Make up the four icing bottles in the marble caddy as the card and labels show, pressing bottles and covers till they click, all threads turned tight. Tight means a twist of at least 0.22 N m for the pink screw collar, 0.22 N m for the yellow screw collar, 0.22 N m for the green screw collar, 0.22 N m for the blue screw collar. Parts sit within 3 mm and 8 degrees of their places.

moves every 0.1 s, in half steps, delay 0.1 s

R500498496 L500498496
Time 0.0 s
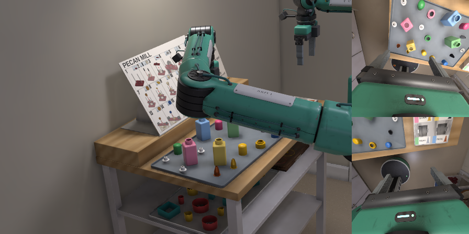C522 R603630677500600500554500584110e693592693 L511642623499600500554500584110e504600530

B503504506
B511515521
B520529538
B526538550
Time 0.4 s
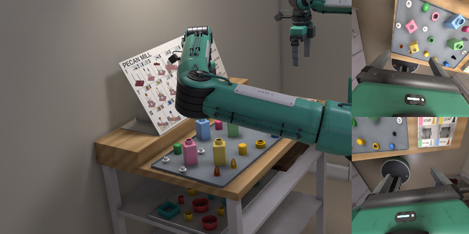C522 R595630675499600500550501586110e686592693 L505641617499600499551501586110e502600526

R488496490 B526539551
L502498496 B521531542
B512518524
hold
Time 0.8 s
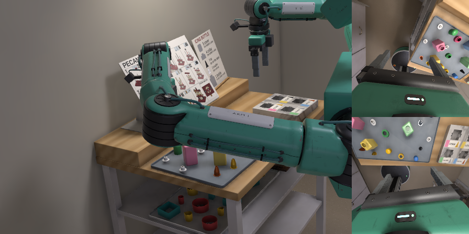C522 R558630657501600501538499592110e649592689 L476643588501600500539499592110e488600499

hold
hold
hold
hold
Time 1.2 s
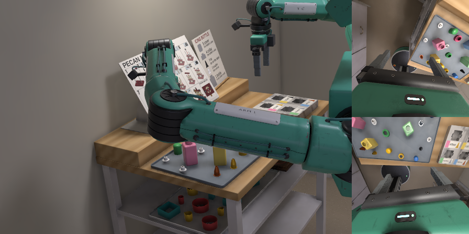C522 R560630659499600500538500592110e646593689 L479641590499600500539501592110e488599497

hold
hold
hold
hold
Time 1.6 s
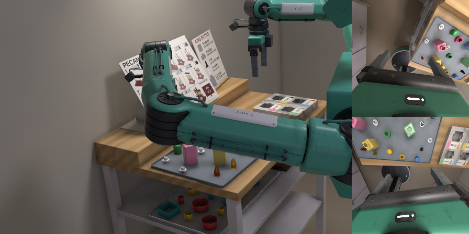C522 R559630658500600500538500593110e645592689 L478642589500600500539500592110e487600496

hold
R486508484500512500460 L494498476
R474518474500522500460 L488498452
R466528464502530500460 L482498426
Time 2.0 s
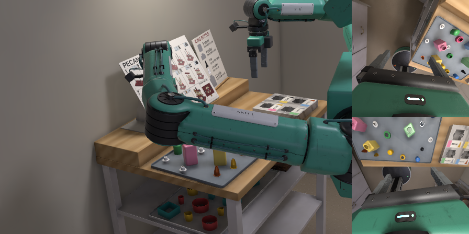C522 R557631657500600500543500590100e645592689 L478641586499600500539501592110e487600495

R462530460502534500471 L478498410
R460532460500536500500 L476498404e494506418
R458532462500538500500 L474498402e500500412
R458532462500538502500e440486494 L474498402
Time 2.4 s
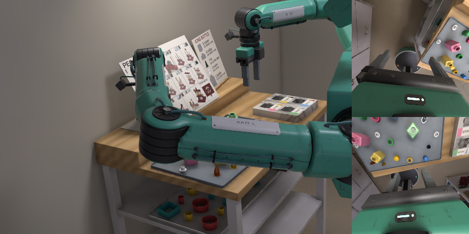C522 R549638649500600501564499577060e635587688 L473642568499600500539500592110e485601479

R458530462500536502500e440494496 L476498404
R460532460500536502500e438490492 L476498408
R460532462500536500500e438482488 L478498414
R460530462500536500500e438482484 L484500432
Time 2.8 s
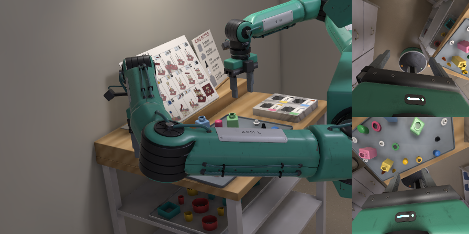C522 R540645642500600501582500557060e623584687 L467641549499600500539500592110e487602461

R460532462500536500500e436484482 L490500454
R458532462500536502500e436486480 L496498478
R460532464500536502500e436488480
R460532464500536502500e436490478
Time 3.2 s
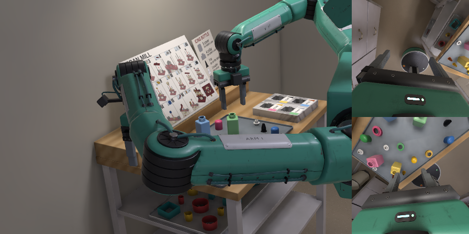C522 R531652634500600501594500534060e611580683 L465642541499600500539500592110e489603452

R460534464500536500500e434494476
R462536464500536500500e436498474
R464538464500536502500e440500474
R466542468500536502500e442504476
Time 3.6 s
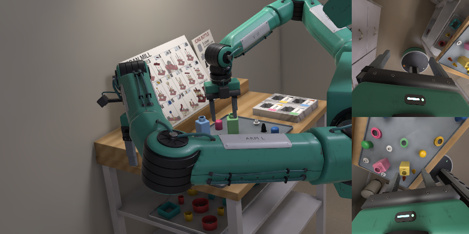C522 R523660626501600500600499508060e598578678 L465642541500600500539500592110e489603452

R470544472500534502500e444508478
R480542482500524502500e458512484
R490536488500512500500e470514490
R498520496e484510496
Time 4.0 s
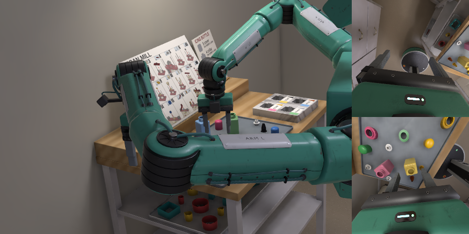C522 R517669621500600500599500488060e587579673 L465642541500600500539500592110e489603452

R500506498
R502498500500500502500
hold
hold
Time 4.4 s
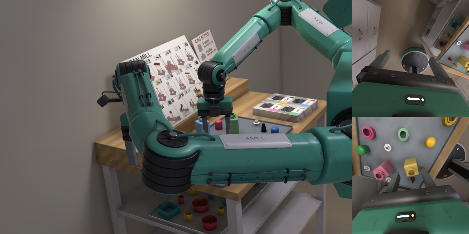C522 R517671621500600500599500487060e585580673 L465642541499600500539500592110e489603452

hold
L502498498
R504496498
L504496498
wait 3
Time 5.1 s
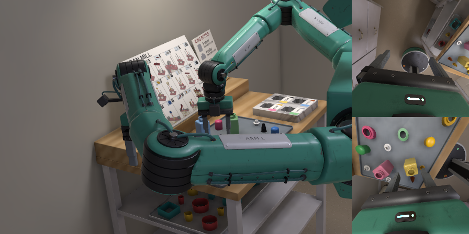C522 R517671621500600500599500487060e586580673 L465641541500600500539500592110e489603452

R502504496500494500500
R504514492500490500500
R504538492500492500500
R504560496e480554514
R504560498e482558516
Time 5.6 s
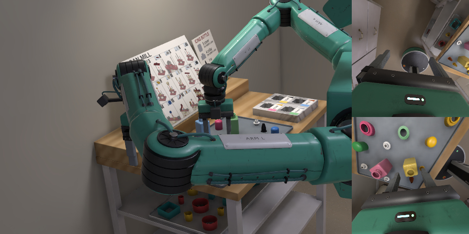C522 R517674620500600500600500491060e584582673 L465641541500600500539500592110e489603452

R502544502e486538508
R502522500
hold
L502498498
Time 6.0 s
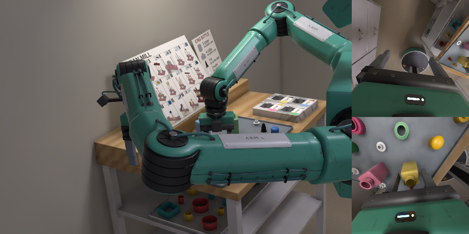C522 R517684620500600500600500492060e582590675 L465641541500600500539500592110e489603452

hold
R502498500500500500460
R502498500500500500460
R502498500500500500460
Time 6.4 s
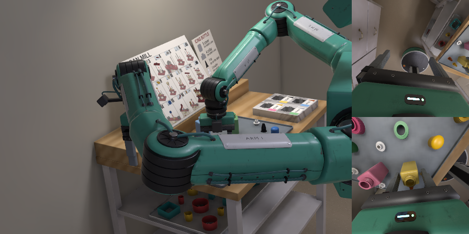C522 R517684620500600500600500492049e582590675 L465641541500600500539500592110e489603452

R502498500500500500490
R502494500500500500490
R502472498500500500490
R502446500
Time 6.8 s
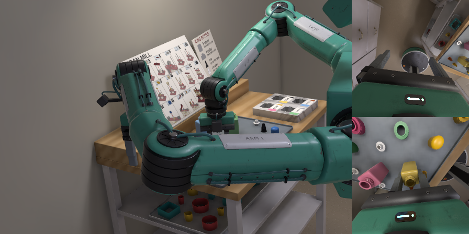C522 R517684620500600500600500492040e582590675 L465641541500600500539500592110e489603452

R510420512500502500500
R522410530500506500500e552468514
R536422556500510500500e574476526
R548446578500512500500e586494534
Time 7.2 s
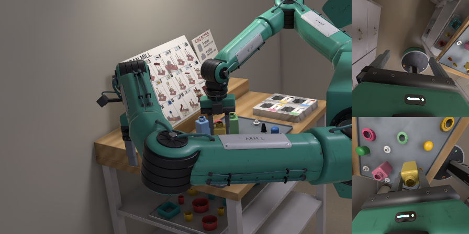C522 R520668624500600500599500489040e589584677 L465641541500600500539500592110e489603452

R554464592500514500500e592510538
R556472594500514500500e596532542
R558476596500514498500e594546540
R558478596500512498500
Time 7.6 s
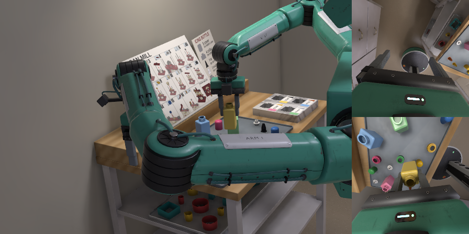C522 R531661643500600500598500479040e609586685 L465641541500600500539500592110e489603452

R558480596500512500500
R558484594500512500500
R558490594502514500500e578550514
R558496596502514498500
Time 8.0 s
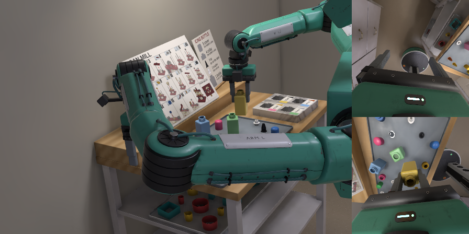C522 R542657663500600499596500471040e629595691 L465641541500600500539500592110e489603452

R558502598502512498500
R558504596500512500500
R558508596502514500500
R558512594502514500500
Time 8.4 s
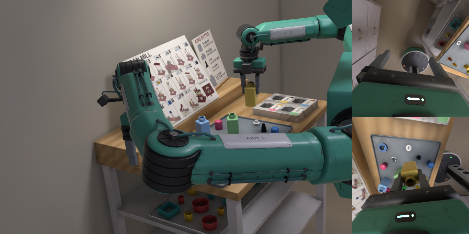C522 R554658684500600499593500462040e645606692 L465641541500600500539500592110e489603452

R556514594502512500500
R556512594500512500500
R558512596500512498500
R558514594502514498500
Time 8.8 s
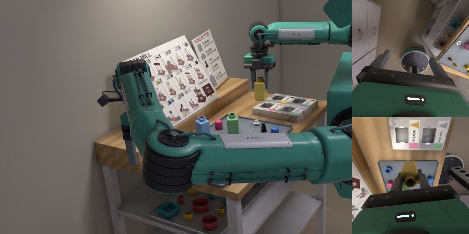C522 R565661704500600499589500454040e657614691 L465641541499600500539500592110e489603452

R558514594502514500500
R556512594502512500500
R556512594502512500500
R554514592502512500500
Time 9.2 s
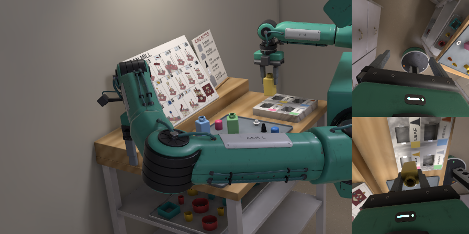C522 R577665724500600499584500446040e663619689 L465641541499600500539500592110e489603452

R552524588502512500500
R548532578502512500500
R534536554502508500500
R516532526502504500500
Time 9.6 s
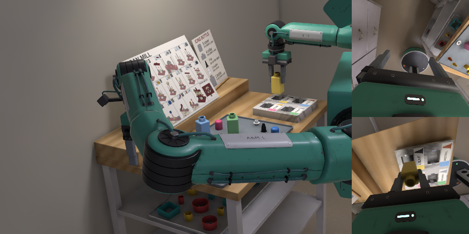C522 R587671742500600499579500438040e664620689 L465641541499600500539500592110e489603452

R504518508
R500504500
hold
R502496496
hold
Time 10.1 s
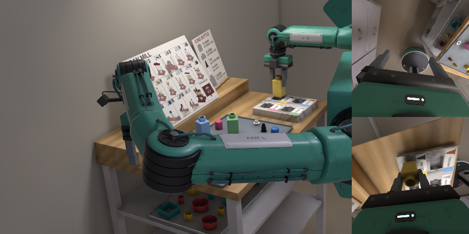C522 R588675744500600500578500438041e664621689 L465641541500600500539500592110e489603452

hold
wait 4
R500496494
hold
R500494496
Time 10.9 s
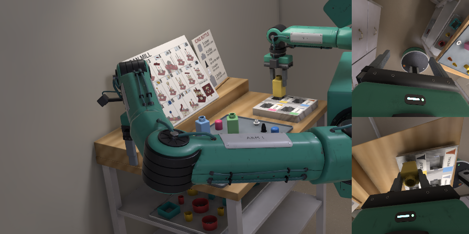C522 R588675744500600500578500438041e664621689 L465641541499600500539500592110e489603452

hold
hold
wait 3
R496502494
R492510492
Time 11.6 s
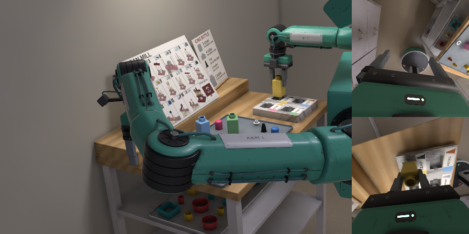C522 R588675744500600500578500438041e664621689 L465641541499600500539500592110e489603452

R494526494
R498538496
R502540498
R502532498
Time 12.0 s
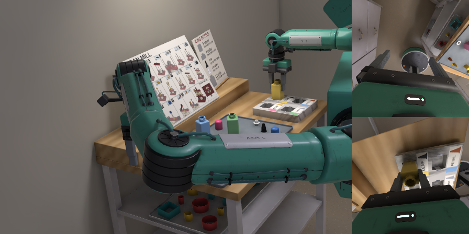C522 R587680743500600500578500438041e663621689 L465641541499600500539500592110e489603452

R502526498
R502536498
R502538498
hold
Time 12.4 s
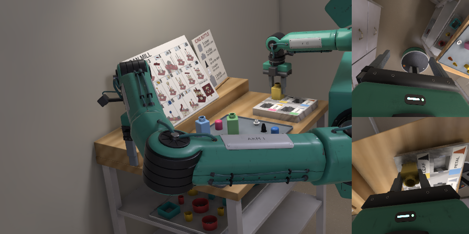C522 R587683743499600501578501438041e662620689 L465641540499600500539500592110e489603452

R504536498
hold
R504534498
R504518498
R502502496
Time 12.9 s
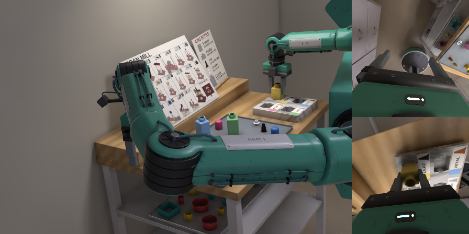C522 R587683743500600501578501438041e662620689 L465641540499600500539500592110e489603453

R502494496
R500490496
R500488496
hold
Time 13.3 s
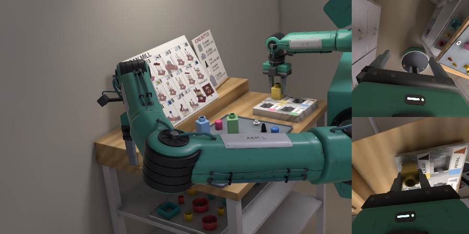C522 R587683743500600501578501438041e663621689 L465641541499600500539501592110e489603452

hold
R500494496
R500500496
hold
hold
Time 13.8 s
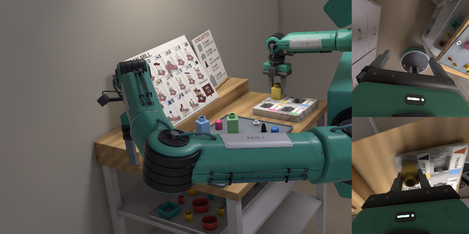C522 R587683743500600501578501438041e663621689 L465641541499600500539500592110e489603452

hold
hold
R502502496498500498518
hold
hold
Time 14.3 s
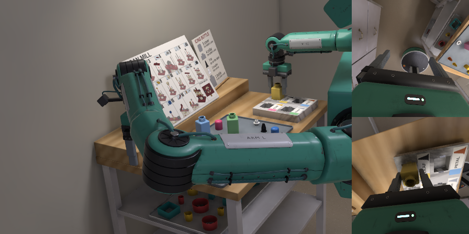C522 R587683743500600501578500438059e663621689 L465641541499600500539500592110e489603452

hold
R502484496
R500460496
R498432494
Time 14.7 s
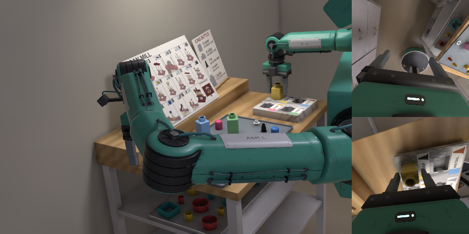C522 R587682743500600500578500438059e663621689 L465641541499600500539500592110e489603452

R494408490500502502500
R480412472500506500500
R456436444500510500500
R438466422500512500500
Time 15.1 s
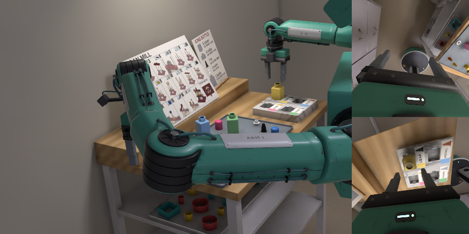C522 R584665739500600500576500436059e663620689 L465641541499600500539500592110e489603452

R430486412500514500500
R432496410500514500500e468478508
R432498410500514500500e462476508
R432496412500514500500e460474508
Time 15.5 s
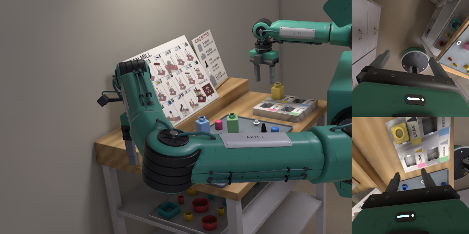C522 R570663722500600500570500428059e658617690 L465641541500600500539500592110e489603452

R432498412500514500500
R430498412498512500500
R432500412498512502500
R432498412500514502500
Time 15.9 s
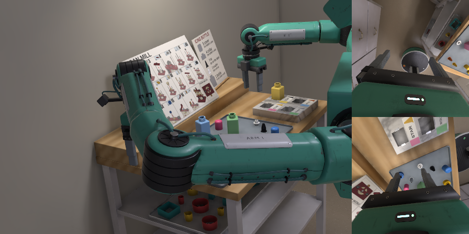C522 R555663704501600500563500422059e649612692 L465641541499600500539500592110e489603452

R432498412500514500500e432470504
R432496412500514500500e426468502
R432496412500514500500e422466498
R432498412500512502500
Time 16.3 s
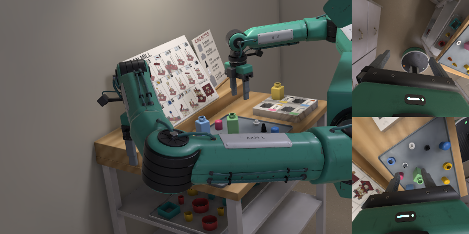C522 R541663686501600500554500416059e636606693 L465641541499600500539500592110e489603452

R430498412500512502500
R430498412500514502500
R432498412500514500500
R432498412500514500500e406472476
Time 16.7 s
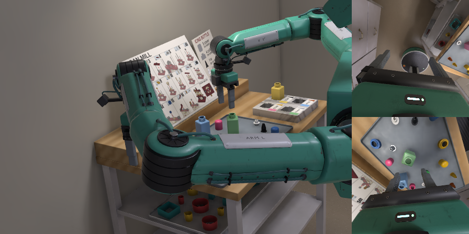C522 R527663668500600500546500411059e619601691 L465641541499600500539500592110e489603452

R432498412500512500500
R432498414500512502500
R432500412500514502500
R434500414500514502500
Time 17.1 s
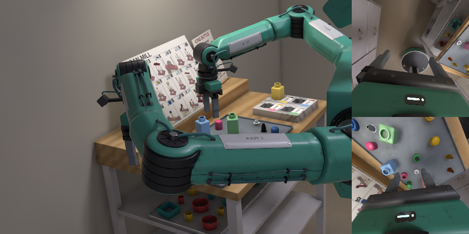C522 R512664649500600500537500407059e600596686 L465641541499600500539500592110e489603452

R432498412500514502500e406490452
R434506414500512500500e410490448
R438516420500512500500
R452526436500510502500
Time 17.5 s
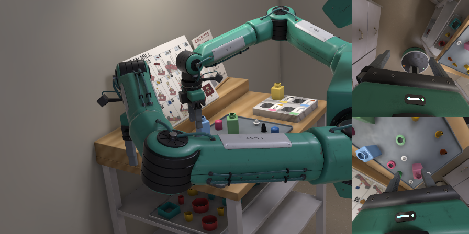C522 R498665632501600500528500404059e581594676 L465641541499600500539500592110e489603452

R472532462500506502500
R490526486
R500514498
hold
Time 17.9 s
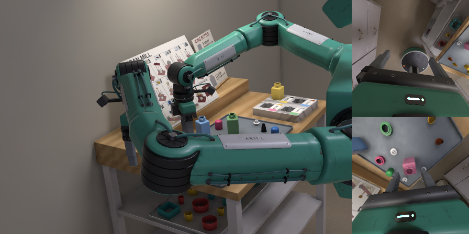C522 R492671624500600500524500403059e572596670 L465641541500600500539500592110e489603452

hold
hold
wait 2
R504498502
hold
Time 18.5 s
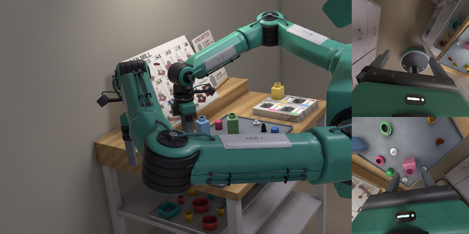C522 R492671624500600500525500403059e572597670 L465641541500600500539500592110e489603452

hold
hold
R502520500500502500500
R502542502
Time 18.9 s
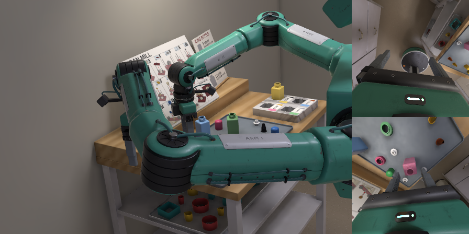C522 R493671625500600500524500403059e572597671 L465641541500600500539500592110e489603452

R502556502
R502554500
R502540498
R502524498
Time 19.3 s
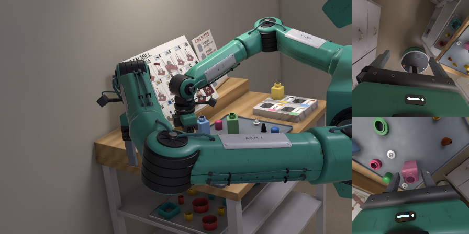C522 R493682625500600500524500403059e570602671 L465641541500600500539500592110e489603452

R502510500
hold
hold
hold
R502498500500500500460
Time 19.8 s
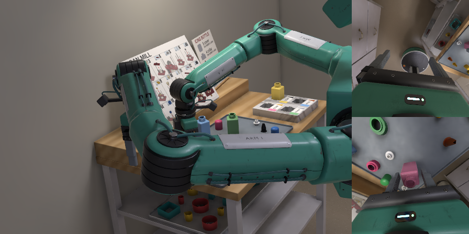C522 R492684625500600500524500403059e570603671 L465641541500600500539500592110e489603452

R502498500500500500460
R502498500500500500460
R502498500500500500490
R502484500500500500490e498490496
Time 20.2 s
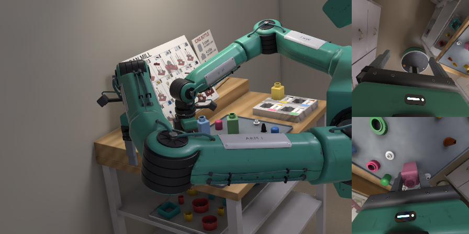C522 R492684625500600500524500403040e570603671 L465641541500600500539500592110e489603452

R504458502500498500490e504480498
R516434516500494500500e524470510
R538424542500490500500
R556430566500486500500
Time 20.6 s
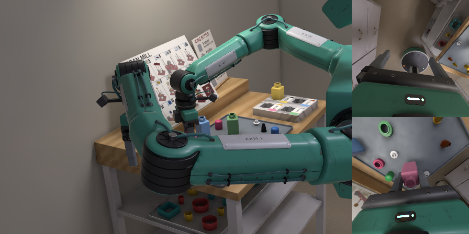C522 R494676627500600500526500404040e572599672 L465642541500600500539500592110e489603452

R566444580500484500500
R570456584500484500500
R570460584500484500500e588496540
R570462584500484500500e590498536
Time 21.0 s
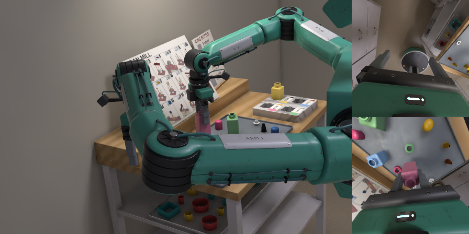C522 R508665644500600500537500407040e590596681 L465641541500600500539500592110e489603452

R572464584500484498500e588504532
R574470586500484498500e586512528
R574478586500484498500e586516524
R574484588500484500500e586522520
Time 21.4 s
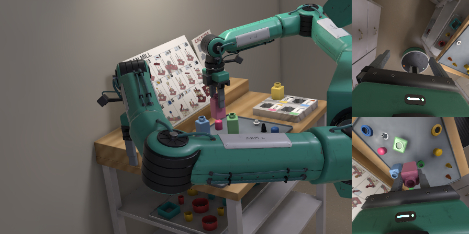C522 R522658662500600500548500412040e609597689 L465641541500600500539500592110e489603452

R574492588500484500500e584526516
R574498588500484500500e580530512
R574500588500484498500e574528508
R574504588500484498500e570528504
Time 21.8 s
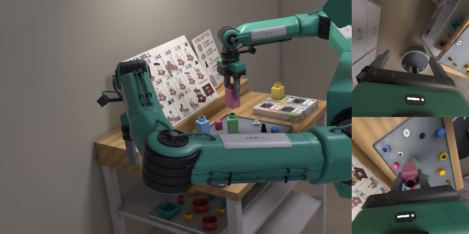C522 R537657681500600500558500418040e628602692 L465641541500600500539500592110e489603452

R574510586502484500500e568528500
R574516586502484500500
R572518586500484500500
R570522584500484500500
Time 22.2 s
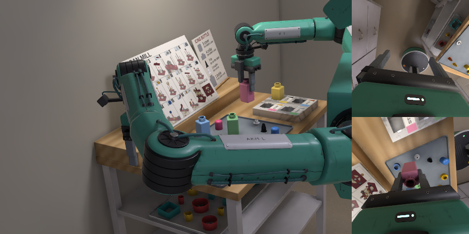C522 R552660700500600500567500426040e644609693 L465641541500600500539500592110e489603452

R572524584500484500500
R570528582502484500500
R566536576502484500500
R552542558502488498500
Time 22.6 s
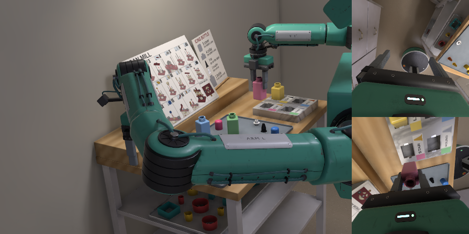C522 R566667718500600500575500434040e655616691 L465641541499600500539500592110e489603452

R532540536500492498500
R514528514
R504512500
hold
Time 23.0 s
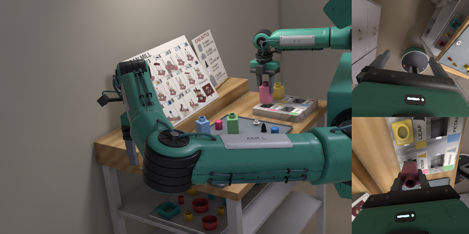C522 R572674725501600499578499438040e659619690 L465641541500600500539500592110e489603452

hold
hold
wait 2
R500494496
R500494494
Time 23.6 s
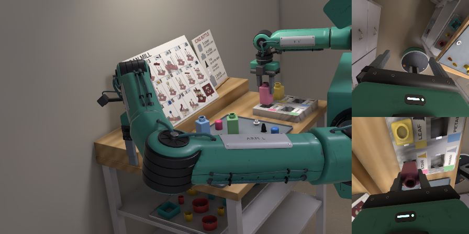C522 R572675725501600500578499438041e659619690 L465641541499600500539500592110e489603452

hold
hold
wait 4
R502504498
R504514498502500502500
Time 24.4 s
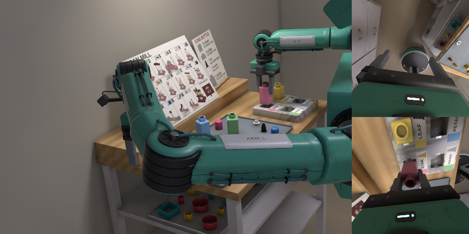C522 R572674725501600500578499438041e659619690 L465641541499600500539500592110e489603452

R504530496
R504540496
R502540498e490496502
R500534498e488494502
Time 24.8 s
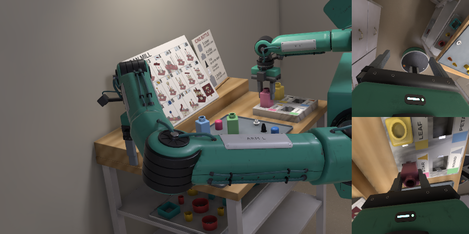C522 R573682725500600500578500438041e660620690 L465641541499600500539500592110e489603452

R502528496e488494504
R504534498
R504538498
hold
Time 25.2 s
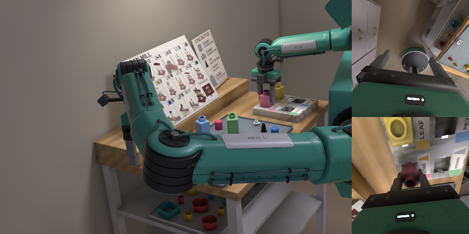C522 R572683725499600501578501438041e658618690 L465641540499600500539500592110e489603452

hold
hold
R504520498
R502504498
R502496496
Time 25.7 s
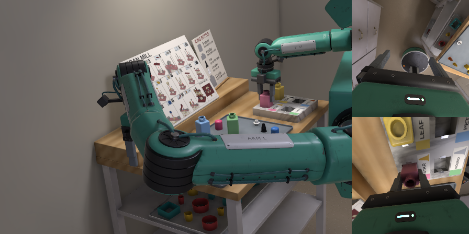C522 R572683725499600501578501438041e659619690 L465642541500600500539500592110e489603452

R502490496
R500488496
hold
R500488496
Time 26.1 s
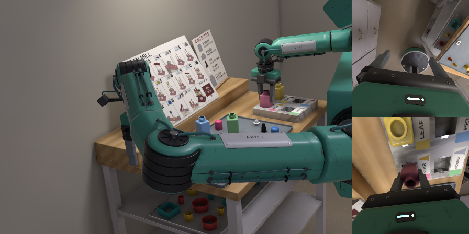C522 R572683725499600501578501438041e660619690 L465641541499600500539501592110e489603452

hold
R500490496
R500494496
R500500496
R502502496
hold
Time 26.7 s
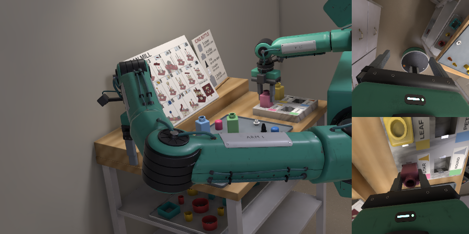C522 R572683725499600501578501438041e659619690 L465641541499600500539500592110e489603452

hold
hold
R502502496500500498518
hold
hold
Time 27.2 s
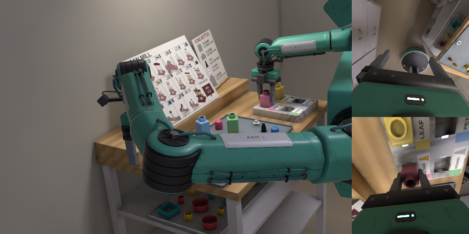C522 R572683724499600501578501438054e659619690 L465641541499600500539500592110e489603452

hold
R502494498
R502474498
R500446498
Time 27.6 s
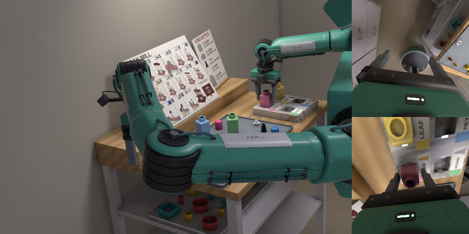C522 R572683724500600500578500438059e659619690 L465641541499600500539500592110e489603452

R494418492500502500500
R484404484500504500500
R456422464500510500500
R430452446500514500500e442468512
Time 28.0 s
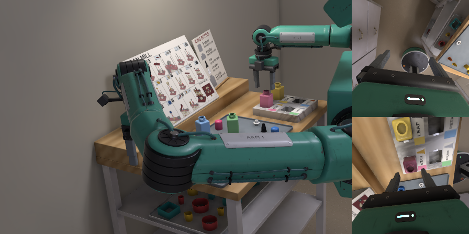C522 R570667723500600501577500436059e658618690 L465641541499600500539500592110e489603452

R414480434500516500500e430462512
R410492432500516500500e424462510
R410496430500516500500e418468508
R412498428500516500500e416468504
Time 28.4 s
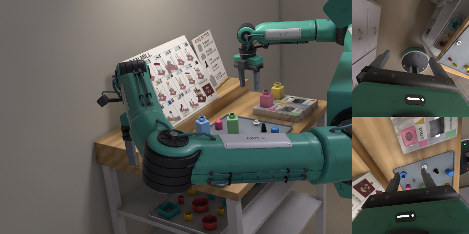C522 R552663709500600500569500428059e646611693 L465641541500600500539500592110e489603452

R412500430500516502500
R410498430500516502500
R410498430500516502500
R410498428500514500500
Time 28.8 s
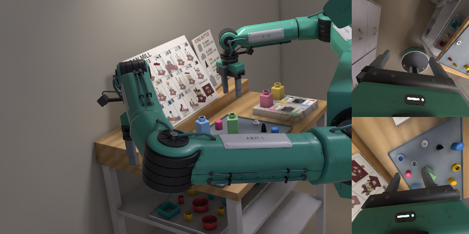C522 R533663695500600500560500420059e629605693 L465641541499600500539500592110e489603452

R410500430500514500500e402474482
R412502432500516502500
R416510434502516502500
R424520440500514502500
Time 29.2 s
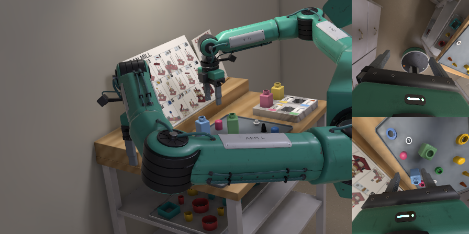C522 R515664681500600500551500414059e610600690 L465641541499600500539500592110e489603452

R448530458500510502500
R474530478
R494520492
R500506498500500500500
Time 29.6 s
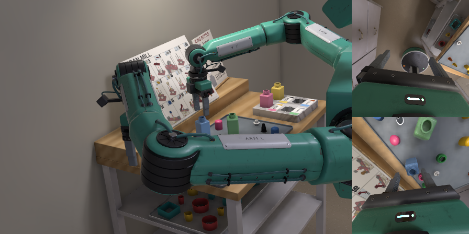C522 R505670673500600500546500411059e597601686 L465641541500600500539500592110e489603452

hold
hold
R502498498
hold
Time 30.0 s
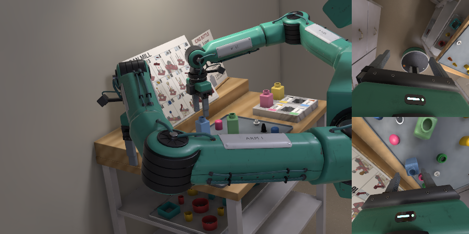C522 R505671673500600500546500411059e597602686 L465641541500600500539500592110e489603452

R504498500
hold
hold
R502498498
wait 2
R502504492500496500500
R500512486500494500500
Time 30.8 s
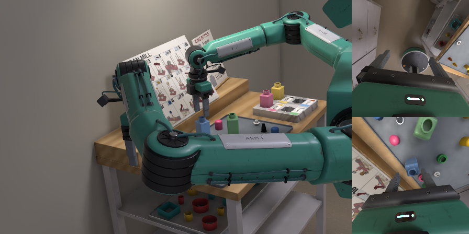C522 R505671674500600500546500411059e597602686 L465641541500600500539500592110e489603452

R500536486500494500500
R500558494
R502560500e486520498
R502542500
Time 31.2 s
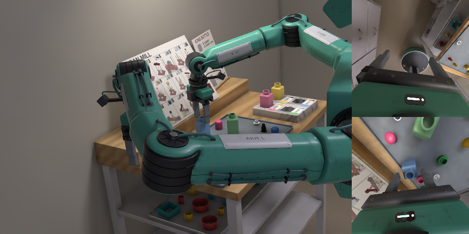C522 R505678672500600500549500413059e595605686 L465641541499600500539500592110e489603452

R502520498
hold
hold
hold
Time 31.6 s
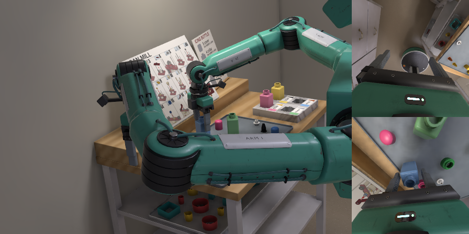C522 R505684672500600500549500413059e595606686 L465641541499600500539500592110e489603452

R502498500500500500460
R502498500500500500460
R502498498500500500460
R502498498500500500460
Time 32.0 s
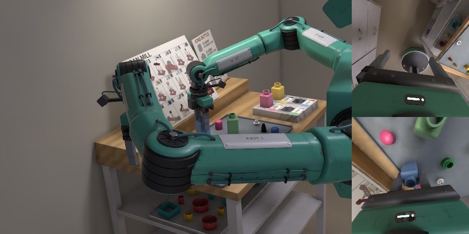C522 R505684672500600500549500413040e595606686 L465641541500600500539500592110e489603452

R502498498500500500490
R502498498500500500490
R502484498500500500490
R502458498
R512430504500498502500
R528408512500494500500
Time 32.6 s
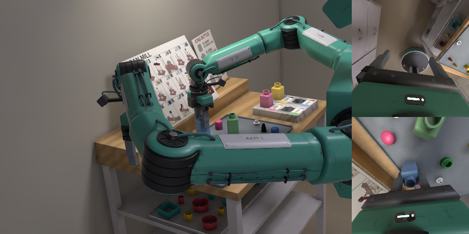C522 R505681672500600500549500413040e595605686 L465641541500600500539500592110e489603452

R548402524500490500500
R562410532500490500500
R578432540500490500500e576484516
R590456546500490500500
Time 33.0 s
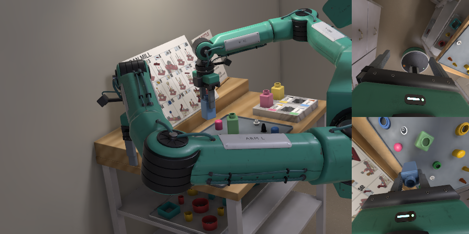C522 R513663677500600500554500416040e606600689 L465641541500600500539500592110e489603452

R596474550500490498500
R600486554500492498500
R602494554500492498500
R602496552500490500500
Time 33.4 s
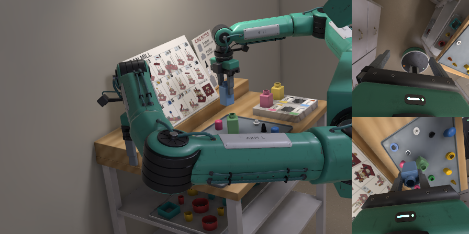C522 R533657687500600500560501420040e626602692 L465641541500600500539500592110e489603452

R600494552500490500500
R600494552500490500500
R600496552500490498500
R600496552500490498500
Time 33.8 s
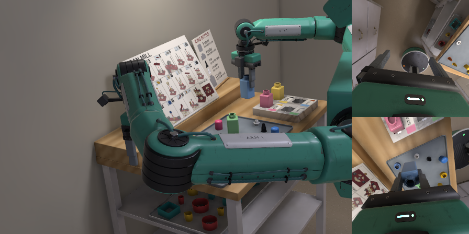C522 R553656699499600500565501424040e647610692 L465641541500600500539500592110e489603452

R600494552500490500500
R600496552500492500500
R600500552500492500500
R600504552500490498500
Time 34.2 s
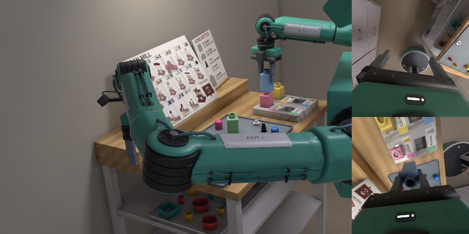C522 R574656711499600500570501429040e664619689 L465641541500600500539500592110e489603452

R596516550500490498500e552542476
R592532548500490500500e550544474
R586550544500490500500e544544474
R574562538500490500500
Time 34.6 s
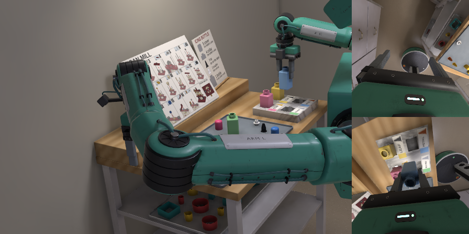C522 R594660722500600500575500434040e676628683 L465641541500600500539500592110e489603452

R554564526
R530554512502496500500
R512532502
R504512498
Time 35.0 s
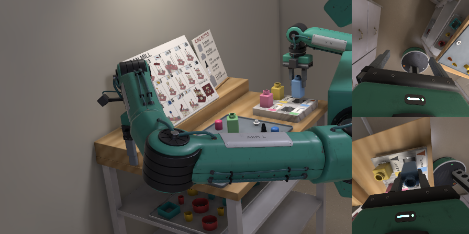C522 R605673729499600500578500438040e683634679 L465641541499600500539500592110e489603452

hold
hold
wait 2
R498494496
hold
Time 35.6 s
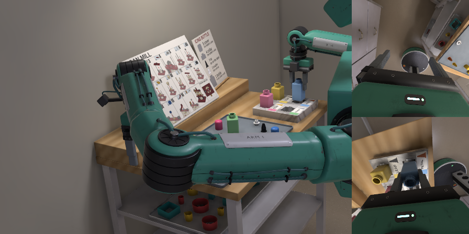C522 R606675729500600500578500438041e684634678 L465641541499600500539500592110e489603452

hold
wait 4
R502502500
R504510502
R504526500
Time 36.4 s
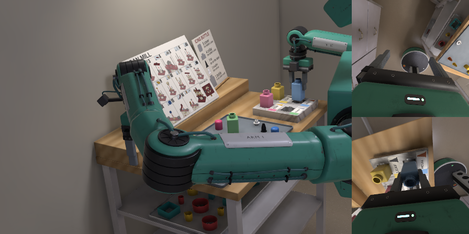C522 R606675729499600500578501438041e684634679 L465641541499600500539500592110e489603452

R502538498
R502540496e500502500
R502534498e496504502
R502528498e496504502
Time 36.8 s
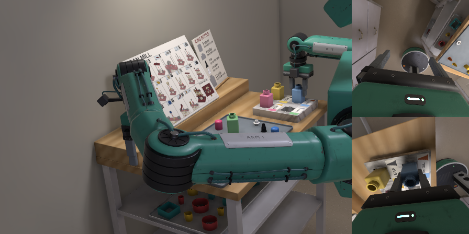C522 R606683729500600500579500438041e684634678 L465641541499600500539500592110e489603452

R502534500
R504536500
hold
R504536498
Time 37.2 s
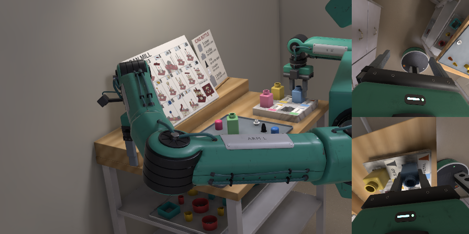C522 R606683729499600501579501438041e684634678 L465641540499600500539500592110e489603452

hold
R504534498
R502520498
R502504498
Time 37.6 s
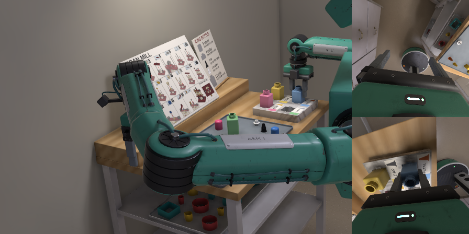C522 R606683729499600501578501438041e684634678 L465641540499600500539500592110e489603453

R502494498
R500490498
R500488496
hold
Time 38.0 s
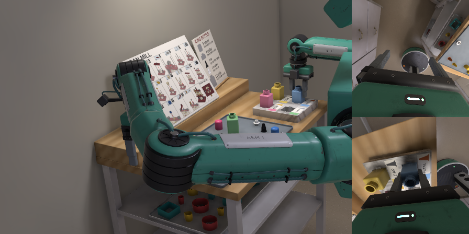C522 R606683729499600501578501438041e684635678 L465641541500600500539501592110e489603452

hold
R500494496
R500500496
hold
hold
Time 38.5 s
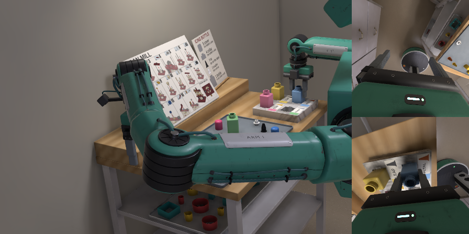C522 R606683729499600501578501438041e685634678 L465641541499600500539500592110e489603452

hold
hold
R500502498498500498518
hold
hold
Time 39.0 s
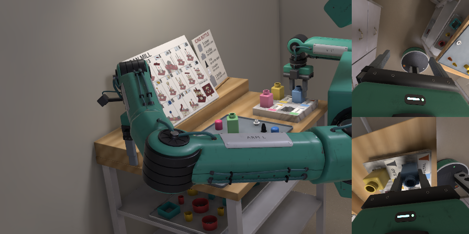C522 R606683729499600501579501438045e684634678 L465641541499600500539500592110e489603452

hold
R504484496
R502462496
R498436496e490500506
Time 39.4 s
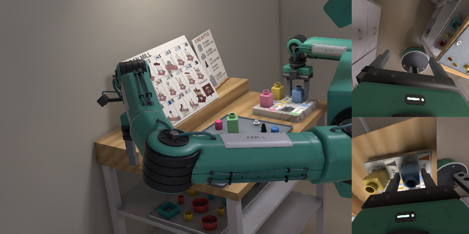C522 R606683729500600500579500438059e684634678 L465641541500600500539500592110e489603452

R494410494500498500500e484498510
R478412480500492500500
R450434460500484500500
R426464444500480500500
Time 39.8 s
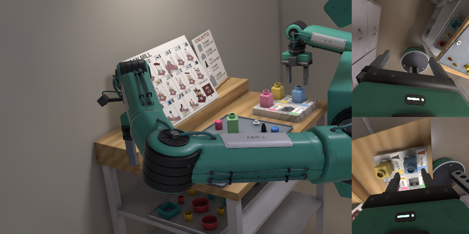C522 R604667727500600500580500440059e682633680 L465641541499600500539500592110e489603452

R416484436500480500500
R414494432500480500500
R414498434500480500500
R414498432500478500500
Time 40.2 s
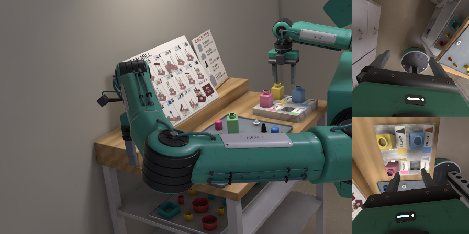C522 R587663715500600500588500452059e674626685 L465641541500600500539500592110e489603452

R416498434500478502500
R414498434500480502500
R414498434500480502500
R414498434500480500500e420454518
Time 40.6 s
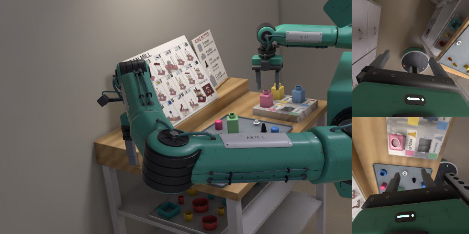C522 R569663702500600500594500466059e661618690 L465641541499600500539500592110e489603452

R416498434500480500500e416450514
R414498434500480502500e412452510
R414500434500480502500
R418508436500480502500
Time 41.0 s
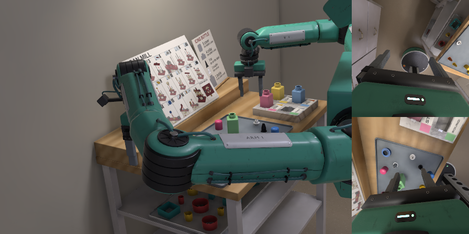C522 R551663688500600500598500480059e644609693 L465641541499600500539500592110e489603452

R424518440500480500500
R440526454500484500500
R464530472500490502500
R486524486
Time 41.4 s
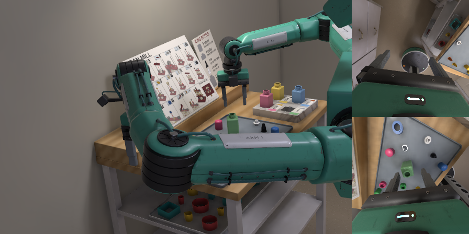C522 R535667676501600500600499494059e627604693 L465641541500600500539500592110e489603452

hold
R502500498
hold
hold
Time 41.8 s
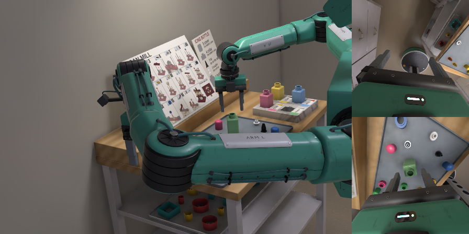C522 R533671675500600500600500495059e625605693 L465641541499600500539500592110e489603452

hold
hold
R504500500
hold
hold
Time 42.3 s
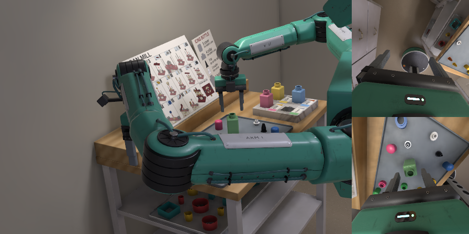C522 R533671675500600500600500495059e625605693 L465641541500600500539500592110e489603452

hold
R498502492
R498512488e486496498
R498538490e480502498
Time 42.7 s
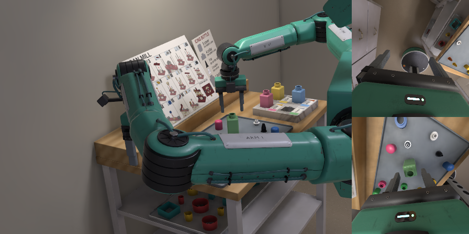C522 R533672674500600500600500495059e625605693 L465641541499600500539500592110e489603452

R500558494
R502560498
R504544498
R502522498
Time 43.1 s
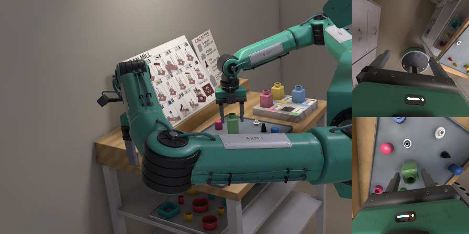C522 R533683673500600500600500495059e622607693 L465641541500600500539500592110e489603452

hold
hold
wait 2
R502496500500500500460
R502498498500500500460
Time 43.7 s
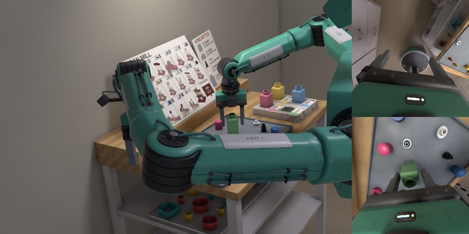C522 R533685673500600500600500495059e622608693 L465641541499600500539500592110e489603452

R502498498500500500460
R502498498500498500460
R502494498500500500490
R504474498500502498490
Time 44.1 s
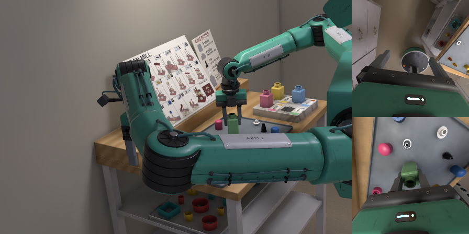C522 R533684673500600500600500496040e622608693 L465641541500600500539500592110e489603452

R508450502500504500490
R534438518500514500500
R564442536500522500500
R586458550500528500500e588508500
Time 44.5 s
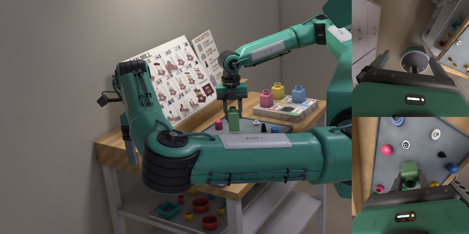C522 R536677675500600500600500491040e627607693 L465641541500600500539500592110e489603452

R594476556500528500500
R596486558500528500500
R594488558500528498500
R594490556500528498500
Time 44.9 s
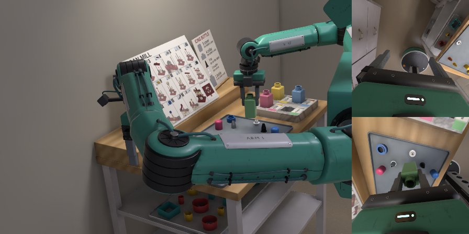C522 R554671687499600500596501472040e648612692 L465641541499600500539500592110e489603452

R594490556500528498500
R596488556500528500500
R596490558500526500500
R592502554500526498500
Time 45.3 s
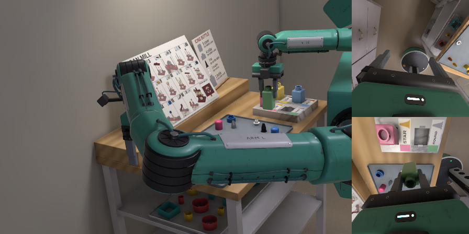C522 R573669699500600499588500453040e666622688 L465641541500600500539500592110e489603452

R584514550502524498500
R558524534502518498500
R532526518e520518488
R510516504
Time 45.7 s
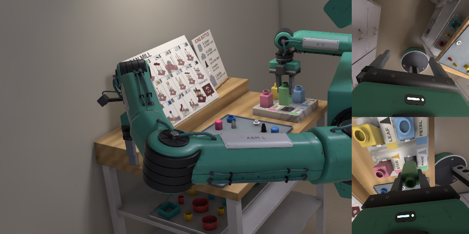C522 R590672710500600500579500439040e678629682 L465641541499600500539500592110e489603452

hold
R500498496
hold
hold
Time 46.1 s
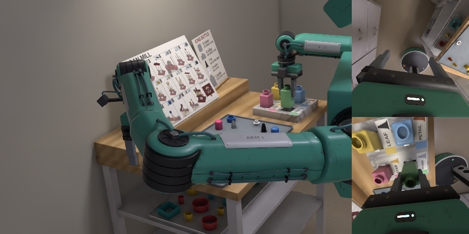C522 R591674710500600500579500438041e679630682 L465641541500600500539500592110e489603452

hold
hold
R500496496
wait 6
R502504498
R504514498
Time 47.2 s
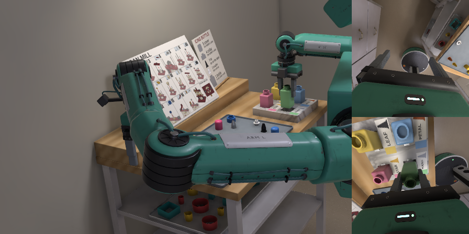C522 R591674710500600500579500438041e679630682 L465641541499600500539500592110e489603452

R504530496500502502500
R502540496
R502540498500500500500
R502536498
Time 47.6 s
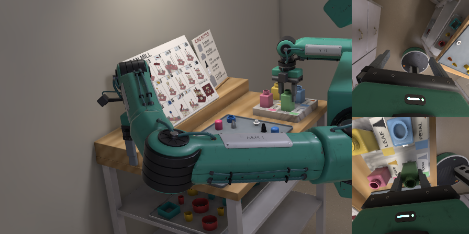C522 R591681710500600500578500438041e680631681 L465641541499600500539500592110e489603452

R502530498
R502536498
R504538498
hold
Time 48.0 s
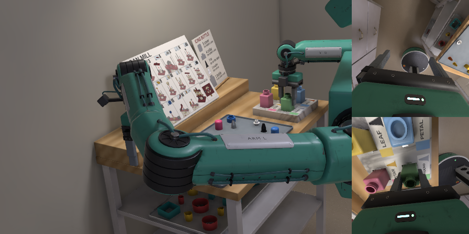C522 R591683710499600500578501438041e680630681 L465641540499600500539500592110e489603452

hold
hold
R502520498
R502504498
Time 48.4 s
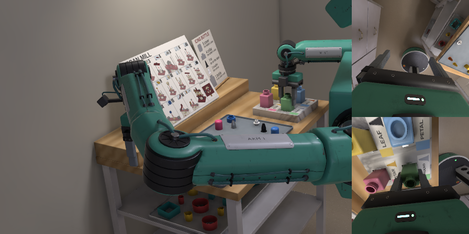C522 R591683710499600500578501438041e680630681 L465641540499600500539500592110e489603453

R502496498e500504500
R502490496e496502502
Re492498504
R500488496
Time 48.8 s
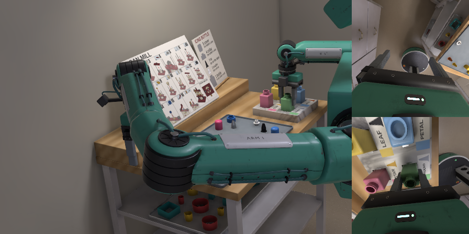C522 R591683710499600500578501438041e680631681 L465641541500600500539501592110e489603452

hold
hold
R500496496
R500500496
R502502498
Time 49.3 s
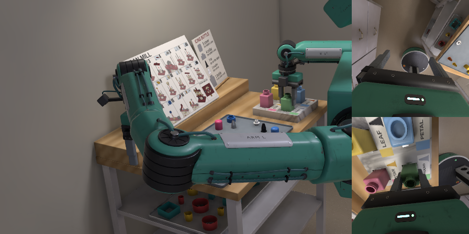C522 R591683710499600500578501438041e680631681 L465641541499600500539500592110e489603452

hold
hold
hold
R502502496500500498516
hold
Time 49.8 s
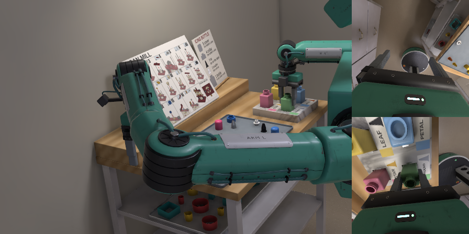C522 R591683710499600500578501438041e680631681 L465641541499600500539500592110e489603452

hold
R502498498
R502494498
R502476498
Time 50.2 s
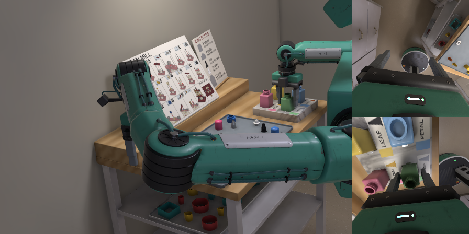C522 R591684710500600500578500438057e680631681 L465641541500600500539500592110e489603452

R500452496
R498424496
R492410494
R464428480
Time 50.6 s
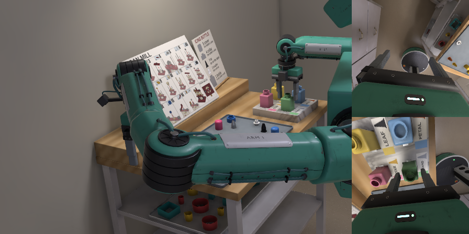C522 R591675710500600500578500438057e680630681 L465641541499600500539500592110e489603452

R436462466
R418496458
R412518456
R416532456
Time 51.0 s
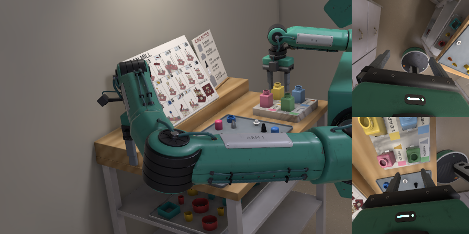C522 R580666704500600500578500438057e670624686 L465641541499600500539500592110e489603452

R420542456
R430552462e428468518
R444558470e438472514
R466550482
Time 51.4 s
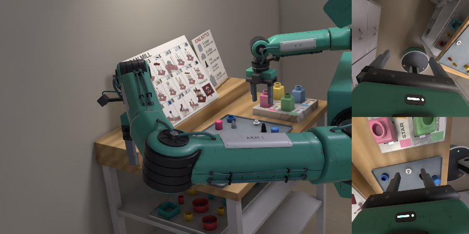C522 R563675696501600500578499438057e656617691 L465641541499600500539500592110e489603452

R486538488
R498520494
hold
R502498498
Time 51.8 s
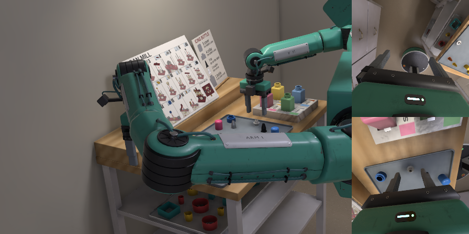C522 R558684693500600500578500438057e650615692 L465641541499600500539500592110e489603452

hold
R500502498500500500475
R498520496
R496536492
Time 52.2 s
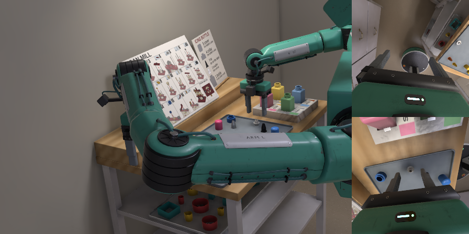C522 R558684693500600500578500438047e650615692 L465641541499600500539500592110e489603452

R498540492
R500532496
R502516498
R502504498
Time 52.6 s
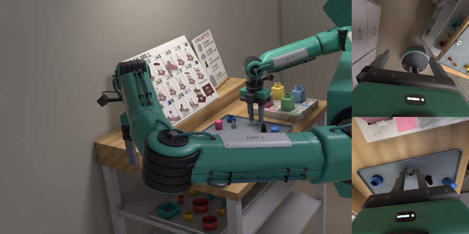C522 R557692693500600500578500438032e648616693 L465641541500600500539500592110e489603452

hold
hold
R500498498500500500468
hold
hold
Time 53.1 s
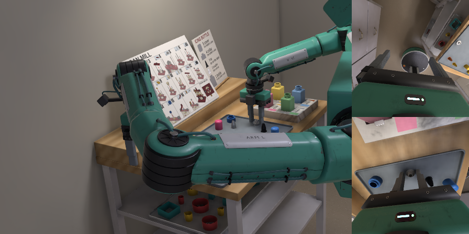C522 R557693693500600499578500438026e648616693 L465641541499600500539500592110e489603452

hold
R502484498
R502460498
R506436508
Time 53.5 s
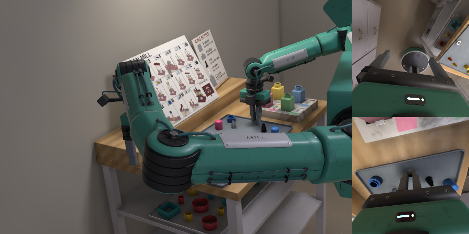C522 R557692693500600499578499438012e648616693 L465641541500600500539500592110e489603452

R516418528
R526412550
R534416564
R538428572
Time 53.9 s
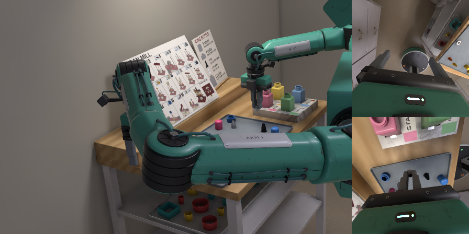C522 R560677698500600500578500438012e653616692 L465641541500600500539500592110e489603452

R540436578
R540450580
R542468580502500500500
R534494564
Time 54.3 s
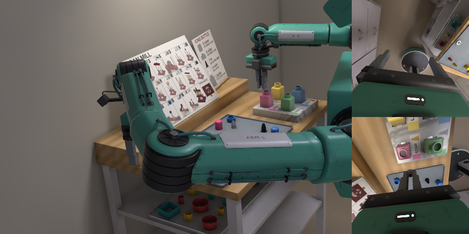C522 R568664715500600499578500438012e658617691 L465641541499600500539500592110e489603452

R520518536
R508524512
R502514500
hold
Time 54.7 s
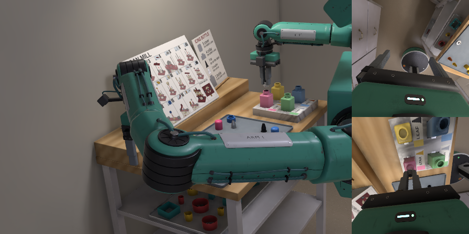C522 R572666725500600500578500438012e659618690 L465641541499600500539500592110e489603452

hold
hold
R500506496
R500514496
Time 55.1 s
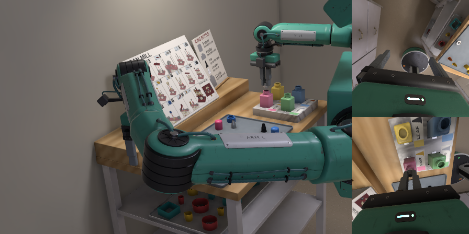C522 R572666724500600500578500438012e659618690 L465641541499600500539500592110e489603452

R502522496
R502524498
R502516498
hold
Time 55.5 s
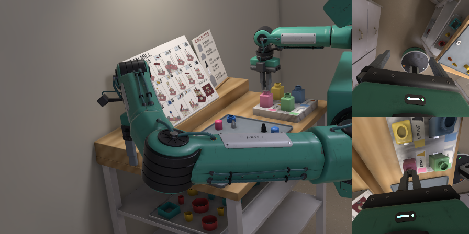C522 R572672724500600500578500438012e659618690 L465641541499600500539500592110e489603452

hold
R500498498500500500520
hold
hold
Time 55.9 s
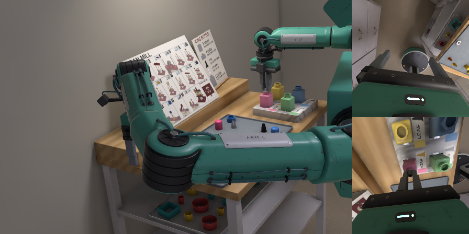C522 R572672724500600500578500438024e659618690 L465641541499600500539500592110e489603452

hold
R502492496
R502472496
R496452492
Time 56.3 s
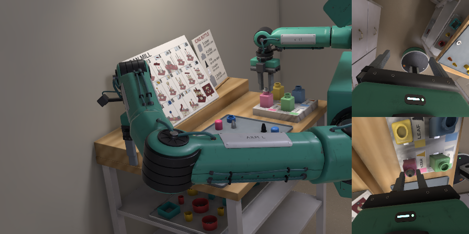C522 R572671724500600500578500438032e659618690 L465641541500600500539500592110e489603452

R476448470
R454456442
R438478424
R432498418
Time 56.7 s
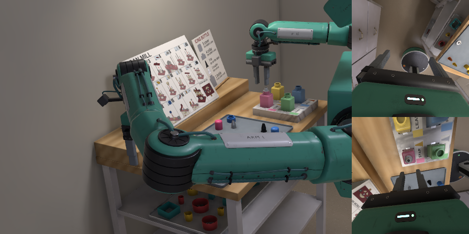C522 R566662717500600500579500438032e656616691 L465641541499600500539500592110e489603452

R432510416
R432514418e442476508
R432514416
R432512418
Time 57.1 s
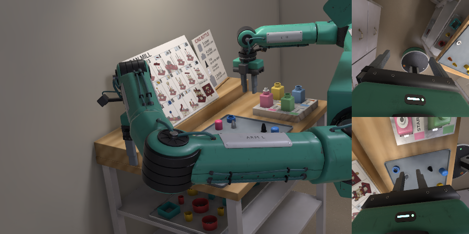C522 R551665700500600500578500438032e646613693 L465641541499600500539500592110e489603452

R432514416
R430514416
R430516416e420480498
R430514416e416482494
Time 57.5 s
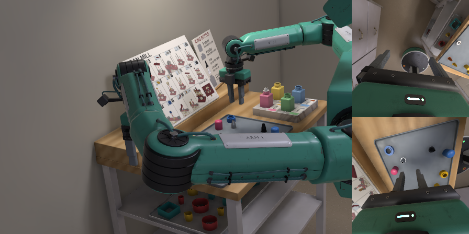C522 R537668683500600500578500438032e632609693 L465641541499600500539500592110e489603452

R432514416e414484490
R432514416e406486484
R432514418
R432514418
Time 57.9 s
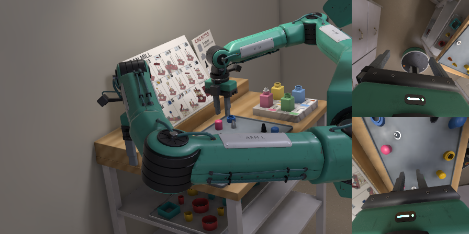C522 R522672665500600500578500438032e614605691 L465641541499600500539500592110e489603452

R432516418
R432518418
R438528424
R446536432502500502500e418510464
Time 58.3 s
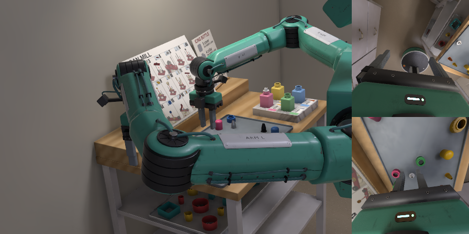C522 R508676649500600500578499438032e595605686 L465641541499600500539500592110e489603452

R464538454e444510474
R482534476e466512484
R496520494
hold
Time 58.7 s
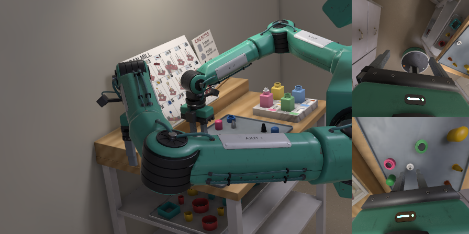C522 R501684640500600500578500438032e583607681 L465641541500600500539500592110e489602452

hold
hold
hold
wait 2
R504498502
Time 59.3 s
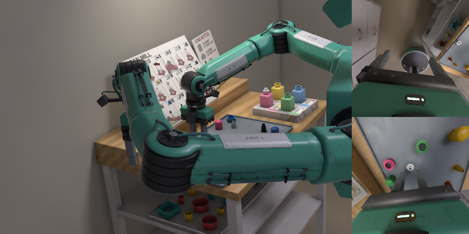C522 R501684640500600500578500438032e583607681 L465641541500600500539500592110e489603452

hold
R502498500
hold
hold
R504520500
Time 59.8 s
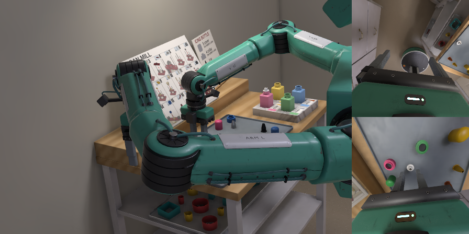C522 R501684641500600500578500438032e583607681 L465641541500600500539500592110e489603452

R504540502
R504544502
R502532502
R502518500
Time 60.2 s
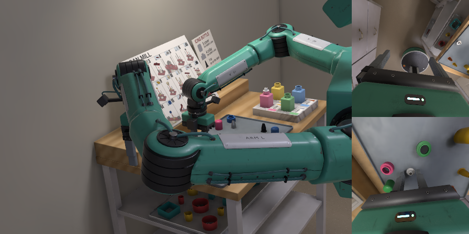C522 R502691641500600500578500438032e583610681 L465641541500600500539500592110e489603452

hold
R502498498
hold
R502498500500500500468
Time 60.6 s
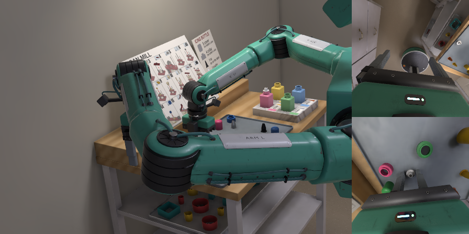C522 R502693641500600500578500438032e582612681 L465641541500600500539500592110e489603452

R502498500
hold
hold
R502494498
R502474500
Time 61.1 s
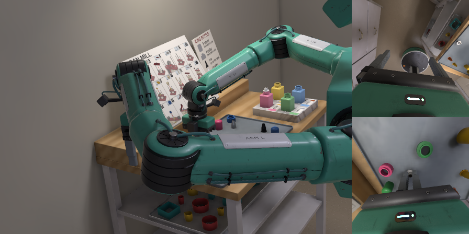C522 R502693641500600500578500438012e582612681 L465641541500600500539500592110e489603452

R506450504
R524436526
R546438550
R562448570e578482532
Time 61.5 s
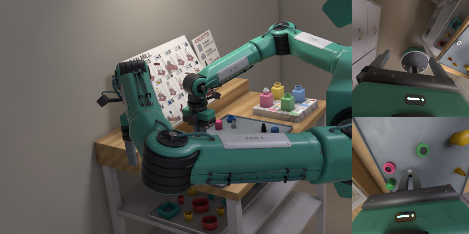C522 R503685643500600500578500438012e586608682 L465641541500600500539500592110e489603452

R570462580e582488530
R572474580e584500528
R572476580e584504524
R570476580e584506520
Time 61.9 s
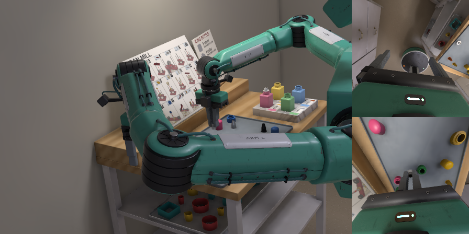C522 R517676659499600500578501438012e604606689 L465641541500600500539500592110e489603452

R572476580e584508516
R570476580e582510512
R570476580500500498500e578512508
R570476582e574512504
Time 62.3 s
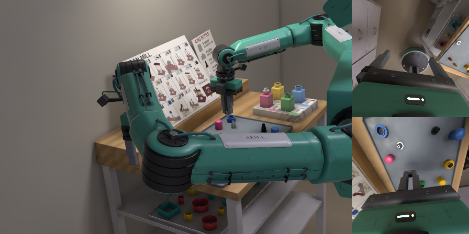C522 R531672676499600500578501438012e623608693 L465641541500600500539500592110e489603452

R570476580e570510500
R572476580500500500500e566510498
R570476578e560518498
R572476580e554518496
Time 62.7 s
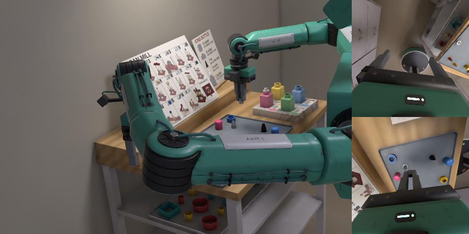C522 R545667694500600500579500438012e639610693 L465641541500600500539500592110e489603452

R572478580e548516494
R570476580e546512492
R570478580
R570482578
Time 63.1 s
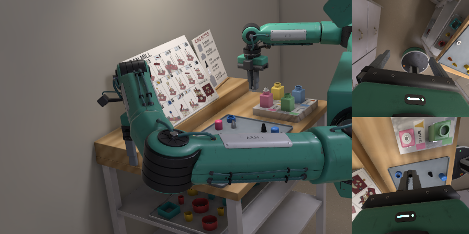C522 R560663711499600500578500438012e652614692 L465641541500600500539500592110e489603452

R572488580
R572492580
R570496580
R568506576
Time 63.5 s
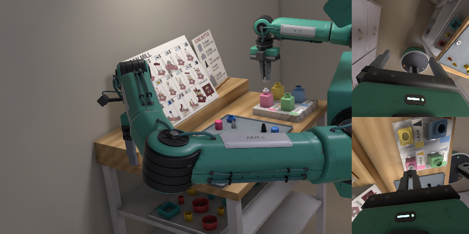C522 R574660728499600500578500438012e659617690 L465641541499600500539500592110e489603452

R562516568
R544526546
R522528524
R508518506
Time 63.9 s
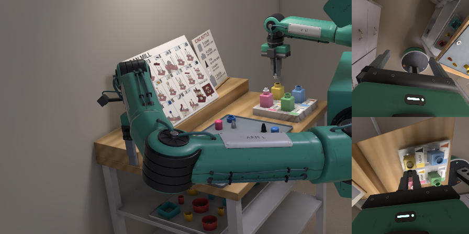C522 R586664743499600500578500438012e663619689 L465641541499600500539500592110e489603452

R502506498
hold
hold
hold
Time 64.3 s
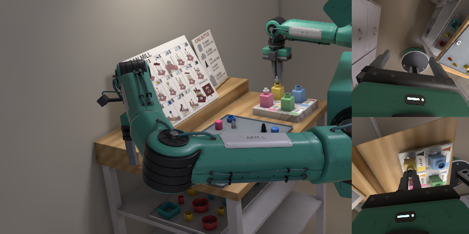C522 R587667744500600500578500438012e663620689 L465641541500600500539500592110e489603452

hold
R500496496
hold
hold
R500496496
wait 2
R502504498
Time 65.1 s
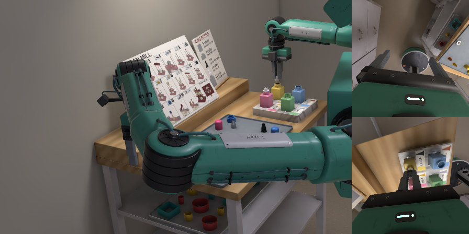C522 R587666744500600500578500438012e663620689 L465641541499600500539500592110e489603452

R502514496
R502522496
R500524496
R502516498
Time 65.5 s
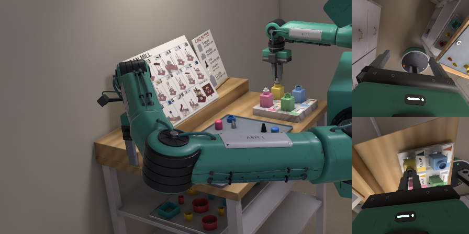C522 R587669743500600500578500438012e663620689 L465641541499600500539500592110e489603452

R502506498
R502498498500500500500
hold
R500498498500500500520
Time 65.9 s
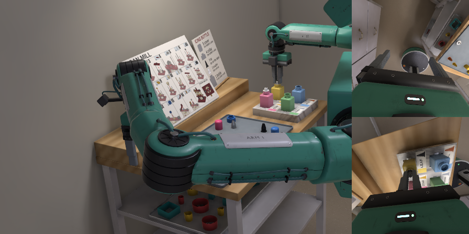C522 R587672743500600500578500438012e663620689 L465641541499600500539500592110e489603452

hold
hold
hold
R502492496
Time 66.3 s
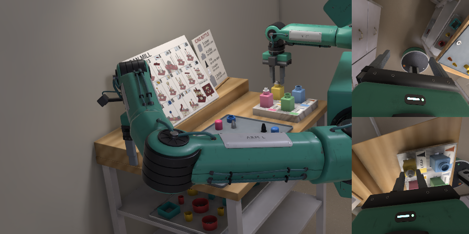C522 R587672744500600500578500438032e663620689 L465641541500600500539500592110e489603452

R500472496
R496450492
R472442470
R446452444
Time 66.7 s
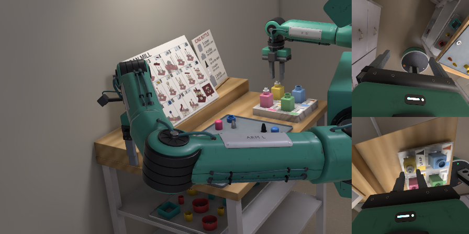C522 R586665743499600500578500438032e663620689 L465641541499600500539500592110e489603452

R426474428
R422496422e460480508
R420508420e456476510
R420508420
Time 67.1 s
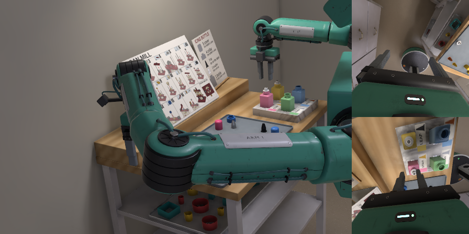C522 R571662728500600500578500438032e657617691 L465641541500600500539500592110e489603452

R420508418
R420508418
R422508420
R420510420
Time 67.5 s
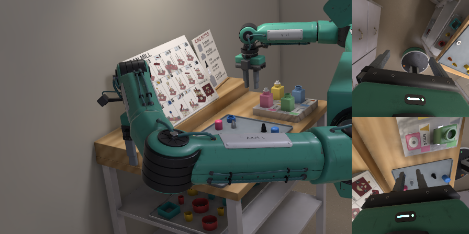C522 R554664712500600500578500438032e648613693 L465641541499600500539500592110e489603452

R420510420
R420508420e420480502
R422508420e416476498
R420508420
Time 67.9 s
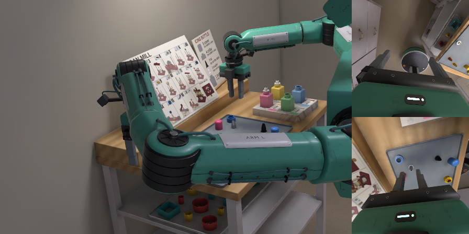C522 R538667695500600500578500438032e633609693 L465641541499600500539500592110e489603452

R420510420
R420510420
R420508420
R422508420e404486476
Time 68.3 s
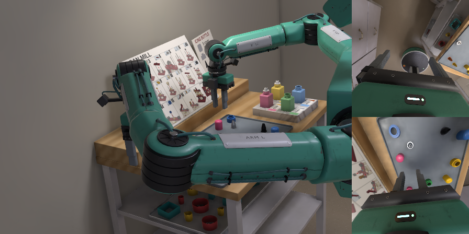C522 R521669679500600500578500438032e616606692 L465641541499600500539500592110e489603452

R420508420
R420508420
R422510420
R422510422
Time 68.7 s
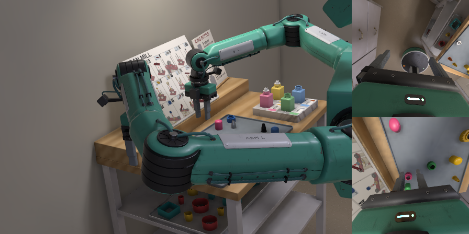C522 R504672662500600499579499438032e596604686 L465641541499600500539500592110e489603452

R420510422
R420508420e406500444
R422510420502500502500
R424512422
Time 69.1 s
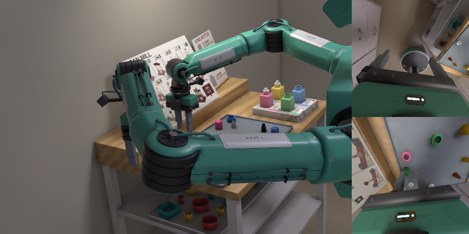C522 R487674646500600499578499438032e577604677 L465641541499600500539500592110e489603452

R426522426
R434530436
R458536456
R478534476
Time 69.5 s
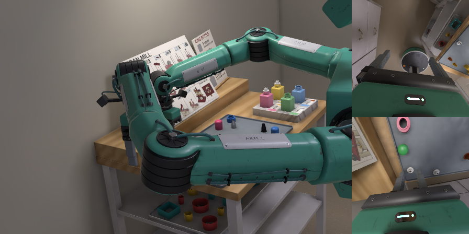C522 R472680631500600500578500438032e561608664 L465641541500600500539500592110e489603452

R496520494
R502506500
hold
hold
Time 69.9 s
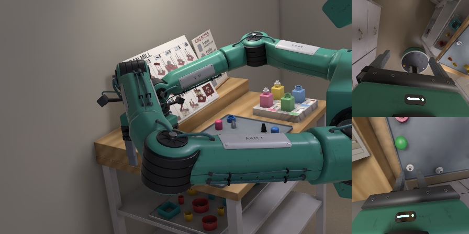C522 R471684629500600500578500438032e557610661 L465641541499600500539500592110e489603452

hold
hold
R504498502
R504500502
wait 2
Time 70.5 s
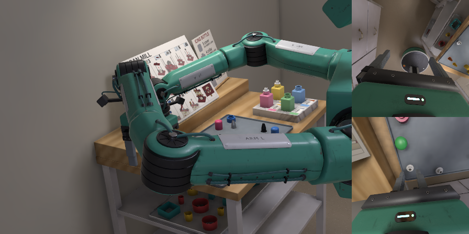C522 R471684630500600500578500438032e558610661 L465641541500600500539500592110e489603452

hold
R500518500
R500538500
R500544500
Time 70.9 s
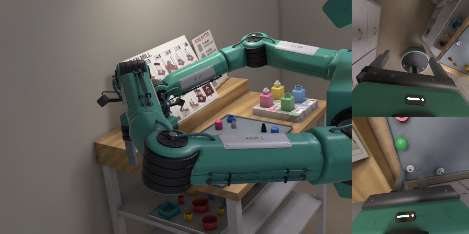C522 R471686630500600500578500438032e557611661 L465641541499600500539500592110e489603452

R502532500
R504518498
hold
R502498500
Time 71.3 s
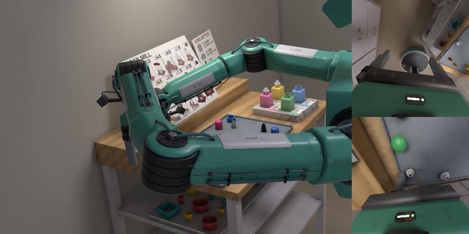C522 R470693630500600500578500438032e557615660 L465641541500600500539500592110e489603452

hold
R502498500500500500468
hold
hold
hold
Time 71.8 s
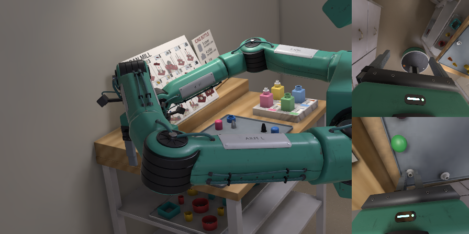C522 R470693630500600500578500438012e557615660 L465641541500600500539500592110e489603452

R502494500
R502474500
R506450502
R526432514
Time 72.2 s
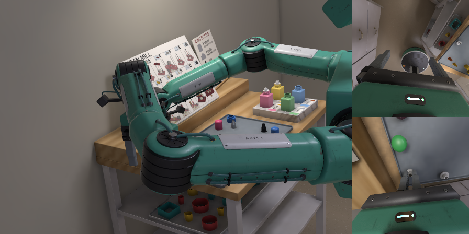C522 R470691630500600500578500438011e557614660 L465641541500600500539500592110e489603452

R550430530e540458536
R572446548
R588466558
R594482562
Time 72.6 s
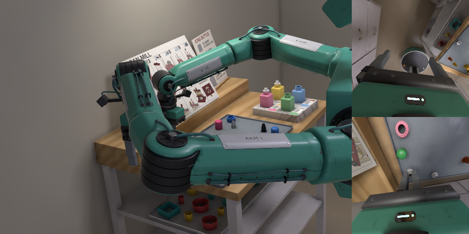C522 R479678635499600500578501438010e566606668 L465641541500600500539500592110e489602452

R594484560
R594484558
R594482558
R594484560e590496540
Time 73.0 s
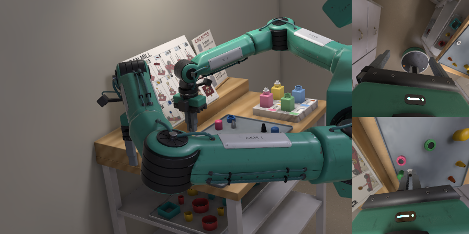C522 R498674648499600500578501438010e585604681 L465641541500600500539500592110e489603452

R592484560498500498500e590496534
R592484558
R594484558500500498500
R594484558
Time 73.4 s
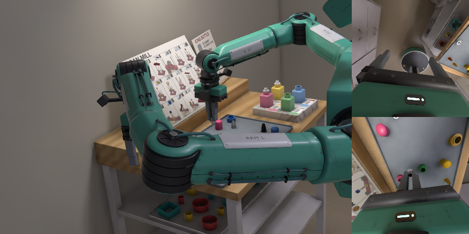C522 R517671661500600499578500438010e606604689 L465641541500600500539500592110e489603452

R594484558
R592482558
R592482558
R592484558
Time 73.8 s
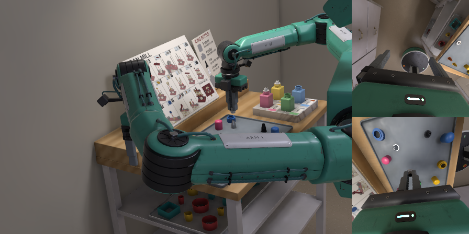C522 R536668673499600500579500438010e628607693 L465641541500600500539500592110e489603452

R592484558
R592484558
R592484556
R592482556
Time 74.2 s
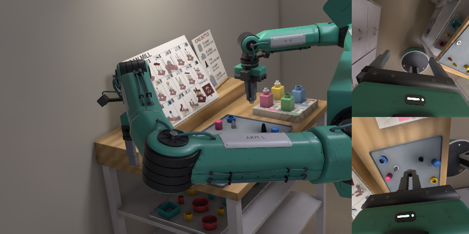C522 R555665686499600500579500438010e649614692 L465641541500600500539500592110e489603452

R592482558
R592484558
R592488556
R588496554500500500500e558534472
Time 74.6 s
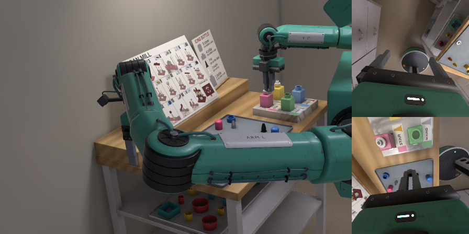C522 R574662699500600500579500438010e666621688 L465641541500600500539500592110e489603452

R580508550e548534476
R556520534e534526482
R532526518500500498500
R512518504
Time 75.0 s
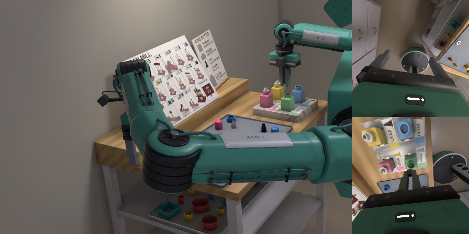C522 R590664709499600500578500438010e678628683 L465641541499600500539500592110e489603452

hold
hold
hold
hold
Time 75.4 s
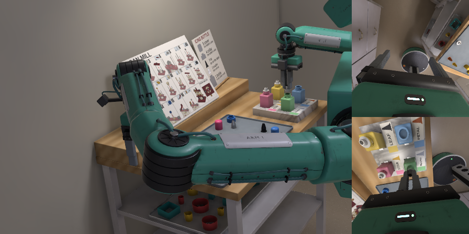C522 R591666710500600500579500438010e679628682 L465641541500600500539500592110e489603452

hold
R500496496
R498496494
hold
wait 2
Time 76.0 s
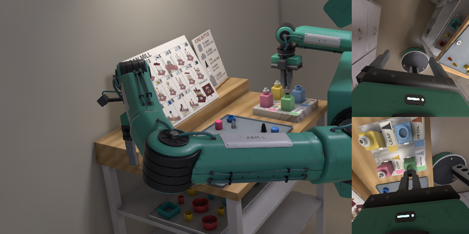C522 R591666710500600500579500438010e678628682 L465641541499600500539500592110e489603452

R502506498
R502514498
R502522498
R502524496
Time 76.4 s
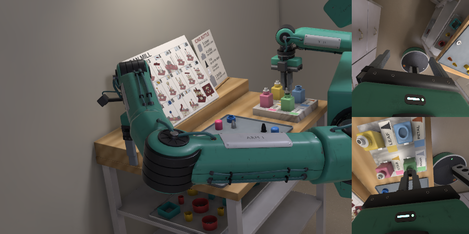C522 R591668710500600500579500438010e679628682 L465641541499600500539500592110e489603452

R502516496
R502508498
hold
hold
R500500498500500500522
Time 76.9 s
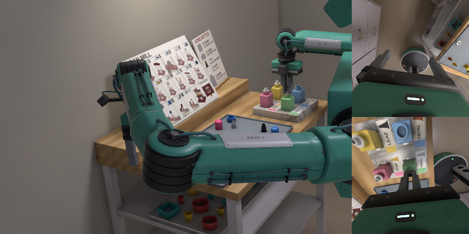C522 R591671710500600500579500438010e679628682 L465641541499600500539500592110e489603452

hold
hold
hold
R502482498
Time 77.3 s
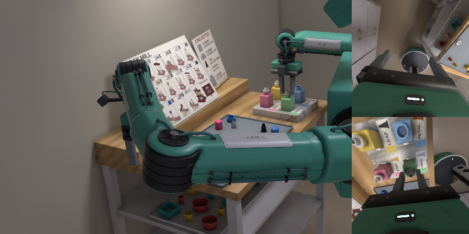C522 R591672710500600500579500438032e679628682 L465641541500600500539500592110e489603452

R500456496
R482442480
R452450452
R428468430
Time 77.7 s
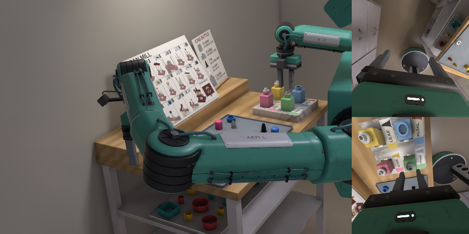C522 R588664707500600500579500438032e678627683 L465641541499600500539500592110e489603452

R418490420
R416504418
R416512418
R416512418e418458522
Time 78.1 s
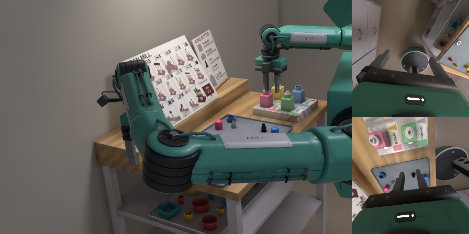C522 R571663691500600500579500438032e666621688 L465641541500600500539500592110e489603452

R416512418
R416508418
R418512418
R418512420
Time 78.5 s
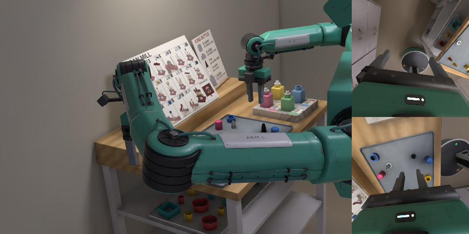C522 R554666674501600500579499438032e648612692 L465641541499600500539500592110e489603452

R416510418502500502500e388464500
R416510418e386466494
R416510418e380474486
R416512418e382480480
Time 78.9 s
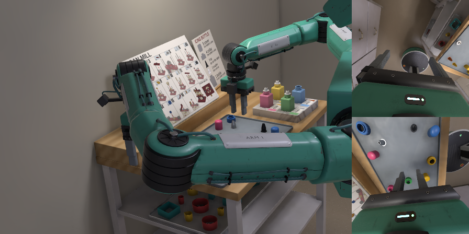C522 R536668658500600500579500438032e625605693 L465641541499600500539500592110e489603452

R416512420e384484474
R416510418e386488468
R418510418e386492460
R418512420e390496454
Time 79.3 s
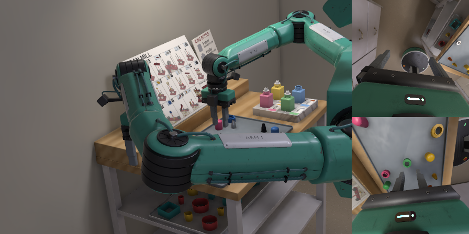C522 R518671641500600500579500438032e601602687 L465641541499600500539500592110e489602452

R418512420e392502448
R418512420e396502442
R418512418
R420518422
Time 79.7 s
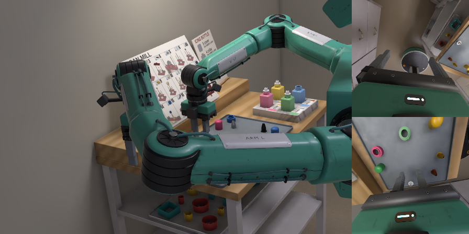C522 R501674624501600500579499438032e579601677 L465641541499600500539500592110e489603452

R424528426
R440536442
R464538464
R486530486
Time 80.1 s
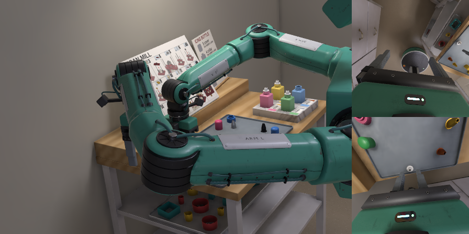C522 R486681610501600500579499438032e562604664 L465641541500600500539500592110e489603452

hold
R502502502
hold
hold
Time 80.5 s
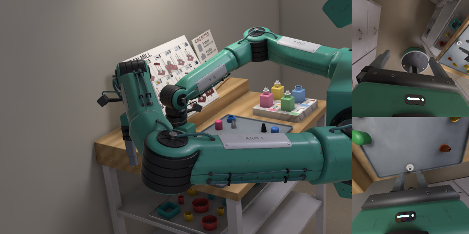C522 R485684609500600500579500438032e559607662 L465641541499600500539500592110e489603452

hold
hold
R504498502
hold
R504498502
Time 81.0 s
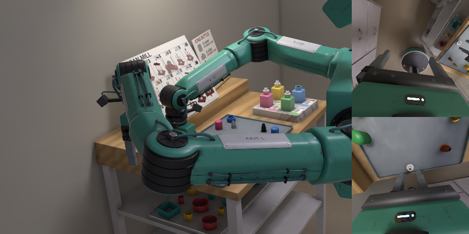C522 R485684609500600500579500438032e559607662 L465641541500600500539500592110e489603452

hold
hold
R502520500
R502540502
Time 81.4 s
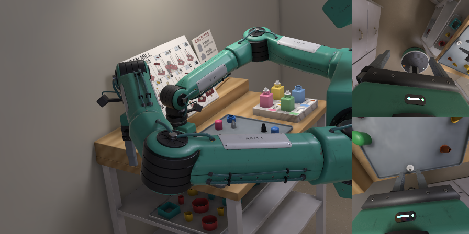C522 R486684609500600500579500438032e560607662 L465641541500600500539500592110e489603452

R504546502
R502532500
R502516498
hold
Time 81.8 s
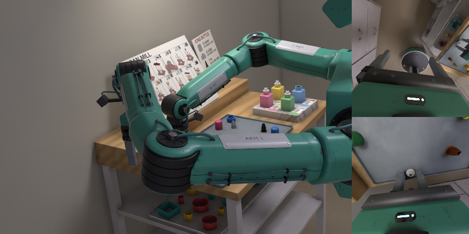C522 R486692610500600500579500438032e559611662 L465641541500600500539500592110e489603452

R504498500
hold
R502498500500500500467
R502498500
hold
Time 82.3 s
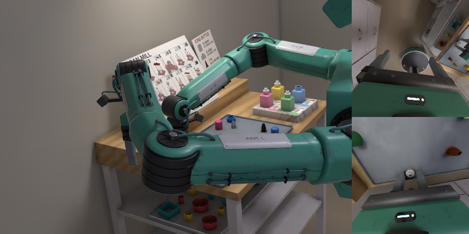C522 R486693609500600500579500438032e559612662 L465641541500600500539500592110e489603452

hold
R502494500
R504472502
R510446508e510470506
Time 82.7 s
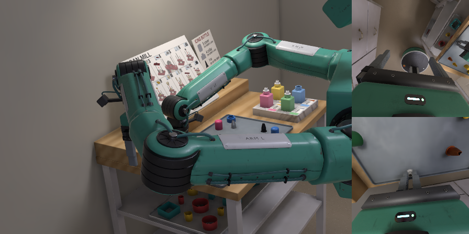C522 R486692609500600500579500438011e559612662 L465641541500600500539500592110e489603452

R532436530
R558440556
R578456574
R584470580
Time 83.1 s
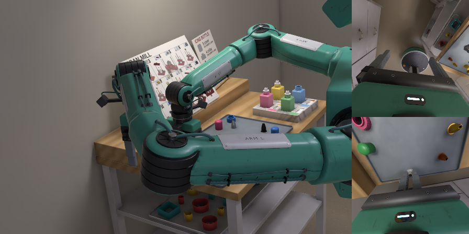C522 R492681615500600500579500438011e566605668 L465641541500600500539500592110e489602452

R584480582
R584482580e592494552
R584482580e598494548
R584480580e602500544
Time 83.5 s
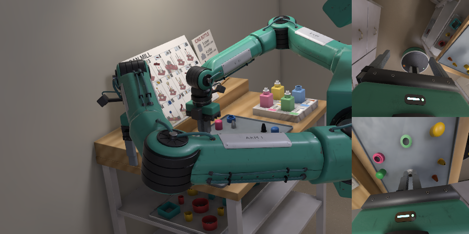C522 R509676632500600500579500438011e586603681 L465641541500600500539500592110e489603452

R584480580e602506538
R586482580e604510532
R586482580e606512526
R586482580e608514520
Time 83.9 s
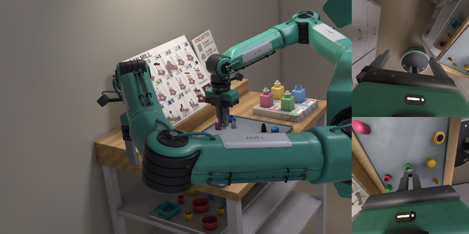C522 R526673649499600500579500438011e609603690 L465641541500600500539500592110e489603452

R584480580
R584480580
R584480580
R584482578
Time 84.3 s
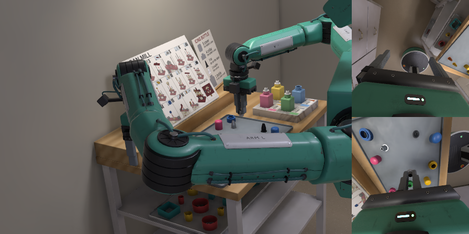C522 R543669666500600500579500438011e633608693 L465641541500600500539500592110e489603452

R584482578
R584482578
R582480578
R582480578500500500500
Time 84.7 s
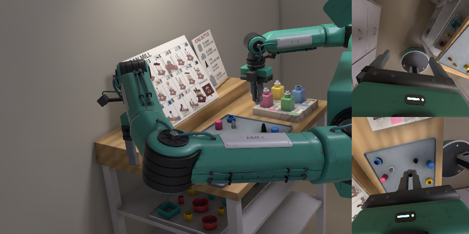C522 R560665684499600500579500438011e653615692 L465641541500600500539500592110e489603452

R584480580
R584482578
R584484578
R584488578500500498500e542528478
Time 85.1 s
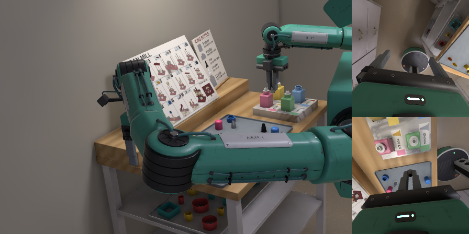C522 R577662701499600500579501438011e669622687 L465641541500600500539500592110e489603452

R584490578e534530482
R582494578
R580506576
R574516570
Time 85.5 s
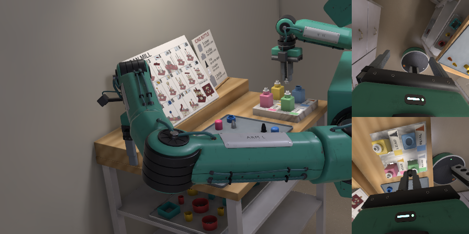C522 R594660718500600499579500438011e678628682 L465641541500600500539500592110e489603452

R554526548
R528530524
R510520508
hold
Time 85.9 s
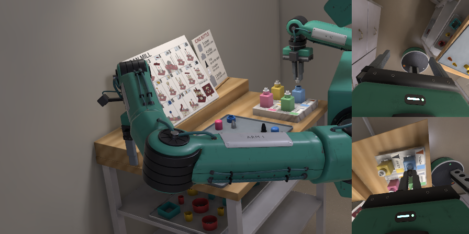C522 R606665729500600499579500438011e683631680 L465641541499600500539500592110e489603452

hold
hold
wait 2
R500496496
R498496494
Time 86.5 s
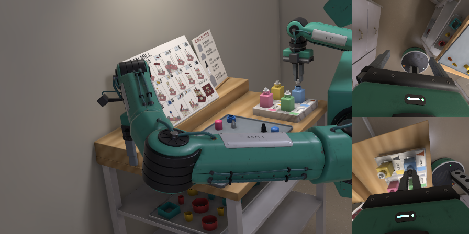C522 R606666729500600500579500438011e683631679 L465641541499600500539500592110e489603452

hold
hold
hold
R502504498
R504514498
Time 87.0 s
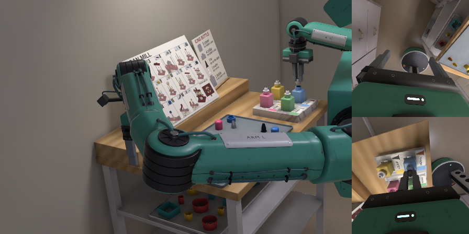C522 R606666729500600500579500438011e683631680 L465641541499600500539500592110e489603452

R504522498
R502524498e502506498
R500516498e496506502
hold
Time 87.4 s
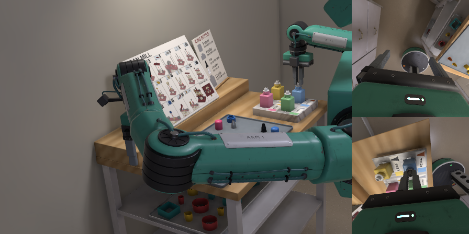C522 R606671729500600500579500438011e683631679 L465641541499600500539500592110e489603452

hold
hold
R502500498500500500524
hold
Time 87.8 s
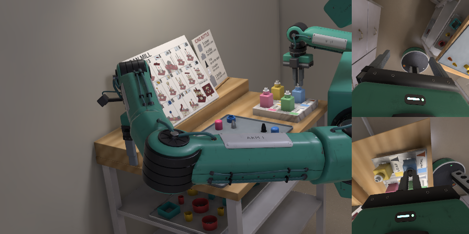C522 R606671729500600500579500438015e683632679 L465641541499600500539500592110e489603452

hold
hold
R500482496
R498458496
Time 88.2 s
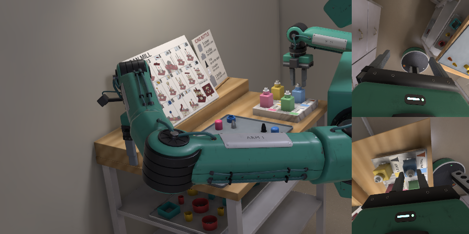C522 R606672729500600500579500438035e683632679 L465641541499600500539500592110e489603452

R484444478
R458448448
R438468424
R428490414
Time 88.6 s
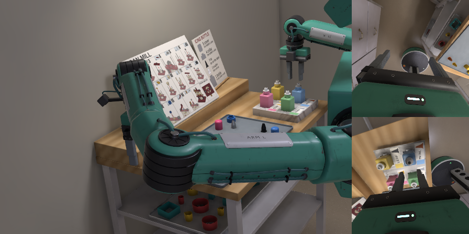C522 R600662722500600500579500438035e681630680 L465641541499600500539500592110e489603452

R426506412
R426514412
R428520410
R428526412
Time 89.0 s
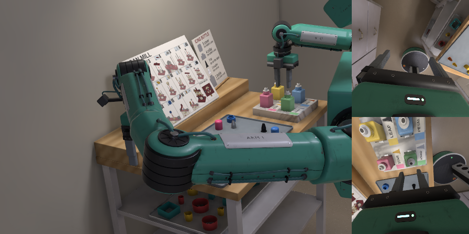C522 R585664704500600500579500438035e675626684 L465641541499600500539500592110e489603452

R430532416
R430540416
R434546420
R440554426e432472520 Le500502500
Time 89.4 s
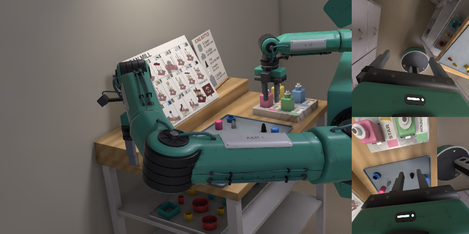C522 R570672687500600500579499438035e665621688 L465641541499600500539500592110e489603452

R456554444502500502500
R474546468
R490534484
R498514494
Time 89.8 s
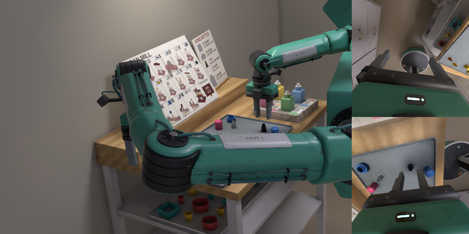C522 R562683677500600500579500438035e654617692 L465641541500600500539500592110e489603452

hold
hold
hold
hold
R502524498
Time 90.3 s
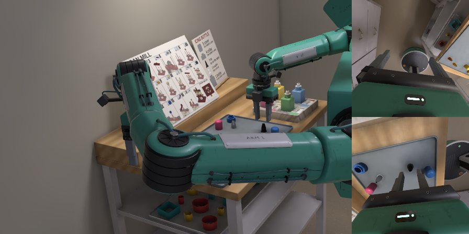C522 R562684677500600500579500438035e653617692 L465641541499600500539500592110e489603452

R502548498
R504554498
R502540498
R502522498
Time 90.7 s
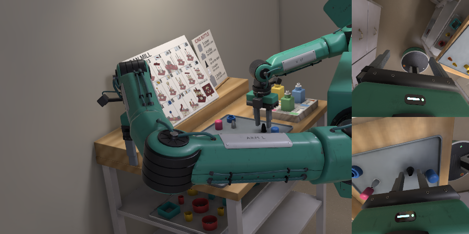C522 R562692677500600500579500438035e652618692 L465641541499600500539500592110e489603452

hold
hold
hold
R502496498500500500464
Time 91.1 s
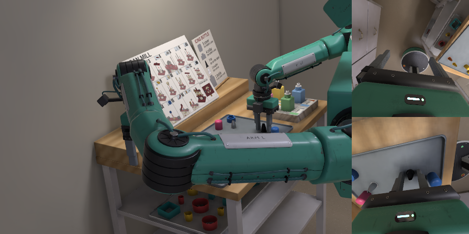C522 R562695677500600500579500438035e652618692 L465641541499600500539500592110e489603452

hold
hold
hold
R500486498
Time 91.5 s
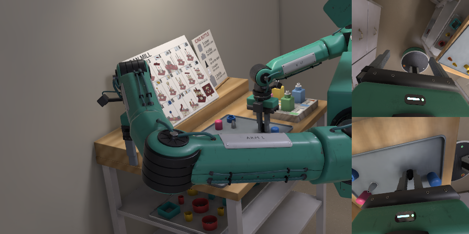C522 R562694677500600500579500438017e652618692 L465641541499600500539500592110e489603452

R500462498
R506440512
R516426536
R526424562
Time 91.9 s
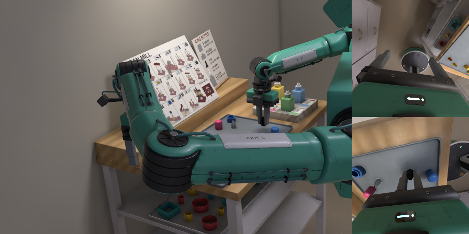C522 R563686679500600500579500438017e654618692 L465641541500600500539500592110e489603452

R532432576
R534444584
R536448588
R536450588
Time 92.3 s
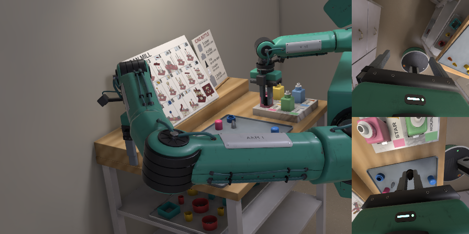C522 R569673695500600500579500438017e662620690 L465641541499600500539500592110e489603452

R536450588
R538456588
R538462592500502500500
R538470594
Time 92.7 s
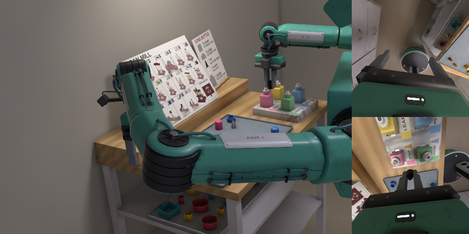C522 R576664715500600500579500438017e665621688 L465641541499600500539500592110e489603452

R538476596
R538488594
R538502590
R530516572
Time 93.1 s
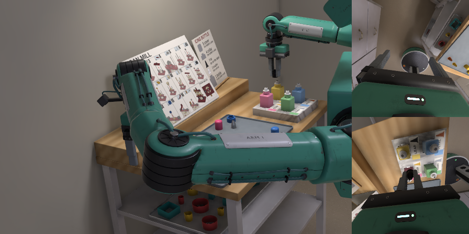C522 R584660735500600499578500438017e664620689 L465641541499600500539500592110e489603452

R518524542
R508522516
R502512504
hold
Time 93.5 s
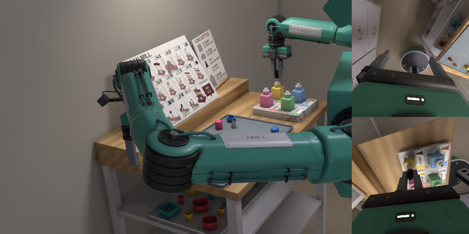C522 R587665744500600500578500438017e663620689 L465641541499600500539500592110e489603452

hold
hold
R502506496
R502514496
R502524496
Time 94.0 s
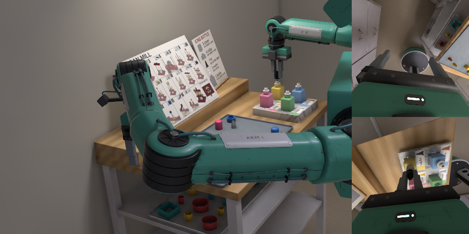C522 R587666744500600500578500438017e663620689 L465641541499600500539500592110e489603452

R502528498
R502520498
hold
hold
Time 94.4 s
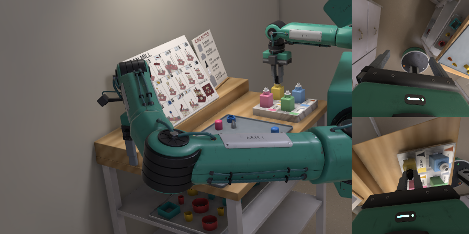C522 R587671744500600500578500438017e663620689 L465641541499600500539500592110e489603452

R502500496500500498519
hold
hold
hold
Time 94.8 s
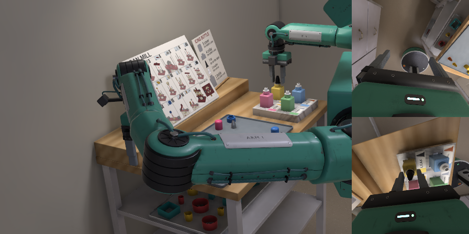C522 R587671743500600500578500438036e663620689 L465641541500600500539500592110e489603452

R500480498
R500456498
R490436488
R474428470
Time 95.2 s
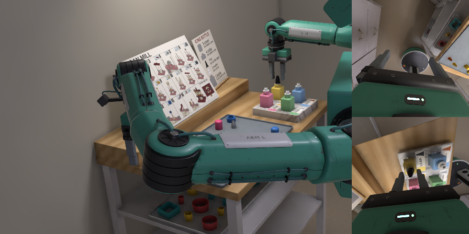C522 R587666743500600500578500438036e663620689 L465641541499600500539500592110e489603452

R452446450500502500500
R434482434500504500500
R424510424
R422522420500502500500
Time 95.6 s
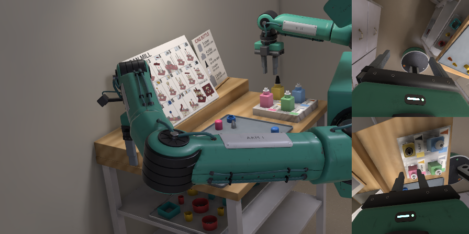C522 R576658733500600500577500436036e659618690 L465641541499600500539500592110e489603452

R422526420500504502500
R422530420500504502500e454486508
R424530422500504500500
R424530422500504500500
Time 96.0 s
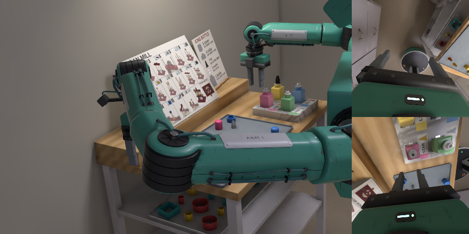C522 R560665716500600500576500435036e651617692 L465641541499600500539500592110e489603452

R426534422
R426536422500504502500
R428540426
R434548432500504500500
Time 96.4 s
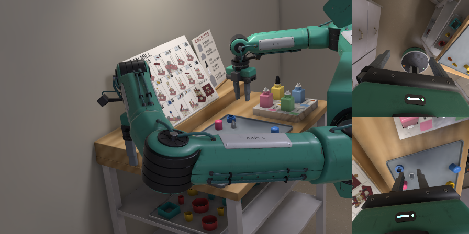C522 R544672701500600500574500432036e639615694 L465641541499600500539500592110e489603452

R450550448
R470544468e464504500
R488530486e482502500
R498514494e492500500
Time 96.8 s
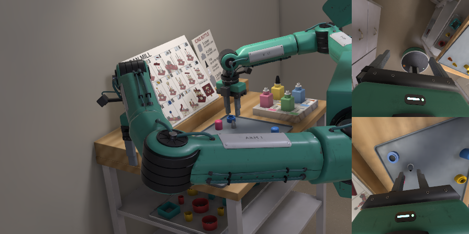C522 R535683692501600500573499432036e628616694 L465641541500600500539500592110e489603452

R502502498e494500498
hold
hold
hold
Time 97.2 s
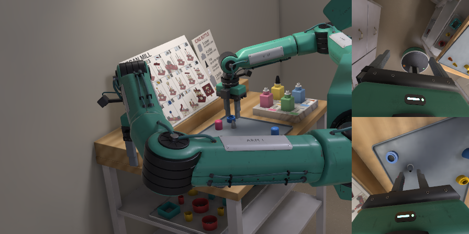C522 R534684691500600500573500432036e627616694 L465642541500600500539500592110e489604452

hold
hold
R504500498
hold
hold
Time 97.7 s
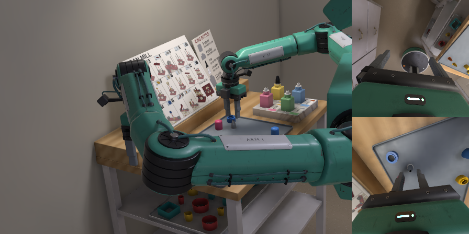C522 R535684691500600500573500432036e627616694 L465641541500600500539500592110e489603452

hold
R502522498
R504548498
R504554498
R502540498
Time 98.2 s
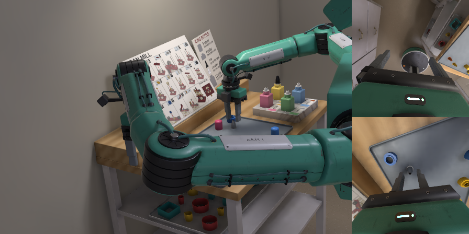C522 R535689691500600500573500432036e627617694 L465641541499600500539500592110e489603452

R500520498
hold
hold
hold
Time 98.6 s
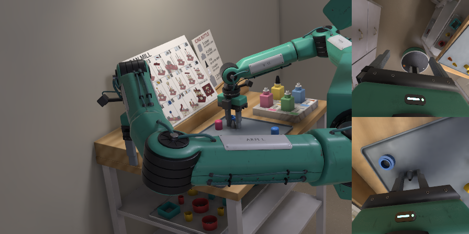C522 R535695691500600500573500432036e626619694 L465641541499600500539500592110e489603452

hold
hold
R500496498
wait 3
R502498498500500500464
hold
hold
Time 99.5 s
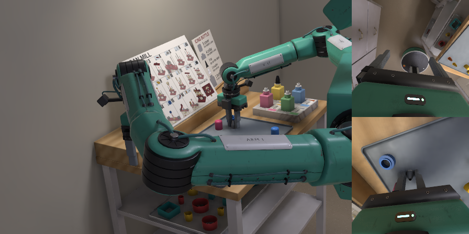C522 R535694691500600500573500432017e626619694 L465641541499600500539500592110e489603452

hold
R500486498
R502464498
R516442502
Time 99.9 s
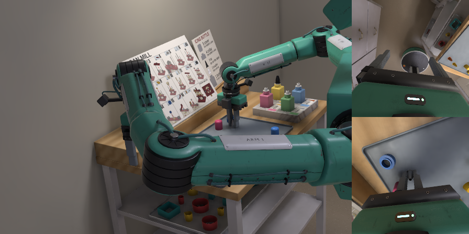C522 R535693691500600500573499432017e626619694 L465641541500600500539500592110e489603452

R540428510500498500500
R564428516500496502500
R580438522500496500500
R590448526500496500500
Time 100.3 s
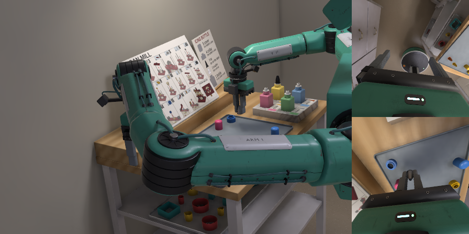C522 R544679694499600500574501433017e636617694 L465641541500600500539500592110e489603452

R592454528500496498500
R594458528500496498500
R592456526
R594458526500496500500
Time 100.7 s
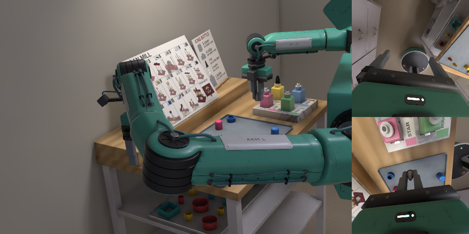C522 R563670701500600500576500435017e654619692 L465641541500600500539500592110e489603452

R592458526500496500500
R592464526500496498500
R590474526500496498500
R574492520e546524476
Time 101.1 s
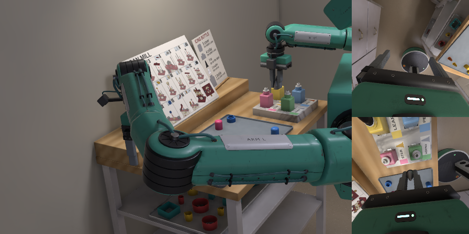C522 R582663707500600500578500437017e670623686 L465641541499600500539500592110e489603452

R546512512
R520518504
hold
R502502498
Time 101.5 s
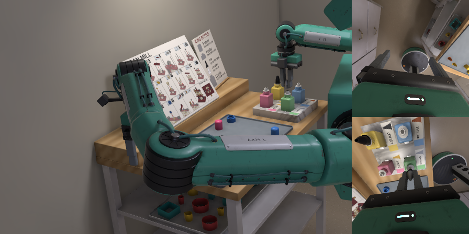C522 R591665710500600500578500438017e678627682 L465641541500600500539500592110e489604452

hold
hold
R502504498
R504514500500498500500
R504524500
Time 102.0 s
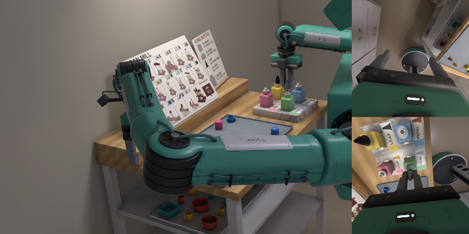C522 R591665710500600500578500438017e679627682 L465641541499600500539500592110e489604452

R502528498
R500518498
hold
R502498498
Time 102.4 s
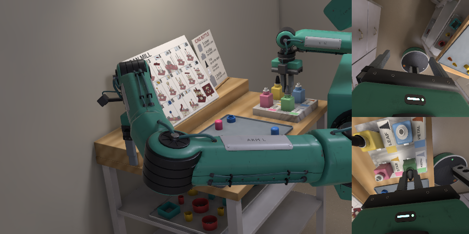C522 R591671710500600500579500438017e679627682 L465641541499600500539500592110e489604452

hold
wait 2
R500498496500500500519
hold
hold
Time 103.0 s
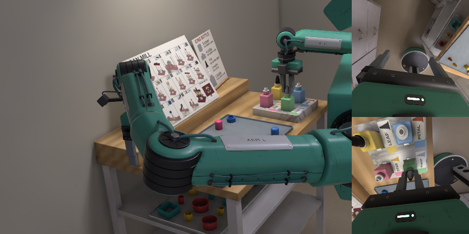C522 R591671710500600500579500438031e680627682 L465641541499600500539500592110e489604452

hold
R502484498
R502458498
R492436488
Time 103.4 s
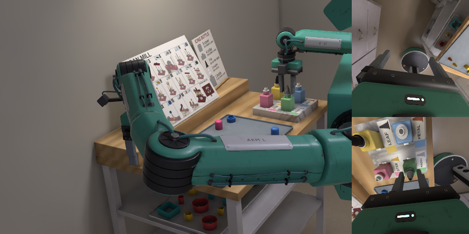C522 R591670710500600500579500438036e679627682 L465641541499600500539500592110e489604452

R478426468
R462442444
R448472424
R438500410
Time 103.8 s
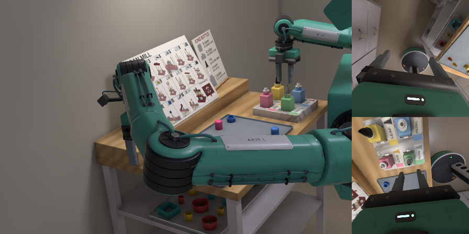C522 R587657704500600500579500438036e675625684 L465641541499600500539500592110e489604452

R434512406
R436516406
R438516408e438476520
R436516406e428472520
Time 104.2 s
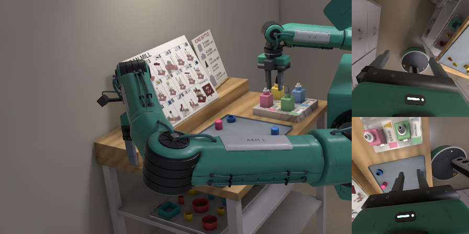C522 R574659686500600501579500438036e665622688 L465641541500600500539500592110e489604452

R436516408e422472520
R436516406e414472518
R436516408e406470514
R434516408
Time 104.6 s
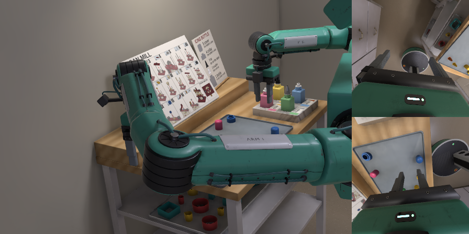C522 R561663667500600500579500438036e650616692 L465641541499600500539500592110e489603452

R436516406
R436516406
R436516408e386478492
R436516408e382480484
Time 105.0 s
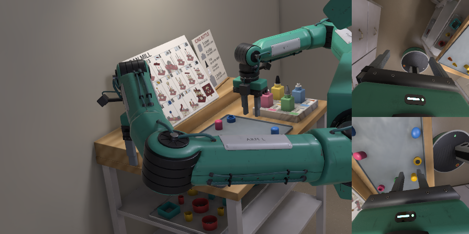C522 R547667648500600500579500438036e628611693 L465641541499600500539500592110e489603452

R436516408e384484478
R438516408500500502500e384488470
R436516408
R436518408
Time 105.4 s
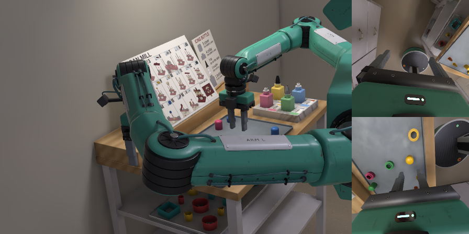C522 R533671629500600500579500438036e604607689 L465641541499600500539500592110e489604452

R436520408
R440524412
R444532418e404506442
R458538436e426512452
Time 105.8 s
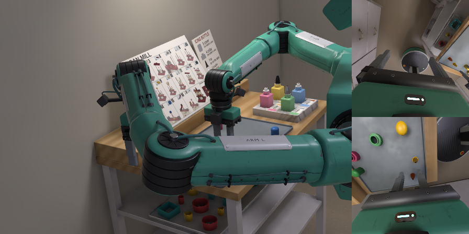C522 R520675610500600500579500438036e581608679 L465641541500600500539500592110e489603452

R476538462
R492530484
hold
R502502500
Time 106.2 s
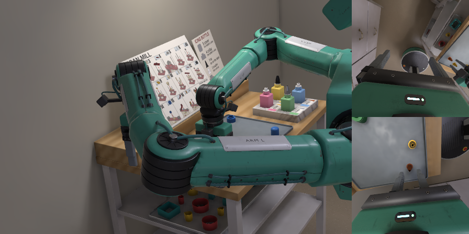C522 R514683600500600500579500438036e570610672 L465641541500600500539500592110e489603452

hold
hold
hold
R502498502
hold
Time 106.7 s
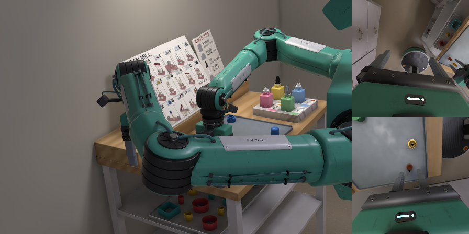C522 R514684600500600500579500438036e570611672 L465641541500600500539500592110e489603452

R502498502
hold
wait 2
R502526500
R500550500
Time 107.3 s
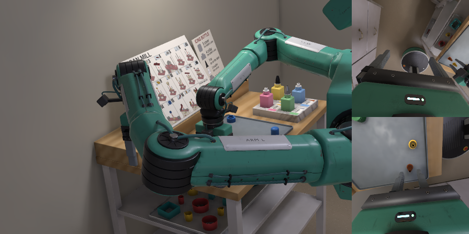C522 R513684600500600500579500438036e570611672 L465641541500600500539500592110e489603452

R500556502
R502542502
R504524500
hold
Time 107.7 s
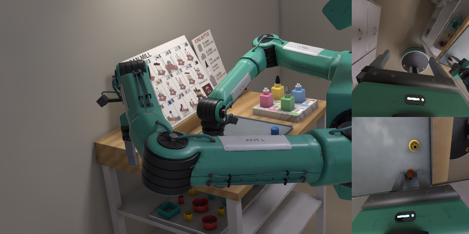C522 R513694601500600500579500438036e569616672 L465641541500600500539500592110e489603452

hold
R502498500502500500500
hold
hold
R502498500500500500464
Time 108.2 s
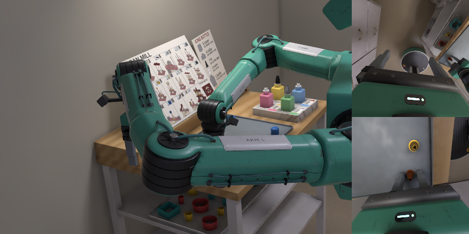C522 R513695601500600500579500438036e569617672 L465641541500600500539500592110e489603452

hold
hold
hold
R502494500
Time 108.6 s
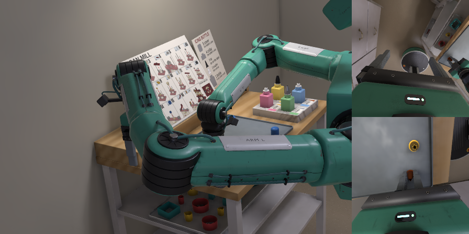C522 R513695601500600500579500438017e569617672 L465641541500600500539500592110e489603452

R502472500
R504448504
R520434524
R540436548
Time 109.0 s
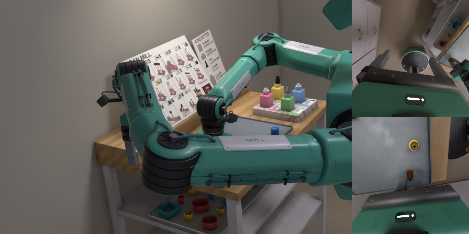C522 R513689601500600500579500438017e570614672 L465641541500600500539500592110e489603452

R556450572e582472550
R564466584
R568474590
R566476590
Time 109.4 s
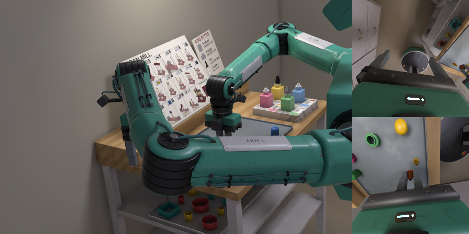C522 R523679614499600500579501438017e586609682 L465641541500600500539500592110e489604452

R566476590
R566476588
R568476586500500500500e614506526
R568476588e614508518
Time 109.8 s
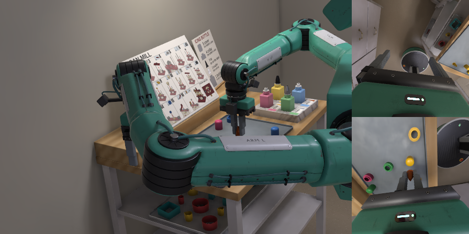C522 R537674633500600500579501438017e610610691 L465641541500600500539500592110e489604452

R568476588e610512510
R566478588500502498500e604518504
R566476586e600518498
R568476588500500498500
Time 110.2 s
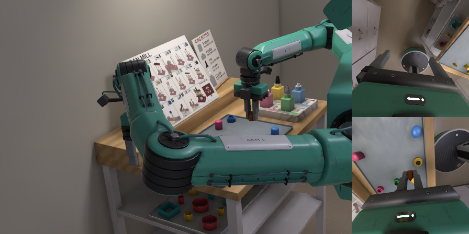C522 R550670652499600500578501438017e634613694 L465641541500600500539500592110e489604452

R568476588
R566476588
R564476586
R566476588
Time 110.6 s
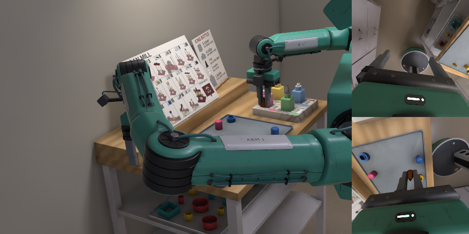C522 R564665671500600500578500438017e655618691 L465641541499600500539500592110e489604452

R568474588500500500500
R568476586
R566478586
R566480586
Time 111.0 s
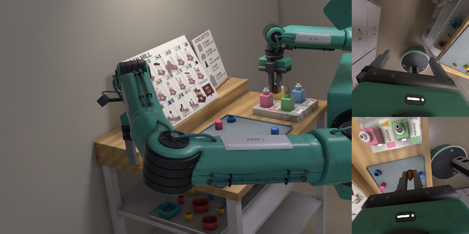C522 R578660690500600499578500438017e670623687 L465641541499600500539500592110e489604452

R566486588e530520482
R566490588
R566496588
R568500586
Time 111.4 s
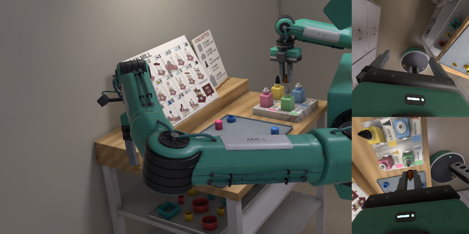C522 R591658709500600499578500438017e678627683 L465641541499600500539500592110e489603452

R564510582
R556522572
R536532548e506506496
R516534520e502508498
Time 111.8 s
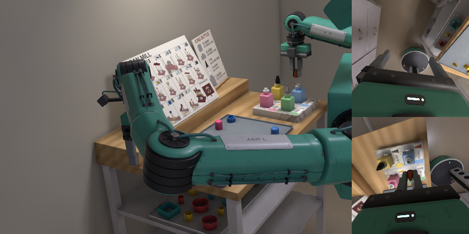C522 R604660726500600499578500438017e682628680 L465641541499600500539500592110e489604452

R504522504
hold
hold
hold
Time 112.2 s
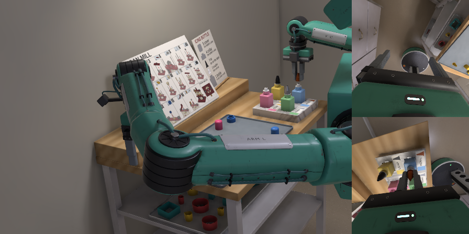C522 R606665729500600500578500438017e683630680 L465641541499600500539500592110e489603452

hold
hold
R500498496
R500496494
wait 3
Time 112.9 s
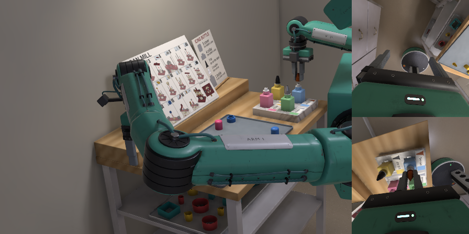C522 R606665729500600500578500438017e683630680 L465641541499600500539500592110e489603452

R500506498
R502514498
R502524498
R502528496
R500518496
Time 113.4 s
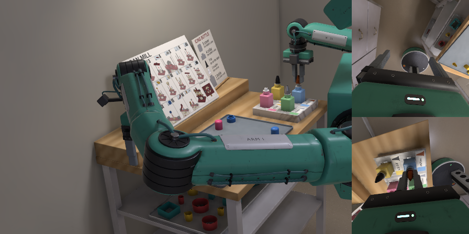C522 R606668729500600500578500438017e683630679 L465641541499600500539500592110e489603452

hold
hold
hold
R502500498500500500519
hold
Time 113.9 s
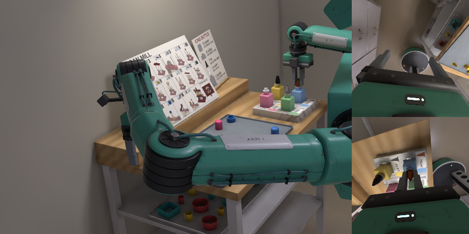C522 R606671729500600500578500438017e684630679 L465641541499600500539500592110e489603452

hold
hold
R500482496
R500460498
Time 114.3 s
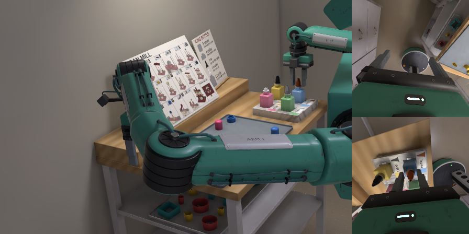C522 R606671729500600500578500438036e684630679 L465641541500600500539500592110e489603452

R494436488
R482422472
R466436448
R452464424e478496512
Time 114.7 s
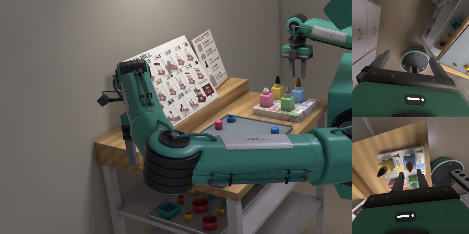C522 R604660727500600500578500438036e682629680 L465641541499600500539500592110e489603452

R442492410e484496510
R440506406e478494512
R440512406
R440512406
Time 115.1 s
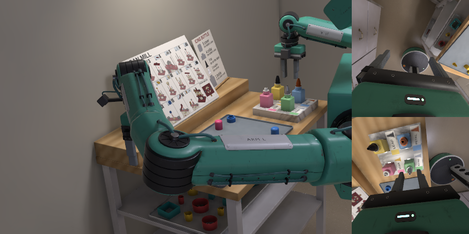C522 R593657710500600501578500438036e679628682 L465641541500600500539500592110e489604452

R438512406
R440514408
R440516406
R440516406
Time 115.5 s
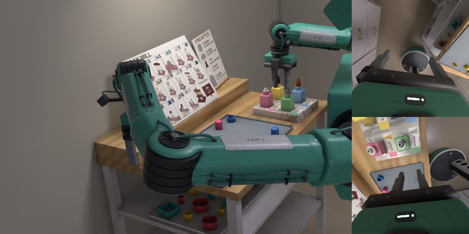C522 R581660691500600500578500438036e672624686 L465641541499600500539500592110e489604452

R440516406
R440516406
R440516406e418470520
R440516408e410464518
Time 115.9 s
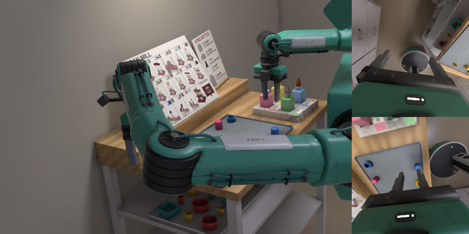C522 R568664672500600500578500438036e659620690 L465641541499600500539500592110e489604452

R440514408
R440516408
R440516408
R440516408e386476498
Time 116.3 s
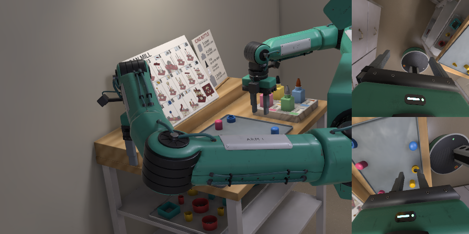C522 R555668653500600500578500438036e639613693 L465641541499600500539500592110e489603452

R440516408e382476490
R440516408e382478484
R442518408
R440518408502500502500
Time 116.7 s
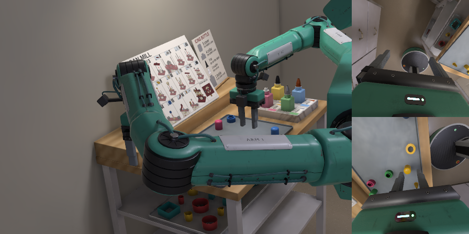C522 R543672634500600500578499438036e615608692 L465641541499600500539500592110e489603452

R444524412
R448534418
R460538436
R476538462e450514478
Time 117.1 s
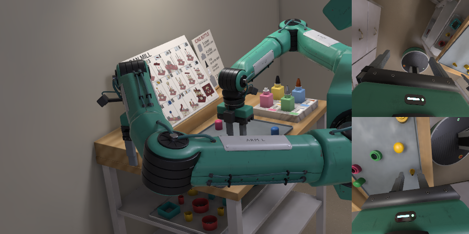C522 R531677615500600501578500438036e591608685 L465641541500600500539500592110e489603452

R492528484e476508488
R500514496
hold
hold
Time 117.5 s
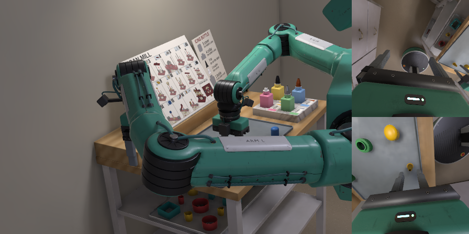C522 R527684610500600500578500438036e584610681 L465641541500600500539500592110e489604452

hold
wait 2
R502498502
hold
hold
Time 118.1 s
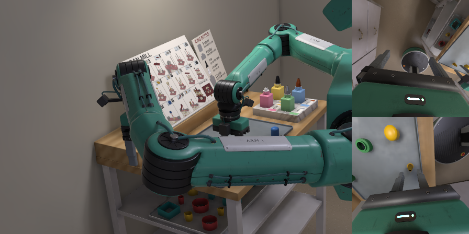C522 R527683610500600500578500438036e585610682 L465641541500600500539500592110e489604452

hold
R504526502
R504550502
R504556502
R502542500
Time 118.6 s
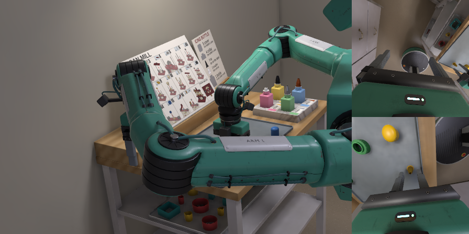C522 R528689611500600500578500438036e584613682 L465641541500600500539500592110e489604452

R502522500
hold
hold
R502498498
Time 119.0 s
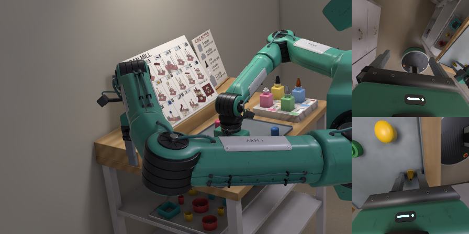C522 R528694611500600500578500438036e584616682 L465641541500600500539500592110e489604452

hold
hold
R502498500500500500464
hold
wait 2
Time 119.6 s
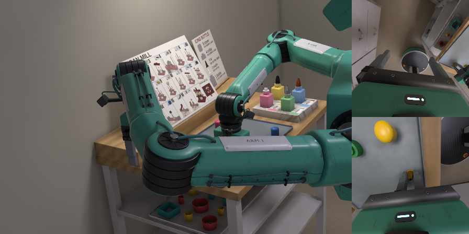C522 R528694611500600500578500438017e584616682 L465641541500600500539500592110e489604452

R502486500
R502462500
R508444518
R522436548e556468524
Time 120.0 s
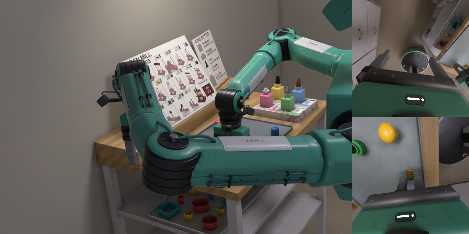C522 R528690611500600500579500438017e584615682 L465641541500600500539500592110e489604452

R534444576
R540456592
R542470598
R540476598500500498500
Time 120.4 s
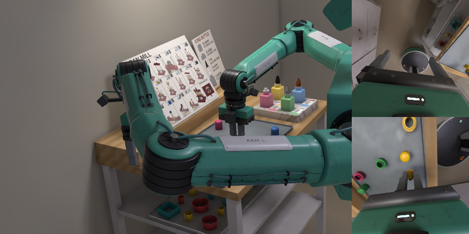C522 R534679627499600500578500438017e600610688 L465641541499600500539500592110e489604452

R542478598e596502520
R542476598
R542476598
R542476598
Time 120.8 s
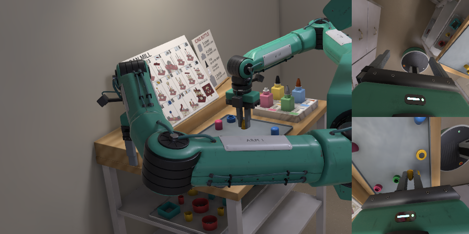C522 R542675648500600500578500438017e621611693 L465641541500600500539500592110e489604452

R540476598
R540476596500500500500
R542476598
R542478596e558506494
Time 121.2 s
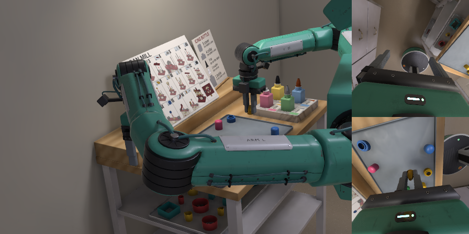C522 R551670669500600499579500438017e639615694 L465641541500600500539500592110e489604452

R542476598
R540476596
R540476596
R540476596
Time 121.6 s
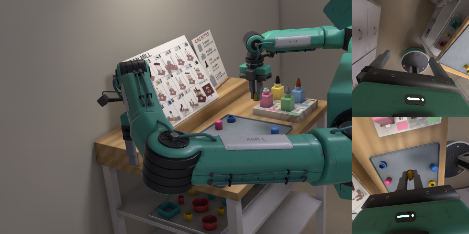C522 R559666690500600499579500438017e651617692 L465641541499600500539500592110e489603452

R542476596
R542476598
R540484594
R538494590
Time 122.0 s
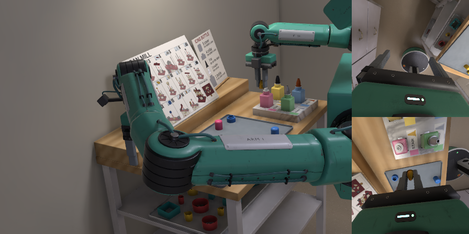C522 R567661711500600499578500438017e657619691 L465641541499600500539500592110e489603452

R532510572
R520522542
R510522518
hold
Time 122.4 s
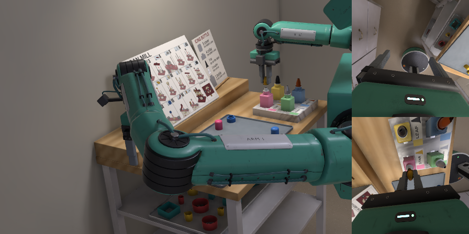C522 R572664724500600500578500438017e659620690 L465641541499600500539500592110e489603452

R500500498
hold
hold
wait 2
R500496494
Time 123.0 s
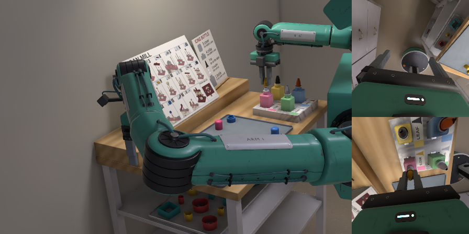C522 R572665725500600500578500438017e659620690 L465641541499600500539500592110e489603452

hold
hold
hold
R502506498
R504514500
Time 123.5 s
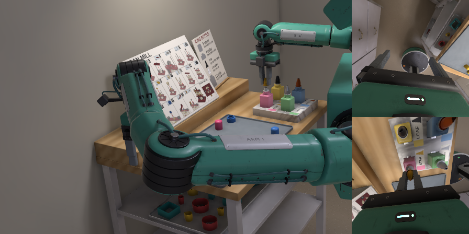C522 R572665724500600500578500438017e659620690 L465641541499600500539500592110e489603452

R504524500
R502528498
R502518496
hold
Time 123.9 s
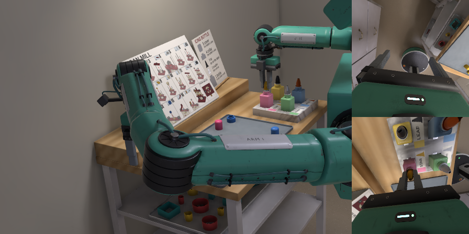C522 R573670725500600500578500438017e659620690 L465641541499600500539500592110e489603452

R502500498
hold
R500500498500500500532
hold
hold
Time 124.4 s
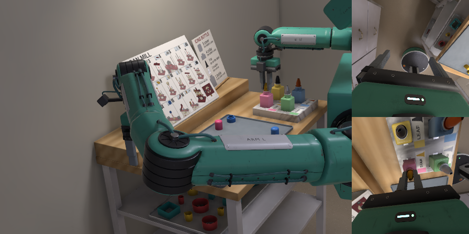C522 R573671724500600500578500438025e659621690 L465641541499600500539500592110e489603452

hold
R502492496
R502472496
R500448494
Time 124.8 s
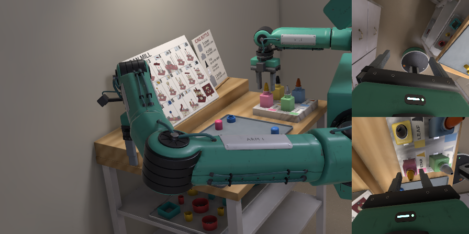C522 R572671725500600500578500438049e659621690 L465641541500600500539500592110e489603452

R488430480
R472430460
R454458434e468480506
R444492416e462482508
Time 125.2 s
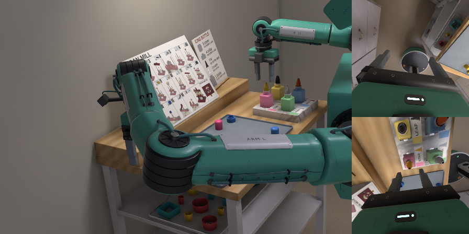C522 R570659721500600500578500438049e657619691 L465641541499600500539500592110e489603452

R440512408e460484508
R440522408e454486508
R438522408
R438522408
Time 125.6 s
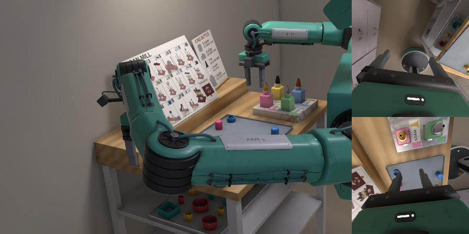C522 R558660703500600500578500438049e650616692 L465641541500600500539500592110e489603452

R438522408
R438524408
R440524408
R440522408e422486500
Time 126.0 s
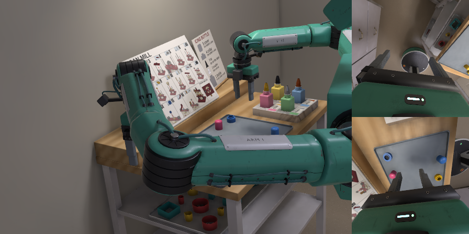C522 R545666684500600500578500438049e638613694 L465641541499600500539500592110e489604452

R438522408e416480496
R440522408
R440524410
R440528412
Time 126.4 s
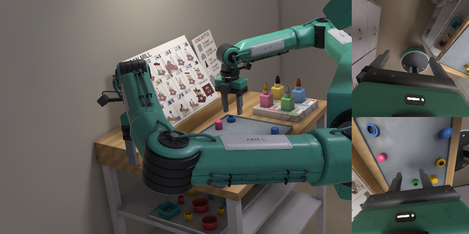C522 R532671665500600500578500438049e621610693 L465641541499600500539500592110e489603452

R442534416
R450542426
R468542450
R486536474
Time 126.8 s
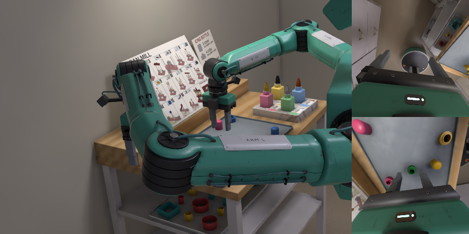C522 R520678648500600500578499438049e603611689 L465641541500600500539500592110e489603452

R498520492502500502500
R502506498
hold
hold
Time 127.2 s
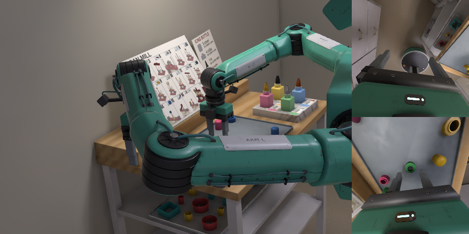C522 R518684645500600500578500438049e599613688 L465641541499600500539500592110e489603452

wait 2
R502498500
R502500500
hold
R502498500
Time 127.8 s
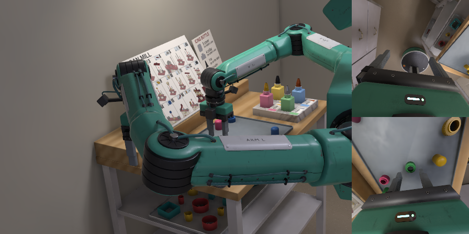C522 R518684645500600500578500438049e599613688 L465641541500600500539500592110e489603452

hold
hold
R504516500e494502498
R506534500e492510498
R504544500e490518498
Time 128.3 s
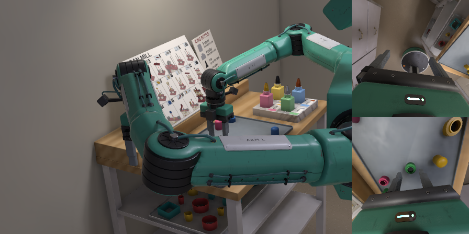C522 R518686645500600500578500438049e599613688 L465641541500600500539500592110e489603452

R502544500e490518498
R502534498
R502520498
R502508498
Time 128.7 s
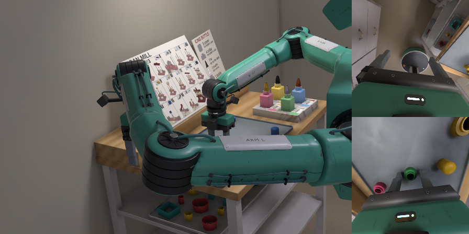C522 R519694645500600500578500438049e598616688 L465641541500600500539500592110e489603452

hold
hold
hold
R502498498500500500460
R502498498500500500460
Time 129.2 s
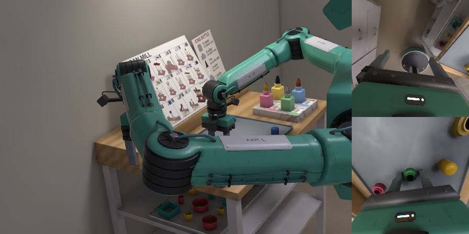C522 R519695645500600500578500438049e598617688 L465641541500600500539500592110e489603452

R502498498500500500460
R500498500500500500490
R502484500500500500490
R502462500500500500490
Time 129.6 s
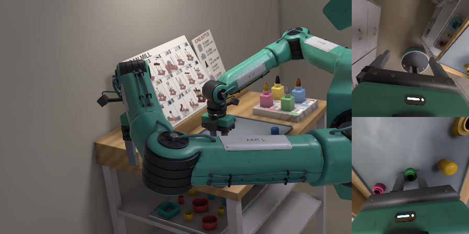C522 R518695645500600500578500438033e598617688 L465641541500600500539500592110e489603452

R516440510
R538432530
R560436550
R574448562
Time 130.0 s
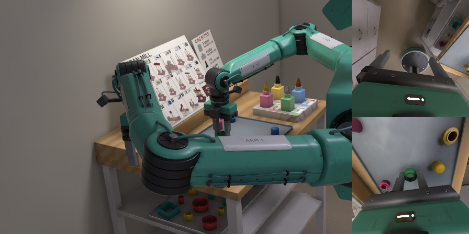C522 R523683650500600500578500438033e604613690 L465641541500600500539500592110e489603452

R580458566
R580464568e594500510
R578466568e596504506
R578466566e596508502
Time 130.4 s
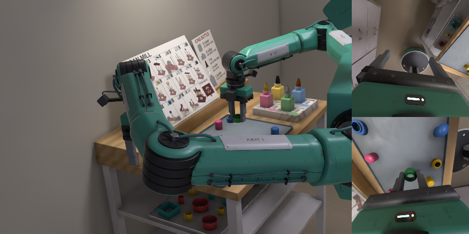C522 R539675664500600500579501438033e625613694 L465641541500600500539500592110e489603452

R580466566498500498500e590510496
R580466566
R580466566
R580464566
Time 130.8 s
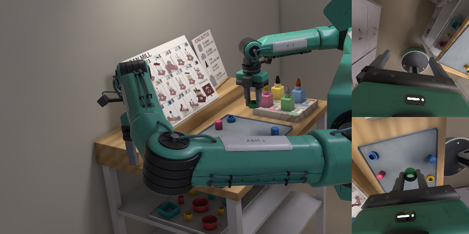C522 R556668678500600499579500438033e646615693 L465641541500600500539500592110e489604452

R580466566
R578466568
R578466568
R578466566
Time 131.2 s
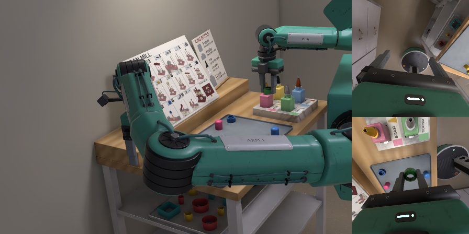C522 R572661693500600499578500438033e662621689 L465641541500600500539500592110e489604452

R578472566
R576484562
R564500550
R540516532
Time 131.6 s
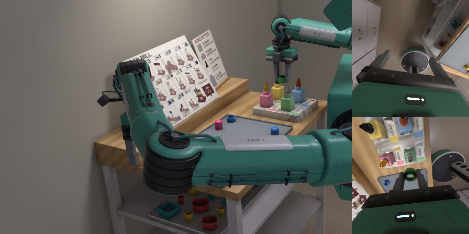C522 R588657707500600499578500438033e674625685 L465641541500600500539500592110e489604452

R518520514
hold
hold
hold
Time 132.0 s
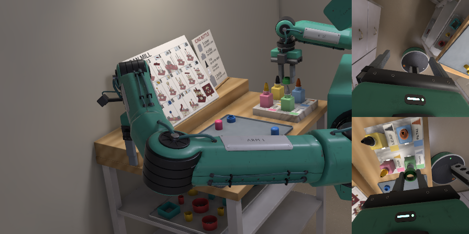C522 R591660710500600500578499438033e677627683 L465641541500600500539500592110e489604452

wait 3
R500498496
hold
hold
R502496496
hold
hold
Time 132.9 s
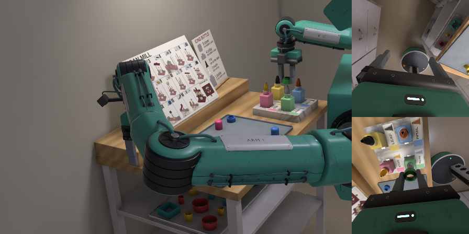C522 R591660710500600500578500438033e677627683 L465641541499600500539500592110e489604452

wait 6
R502538498
R504574498
R504568498500500502500
R502536496
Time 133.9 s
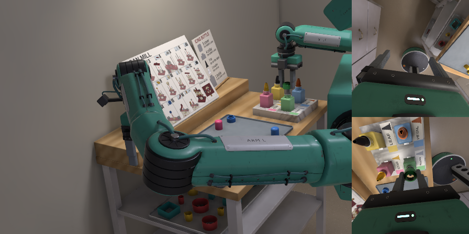C522 R591668710501600500578499438033e679627682 L465641541500600500539500592110e489604452

R502512496
hold
hold
hold
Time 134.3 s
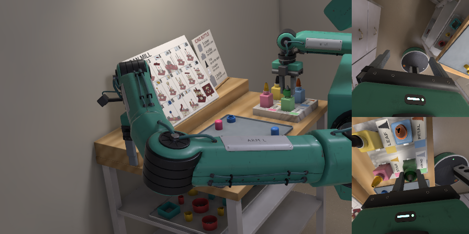C522 R591672710499600500578501438033e680627681 L465641541499600500539500592110e489604452

R502508496500526498500e492506502
R502508498500556498500
R502508498500586500500
R502510498500606500500
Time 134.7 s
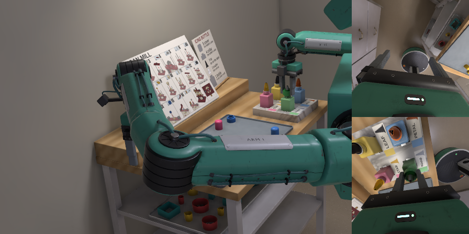C522 R591672710500600500566500425033e680628682 L465641541499600500539500592110e489603453

R502510498500618498500
R502510498500620498500e494504502
R502510500500620498500
R502510500500620498500
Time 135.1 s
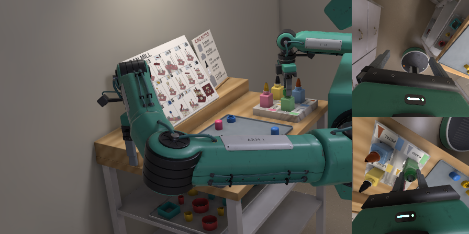C522 R591672710500600500493500400033e680628682 L465641541499600500539500592110e489604453

R502510500502622498500
R504510500502622498500
R504510500500622498500e498504500
R504510500500620498500e496504502
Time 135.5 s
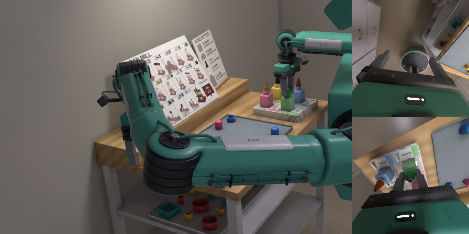C522 R591672710499600500420499440033e680627682 L465641541500600500539500592110e489604453

R504510500500620498500e496500502
R504510500500622498500e496498502
R504510500500622496500e498498502
R506510500498620496500e496502502
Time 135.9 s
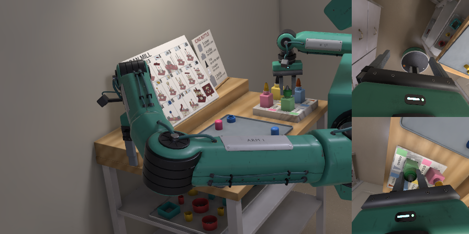C522 R591672710499600501402499521033e680628681 L465641541500600500539500592110e489604453

R506510500498620498500
R506510500498622498500
R506510498498622496500
R506510498498614496500
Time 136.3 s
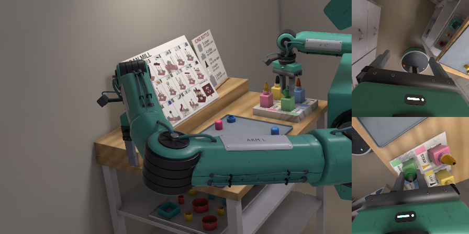C522 R591673710499600501452499587033e680628681 L465641541500600500539500592110e489604452

R506508498498572498500
R506508498498530498500
hold
hold
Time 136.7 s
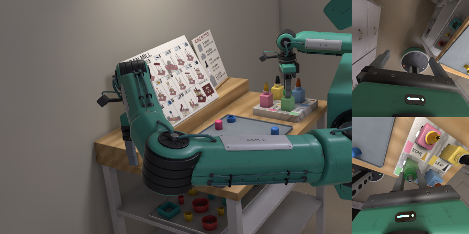C522 R591673710499600501503499600033e680628681 L465641541500600500539500592110e489604452

R506508498498502498512
hold
hold
hold
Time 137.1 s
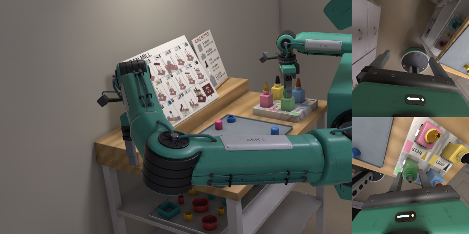C522 R591674710500600500504500600045e680628681 L465641541500600500539500592110e489604452

R500494496500492500500e494506502
R498490496500450500500
R498488498500406500500
R500492498500384500500
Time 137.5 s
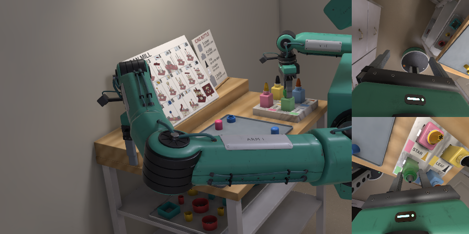C522 R591673710500600500491500600045e680628682 L465641541499600500539500592110e489603452

R500496496500378502500e494502502
R500496496498376502500
R502496498500378500500
R502498498500378500500
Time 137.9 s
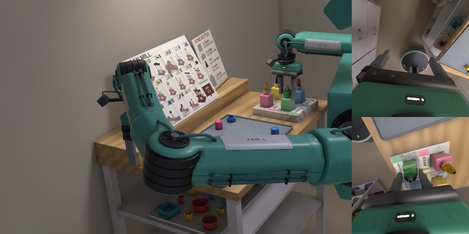C522 R591673710500600500419500558045e679628682 L465641541500600500539500592110e489604452

R500498498500378500500
R500498498500378502500e498504500
R502498498500378502500
R502498498498378502500
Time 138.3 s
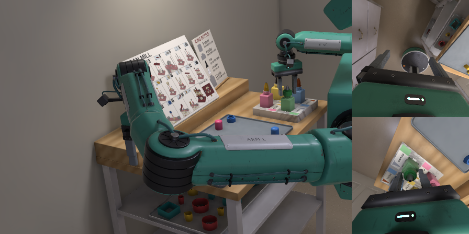C522 R591673710500600500403500475045e679628682 L465641541499600500539500592110e489603452

R502498496498378500500
R500496496500378500500e494504502
R500496498500378502500
R500498498500378502500
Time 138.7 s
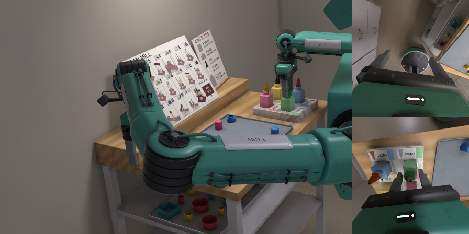C522 R591673710500600500458500409045e679628682 L465641541499600500539500592110e489604452

R502500498500378500500
R502498496500378500500
R502496498498378500500e494504502
R502496498498378502500
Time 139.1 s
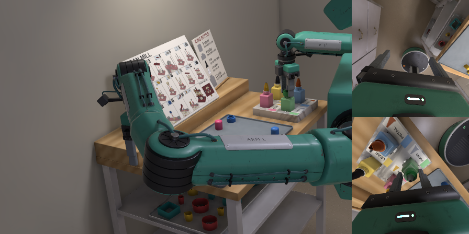C522 R591673710500600500542500409045e680627682 L465641541499600500539500592110e489604452

R500496498500378502500
R502498496500378500500
R500498496500378500500
R500498498498378500500e496500502
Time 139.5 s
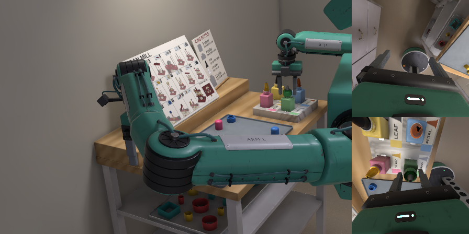C522 R591673710500600500597500475045e680628682 L465641541499600500539500592110e489604452

R502498498500386502500
R502496498500426502500
hold
R500498498
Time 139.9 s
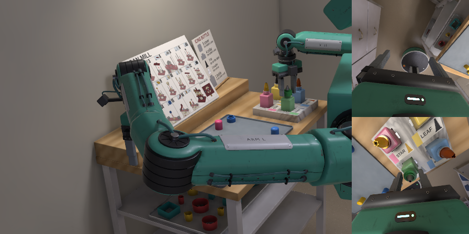C522 R591673710499600500588501547045e680628681 L465641541499600500539500592110e489604452

hold
hold
hold
R502496496500500500460
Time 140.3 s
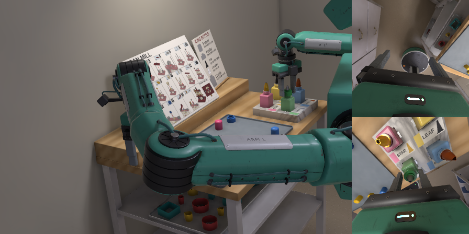C522 R591673710500600500587501549045e680628682 L465641541499600500539500592110e489604452

R502496496500500500460
R502498498500500500461
hold
R502500498500514500500
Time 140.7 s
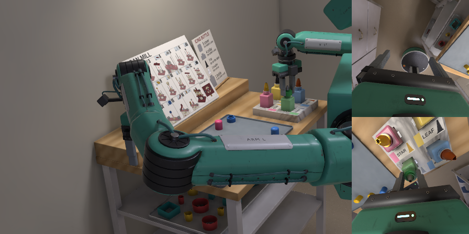C522 R591673710500600499587501549033e680628682 L465641541500600500539500592110e489604452

R502506498502538500500
R502510498502568498500
R502510498500596498500e494504502
R502510498500612498500
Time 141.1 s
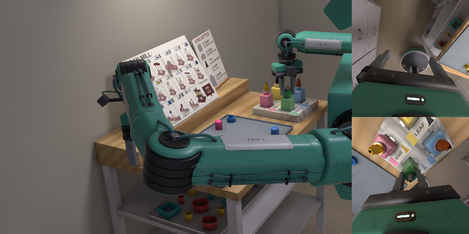C522 R591673710500600500599501517033e680627682 L465641541499600500539500592110e489603452

R502510498500616498500
R502510498500616498500
R502510498500618498500
R502510498500618498500e494502502
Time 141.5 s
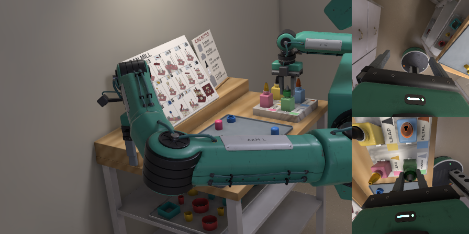C522 R591673710499600500579501439033e680628682 L465641541499600500539500592110e489604453

R502510498500618498500e496506502
R502510498500618498500e496502502
R502510498500618498500e496498502
R502510498500620498500e496498502
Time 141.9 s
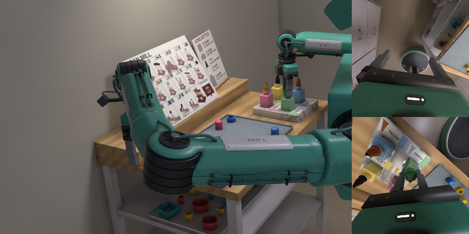C522 R591673710499600500508500400033e680628682 L465641541499600500539500592110e489604453

R502510498500620498500e496500502
R502510498500618498500e498498502
R502510498500616498500e496498502
R502510498500616498500e492498504
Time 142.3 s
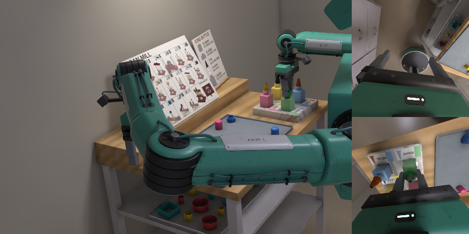C522 R591673710499600501431500428033e680628681 L465641541500600500539500592110e489604453

R502510498498618498500e492498504
R502510498498618498500e492498504
R502510498500620498500e498496502
R502510498500618498500e496498502
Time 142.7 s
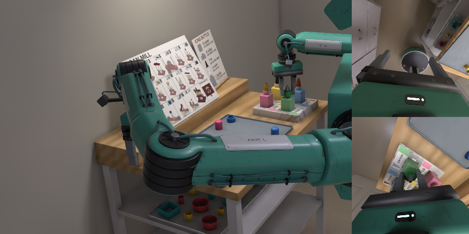C522 R591673710499600501400499503033e680628682 L465641541499600500539500592110e489604453

R502510498498618498500e498498502
R502510498498618498500e498496502
R502510498500618498500e496498502
R502510498500618498500e498498502
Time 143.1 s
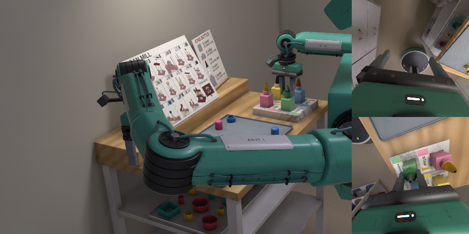C522 R591673710500600501436499576033e680628682 L465641541499600500539500592110e489604453

R502510498498618498500e496500502
R502510498498592498500
R502510498498550498500
hold
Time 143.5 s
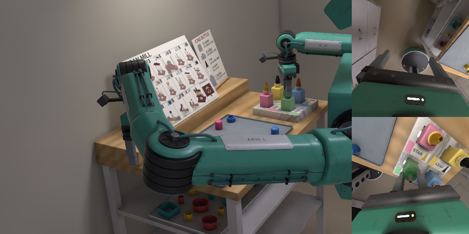C522 R591673710500600500501500600033e680628682 L465641541499600500539500592110e489603453

hold
hold
R502510498500500500512
hold
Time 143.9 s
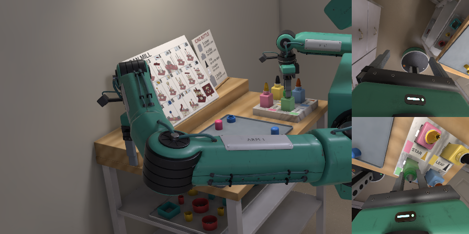C522 R591673710500600500504500600036e679628682 L465641541499600500539500592110e489603453

hold
hold
R502492496500474500500
R500488496500428500500
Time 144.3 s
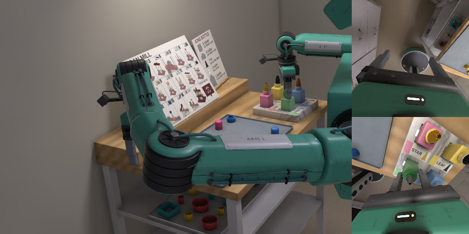C522 R591675710500600500503500600045e680628682 L465641541499600500539500592110e489603452

R500488498498392500500
R500492498498378500500e492498504
R502496498500378502500e494504502
R502498496500378502500
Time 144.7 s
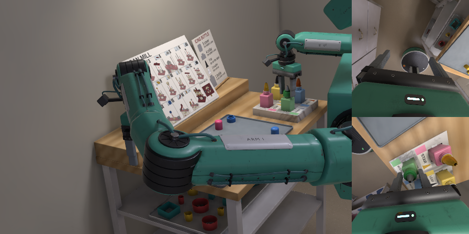C522 R591673710500600500434501575045e679628682 L465641541500600500539500592110e489603452

R502498496500378500500
R500498496500378500500
R500496498500378502500e494502502
R502498498500380502500
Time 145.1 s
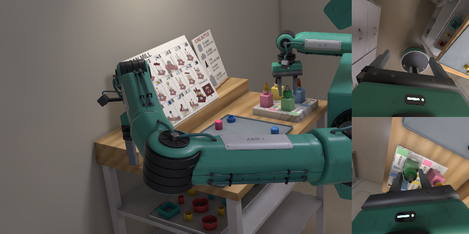C522 R591673710500600500400500497045e680627682 L465641541499600500539500592110e489603452

R502498498500380502500
R502498498500378500500
R500498498500378500500e494504502
R500498498500378500500
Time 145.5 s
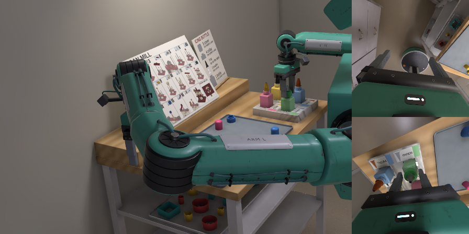C522 R591673710500600500438500422045e680628682 L465641541499600500539500592110e489604452

R500496498498378500500
R502498496498378500500
R502498496498378502500
R502498496500380502500e498502500
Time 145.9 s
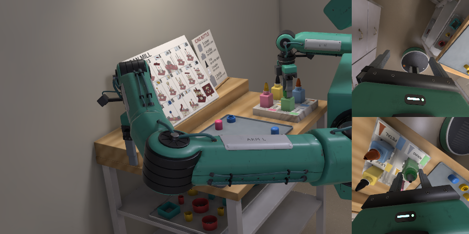C522 R591673710500600500520500402045e680628682 L465641541499600500539500592110e489604452

R500496498500378502500
R500496498500378500500
R502498498500378500500e496498502
R502498498498378500500
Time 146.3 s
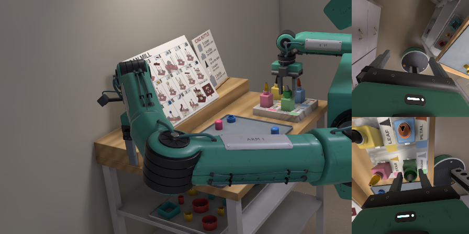C522 R591673710500600500588500453045e680628682 L465641541499600500539500592110e489603452

R502498498498380502500
R500498498500380500500e494504502
R500496496500404500500
R500496496500450500500
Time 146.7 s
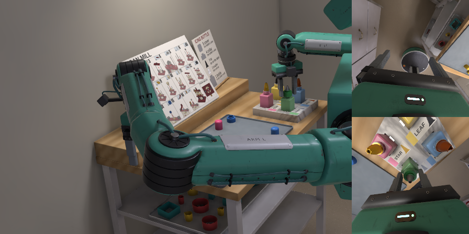C522 R591673710500600500594500535045e680628682 L465641541499600500539500592110e489604452

hold
R502498498
hold
R502498498500502500460
R502498498500500500460
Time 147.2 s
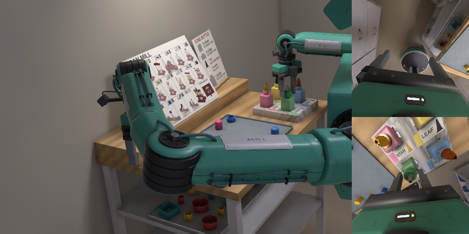C522 R591673710500600500588500547045e680628682 L465641541499600500539500592110e489604452

R502498498500500500460
R502498498500500500490
R502500498500514500490
R502506498500538500490
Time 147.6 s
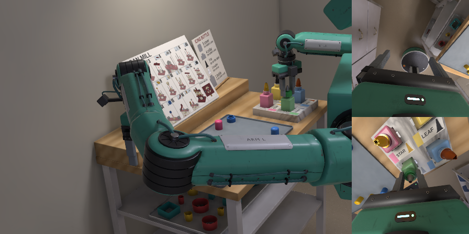C522 R591673710500600500588500547033e680628682 L465641541500600500539500592110e489604452

R502508498500568500500
R502508498502596500500
R502508498502610500500
R502508498502616500500e498504500
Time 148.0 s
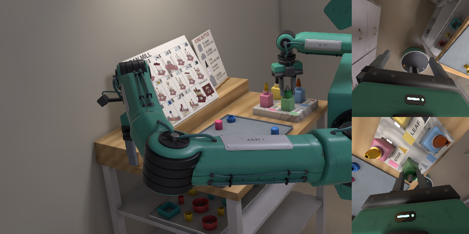C522 R591673710500600500600500505033e680628682 L465641541499600500539500592110e489603452

R502508498500616498500e496506502
R502508498500618498500e496502502
R502508498502618498500e496498502
R502508498502618498500e496498502
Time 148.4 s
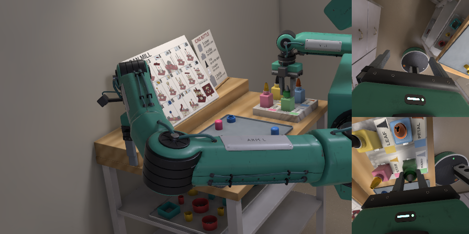C522 R591673710499600500571500429033e680628682 L465641541500600500539500592110e489604453

R502508498500618498500e496500502
R502508498500618498500
R502508498500618498500
R502508498500618498500
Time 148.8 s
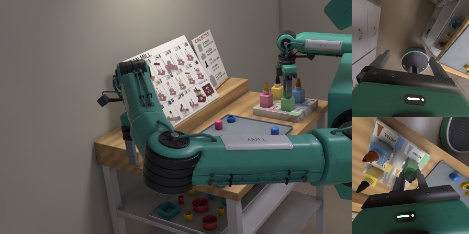C522 R591674710499600500495500400033e680628681 L465641541499600500539500592110e489603453

R502508498500616498500e496500502
R502508498500616496500e492502504
R502508498500616496500e492504504
R502508498500618498500e498498502
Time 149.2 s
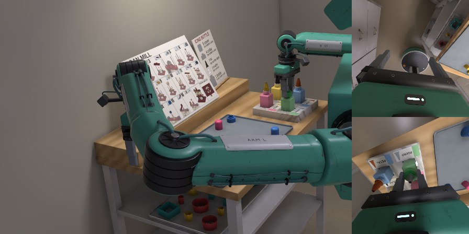C522 R591674710499600501423500436033e680629681 L465641541499600500539500592110e489604453

R504508496500618498500e496498502
R502508496500618498500
R502508498498618498500
R502508498498618498500
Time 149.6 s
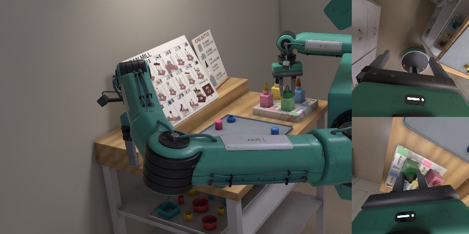C522 R591674710499600501401499514033e680629681 L465641541499600500539500592110e489604453

R502508498500618498500
R502508498500618498500e494504502
R502508498500616498500
R502508498498616498500
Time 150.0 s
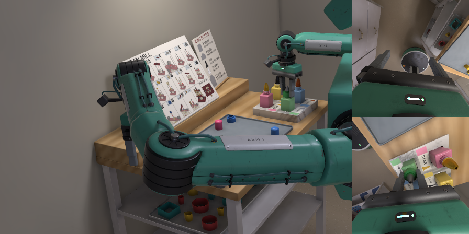C522 R591674710500600501445499583033e680628682 L465641541499600500539500592110e489604453

R502508498498594500500
R502508498500550500500
hold
R502508498
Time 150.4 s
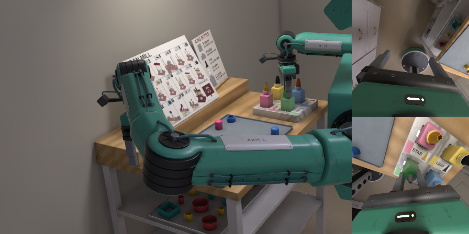C522 R591674710500600501503499600033e680628682 L465641541499600500539500592110e489604453

hold
R502508498498500500512
hold
hold
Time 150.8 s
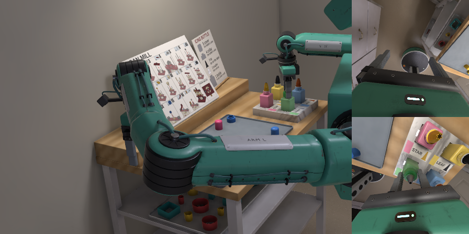C522 R591675710500600500504500600045e680628682 L465641541500600500539500592110e489604453

hold
R502492496500474500500
R502488496500430500500
R500490496500396500500e494504502
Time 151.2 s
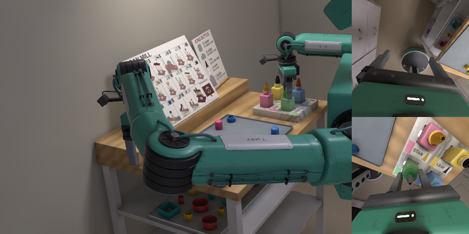C522 R591675710500600500491500600045e680628681 L465641541499600500539500592110e489604452

R500494498500382500500
R500496498500382502500
R502498498500380500500
R502498496500380500500
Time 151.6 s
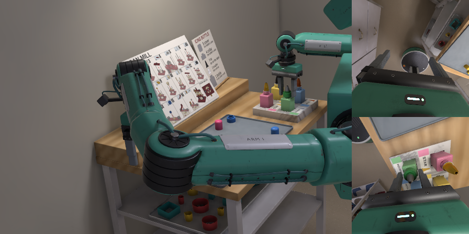C522 R591674710500600500421500561045e680628682 L465641541499600500539500592110e489603452

R500496498500380500500e496500502
R500498498498382502500
R500498498498382502500
R502498498500380500500e494502502
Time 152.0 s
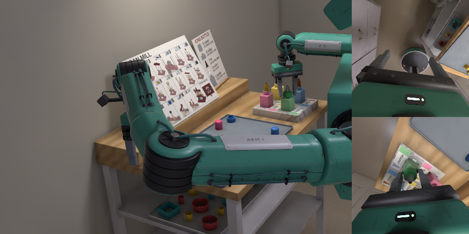C522 R591674710500600500402500480045e680628682 L465641541500600500539500592110e489604452

R502496496500380500500
R500496498500382502500
R502498498500382502500
R502498498500380502500e498502500
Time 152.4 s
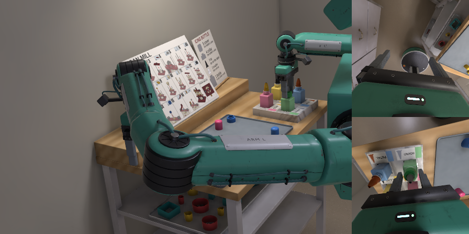C522 R591674710500600500451500413045e680628682 L465641541499600500539500592110e489604452

R502498496498380500500
R500498498500380500500
R500498498500382500500
R500496496500382502500e494502502
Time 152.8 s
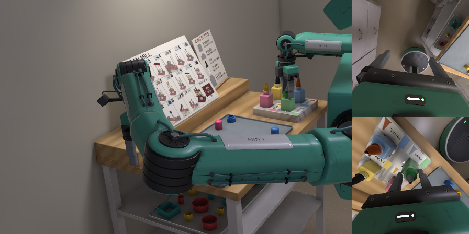C522 R591674710500600500534500406045e680628682 L465641541499600500539500592110e489603452

R502498496498380500500
R502498498498380500500
R502498498500382500500
R502498498500382502500e498502500
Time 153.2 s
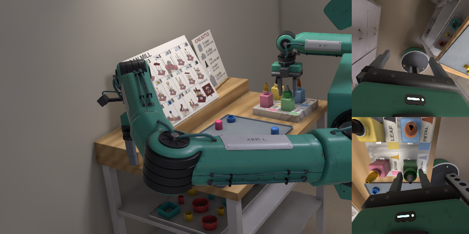C522 R591674710500600500593500464045e680628682 L465641541499600500539500592110e489604452

R502496498500380502500
R500496498500406500500
R500498496500452500500
hold
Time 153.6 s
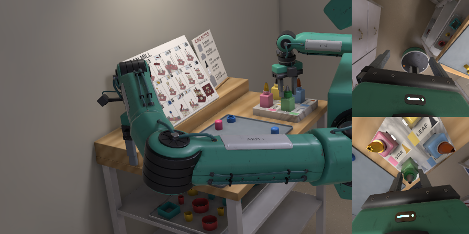C522 R591674710500600500593500536045e680628681 L465641541499600500539500592110e489603452

hold
hold
R502498498500502500460
R502498498500500500460
R502498498500500500463
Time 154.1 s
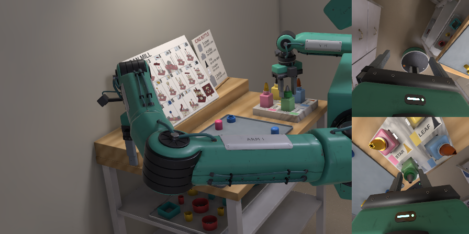C522 R591674710500600500593500537037e680628681 L465641541499600500539500592110e489603452

hold
R502500498500514500500
R502506498500538500500
R502508498500566498500e496504502
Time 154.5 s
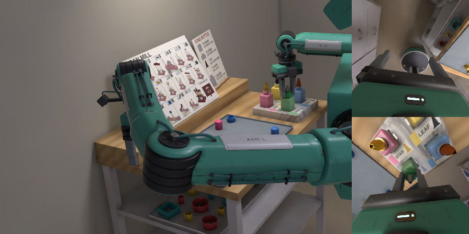C522 R591674710500600500594500534033e680628681 L465641541500600500539500592110e489603452

R502508498500592498500e496506502
R502508498500608498500
R502508498500612498500
R502508498500614498500
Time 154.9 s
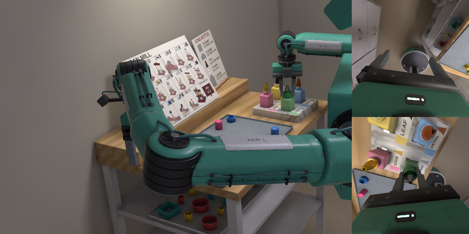C522 R591674710499600500597501476033e680628681 L465641541499600500539500592110e489604453

R502508498500614498500e494502502
R502508498500614498500e496504502
R502508498500614498500e498498502
R502508498500614498500e496498502
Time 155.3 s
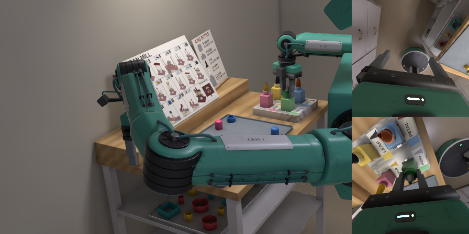C522 R591674710499600500550501413033e680629681 L465641541499600500539500592110e489603453

R502508498500614498500e498498502
R502508498500614498500e496500502
R502508498500616498500e498498502
R502508498500614498500e498496502
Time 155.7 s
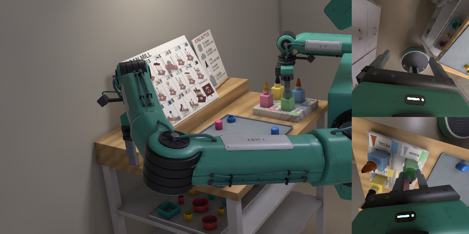C522 R591674710499600501471500404033e680628681 L465641541499600500539500592110e489604453

R502508498500614498500e496498502
R502508498500614498500e498498502
R502508498500614498500e496500502
R502508498500614498500e498500502
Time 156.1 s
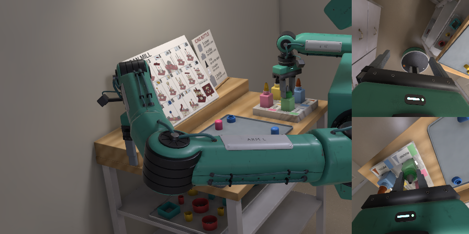C522 R591674710499600501411500455033e680628681 L465641541499600500539500592110e489603453

R502508498500616498500e496500502
R502508498500616498500
R502508498500614498500
R502508498500614498500
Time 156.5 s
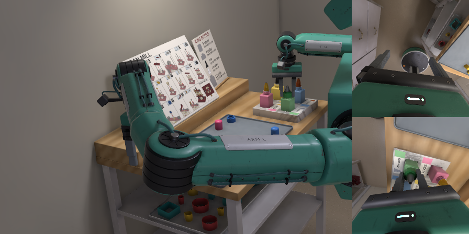C522 R591674710499600501406499534033e680629681 L465641541499600500539500592110e489603453

R502508498500614498500e496500502
R502508498498590498500e498502502
R502508498498548498500
hold
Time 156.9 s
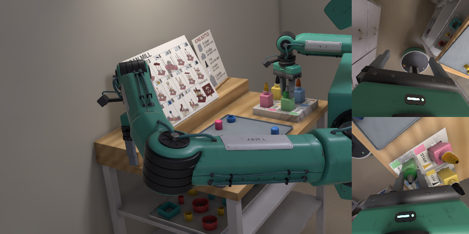C522 R591675710500600500453500588034e680628682 L465641541500600500539500592110e489604452

hold
R502506498500504500500
hold
R502506498500504500515
hold
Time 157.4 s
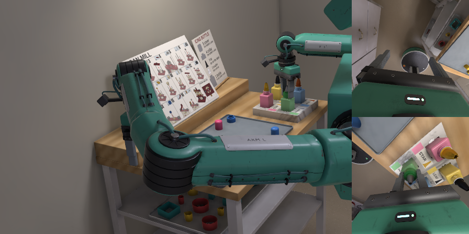C522 R591675710500600500459500591034e680628682 L465641541499600500539500592110e489604453

R502506498
hold
R502486498
R502462498
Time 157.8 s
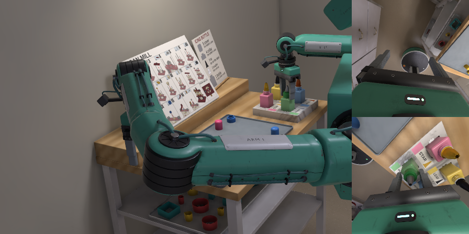C522 R591676710500600500460500592049e680628682 L465641541499600500539500592110e489604453

R500432498500492500500
R498412496500480500500
R486418496500456500500
R466442496500424500500
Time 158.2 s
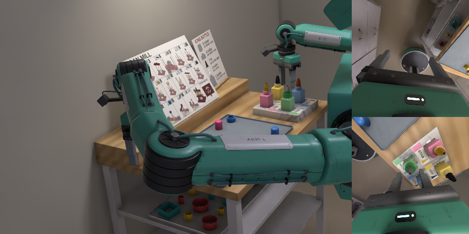C522 R591662710500600500452500587049e678628682 L465641541499600500539500592110e489604452

R450474496500402500500
R440500496500394500500
R438514496500394500500
R438520496500394500500
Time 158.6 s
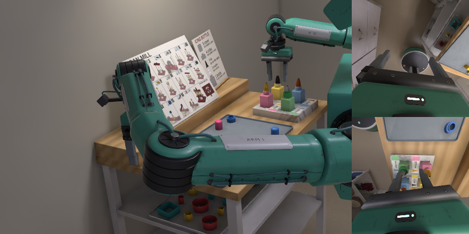C522 R580658709500600500407500536049e670623686 L465641541499600500539500592110e489604452

R440520496500396502500
R440522496498394502500e448478516 Le500502502
R440522496500394502500
R440520496500394502500
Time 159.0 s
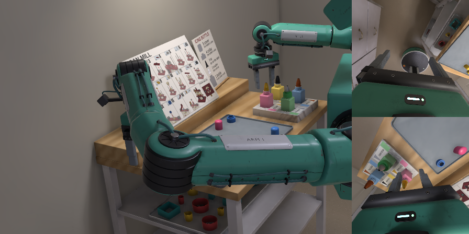C522 R567663709500600500408500462049e659620690 L465641541499600500539500592110e489604452

R442524494500394500500
R440524496500394500500
R438524496500394502500
R440524496500394502500e440484506
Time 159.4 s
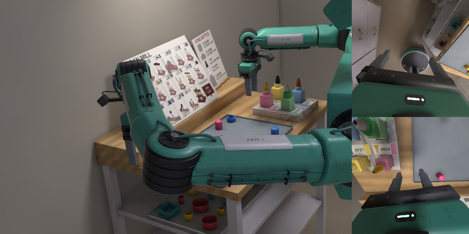C522 R554668708501600500459500409049e648616693 L465641541499600500539500592110e489604452

R442524496500394502500
R442524496500394502500
R444532496500394502500
R450538496500396500500
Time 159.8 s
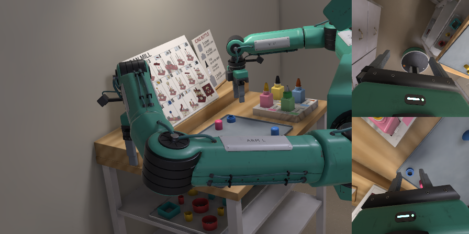C522 R542674708500600500534500406049e636614694 L465641541499600500539500592110e489604452

R462540496500412500500
R476538496500444500500
R488528498500472502500
R496512498500490502500
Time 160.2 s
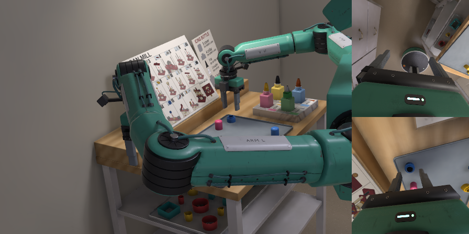C522 R534683708501600500577499436049e626616694 L465641541500600500539500592110e489604452

hold
hold
hold
R500524498
R498548498e480510500
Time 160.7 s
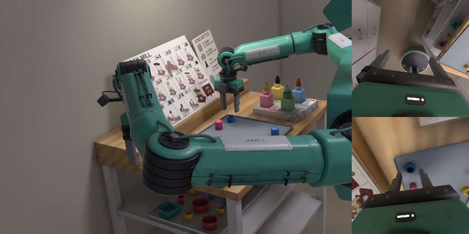C522 R534684708500600500579500438049e626617694 L465641541499600500539500592110e489604452

R498556498e478510500
R500540498
R502522498
R502506498
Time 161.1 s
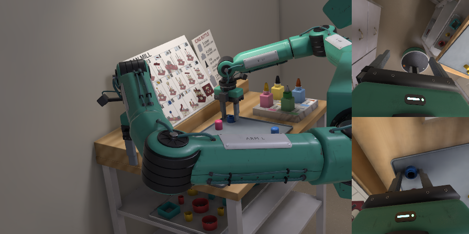C522 R533694708500600499579500438049e624618694 L465641541499600500539500592110e489603452

hold
hold
R502498498502500500460
R502498498502500500460
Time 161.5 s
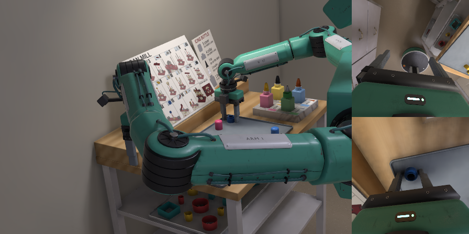C522 R533695708500600500578500438047e624619694 L465641541499600500539500592110e489603452

R502496498500500500464
hold
R500484498
R502464498
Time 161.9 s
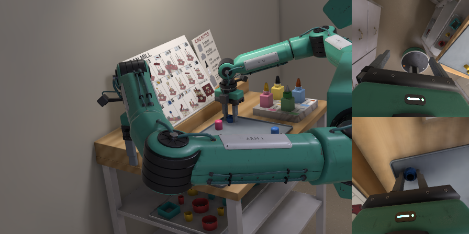C522 R533695708500600500578500438033e624619694 L465641541499600500539500592110e489603452

R512440500
R532420506
R550412510
R566416516
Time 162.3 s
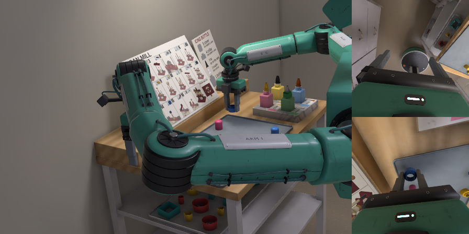C522 R537682709499600500579501438033e628617694 L465641541500600500539500592110e489603452

R574424518
R578428520
R580434520
R584436520
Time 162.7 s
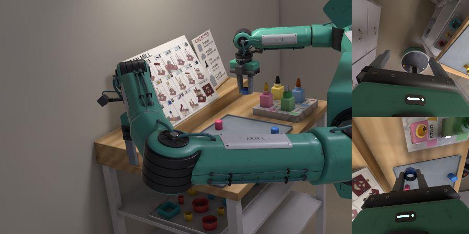C522 R552667713499600500579501438033e642615693 L465641541500600500539500592110e489603452

R588446522
R594460524
R600474524
R602482524
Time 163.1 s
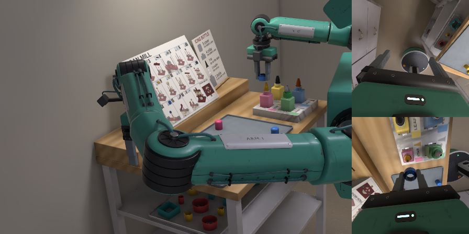C522 R571657719499600501578501438033e657618691 L465641541500600500539500592110e489603452

R602486526e564528478
R602488526498500498500e558532474
R598496524e550534474
R592506524
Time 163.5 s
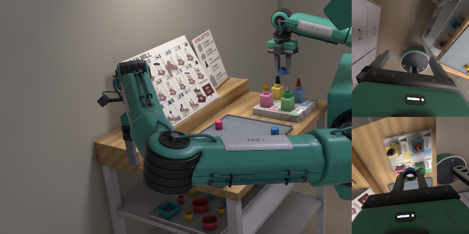C522 R592655725500600500579500438033e672624686 L465641541500600500539500592110e489604452

R574518518
R546526510
R520522502
R506510498
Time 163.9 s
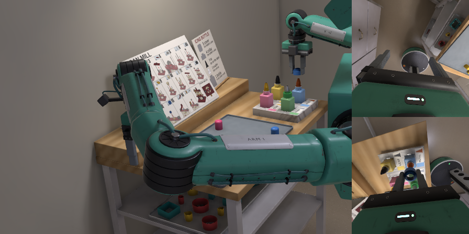C522 R605659729500600500578500438033e681629681 L465641541499600500539500592110e489604452

hold
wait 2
R500498498
R500498498
hold
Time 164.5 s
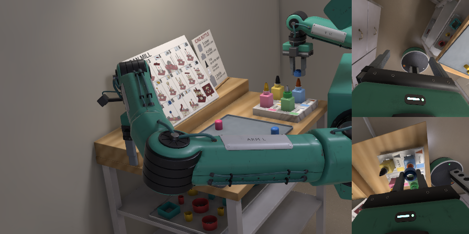C522 R606660729500600500579500438033e682630680 L465641541499600500539500592110e489604452

hold
R502538496
R502574496
R504570498
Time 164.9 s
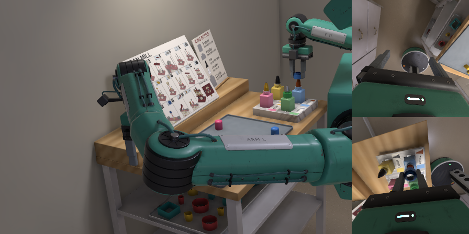C522 R606665728501600500579499438033e682630680 L465641541499600500539500592110e489604452

R502536498502500502500
R500512496
hold
hold
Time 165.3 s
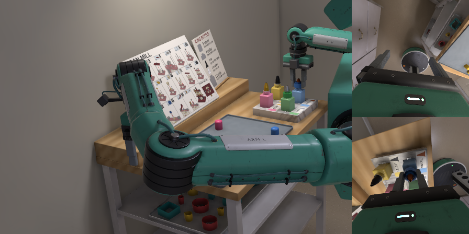C522 R606672728500600501578501438033e684630679 L465641541499600500539500592110e489604452

hold
R502508498500524500500e496506502
R502508498500554500500e496506502
R500510498500584500500e496504502
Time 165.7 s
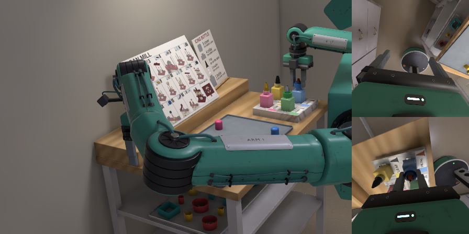C522 R606672729500600500571500430033e684630679 L465641541499600500539500592110e489604453

R500510498500602500500e496504502
R502510500500612500500
R502510500500616500500
R502510500502616498500
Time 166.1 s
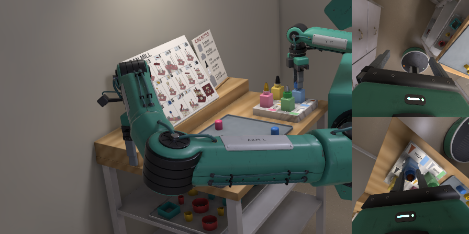C522 R605672729499600500507500400033e683631679 L465641541499600500539500592110e489604453

R502510500502616498500e496502502
R504510500500616498500e496506502
R504510502500616498500e496504502
R504510500500616498500e500500500
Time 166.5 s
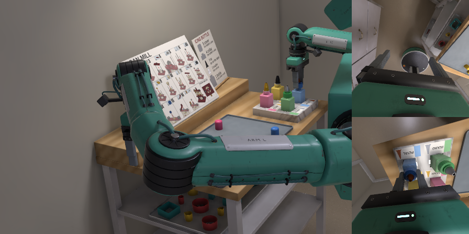C522 R605672729499600500432499427033e683631679 L465641541499600500539500592110e489604453

R506510500500616496500e500498500
R506510500500616496500e500498500
R506510500500618496500e496502502
R506510498500618496500
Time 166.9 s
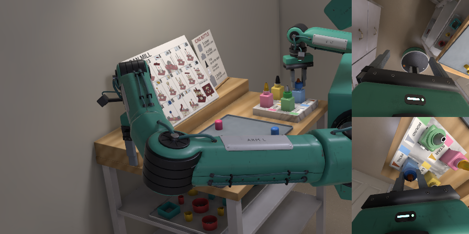C522 R606672729499600500400499500033e684631679 L465641541499600500539500592110e489604453

R508510498500616498500
R508510498498616498500
R506510498498616496500e496502502
R506510496498618496500e496504502
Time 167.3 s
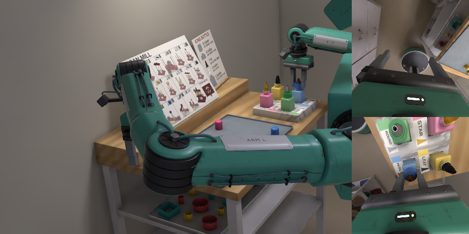C522 R606673729499600501432499574033e684631679 L465641541500600500539500592110e489604453

R506510496498616498500e496504502
R506510496498616498500e500500500
R506510496498608498500e498496502
R506510496498570498500e498496502
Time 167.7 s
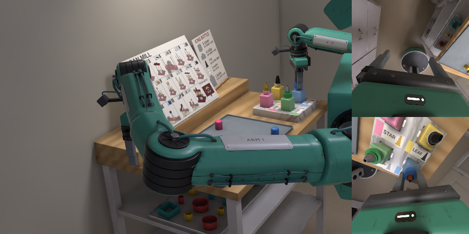C522 R606673729499600501508499600033e684632679 L465641541500600500539500592110e489604452

Re496502502
R506508496496506498500
hold
hold
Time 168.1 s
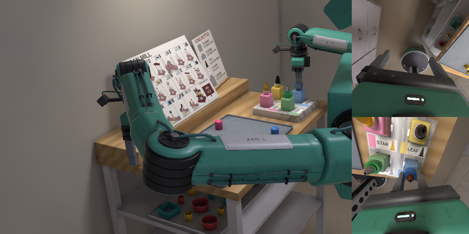C522 R606673729499600501528499596033e684633679 L465641541499600500539500592110e489603452

R506508496498502498512
hold
hold
R500496496
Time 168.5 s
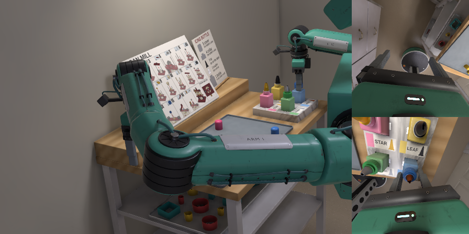C522 R607674729500600500529500596045e684633678 L465641541499600500539501592110e489604452

R498494496500492500500
R496490498500452500500
R496488500498408502500
R498490498498384500500e492494506
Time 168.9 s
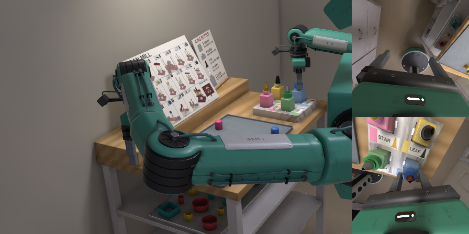C522 R606673729500600500507500600045e684632679 L465641541499600500539500592110e489603452

R500494498500382500500e494498504
R502496498500380502500
R502498498500380502500e500498500
R502500498500380500500
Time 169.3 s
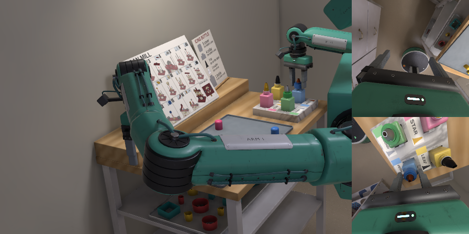C522 R606672729500600499429500570045e683631679 L465641541499600500539500592110e489603452

R500498498500380500500e496502502
R500496498500380502500
R502496498500380502500
R502498496500380500500e498496502
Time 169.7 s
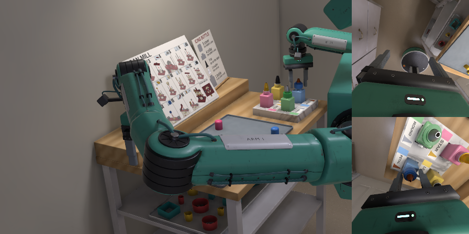C522 R606673729500600500400500492045e683631679 L465641541500600500539500592110e489603452

R502498496500380500500
R500496498498380502500
R500498498498380500500e496500502
R500498498500380500500
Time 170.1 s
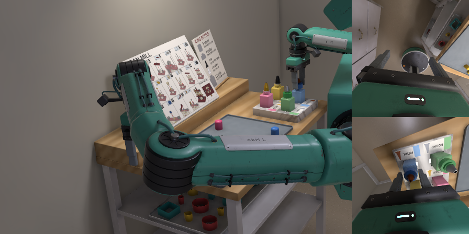C522 R606673729500600500442500419045e684631679 L465641541500600500539500592110e489604452

R500498498500380502500
R502498496500380502500e500498500
R502496496500380502500
R502496498500380500500e496502502
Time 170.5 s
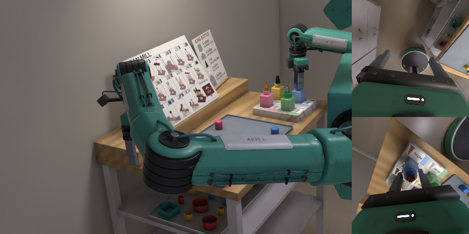C522 R606673729500600501523501403045e684631679 L465641541499600500539500592110e489604452

R502498498498380500500
R500498498498380500500
R500498498500380500500e494498504
R500498496500380502500
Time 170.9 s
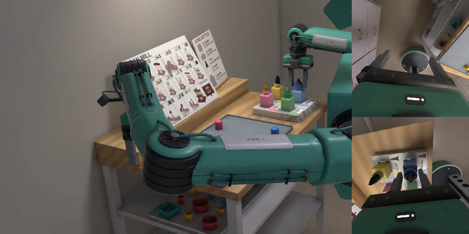C522 R606673729500600500589500454045e684630679 L465641541499600500539500592110e489604452

R502496496500388502500
R502496498500428500500
R502498498500470500500
R500498498
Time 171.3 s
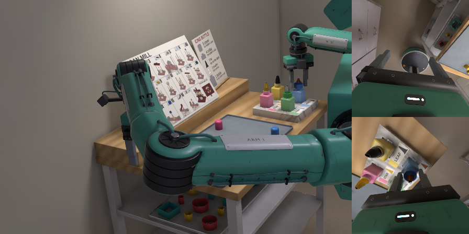C522 R606673729500600500599500517045e684630679 L465641541499600500539500592110e489604452

hold
R500496498500502500460
R502496496500502500460
R502498496500500500460
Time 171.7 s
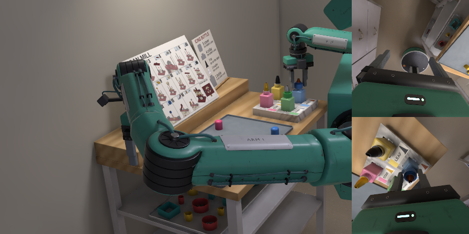C522 R606673729500600500598500517034e684630679 L465641541499600500539500592110e489604452

hold
R502498496500504500500
R502504496500526500500e496504502
R502508496500552500500
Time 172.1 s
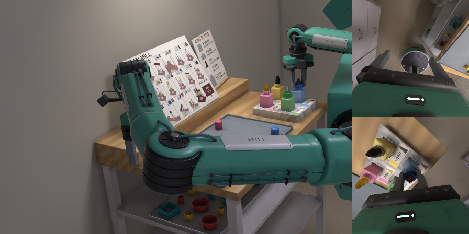C522 R606673729500600500599500515033e684630679 L465641541499600500539500592110e489604452

R502510496500582500500
R502510498500604500500e496502502
R502510498500614498500e496504502
R502510498500618498500e496504502
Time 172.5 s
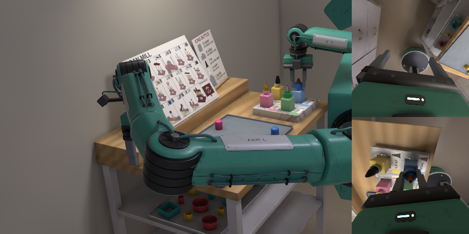C522 R606673729500600500589500455033e684630679 L465641541499600500539500592110e489604453

R502510498502616500500e500502500
R502510498502616500500
R502510498500616498500
R502510498500616498500e496502502
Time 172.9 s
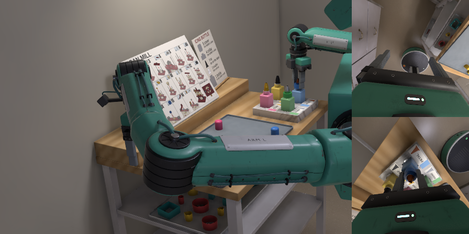C522 R606673729499600501528501404033e684631679 L465641541499600500539500592110e489604453

R502510498500618498500e496504502
R502510500500618498500e496504502
R502510500500616498500
R502510498500616498500
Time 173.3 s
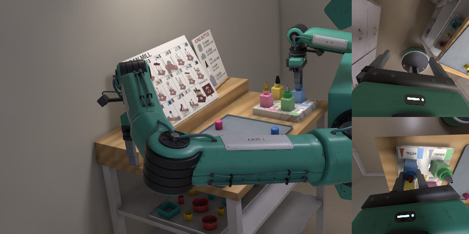C522 R606673729500600500448500415033e684631679 L465641541499600500539500592110e489604453

R502510498502618498500
R502510498500618498500e496504502
R502510500500616498500e496506502
R504510500500616498500e496504502
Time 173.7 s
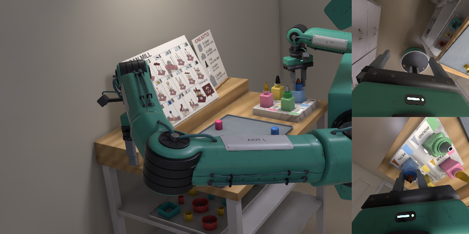C522 R606673729500600500402500480033e684631679 L465641541499600500539500592110e489604453

R504510498500618498500e500500500
R504510498500616500500e500498500
R504510498500616500500e498496502
R502510500498616498500e496502502
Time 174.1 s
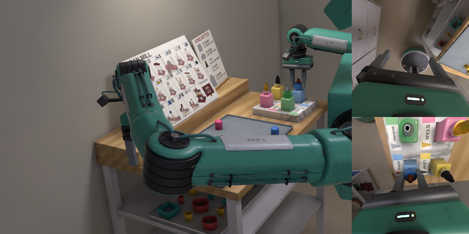C522 R606673729500600501419499559033e684632679 L465641541499600500539500592110e489604453

R502510500498618498500
R502510498498618500500
R504510498500618500500
R504510498498610500500e500502500
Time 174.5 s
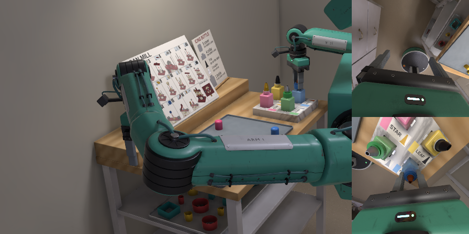C522 R606673729500600501489499599033e683632679 L465641541499600500539500592110e489604453

R502510498498572500500e496504502
R502510498
hold
hold
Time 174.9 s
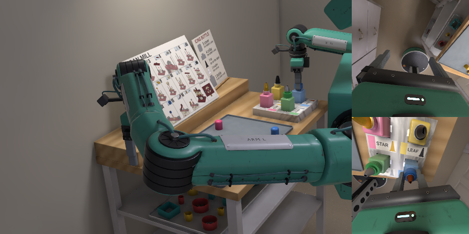C522 R606673729500600501530500595033e683632679 L465641541499600500539500592110e489603453

R504510498498502500512
hold
hold
hold
R500494496500492502500
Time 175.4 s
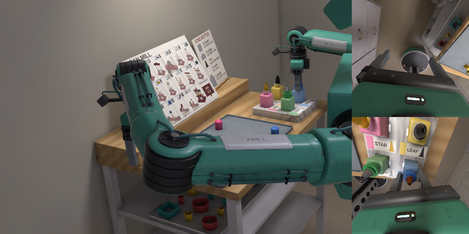C522 R606675729500600500530500595045e684632679 L465641541500600500539501592110e489604453

R500490496500452502500
R500486496500408500500
R500490498500386500500e494498504
R500494498500382500500e494500504
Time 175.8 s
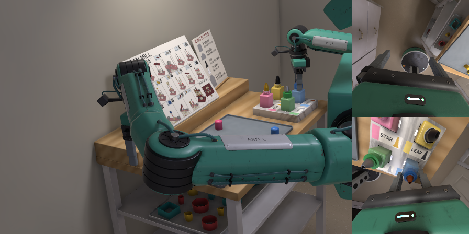C522 R606674729500600500498500600045e684631679 L465641541499600500539500592110e489603452

R502496498500380502500
R502496496500380502500e500498500
R502498496500380500500
R500498498500380500500
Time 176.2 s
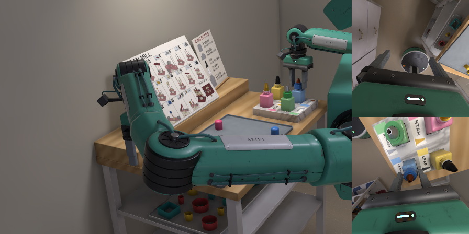C522 R606673729500600500423500564045e684631679 L465641541500600500539500592110e489604452

R500498498500382500500e496502502
R502498498500380502500
R502498498500380502500
R502498498498380500500e494496504
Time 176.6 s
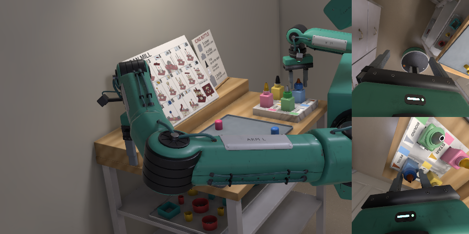C522 R606673729500600500401500484045e684632679 L465641541500600500539500592110e489604452

R500496498500382500500
R500496498500382502500
R502498496500382502500e500498500
R502498496500380500500
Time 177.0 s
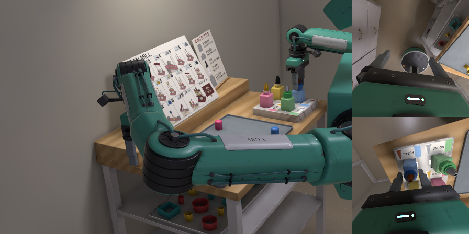C522 R606673729500600500447500415045e684631679 L465641541500600500539500592110e489604452

R500498498500380500500e496502502
R500498498498380500500
R500496498498382502500
R502498498500380502500e498496502
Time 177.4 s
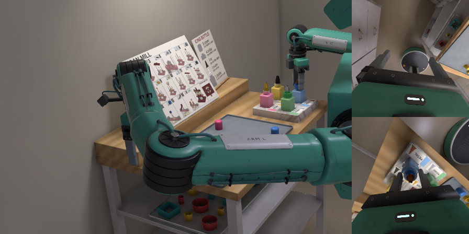C522 R606673729500600500530500405045e684631679 L465641541499600500539500592110e489603452

R502498498500380502500
R502496496500380500500e496502502
R500496496500382500500
R500498498500388500500
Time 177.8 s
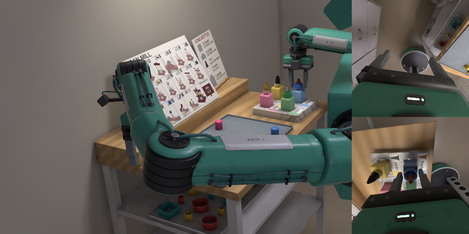C522 R606673729500600500592500460045e684631679 L465641541499600500539500592110e489604452

R502498498500428500500
R502496498500470500500
hold
hold
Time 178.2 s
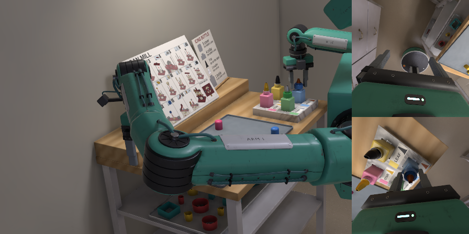C522 R606673729500600500599500513045e684630679 L465641541499600500539500592110e489603452

R500498496500502500460
R500498496500502500460
R500498498500500500460
R500498498500500500490
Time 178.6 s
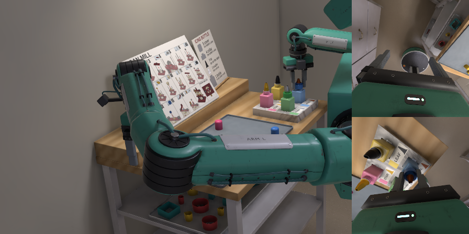C522 R606673729500600500599500512034e684630679 L465641541499600500539500592110e489603452

R500498498500504500490
R502502498500526500490e496506502
R502508498500552500500
R502508498500580500500
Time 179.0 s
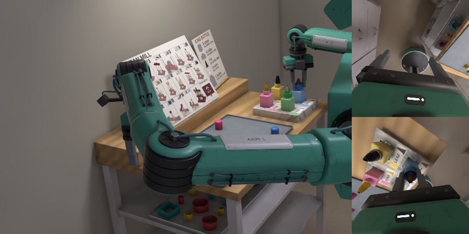C522 R606673729500600500600500501033e684630679 L465641541499600500539500592110e489604452

R502508498500602500500
R502508498500612500500e496504502
R500508498502616498500e496506502
R500508498502616498500e496504502
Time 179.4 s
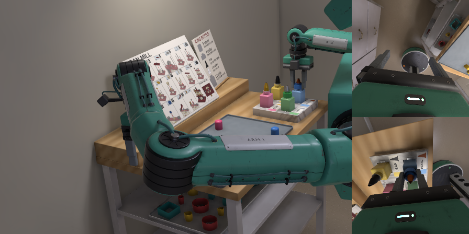C522 R606673729499600500576500435033e684630679 L465641541499600500539500592110e489604453

R502508498502616498500e500500500
R502508498500616500500
R502508498500616500500
R502508498502614498500e496504502
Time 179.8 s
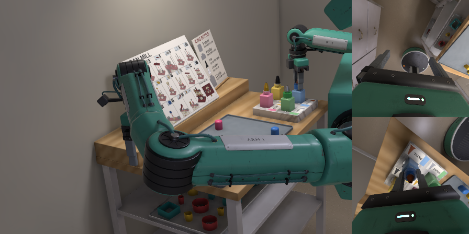C522 R606673729500600500504500400033e684631679 L465641541499600500539500592110e489604453

R500508498502616498500
R500508498500616498500
R502508498500616500500
R502508498502616500500e496504502
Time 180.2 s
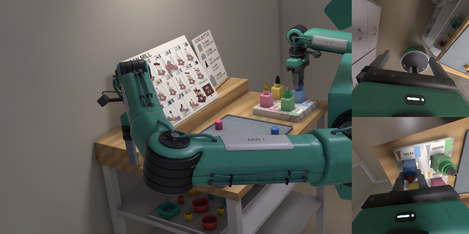C522 R606674729500600500430500429033e684631679 L465641541499600500539500592110e489604453

R502508498502616498500e496506502
R502508500500616498500e496502502
R502508498500616498500e500498500
R502508498500616498500e500500500
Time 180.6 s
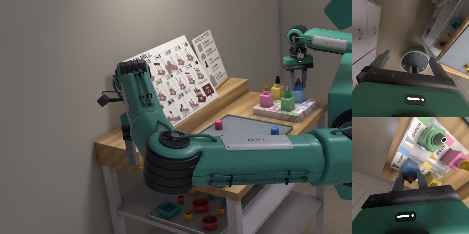C522 R606674729500600500400500502033e684632679 L465641541499600500539500592110e489604453

R502508498500616498500e498498502
R502508498500616498500e500500500
R502508498500616498500e496502502
R502508498500614498500e496502502
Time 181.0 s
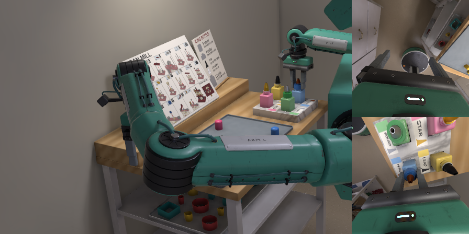C522 R605674729499600500434499575033e684632679 L465641541499600500539500592110e489604453

R502508498500614498500e498496502
R502508498500616498500e498496502
R502508498498608498500e496502502
R502508498498570498500
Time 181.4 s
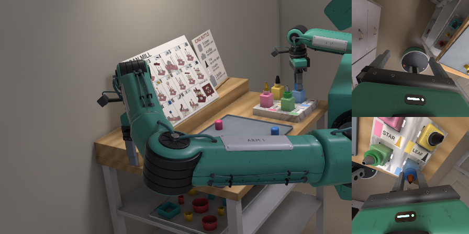C522 R605674729500600500509500600033e684632679 L465641541500600500539500592110e489604453

R502508496498528500500
R504508496
hold
R502508498498500500511
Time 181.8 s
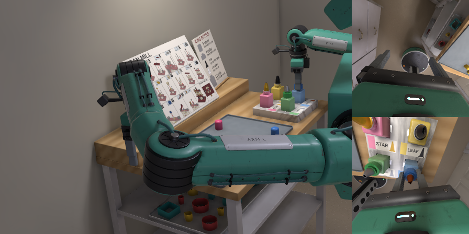C522 R606674729499600500530500595033e684632679 L465641541499600500539500592110e489604453

hold
hold
hold
R502496494500498500500
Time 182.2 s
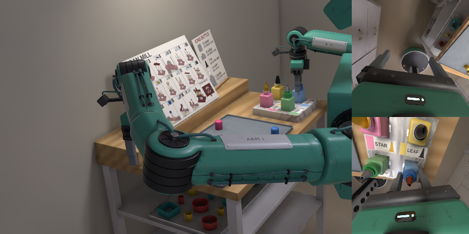C522 R606675729500600500530501595044e684632679 L465641541500600500539501592110e489604452

R502492494500462500500
R502488498500418500500
R500488498500390500500e494496504
R500494498500384500500e494498504
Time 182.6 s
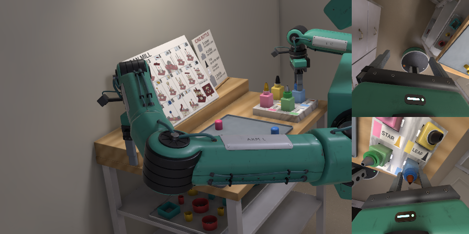C522 R606674729500600500493500600044e684632679 L465641541499600500539500592110e489603452

R502496498500382500500
R502498498500384502500e500498500
R502498496498382502500
R500498498500384500500
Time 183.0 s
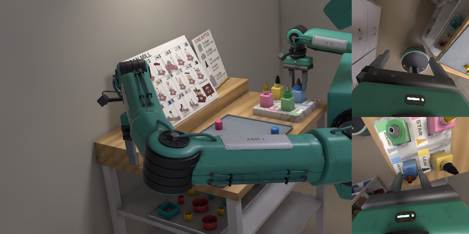C522 R606674729500600500421500561044e684631679 L465641541499600500539500592110e489603452

R500498498500384500500e496502502
R500496498500384502500
R502496498500382502500
R502498496500382500500
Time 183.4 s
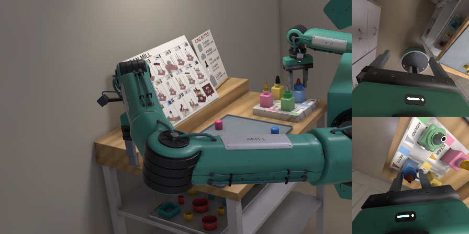C522 R606674729500600500402500482044e684632679 L465641541500600500539500592110e489603452

R502498496500384500500e494500504
R500498498500384500500
R500498498498382502500
R500496498498382502500e496500502
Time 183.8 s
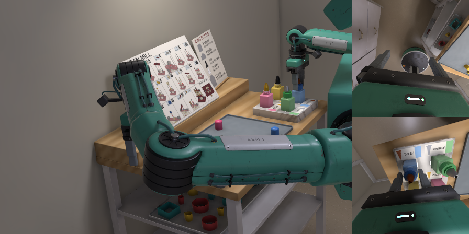C522 R606674729501600501448501414044e684631679 L465641541500600500539500592110e489604452

R502496498500384502500
R502496498500384502500
R502498496500382500500e498494502
R500498498500384500500
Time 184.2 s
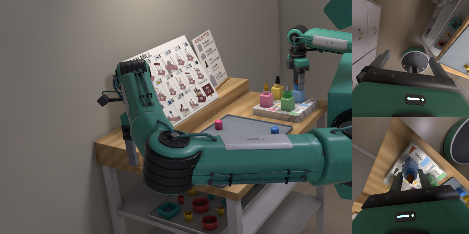C522 R606674729500600500529500404044e684631679 L465641541499600500539500592110e489603452

R500498498500384500500e496502502
R502498498500382500500
R502496498498382502500
R502498496498386500500e494498504
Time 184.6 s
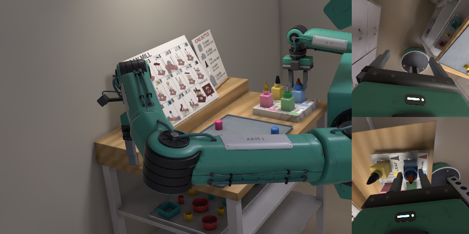C522 R606674729500600500591500458044e684631679 L465641541499600500539500592110e489603452

R500498496500420500500
R500498498500466500500
hold
hold
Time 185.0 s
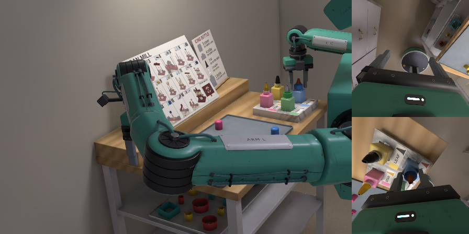C522 R606674729500600500600500503044e684631679 L465641541500600500539500592110e489604452

R500496496500500500460
R500496496500500500460
R502496498500500500460
R500498498500500502490
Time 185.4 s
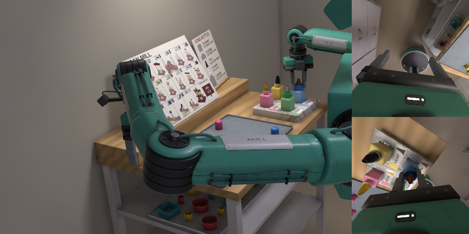C522 R606674729500600500600500503034e684631679 L465641541499600500539500592110e489604452

R500498498502502500490
R500502498502520500490
R500508498500544500500
R500510498500574500500
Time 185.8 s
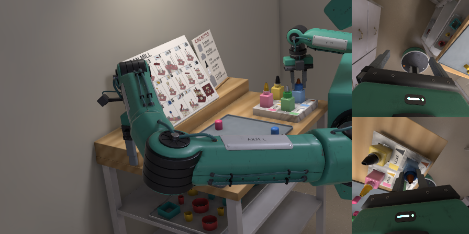C522 R606674729500600500600500494034e684631679 L465641541499600500539500592110e489604452

R502510498502596500500e500502500
R502510498502608500500e502508498
R502510498502612500500e502506498
R500510498500612500500e500500500
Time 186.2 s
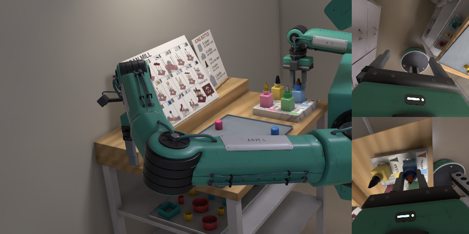C522 R606674729500600500574500432034e684631679 L465641541500600500539500592110e489604453

R500510498500612500500e500500500
R500510498500612498500e500500500
R500510498500612498500e500500500
R502510498502612498500e500500500
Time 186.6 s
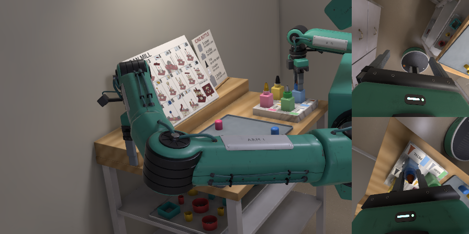C522 R606674729500600500504500400034e684631679 L465641541499600500539500592110e489604453

R502510498502612498500e500500500
R502510498500612498500e496504502
R500510498500614498500
R500510498500614498500
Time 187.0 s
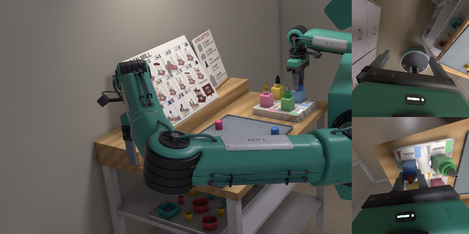C522 R606674729500600500431500427034e684631679 L465641541499600500539500592110e489604453

R500510498502614498500
R502510498502612498500e496502502
R502510498500612498500e496504502
R502510498500612498500e496504502
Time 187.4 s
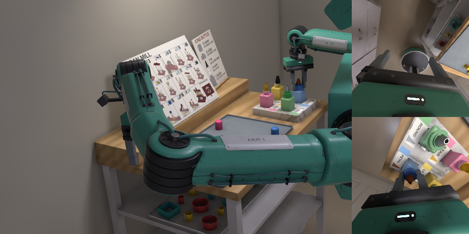C522 R606674729500600500400500499034e684631679 L465641541499600500539500592110e489604453

R502510498500612498500e500500500
R502510498500614498500e500500500
R502510498500614498500e494498504
R502510498500612498500e494500504
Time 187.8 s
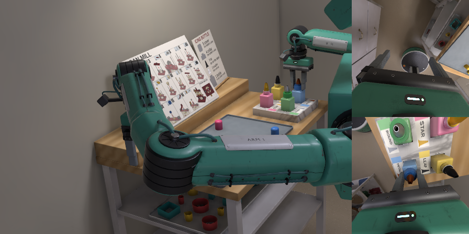C522 R606674729499600500429500571034e684632679 L465641541499600500539500592110e489604453

R502510498500608498500e494500504
R502510498500576498500
R502508498500536498500
hold
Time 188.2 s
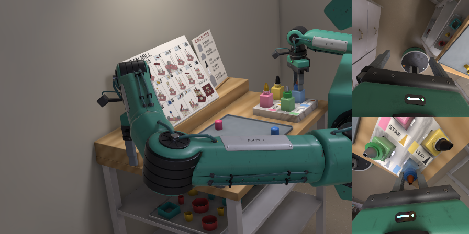C522 R605675729500600500482500598033e684632679 L465641541500600500539500592110e489604453

R502508498498506500500
hold
R502508498498506500516
hold
hold
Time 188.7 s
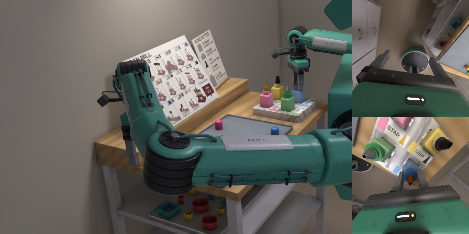C522 R606675729500600500484500599047e684632679 L465641541499600500539500592110e489604453

hold
R502498498
R502478498
R502450496500500500500
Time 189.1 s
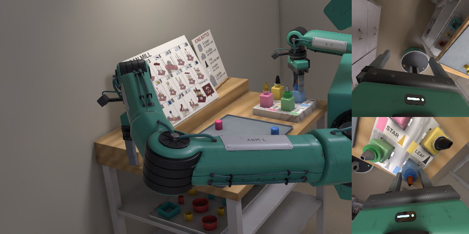C522 R606675729500600500486500599049e684632679 L465641541499600500539500592110e489604453

R494420492500488500500
R484402486500472500500
R456422470500446500500
R426458450500424500500
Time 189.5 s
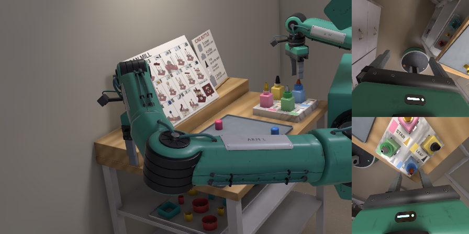C522 R603659727500600500473500596049e681630681 L465641541499600500539500592110e489604452

R406490438500410500500
R402506434500406500500
R404514434500404500500
R404516434498406502500
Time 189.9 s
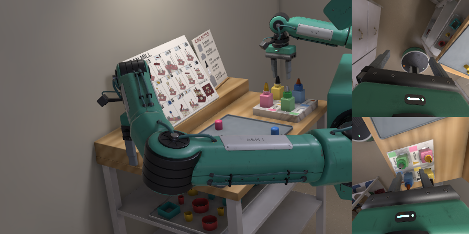C522 R584658715501600500420500560049e672624686 L465641541500600500539500592110e489604452

R404516436498406502500
R404516436500406502500e424464522 Le498502506
R404516436500406500500
R404514436500406502500
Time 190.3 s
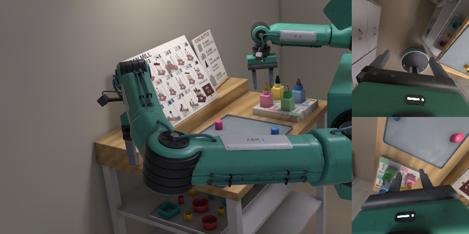C522 R564662702501600500400501496049e658619691 L465641541499600500539501592110e489604452

R406520436498408502500
R404518436500406502500
R406516436500408500500e396472504
R404516434500406502500
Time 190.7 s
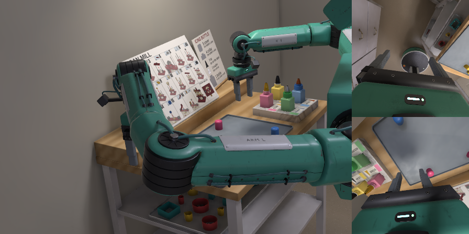C522 R544666689501600500425501434049e640613693 L465641541499600500539501592110e489604452

R404516436500406502500
R404518436498406502500
R404516436498406500500
R406516436500408502500e390492476
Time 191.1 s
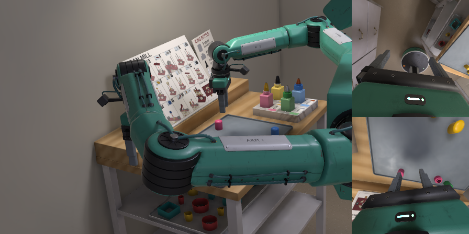C522 R524670675501600500483500402049e618609692 L465641541499600500539500592110e489604452

R406518436500406502500
R406518438500406502500
R410526440500408500500
R416536444500412502500
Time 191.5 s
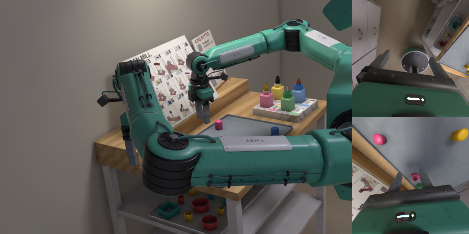C522 R504674662500600500548500412049e596609687 L465641541499600500539500592110e489604452

R440542458500434502500
R470538478500466502500
R490526492500486500500
hold
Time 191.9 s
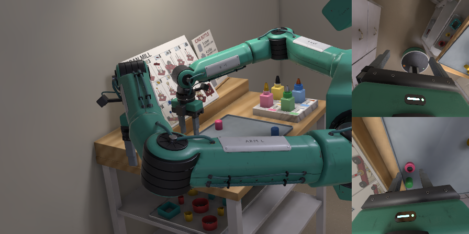C522 R493683655500600500578500438049e582613681 L465641541500600500539500592110e489604452

hold
hold
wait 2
R504498500
R504498502
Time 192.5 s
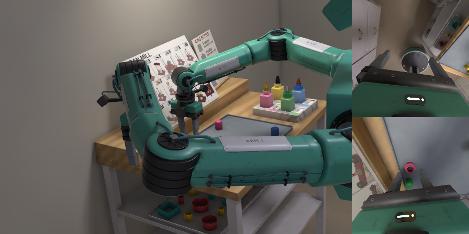C522 R492683655500600500579500438049e581614680 L465641541500600500539500592110e489604452

hold
hold
hold
R502516500
R500534500e492514496
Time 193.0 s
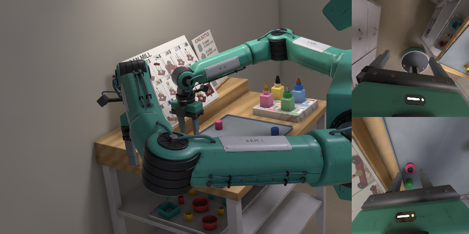C522 R493683655500600500579500438049e582614680 L465641541500600500539500592110e489604452

R500546500e492520496
R500544500500500502500e492516496
R502536500e492514496
R502520498e492510496
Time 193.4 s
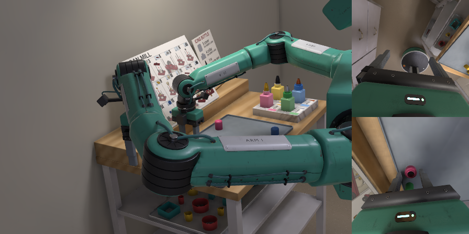C522 R492692656500600500579500438049e581617680 L465641541500600500539500592110e489604452

R502506498e496510498
hold
hold
hold
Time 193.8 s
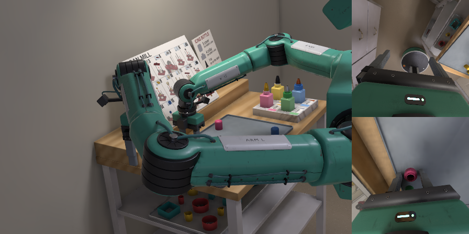C522 R493695655500600500579500438049e581618680 L465641541499600500539500592110e489604452

R502498500500500500460
R502498500500500500460
R502498498500500500461
hold
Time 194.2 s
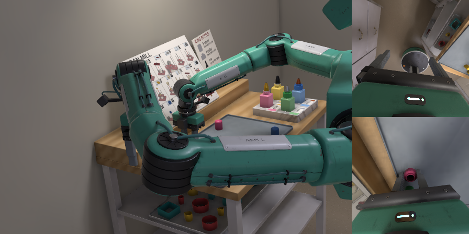C522 R493695656500600500579500438033e581618680 L465641541500600500539500592110e489604452

R502484498
R504458502
R520436514
R546430536
R568436556
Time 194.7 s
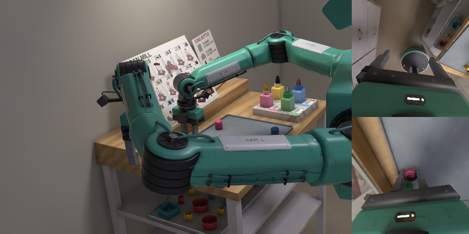C522 R494688657500600500579501438033e583615681 L465641541500600500539500592110e489604452

R580448566
R586460570
R588466572e586488526
R586468570
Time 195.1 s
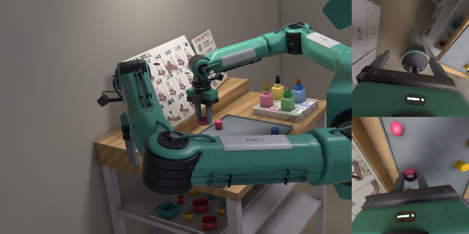C522 R509677670499600500579501438033e601612689 L465641541500600500539500592110e489604452

R586466572
R588466572
R586466570
R586466570
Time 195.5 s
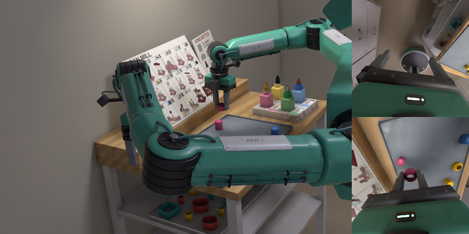C522 R527670685499600500579501438033e620611693 L465641541500600500539500592110e489604452

R586466570500500498500
R586466570
R586466570
R586466570
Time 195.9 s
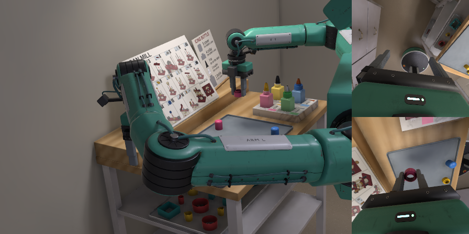C522 R545664701500600500579500439033e638614694 L465641541500600500539500592110e489604452

R588466570
R586472568
R584482566
R568498556
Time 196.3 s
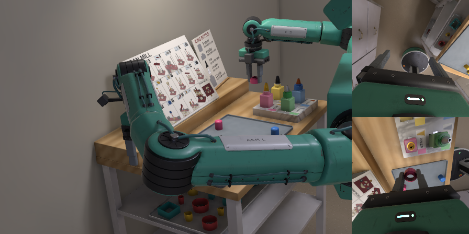C522 R562658716500600500579501438033e652617692 L465641541499600500539500592110e489604452

R544516536500500500500
R520520514
R508512502
hold
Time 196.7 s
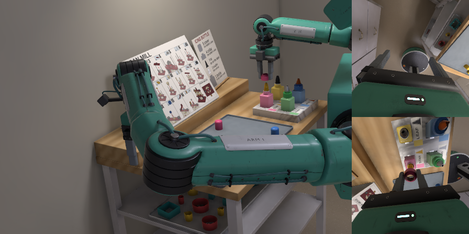C522 R572660725500600500579500439033e658619690 L465641541499600500539500592110e489604452

hold
hold
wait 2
R498496496
hold
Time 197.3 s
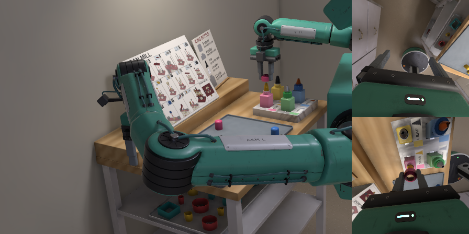C522 R573660725500600500579500438033e659619690 L465641541499600500539500592110e489604452

hold
hold
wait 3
R504538498
R504572498
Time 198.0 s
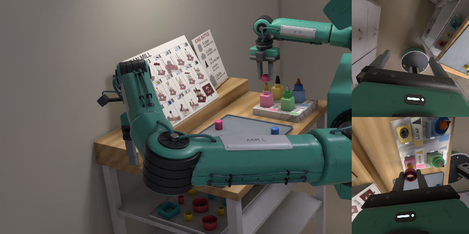C522 R572661725500600500579501438033e658619690 L465641541499600500539500592110e489604452

R504568498
R502536496
R502512496
hold
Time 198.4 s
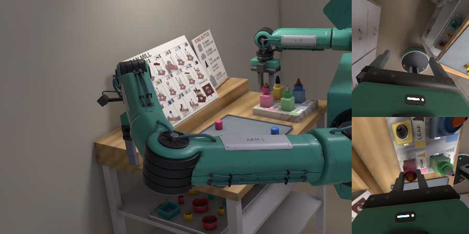C522 R573672725499600500579501438033e660621690 L465641541499600500539500592110e489604452

hold
hold
R502506496500524498500
R502508496500552498500
R502508496500580498500
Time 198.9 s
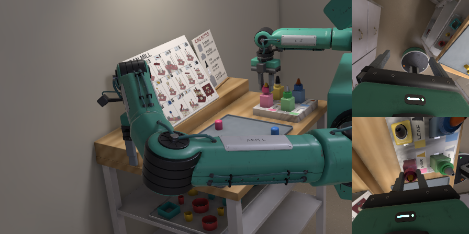C522 R572672725499600500575501434033e660621690 L465641541499600500539500592110e489604452

R502510496500598500500
R502510498500608500500
R502510498500610498500e496494502
R502510498500612498500
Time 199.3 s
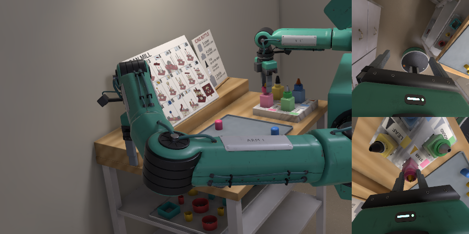C522 R573672724499600500520500402033e660621690 L465641541499600500539500592110e489604453

R502510498500612498500
R502510498500610498500
R502510498500610498500
R502510498502612498500
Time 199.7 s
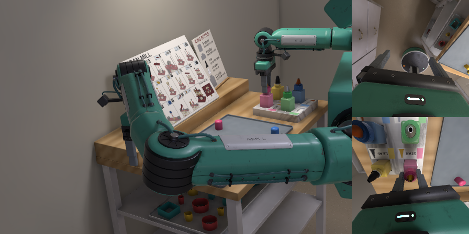C522 R573672724500600500445500417033e660620690 L465641541499600500539500592110e489603452

R502510500500612498500
R502508500500610498500
R504508500502610498500
R504508500502612498500
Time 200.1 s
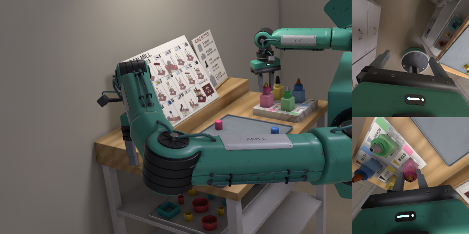C522 R572672724499600500402499481033e659621690 L465641541499600500539500592110e489603452

R504508500500612498500
R504508500500610498500
R504508500500612498500
R504508500500612498500
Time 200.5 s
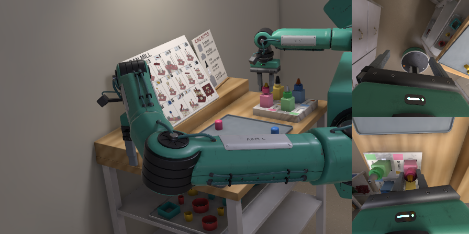C522 R572672724499600500417499556033e660621690 L465641541500600500539500592110e489603452

R504508500500610498500e494494502 Le502502502
R506508498500610498500
R506508498500610498500
R506508498498572498500
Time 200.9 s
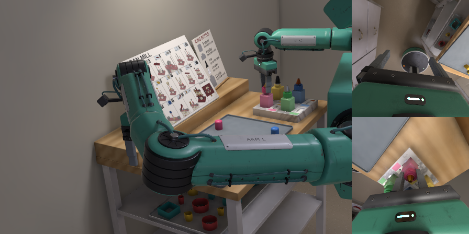C522 R572672724499600500479499598033e660620690 L465641541499600500539500592110e489603452

R506508498498528498500
hold
hold
R506508498498500498512
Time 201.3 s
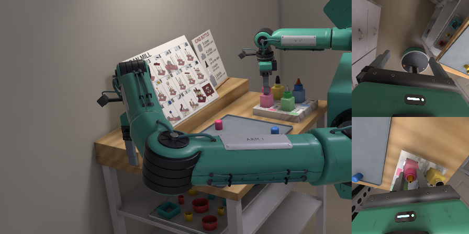C522 R572673724499600501511500599033e660620690 L465641541500600500539500592110e489603452

hold
R502504498
hold
R500494496500492500500
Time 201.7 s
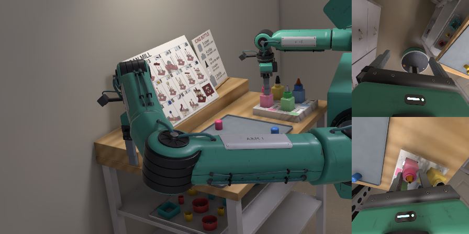C522 R573674725500600500511500599045e660621690 L465641541499600500539501592110e489603452

R500490496500452500500
R500488498500408500500
R500490498500384500500
R500494498500380500500
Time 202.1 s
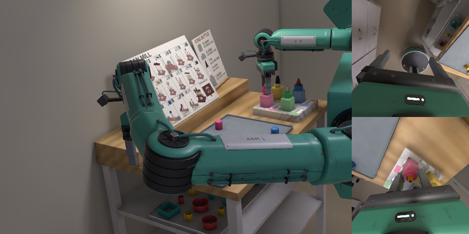C522 R572673724500600500478500598045e659621690 L465641541499600500539500592110e489603452

R502498496500378500500
R502496496500378500500
R502496498500378502500
R500498498498378502500
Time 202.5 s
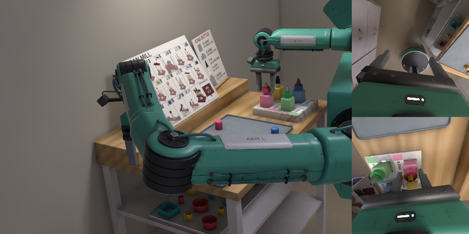C522 R572673724500600500411500546045e659621690 L465641541499600500539500592110e489603452

R500498498498380500500
R500498496500380500500e494492502 Le500502504
R502496498500378502500
R502494498500378502500
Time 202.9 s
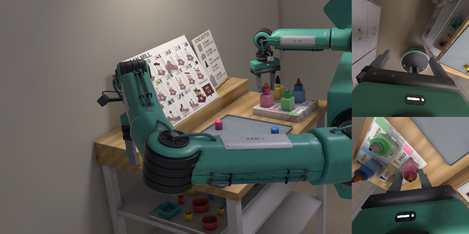C522 R572673724501600500408500462045e659620690 L465641541499600500539500592110e489603452

R502500496500378500500
R500500496500378500500
R500496498500378500500
R502496498498378500500
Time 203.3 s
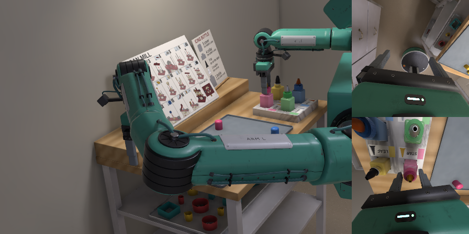C522 R572673724500600500470500405045e659620690 L465641541499600500539500592110e489603452

R502496498498378502500
R502498498498380502500
R502498498500378500500
R500498498500380500500
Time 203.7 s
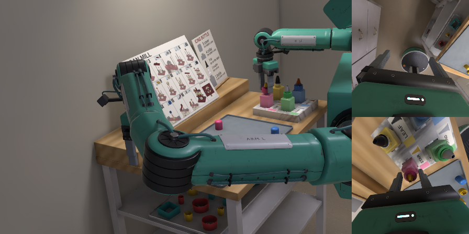C522 R572673724500600500554500416045e660621690 L465641541499600500539500592110e489603452

R500498496500378500500
R500496496500378502500
R502498496500378500500e496492502 Le500502504
R502498498498386500500
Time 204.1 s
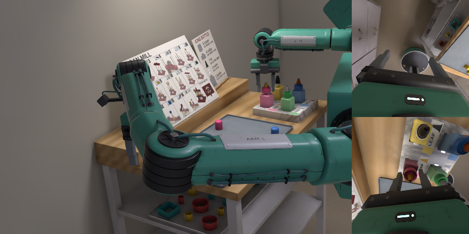C522 R572673724500600500599500487045e660621690 L465641541500600500539500592110e489603452

R500494498500428500500
R502498498500472500500
hold
hold
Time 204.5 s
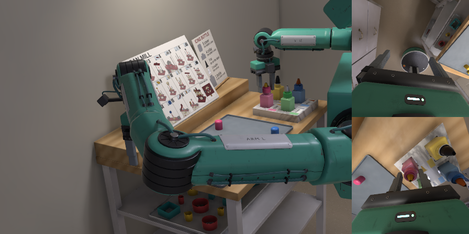C522 R572673724500600500591500541045e660620690 L465641541499600500539500592110e489603452

R502498496500500500460
R502498496500500500460
R500498498500500500460
R502496498500502500490
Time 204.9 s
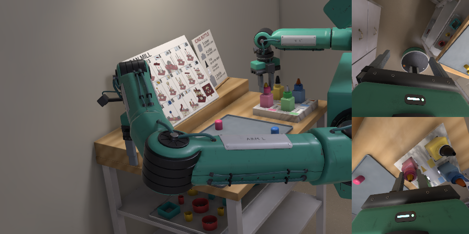C522 R572673724500600500591500541034e660620690 L465641541499600500539500592110e489603452

R502498498500506500490
R500502498500526500490
R500508498500552500500
R502508498500582500500
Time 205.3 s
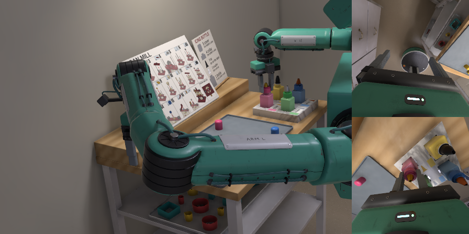C522 R572673724500600500594500534033e659620690 L465641541499600500539500592110e489603452

R502508498500604500500
R502508498502614500500
R502508498502618500500
R502508498500618500500
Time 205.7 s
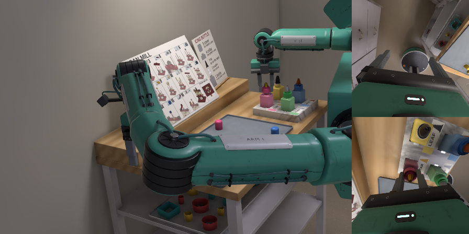C522 R572673724500600500595500468033e659620690 L465641541499600500539500592110e489603452

R502508498500618500500
R502508498500618498500
R502508498500618498500
R502508498502618498500
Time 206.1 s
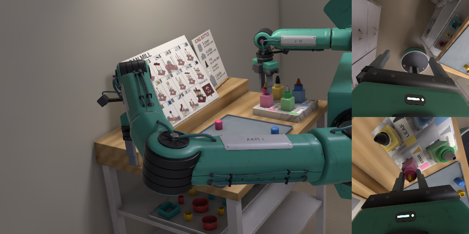C522 R572673724500600500539500408033e659621690 L465641541499600500539500592110e489603452

R502508498502618498500
R502508498500616500500
R502508498500616500500
R502508498502618498500e496494500 Le502502502
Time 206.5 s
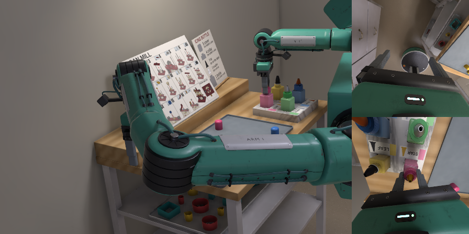C522 R572673724500600500458500409033e659621690 L465641541499600500539500592110e489603452

R502508496502618498500e496492500
R502508496500624498500
R502508496500624498500
R502508496500618498500
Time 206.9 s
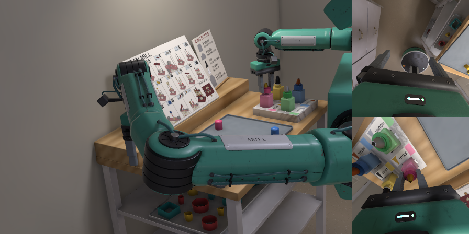C522 R572673724500600500405500470033e659620690 L465641541500600500539500592110e489603452

R502508496500618498500
R502508496500616498500
R502508496500618498500
R502508496500618498500
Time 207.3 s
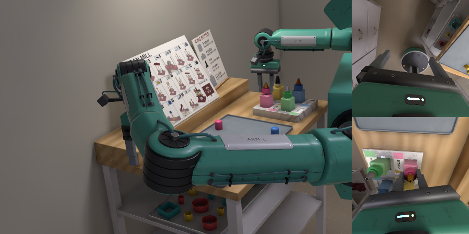C522 R572673724499600500414499551033e660621690 L465641541499600500539500592110e489603452

R502508496500618498500
R502508496500616498500
R500508496500610498500
R500508496500570498500
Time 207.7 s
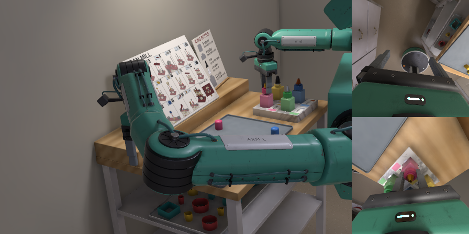C522 R572673724499600500480500598033e660621690 L465641541499600500539500592110e489603452

R500508498498528498500
R500508498498506500500
hold
R500508498500500500512
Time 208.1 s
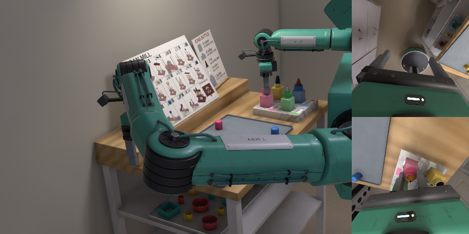C522 R572673724500600500511500599033e659621690 L465641541499600500539500592110e489603452

hold
hold
hold
R502494494500492500500
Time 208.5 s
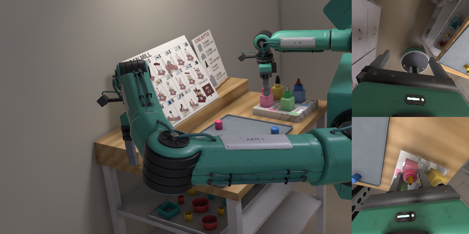C522 R572675725500600500511500599045e659621690 L465641541500600500539500592110e489603452

R502490496500452500500
R502488498500408500500
R502490498498384502500
R502494496498380502500
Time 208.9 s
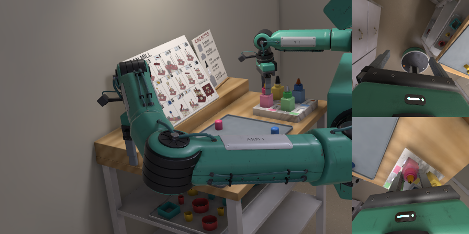C522 R572674724500600500478500598045e659621690 L465641541499600500539500592110e489603452

R502498498500380500500
R500498498500380500500
R500496498500380500500
R500498496500378502500
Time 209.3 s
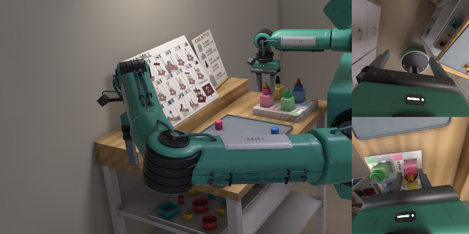C522 R572673724500600500412500547045e659621690 L465641541499600500539500592110e489603452

R502498496500380502500
R502498498500378500500
R502498498500378500500
R500496498498380500500
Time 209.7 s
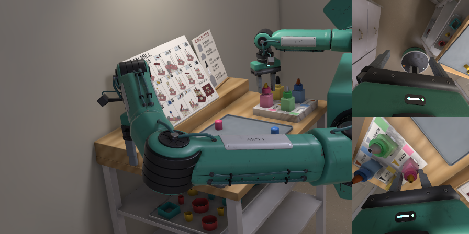C522 R573673724500600500407500462045e660622690 L465641541499600500539500592110e489603452

R500496498498378500500
R500498498500380500500e496494502
R500498496500378502500
R502498496498378502500
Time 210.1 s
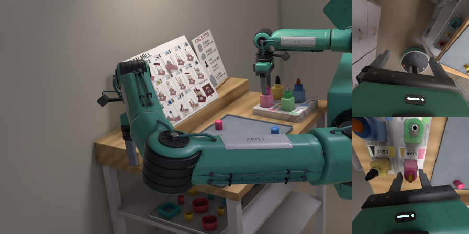C522 R572673724500600500468500405045e659621690 L465641541500600500539500592110e489603452

R502498498498380500500
R502496498500380500500
R500496496500380500500
R502498496500380500500
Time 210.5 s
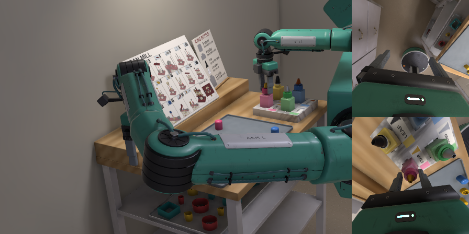C522 R572673724500600500552500415045e659621690 L465641541499600500539500592110e489603452

R500496498498380502500
R502498498498378500500
R502498498500378500500
R500498498500386500500
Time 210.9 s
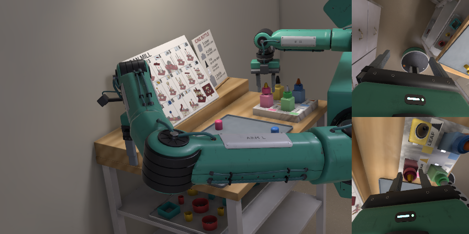C522 R572673724500600500599500485045e659621690 L465641541499600500539500592110e489603452

R500496498500428500500
R500496496500470500500
R502496496
R502498498
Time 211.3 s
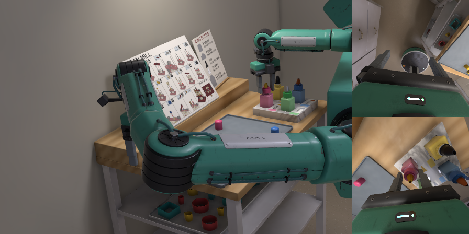C522 R572673724500600500592500538045e659622690 L465641541499600500539500592110e489603452

R502498498500502500460
R500498498500502500460
R500496498500500500465
hold
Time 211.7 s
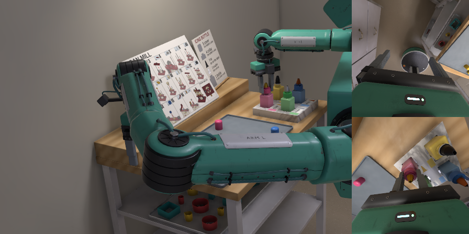C522 R572673724500600500592500538033e659622690 L465641541499600500539500592110e489603452

R502498498500504500500
R502502498500526500500
R502506498500552500500
R502508498500582500500
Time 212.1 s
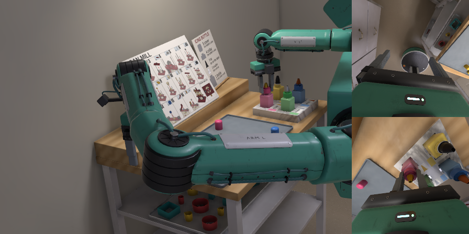C522 R572673724500600500596500527033e659622690 L465641541499600500539500592110e489603452

R502508498502604500500
R502508498502616500500
R502508498502616500500
R502508498502616500500
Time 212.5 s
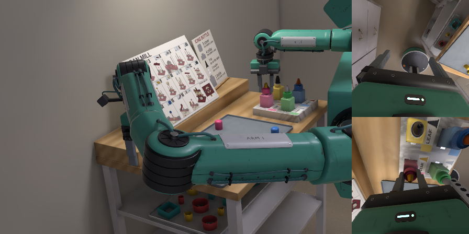C522 R572674724500600500590500456033e659622690 L465641541499600500539500592110e489603452

R502508498502616500500
R502508498502616500500
R502508498500616498500
R504508498502616498500
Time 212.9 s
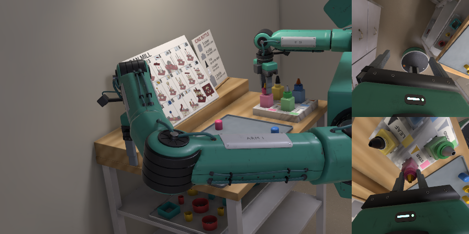C522 R572674724499600500528500404033e659622690 L465641541499600500539500592110e489603452

R504508498502618498500
R504508498500618498500
R504508498500618498500
R502508496502616498500
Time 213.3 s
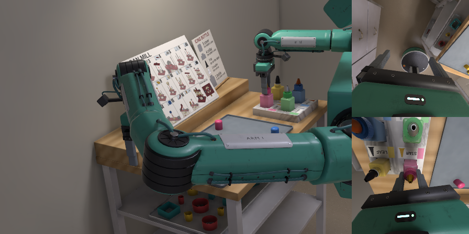C522 R572674724499600500448499414033e659622690 L465641541500600500539500592110e489603452

R502508496502616498500
R502508498500616498500
R504508498500618498500
R504508496500618498500e494494502 Le500502504
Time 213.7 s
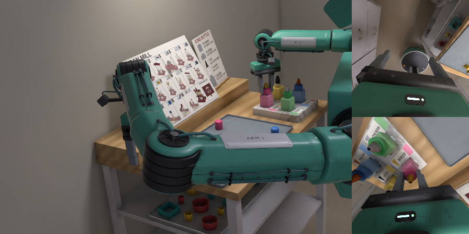C522 R572674724499600500402499480033e659622690 L465641541499600500539500592110e489603452

R502508496500618498500
R502508496500616498500
R502508496500618498500
R502508498500618498500
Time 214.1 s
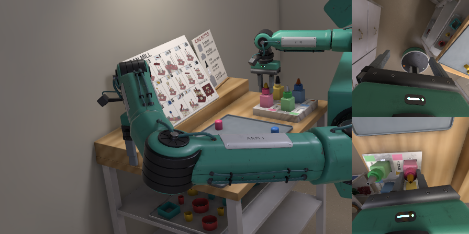C522 R572674724499600501419499559033e660622690 L465641541499600500539500592110e489603452

R502508498498618498500
R502508498498618498500
R502508498500610498500
R502508496500570498500
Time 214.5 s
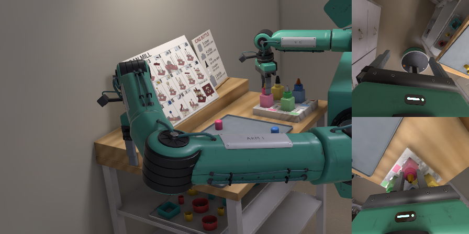C522 R572674724500600500489500599033e659622690 L465641541499600500539500592110e489603452

R502508498500528500500
hold
R502508498
R502508498498500498512
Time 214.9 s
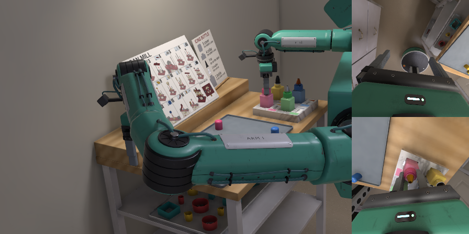C522 R572674724499600501511500599033e660622690 L465641541499600500539500592110e489603452

hold
hold
hold
R502494494500492500500
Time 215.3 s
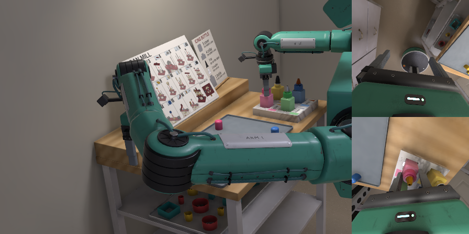C522 R572676725500600499511501599045e659622690 L465641541500600500539501592110e489603452

R502492496500454500500
R500490498500410502500
R500492498500386502500
R502494496500382500500
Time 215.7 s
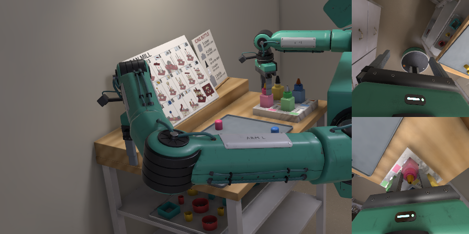C522 R572674724500600500468500595045e659622690 L465641541499600500539500592110e489603452

R502496496500382500500
R500496498500382500500
R500498498500382500500
R500498498500382500500
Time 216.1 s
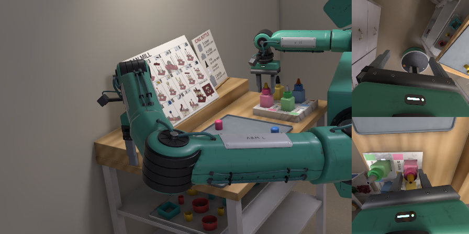C522 R572674724500600500408500539045e659622690 L465641541499600500539500592110e489603452

R502498498498380502500
R502498498498380500500
R502498498500382500500
R500496496500382502500e496494502 Le500502504
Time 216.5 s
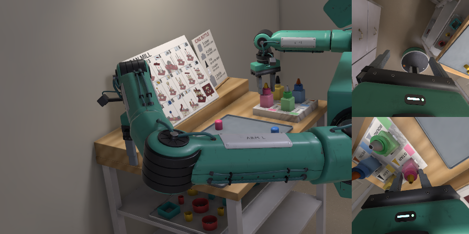C522 R572674724501600500410500456045e659622690 L465641541499600500539500592110e489603452

R500496498500382502500
R500496498500380502500
R502500496500382500500
R502498498498382500500
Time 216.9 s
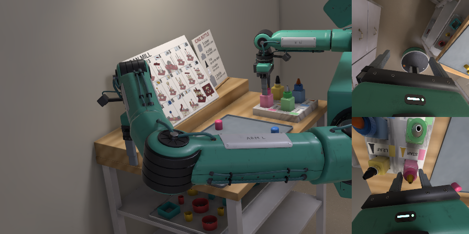C522 R572674724500600500474500403045e660622690 L465641541499600500539500592110e489603452

R502496498498382500500
R502498498500382500500
R500496496500382500500
R502496496500380500500
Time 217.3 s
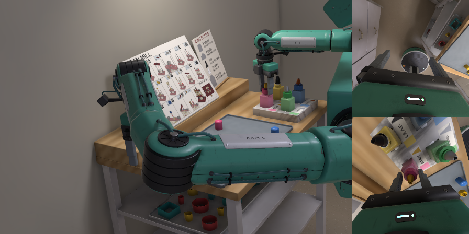C522 R572674724500600500555500417045e660622690 L465641541499600500539500592110e489603452

R502498498498382500500
R502498498498380502500
R500498498500382502500
R500498496500388500500
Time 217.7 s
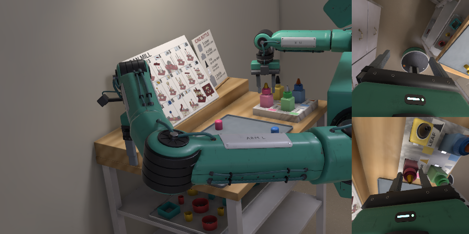C522 R572674724500600500599500487045e660622690 L465641541499600500539500592110e489603452

R500496496500428500500
R500496498500472500500
hold
R502498498
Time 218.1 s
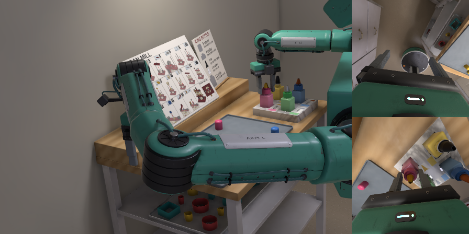C522 R572674724500600500596500529045e660622690 L465641541499600500539500592110e489603452

R502498498500500500460
R502498498500500500460
R502496496500500500463
R502496498
R502498498500504500500
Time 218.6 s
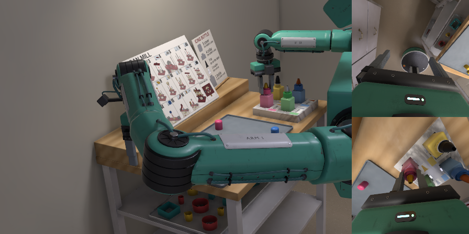C522 R572674724500600500596500529033e660622690 L465641541500600500539500592110e489603452

R502502498500526500500
R502508498500552500500
R502508498502580500500
R502508498502600500500
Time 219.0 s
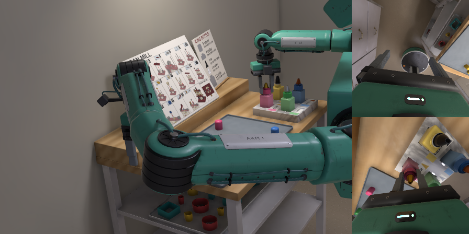C522 R572674724500600500600500505033e659622690 L465641541499600500539500592110e489603452

R502508498500612500500
R502508498500614498500
R502508498502614498500
R502508498502614498500
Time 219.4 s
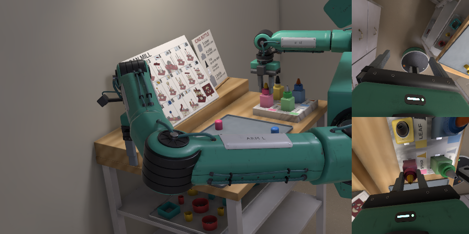C522 R572674724500600500574500433033e659623690 L465641541499600500539500592110e489603452

R502508498502614498500
R502508498502614498500
R502508498502614498500
R502508498502614498500
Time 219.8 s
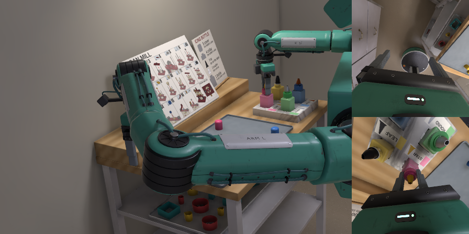C522 R572674724500600500503500400033e659623690 L465641541499600500539500592110e489603452

R502508498502614498500
R502508498502614498500
R502508498502612498500
R502508498502614498500
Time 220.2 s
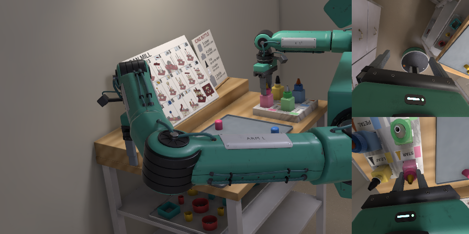C522 R572675724499600500430499428033e660623690 L465641541499600500539500592110e489603452

R502508498502616498500
R502508498500614496500
R502508498500614496500
R502508498500612498500
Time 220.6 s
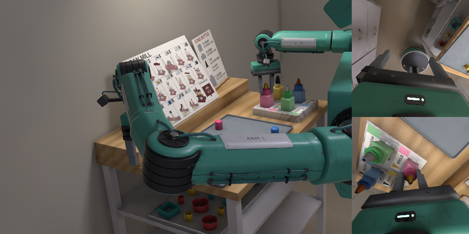C522 R572675724499600500400499501033e660623690 L465641541499600500539500592110e489603452

R502508498500614498500e494496502
R502508498500614496500
R502508498500614496500
R502508498500608498500
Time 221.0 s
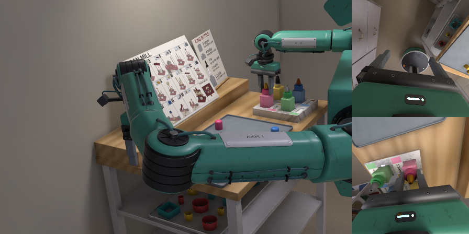C522 R572675724499600500432499573033e660622690 L465641541499600500539500592110e489602452

R502508498500568498500
R502508498498530498500
hold
hold
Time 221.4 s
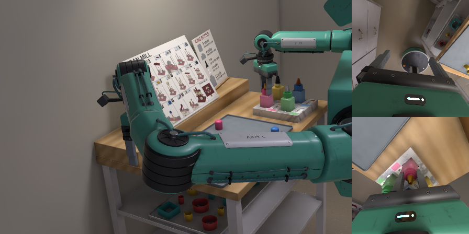C522 R572675724500600500464500593033e659623690 L465641541500600500539500592110e489602452

R502508498500506500515
hold
hold
hold
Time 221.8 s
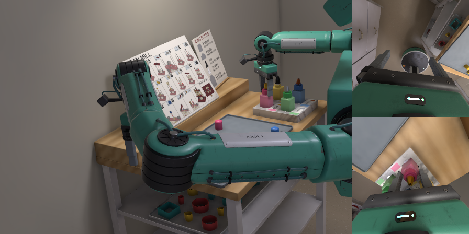C522 R572676724500600500465500594048e660623690 L465641541500600500539500592110e489602452

R502496496
R502474496
R500446496500498500500
R500418492500486500500
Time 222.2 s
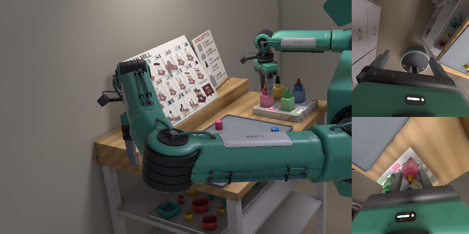C522 R572673724500600500466500594048e660622690 L465641541499600500539500592110e489602452

R498408484500470500500
R490432458498438500500
R484468432498410500500
R482498418500394500500
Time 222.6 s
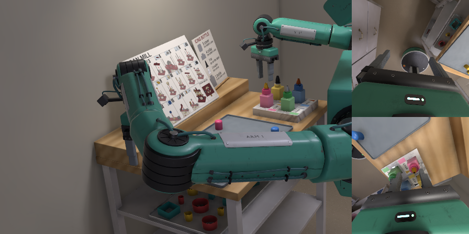C522 R571658719500600500438500578048e658622691 L465641541499600500539500592110e489602452

R484512416500392500500
R482518414500392500500
R482520416498394500500
R482520416498392500500
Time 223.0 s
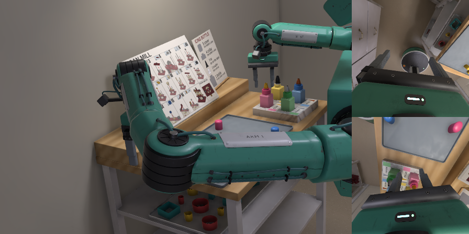C522 R567661701500600501401500513048e659622690 L465641541499600500539500592110e489602452

R482522416498392500500
R482520416498394502500
R482522414498392502500
R482520416498392500500e470510508
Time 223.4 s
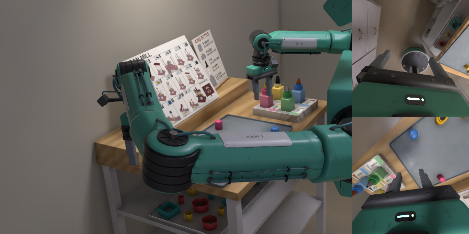C522 R563666684500600500421500439048e656623691 L465641541500600500539500592110e489602452

R482520418500394500500e464508508
R480520416500392500500
R482522416498392500500
R484524416498392500500
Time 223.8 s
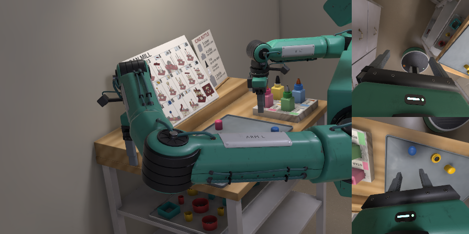C522 R559670667500600501486501401048e650625692 L465641541500600500539500592110e489603452

R484526416498392500500
R484532420498394500500
R484540428498398500500
R490542450498426500500e462516500
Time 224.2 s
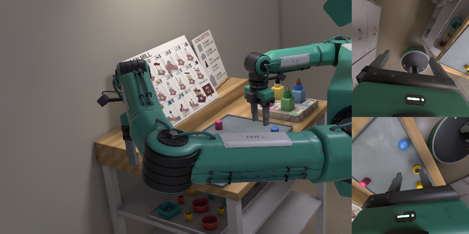C522 R556677651500600500559500419048e639630693 L465641541499600500539500592110e489602452

R496538470500460500500e478512500
R500522488500486502500
hold
R502498500500500500500
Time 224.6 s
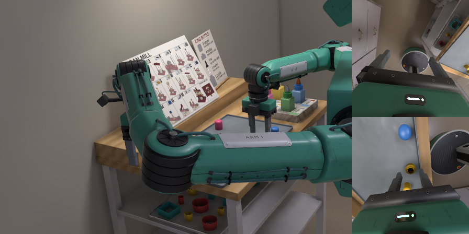C522 R555684645500600500579500438048e634634693 L465641541500600500539500592110e489602452

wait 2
R500498498
hold
R500510496
R500534494
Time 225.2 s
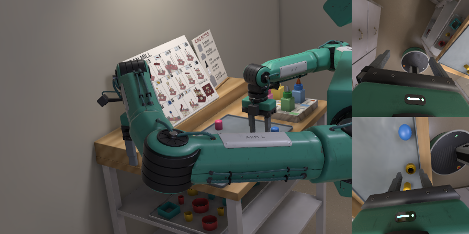C522 R555684645500600500579500438048e634634693 L465641541500600500539500592110e489602452

R500546492
R500544494
R500528498
R502512498
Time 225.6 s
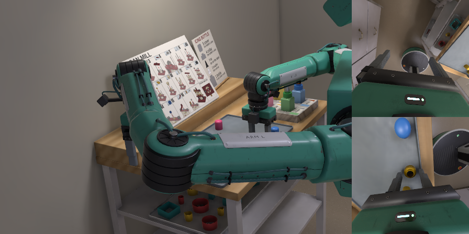C522 R554692645500600500579500438048e634636693 L465641541500600500539500592110e489602452

hold
hold
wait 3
R502498500
hold
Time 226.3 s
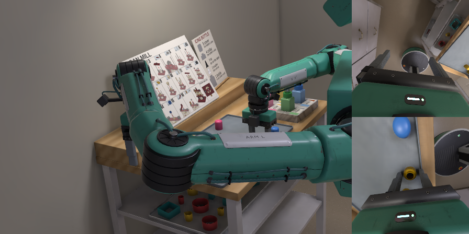C522 R554693644500600500579500438048e634637693 L465641541500600500539500592110e489602452

hold
hold
R502498498500500500460
R502498498500500500460
R500498498500500500462
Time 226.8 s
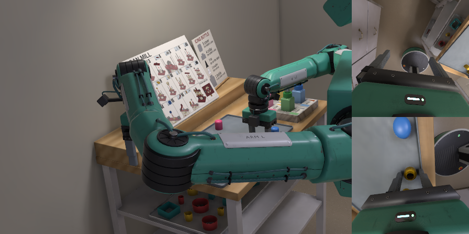C522 R554693645500600500579500438038e634637693 L465641541500600500539500592110e489602452

hold
R502484500
R502458502
R508436520
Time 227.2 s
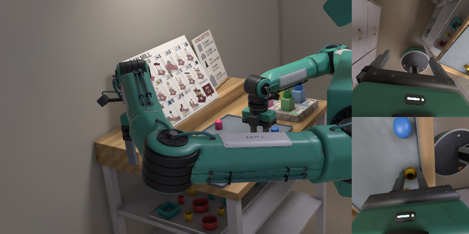C522 R554693645500600500579500438034e634637693 L465641541500600500539500592110e489602452

R518426550
R528432578
R534444594
R536454600
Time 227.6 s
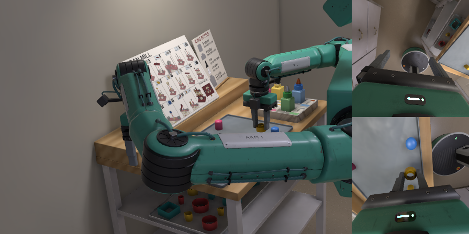C522 R557679654500600500579500438034e642630693 L465641541500600500539500592110e489602452

R536458602500500500500
R536460602
R536460602
R536458602
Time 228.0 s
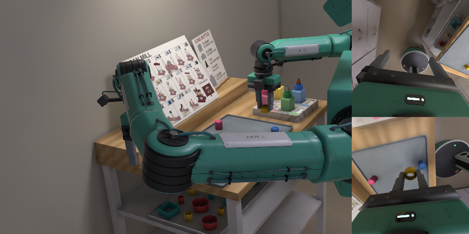C522 R564670676500600499579500438034e656624691 L465641541499600500539500592110e489603452

R536458602
R538460602
R538460602
R536462600
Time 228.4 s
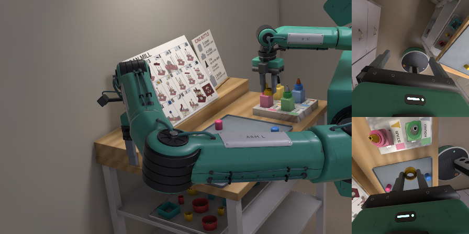C522 R572662697500600499579500438034e664620689 L465641541499600500539500592110e489603452

R536466602
R536472604
R536478606
R536488604
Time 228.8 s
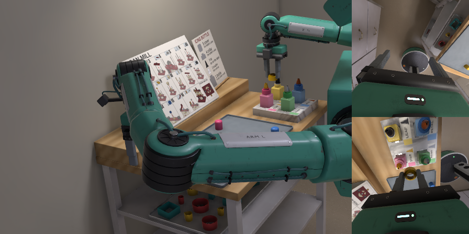C522 R579656719500600499579500438034e665619688 L465641541499600500539500592110e489603452

R536498600
R530510582
R518524548
R508526520502500500500
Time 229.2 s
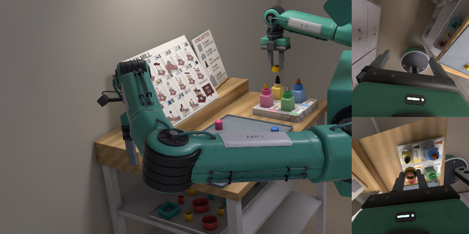C522 R586655740500600499579499438034e662621689 L465641541499600500539500592110e489603452

hold
hold
hold
R500498498
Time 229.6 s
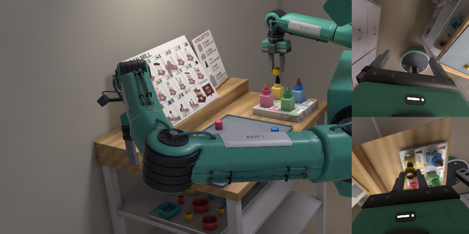C522 R587659743500600500579500438034e662621690 L465641541499600500539500592110e489603452

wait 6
R500496496
hold
hold
R502496496
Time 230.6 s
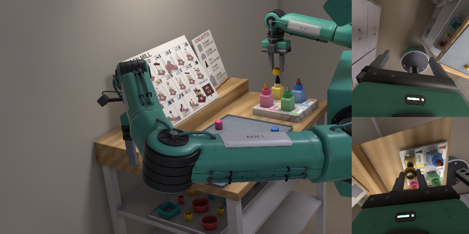C522 R587659743500600500579500438034e661621690 L465641541499600500539500592110e489603452

hold
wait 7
R502536498
R504572498
R504566498
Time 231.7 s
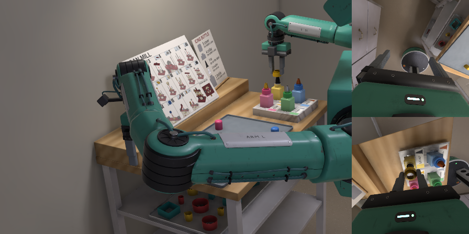C522 R587664743500600500579500438034e662621689 L465641541499600500539500592110e489603452

R504536498
R502510496
R502504496
hold
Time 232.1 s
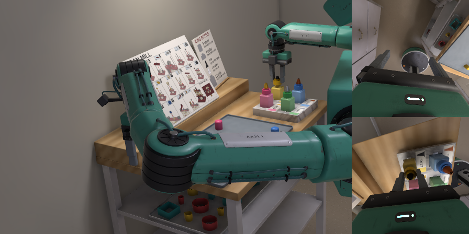C522 R587671743500600500579500438034e663621689 L465641541499600500539500592110e489602452

hold
R502506498500526500500
R502508496500554500500
R502508498500584500500
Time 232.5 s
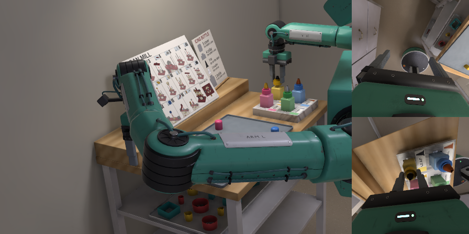C522 R587671743499600500571500429034e663621689 L465641541499600500539500592110e489603452

R502508498500604498500
R500508498500614498500
R502508498502616498500
R502508498502618498500
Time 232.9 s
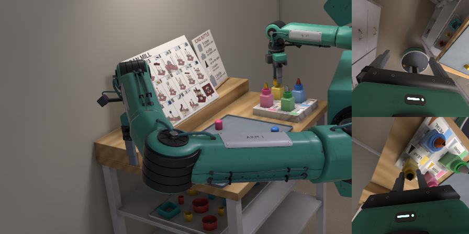C522 R587671743499600500506500400034e663621689 L465641541499600500539500592110e489603452

R502508498502618498500
R502508498502618498500
R504508500502618498500
R504508500500618498500
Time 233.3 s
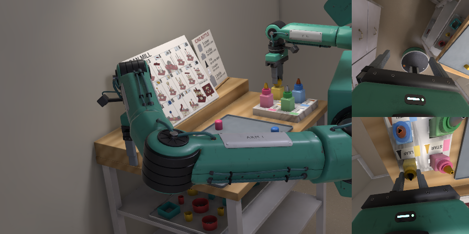C522 R587671743499600500430500429034e663621689 L465641541499600500539500592110e489603452

R504508500500618496500
R504508498500618496500
R504508498500618496500
R504508498500616496500
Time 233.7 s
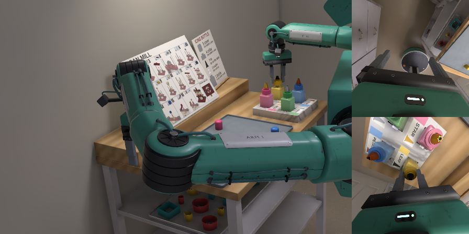C522 R587671743499600500400499504034e663621689 L465641541500600500539500592110e489603452

R504508498500618496500
R504508498500618496500
R504508498498618496500
R504508496498618498500
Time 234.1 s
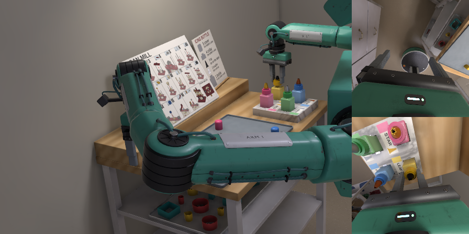C522 R587671743499600501436499577034e664621689 L465641541499600500539500592110e489603452

R504508496498618498500
R504508496498616498500
R504508496498608498500
R504508496498572498500
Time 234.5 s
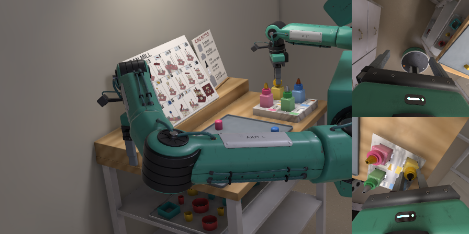C522 R587671743499600501513499599034e664621689 L465641541500600500539500592110e489603452

hold
R504508496498506498500
hold
hold
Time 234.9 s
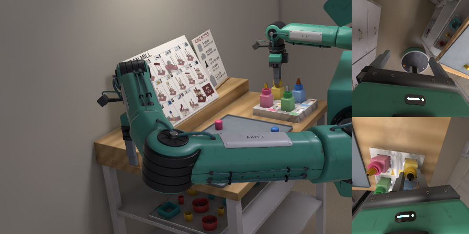C522 R587671743499600501534500594034e664621689 L465641541500600500539500592110e489603452

R504508496498500498511
hold
hold
hold
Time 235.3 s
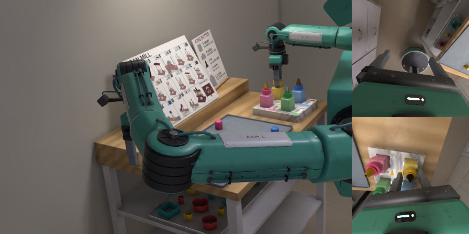C522 R587673743500600500534500594045e663621689 L465641541499600500539500592110e489603452

R500494496500492500500
R500490496500452500500
R500488498498410500500
R500490498498386500500
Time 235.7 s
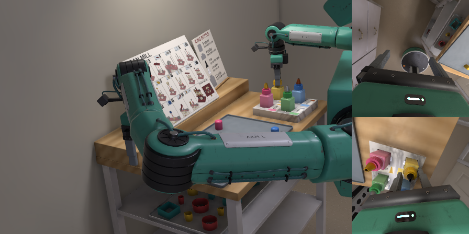C522 R587672743500600500512500599045e663622689 L465641541499600500539500592110e489603452

R500494498500382502500
R500496498500380502500
R502496498500380500500
R502498496500380500500
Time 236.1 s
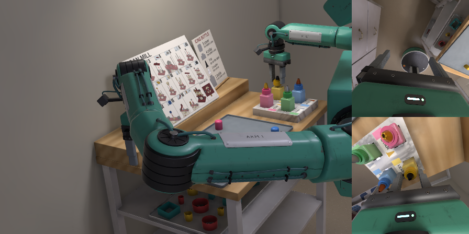C522 R587671743500600500434500575045e663622689 L465641541499600500539500592110e489603452

R500498496498382500500
R502498498498382500500
R502498498500380502500
R502498498500380502500
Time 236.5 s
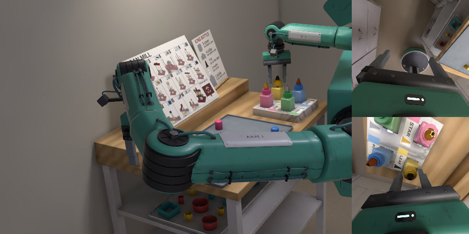C522 R587671743501600500400501499045e663622689 L465641541500600500539500592110e489603452

R500496498500380502500
R500496498500380500500
R502498496500382500500
R502498496498380500500
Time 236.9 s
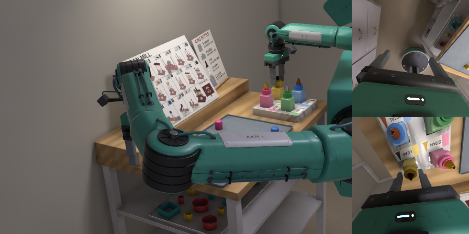C522 R587671743500600500435500424045e663622689 L465641541499600500539500592110e489603452

R502498498498380500500
R500498498500382502500
R500498498500380502500
R502496496500378500500
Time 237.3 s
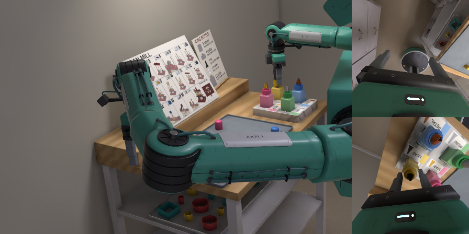C522 R587671743500600500516500401045e663622689 L465641541500600500539500592110e489603452

R502496496500380500500
R502496498498382500500
R502498498498382500500
R500498496500380500500
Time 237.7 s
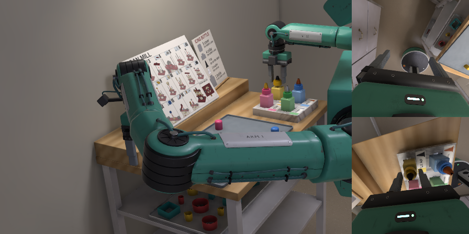C522 R587671743500600500585500447045e663622689 L465641541499600500539500592110e489603452

R500498496500388502500
R502496498500428500500
R502496498500470500500
hold
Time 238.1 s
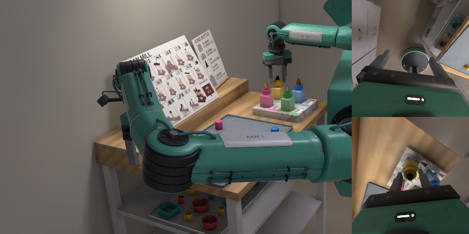C522 R587671743500600500600500509045e663622689 L465641541499600500539500592110e489603452

hold
R502498498500502500460
R502498498500502500460
R502498496500500500461
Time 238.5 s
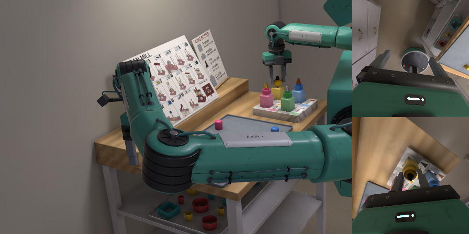C522 R587671743500600500600500509034e663622689 L465641541499600500539500592110e489603452

hold
R502498496500504500500
R502502496500526500500
R502506496500552500500
R502508496500582500500
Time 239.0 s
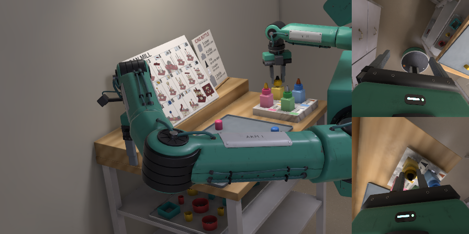C522 R587671743500600500600500502034e663622689 L465641541499600500539500592110e489603452

R502508496500602500500
R502508498500612500500
R502508498500616498500
R502508498502616498500
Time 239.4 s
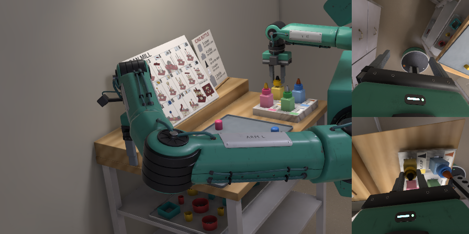C522 R587671743499600500580500440034e663622689 L465641541499600500539500592110e489603452

R502508498502614498500
R502508498502614498500
R502508498502616500500
R502508498502616500500
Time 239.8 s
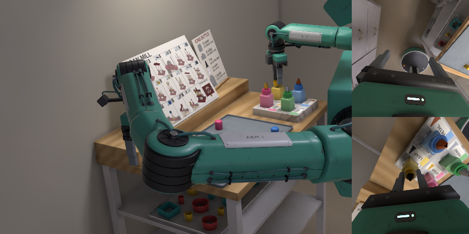C522 R587671743500600500510500401034e663622689 L465641541500600500539500592110e489603452

R502508498502616498500
R502508498502616498500
R502508498502616498500
R502508498502616498500
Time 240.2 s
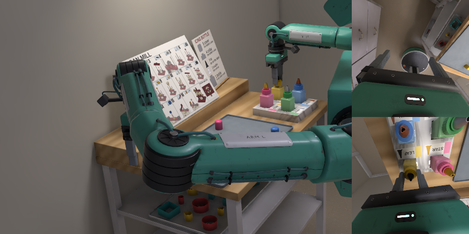C522 R587671743499600500434500425034e663622689 L465641541499600500539500592110e489603452

R502508498502616498500
R502508498500616498500
R502508498500616498500
R502508496500616496500
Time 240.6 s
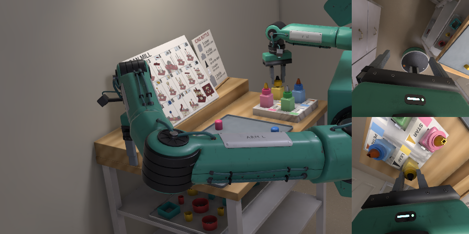C522 R587672743499600500400499497034e663622689 L465641541499600500539500592110e489603452

R502508496500616496500
R502508496500616496500
R502508496500614498500
R502508496500616498500
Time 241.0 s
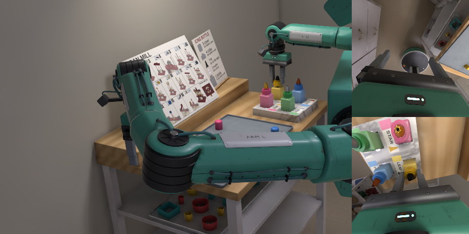C522 R587672743499600500430499571034e663622689 L465641541499600500539500592110e489603452

R502508496498616498500
R502508496498616498500
R502508496500610498500
R502508496498570498500
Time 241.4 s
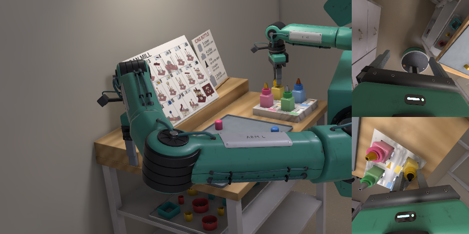C522 R587672743500600500504500600034e663622689 L465641541499600500539500592110e489603452

R502508496498528500500
hold
hold
R502508496498500500511
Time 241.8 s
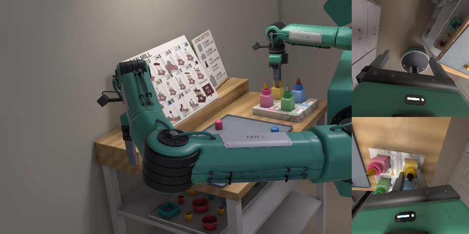C522 R587672743500600500535500594034e663622689 L465641541500600500539500592110e489603452

hold
hold
R500496498500500500500
R502494496500492500500
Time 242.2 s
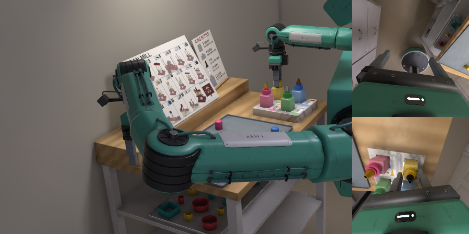C522 R587673743500600499535501594045e663622689 L465641541499600500539501592110e489603452

R502490496500452500500
R502488498500410500500
R500490498500388500500
R500496496500382500500
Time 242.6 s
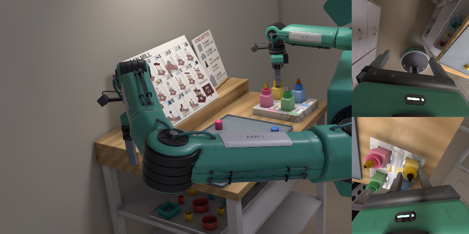C522 R587672743500600499503501600045e663622689 L465641541499600500539500592110e489603452

R502498496500380502500
R502498498500380502500
R502496498500382500500
R500498498500380500500
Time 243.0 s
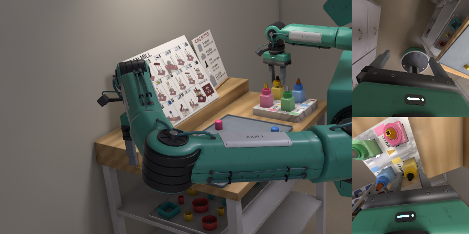C522 R587672743500600500427500569045e663622689 L465641541499600500539500592110e489603452

R500498498500382500500
R502498498500380500500
R502496496498380500500
R502496496498380500500
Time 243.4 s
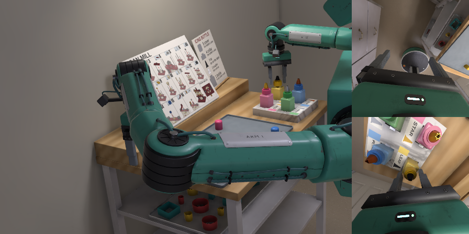C522 R587672743501600500400501490045e663622689 L465641541500600500539500592110e489603452

R500498498500382502500
R502498498500382502500
R502496498500382500500
R502496496500380500500
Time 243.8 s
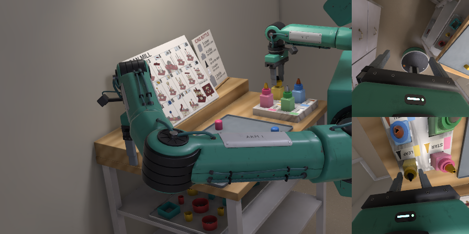C522 R587672743500600500442500419045e663622689 L465641541500600500539500592110e489603452

R500498496498382500500
R502498498498380500500
R502498498498380500500
R502498498500382502500
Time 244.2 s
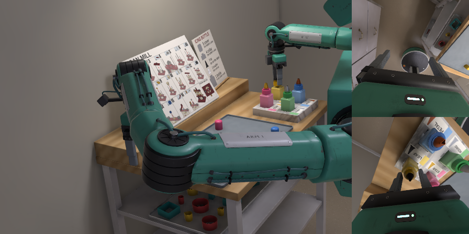C522 R587672743500600500524500403045e663623689 L465641541499600500539500592110e489603452

R500498496500382502500
R502496496500380500500
R502496496498380500500
R500498498498390500500
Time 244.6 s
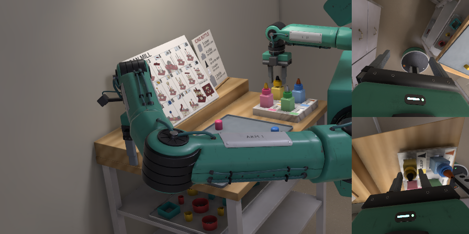C522 R587672743500600500589500454045e663622689 L465641541499600500539500592110e489603452

R500498498500430500500
R502498498500472500500
R502496496
R502496496500500500500
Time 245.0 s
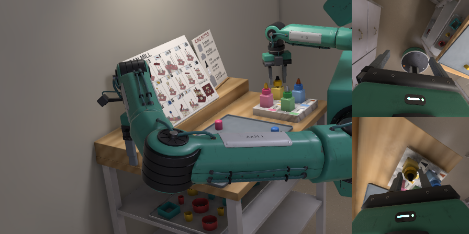C522 R587672743500600500600500505045e663623689 L465641541500600500539500592110e489603452

R500496496500500500460
R502498498500500500460
R502498498500500500466
hold
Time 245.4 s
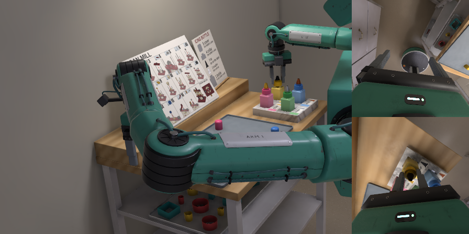C522 R587672743500600499600500506034e663623689 L465641541499600500539500592110e489603452

R502498498500504502500
R502504498502526502500
R502508498502552500500
R502510498500580500500
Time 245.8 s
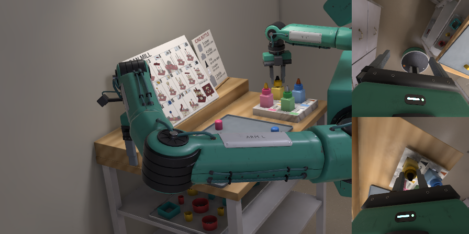C522 R587672743500600500600500494033e663622689 L465641541500600500539500592110e489603452

R502510498500602500500
R502510498500614500500
R502510498500614500500
R502510498502614500500
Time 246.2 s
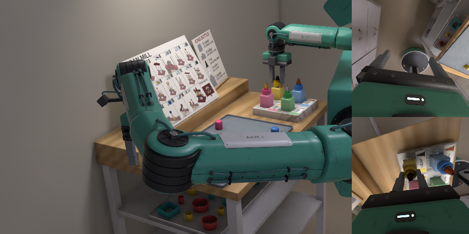C522 R587672743499600500571500430033e663623689 L465641541500600500539500592110e489603452

R502510498502614498500
R502510498500616498500
R502510498500616500500
R504510498502614500500
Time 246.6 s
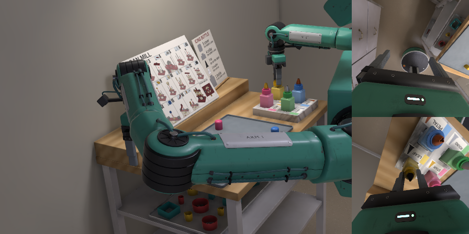C522 R587672743500600500497500400033e663623689 L465641541500600500539500592110e489603452

R504510496502614498500
R504510496500616498500
R504510496500614498500
R502510496500614498500
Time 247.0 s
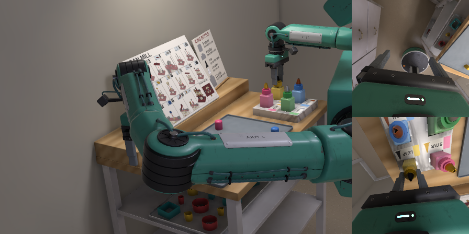C522 R587672743499600500425500433033e663622689 L465641541500600500539500592110e489603452

R502510496500614498500
R502510496500616498500
R502510496500616498500
R502510496500614498500
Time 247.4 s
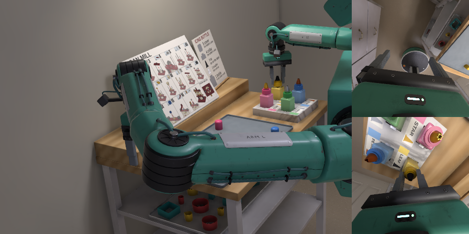C522 R587672743499600500400499509033e663623689 L465641541499600500539500592110e489603452

R502510496500614498500
R502510496500614498500
R502510496500614498500
R502510496500616498500
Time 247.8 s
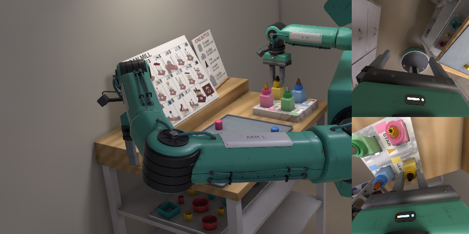C522 R587672743500600500438499578033e663623689 L465641541499600500539500592110e489603452

R502510496498616498500
R502510496498616498500
R500510496500608498500
R500510496500570500500
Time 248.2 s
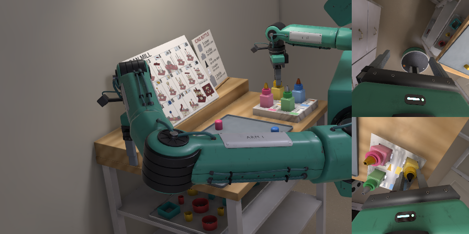C522 R587672743500600500515500599033e663623689 L465641541499600500539500592110e489603452

hold
hold
hold
R500510496498500500512
hold
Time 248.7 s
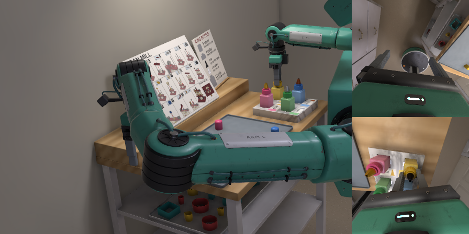C522 R587672743500600500535500594033e663623689 L465641541499600500539500592110e489603452

R502506498
hold
R502490496500476500500
R502486496500432500500
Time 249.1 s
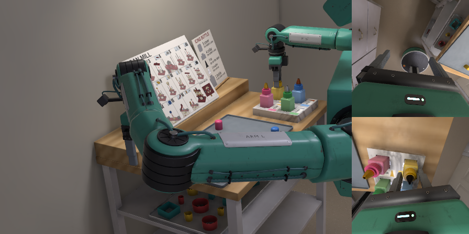C522 R587674743500600499534501594045e663623689 L465641541500600500539501592110e489603452

R502488496500398500500
R502492498500384500500
R500496498500384500500
R500498498500384502500
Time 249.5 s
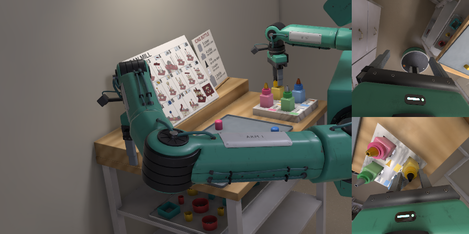C522 R587672743500600499473501596045e663623689 L465641541499600500539500592110e489603452

R502498496500384502500
R504498496500382500500
R502498498500384500500
R500498498500384500500
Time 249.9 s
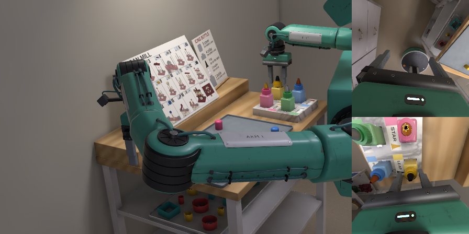C522 R587672743500600500410500544045e663623689 L465641541499600500539500592110e489603452

R500498498500384500500
R502496496498382500500
R502496496498384500500
R502498498500382502500
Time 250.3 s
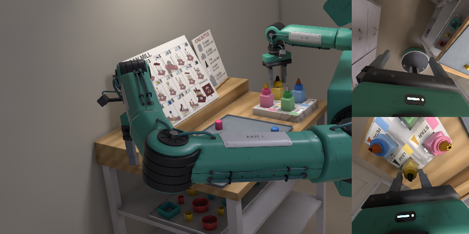C522 R587672743501600500407501463045e663623689 L465641541500600500539500592110e489603452

R502498498500382502500
R502496498500384500500
R500498496498384500500
R500498496498384500500
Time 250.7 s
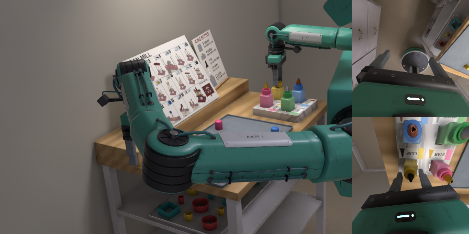C522 R587672743500600501466501406045e663623689 L465641541499600500539500592110e489603452

R502498498500382502500
R502496498500384502500
R502496496500384500500
R502498496498384500500
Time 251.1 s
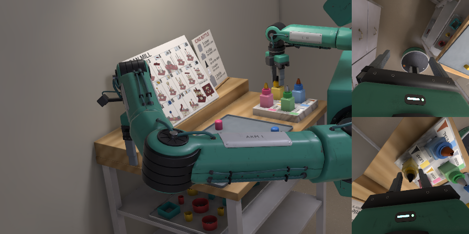C522 R587672743500600500547501412045e664622689 L465641541499600500539500592110e489603452

R502498498498384500500
R502498498500384500500
R500496496500408500500
R502496496500452500500
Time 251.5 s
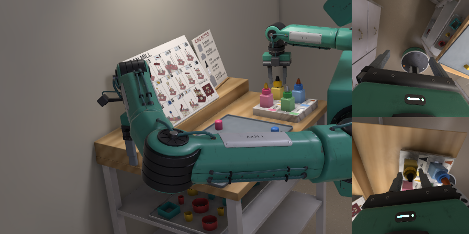C522 R587672743500600500597500476045e663623689 L465641541500600500539500592110e489603452

hold
hold
hold
R502498496500500500460
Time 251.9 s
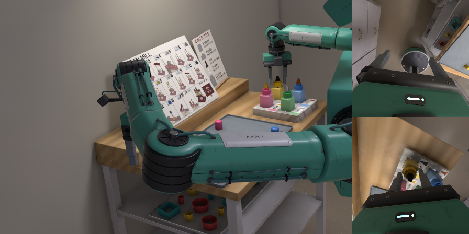C522 R587672743500600500600500497045e663623689 L465641541499600500539500592110e489603452

R502498496500500500460
R502498498500500500463
hold
R502500498500514500500
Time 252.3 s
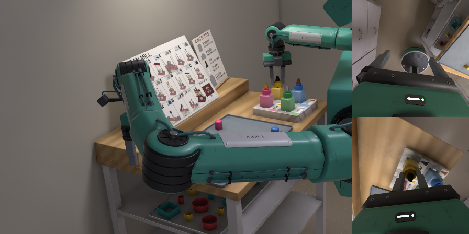C522 R587672743500600500600500497033e663623689 L465641541500600500539500592110e489603452

R502504498500538500500
R502506498500564500500
R502508498502590500500
R502508498502606500500
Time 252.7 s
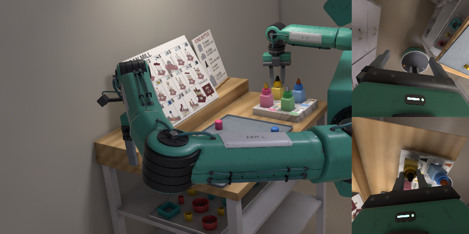C522 R587672743499600500594500465033e663623689 L465641541499600500539500592110e489602452

R502508498500612500500
R502508498500612500500
R502508498500612498500
R504508498500610498500
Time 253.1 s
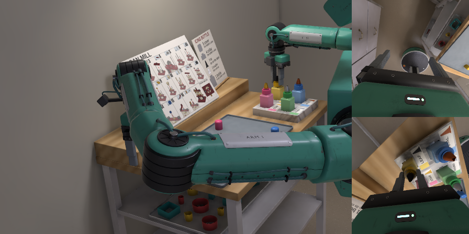C522 R587673743499600500541500409033e663623689 L465641541499600500539500592110e489603452

R504508496502610498500
R504508496502612498500
R504508496500612498500
R504508496500612498500
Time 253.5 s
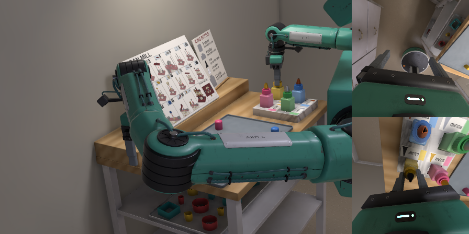C522 R587673743499600500464500407033e663623689 L465641541500600500539500592110e489603452

R504508496500612498500
R504508496500610498500
R504508496500612498500
R504508496500612498500
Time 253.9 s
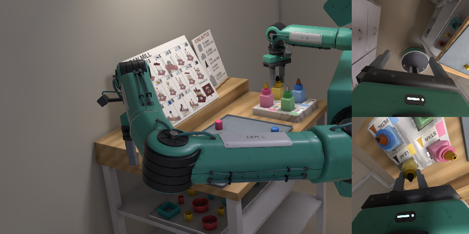C522 R587673743499600500409499460033e663623689 L465641541499600500539500592110e489603452

R502508496500612498500
R502508496500612498500
R502508496500612498500
R502508496500610498500
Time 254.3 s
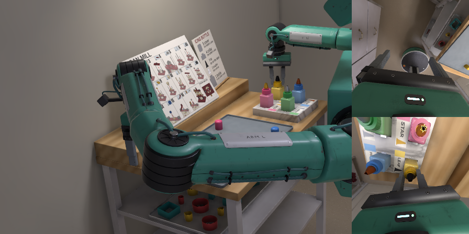C522 R587673743499600500407499538033e663623689 L465641541499600500539500592110e489603452

R502508496500610498500
R502508496500612498500
R502508496500612498500
R502508496498588498500
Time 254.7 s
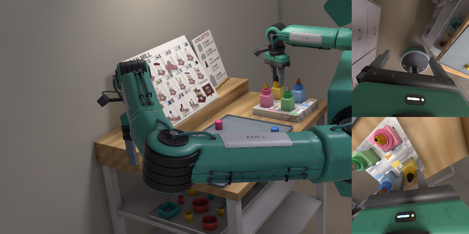C522 R587673743500600500461500592033e663623689 L465641541499600500539500592110e489603452

R502508496498550500500
hold
hold
R502506496500504498500
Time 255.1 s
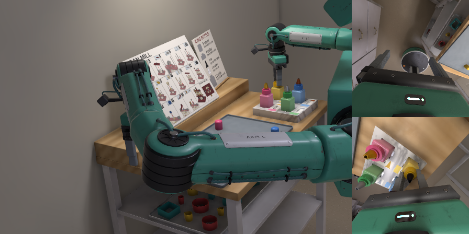C522 R587673743499600500489500599034e663623689 L465641541499600500539500592110e489603452

hold
hold
R502506496500504500513
hold
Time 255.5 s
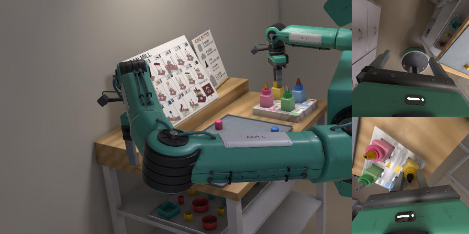C522 R587673743500600500489500599034e663623689 L465641541499600500539500592110e489603452

hold
hold
R502482496
R502460496500500500500
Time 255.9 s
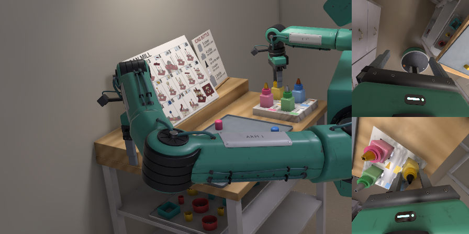C522 R587674743500600500491500600047e663623689 L465641541499600500539500592110e489603452

R500436494500490500500
R498418490500474500500
R496422472500448500500
R490446446500422500500
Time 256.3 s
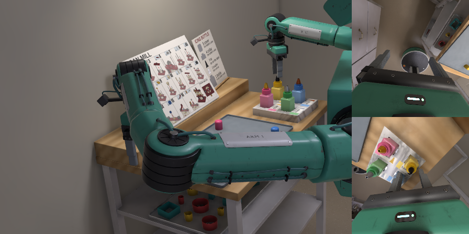C522 R587661742500600500478500598047e662624689 L465641541499600500539500592110e489603452

R486474426500404500500
R484492420498398500500
R486502418498396500500
R484508418498396502500
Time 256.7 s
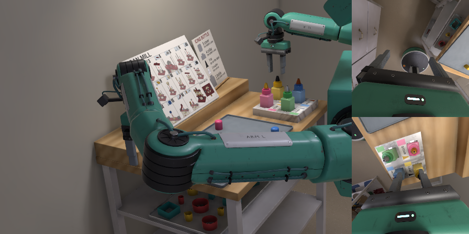C522 R584656728501600500421501562047e666619688 L465641541499600500539500592110e489603452

R484506418498398502500
R484508420498398500500e506496498
R484510420500396500500e504504500
R484512420500396502500e500510502
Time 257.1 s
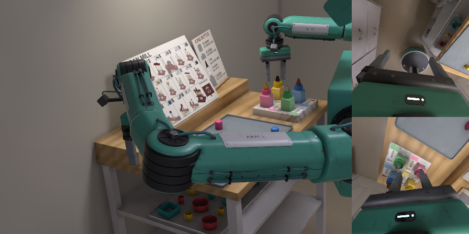C522 R580658711501600500400501492047e669614686 L465641541500600500539500592110e489603452

R484516420498398502500e494510502
R484520422498398500500e492506502
R484526422498398500500e488510506
R484528424498396500500e486518506
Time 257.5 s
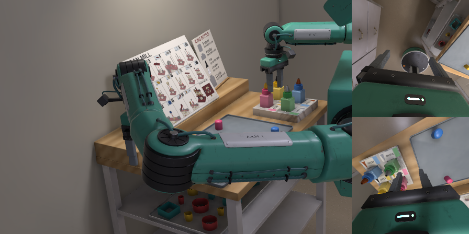C522 R577662695501600501433501426047e670614686 L465641541499600500539500592110e489602452

R484530424498396502500e480524508
R486532424498398500500
R486532426500398500500
R486534426500396500500
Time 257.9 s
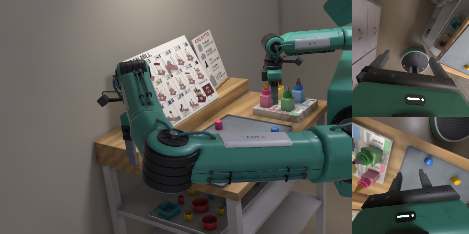C522 R574669680500600500500500400047e667618688 L465641541499600500539500592110e489603452

R486538430498396500500
R488546434498396500500
R490546448498416500500
R494542466498450500500
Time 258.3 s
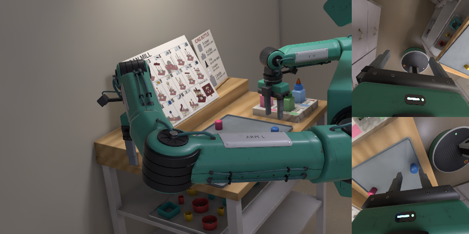C522 R571678666500600500568500427047e661626689 L465641541499600500539500592110e489603452

R498530484500478500500
R502514494500492502500
hold
hold
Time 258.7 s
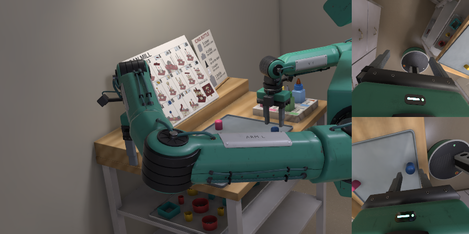C522 R570684663500600500579500439047e659630690 L465641541500600500539500592110e489603452

hold
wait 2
R500498500
hold
hold
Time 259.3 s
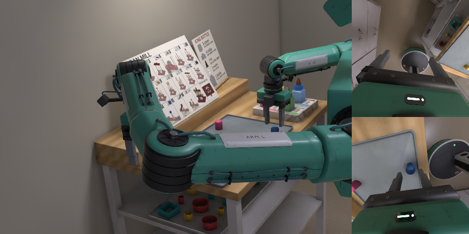C522 R570684663500600500579500438047e660630690 L465641541499600500539500592110e489603452

R502498498
hold
R502502498
R502522498
R504542498
R504546498
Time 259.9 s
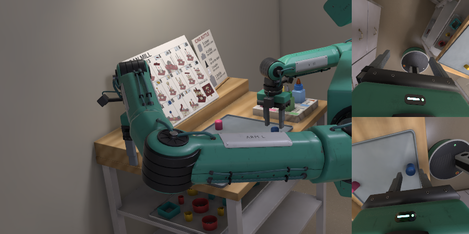C522 R570687663500600500579500438047e660630690 L465641541499600500539500592110e489603452

R502536498
R502518498
hold
R502498498
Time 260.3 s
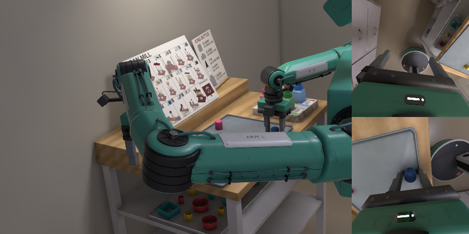C522 R570693663500600500579500438047e660631689 L465641541500600500539500592110e489603452

hold
R500498498500500500460
R500498498500500500460
R502498498500500500466
hold
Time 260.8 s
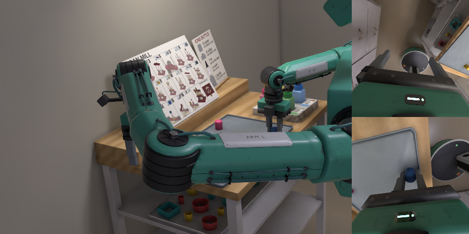C522 R570693663500600500579500438028e660632689 L465641541499600500539500592110e489603452

R502494498
R502472500
R504446506
R516424526
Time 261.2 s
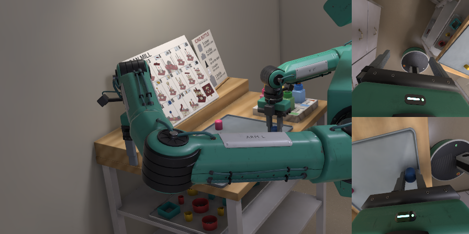C522 R570691663500600500579500438028e660631689 L465641541500600500539500592110e489603452

R528414548
R540418566
R544426578e554418476
R548434582e548430472
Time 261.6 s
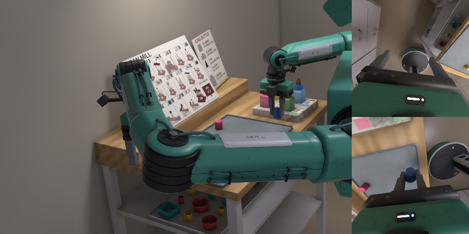C522 R575676673500600500579500438028e668617687 L465641541500600500539500592110e489603452

R548436584e544442472
R548440584e536452474
R550444584e532462476
R552454588
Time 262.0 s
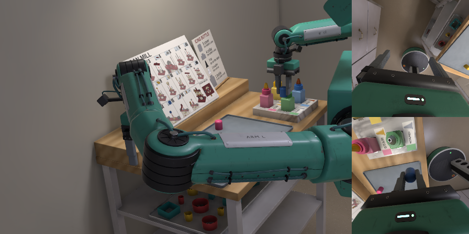C522 R585663690500600500579500439028e678602681 L465641541499600500539500592110e489603452

R554462592
R554474594
R556482596
R554494594
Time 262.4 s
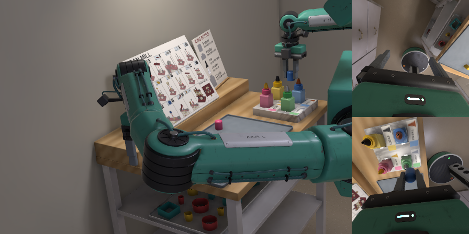C522 R595655710500600499579500439028e683596677 L465641541499600500539500592110e489603452

R550506586
R536520558
R520526530
R508518508
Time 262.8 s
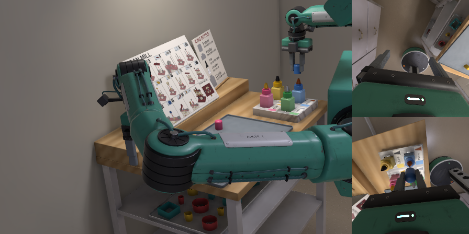C522 R605656728500600499579500438028e683596676 L465641541499600500539500592110e489603452

R502506500
hold
hold
hold
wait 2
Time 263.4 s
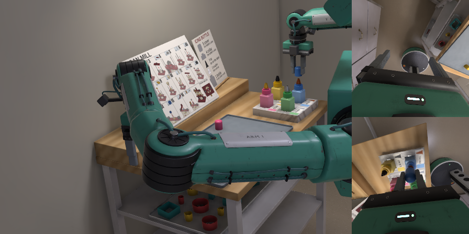C522 R606659729500600500579500439028e683596677 L465641541499600500539500592110e489603452

R502496494
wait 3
R500498498
hold
hold
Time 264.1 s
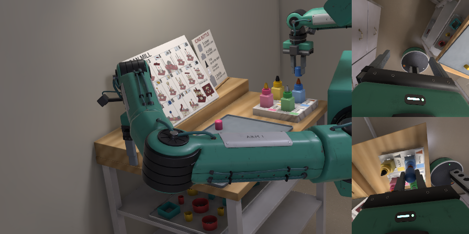C522 R606659729500600500579500439028e683596676 L465641541499600500539500592110e489603452

hold
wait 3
R502522496
R502546492
R502544494
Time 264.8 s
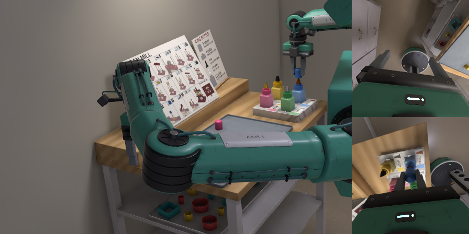C522 R606662728500600500579500439028e683596677 L465641541499600500539500592110e489603452

R502526496
R502514496
R500510496
hold
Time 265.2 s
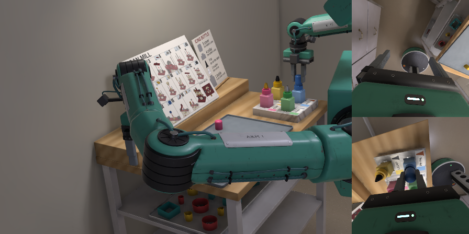C522 R606667728500600500579500438028e683596677 L465641541499600500539500592110e489603452

hold
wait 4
R502502496
R502494498
hold
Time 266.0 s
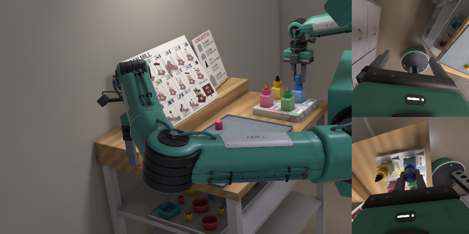C522 R606667728500600500579500438028e683597677 L465641541500600500539500592110e489603452

R500494496
R500502496
R500510496
hold
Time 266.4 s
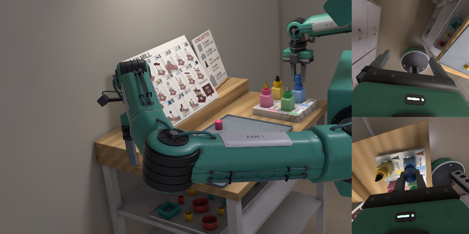C522 R606667728500600500579500439028e682597677 L465641541499600500539500592110e489603452

hold
R502500498
hold
R502502498
R502508498
R502518496
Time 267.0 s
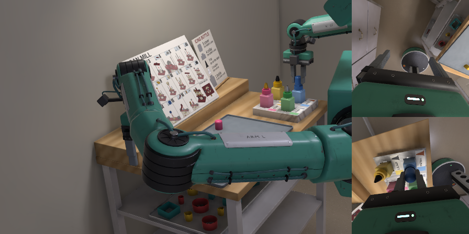C522 R606668728500600500579500439028e682597677 L465641541499600500539500592110e489603452

R502530496
R502538496
R502540496498500498500
hold
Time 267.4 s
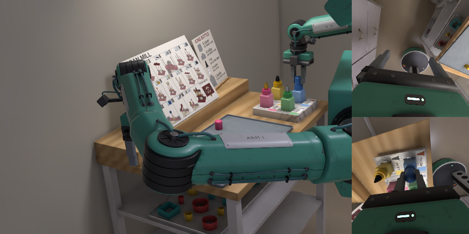C522 R605669728499600501579501438028e682597677 L465641540500600500539500592110e489602452

hold
R502520496
R502504496
R502496496
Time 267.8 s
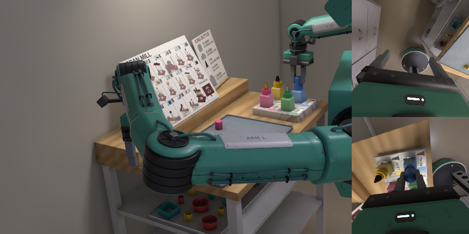C522 R605669728500600501579501438028e682597677 L465642541500600500539500592110e489603452

R502490496e500506502
R502488494500500500500e502510502
Re500506502
hold
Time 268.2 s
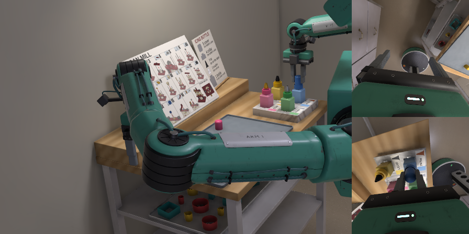C522 R605668728500600501579501438028e683597677 L465641541499600500539500592110e489603452

hold
R502492496
R502488496
hold
hold
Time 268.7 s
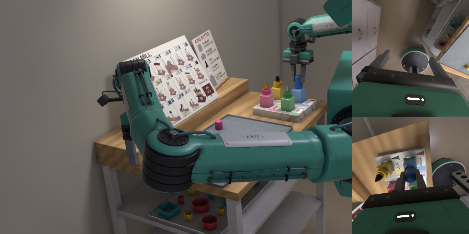C522 R605667728500600501579501438028e683597677 L465641541499600500539500592110e489603452

hold
R502504498
R502512500
R502512500
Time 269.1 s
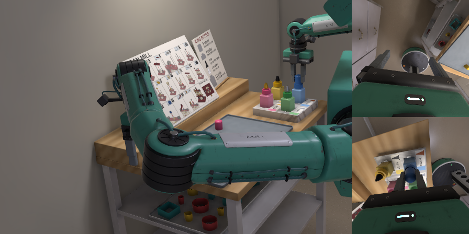C522 R605668728500600500579501438028e683597677 L465641541499600500539500592110e489603452

hold
hold
R502500496500500500530
hold
hold
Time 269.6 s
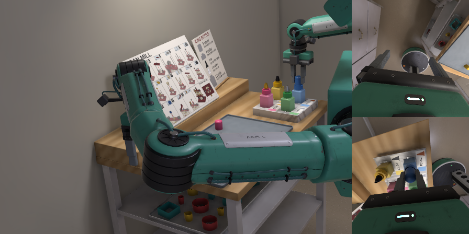C522 R606668728500600500579501438029e683597677 L465641541499600500539500592110e489603452

hold
hold
R500498498
R500512498
R502534500
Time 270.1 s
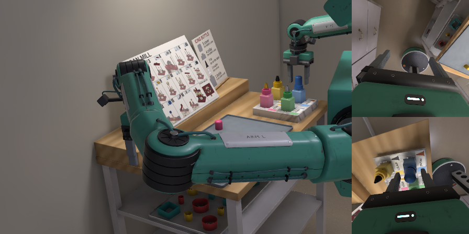C522 R606669728500600500579500438058e683597677 L465641541499600500539500592110e489603452

R502548498
R502550498
R500536498
hold
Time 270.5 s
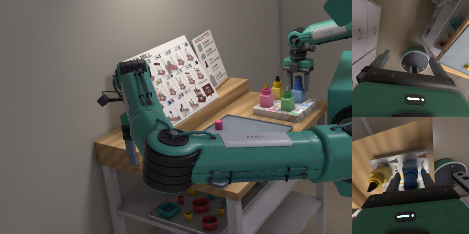C522 R606678729500600500579500438058e681599678 L465641541499600500539500592110e489603452

R502500498
hold
hold
R500498498500500500460
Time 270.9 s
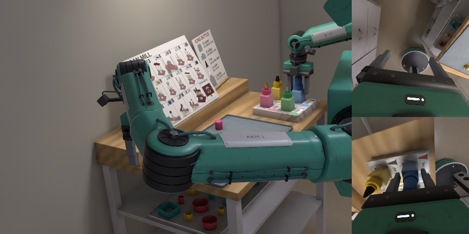C522 R606680729500600500579500438058e681599679 L465641541499600500539500592110e489603452

R500498498500500500460
R502498496500500500460
R502496496500500500490
R502502498500500500490
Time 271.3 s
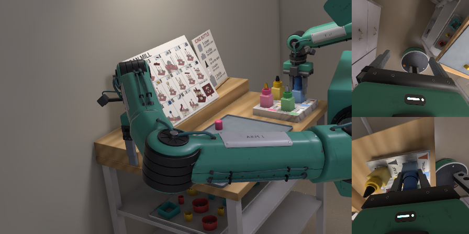C522 R606680729500600500579500438041e681599679 L465641541499600500539500592110e489603452

R502512498500500500490
R502522498
R502534498
R502540498500500498500
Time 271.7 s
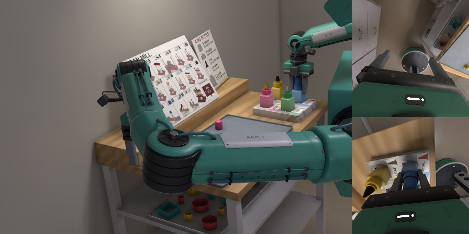C522 R606680728499600500578501438041e681599679 L465641541499600500539500592110e489602452

hold
hold
hold
hold
hold
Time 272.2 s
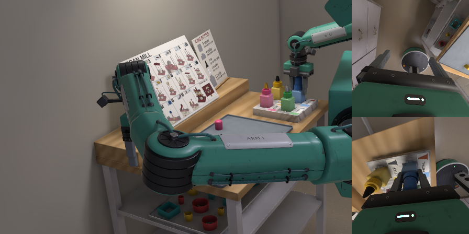C522 R606680729499600501578501438041e680600679 L465642540500600500539500592110e489603452

R502520498
R502504498
R502496496
R502490496
hold
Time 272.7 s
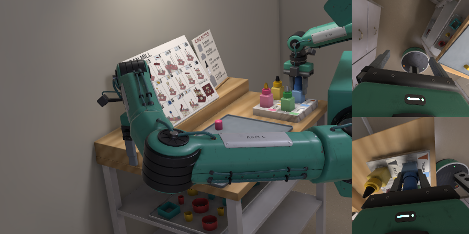C522 R606680729499600501578501438041e681599678 L465641541500600500539501592110e489603452

hold
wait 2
R502496496
R502500496
R502502496
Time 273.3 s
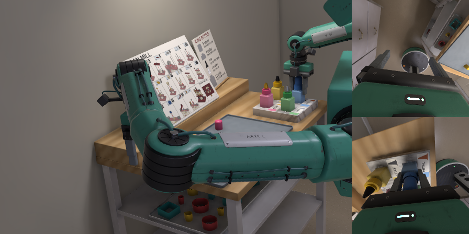C522 R606680729499600501578501438041e681599678 L465641541499600500539500592110e489603452

hold
hold
R502502496498498498517
hold
hold
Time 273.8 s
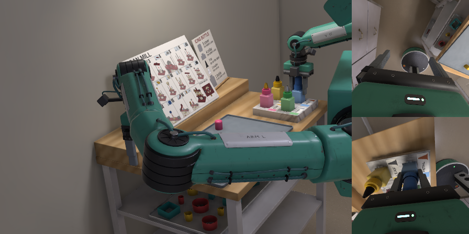C522 R606681728500600501578501438051e681599679 L465641541499600500539500592110e489603452

R500498498500500500500
R500484498
R500462498
R502432496
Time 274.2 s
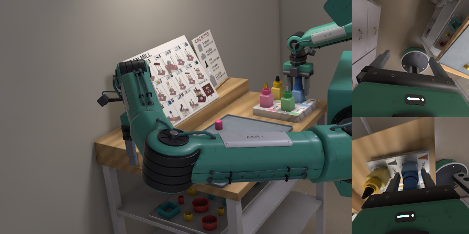C522 R606680729500600500579500438058e681599679 L465641541500600500539500592110e489603452

R502406496
R490396492e504500498
R472404486
R446434476
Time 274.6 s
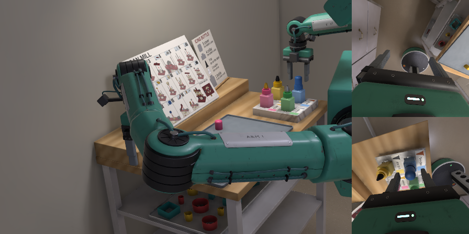C522 R605663728500600501579500438058e683597677 L465641541499600500539500592110e489603452

R420470464
R402498456
R398512454
R400516454
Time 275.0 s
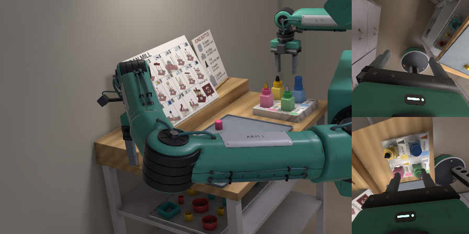C522 R590655722500600501579500438058e675606683 L465641541499600500539500592110e489602452

R400516452
R400518452
R400522454e394588518
R402528454e400552512
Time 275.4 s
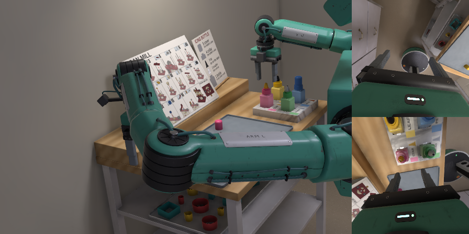C522 R569658713500600501578500438058e656630691 L465641541499600500539500592110e489602452

R404532456e410532508
R406534456e410518506
R406536456e410518502
R406536458e412514498
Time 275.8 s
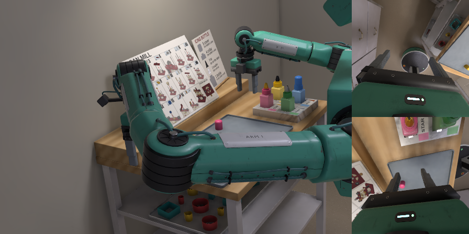C522 R549665704500600500578500438058e637638692 L465641541499600500539500592110e489603452

R408540458e410520492
R412542460e412524488
R420550462
R438550470
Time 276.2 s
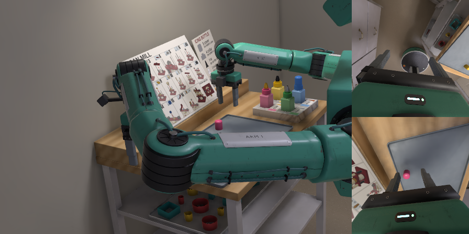C522 R529674696500600500578500438058e620641691 L465641541499600500539500592110e489602452

R464546480
R488530492
R498514496
hold
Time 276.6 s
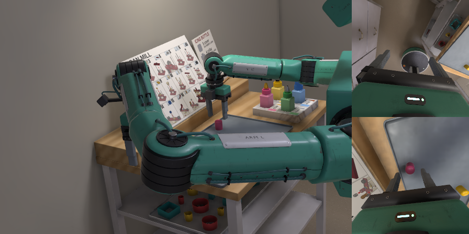C522 R520683692500600500578500438058e612646689 L465641541500600500539500592110e489603452

hold
hold
R502520500500500500487
R502542502
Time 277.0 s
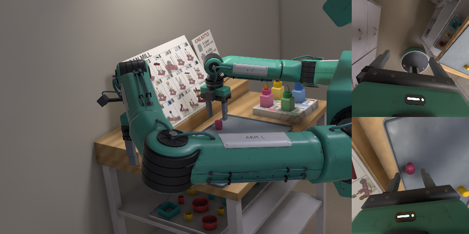C522 R520684692500600500578500438057e612646689 L465641541500600500539500592110e489603452

R502546502
R502536500
R502518498
hold
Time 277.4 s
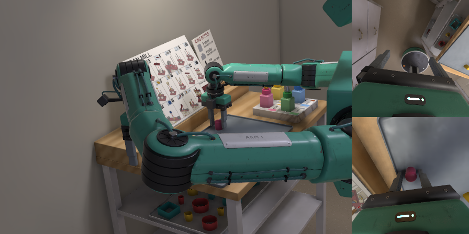C522 R520693692500600500578500438045e613649688 L465641541500600500539500592110e489603452

hold
R502498498
hold
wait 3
R502498498500500500460
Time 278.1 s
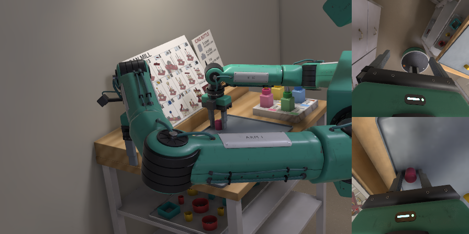C522 R520693692500600500578500438045e613649688 L465641541500600500539500592110e489603452

R502498498500500500460
R502498500500500500465
hold
R502484498
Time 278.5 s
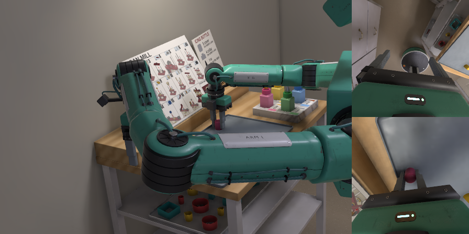C522 R520693692500600500578500438028e613649688 L465641541499600500539500592110e489603452

R502460498
R516436508
R540422522
R564420536
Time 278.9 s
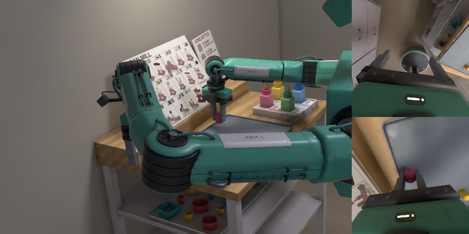C522 R522685694500600500578500438028e614647689 L465641541500600500539500592110e489603452

R578430544
R586440550
R586444552
R588446550
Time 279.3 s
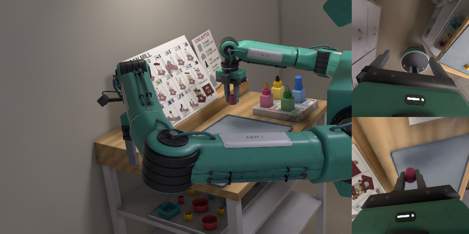C522 R538671703500600500578500438028e627639692 L465641541499600500539500592110e489603452

R586446550
R588446550
R588446550
R586454550
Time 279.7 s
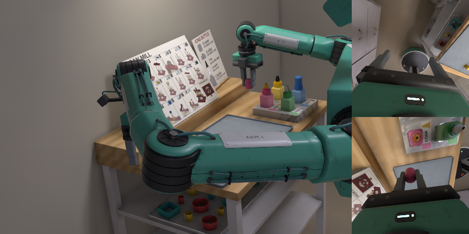C522 R556660714500600500579500438028e642631693 L465641541500600500539500592110e489603452

R586466550
R568490538
R540516522
R516526506
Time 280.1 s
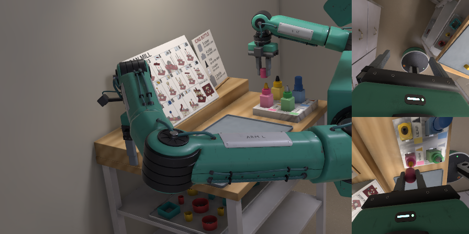C522 R572656724500600500578500438028e655625691 L465641541499600500539500592110e489603452

hold
hold
hold
hold
R502498498
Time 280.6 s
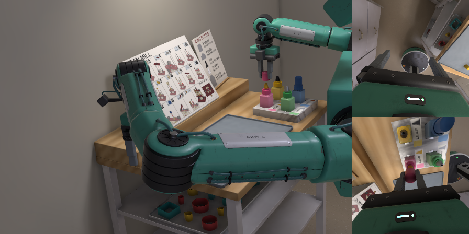C522 R573659725500600500579500438028e657624691 L465641541499600500539500592110e489603452

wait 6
R500496496
hold
hold
hold
R500522496
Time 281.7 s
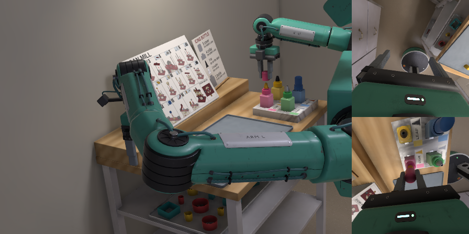C522 R572659724500600500579500438028e657624691 L465641541499600500539500592110e489603452

R500544494
R500542494
R502524496
R502512496
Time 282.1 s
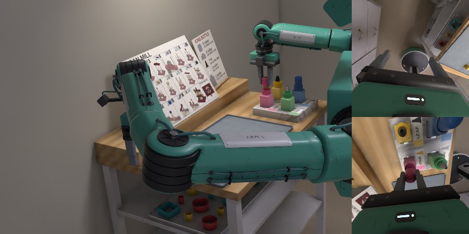C522 R572666724500600500579500438028e658625690 L465641541499600500539500592110e489603452

R502510496
R502506498
hold
R502506498498500500500
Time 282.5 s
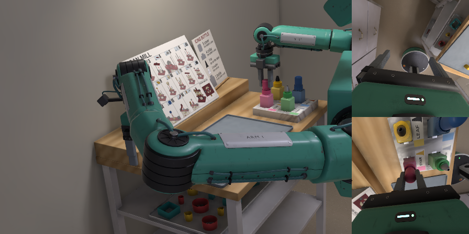C522 R572667724500600501579501438028e659624690 L465641541499600500539500592110e489603452

hold
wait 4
R502498498
R502492498
R502490498
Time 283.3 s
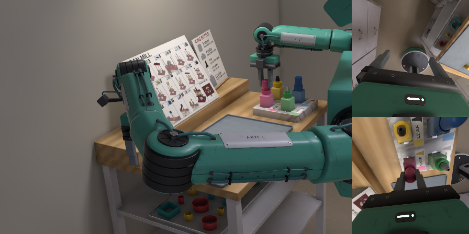C522 R572667724500600500579500438028e659624690 L465641541500600500539500592110e489603452

R502492498
R502502498
R500510498
R500508498
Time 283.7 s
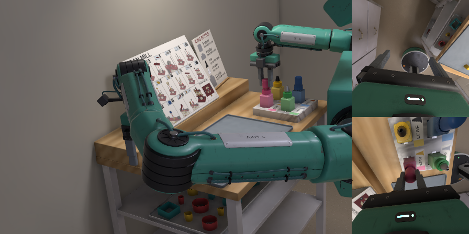C522 R572667724500600500579500438028e659625690 L465641541499600500539500592110e489603452

hold
hold
R502506498
R502516498
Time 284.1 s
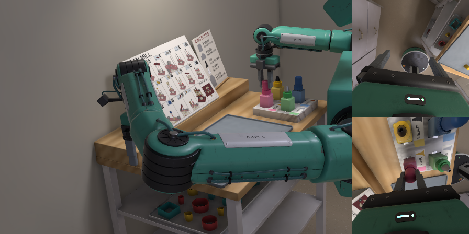C522 R572668724500600500579500438028e659625690 L465641541499600500539500592110e489603452

R502526498
R502536498
R502536498
hold
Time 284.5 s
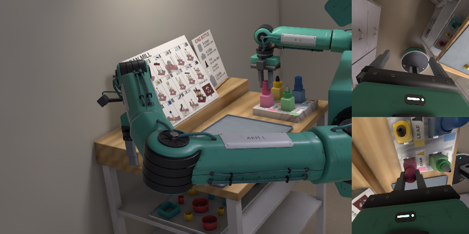C522 R572669724499600501578501438028e659624690 L465641540499600500539500592110e489603452

hold
hold
R502518498
R502504498
R502496498
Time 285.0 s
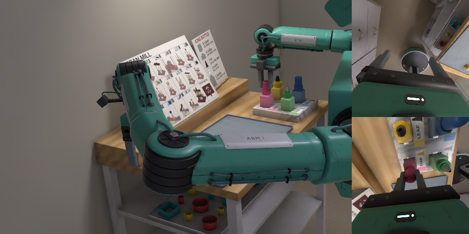C522 R572669724499600501578501438028e659625690 L465642540500600500539500592110e489603452

R502490496
R502488496
hold
hold
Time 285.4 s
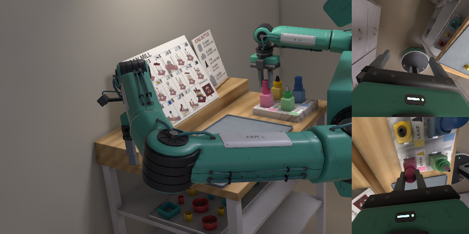C522 R572668724500600500579500438028e659625690 L465641541499600500539501592110e489603452

hold
R502492496
R502488496
R502488496
hold
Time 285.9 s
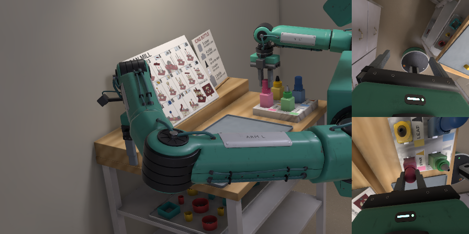C522 R572667724500600500579500438028e659624690 L465641541499600500539500592110e489603452

hold
R502506498
R502514498
R502512498
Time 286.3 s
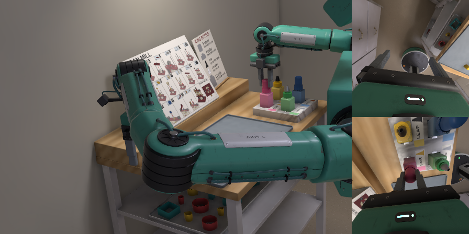C522 R572668724500600500579500438028e659624690 L465641541499600500539500592110e489603452

hold
hold
hold
R502500498500500500530
hold
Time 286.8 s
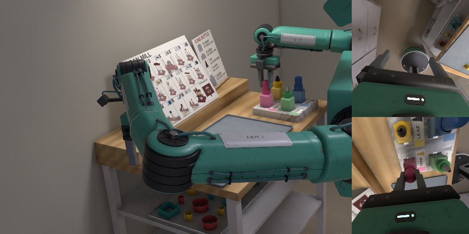C522 R572669724500600500579500438028e659625690 L465641541499600500539500592110e489603452

hold
R500498496
R500510498
R502530500
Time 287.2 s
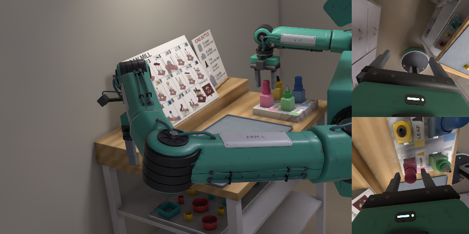C522 R572669724500600500579500438058e659625690 L465641541499600500539500592110e489603452

R504546500
R504548500
R502534498
R500514498500500500500
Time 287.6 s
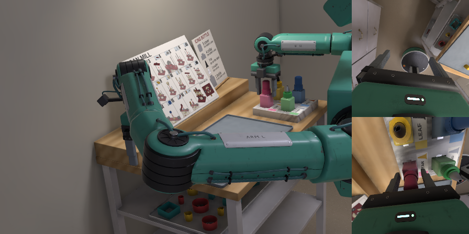C522 R572679725500600500579500438058e659625690 L465641541499600500539500592110e489603452

hold
hold
R502498496
R502498496500500500460
R502498498500500500460
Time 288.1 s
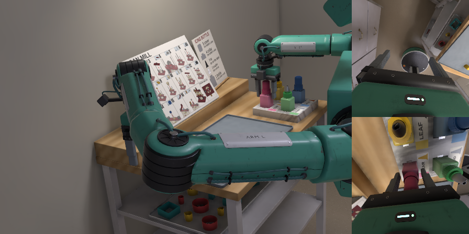C522 R572680725500600500579500438058e659625690 L465641541499600500539500592110e489603452

R500496498500500500460
R500496498500500500490
R502502498500500500490
R502512498502500500490
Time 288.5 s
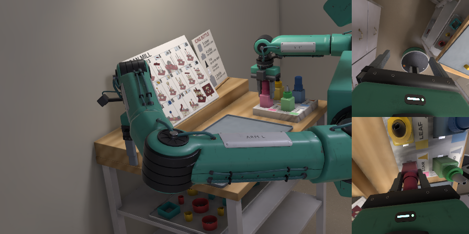C522 R572680725500600500579500438041e659626690 L465641541499600500539500592110e489603452

R502522496
R502534498
R502540498
hold
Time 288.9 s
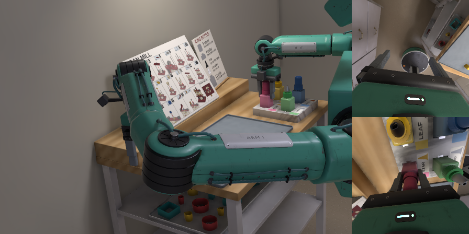C522 R572680725499600501578501438041e659625690 L465641540499600500539500592110e489603452

hold
hold
hold
R502520498
R502504498
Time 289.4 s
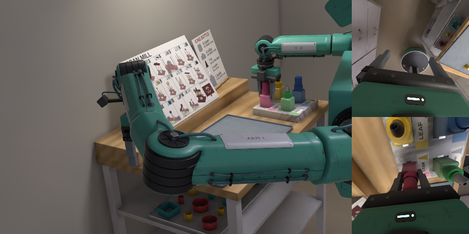C522 R572680725499600501578501438041e659626690 L465641540500600500539500592110e489603452

R502496496
R502490496
R502488496
hold
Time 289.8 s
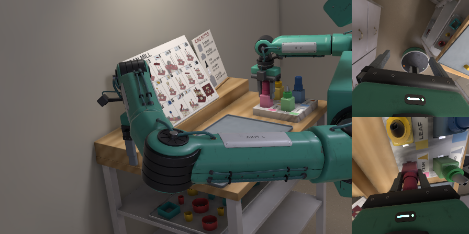C522 R572680725499600501578501438041e660625690 L465641542499600500539501592110e489603452

hold
R502494496
R502500496
R502502496
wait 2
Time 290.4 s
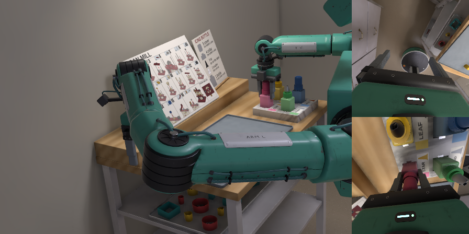C522 R572680725499600501578501438041e660625690 L465641541499600500539500592110e489603452

R502502496498498498517
hold
hold
hold
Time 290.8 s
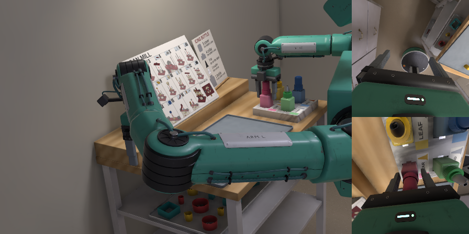C522 R572681725500600500579500438058e660625690 L465641541500600500539500592110e489603452

R502492498
R500472498
R500446498
R500416496
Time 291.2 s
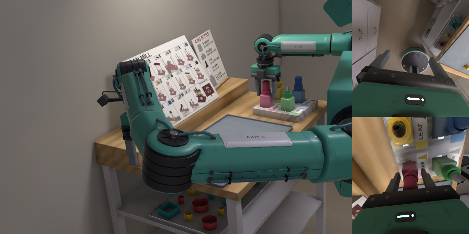C522 R572677725500600500579500438058e659625690 L465641541499600500539500592110e489603452

R500398492
R492402476
R482422452
R470462424
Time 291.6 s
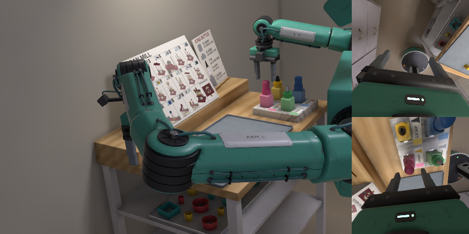C522 R571658722500600500579500438058e658625691 L465641541499600500539500592110e489603452

R464496404
R462518394
R462524396e474510506
R460526394e466514506
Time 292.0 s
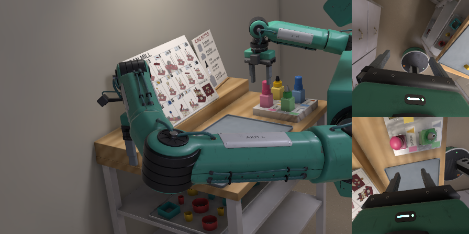C522 R564658703500600501579500438058e654627691 L465641541500600500539500592110e489603452

R460524396e458524506
R460528394
R462526396
R462526396
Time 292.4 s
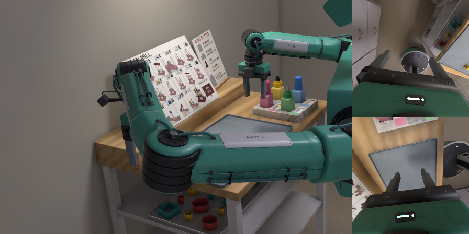C522 R556664681500600501579500438058e647631692 L465641541500600500539500592110e489603452

R460526396
R460526396
R460526394e420528496
R462526396e420518494
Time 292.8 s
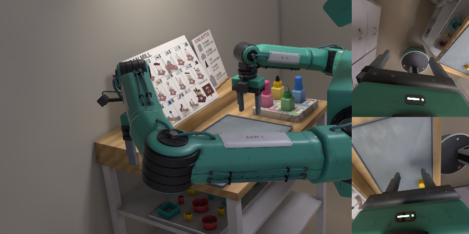C522 R547670660500600500579500438058e633638693 L465641541499600500539500592110e489603452

R462528398e420514492
R464536404e424512490
R470544416
R480544444
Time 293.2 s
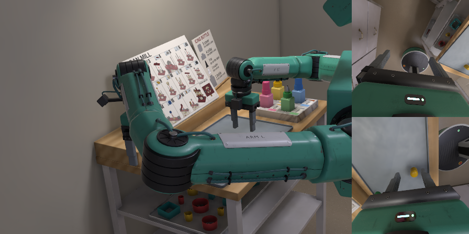C522 R540677640500600500579500438058e617641691 L465641541500600500539500592110e489602452

R492540470
R498522490
R502506496
hold
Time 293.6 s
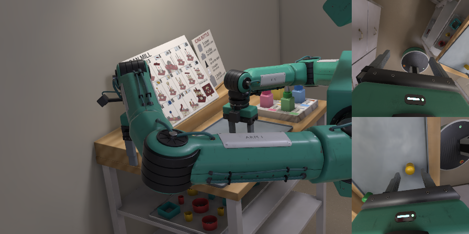C522 R537683634500600500579500438058e611646689 L465641541499600500539500592110e489602452

hold
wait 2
R502500500
R502500502
hold
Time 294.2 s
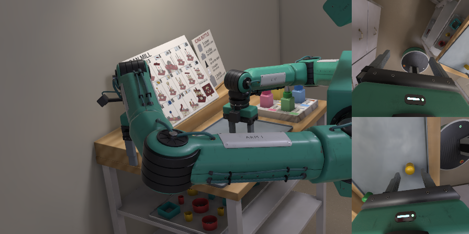C522 R538683634500600500579500438058e611646689 L465641541500600500539500592110e489602452

hold
hold
R502522500500500500487
R502544500
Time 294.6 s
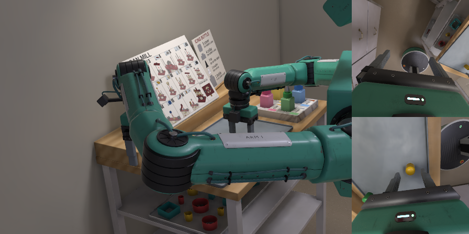C522 R538684634500600500579500438058e611646689 L465641541500600500539500592110e489602452

R502548500
R502534500
R502520500
hold
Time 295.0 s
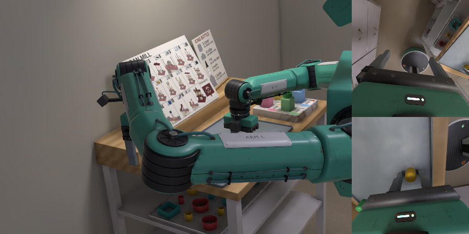C522 R538693635500600500579500438045e613649688 L465641541500600500539500592110e489602452

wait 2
R502498498502500500460
R502498498502500500460
R502498498500500500460
R502498498500500500471
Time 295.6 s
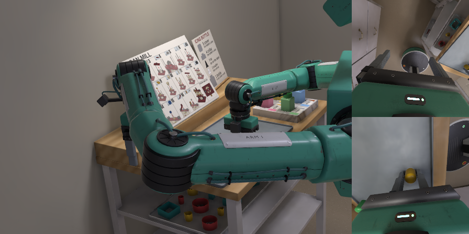C522 R538693635500600500579500438029e613649688 L465641541500600500539500592110e489602452

hold
hold
R500484500
R500462502
R510442516
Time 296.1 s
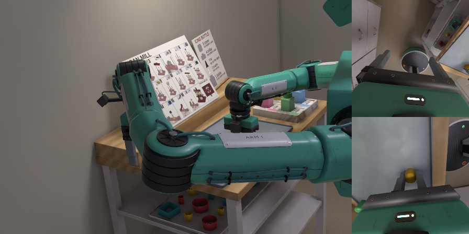C522 R538692635500600500579500438028e613649688 L465641541500600500539500592110e489602452

R522430544
R534434570
R542446586498500500500
R546458592
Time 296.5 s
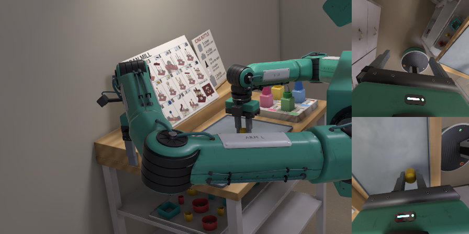C522 R541680643500600501579500438028e619642691 L465641541500600500539500592110e489602452

R544462592
R544464592
R544464592
R546464594
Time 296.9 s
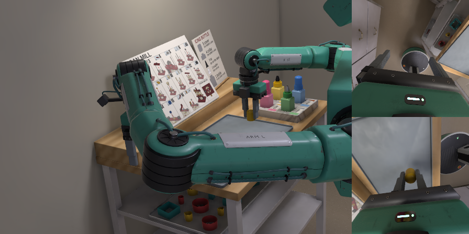C522 R550672662500600500579500438028e636634693 L465641541500600500539500592110e489602452

R546464592
R546464594
R546464592
R546464592
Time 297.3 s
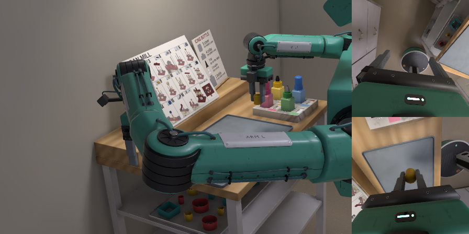C522 R559665682500600500579500438028e650627692 L465641541499600500539500592110e489602452

R544462592
R544464592
R546468592
R546472594
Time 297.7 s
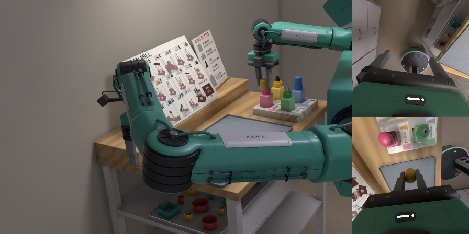C522 R568658702500600500579500438028e659623690 L465641541499600500539500592110e489602452

R546478594
R548486596
R548490596
R546498592
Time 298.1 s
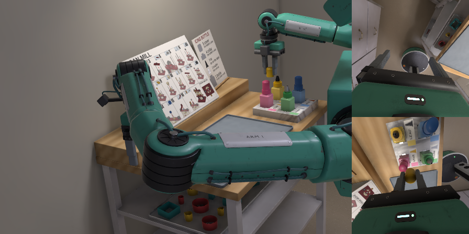C522 R578653723500600500579500438028e662621689 L465641541499600500539500592110e489603452

R544508588
R534520570
R520528542
R510526516
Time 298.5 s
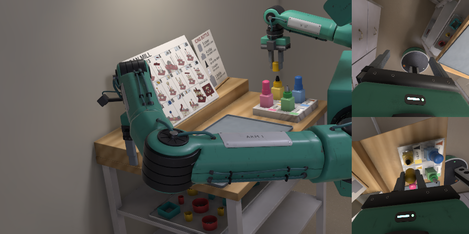C522 R586655741500600499579500438028e661621690 L465641541499600500539500592110e489603452

hold
hold
hold
hold
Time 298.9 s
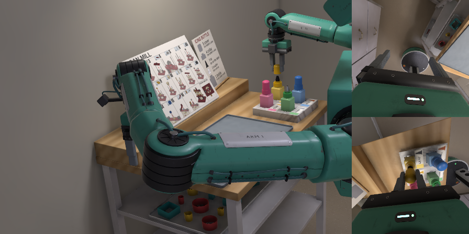C522 R588659744500600500579500438028e662621690 L465641541499600500539500592110e489603452

hold
hold
R500496496
hold
hold
R500498496
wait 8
R502522498500500502500
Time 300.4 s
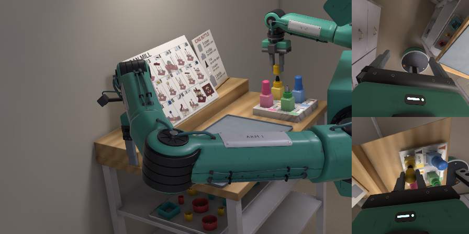C522 R587659743500600500579500438028e661621690 L465641541499600500539500592110e489603452

R504544498
R504542498
R502522498
R502514496
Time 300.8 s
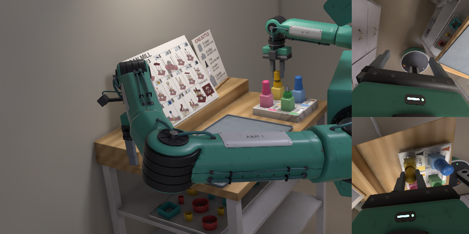C522 R587666744500600500579500438028e663621689 L465641541499600500539500592110e489603452

R502510496
R502506496
hold
hold
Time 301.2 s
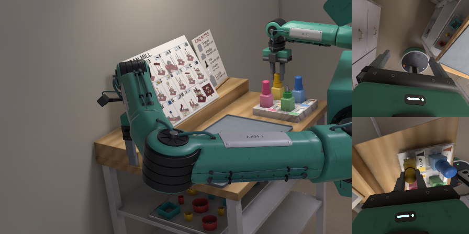C522 R587668744499600500579501438028e663621689 L465641541499600500539500592110e489603452

R502508498
R502516498
R502528498
R502536498
R502538498
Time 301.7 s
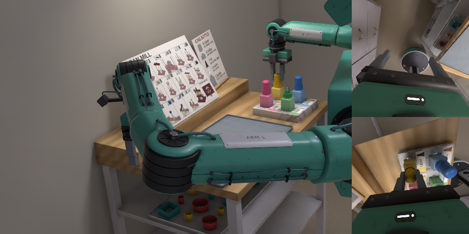C522 R587669744499600501579501438028e663621689 L465641540499600500539500592110e489602452

hold
hold
hold
R502520498
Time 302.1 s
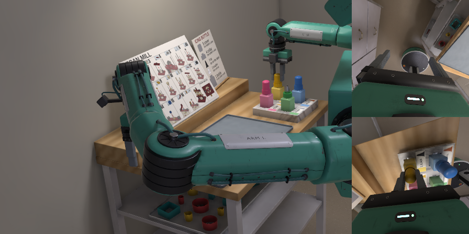C522 R587669744499600501579502438028e663621689 L465642540500600500539500592110e489603452

R502504496
R502496496
R502490494
R504488494
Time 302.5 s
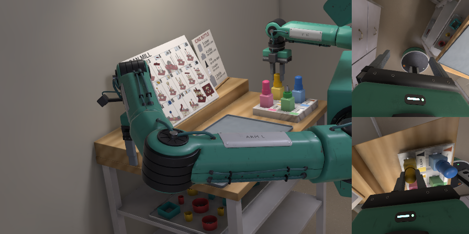C522 R587669744499600500579501438028e663621689 L465641542500600500539501592110e489603452

hold
hold
hold
R502490496
R502488496
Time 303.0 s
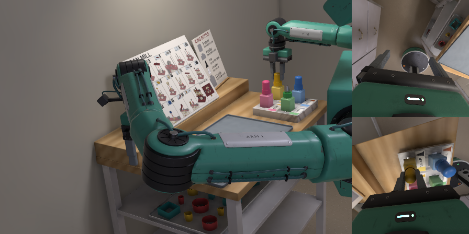C522 R587668743499600500579501438028e664621689 L465641541499600500539500592110e489602452

R502488496
hold
hold
hold
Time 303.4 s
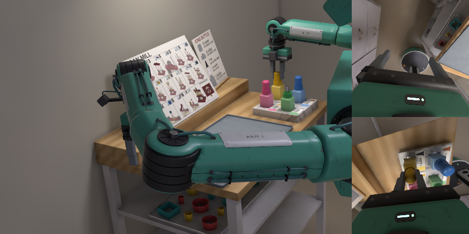C522 R587666743499600500579501438028e664621689 L465641541499600500539500592110e489602452

R502506498
R500514498
hold
R502502496
hold
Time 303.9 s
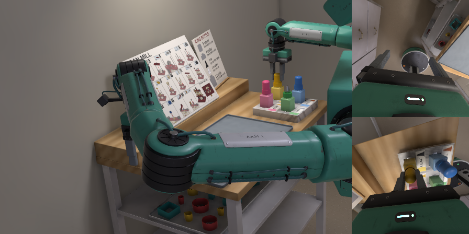C522 R587668744499600500579501438028e663621689 L465641541499600500539500592110e489602452

hold
R502500496500500498530
hold
hold
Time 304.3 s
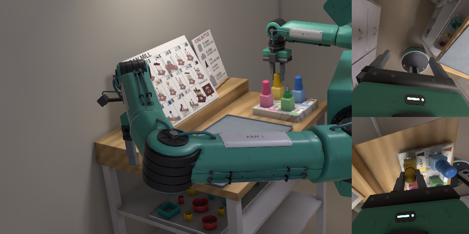C522 R587668744500600501579501438041e663621689 L465641541499600500539500592110e489603452

hold
R500500498
R500520498
R500542498
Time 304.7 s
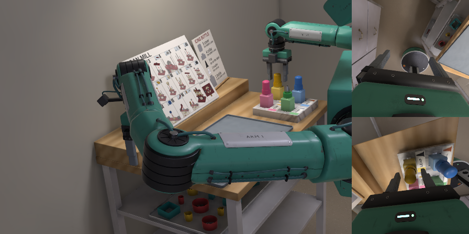C522 R587669744500600500579500438058e663621689 L465641541499600500539500592110e489603452

R500550498
R500544498
R500524498
hold
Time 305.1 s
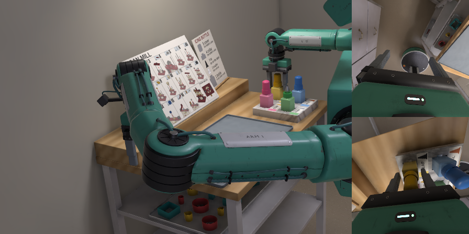C522 R587679744500600500579500438058e663622689 L465641541499600500539500592110e489603452

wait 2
R502498498
R502498498500500502460
R502498498500500500460
R502496496500500500460
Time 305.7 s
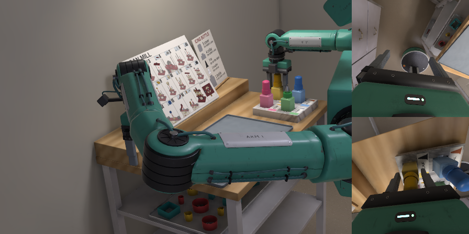C522 R587680744500600500579500438057e663622689 L465641541499600500539500592110e489603452

R500496496500500500490
R500498498500500500490
R500506498500500500490
R502516496
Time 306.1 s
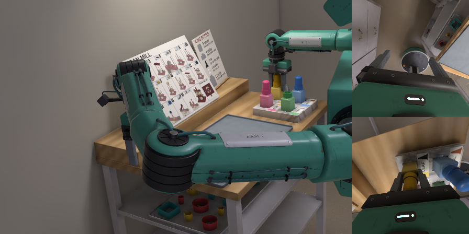C522 R587680744500600500579500438041e663622689 L465641541499600500539500592110e489603452

R502528496
R502538498
R500540498
hold
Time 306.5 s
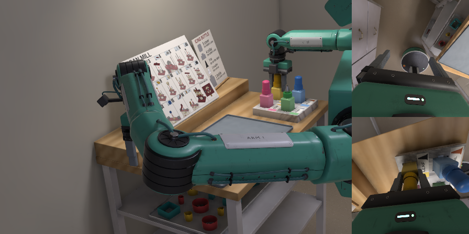C522 R587680744499600501578502438041e663622689 L465641540499600500539500592110e489602452

hold
hold
R502520496
R502504498
R502496496
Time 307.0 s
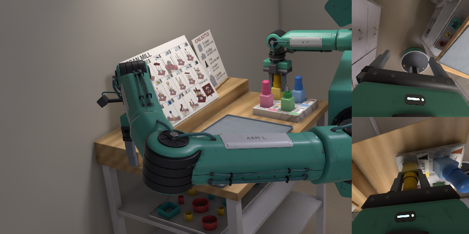C522 R587680744499600501578501438041e663622689 L465642541500600500539500592110e489603452

R502490496
R502488496
hold
hold
R502494496
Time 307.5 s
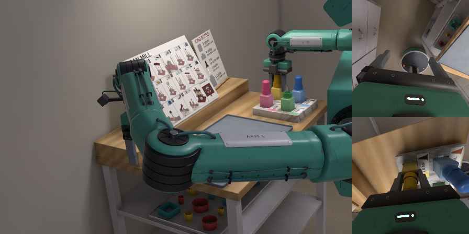C522 R587680744499600501578501438041e664622689 L465641541499600500539501592110e489603452

R502500496
R502502496
hold
hold
R502502496498500498517
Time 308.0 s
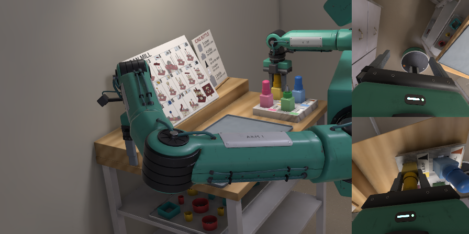C522 R587680744499600501578501438041e664622689 L465641541499600500539500592110e489602452

hold
hold
hold
R502492498
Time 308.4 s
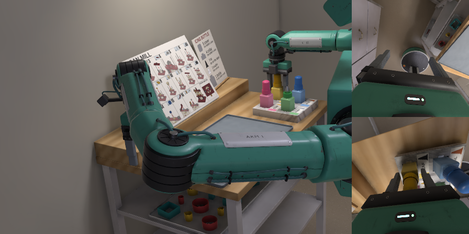C522 R587681744500600500578500438058e663622689 L465641541500600500539500592110e489603452

R500472498
R500446498
R500416496
R498396494
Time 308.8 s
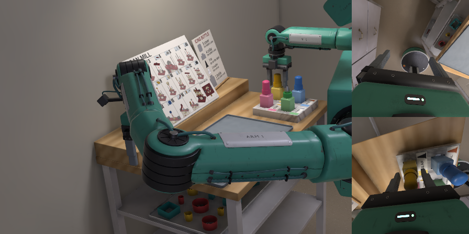C522 R587673744500600500578500438058e663622689 L465641541499600500539500592110e489603452

R484398482
R466416466e468506512
R442452446e462508512
R426482430e458510514
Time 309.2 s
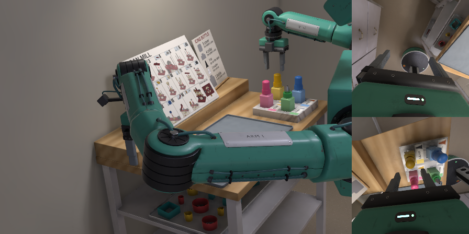C522 R583655739500600500578500438058e660622690 L465641541499600500539500592110e489602452

R418502422
R416508422
R418512422
R418514422
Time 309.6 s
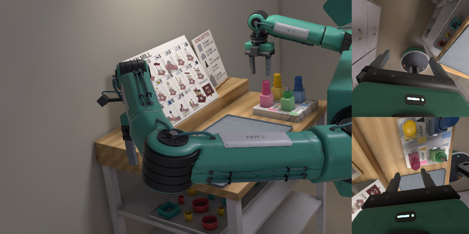C522 R566655724500600500578500438058e651624692 L465641541499600500539500592110e489603452

R418514422
R418516424
R418518424
R418518422
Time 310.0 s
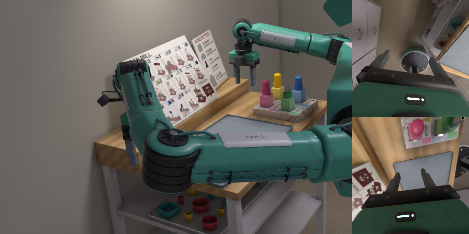C522 R548659708500600500578500438058e639629694 L465641541499600500539500592110e489602452

R420518424
R420518422
R420520422e416516490
R420518424e416502488
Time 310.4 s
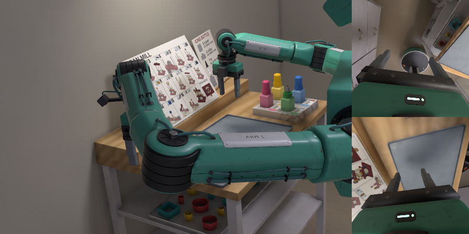C522 R531663693500600500578500438058e623634693 L465641541499600500539500592110e489602452

R420518424e418496486
R420518424e414506480
R420520424
R418518424
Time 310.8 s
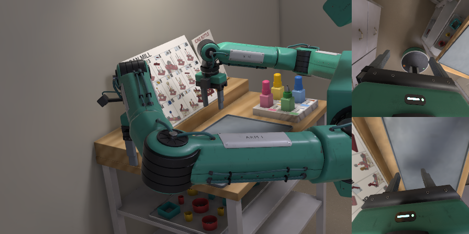C522 R514668677500600500578500438058e606635690 L465641541499600500539500592110e489603452

R418518424
R420518424
R422520424502498502500
R422522426
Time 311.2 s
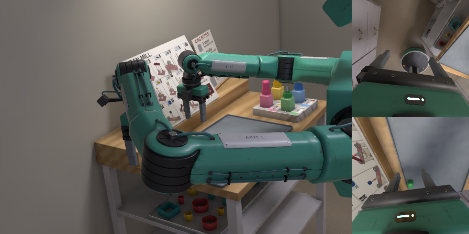C522 R497672661500600500578500438058e588638683 L465641541499600500539500592110e489602452

R426530430
R434538438
R458542458500500500500
R480538480
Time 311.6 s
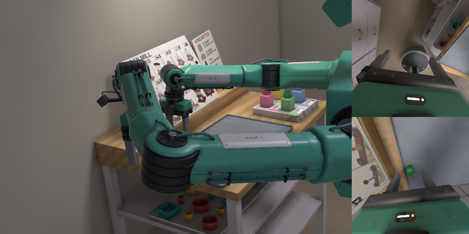C522 R482679648500600500579500438058e572640672 L465641541500600500539500592110e489602452

R496520494
R502506498
hold
hold
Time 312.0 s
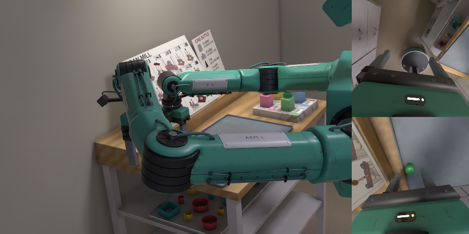C522 R481683646500600500579500438058e570642670 L465641541499600500539500592110e489602452

hold
hold
R502498502
R504498502
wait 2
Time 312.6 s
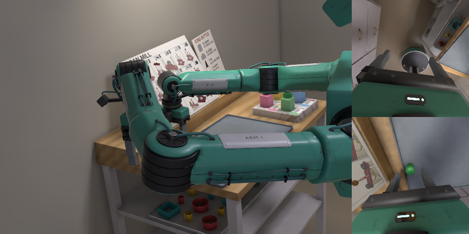C522 R481683646500600500579500438058e570642670 L465641541500600500539500592110e489602452

hold
R502520502500500500487
R504544502
R504550502
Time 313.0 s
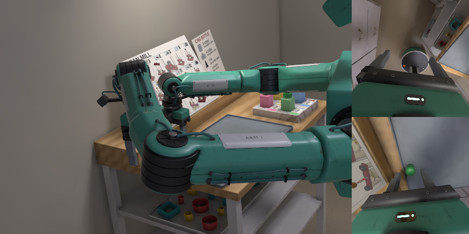C522 R481686647500600500579500438046e570643670 L465641541500600500539500592110e489602452

R504538500
R502518498
hold
hold
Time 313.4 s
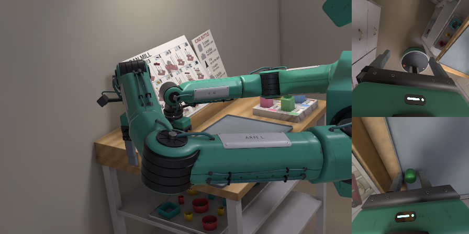C522 R481693647500600500579500438045e571646670 L465641541500600500539500592110e489602452

R502498500
R502498500500500500460
R502498500500500500460
R502498500500500500460
R502498498500500500490
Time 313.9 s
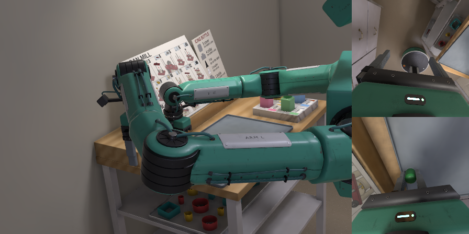C522 R481693647500600500579500438028e571646670 L465641541500600500539500592110e489602452

R502494498500500500490
R504472500500500500490
R510448504
R536434518
R564434536
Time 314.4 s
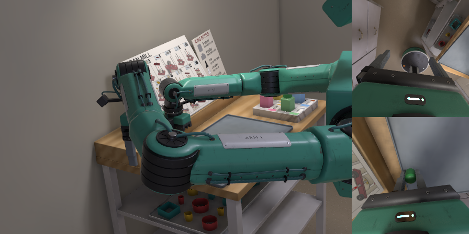C522 R481688647500600500579500438028e571644671 L465641541500600500539500592110e489602452

R586446550
R596460554
R600470554
R598472554
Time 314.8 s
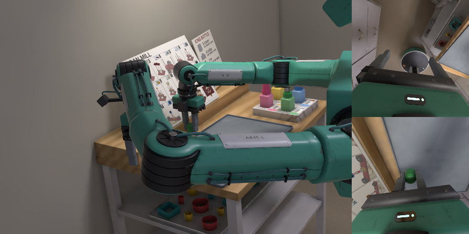C522 R497677656499600500579501438028e586640681 L465641541500600500539500592110e489602452

R598472554
R600472556
R600472554498500500500
R600472554
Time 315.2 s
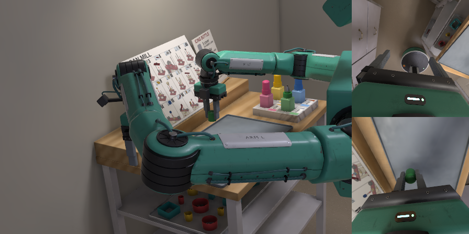C522 R517672668500600501579501439028e606637689 L465641541500600500539500592110e489603452

R598472554
R598472554
R598472552
R596472552
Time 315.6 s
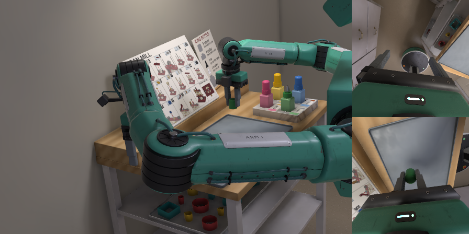C522 R538666680499600500579500439028e628632693 L465641541500600500539500592110e489603452

R596472552
R598470554
R598470554
R600470554
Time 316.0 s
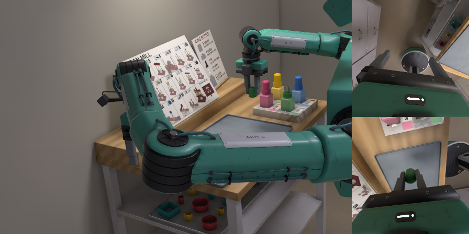C522 R557661691500600500579500439028e649626692 L465641541500600500539500592110e489603452

R598472552
R598474552
R596482552
R590494548
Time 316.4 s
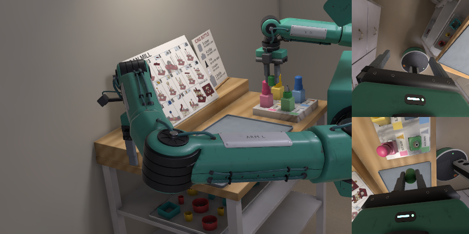C522 R578656703500600500579500439028e668618687 L465641541500600500539500592110e489603452

R564512532
R536524516
R512518506
R504506500
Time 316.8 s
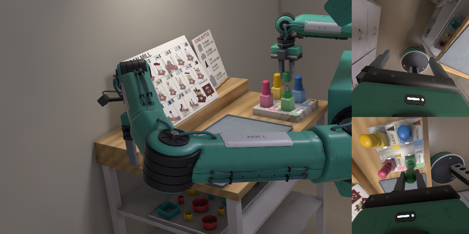C522 R591658710500600500579500439028e679613682 L465641541499600500539500592110e489603452

hold
hold
hold
hold
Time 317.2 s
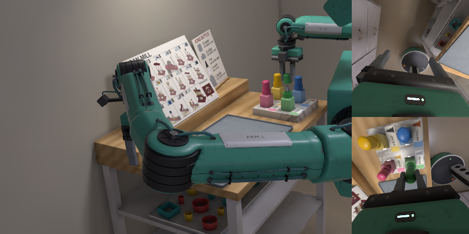C522 R592659711500600500579500439028e680612681 L465641541500600500539500592110e489603452

R500496496
R498496496
hold
hold
hold
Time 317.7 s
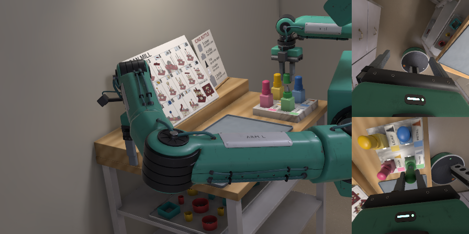C522 R591659710500600500579500439028e680613681 L465641541499600500539500592110e489603452

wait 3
R502522494
R502546494
R502544494
R500524496
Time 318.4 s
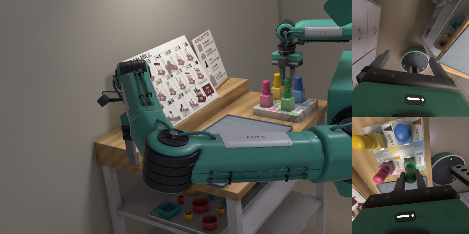C522 R591665710500600500579500439028e680612681 L465641541499600500539500592110e489603452

R502514496
R502512498
R502506498
hold
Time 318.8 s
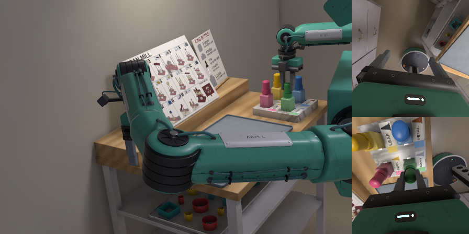C522 R591668710500600500579500439028e680612681 L465641541500600500539500592110e489603452

hold
R502506498
R502516498
R502526498
R502536498
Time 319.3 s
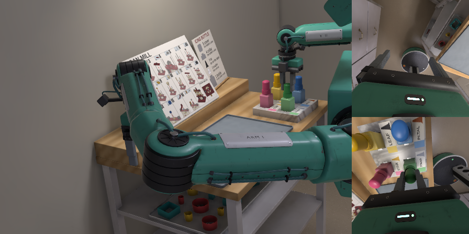C522 R591669710500600501579501439028e680612681 L465641541499600500539500592110e489603452

R502536498498500500500
hold
hold
hold
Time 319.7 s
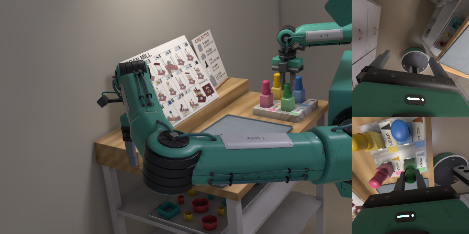C522 R591669710499600501579501438028e680611681 L465641540500600500539500592110e489603452

R502520498
R502504498
R502494496
R502490496
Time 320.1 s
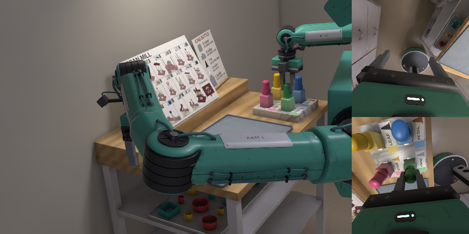C522 R591669710500600501579501438028e680612681 L465642541500600500539500592110e489603452

R502488496
hold
hold
hold
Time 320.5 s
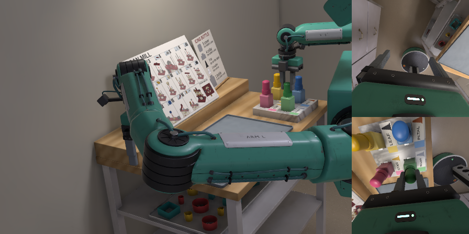C522 R591668710500600500579501439028e681611681 L465641541499600500539500592110e489603452

R502492496
R502488496
hold
hold
hold
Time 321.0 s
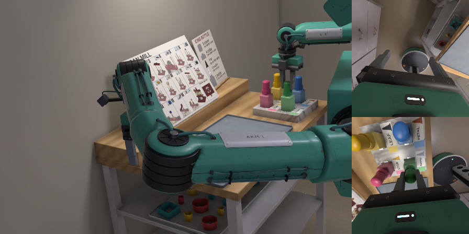C522 R591667710499600500579501439028e681611681 L465641541499600500539500592110e489603452

R502504498
R502512498
R502512498
hold
hold
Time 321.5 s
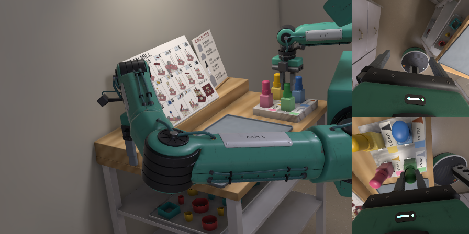C522 R591668710499600500579501438028e681611681 L465641541499600500539500592110e489603452

R500500498500500500530
hold
hold
R502498496
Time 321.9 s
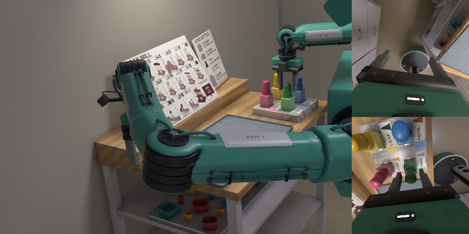C522 R591669710499600500579501438058e680611681 L465641541500600500539500592110e489603452

R502510496
R500532496e496512504
R500548498
R498550498
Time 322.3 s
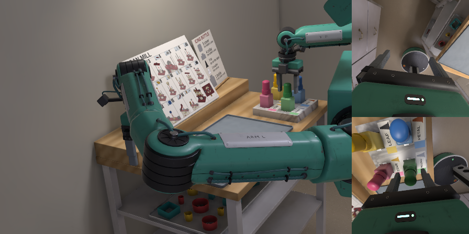C522 R591672710500600500579500438058e680612681 L465641541499600500539500592110e489603452

R502536498
R502516496
hold
hold
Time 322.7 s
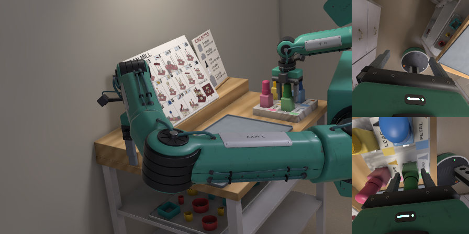C522 R591680710499600500579500438058e680613681 L465641541500600500539500592110e489603452

hold
R500496498500502500460
R500496498500502500460
R500498498500500500460
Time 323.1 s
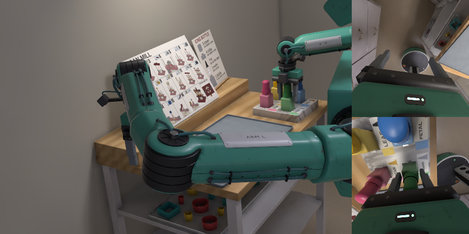C522 R591680710499600500578500438042e680613681 L465641541499600500539500592110e489603452

R502498498500498500490
R502504498500500500490
R502512498500500500490
R502524498
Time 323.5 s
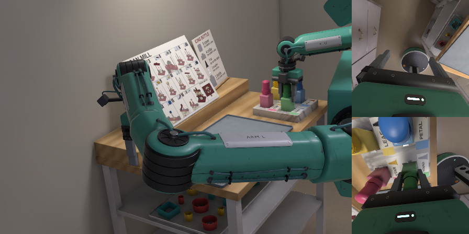C522 R591680710499600500578501438041e680613681 L465641541499600500539500592110e489603452

R502536498
R502540498500500498500
R502540498
hold
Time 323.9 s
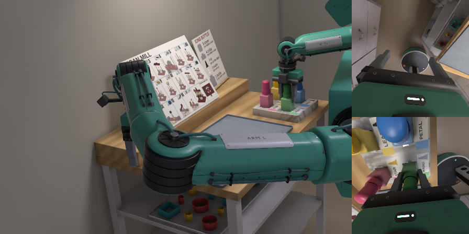C522 R591680710499600501578501438041e679612682 L465641540499600500539500592110e489603452

hold
R502520498
R502504498
R502496496
R502490496
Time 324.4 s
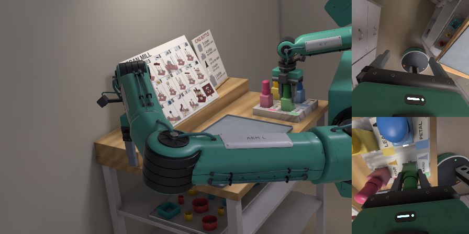C522 R591680710499600501578501438041e680613681 L465642541500600500539500592110e489603452

R502488496
hold
hold
R502494496
R502500496
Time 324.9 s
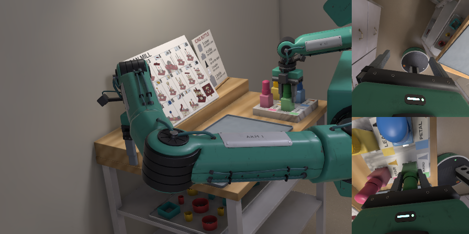C522 R591680710499600501578501438041e680612681 L465641541499600500539501592110e489603452

R502502496
hold
hold
R502502498498498498517
hold
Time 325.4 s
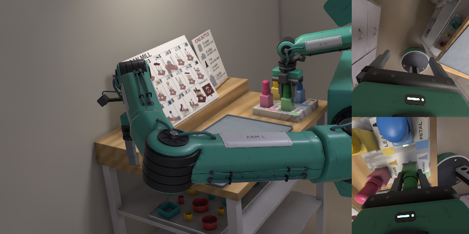C522 R591680710499600501578501438041e680612681 L465641541499600500539500592110e489603452

hold
R502498496
R502482496
R502458496
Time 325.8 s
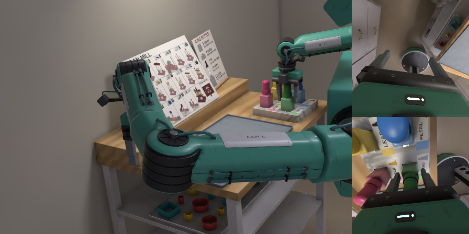C522 R591681710500600500579500438058e679612682 L465641541500600500539500592110e489603452

R500428498
R500402498
R504390494
R514390486
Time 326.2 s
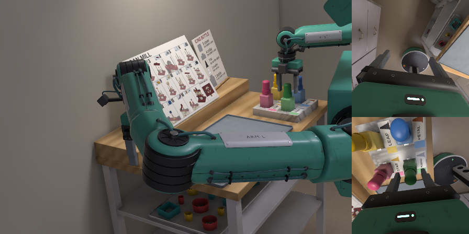C522 R591667710500600500579500438058e680612681 L465641541499600500539500592110e489603452

R536408468e524498486
R562440448
R580466434
R586480430
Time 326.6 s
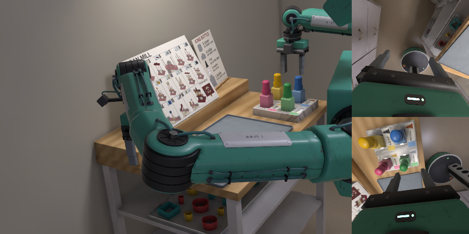C522 R598649704500600501579500438058e686610677 L465641541500600500539500592110e489602452

R574488440498502502500
R554492456
R532496472e524498474
hold
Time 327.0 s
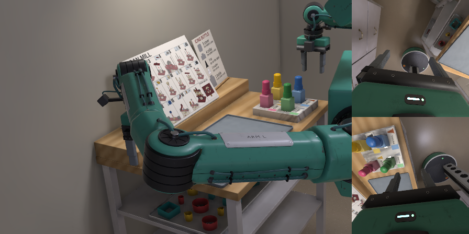C522 R613646693499600500578501438058e701605664 L465641541499600500539500592110e489603452

hold
R502498498
hold
hold
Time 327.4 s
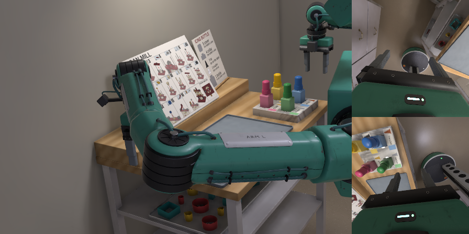C522 R615647691499600500578500438058e703605663 L465641541500600500539500592110e489603452

hold
hold
hold
hold
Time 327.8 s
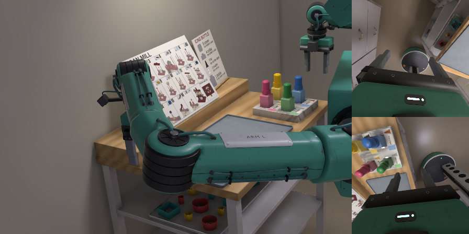C522 R615647691499600500578500438058e703605663 L465641541499600500539500592110e489603452

hold
hold
hold
hold
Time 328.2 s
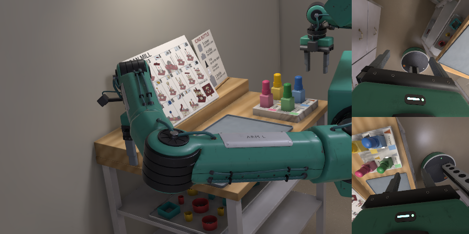C522 R615647691499600500578500438058e703605663 L465641541499600500539500592110e489603452

done
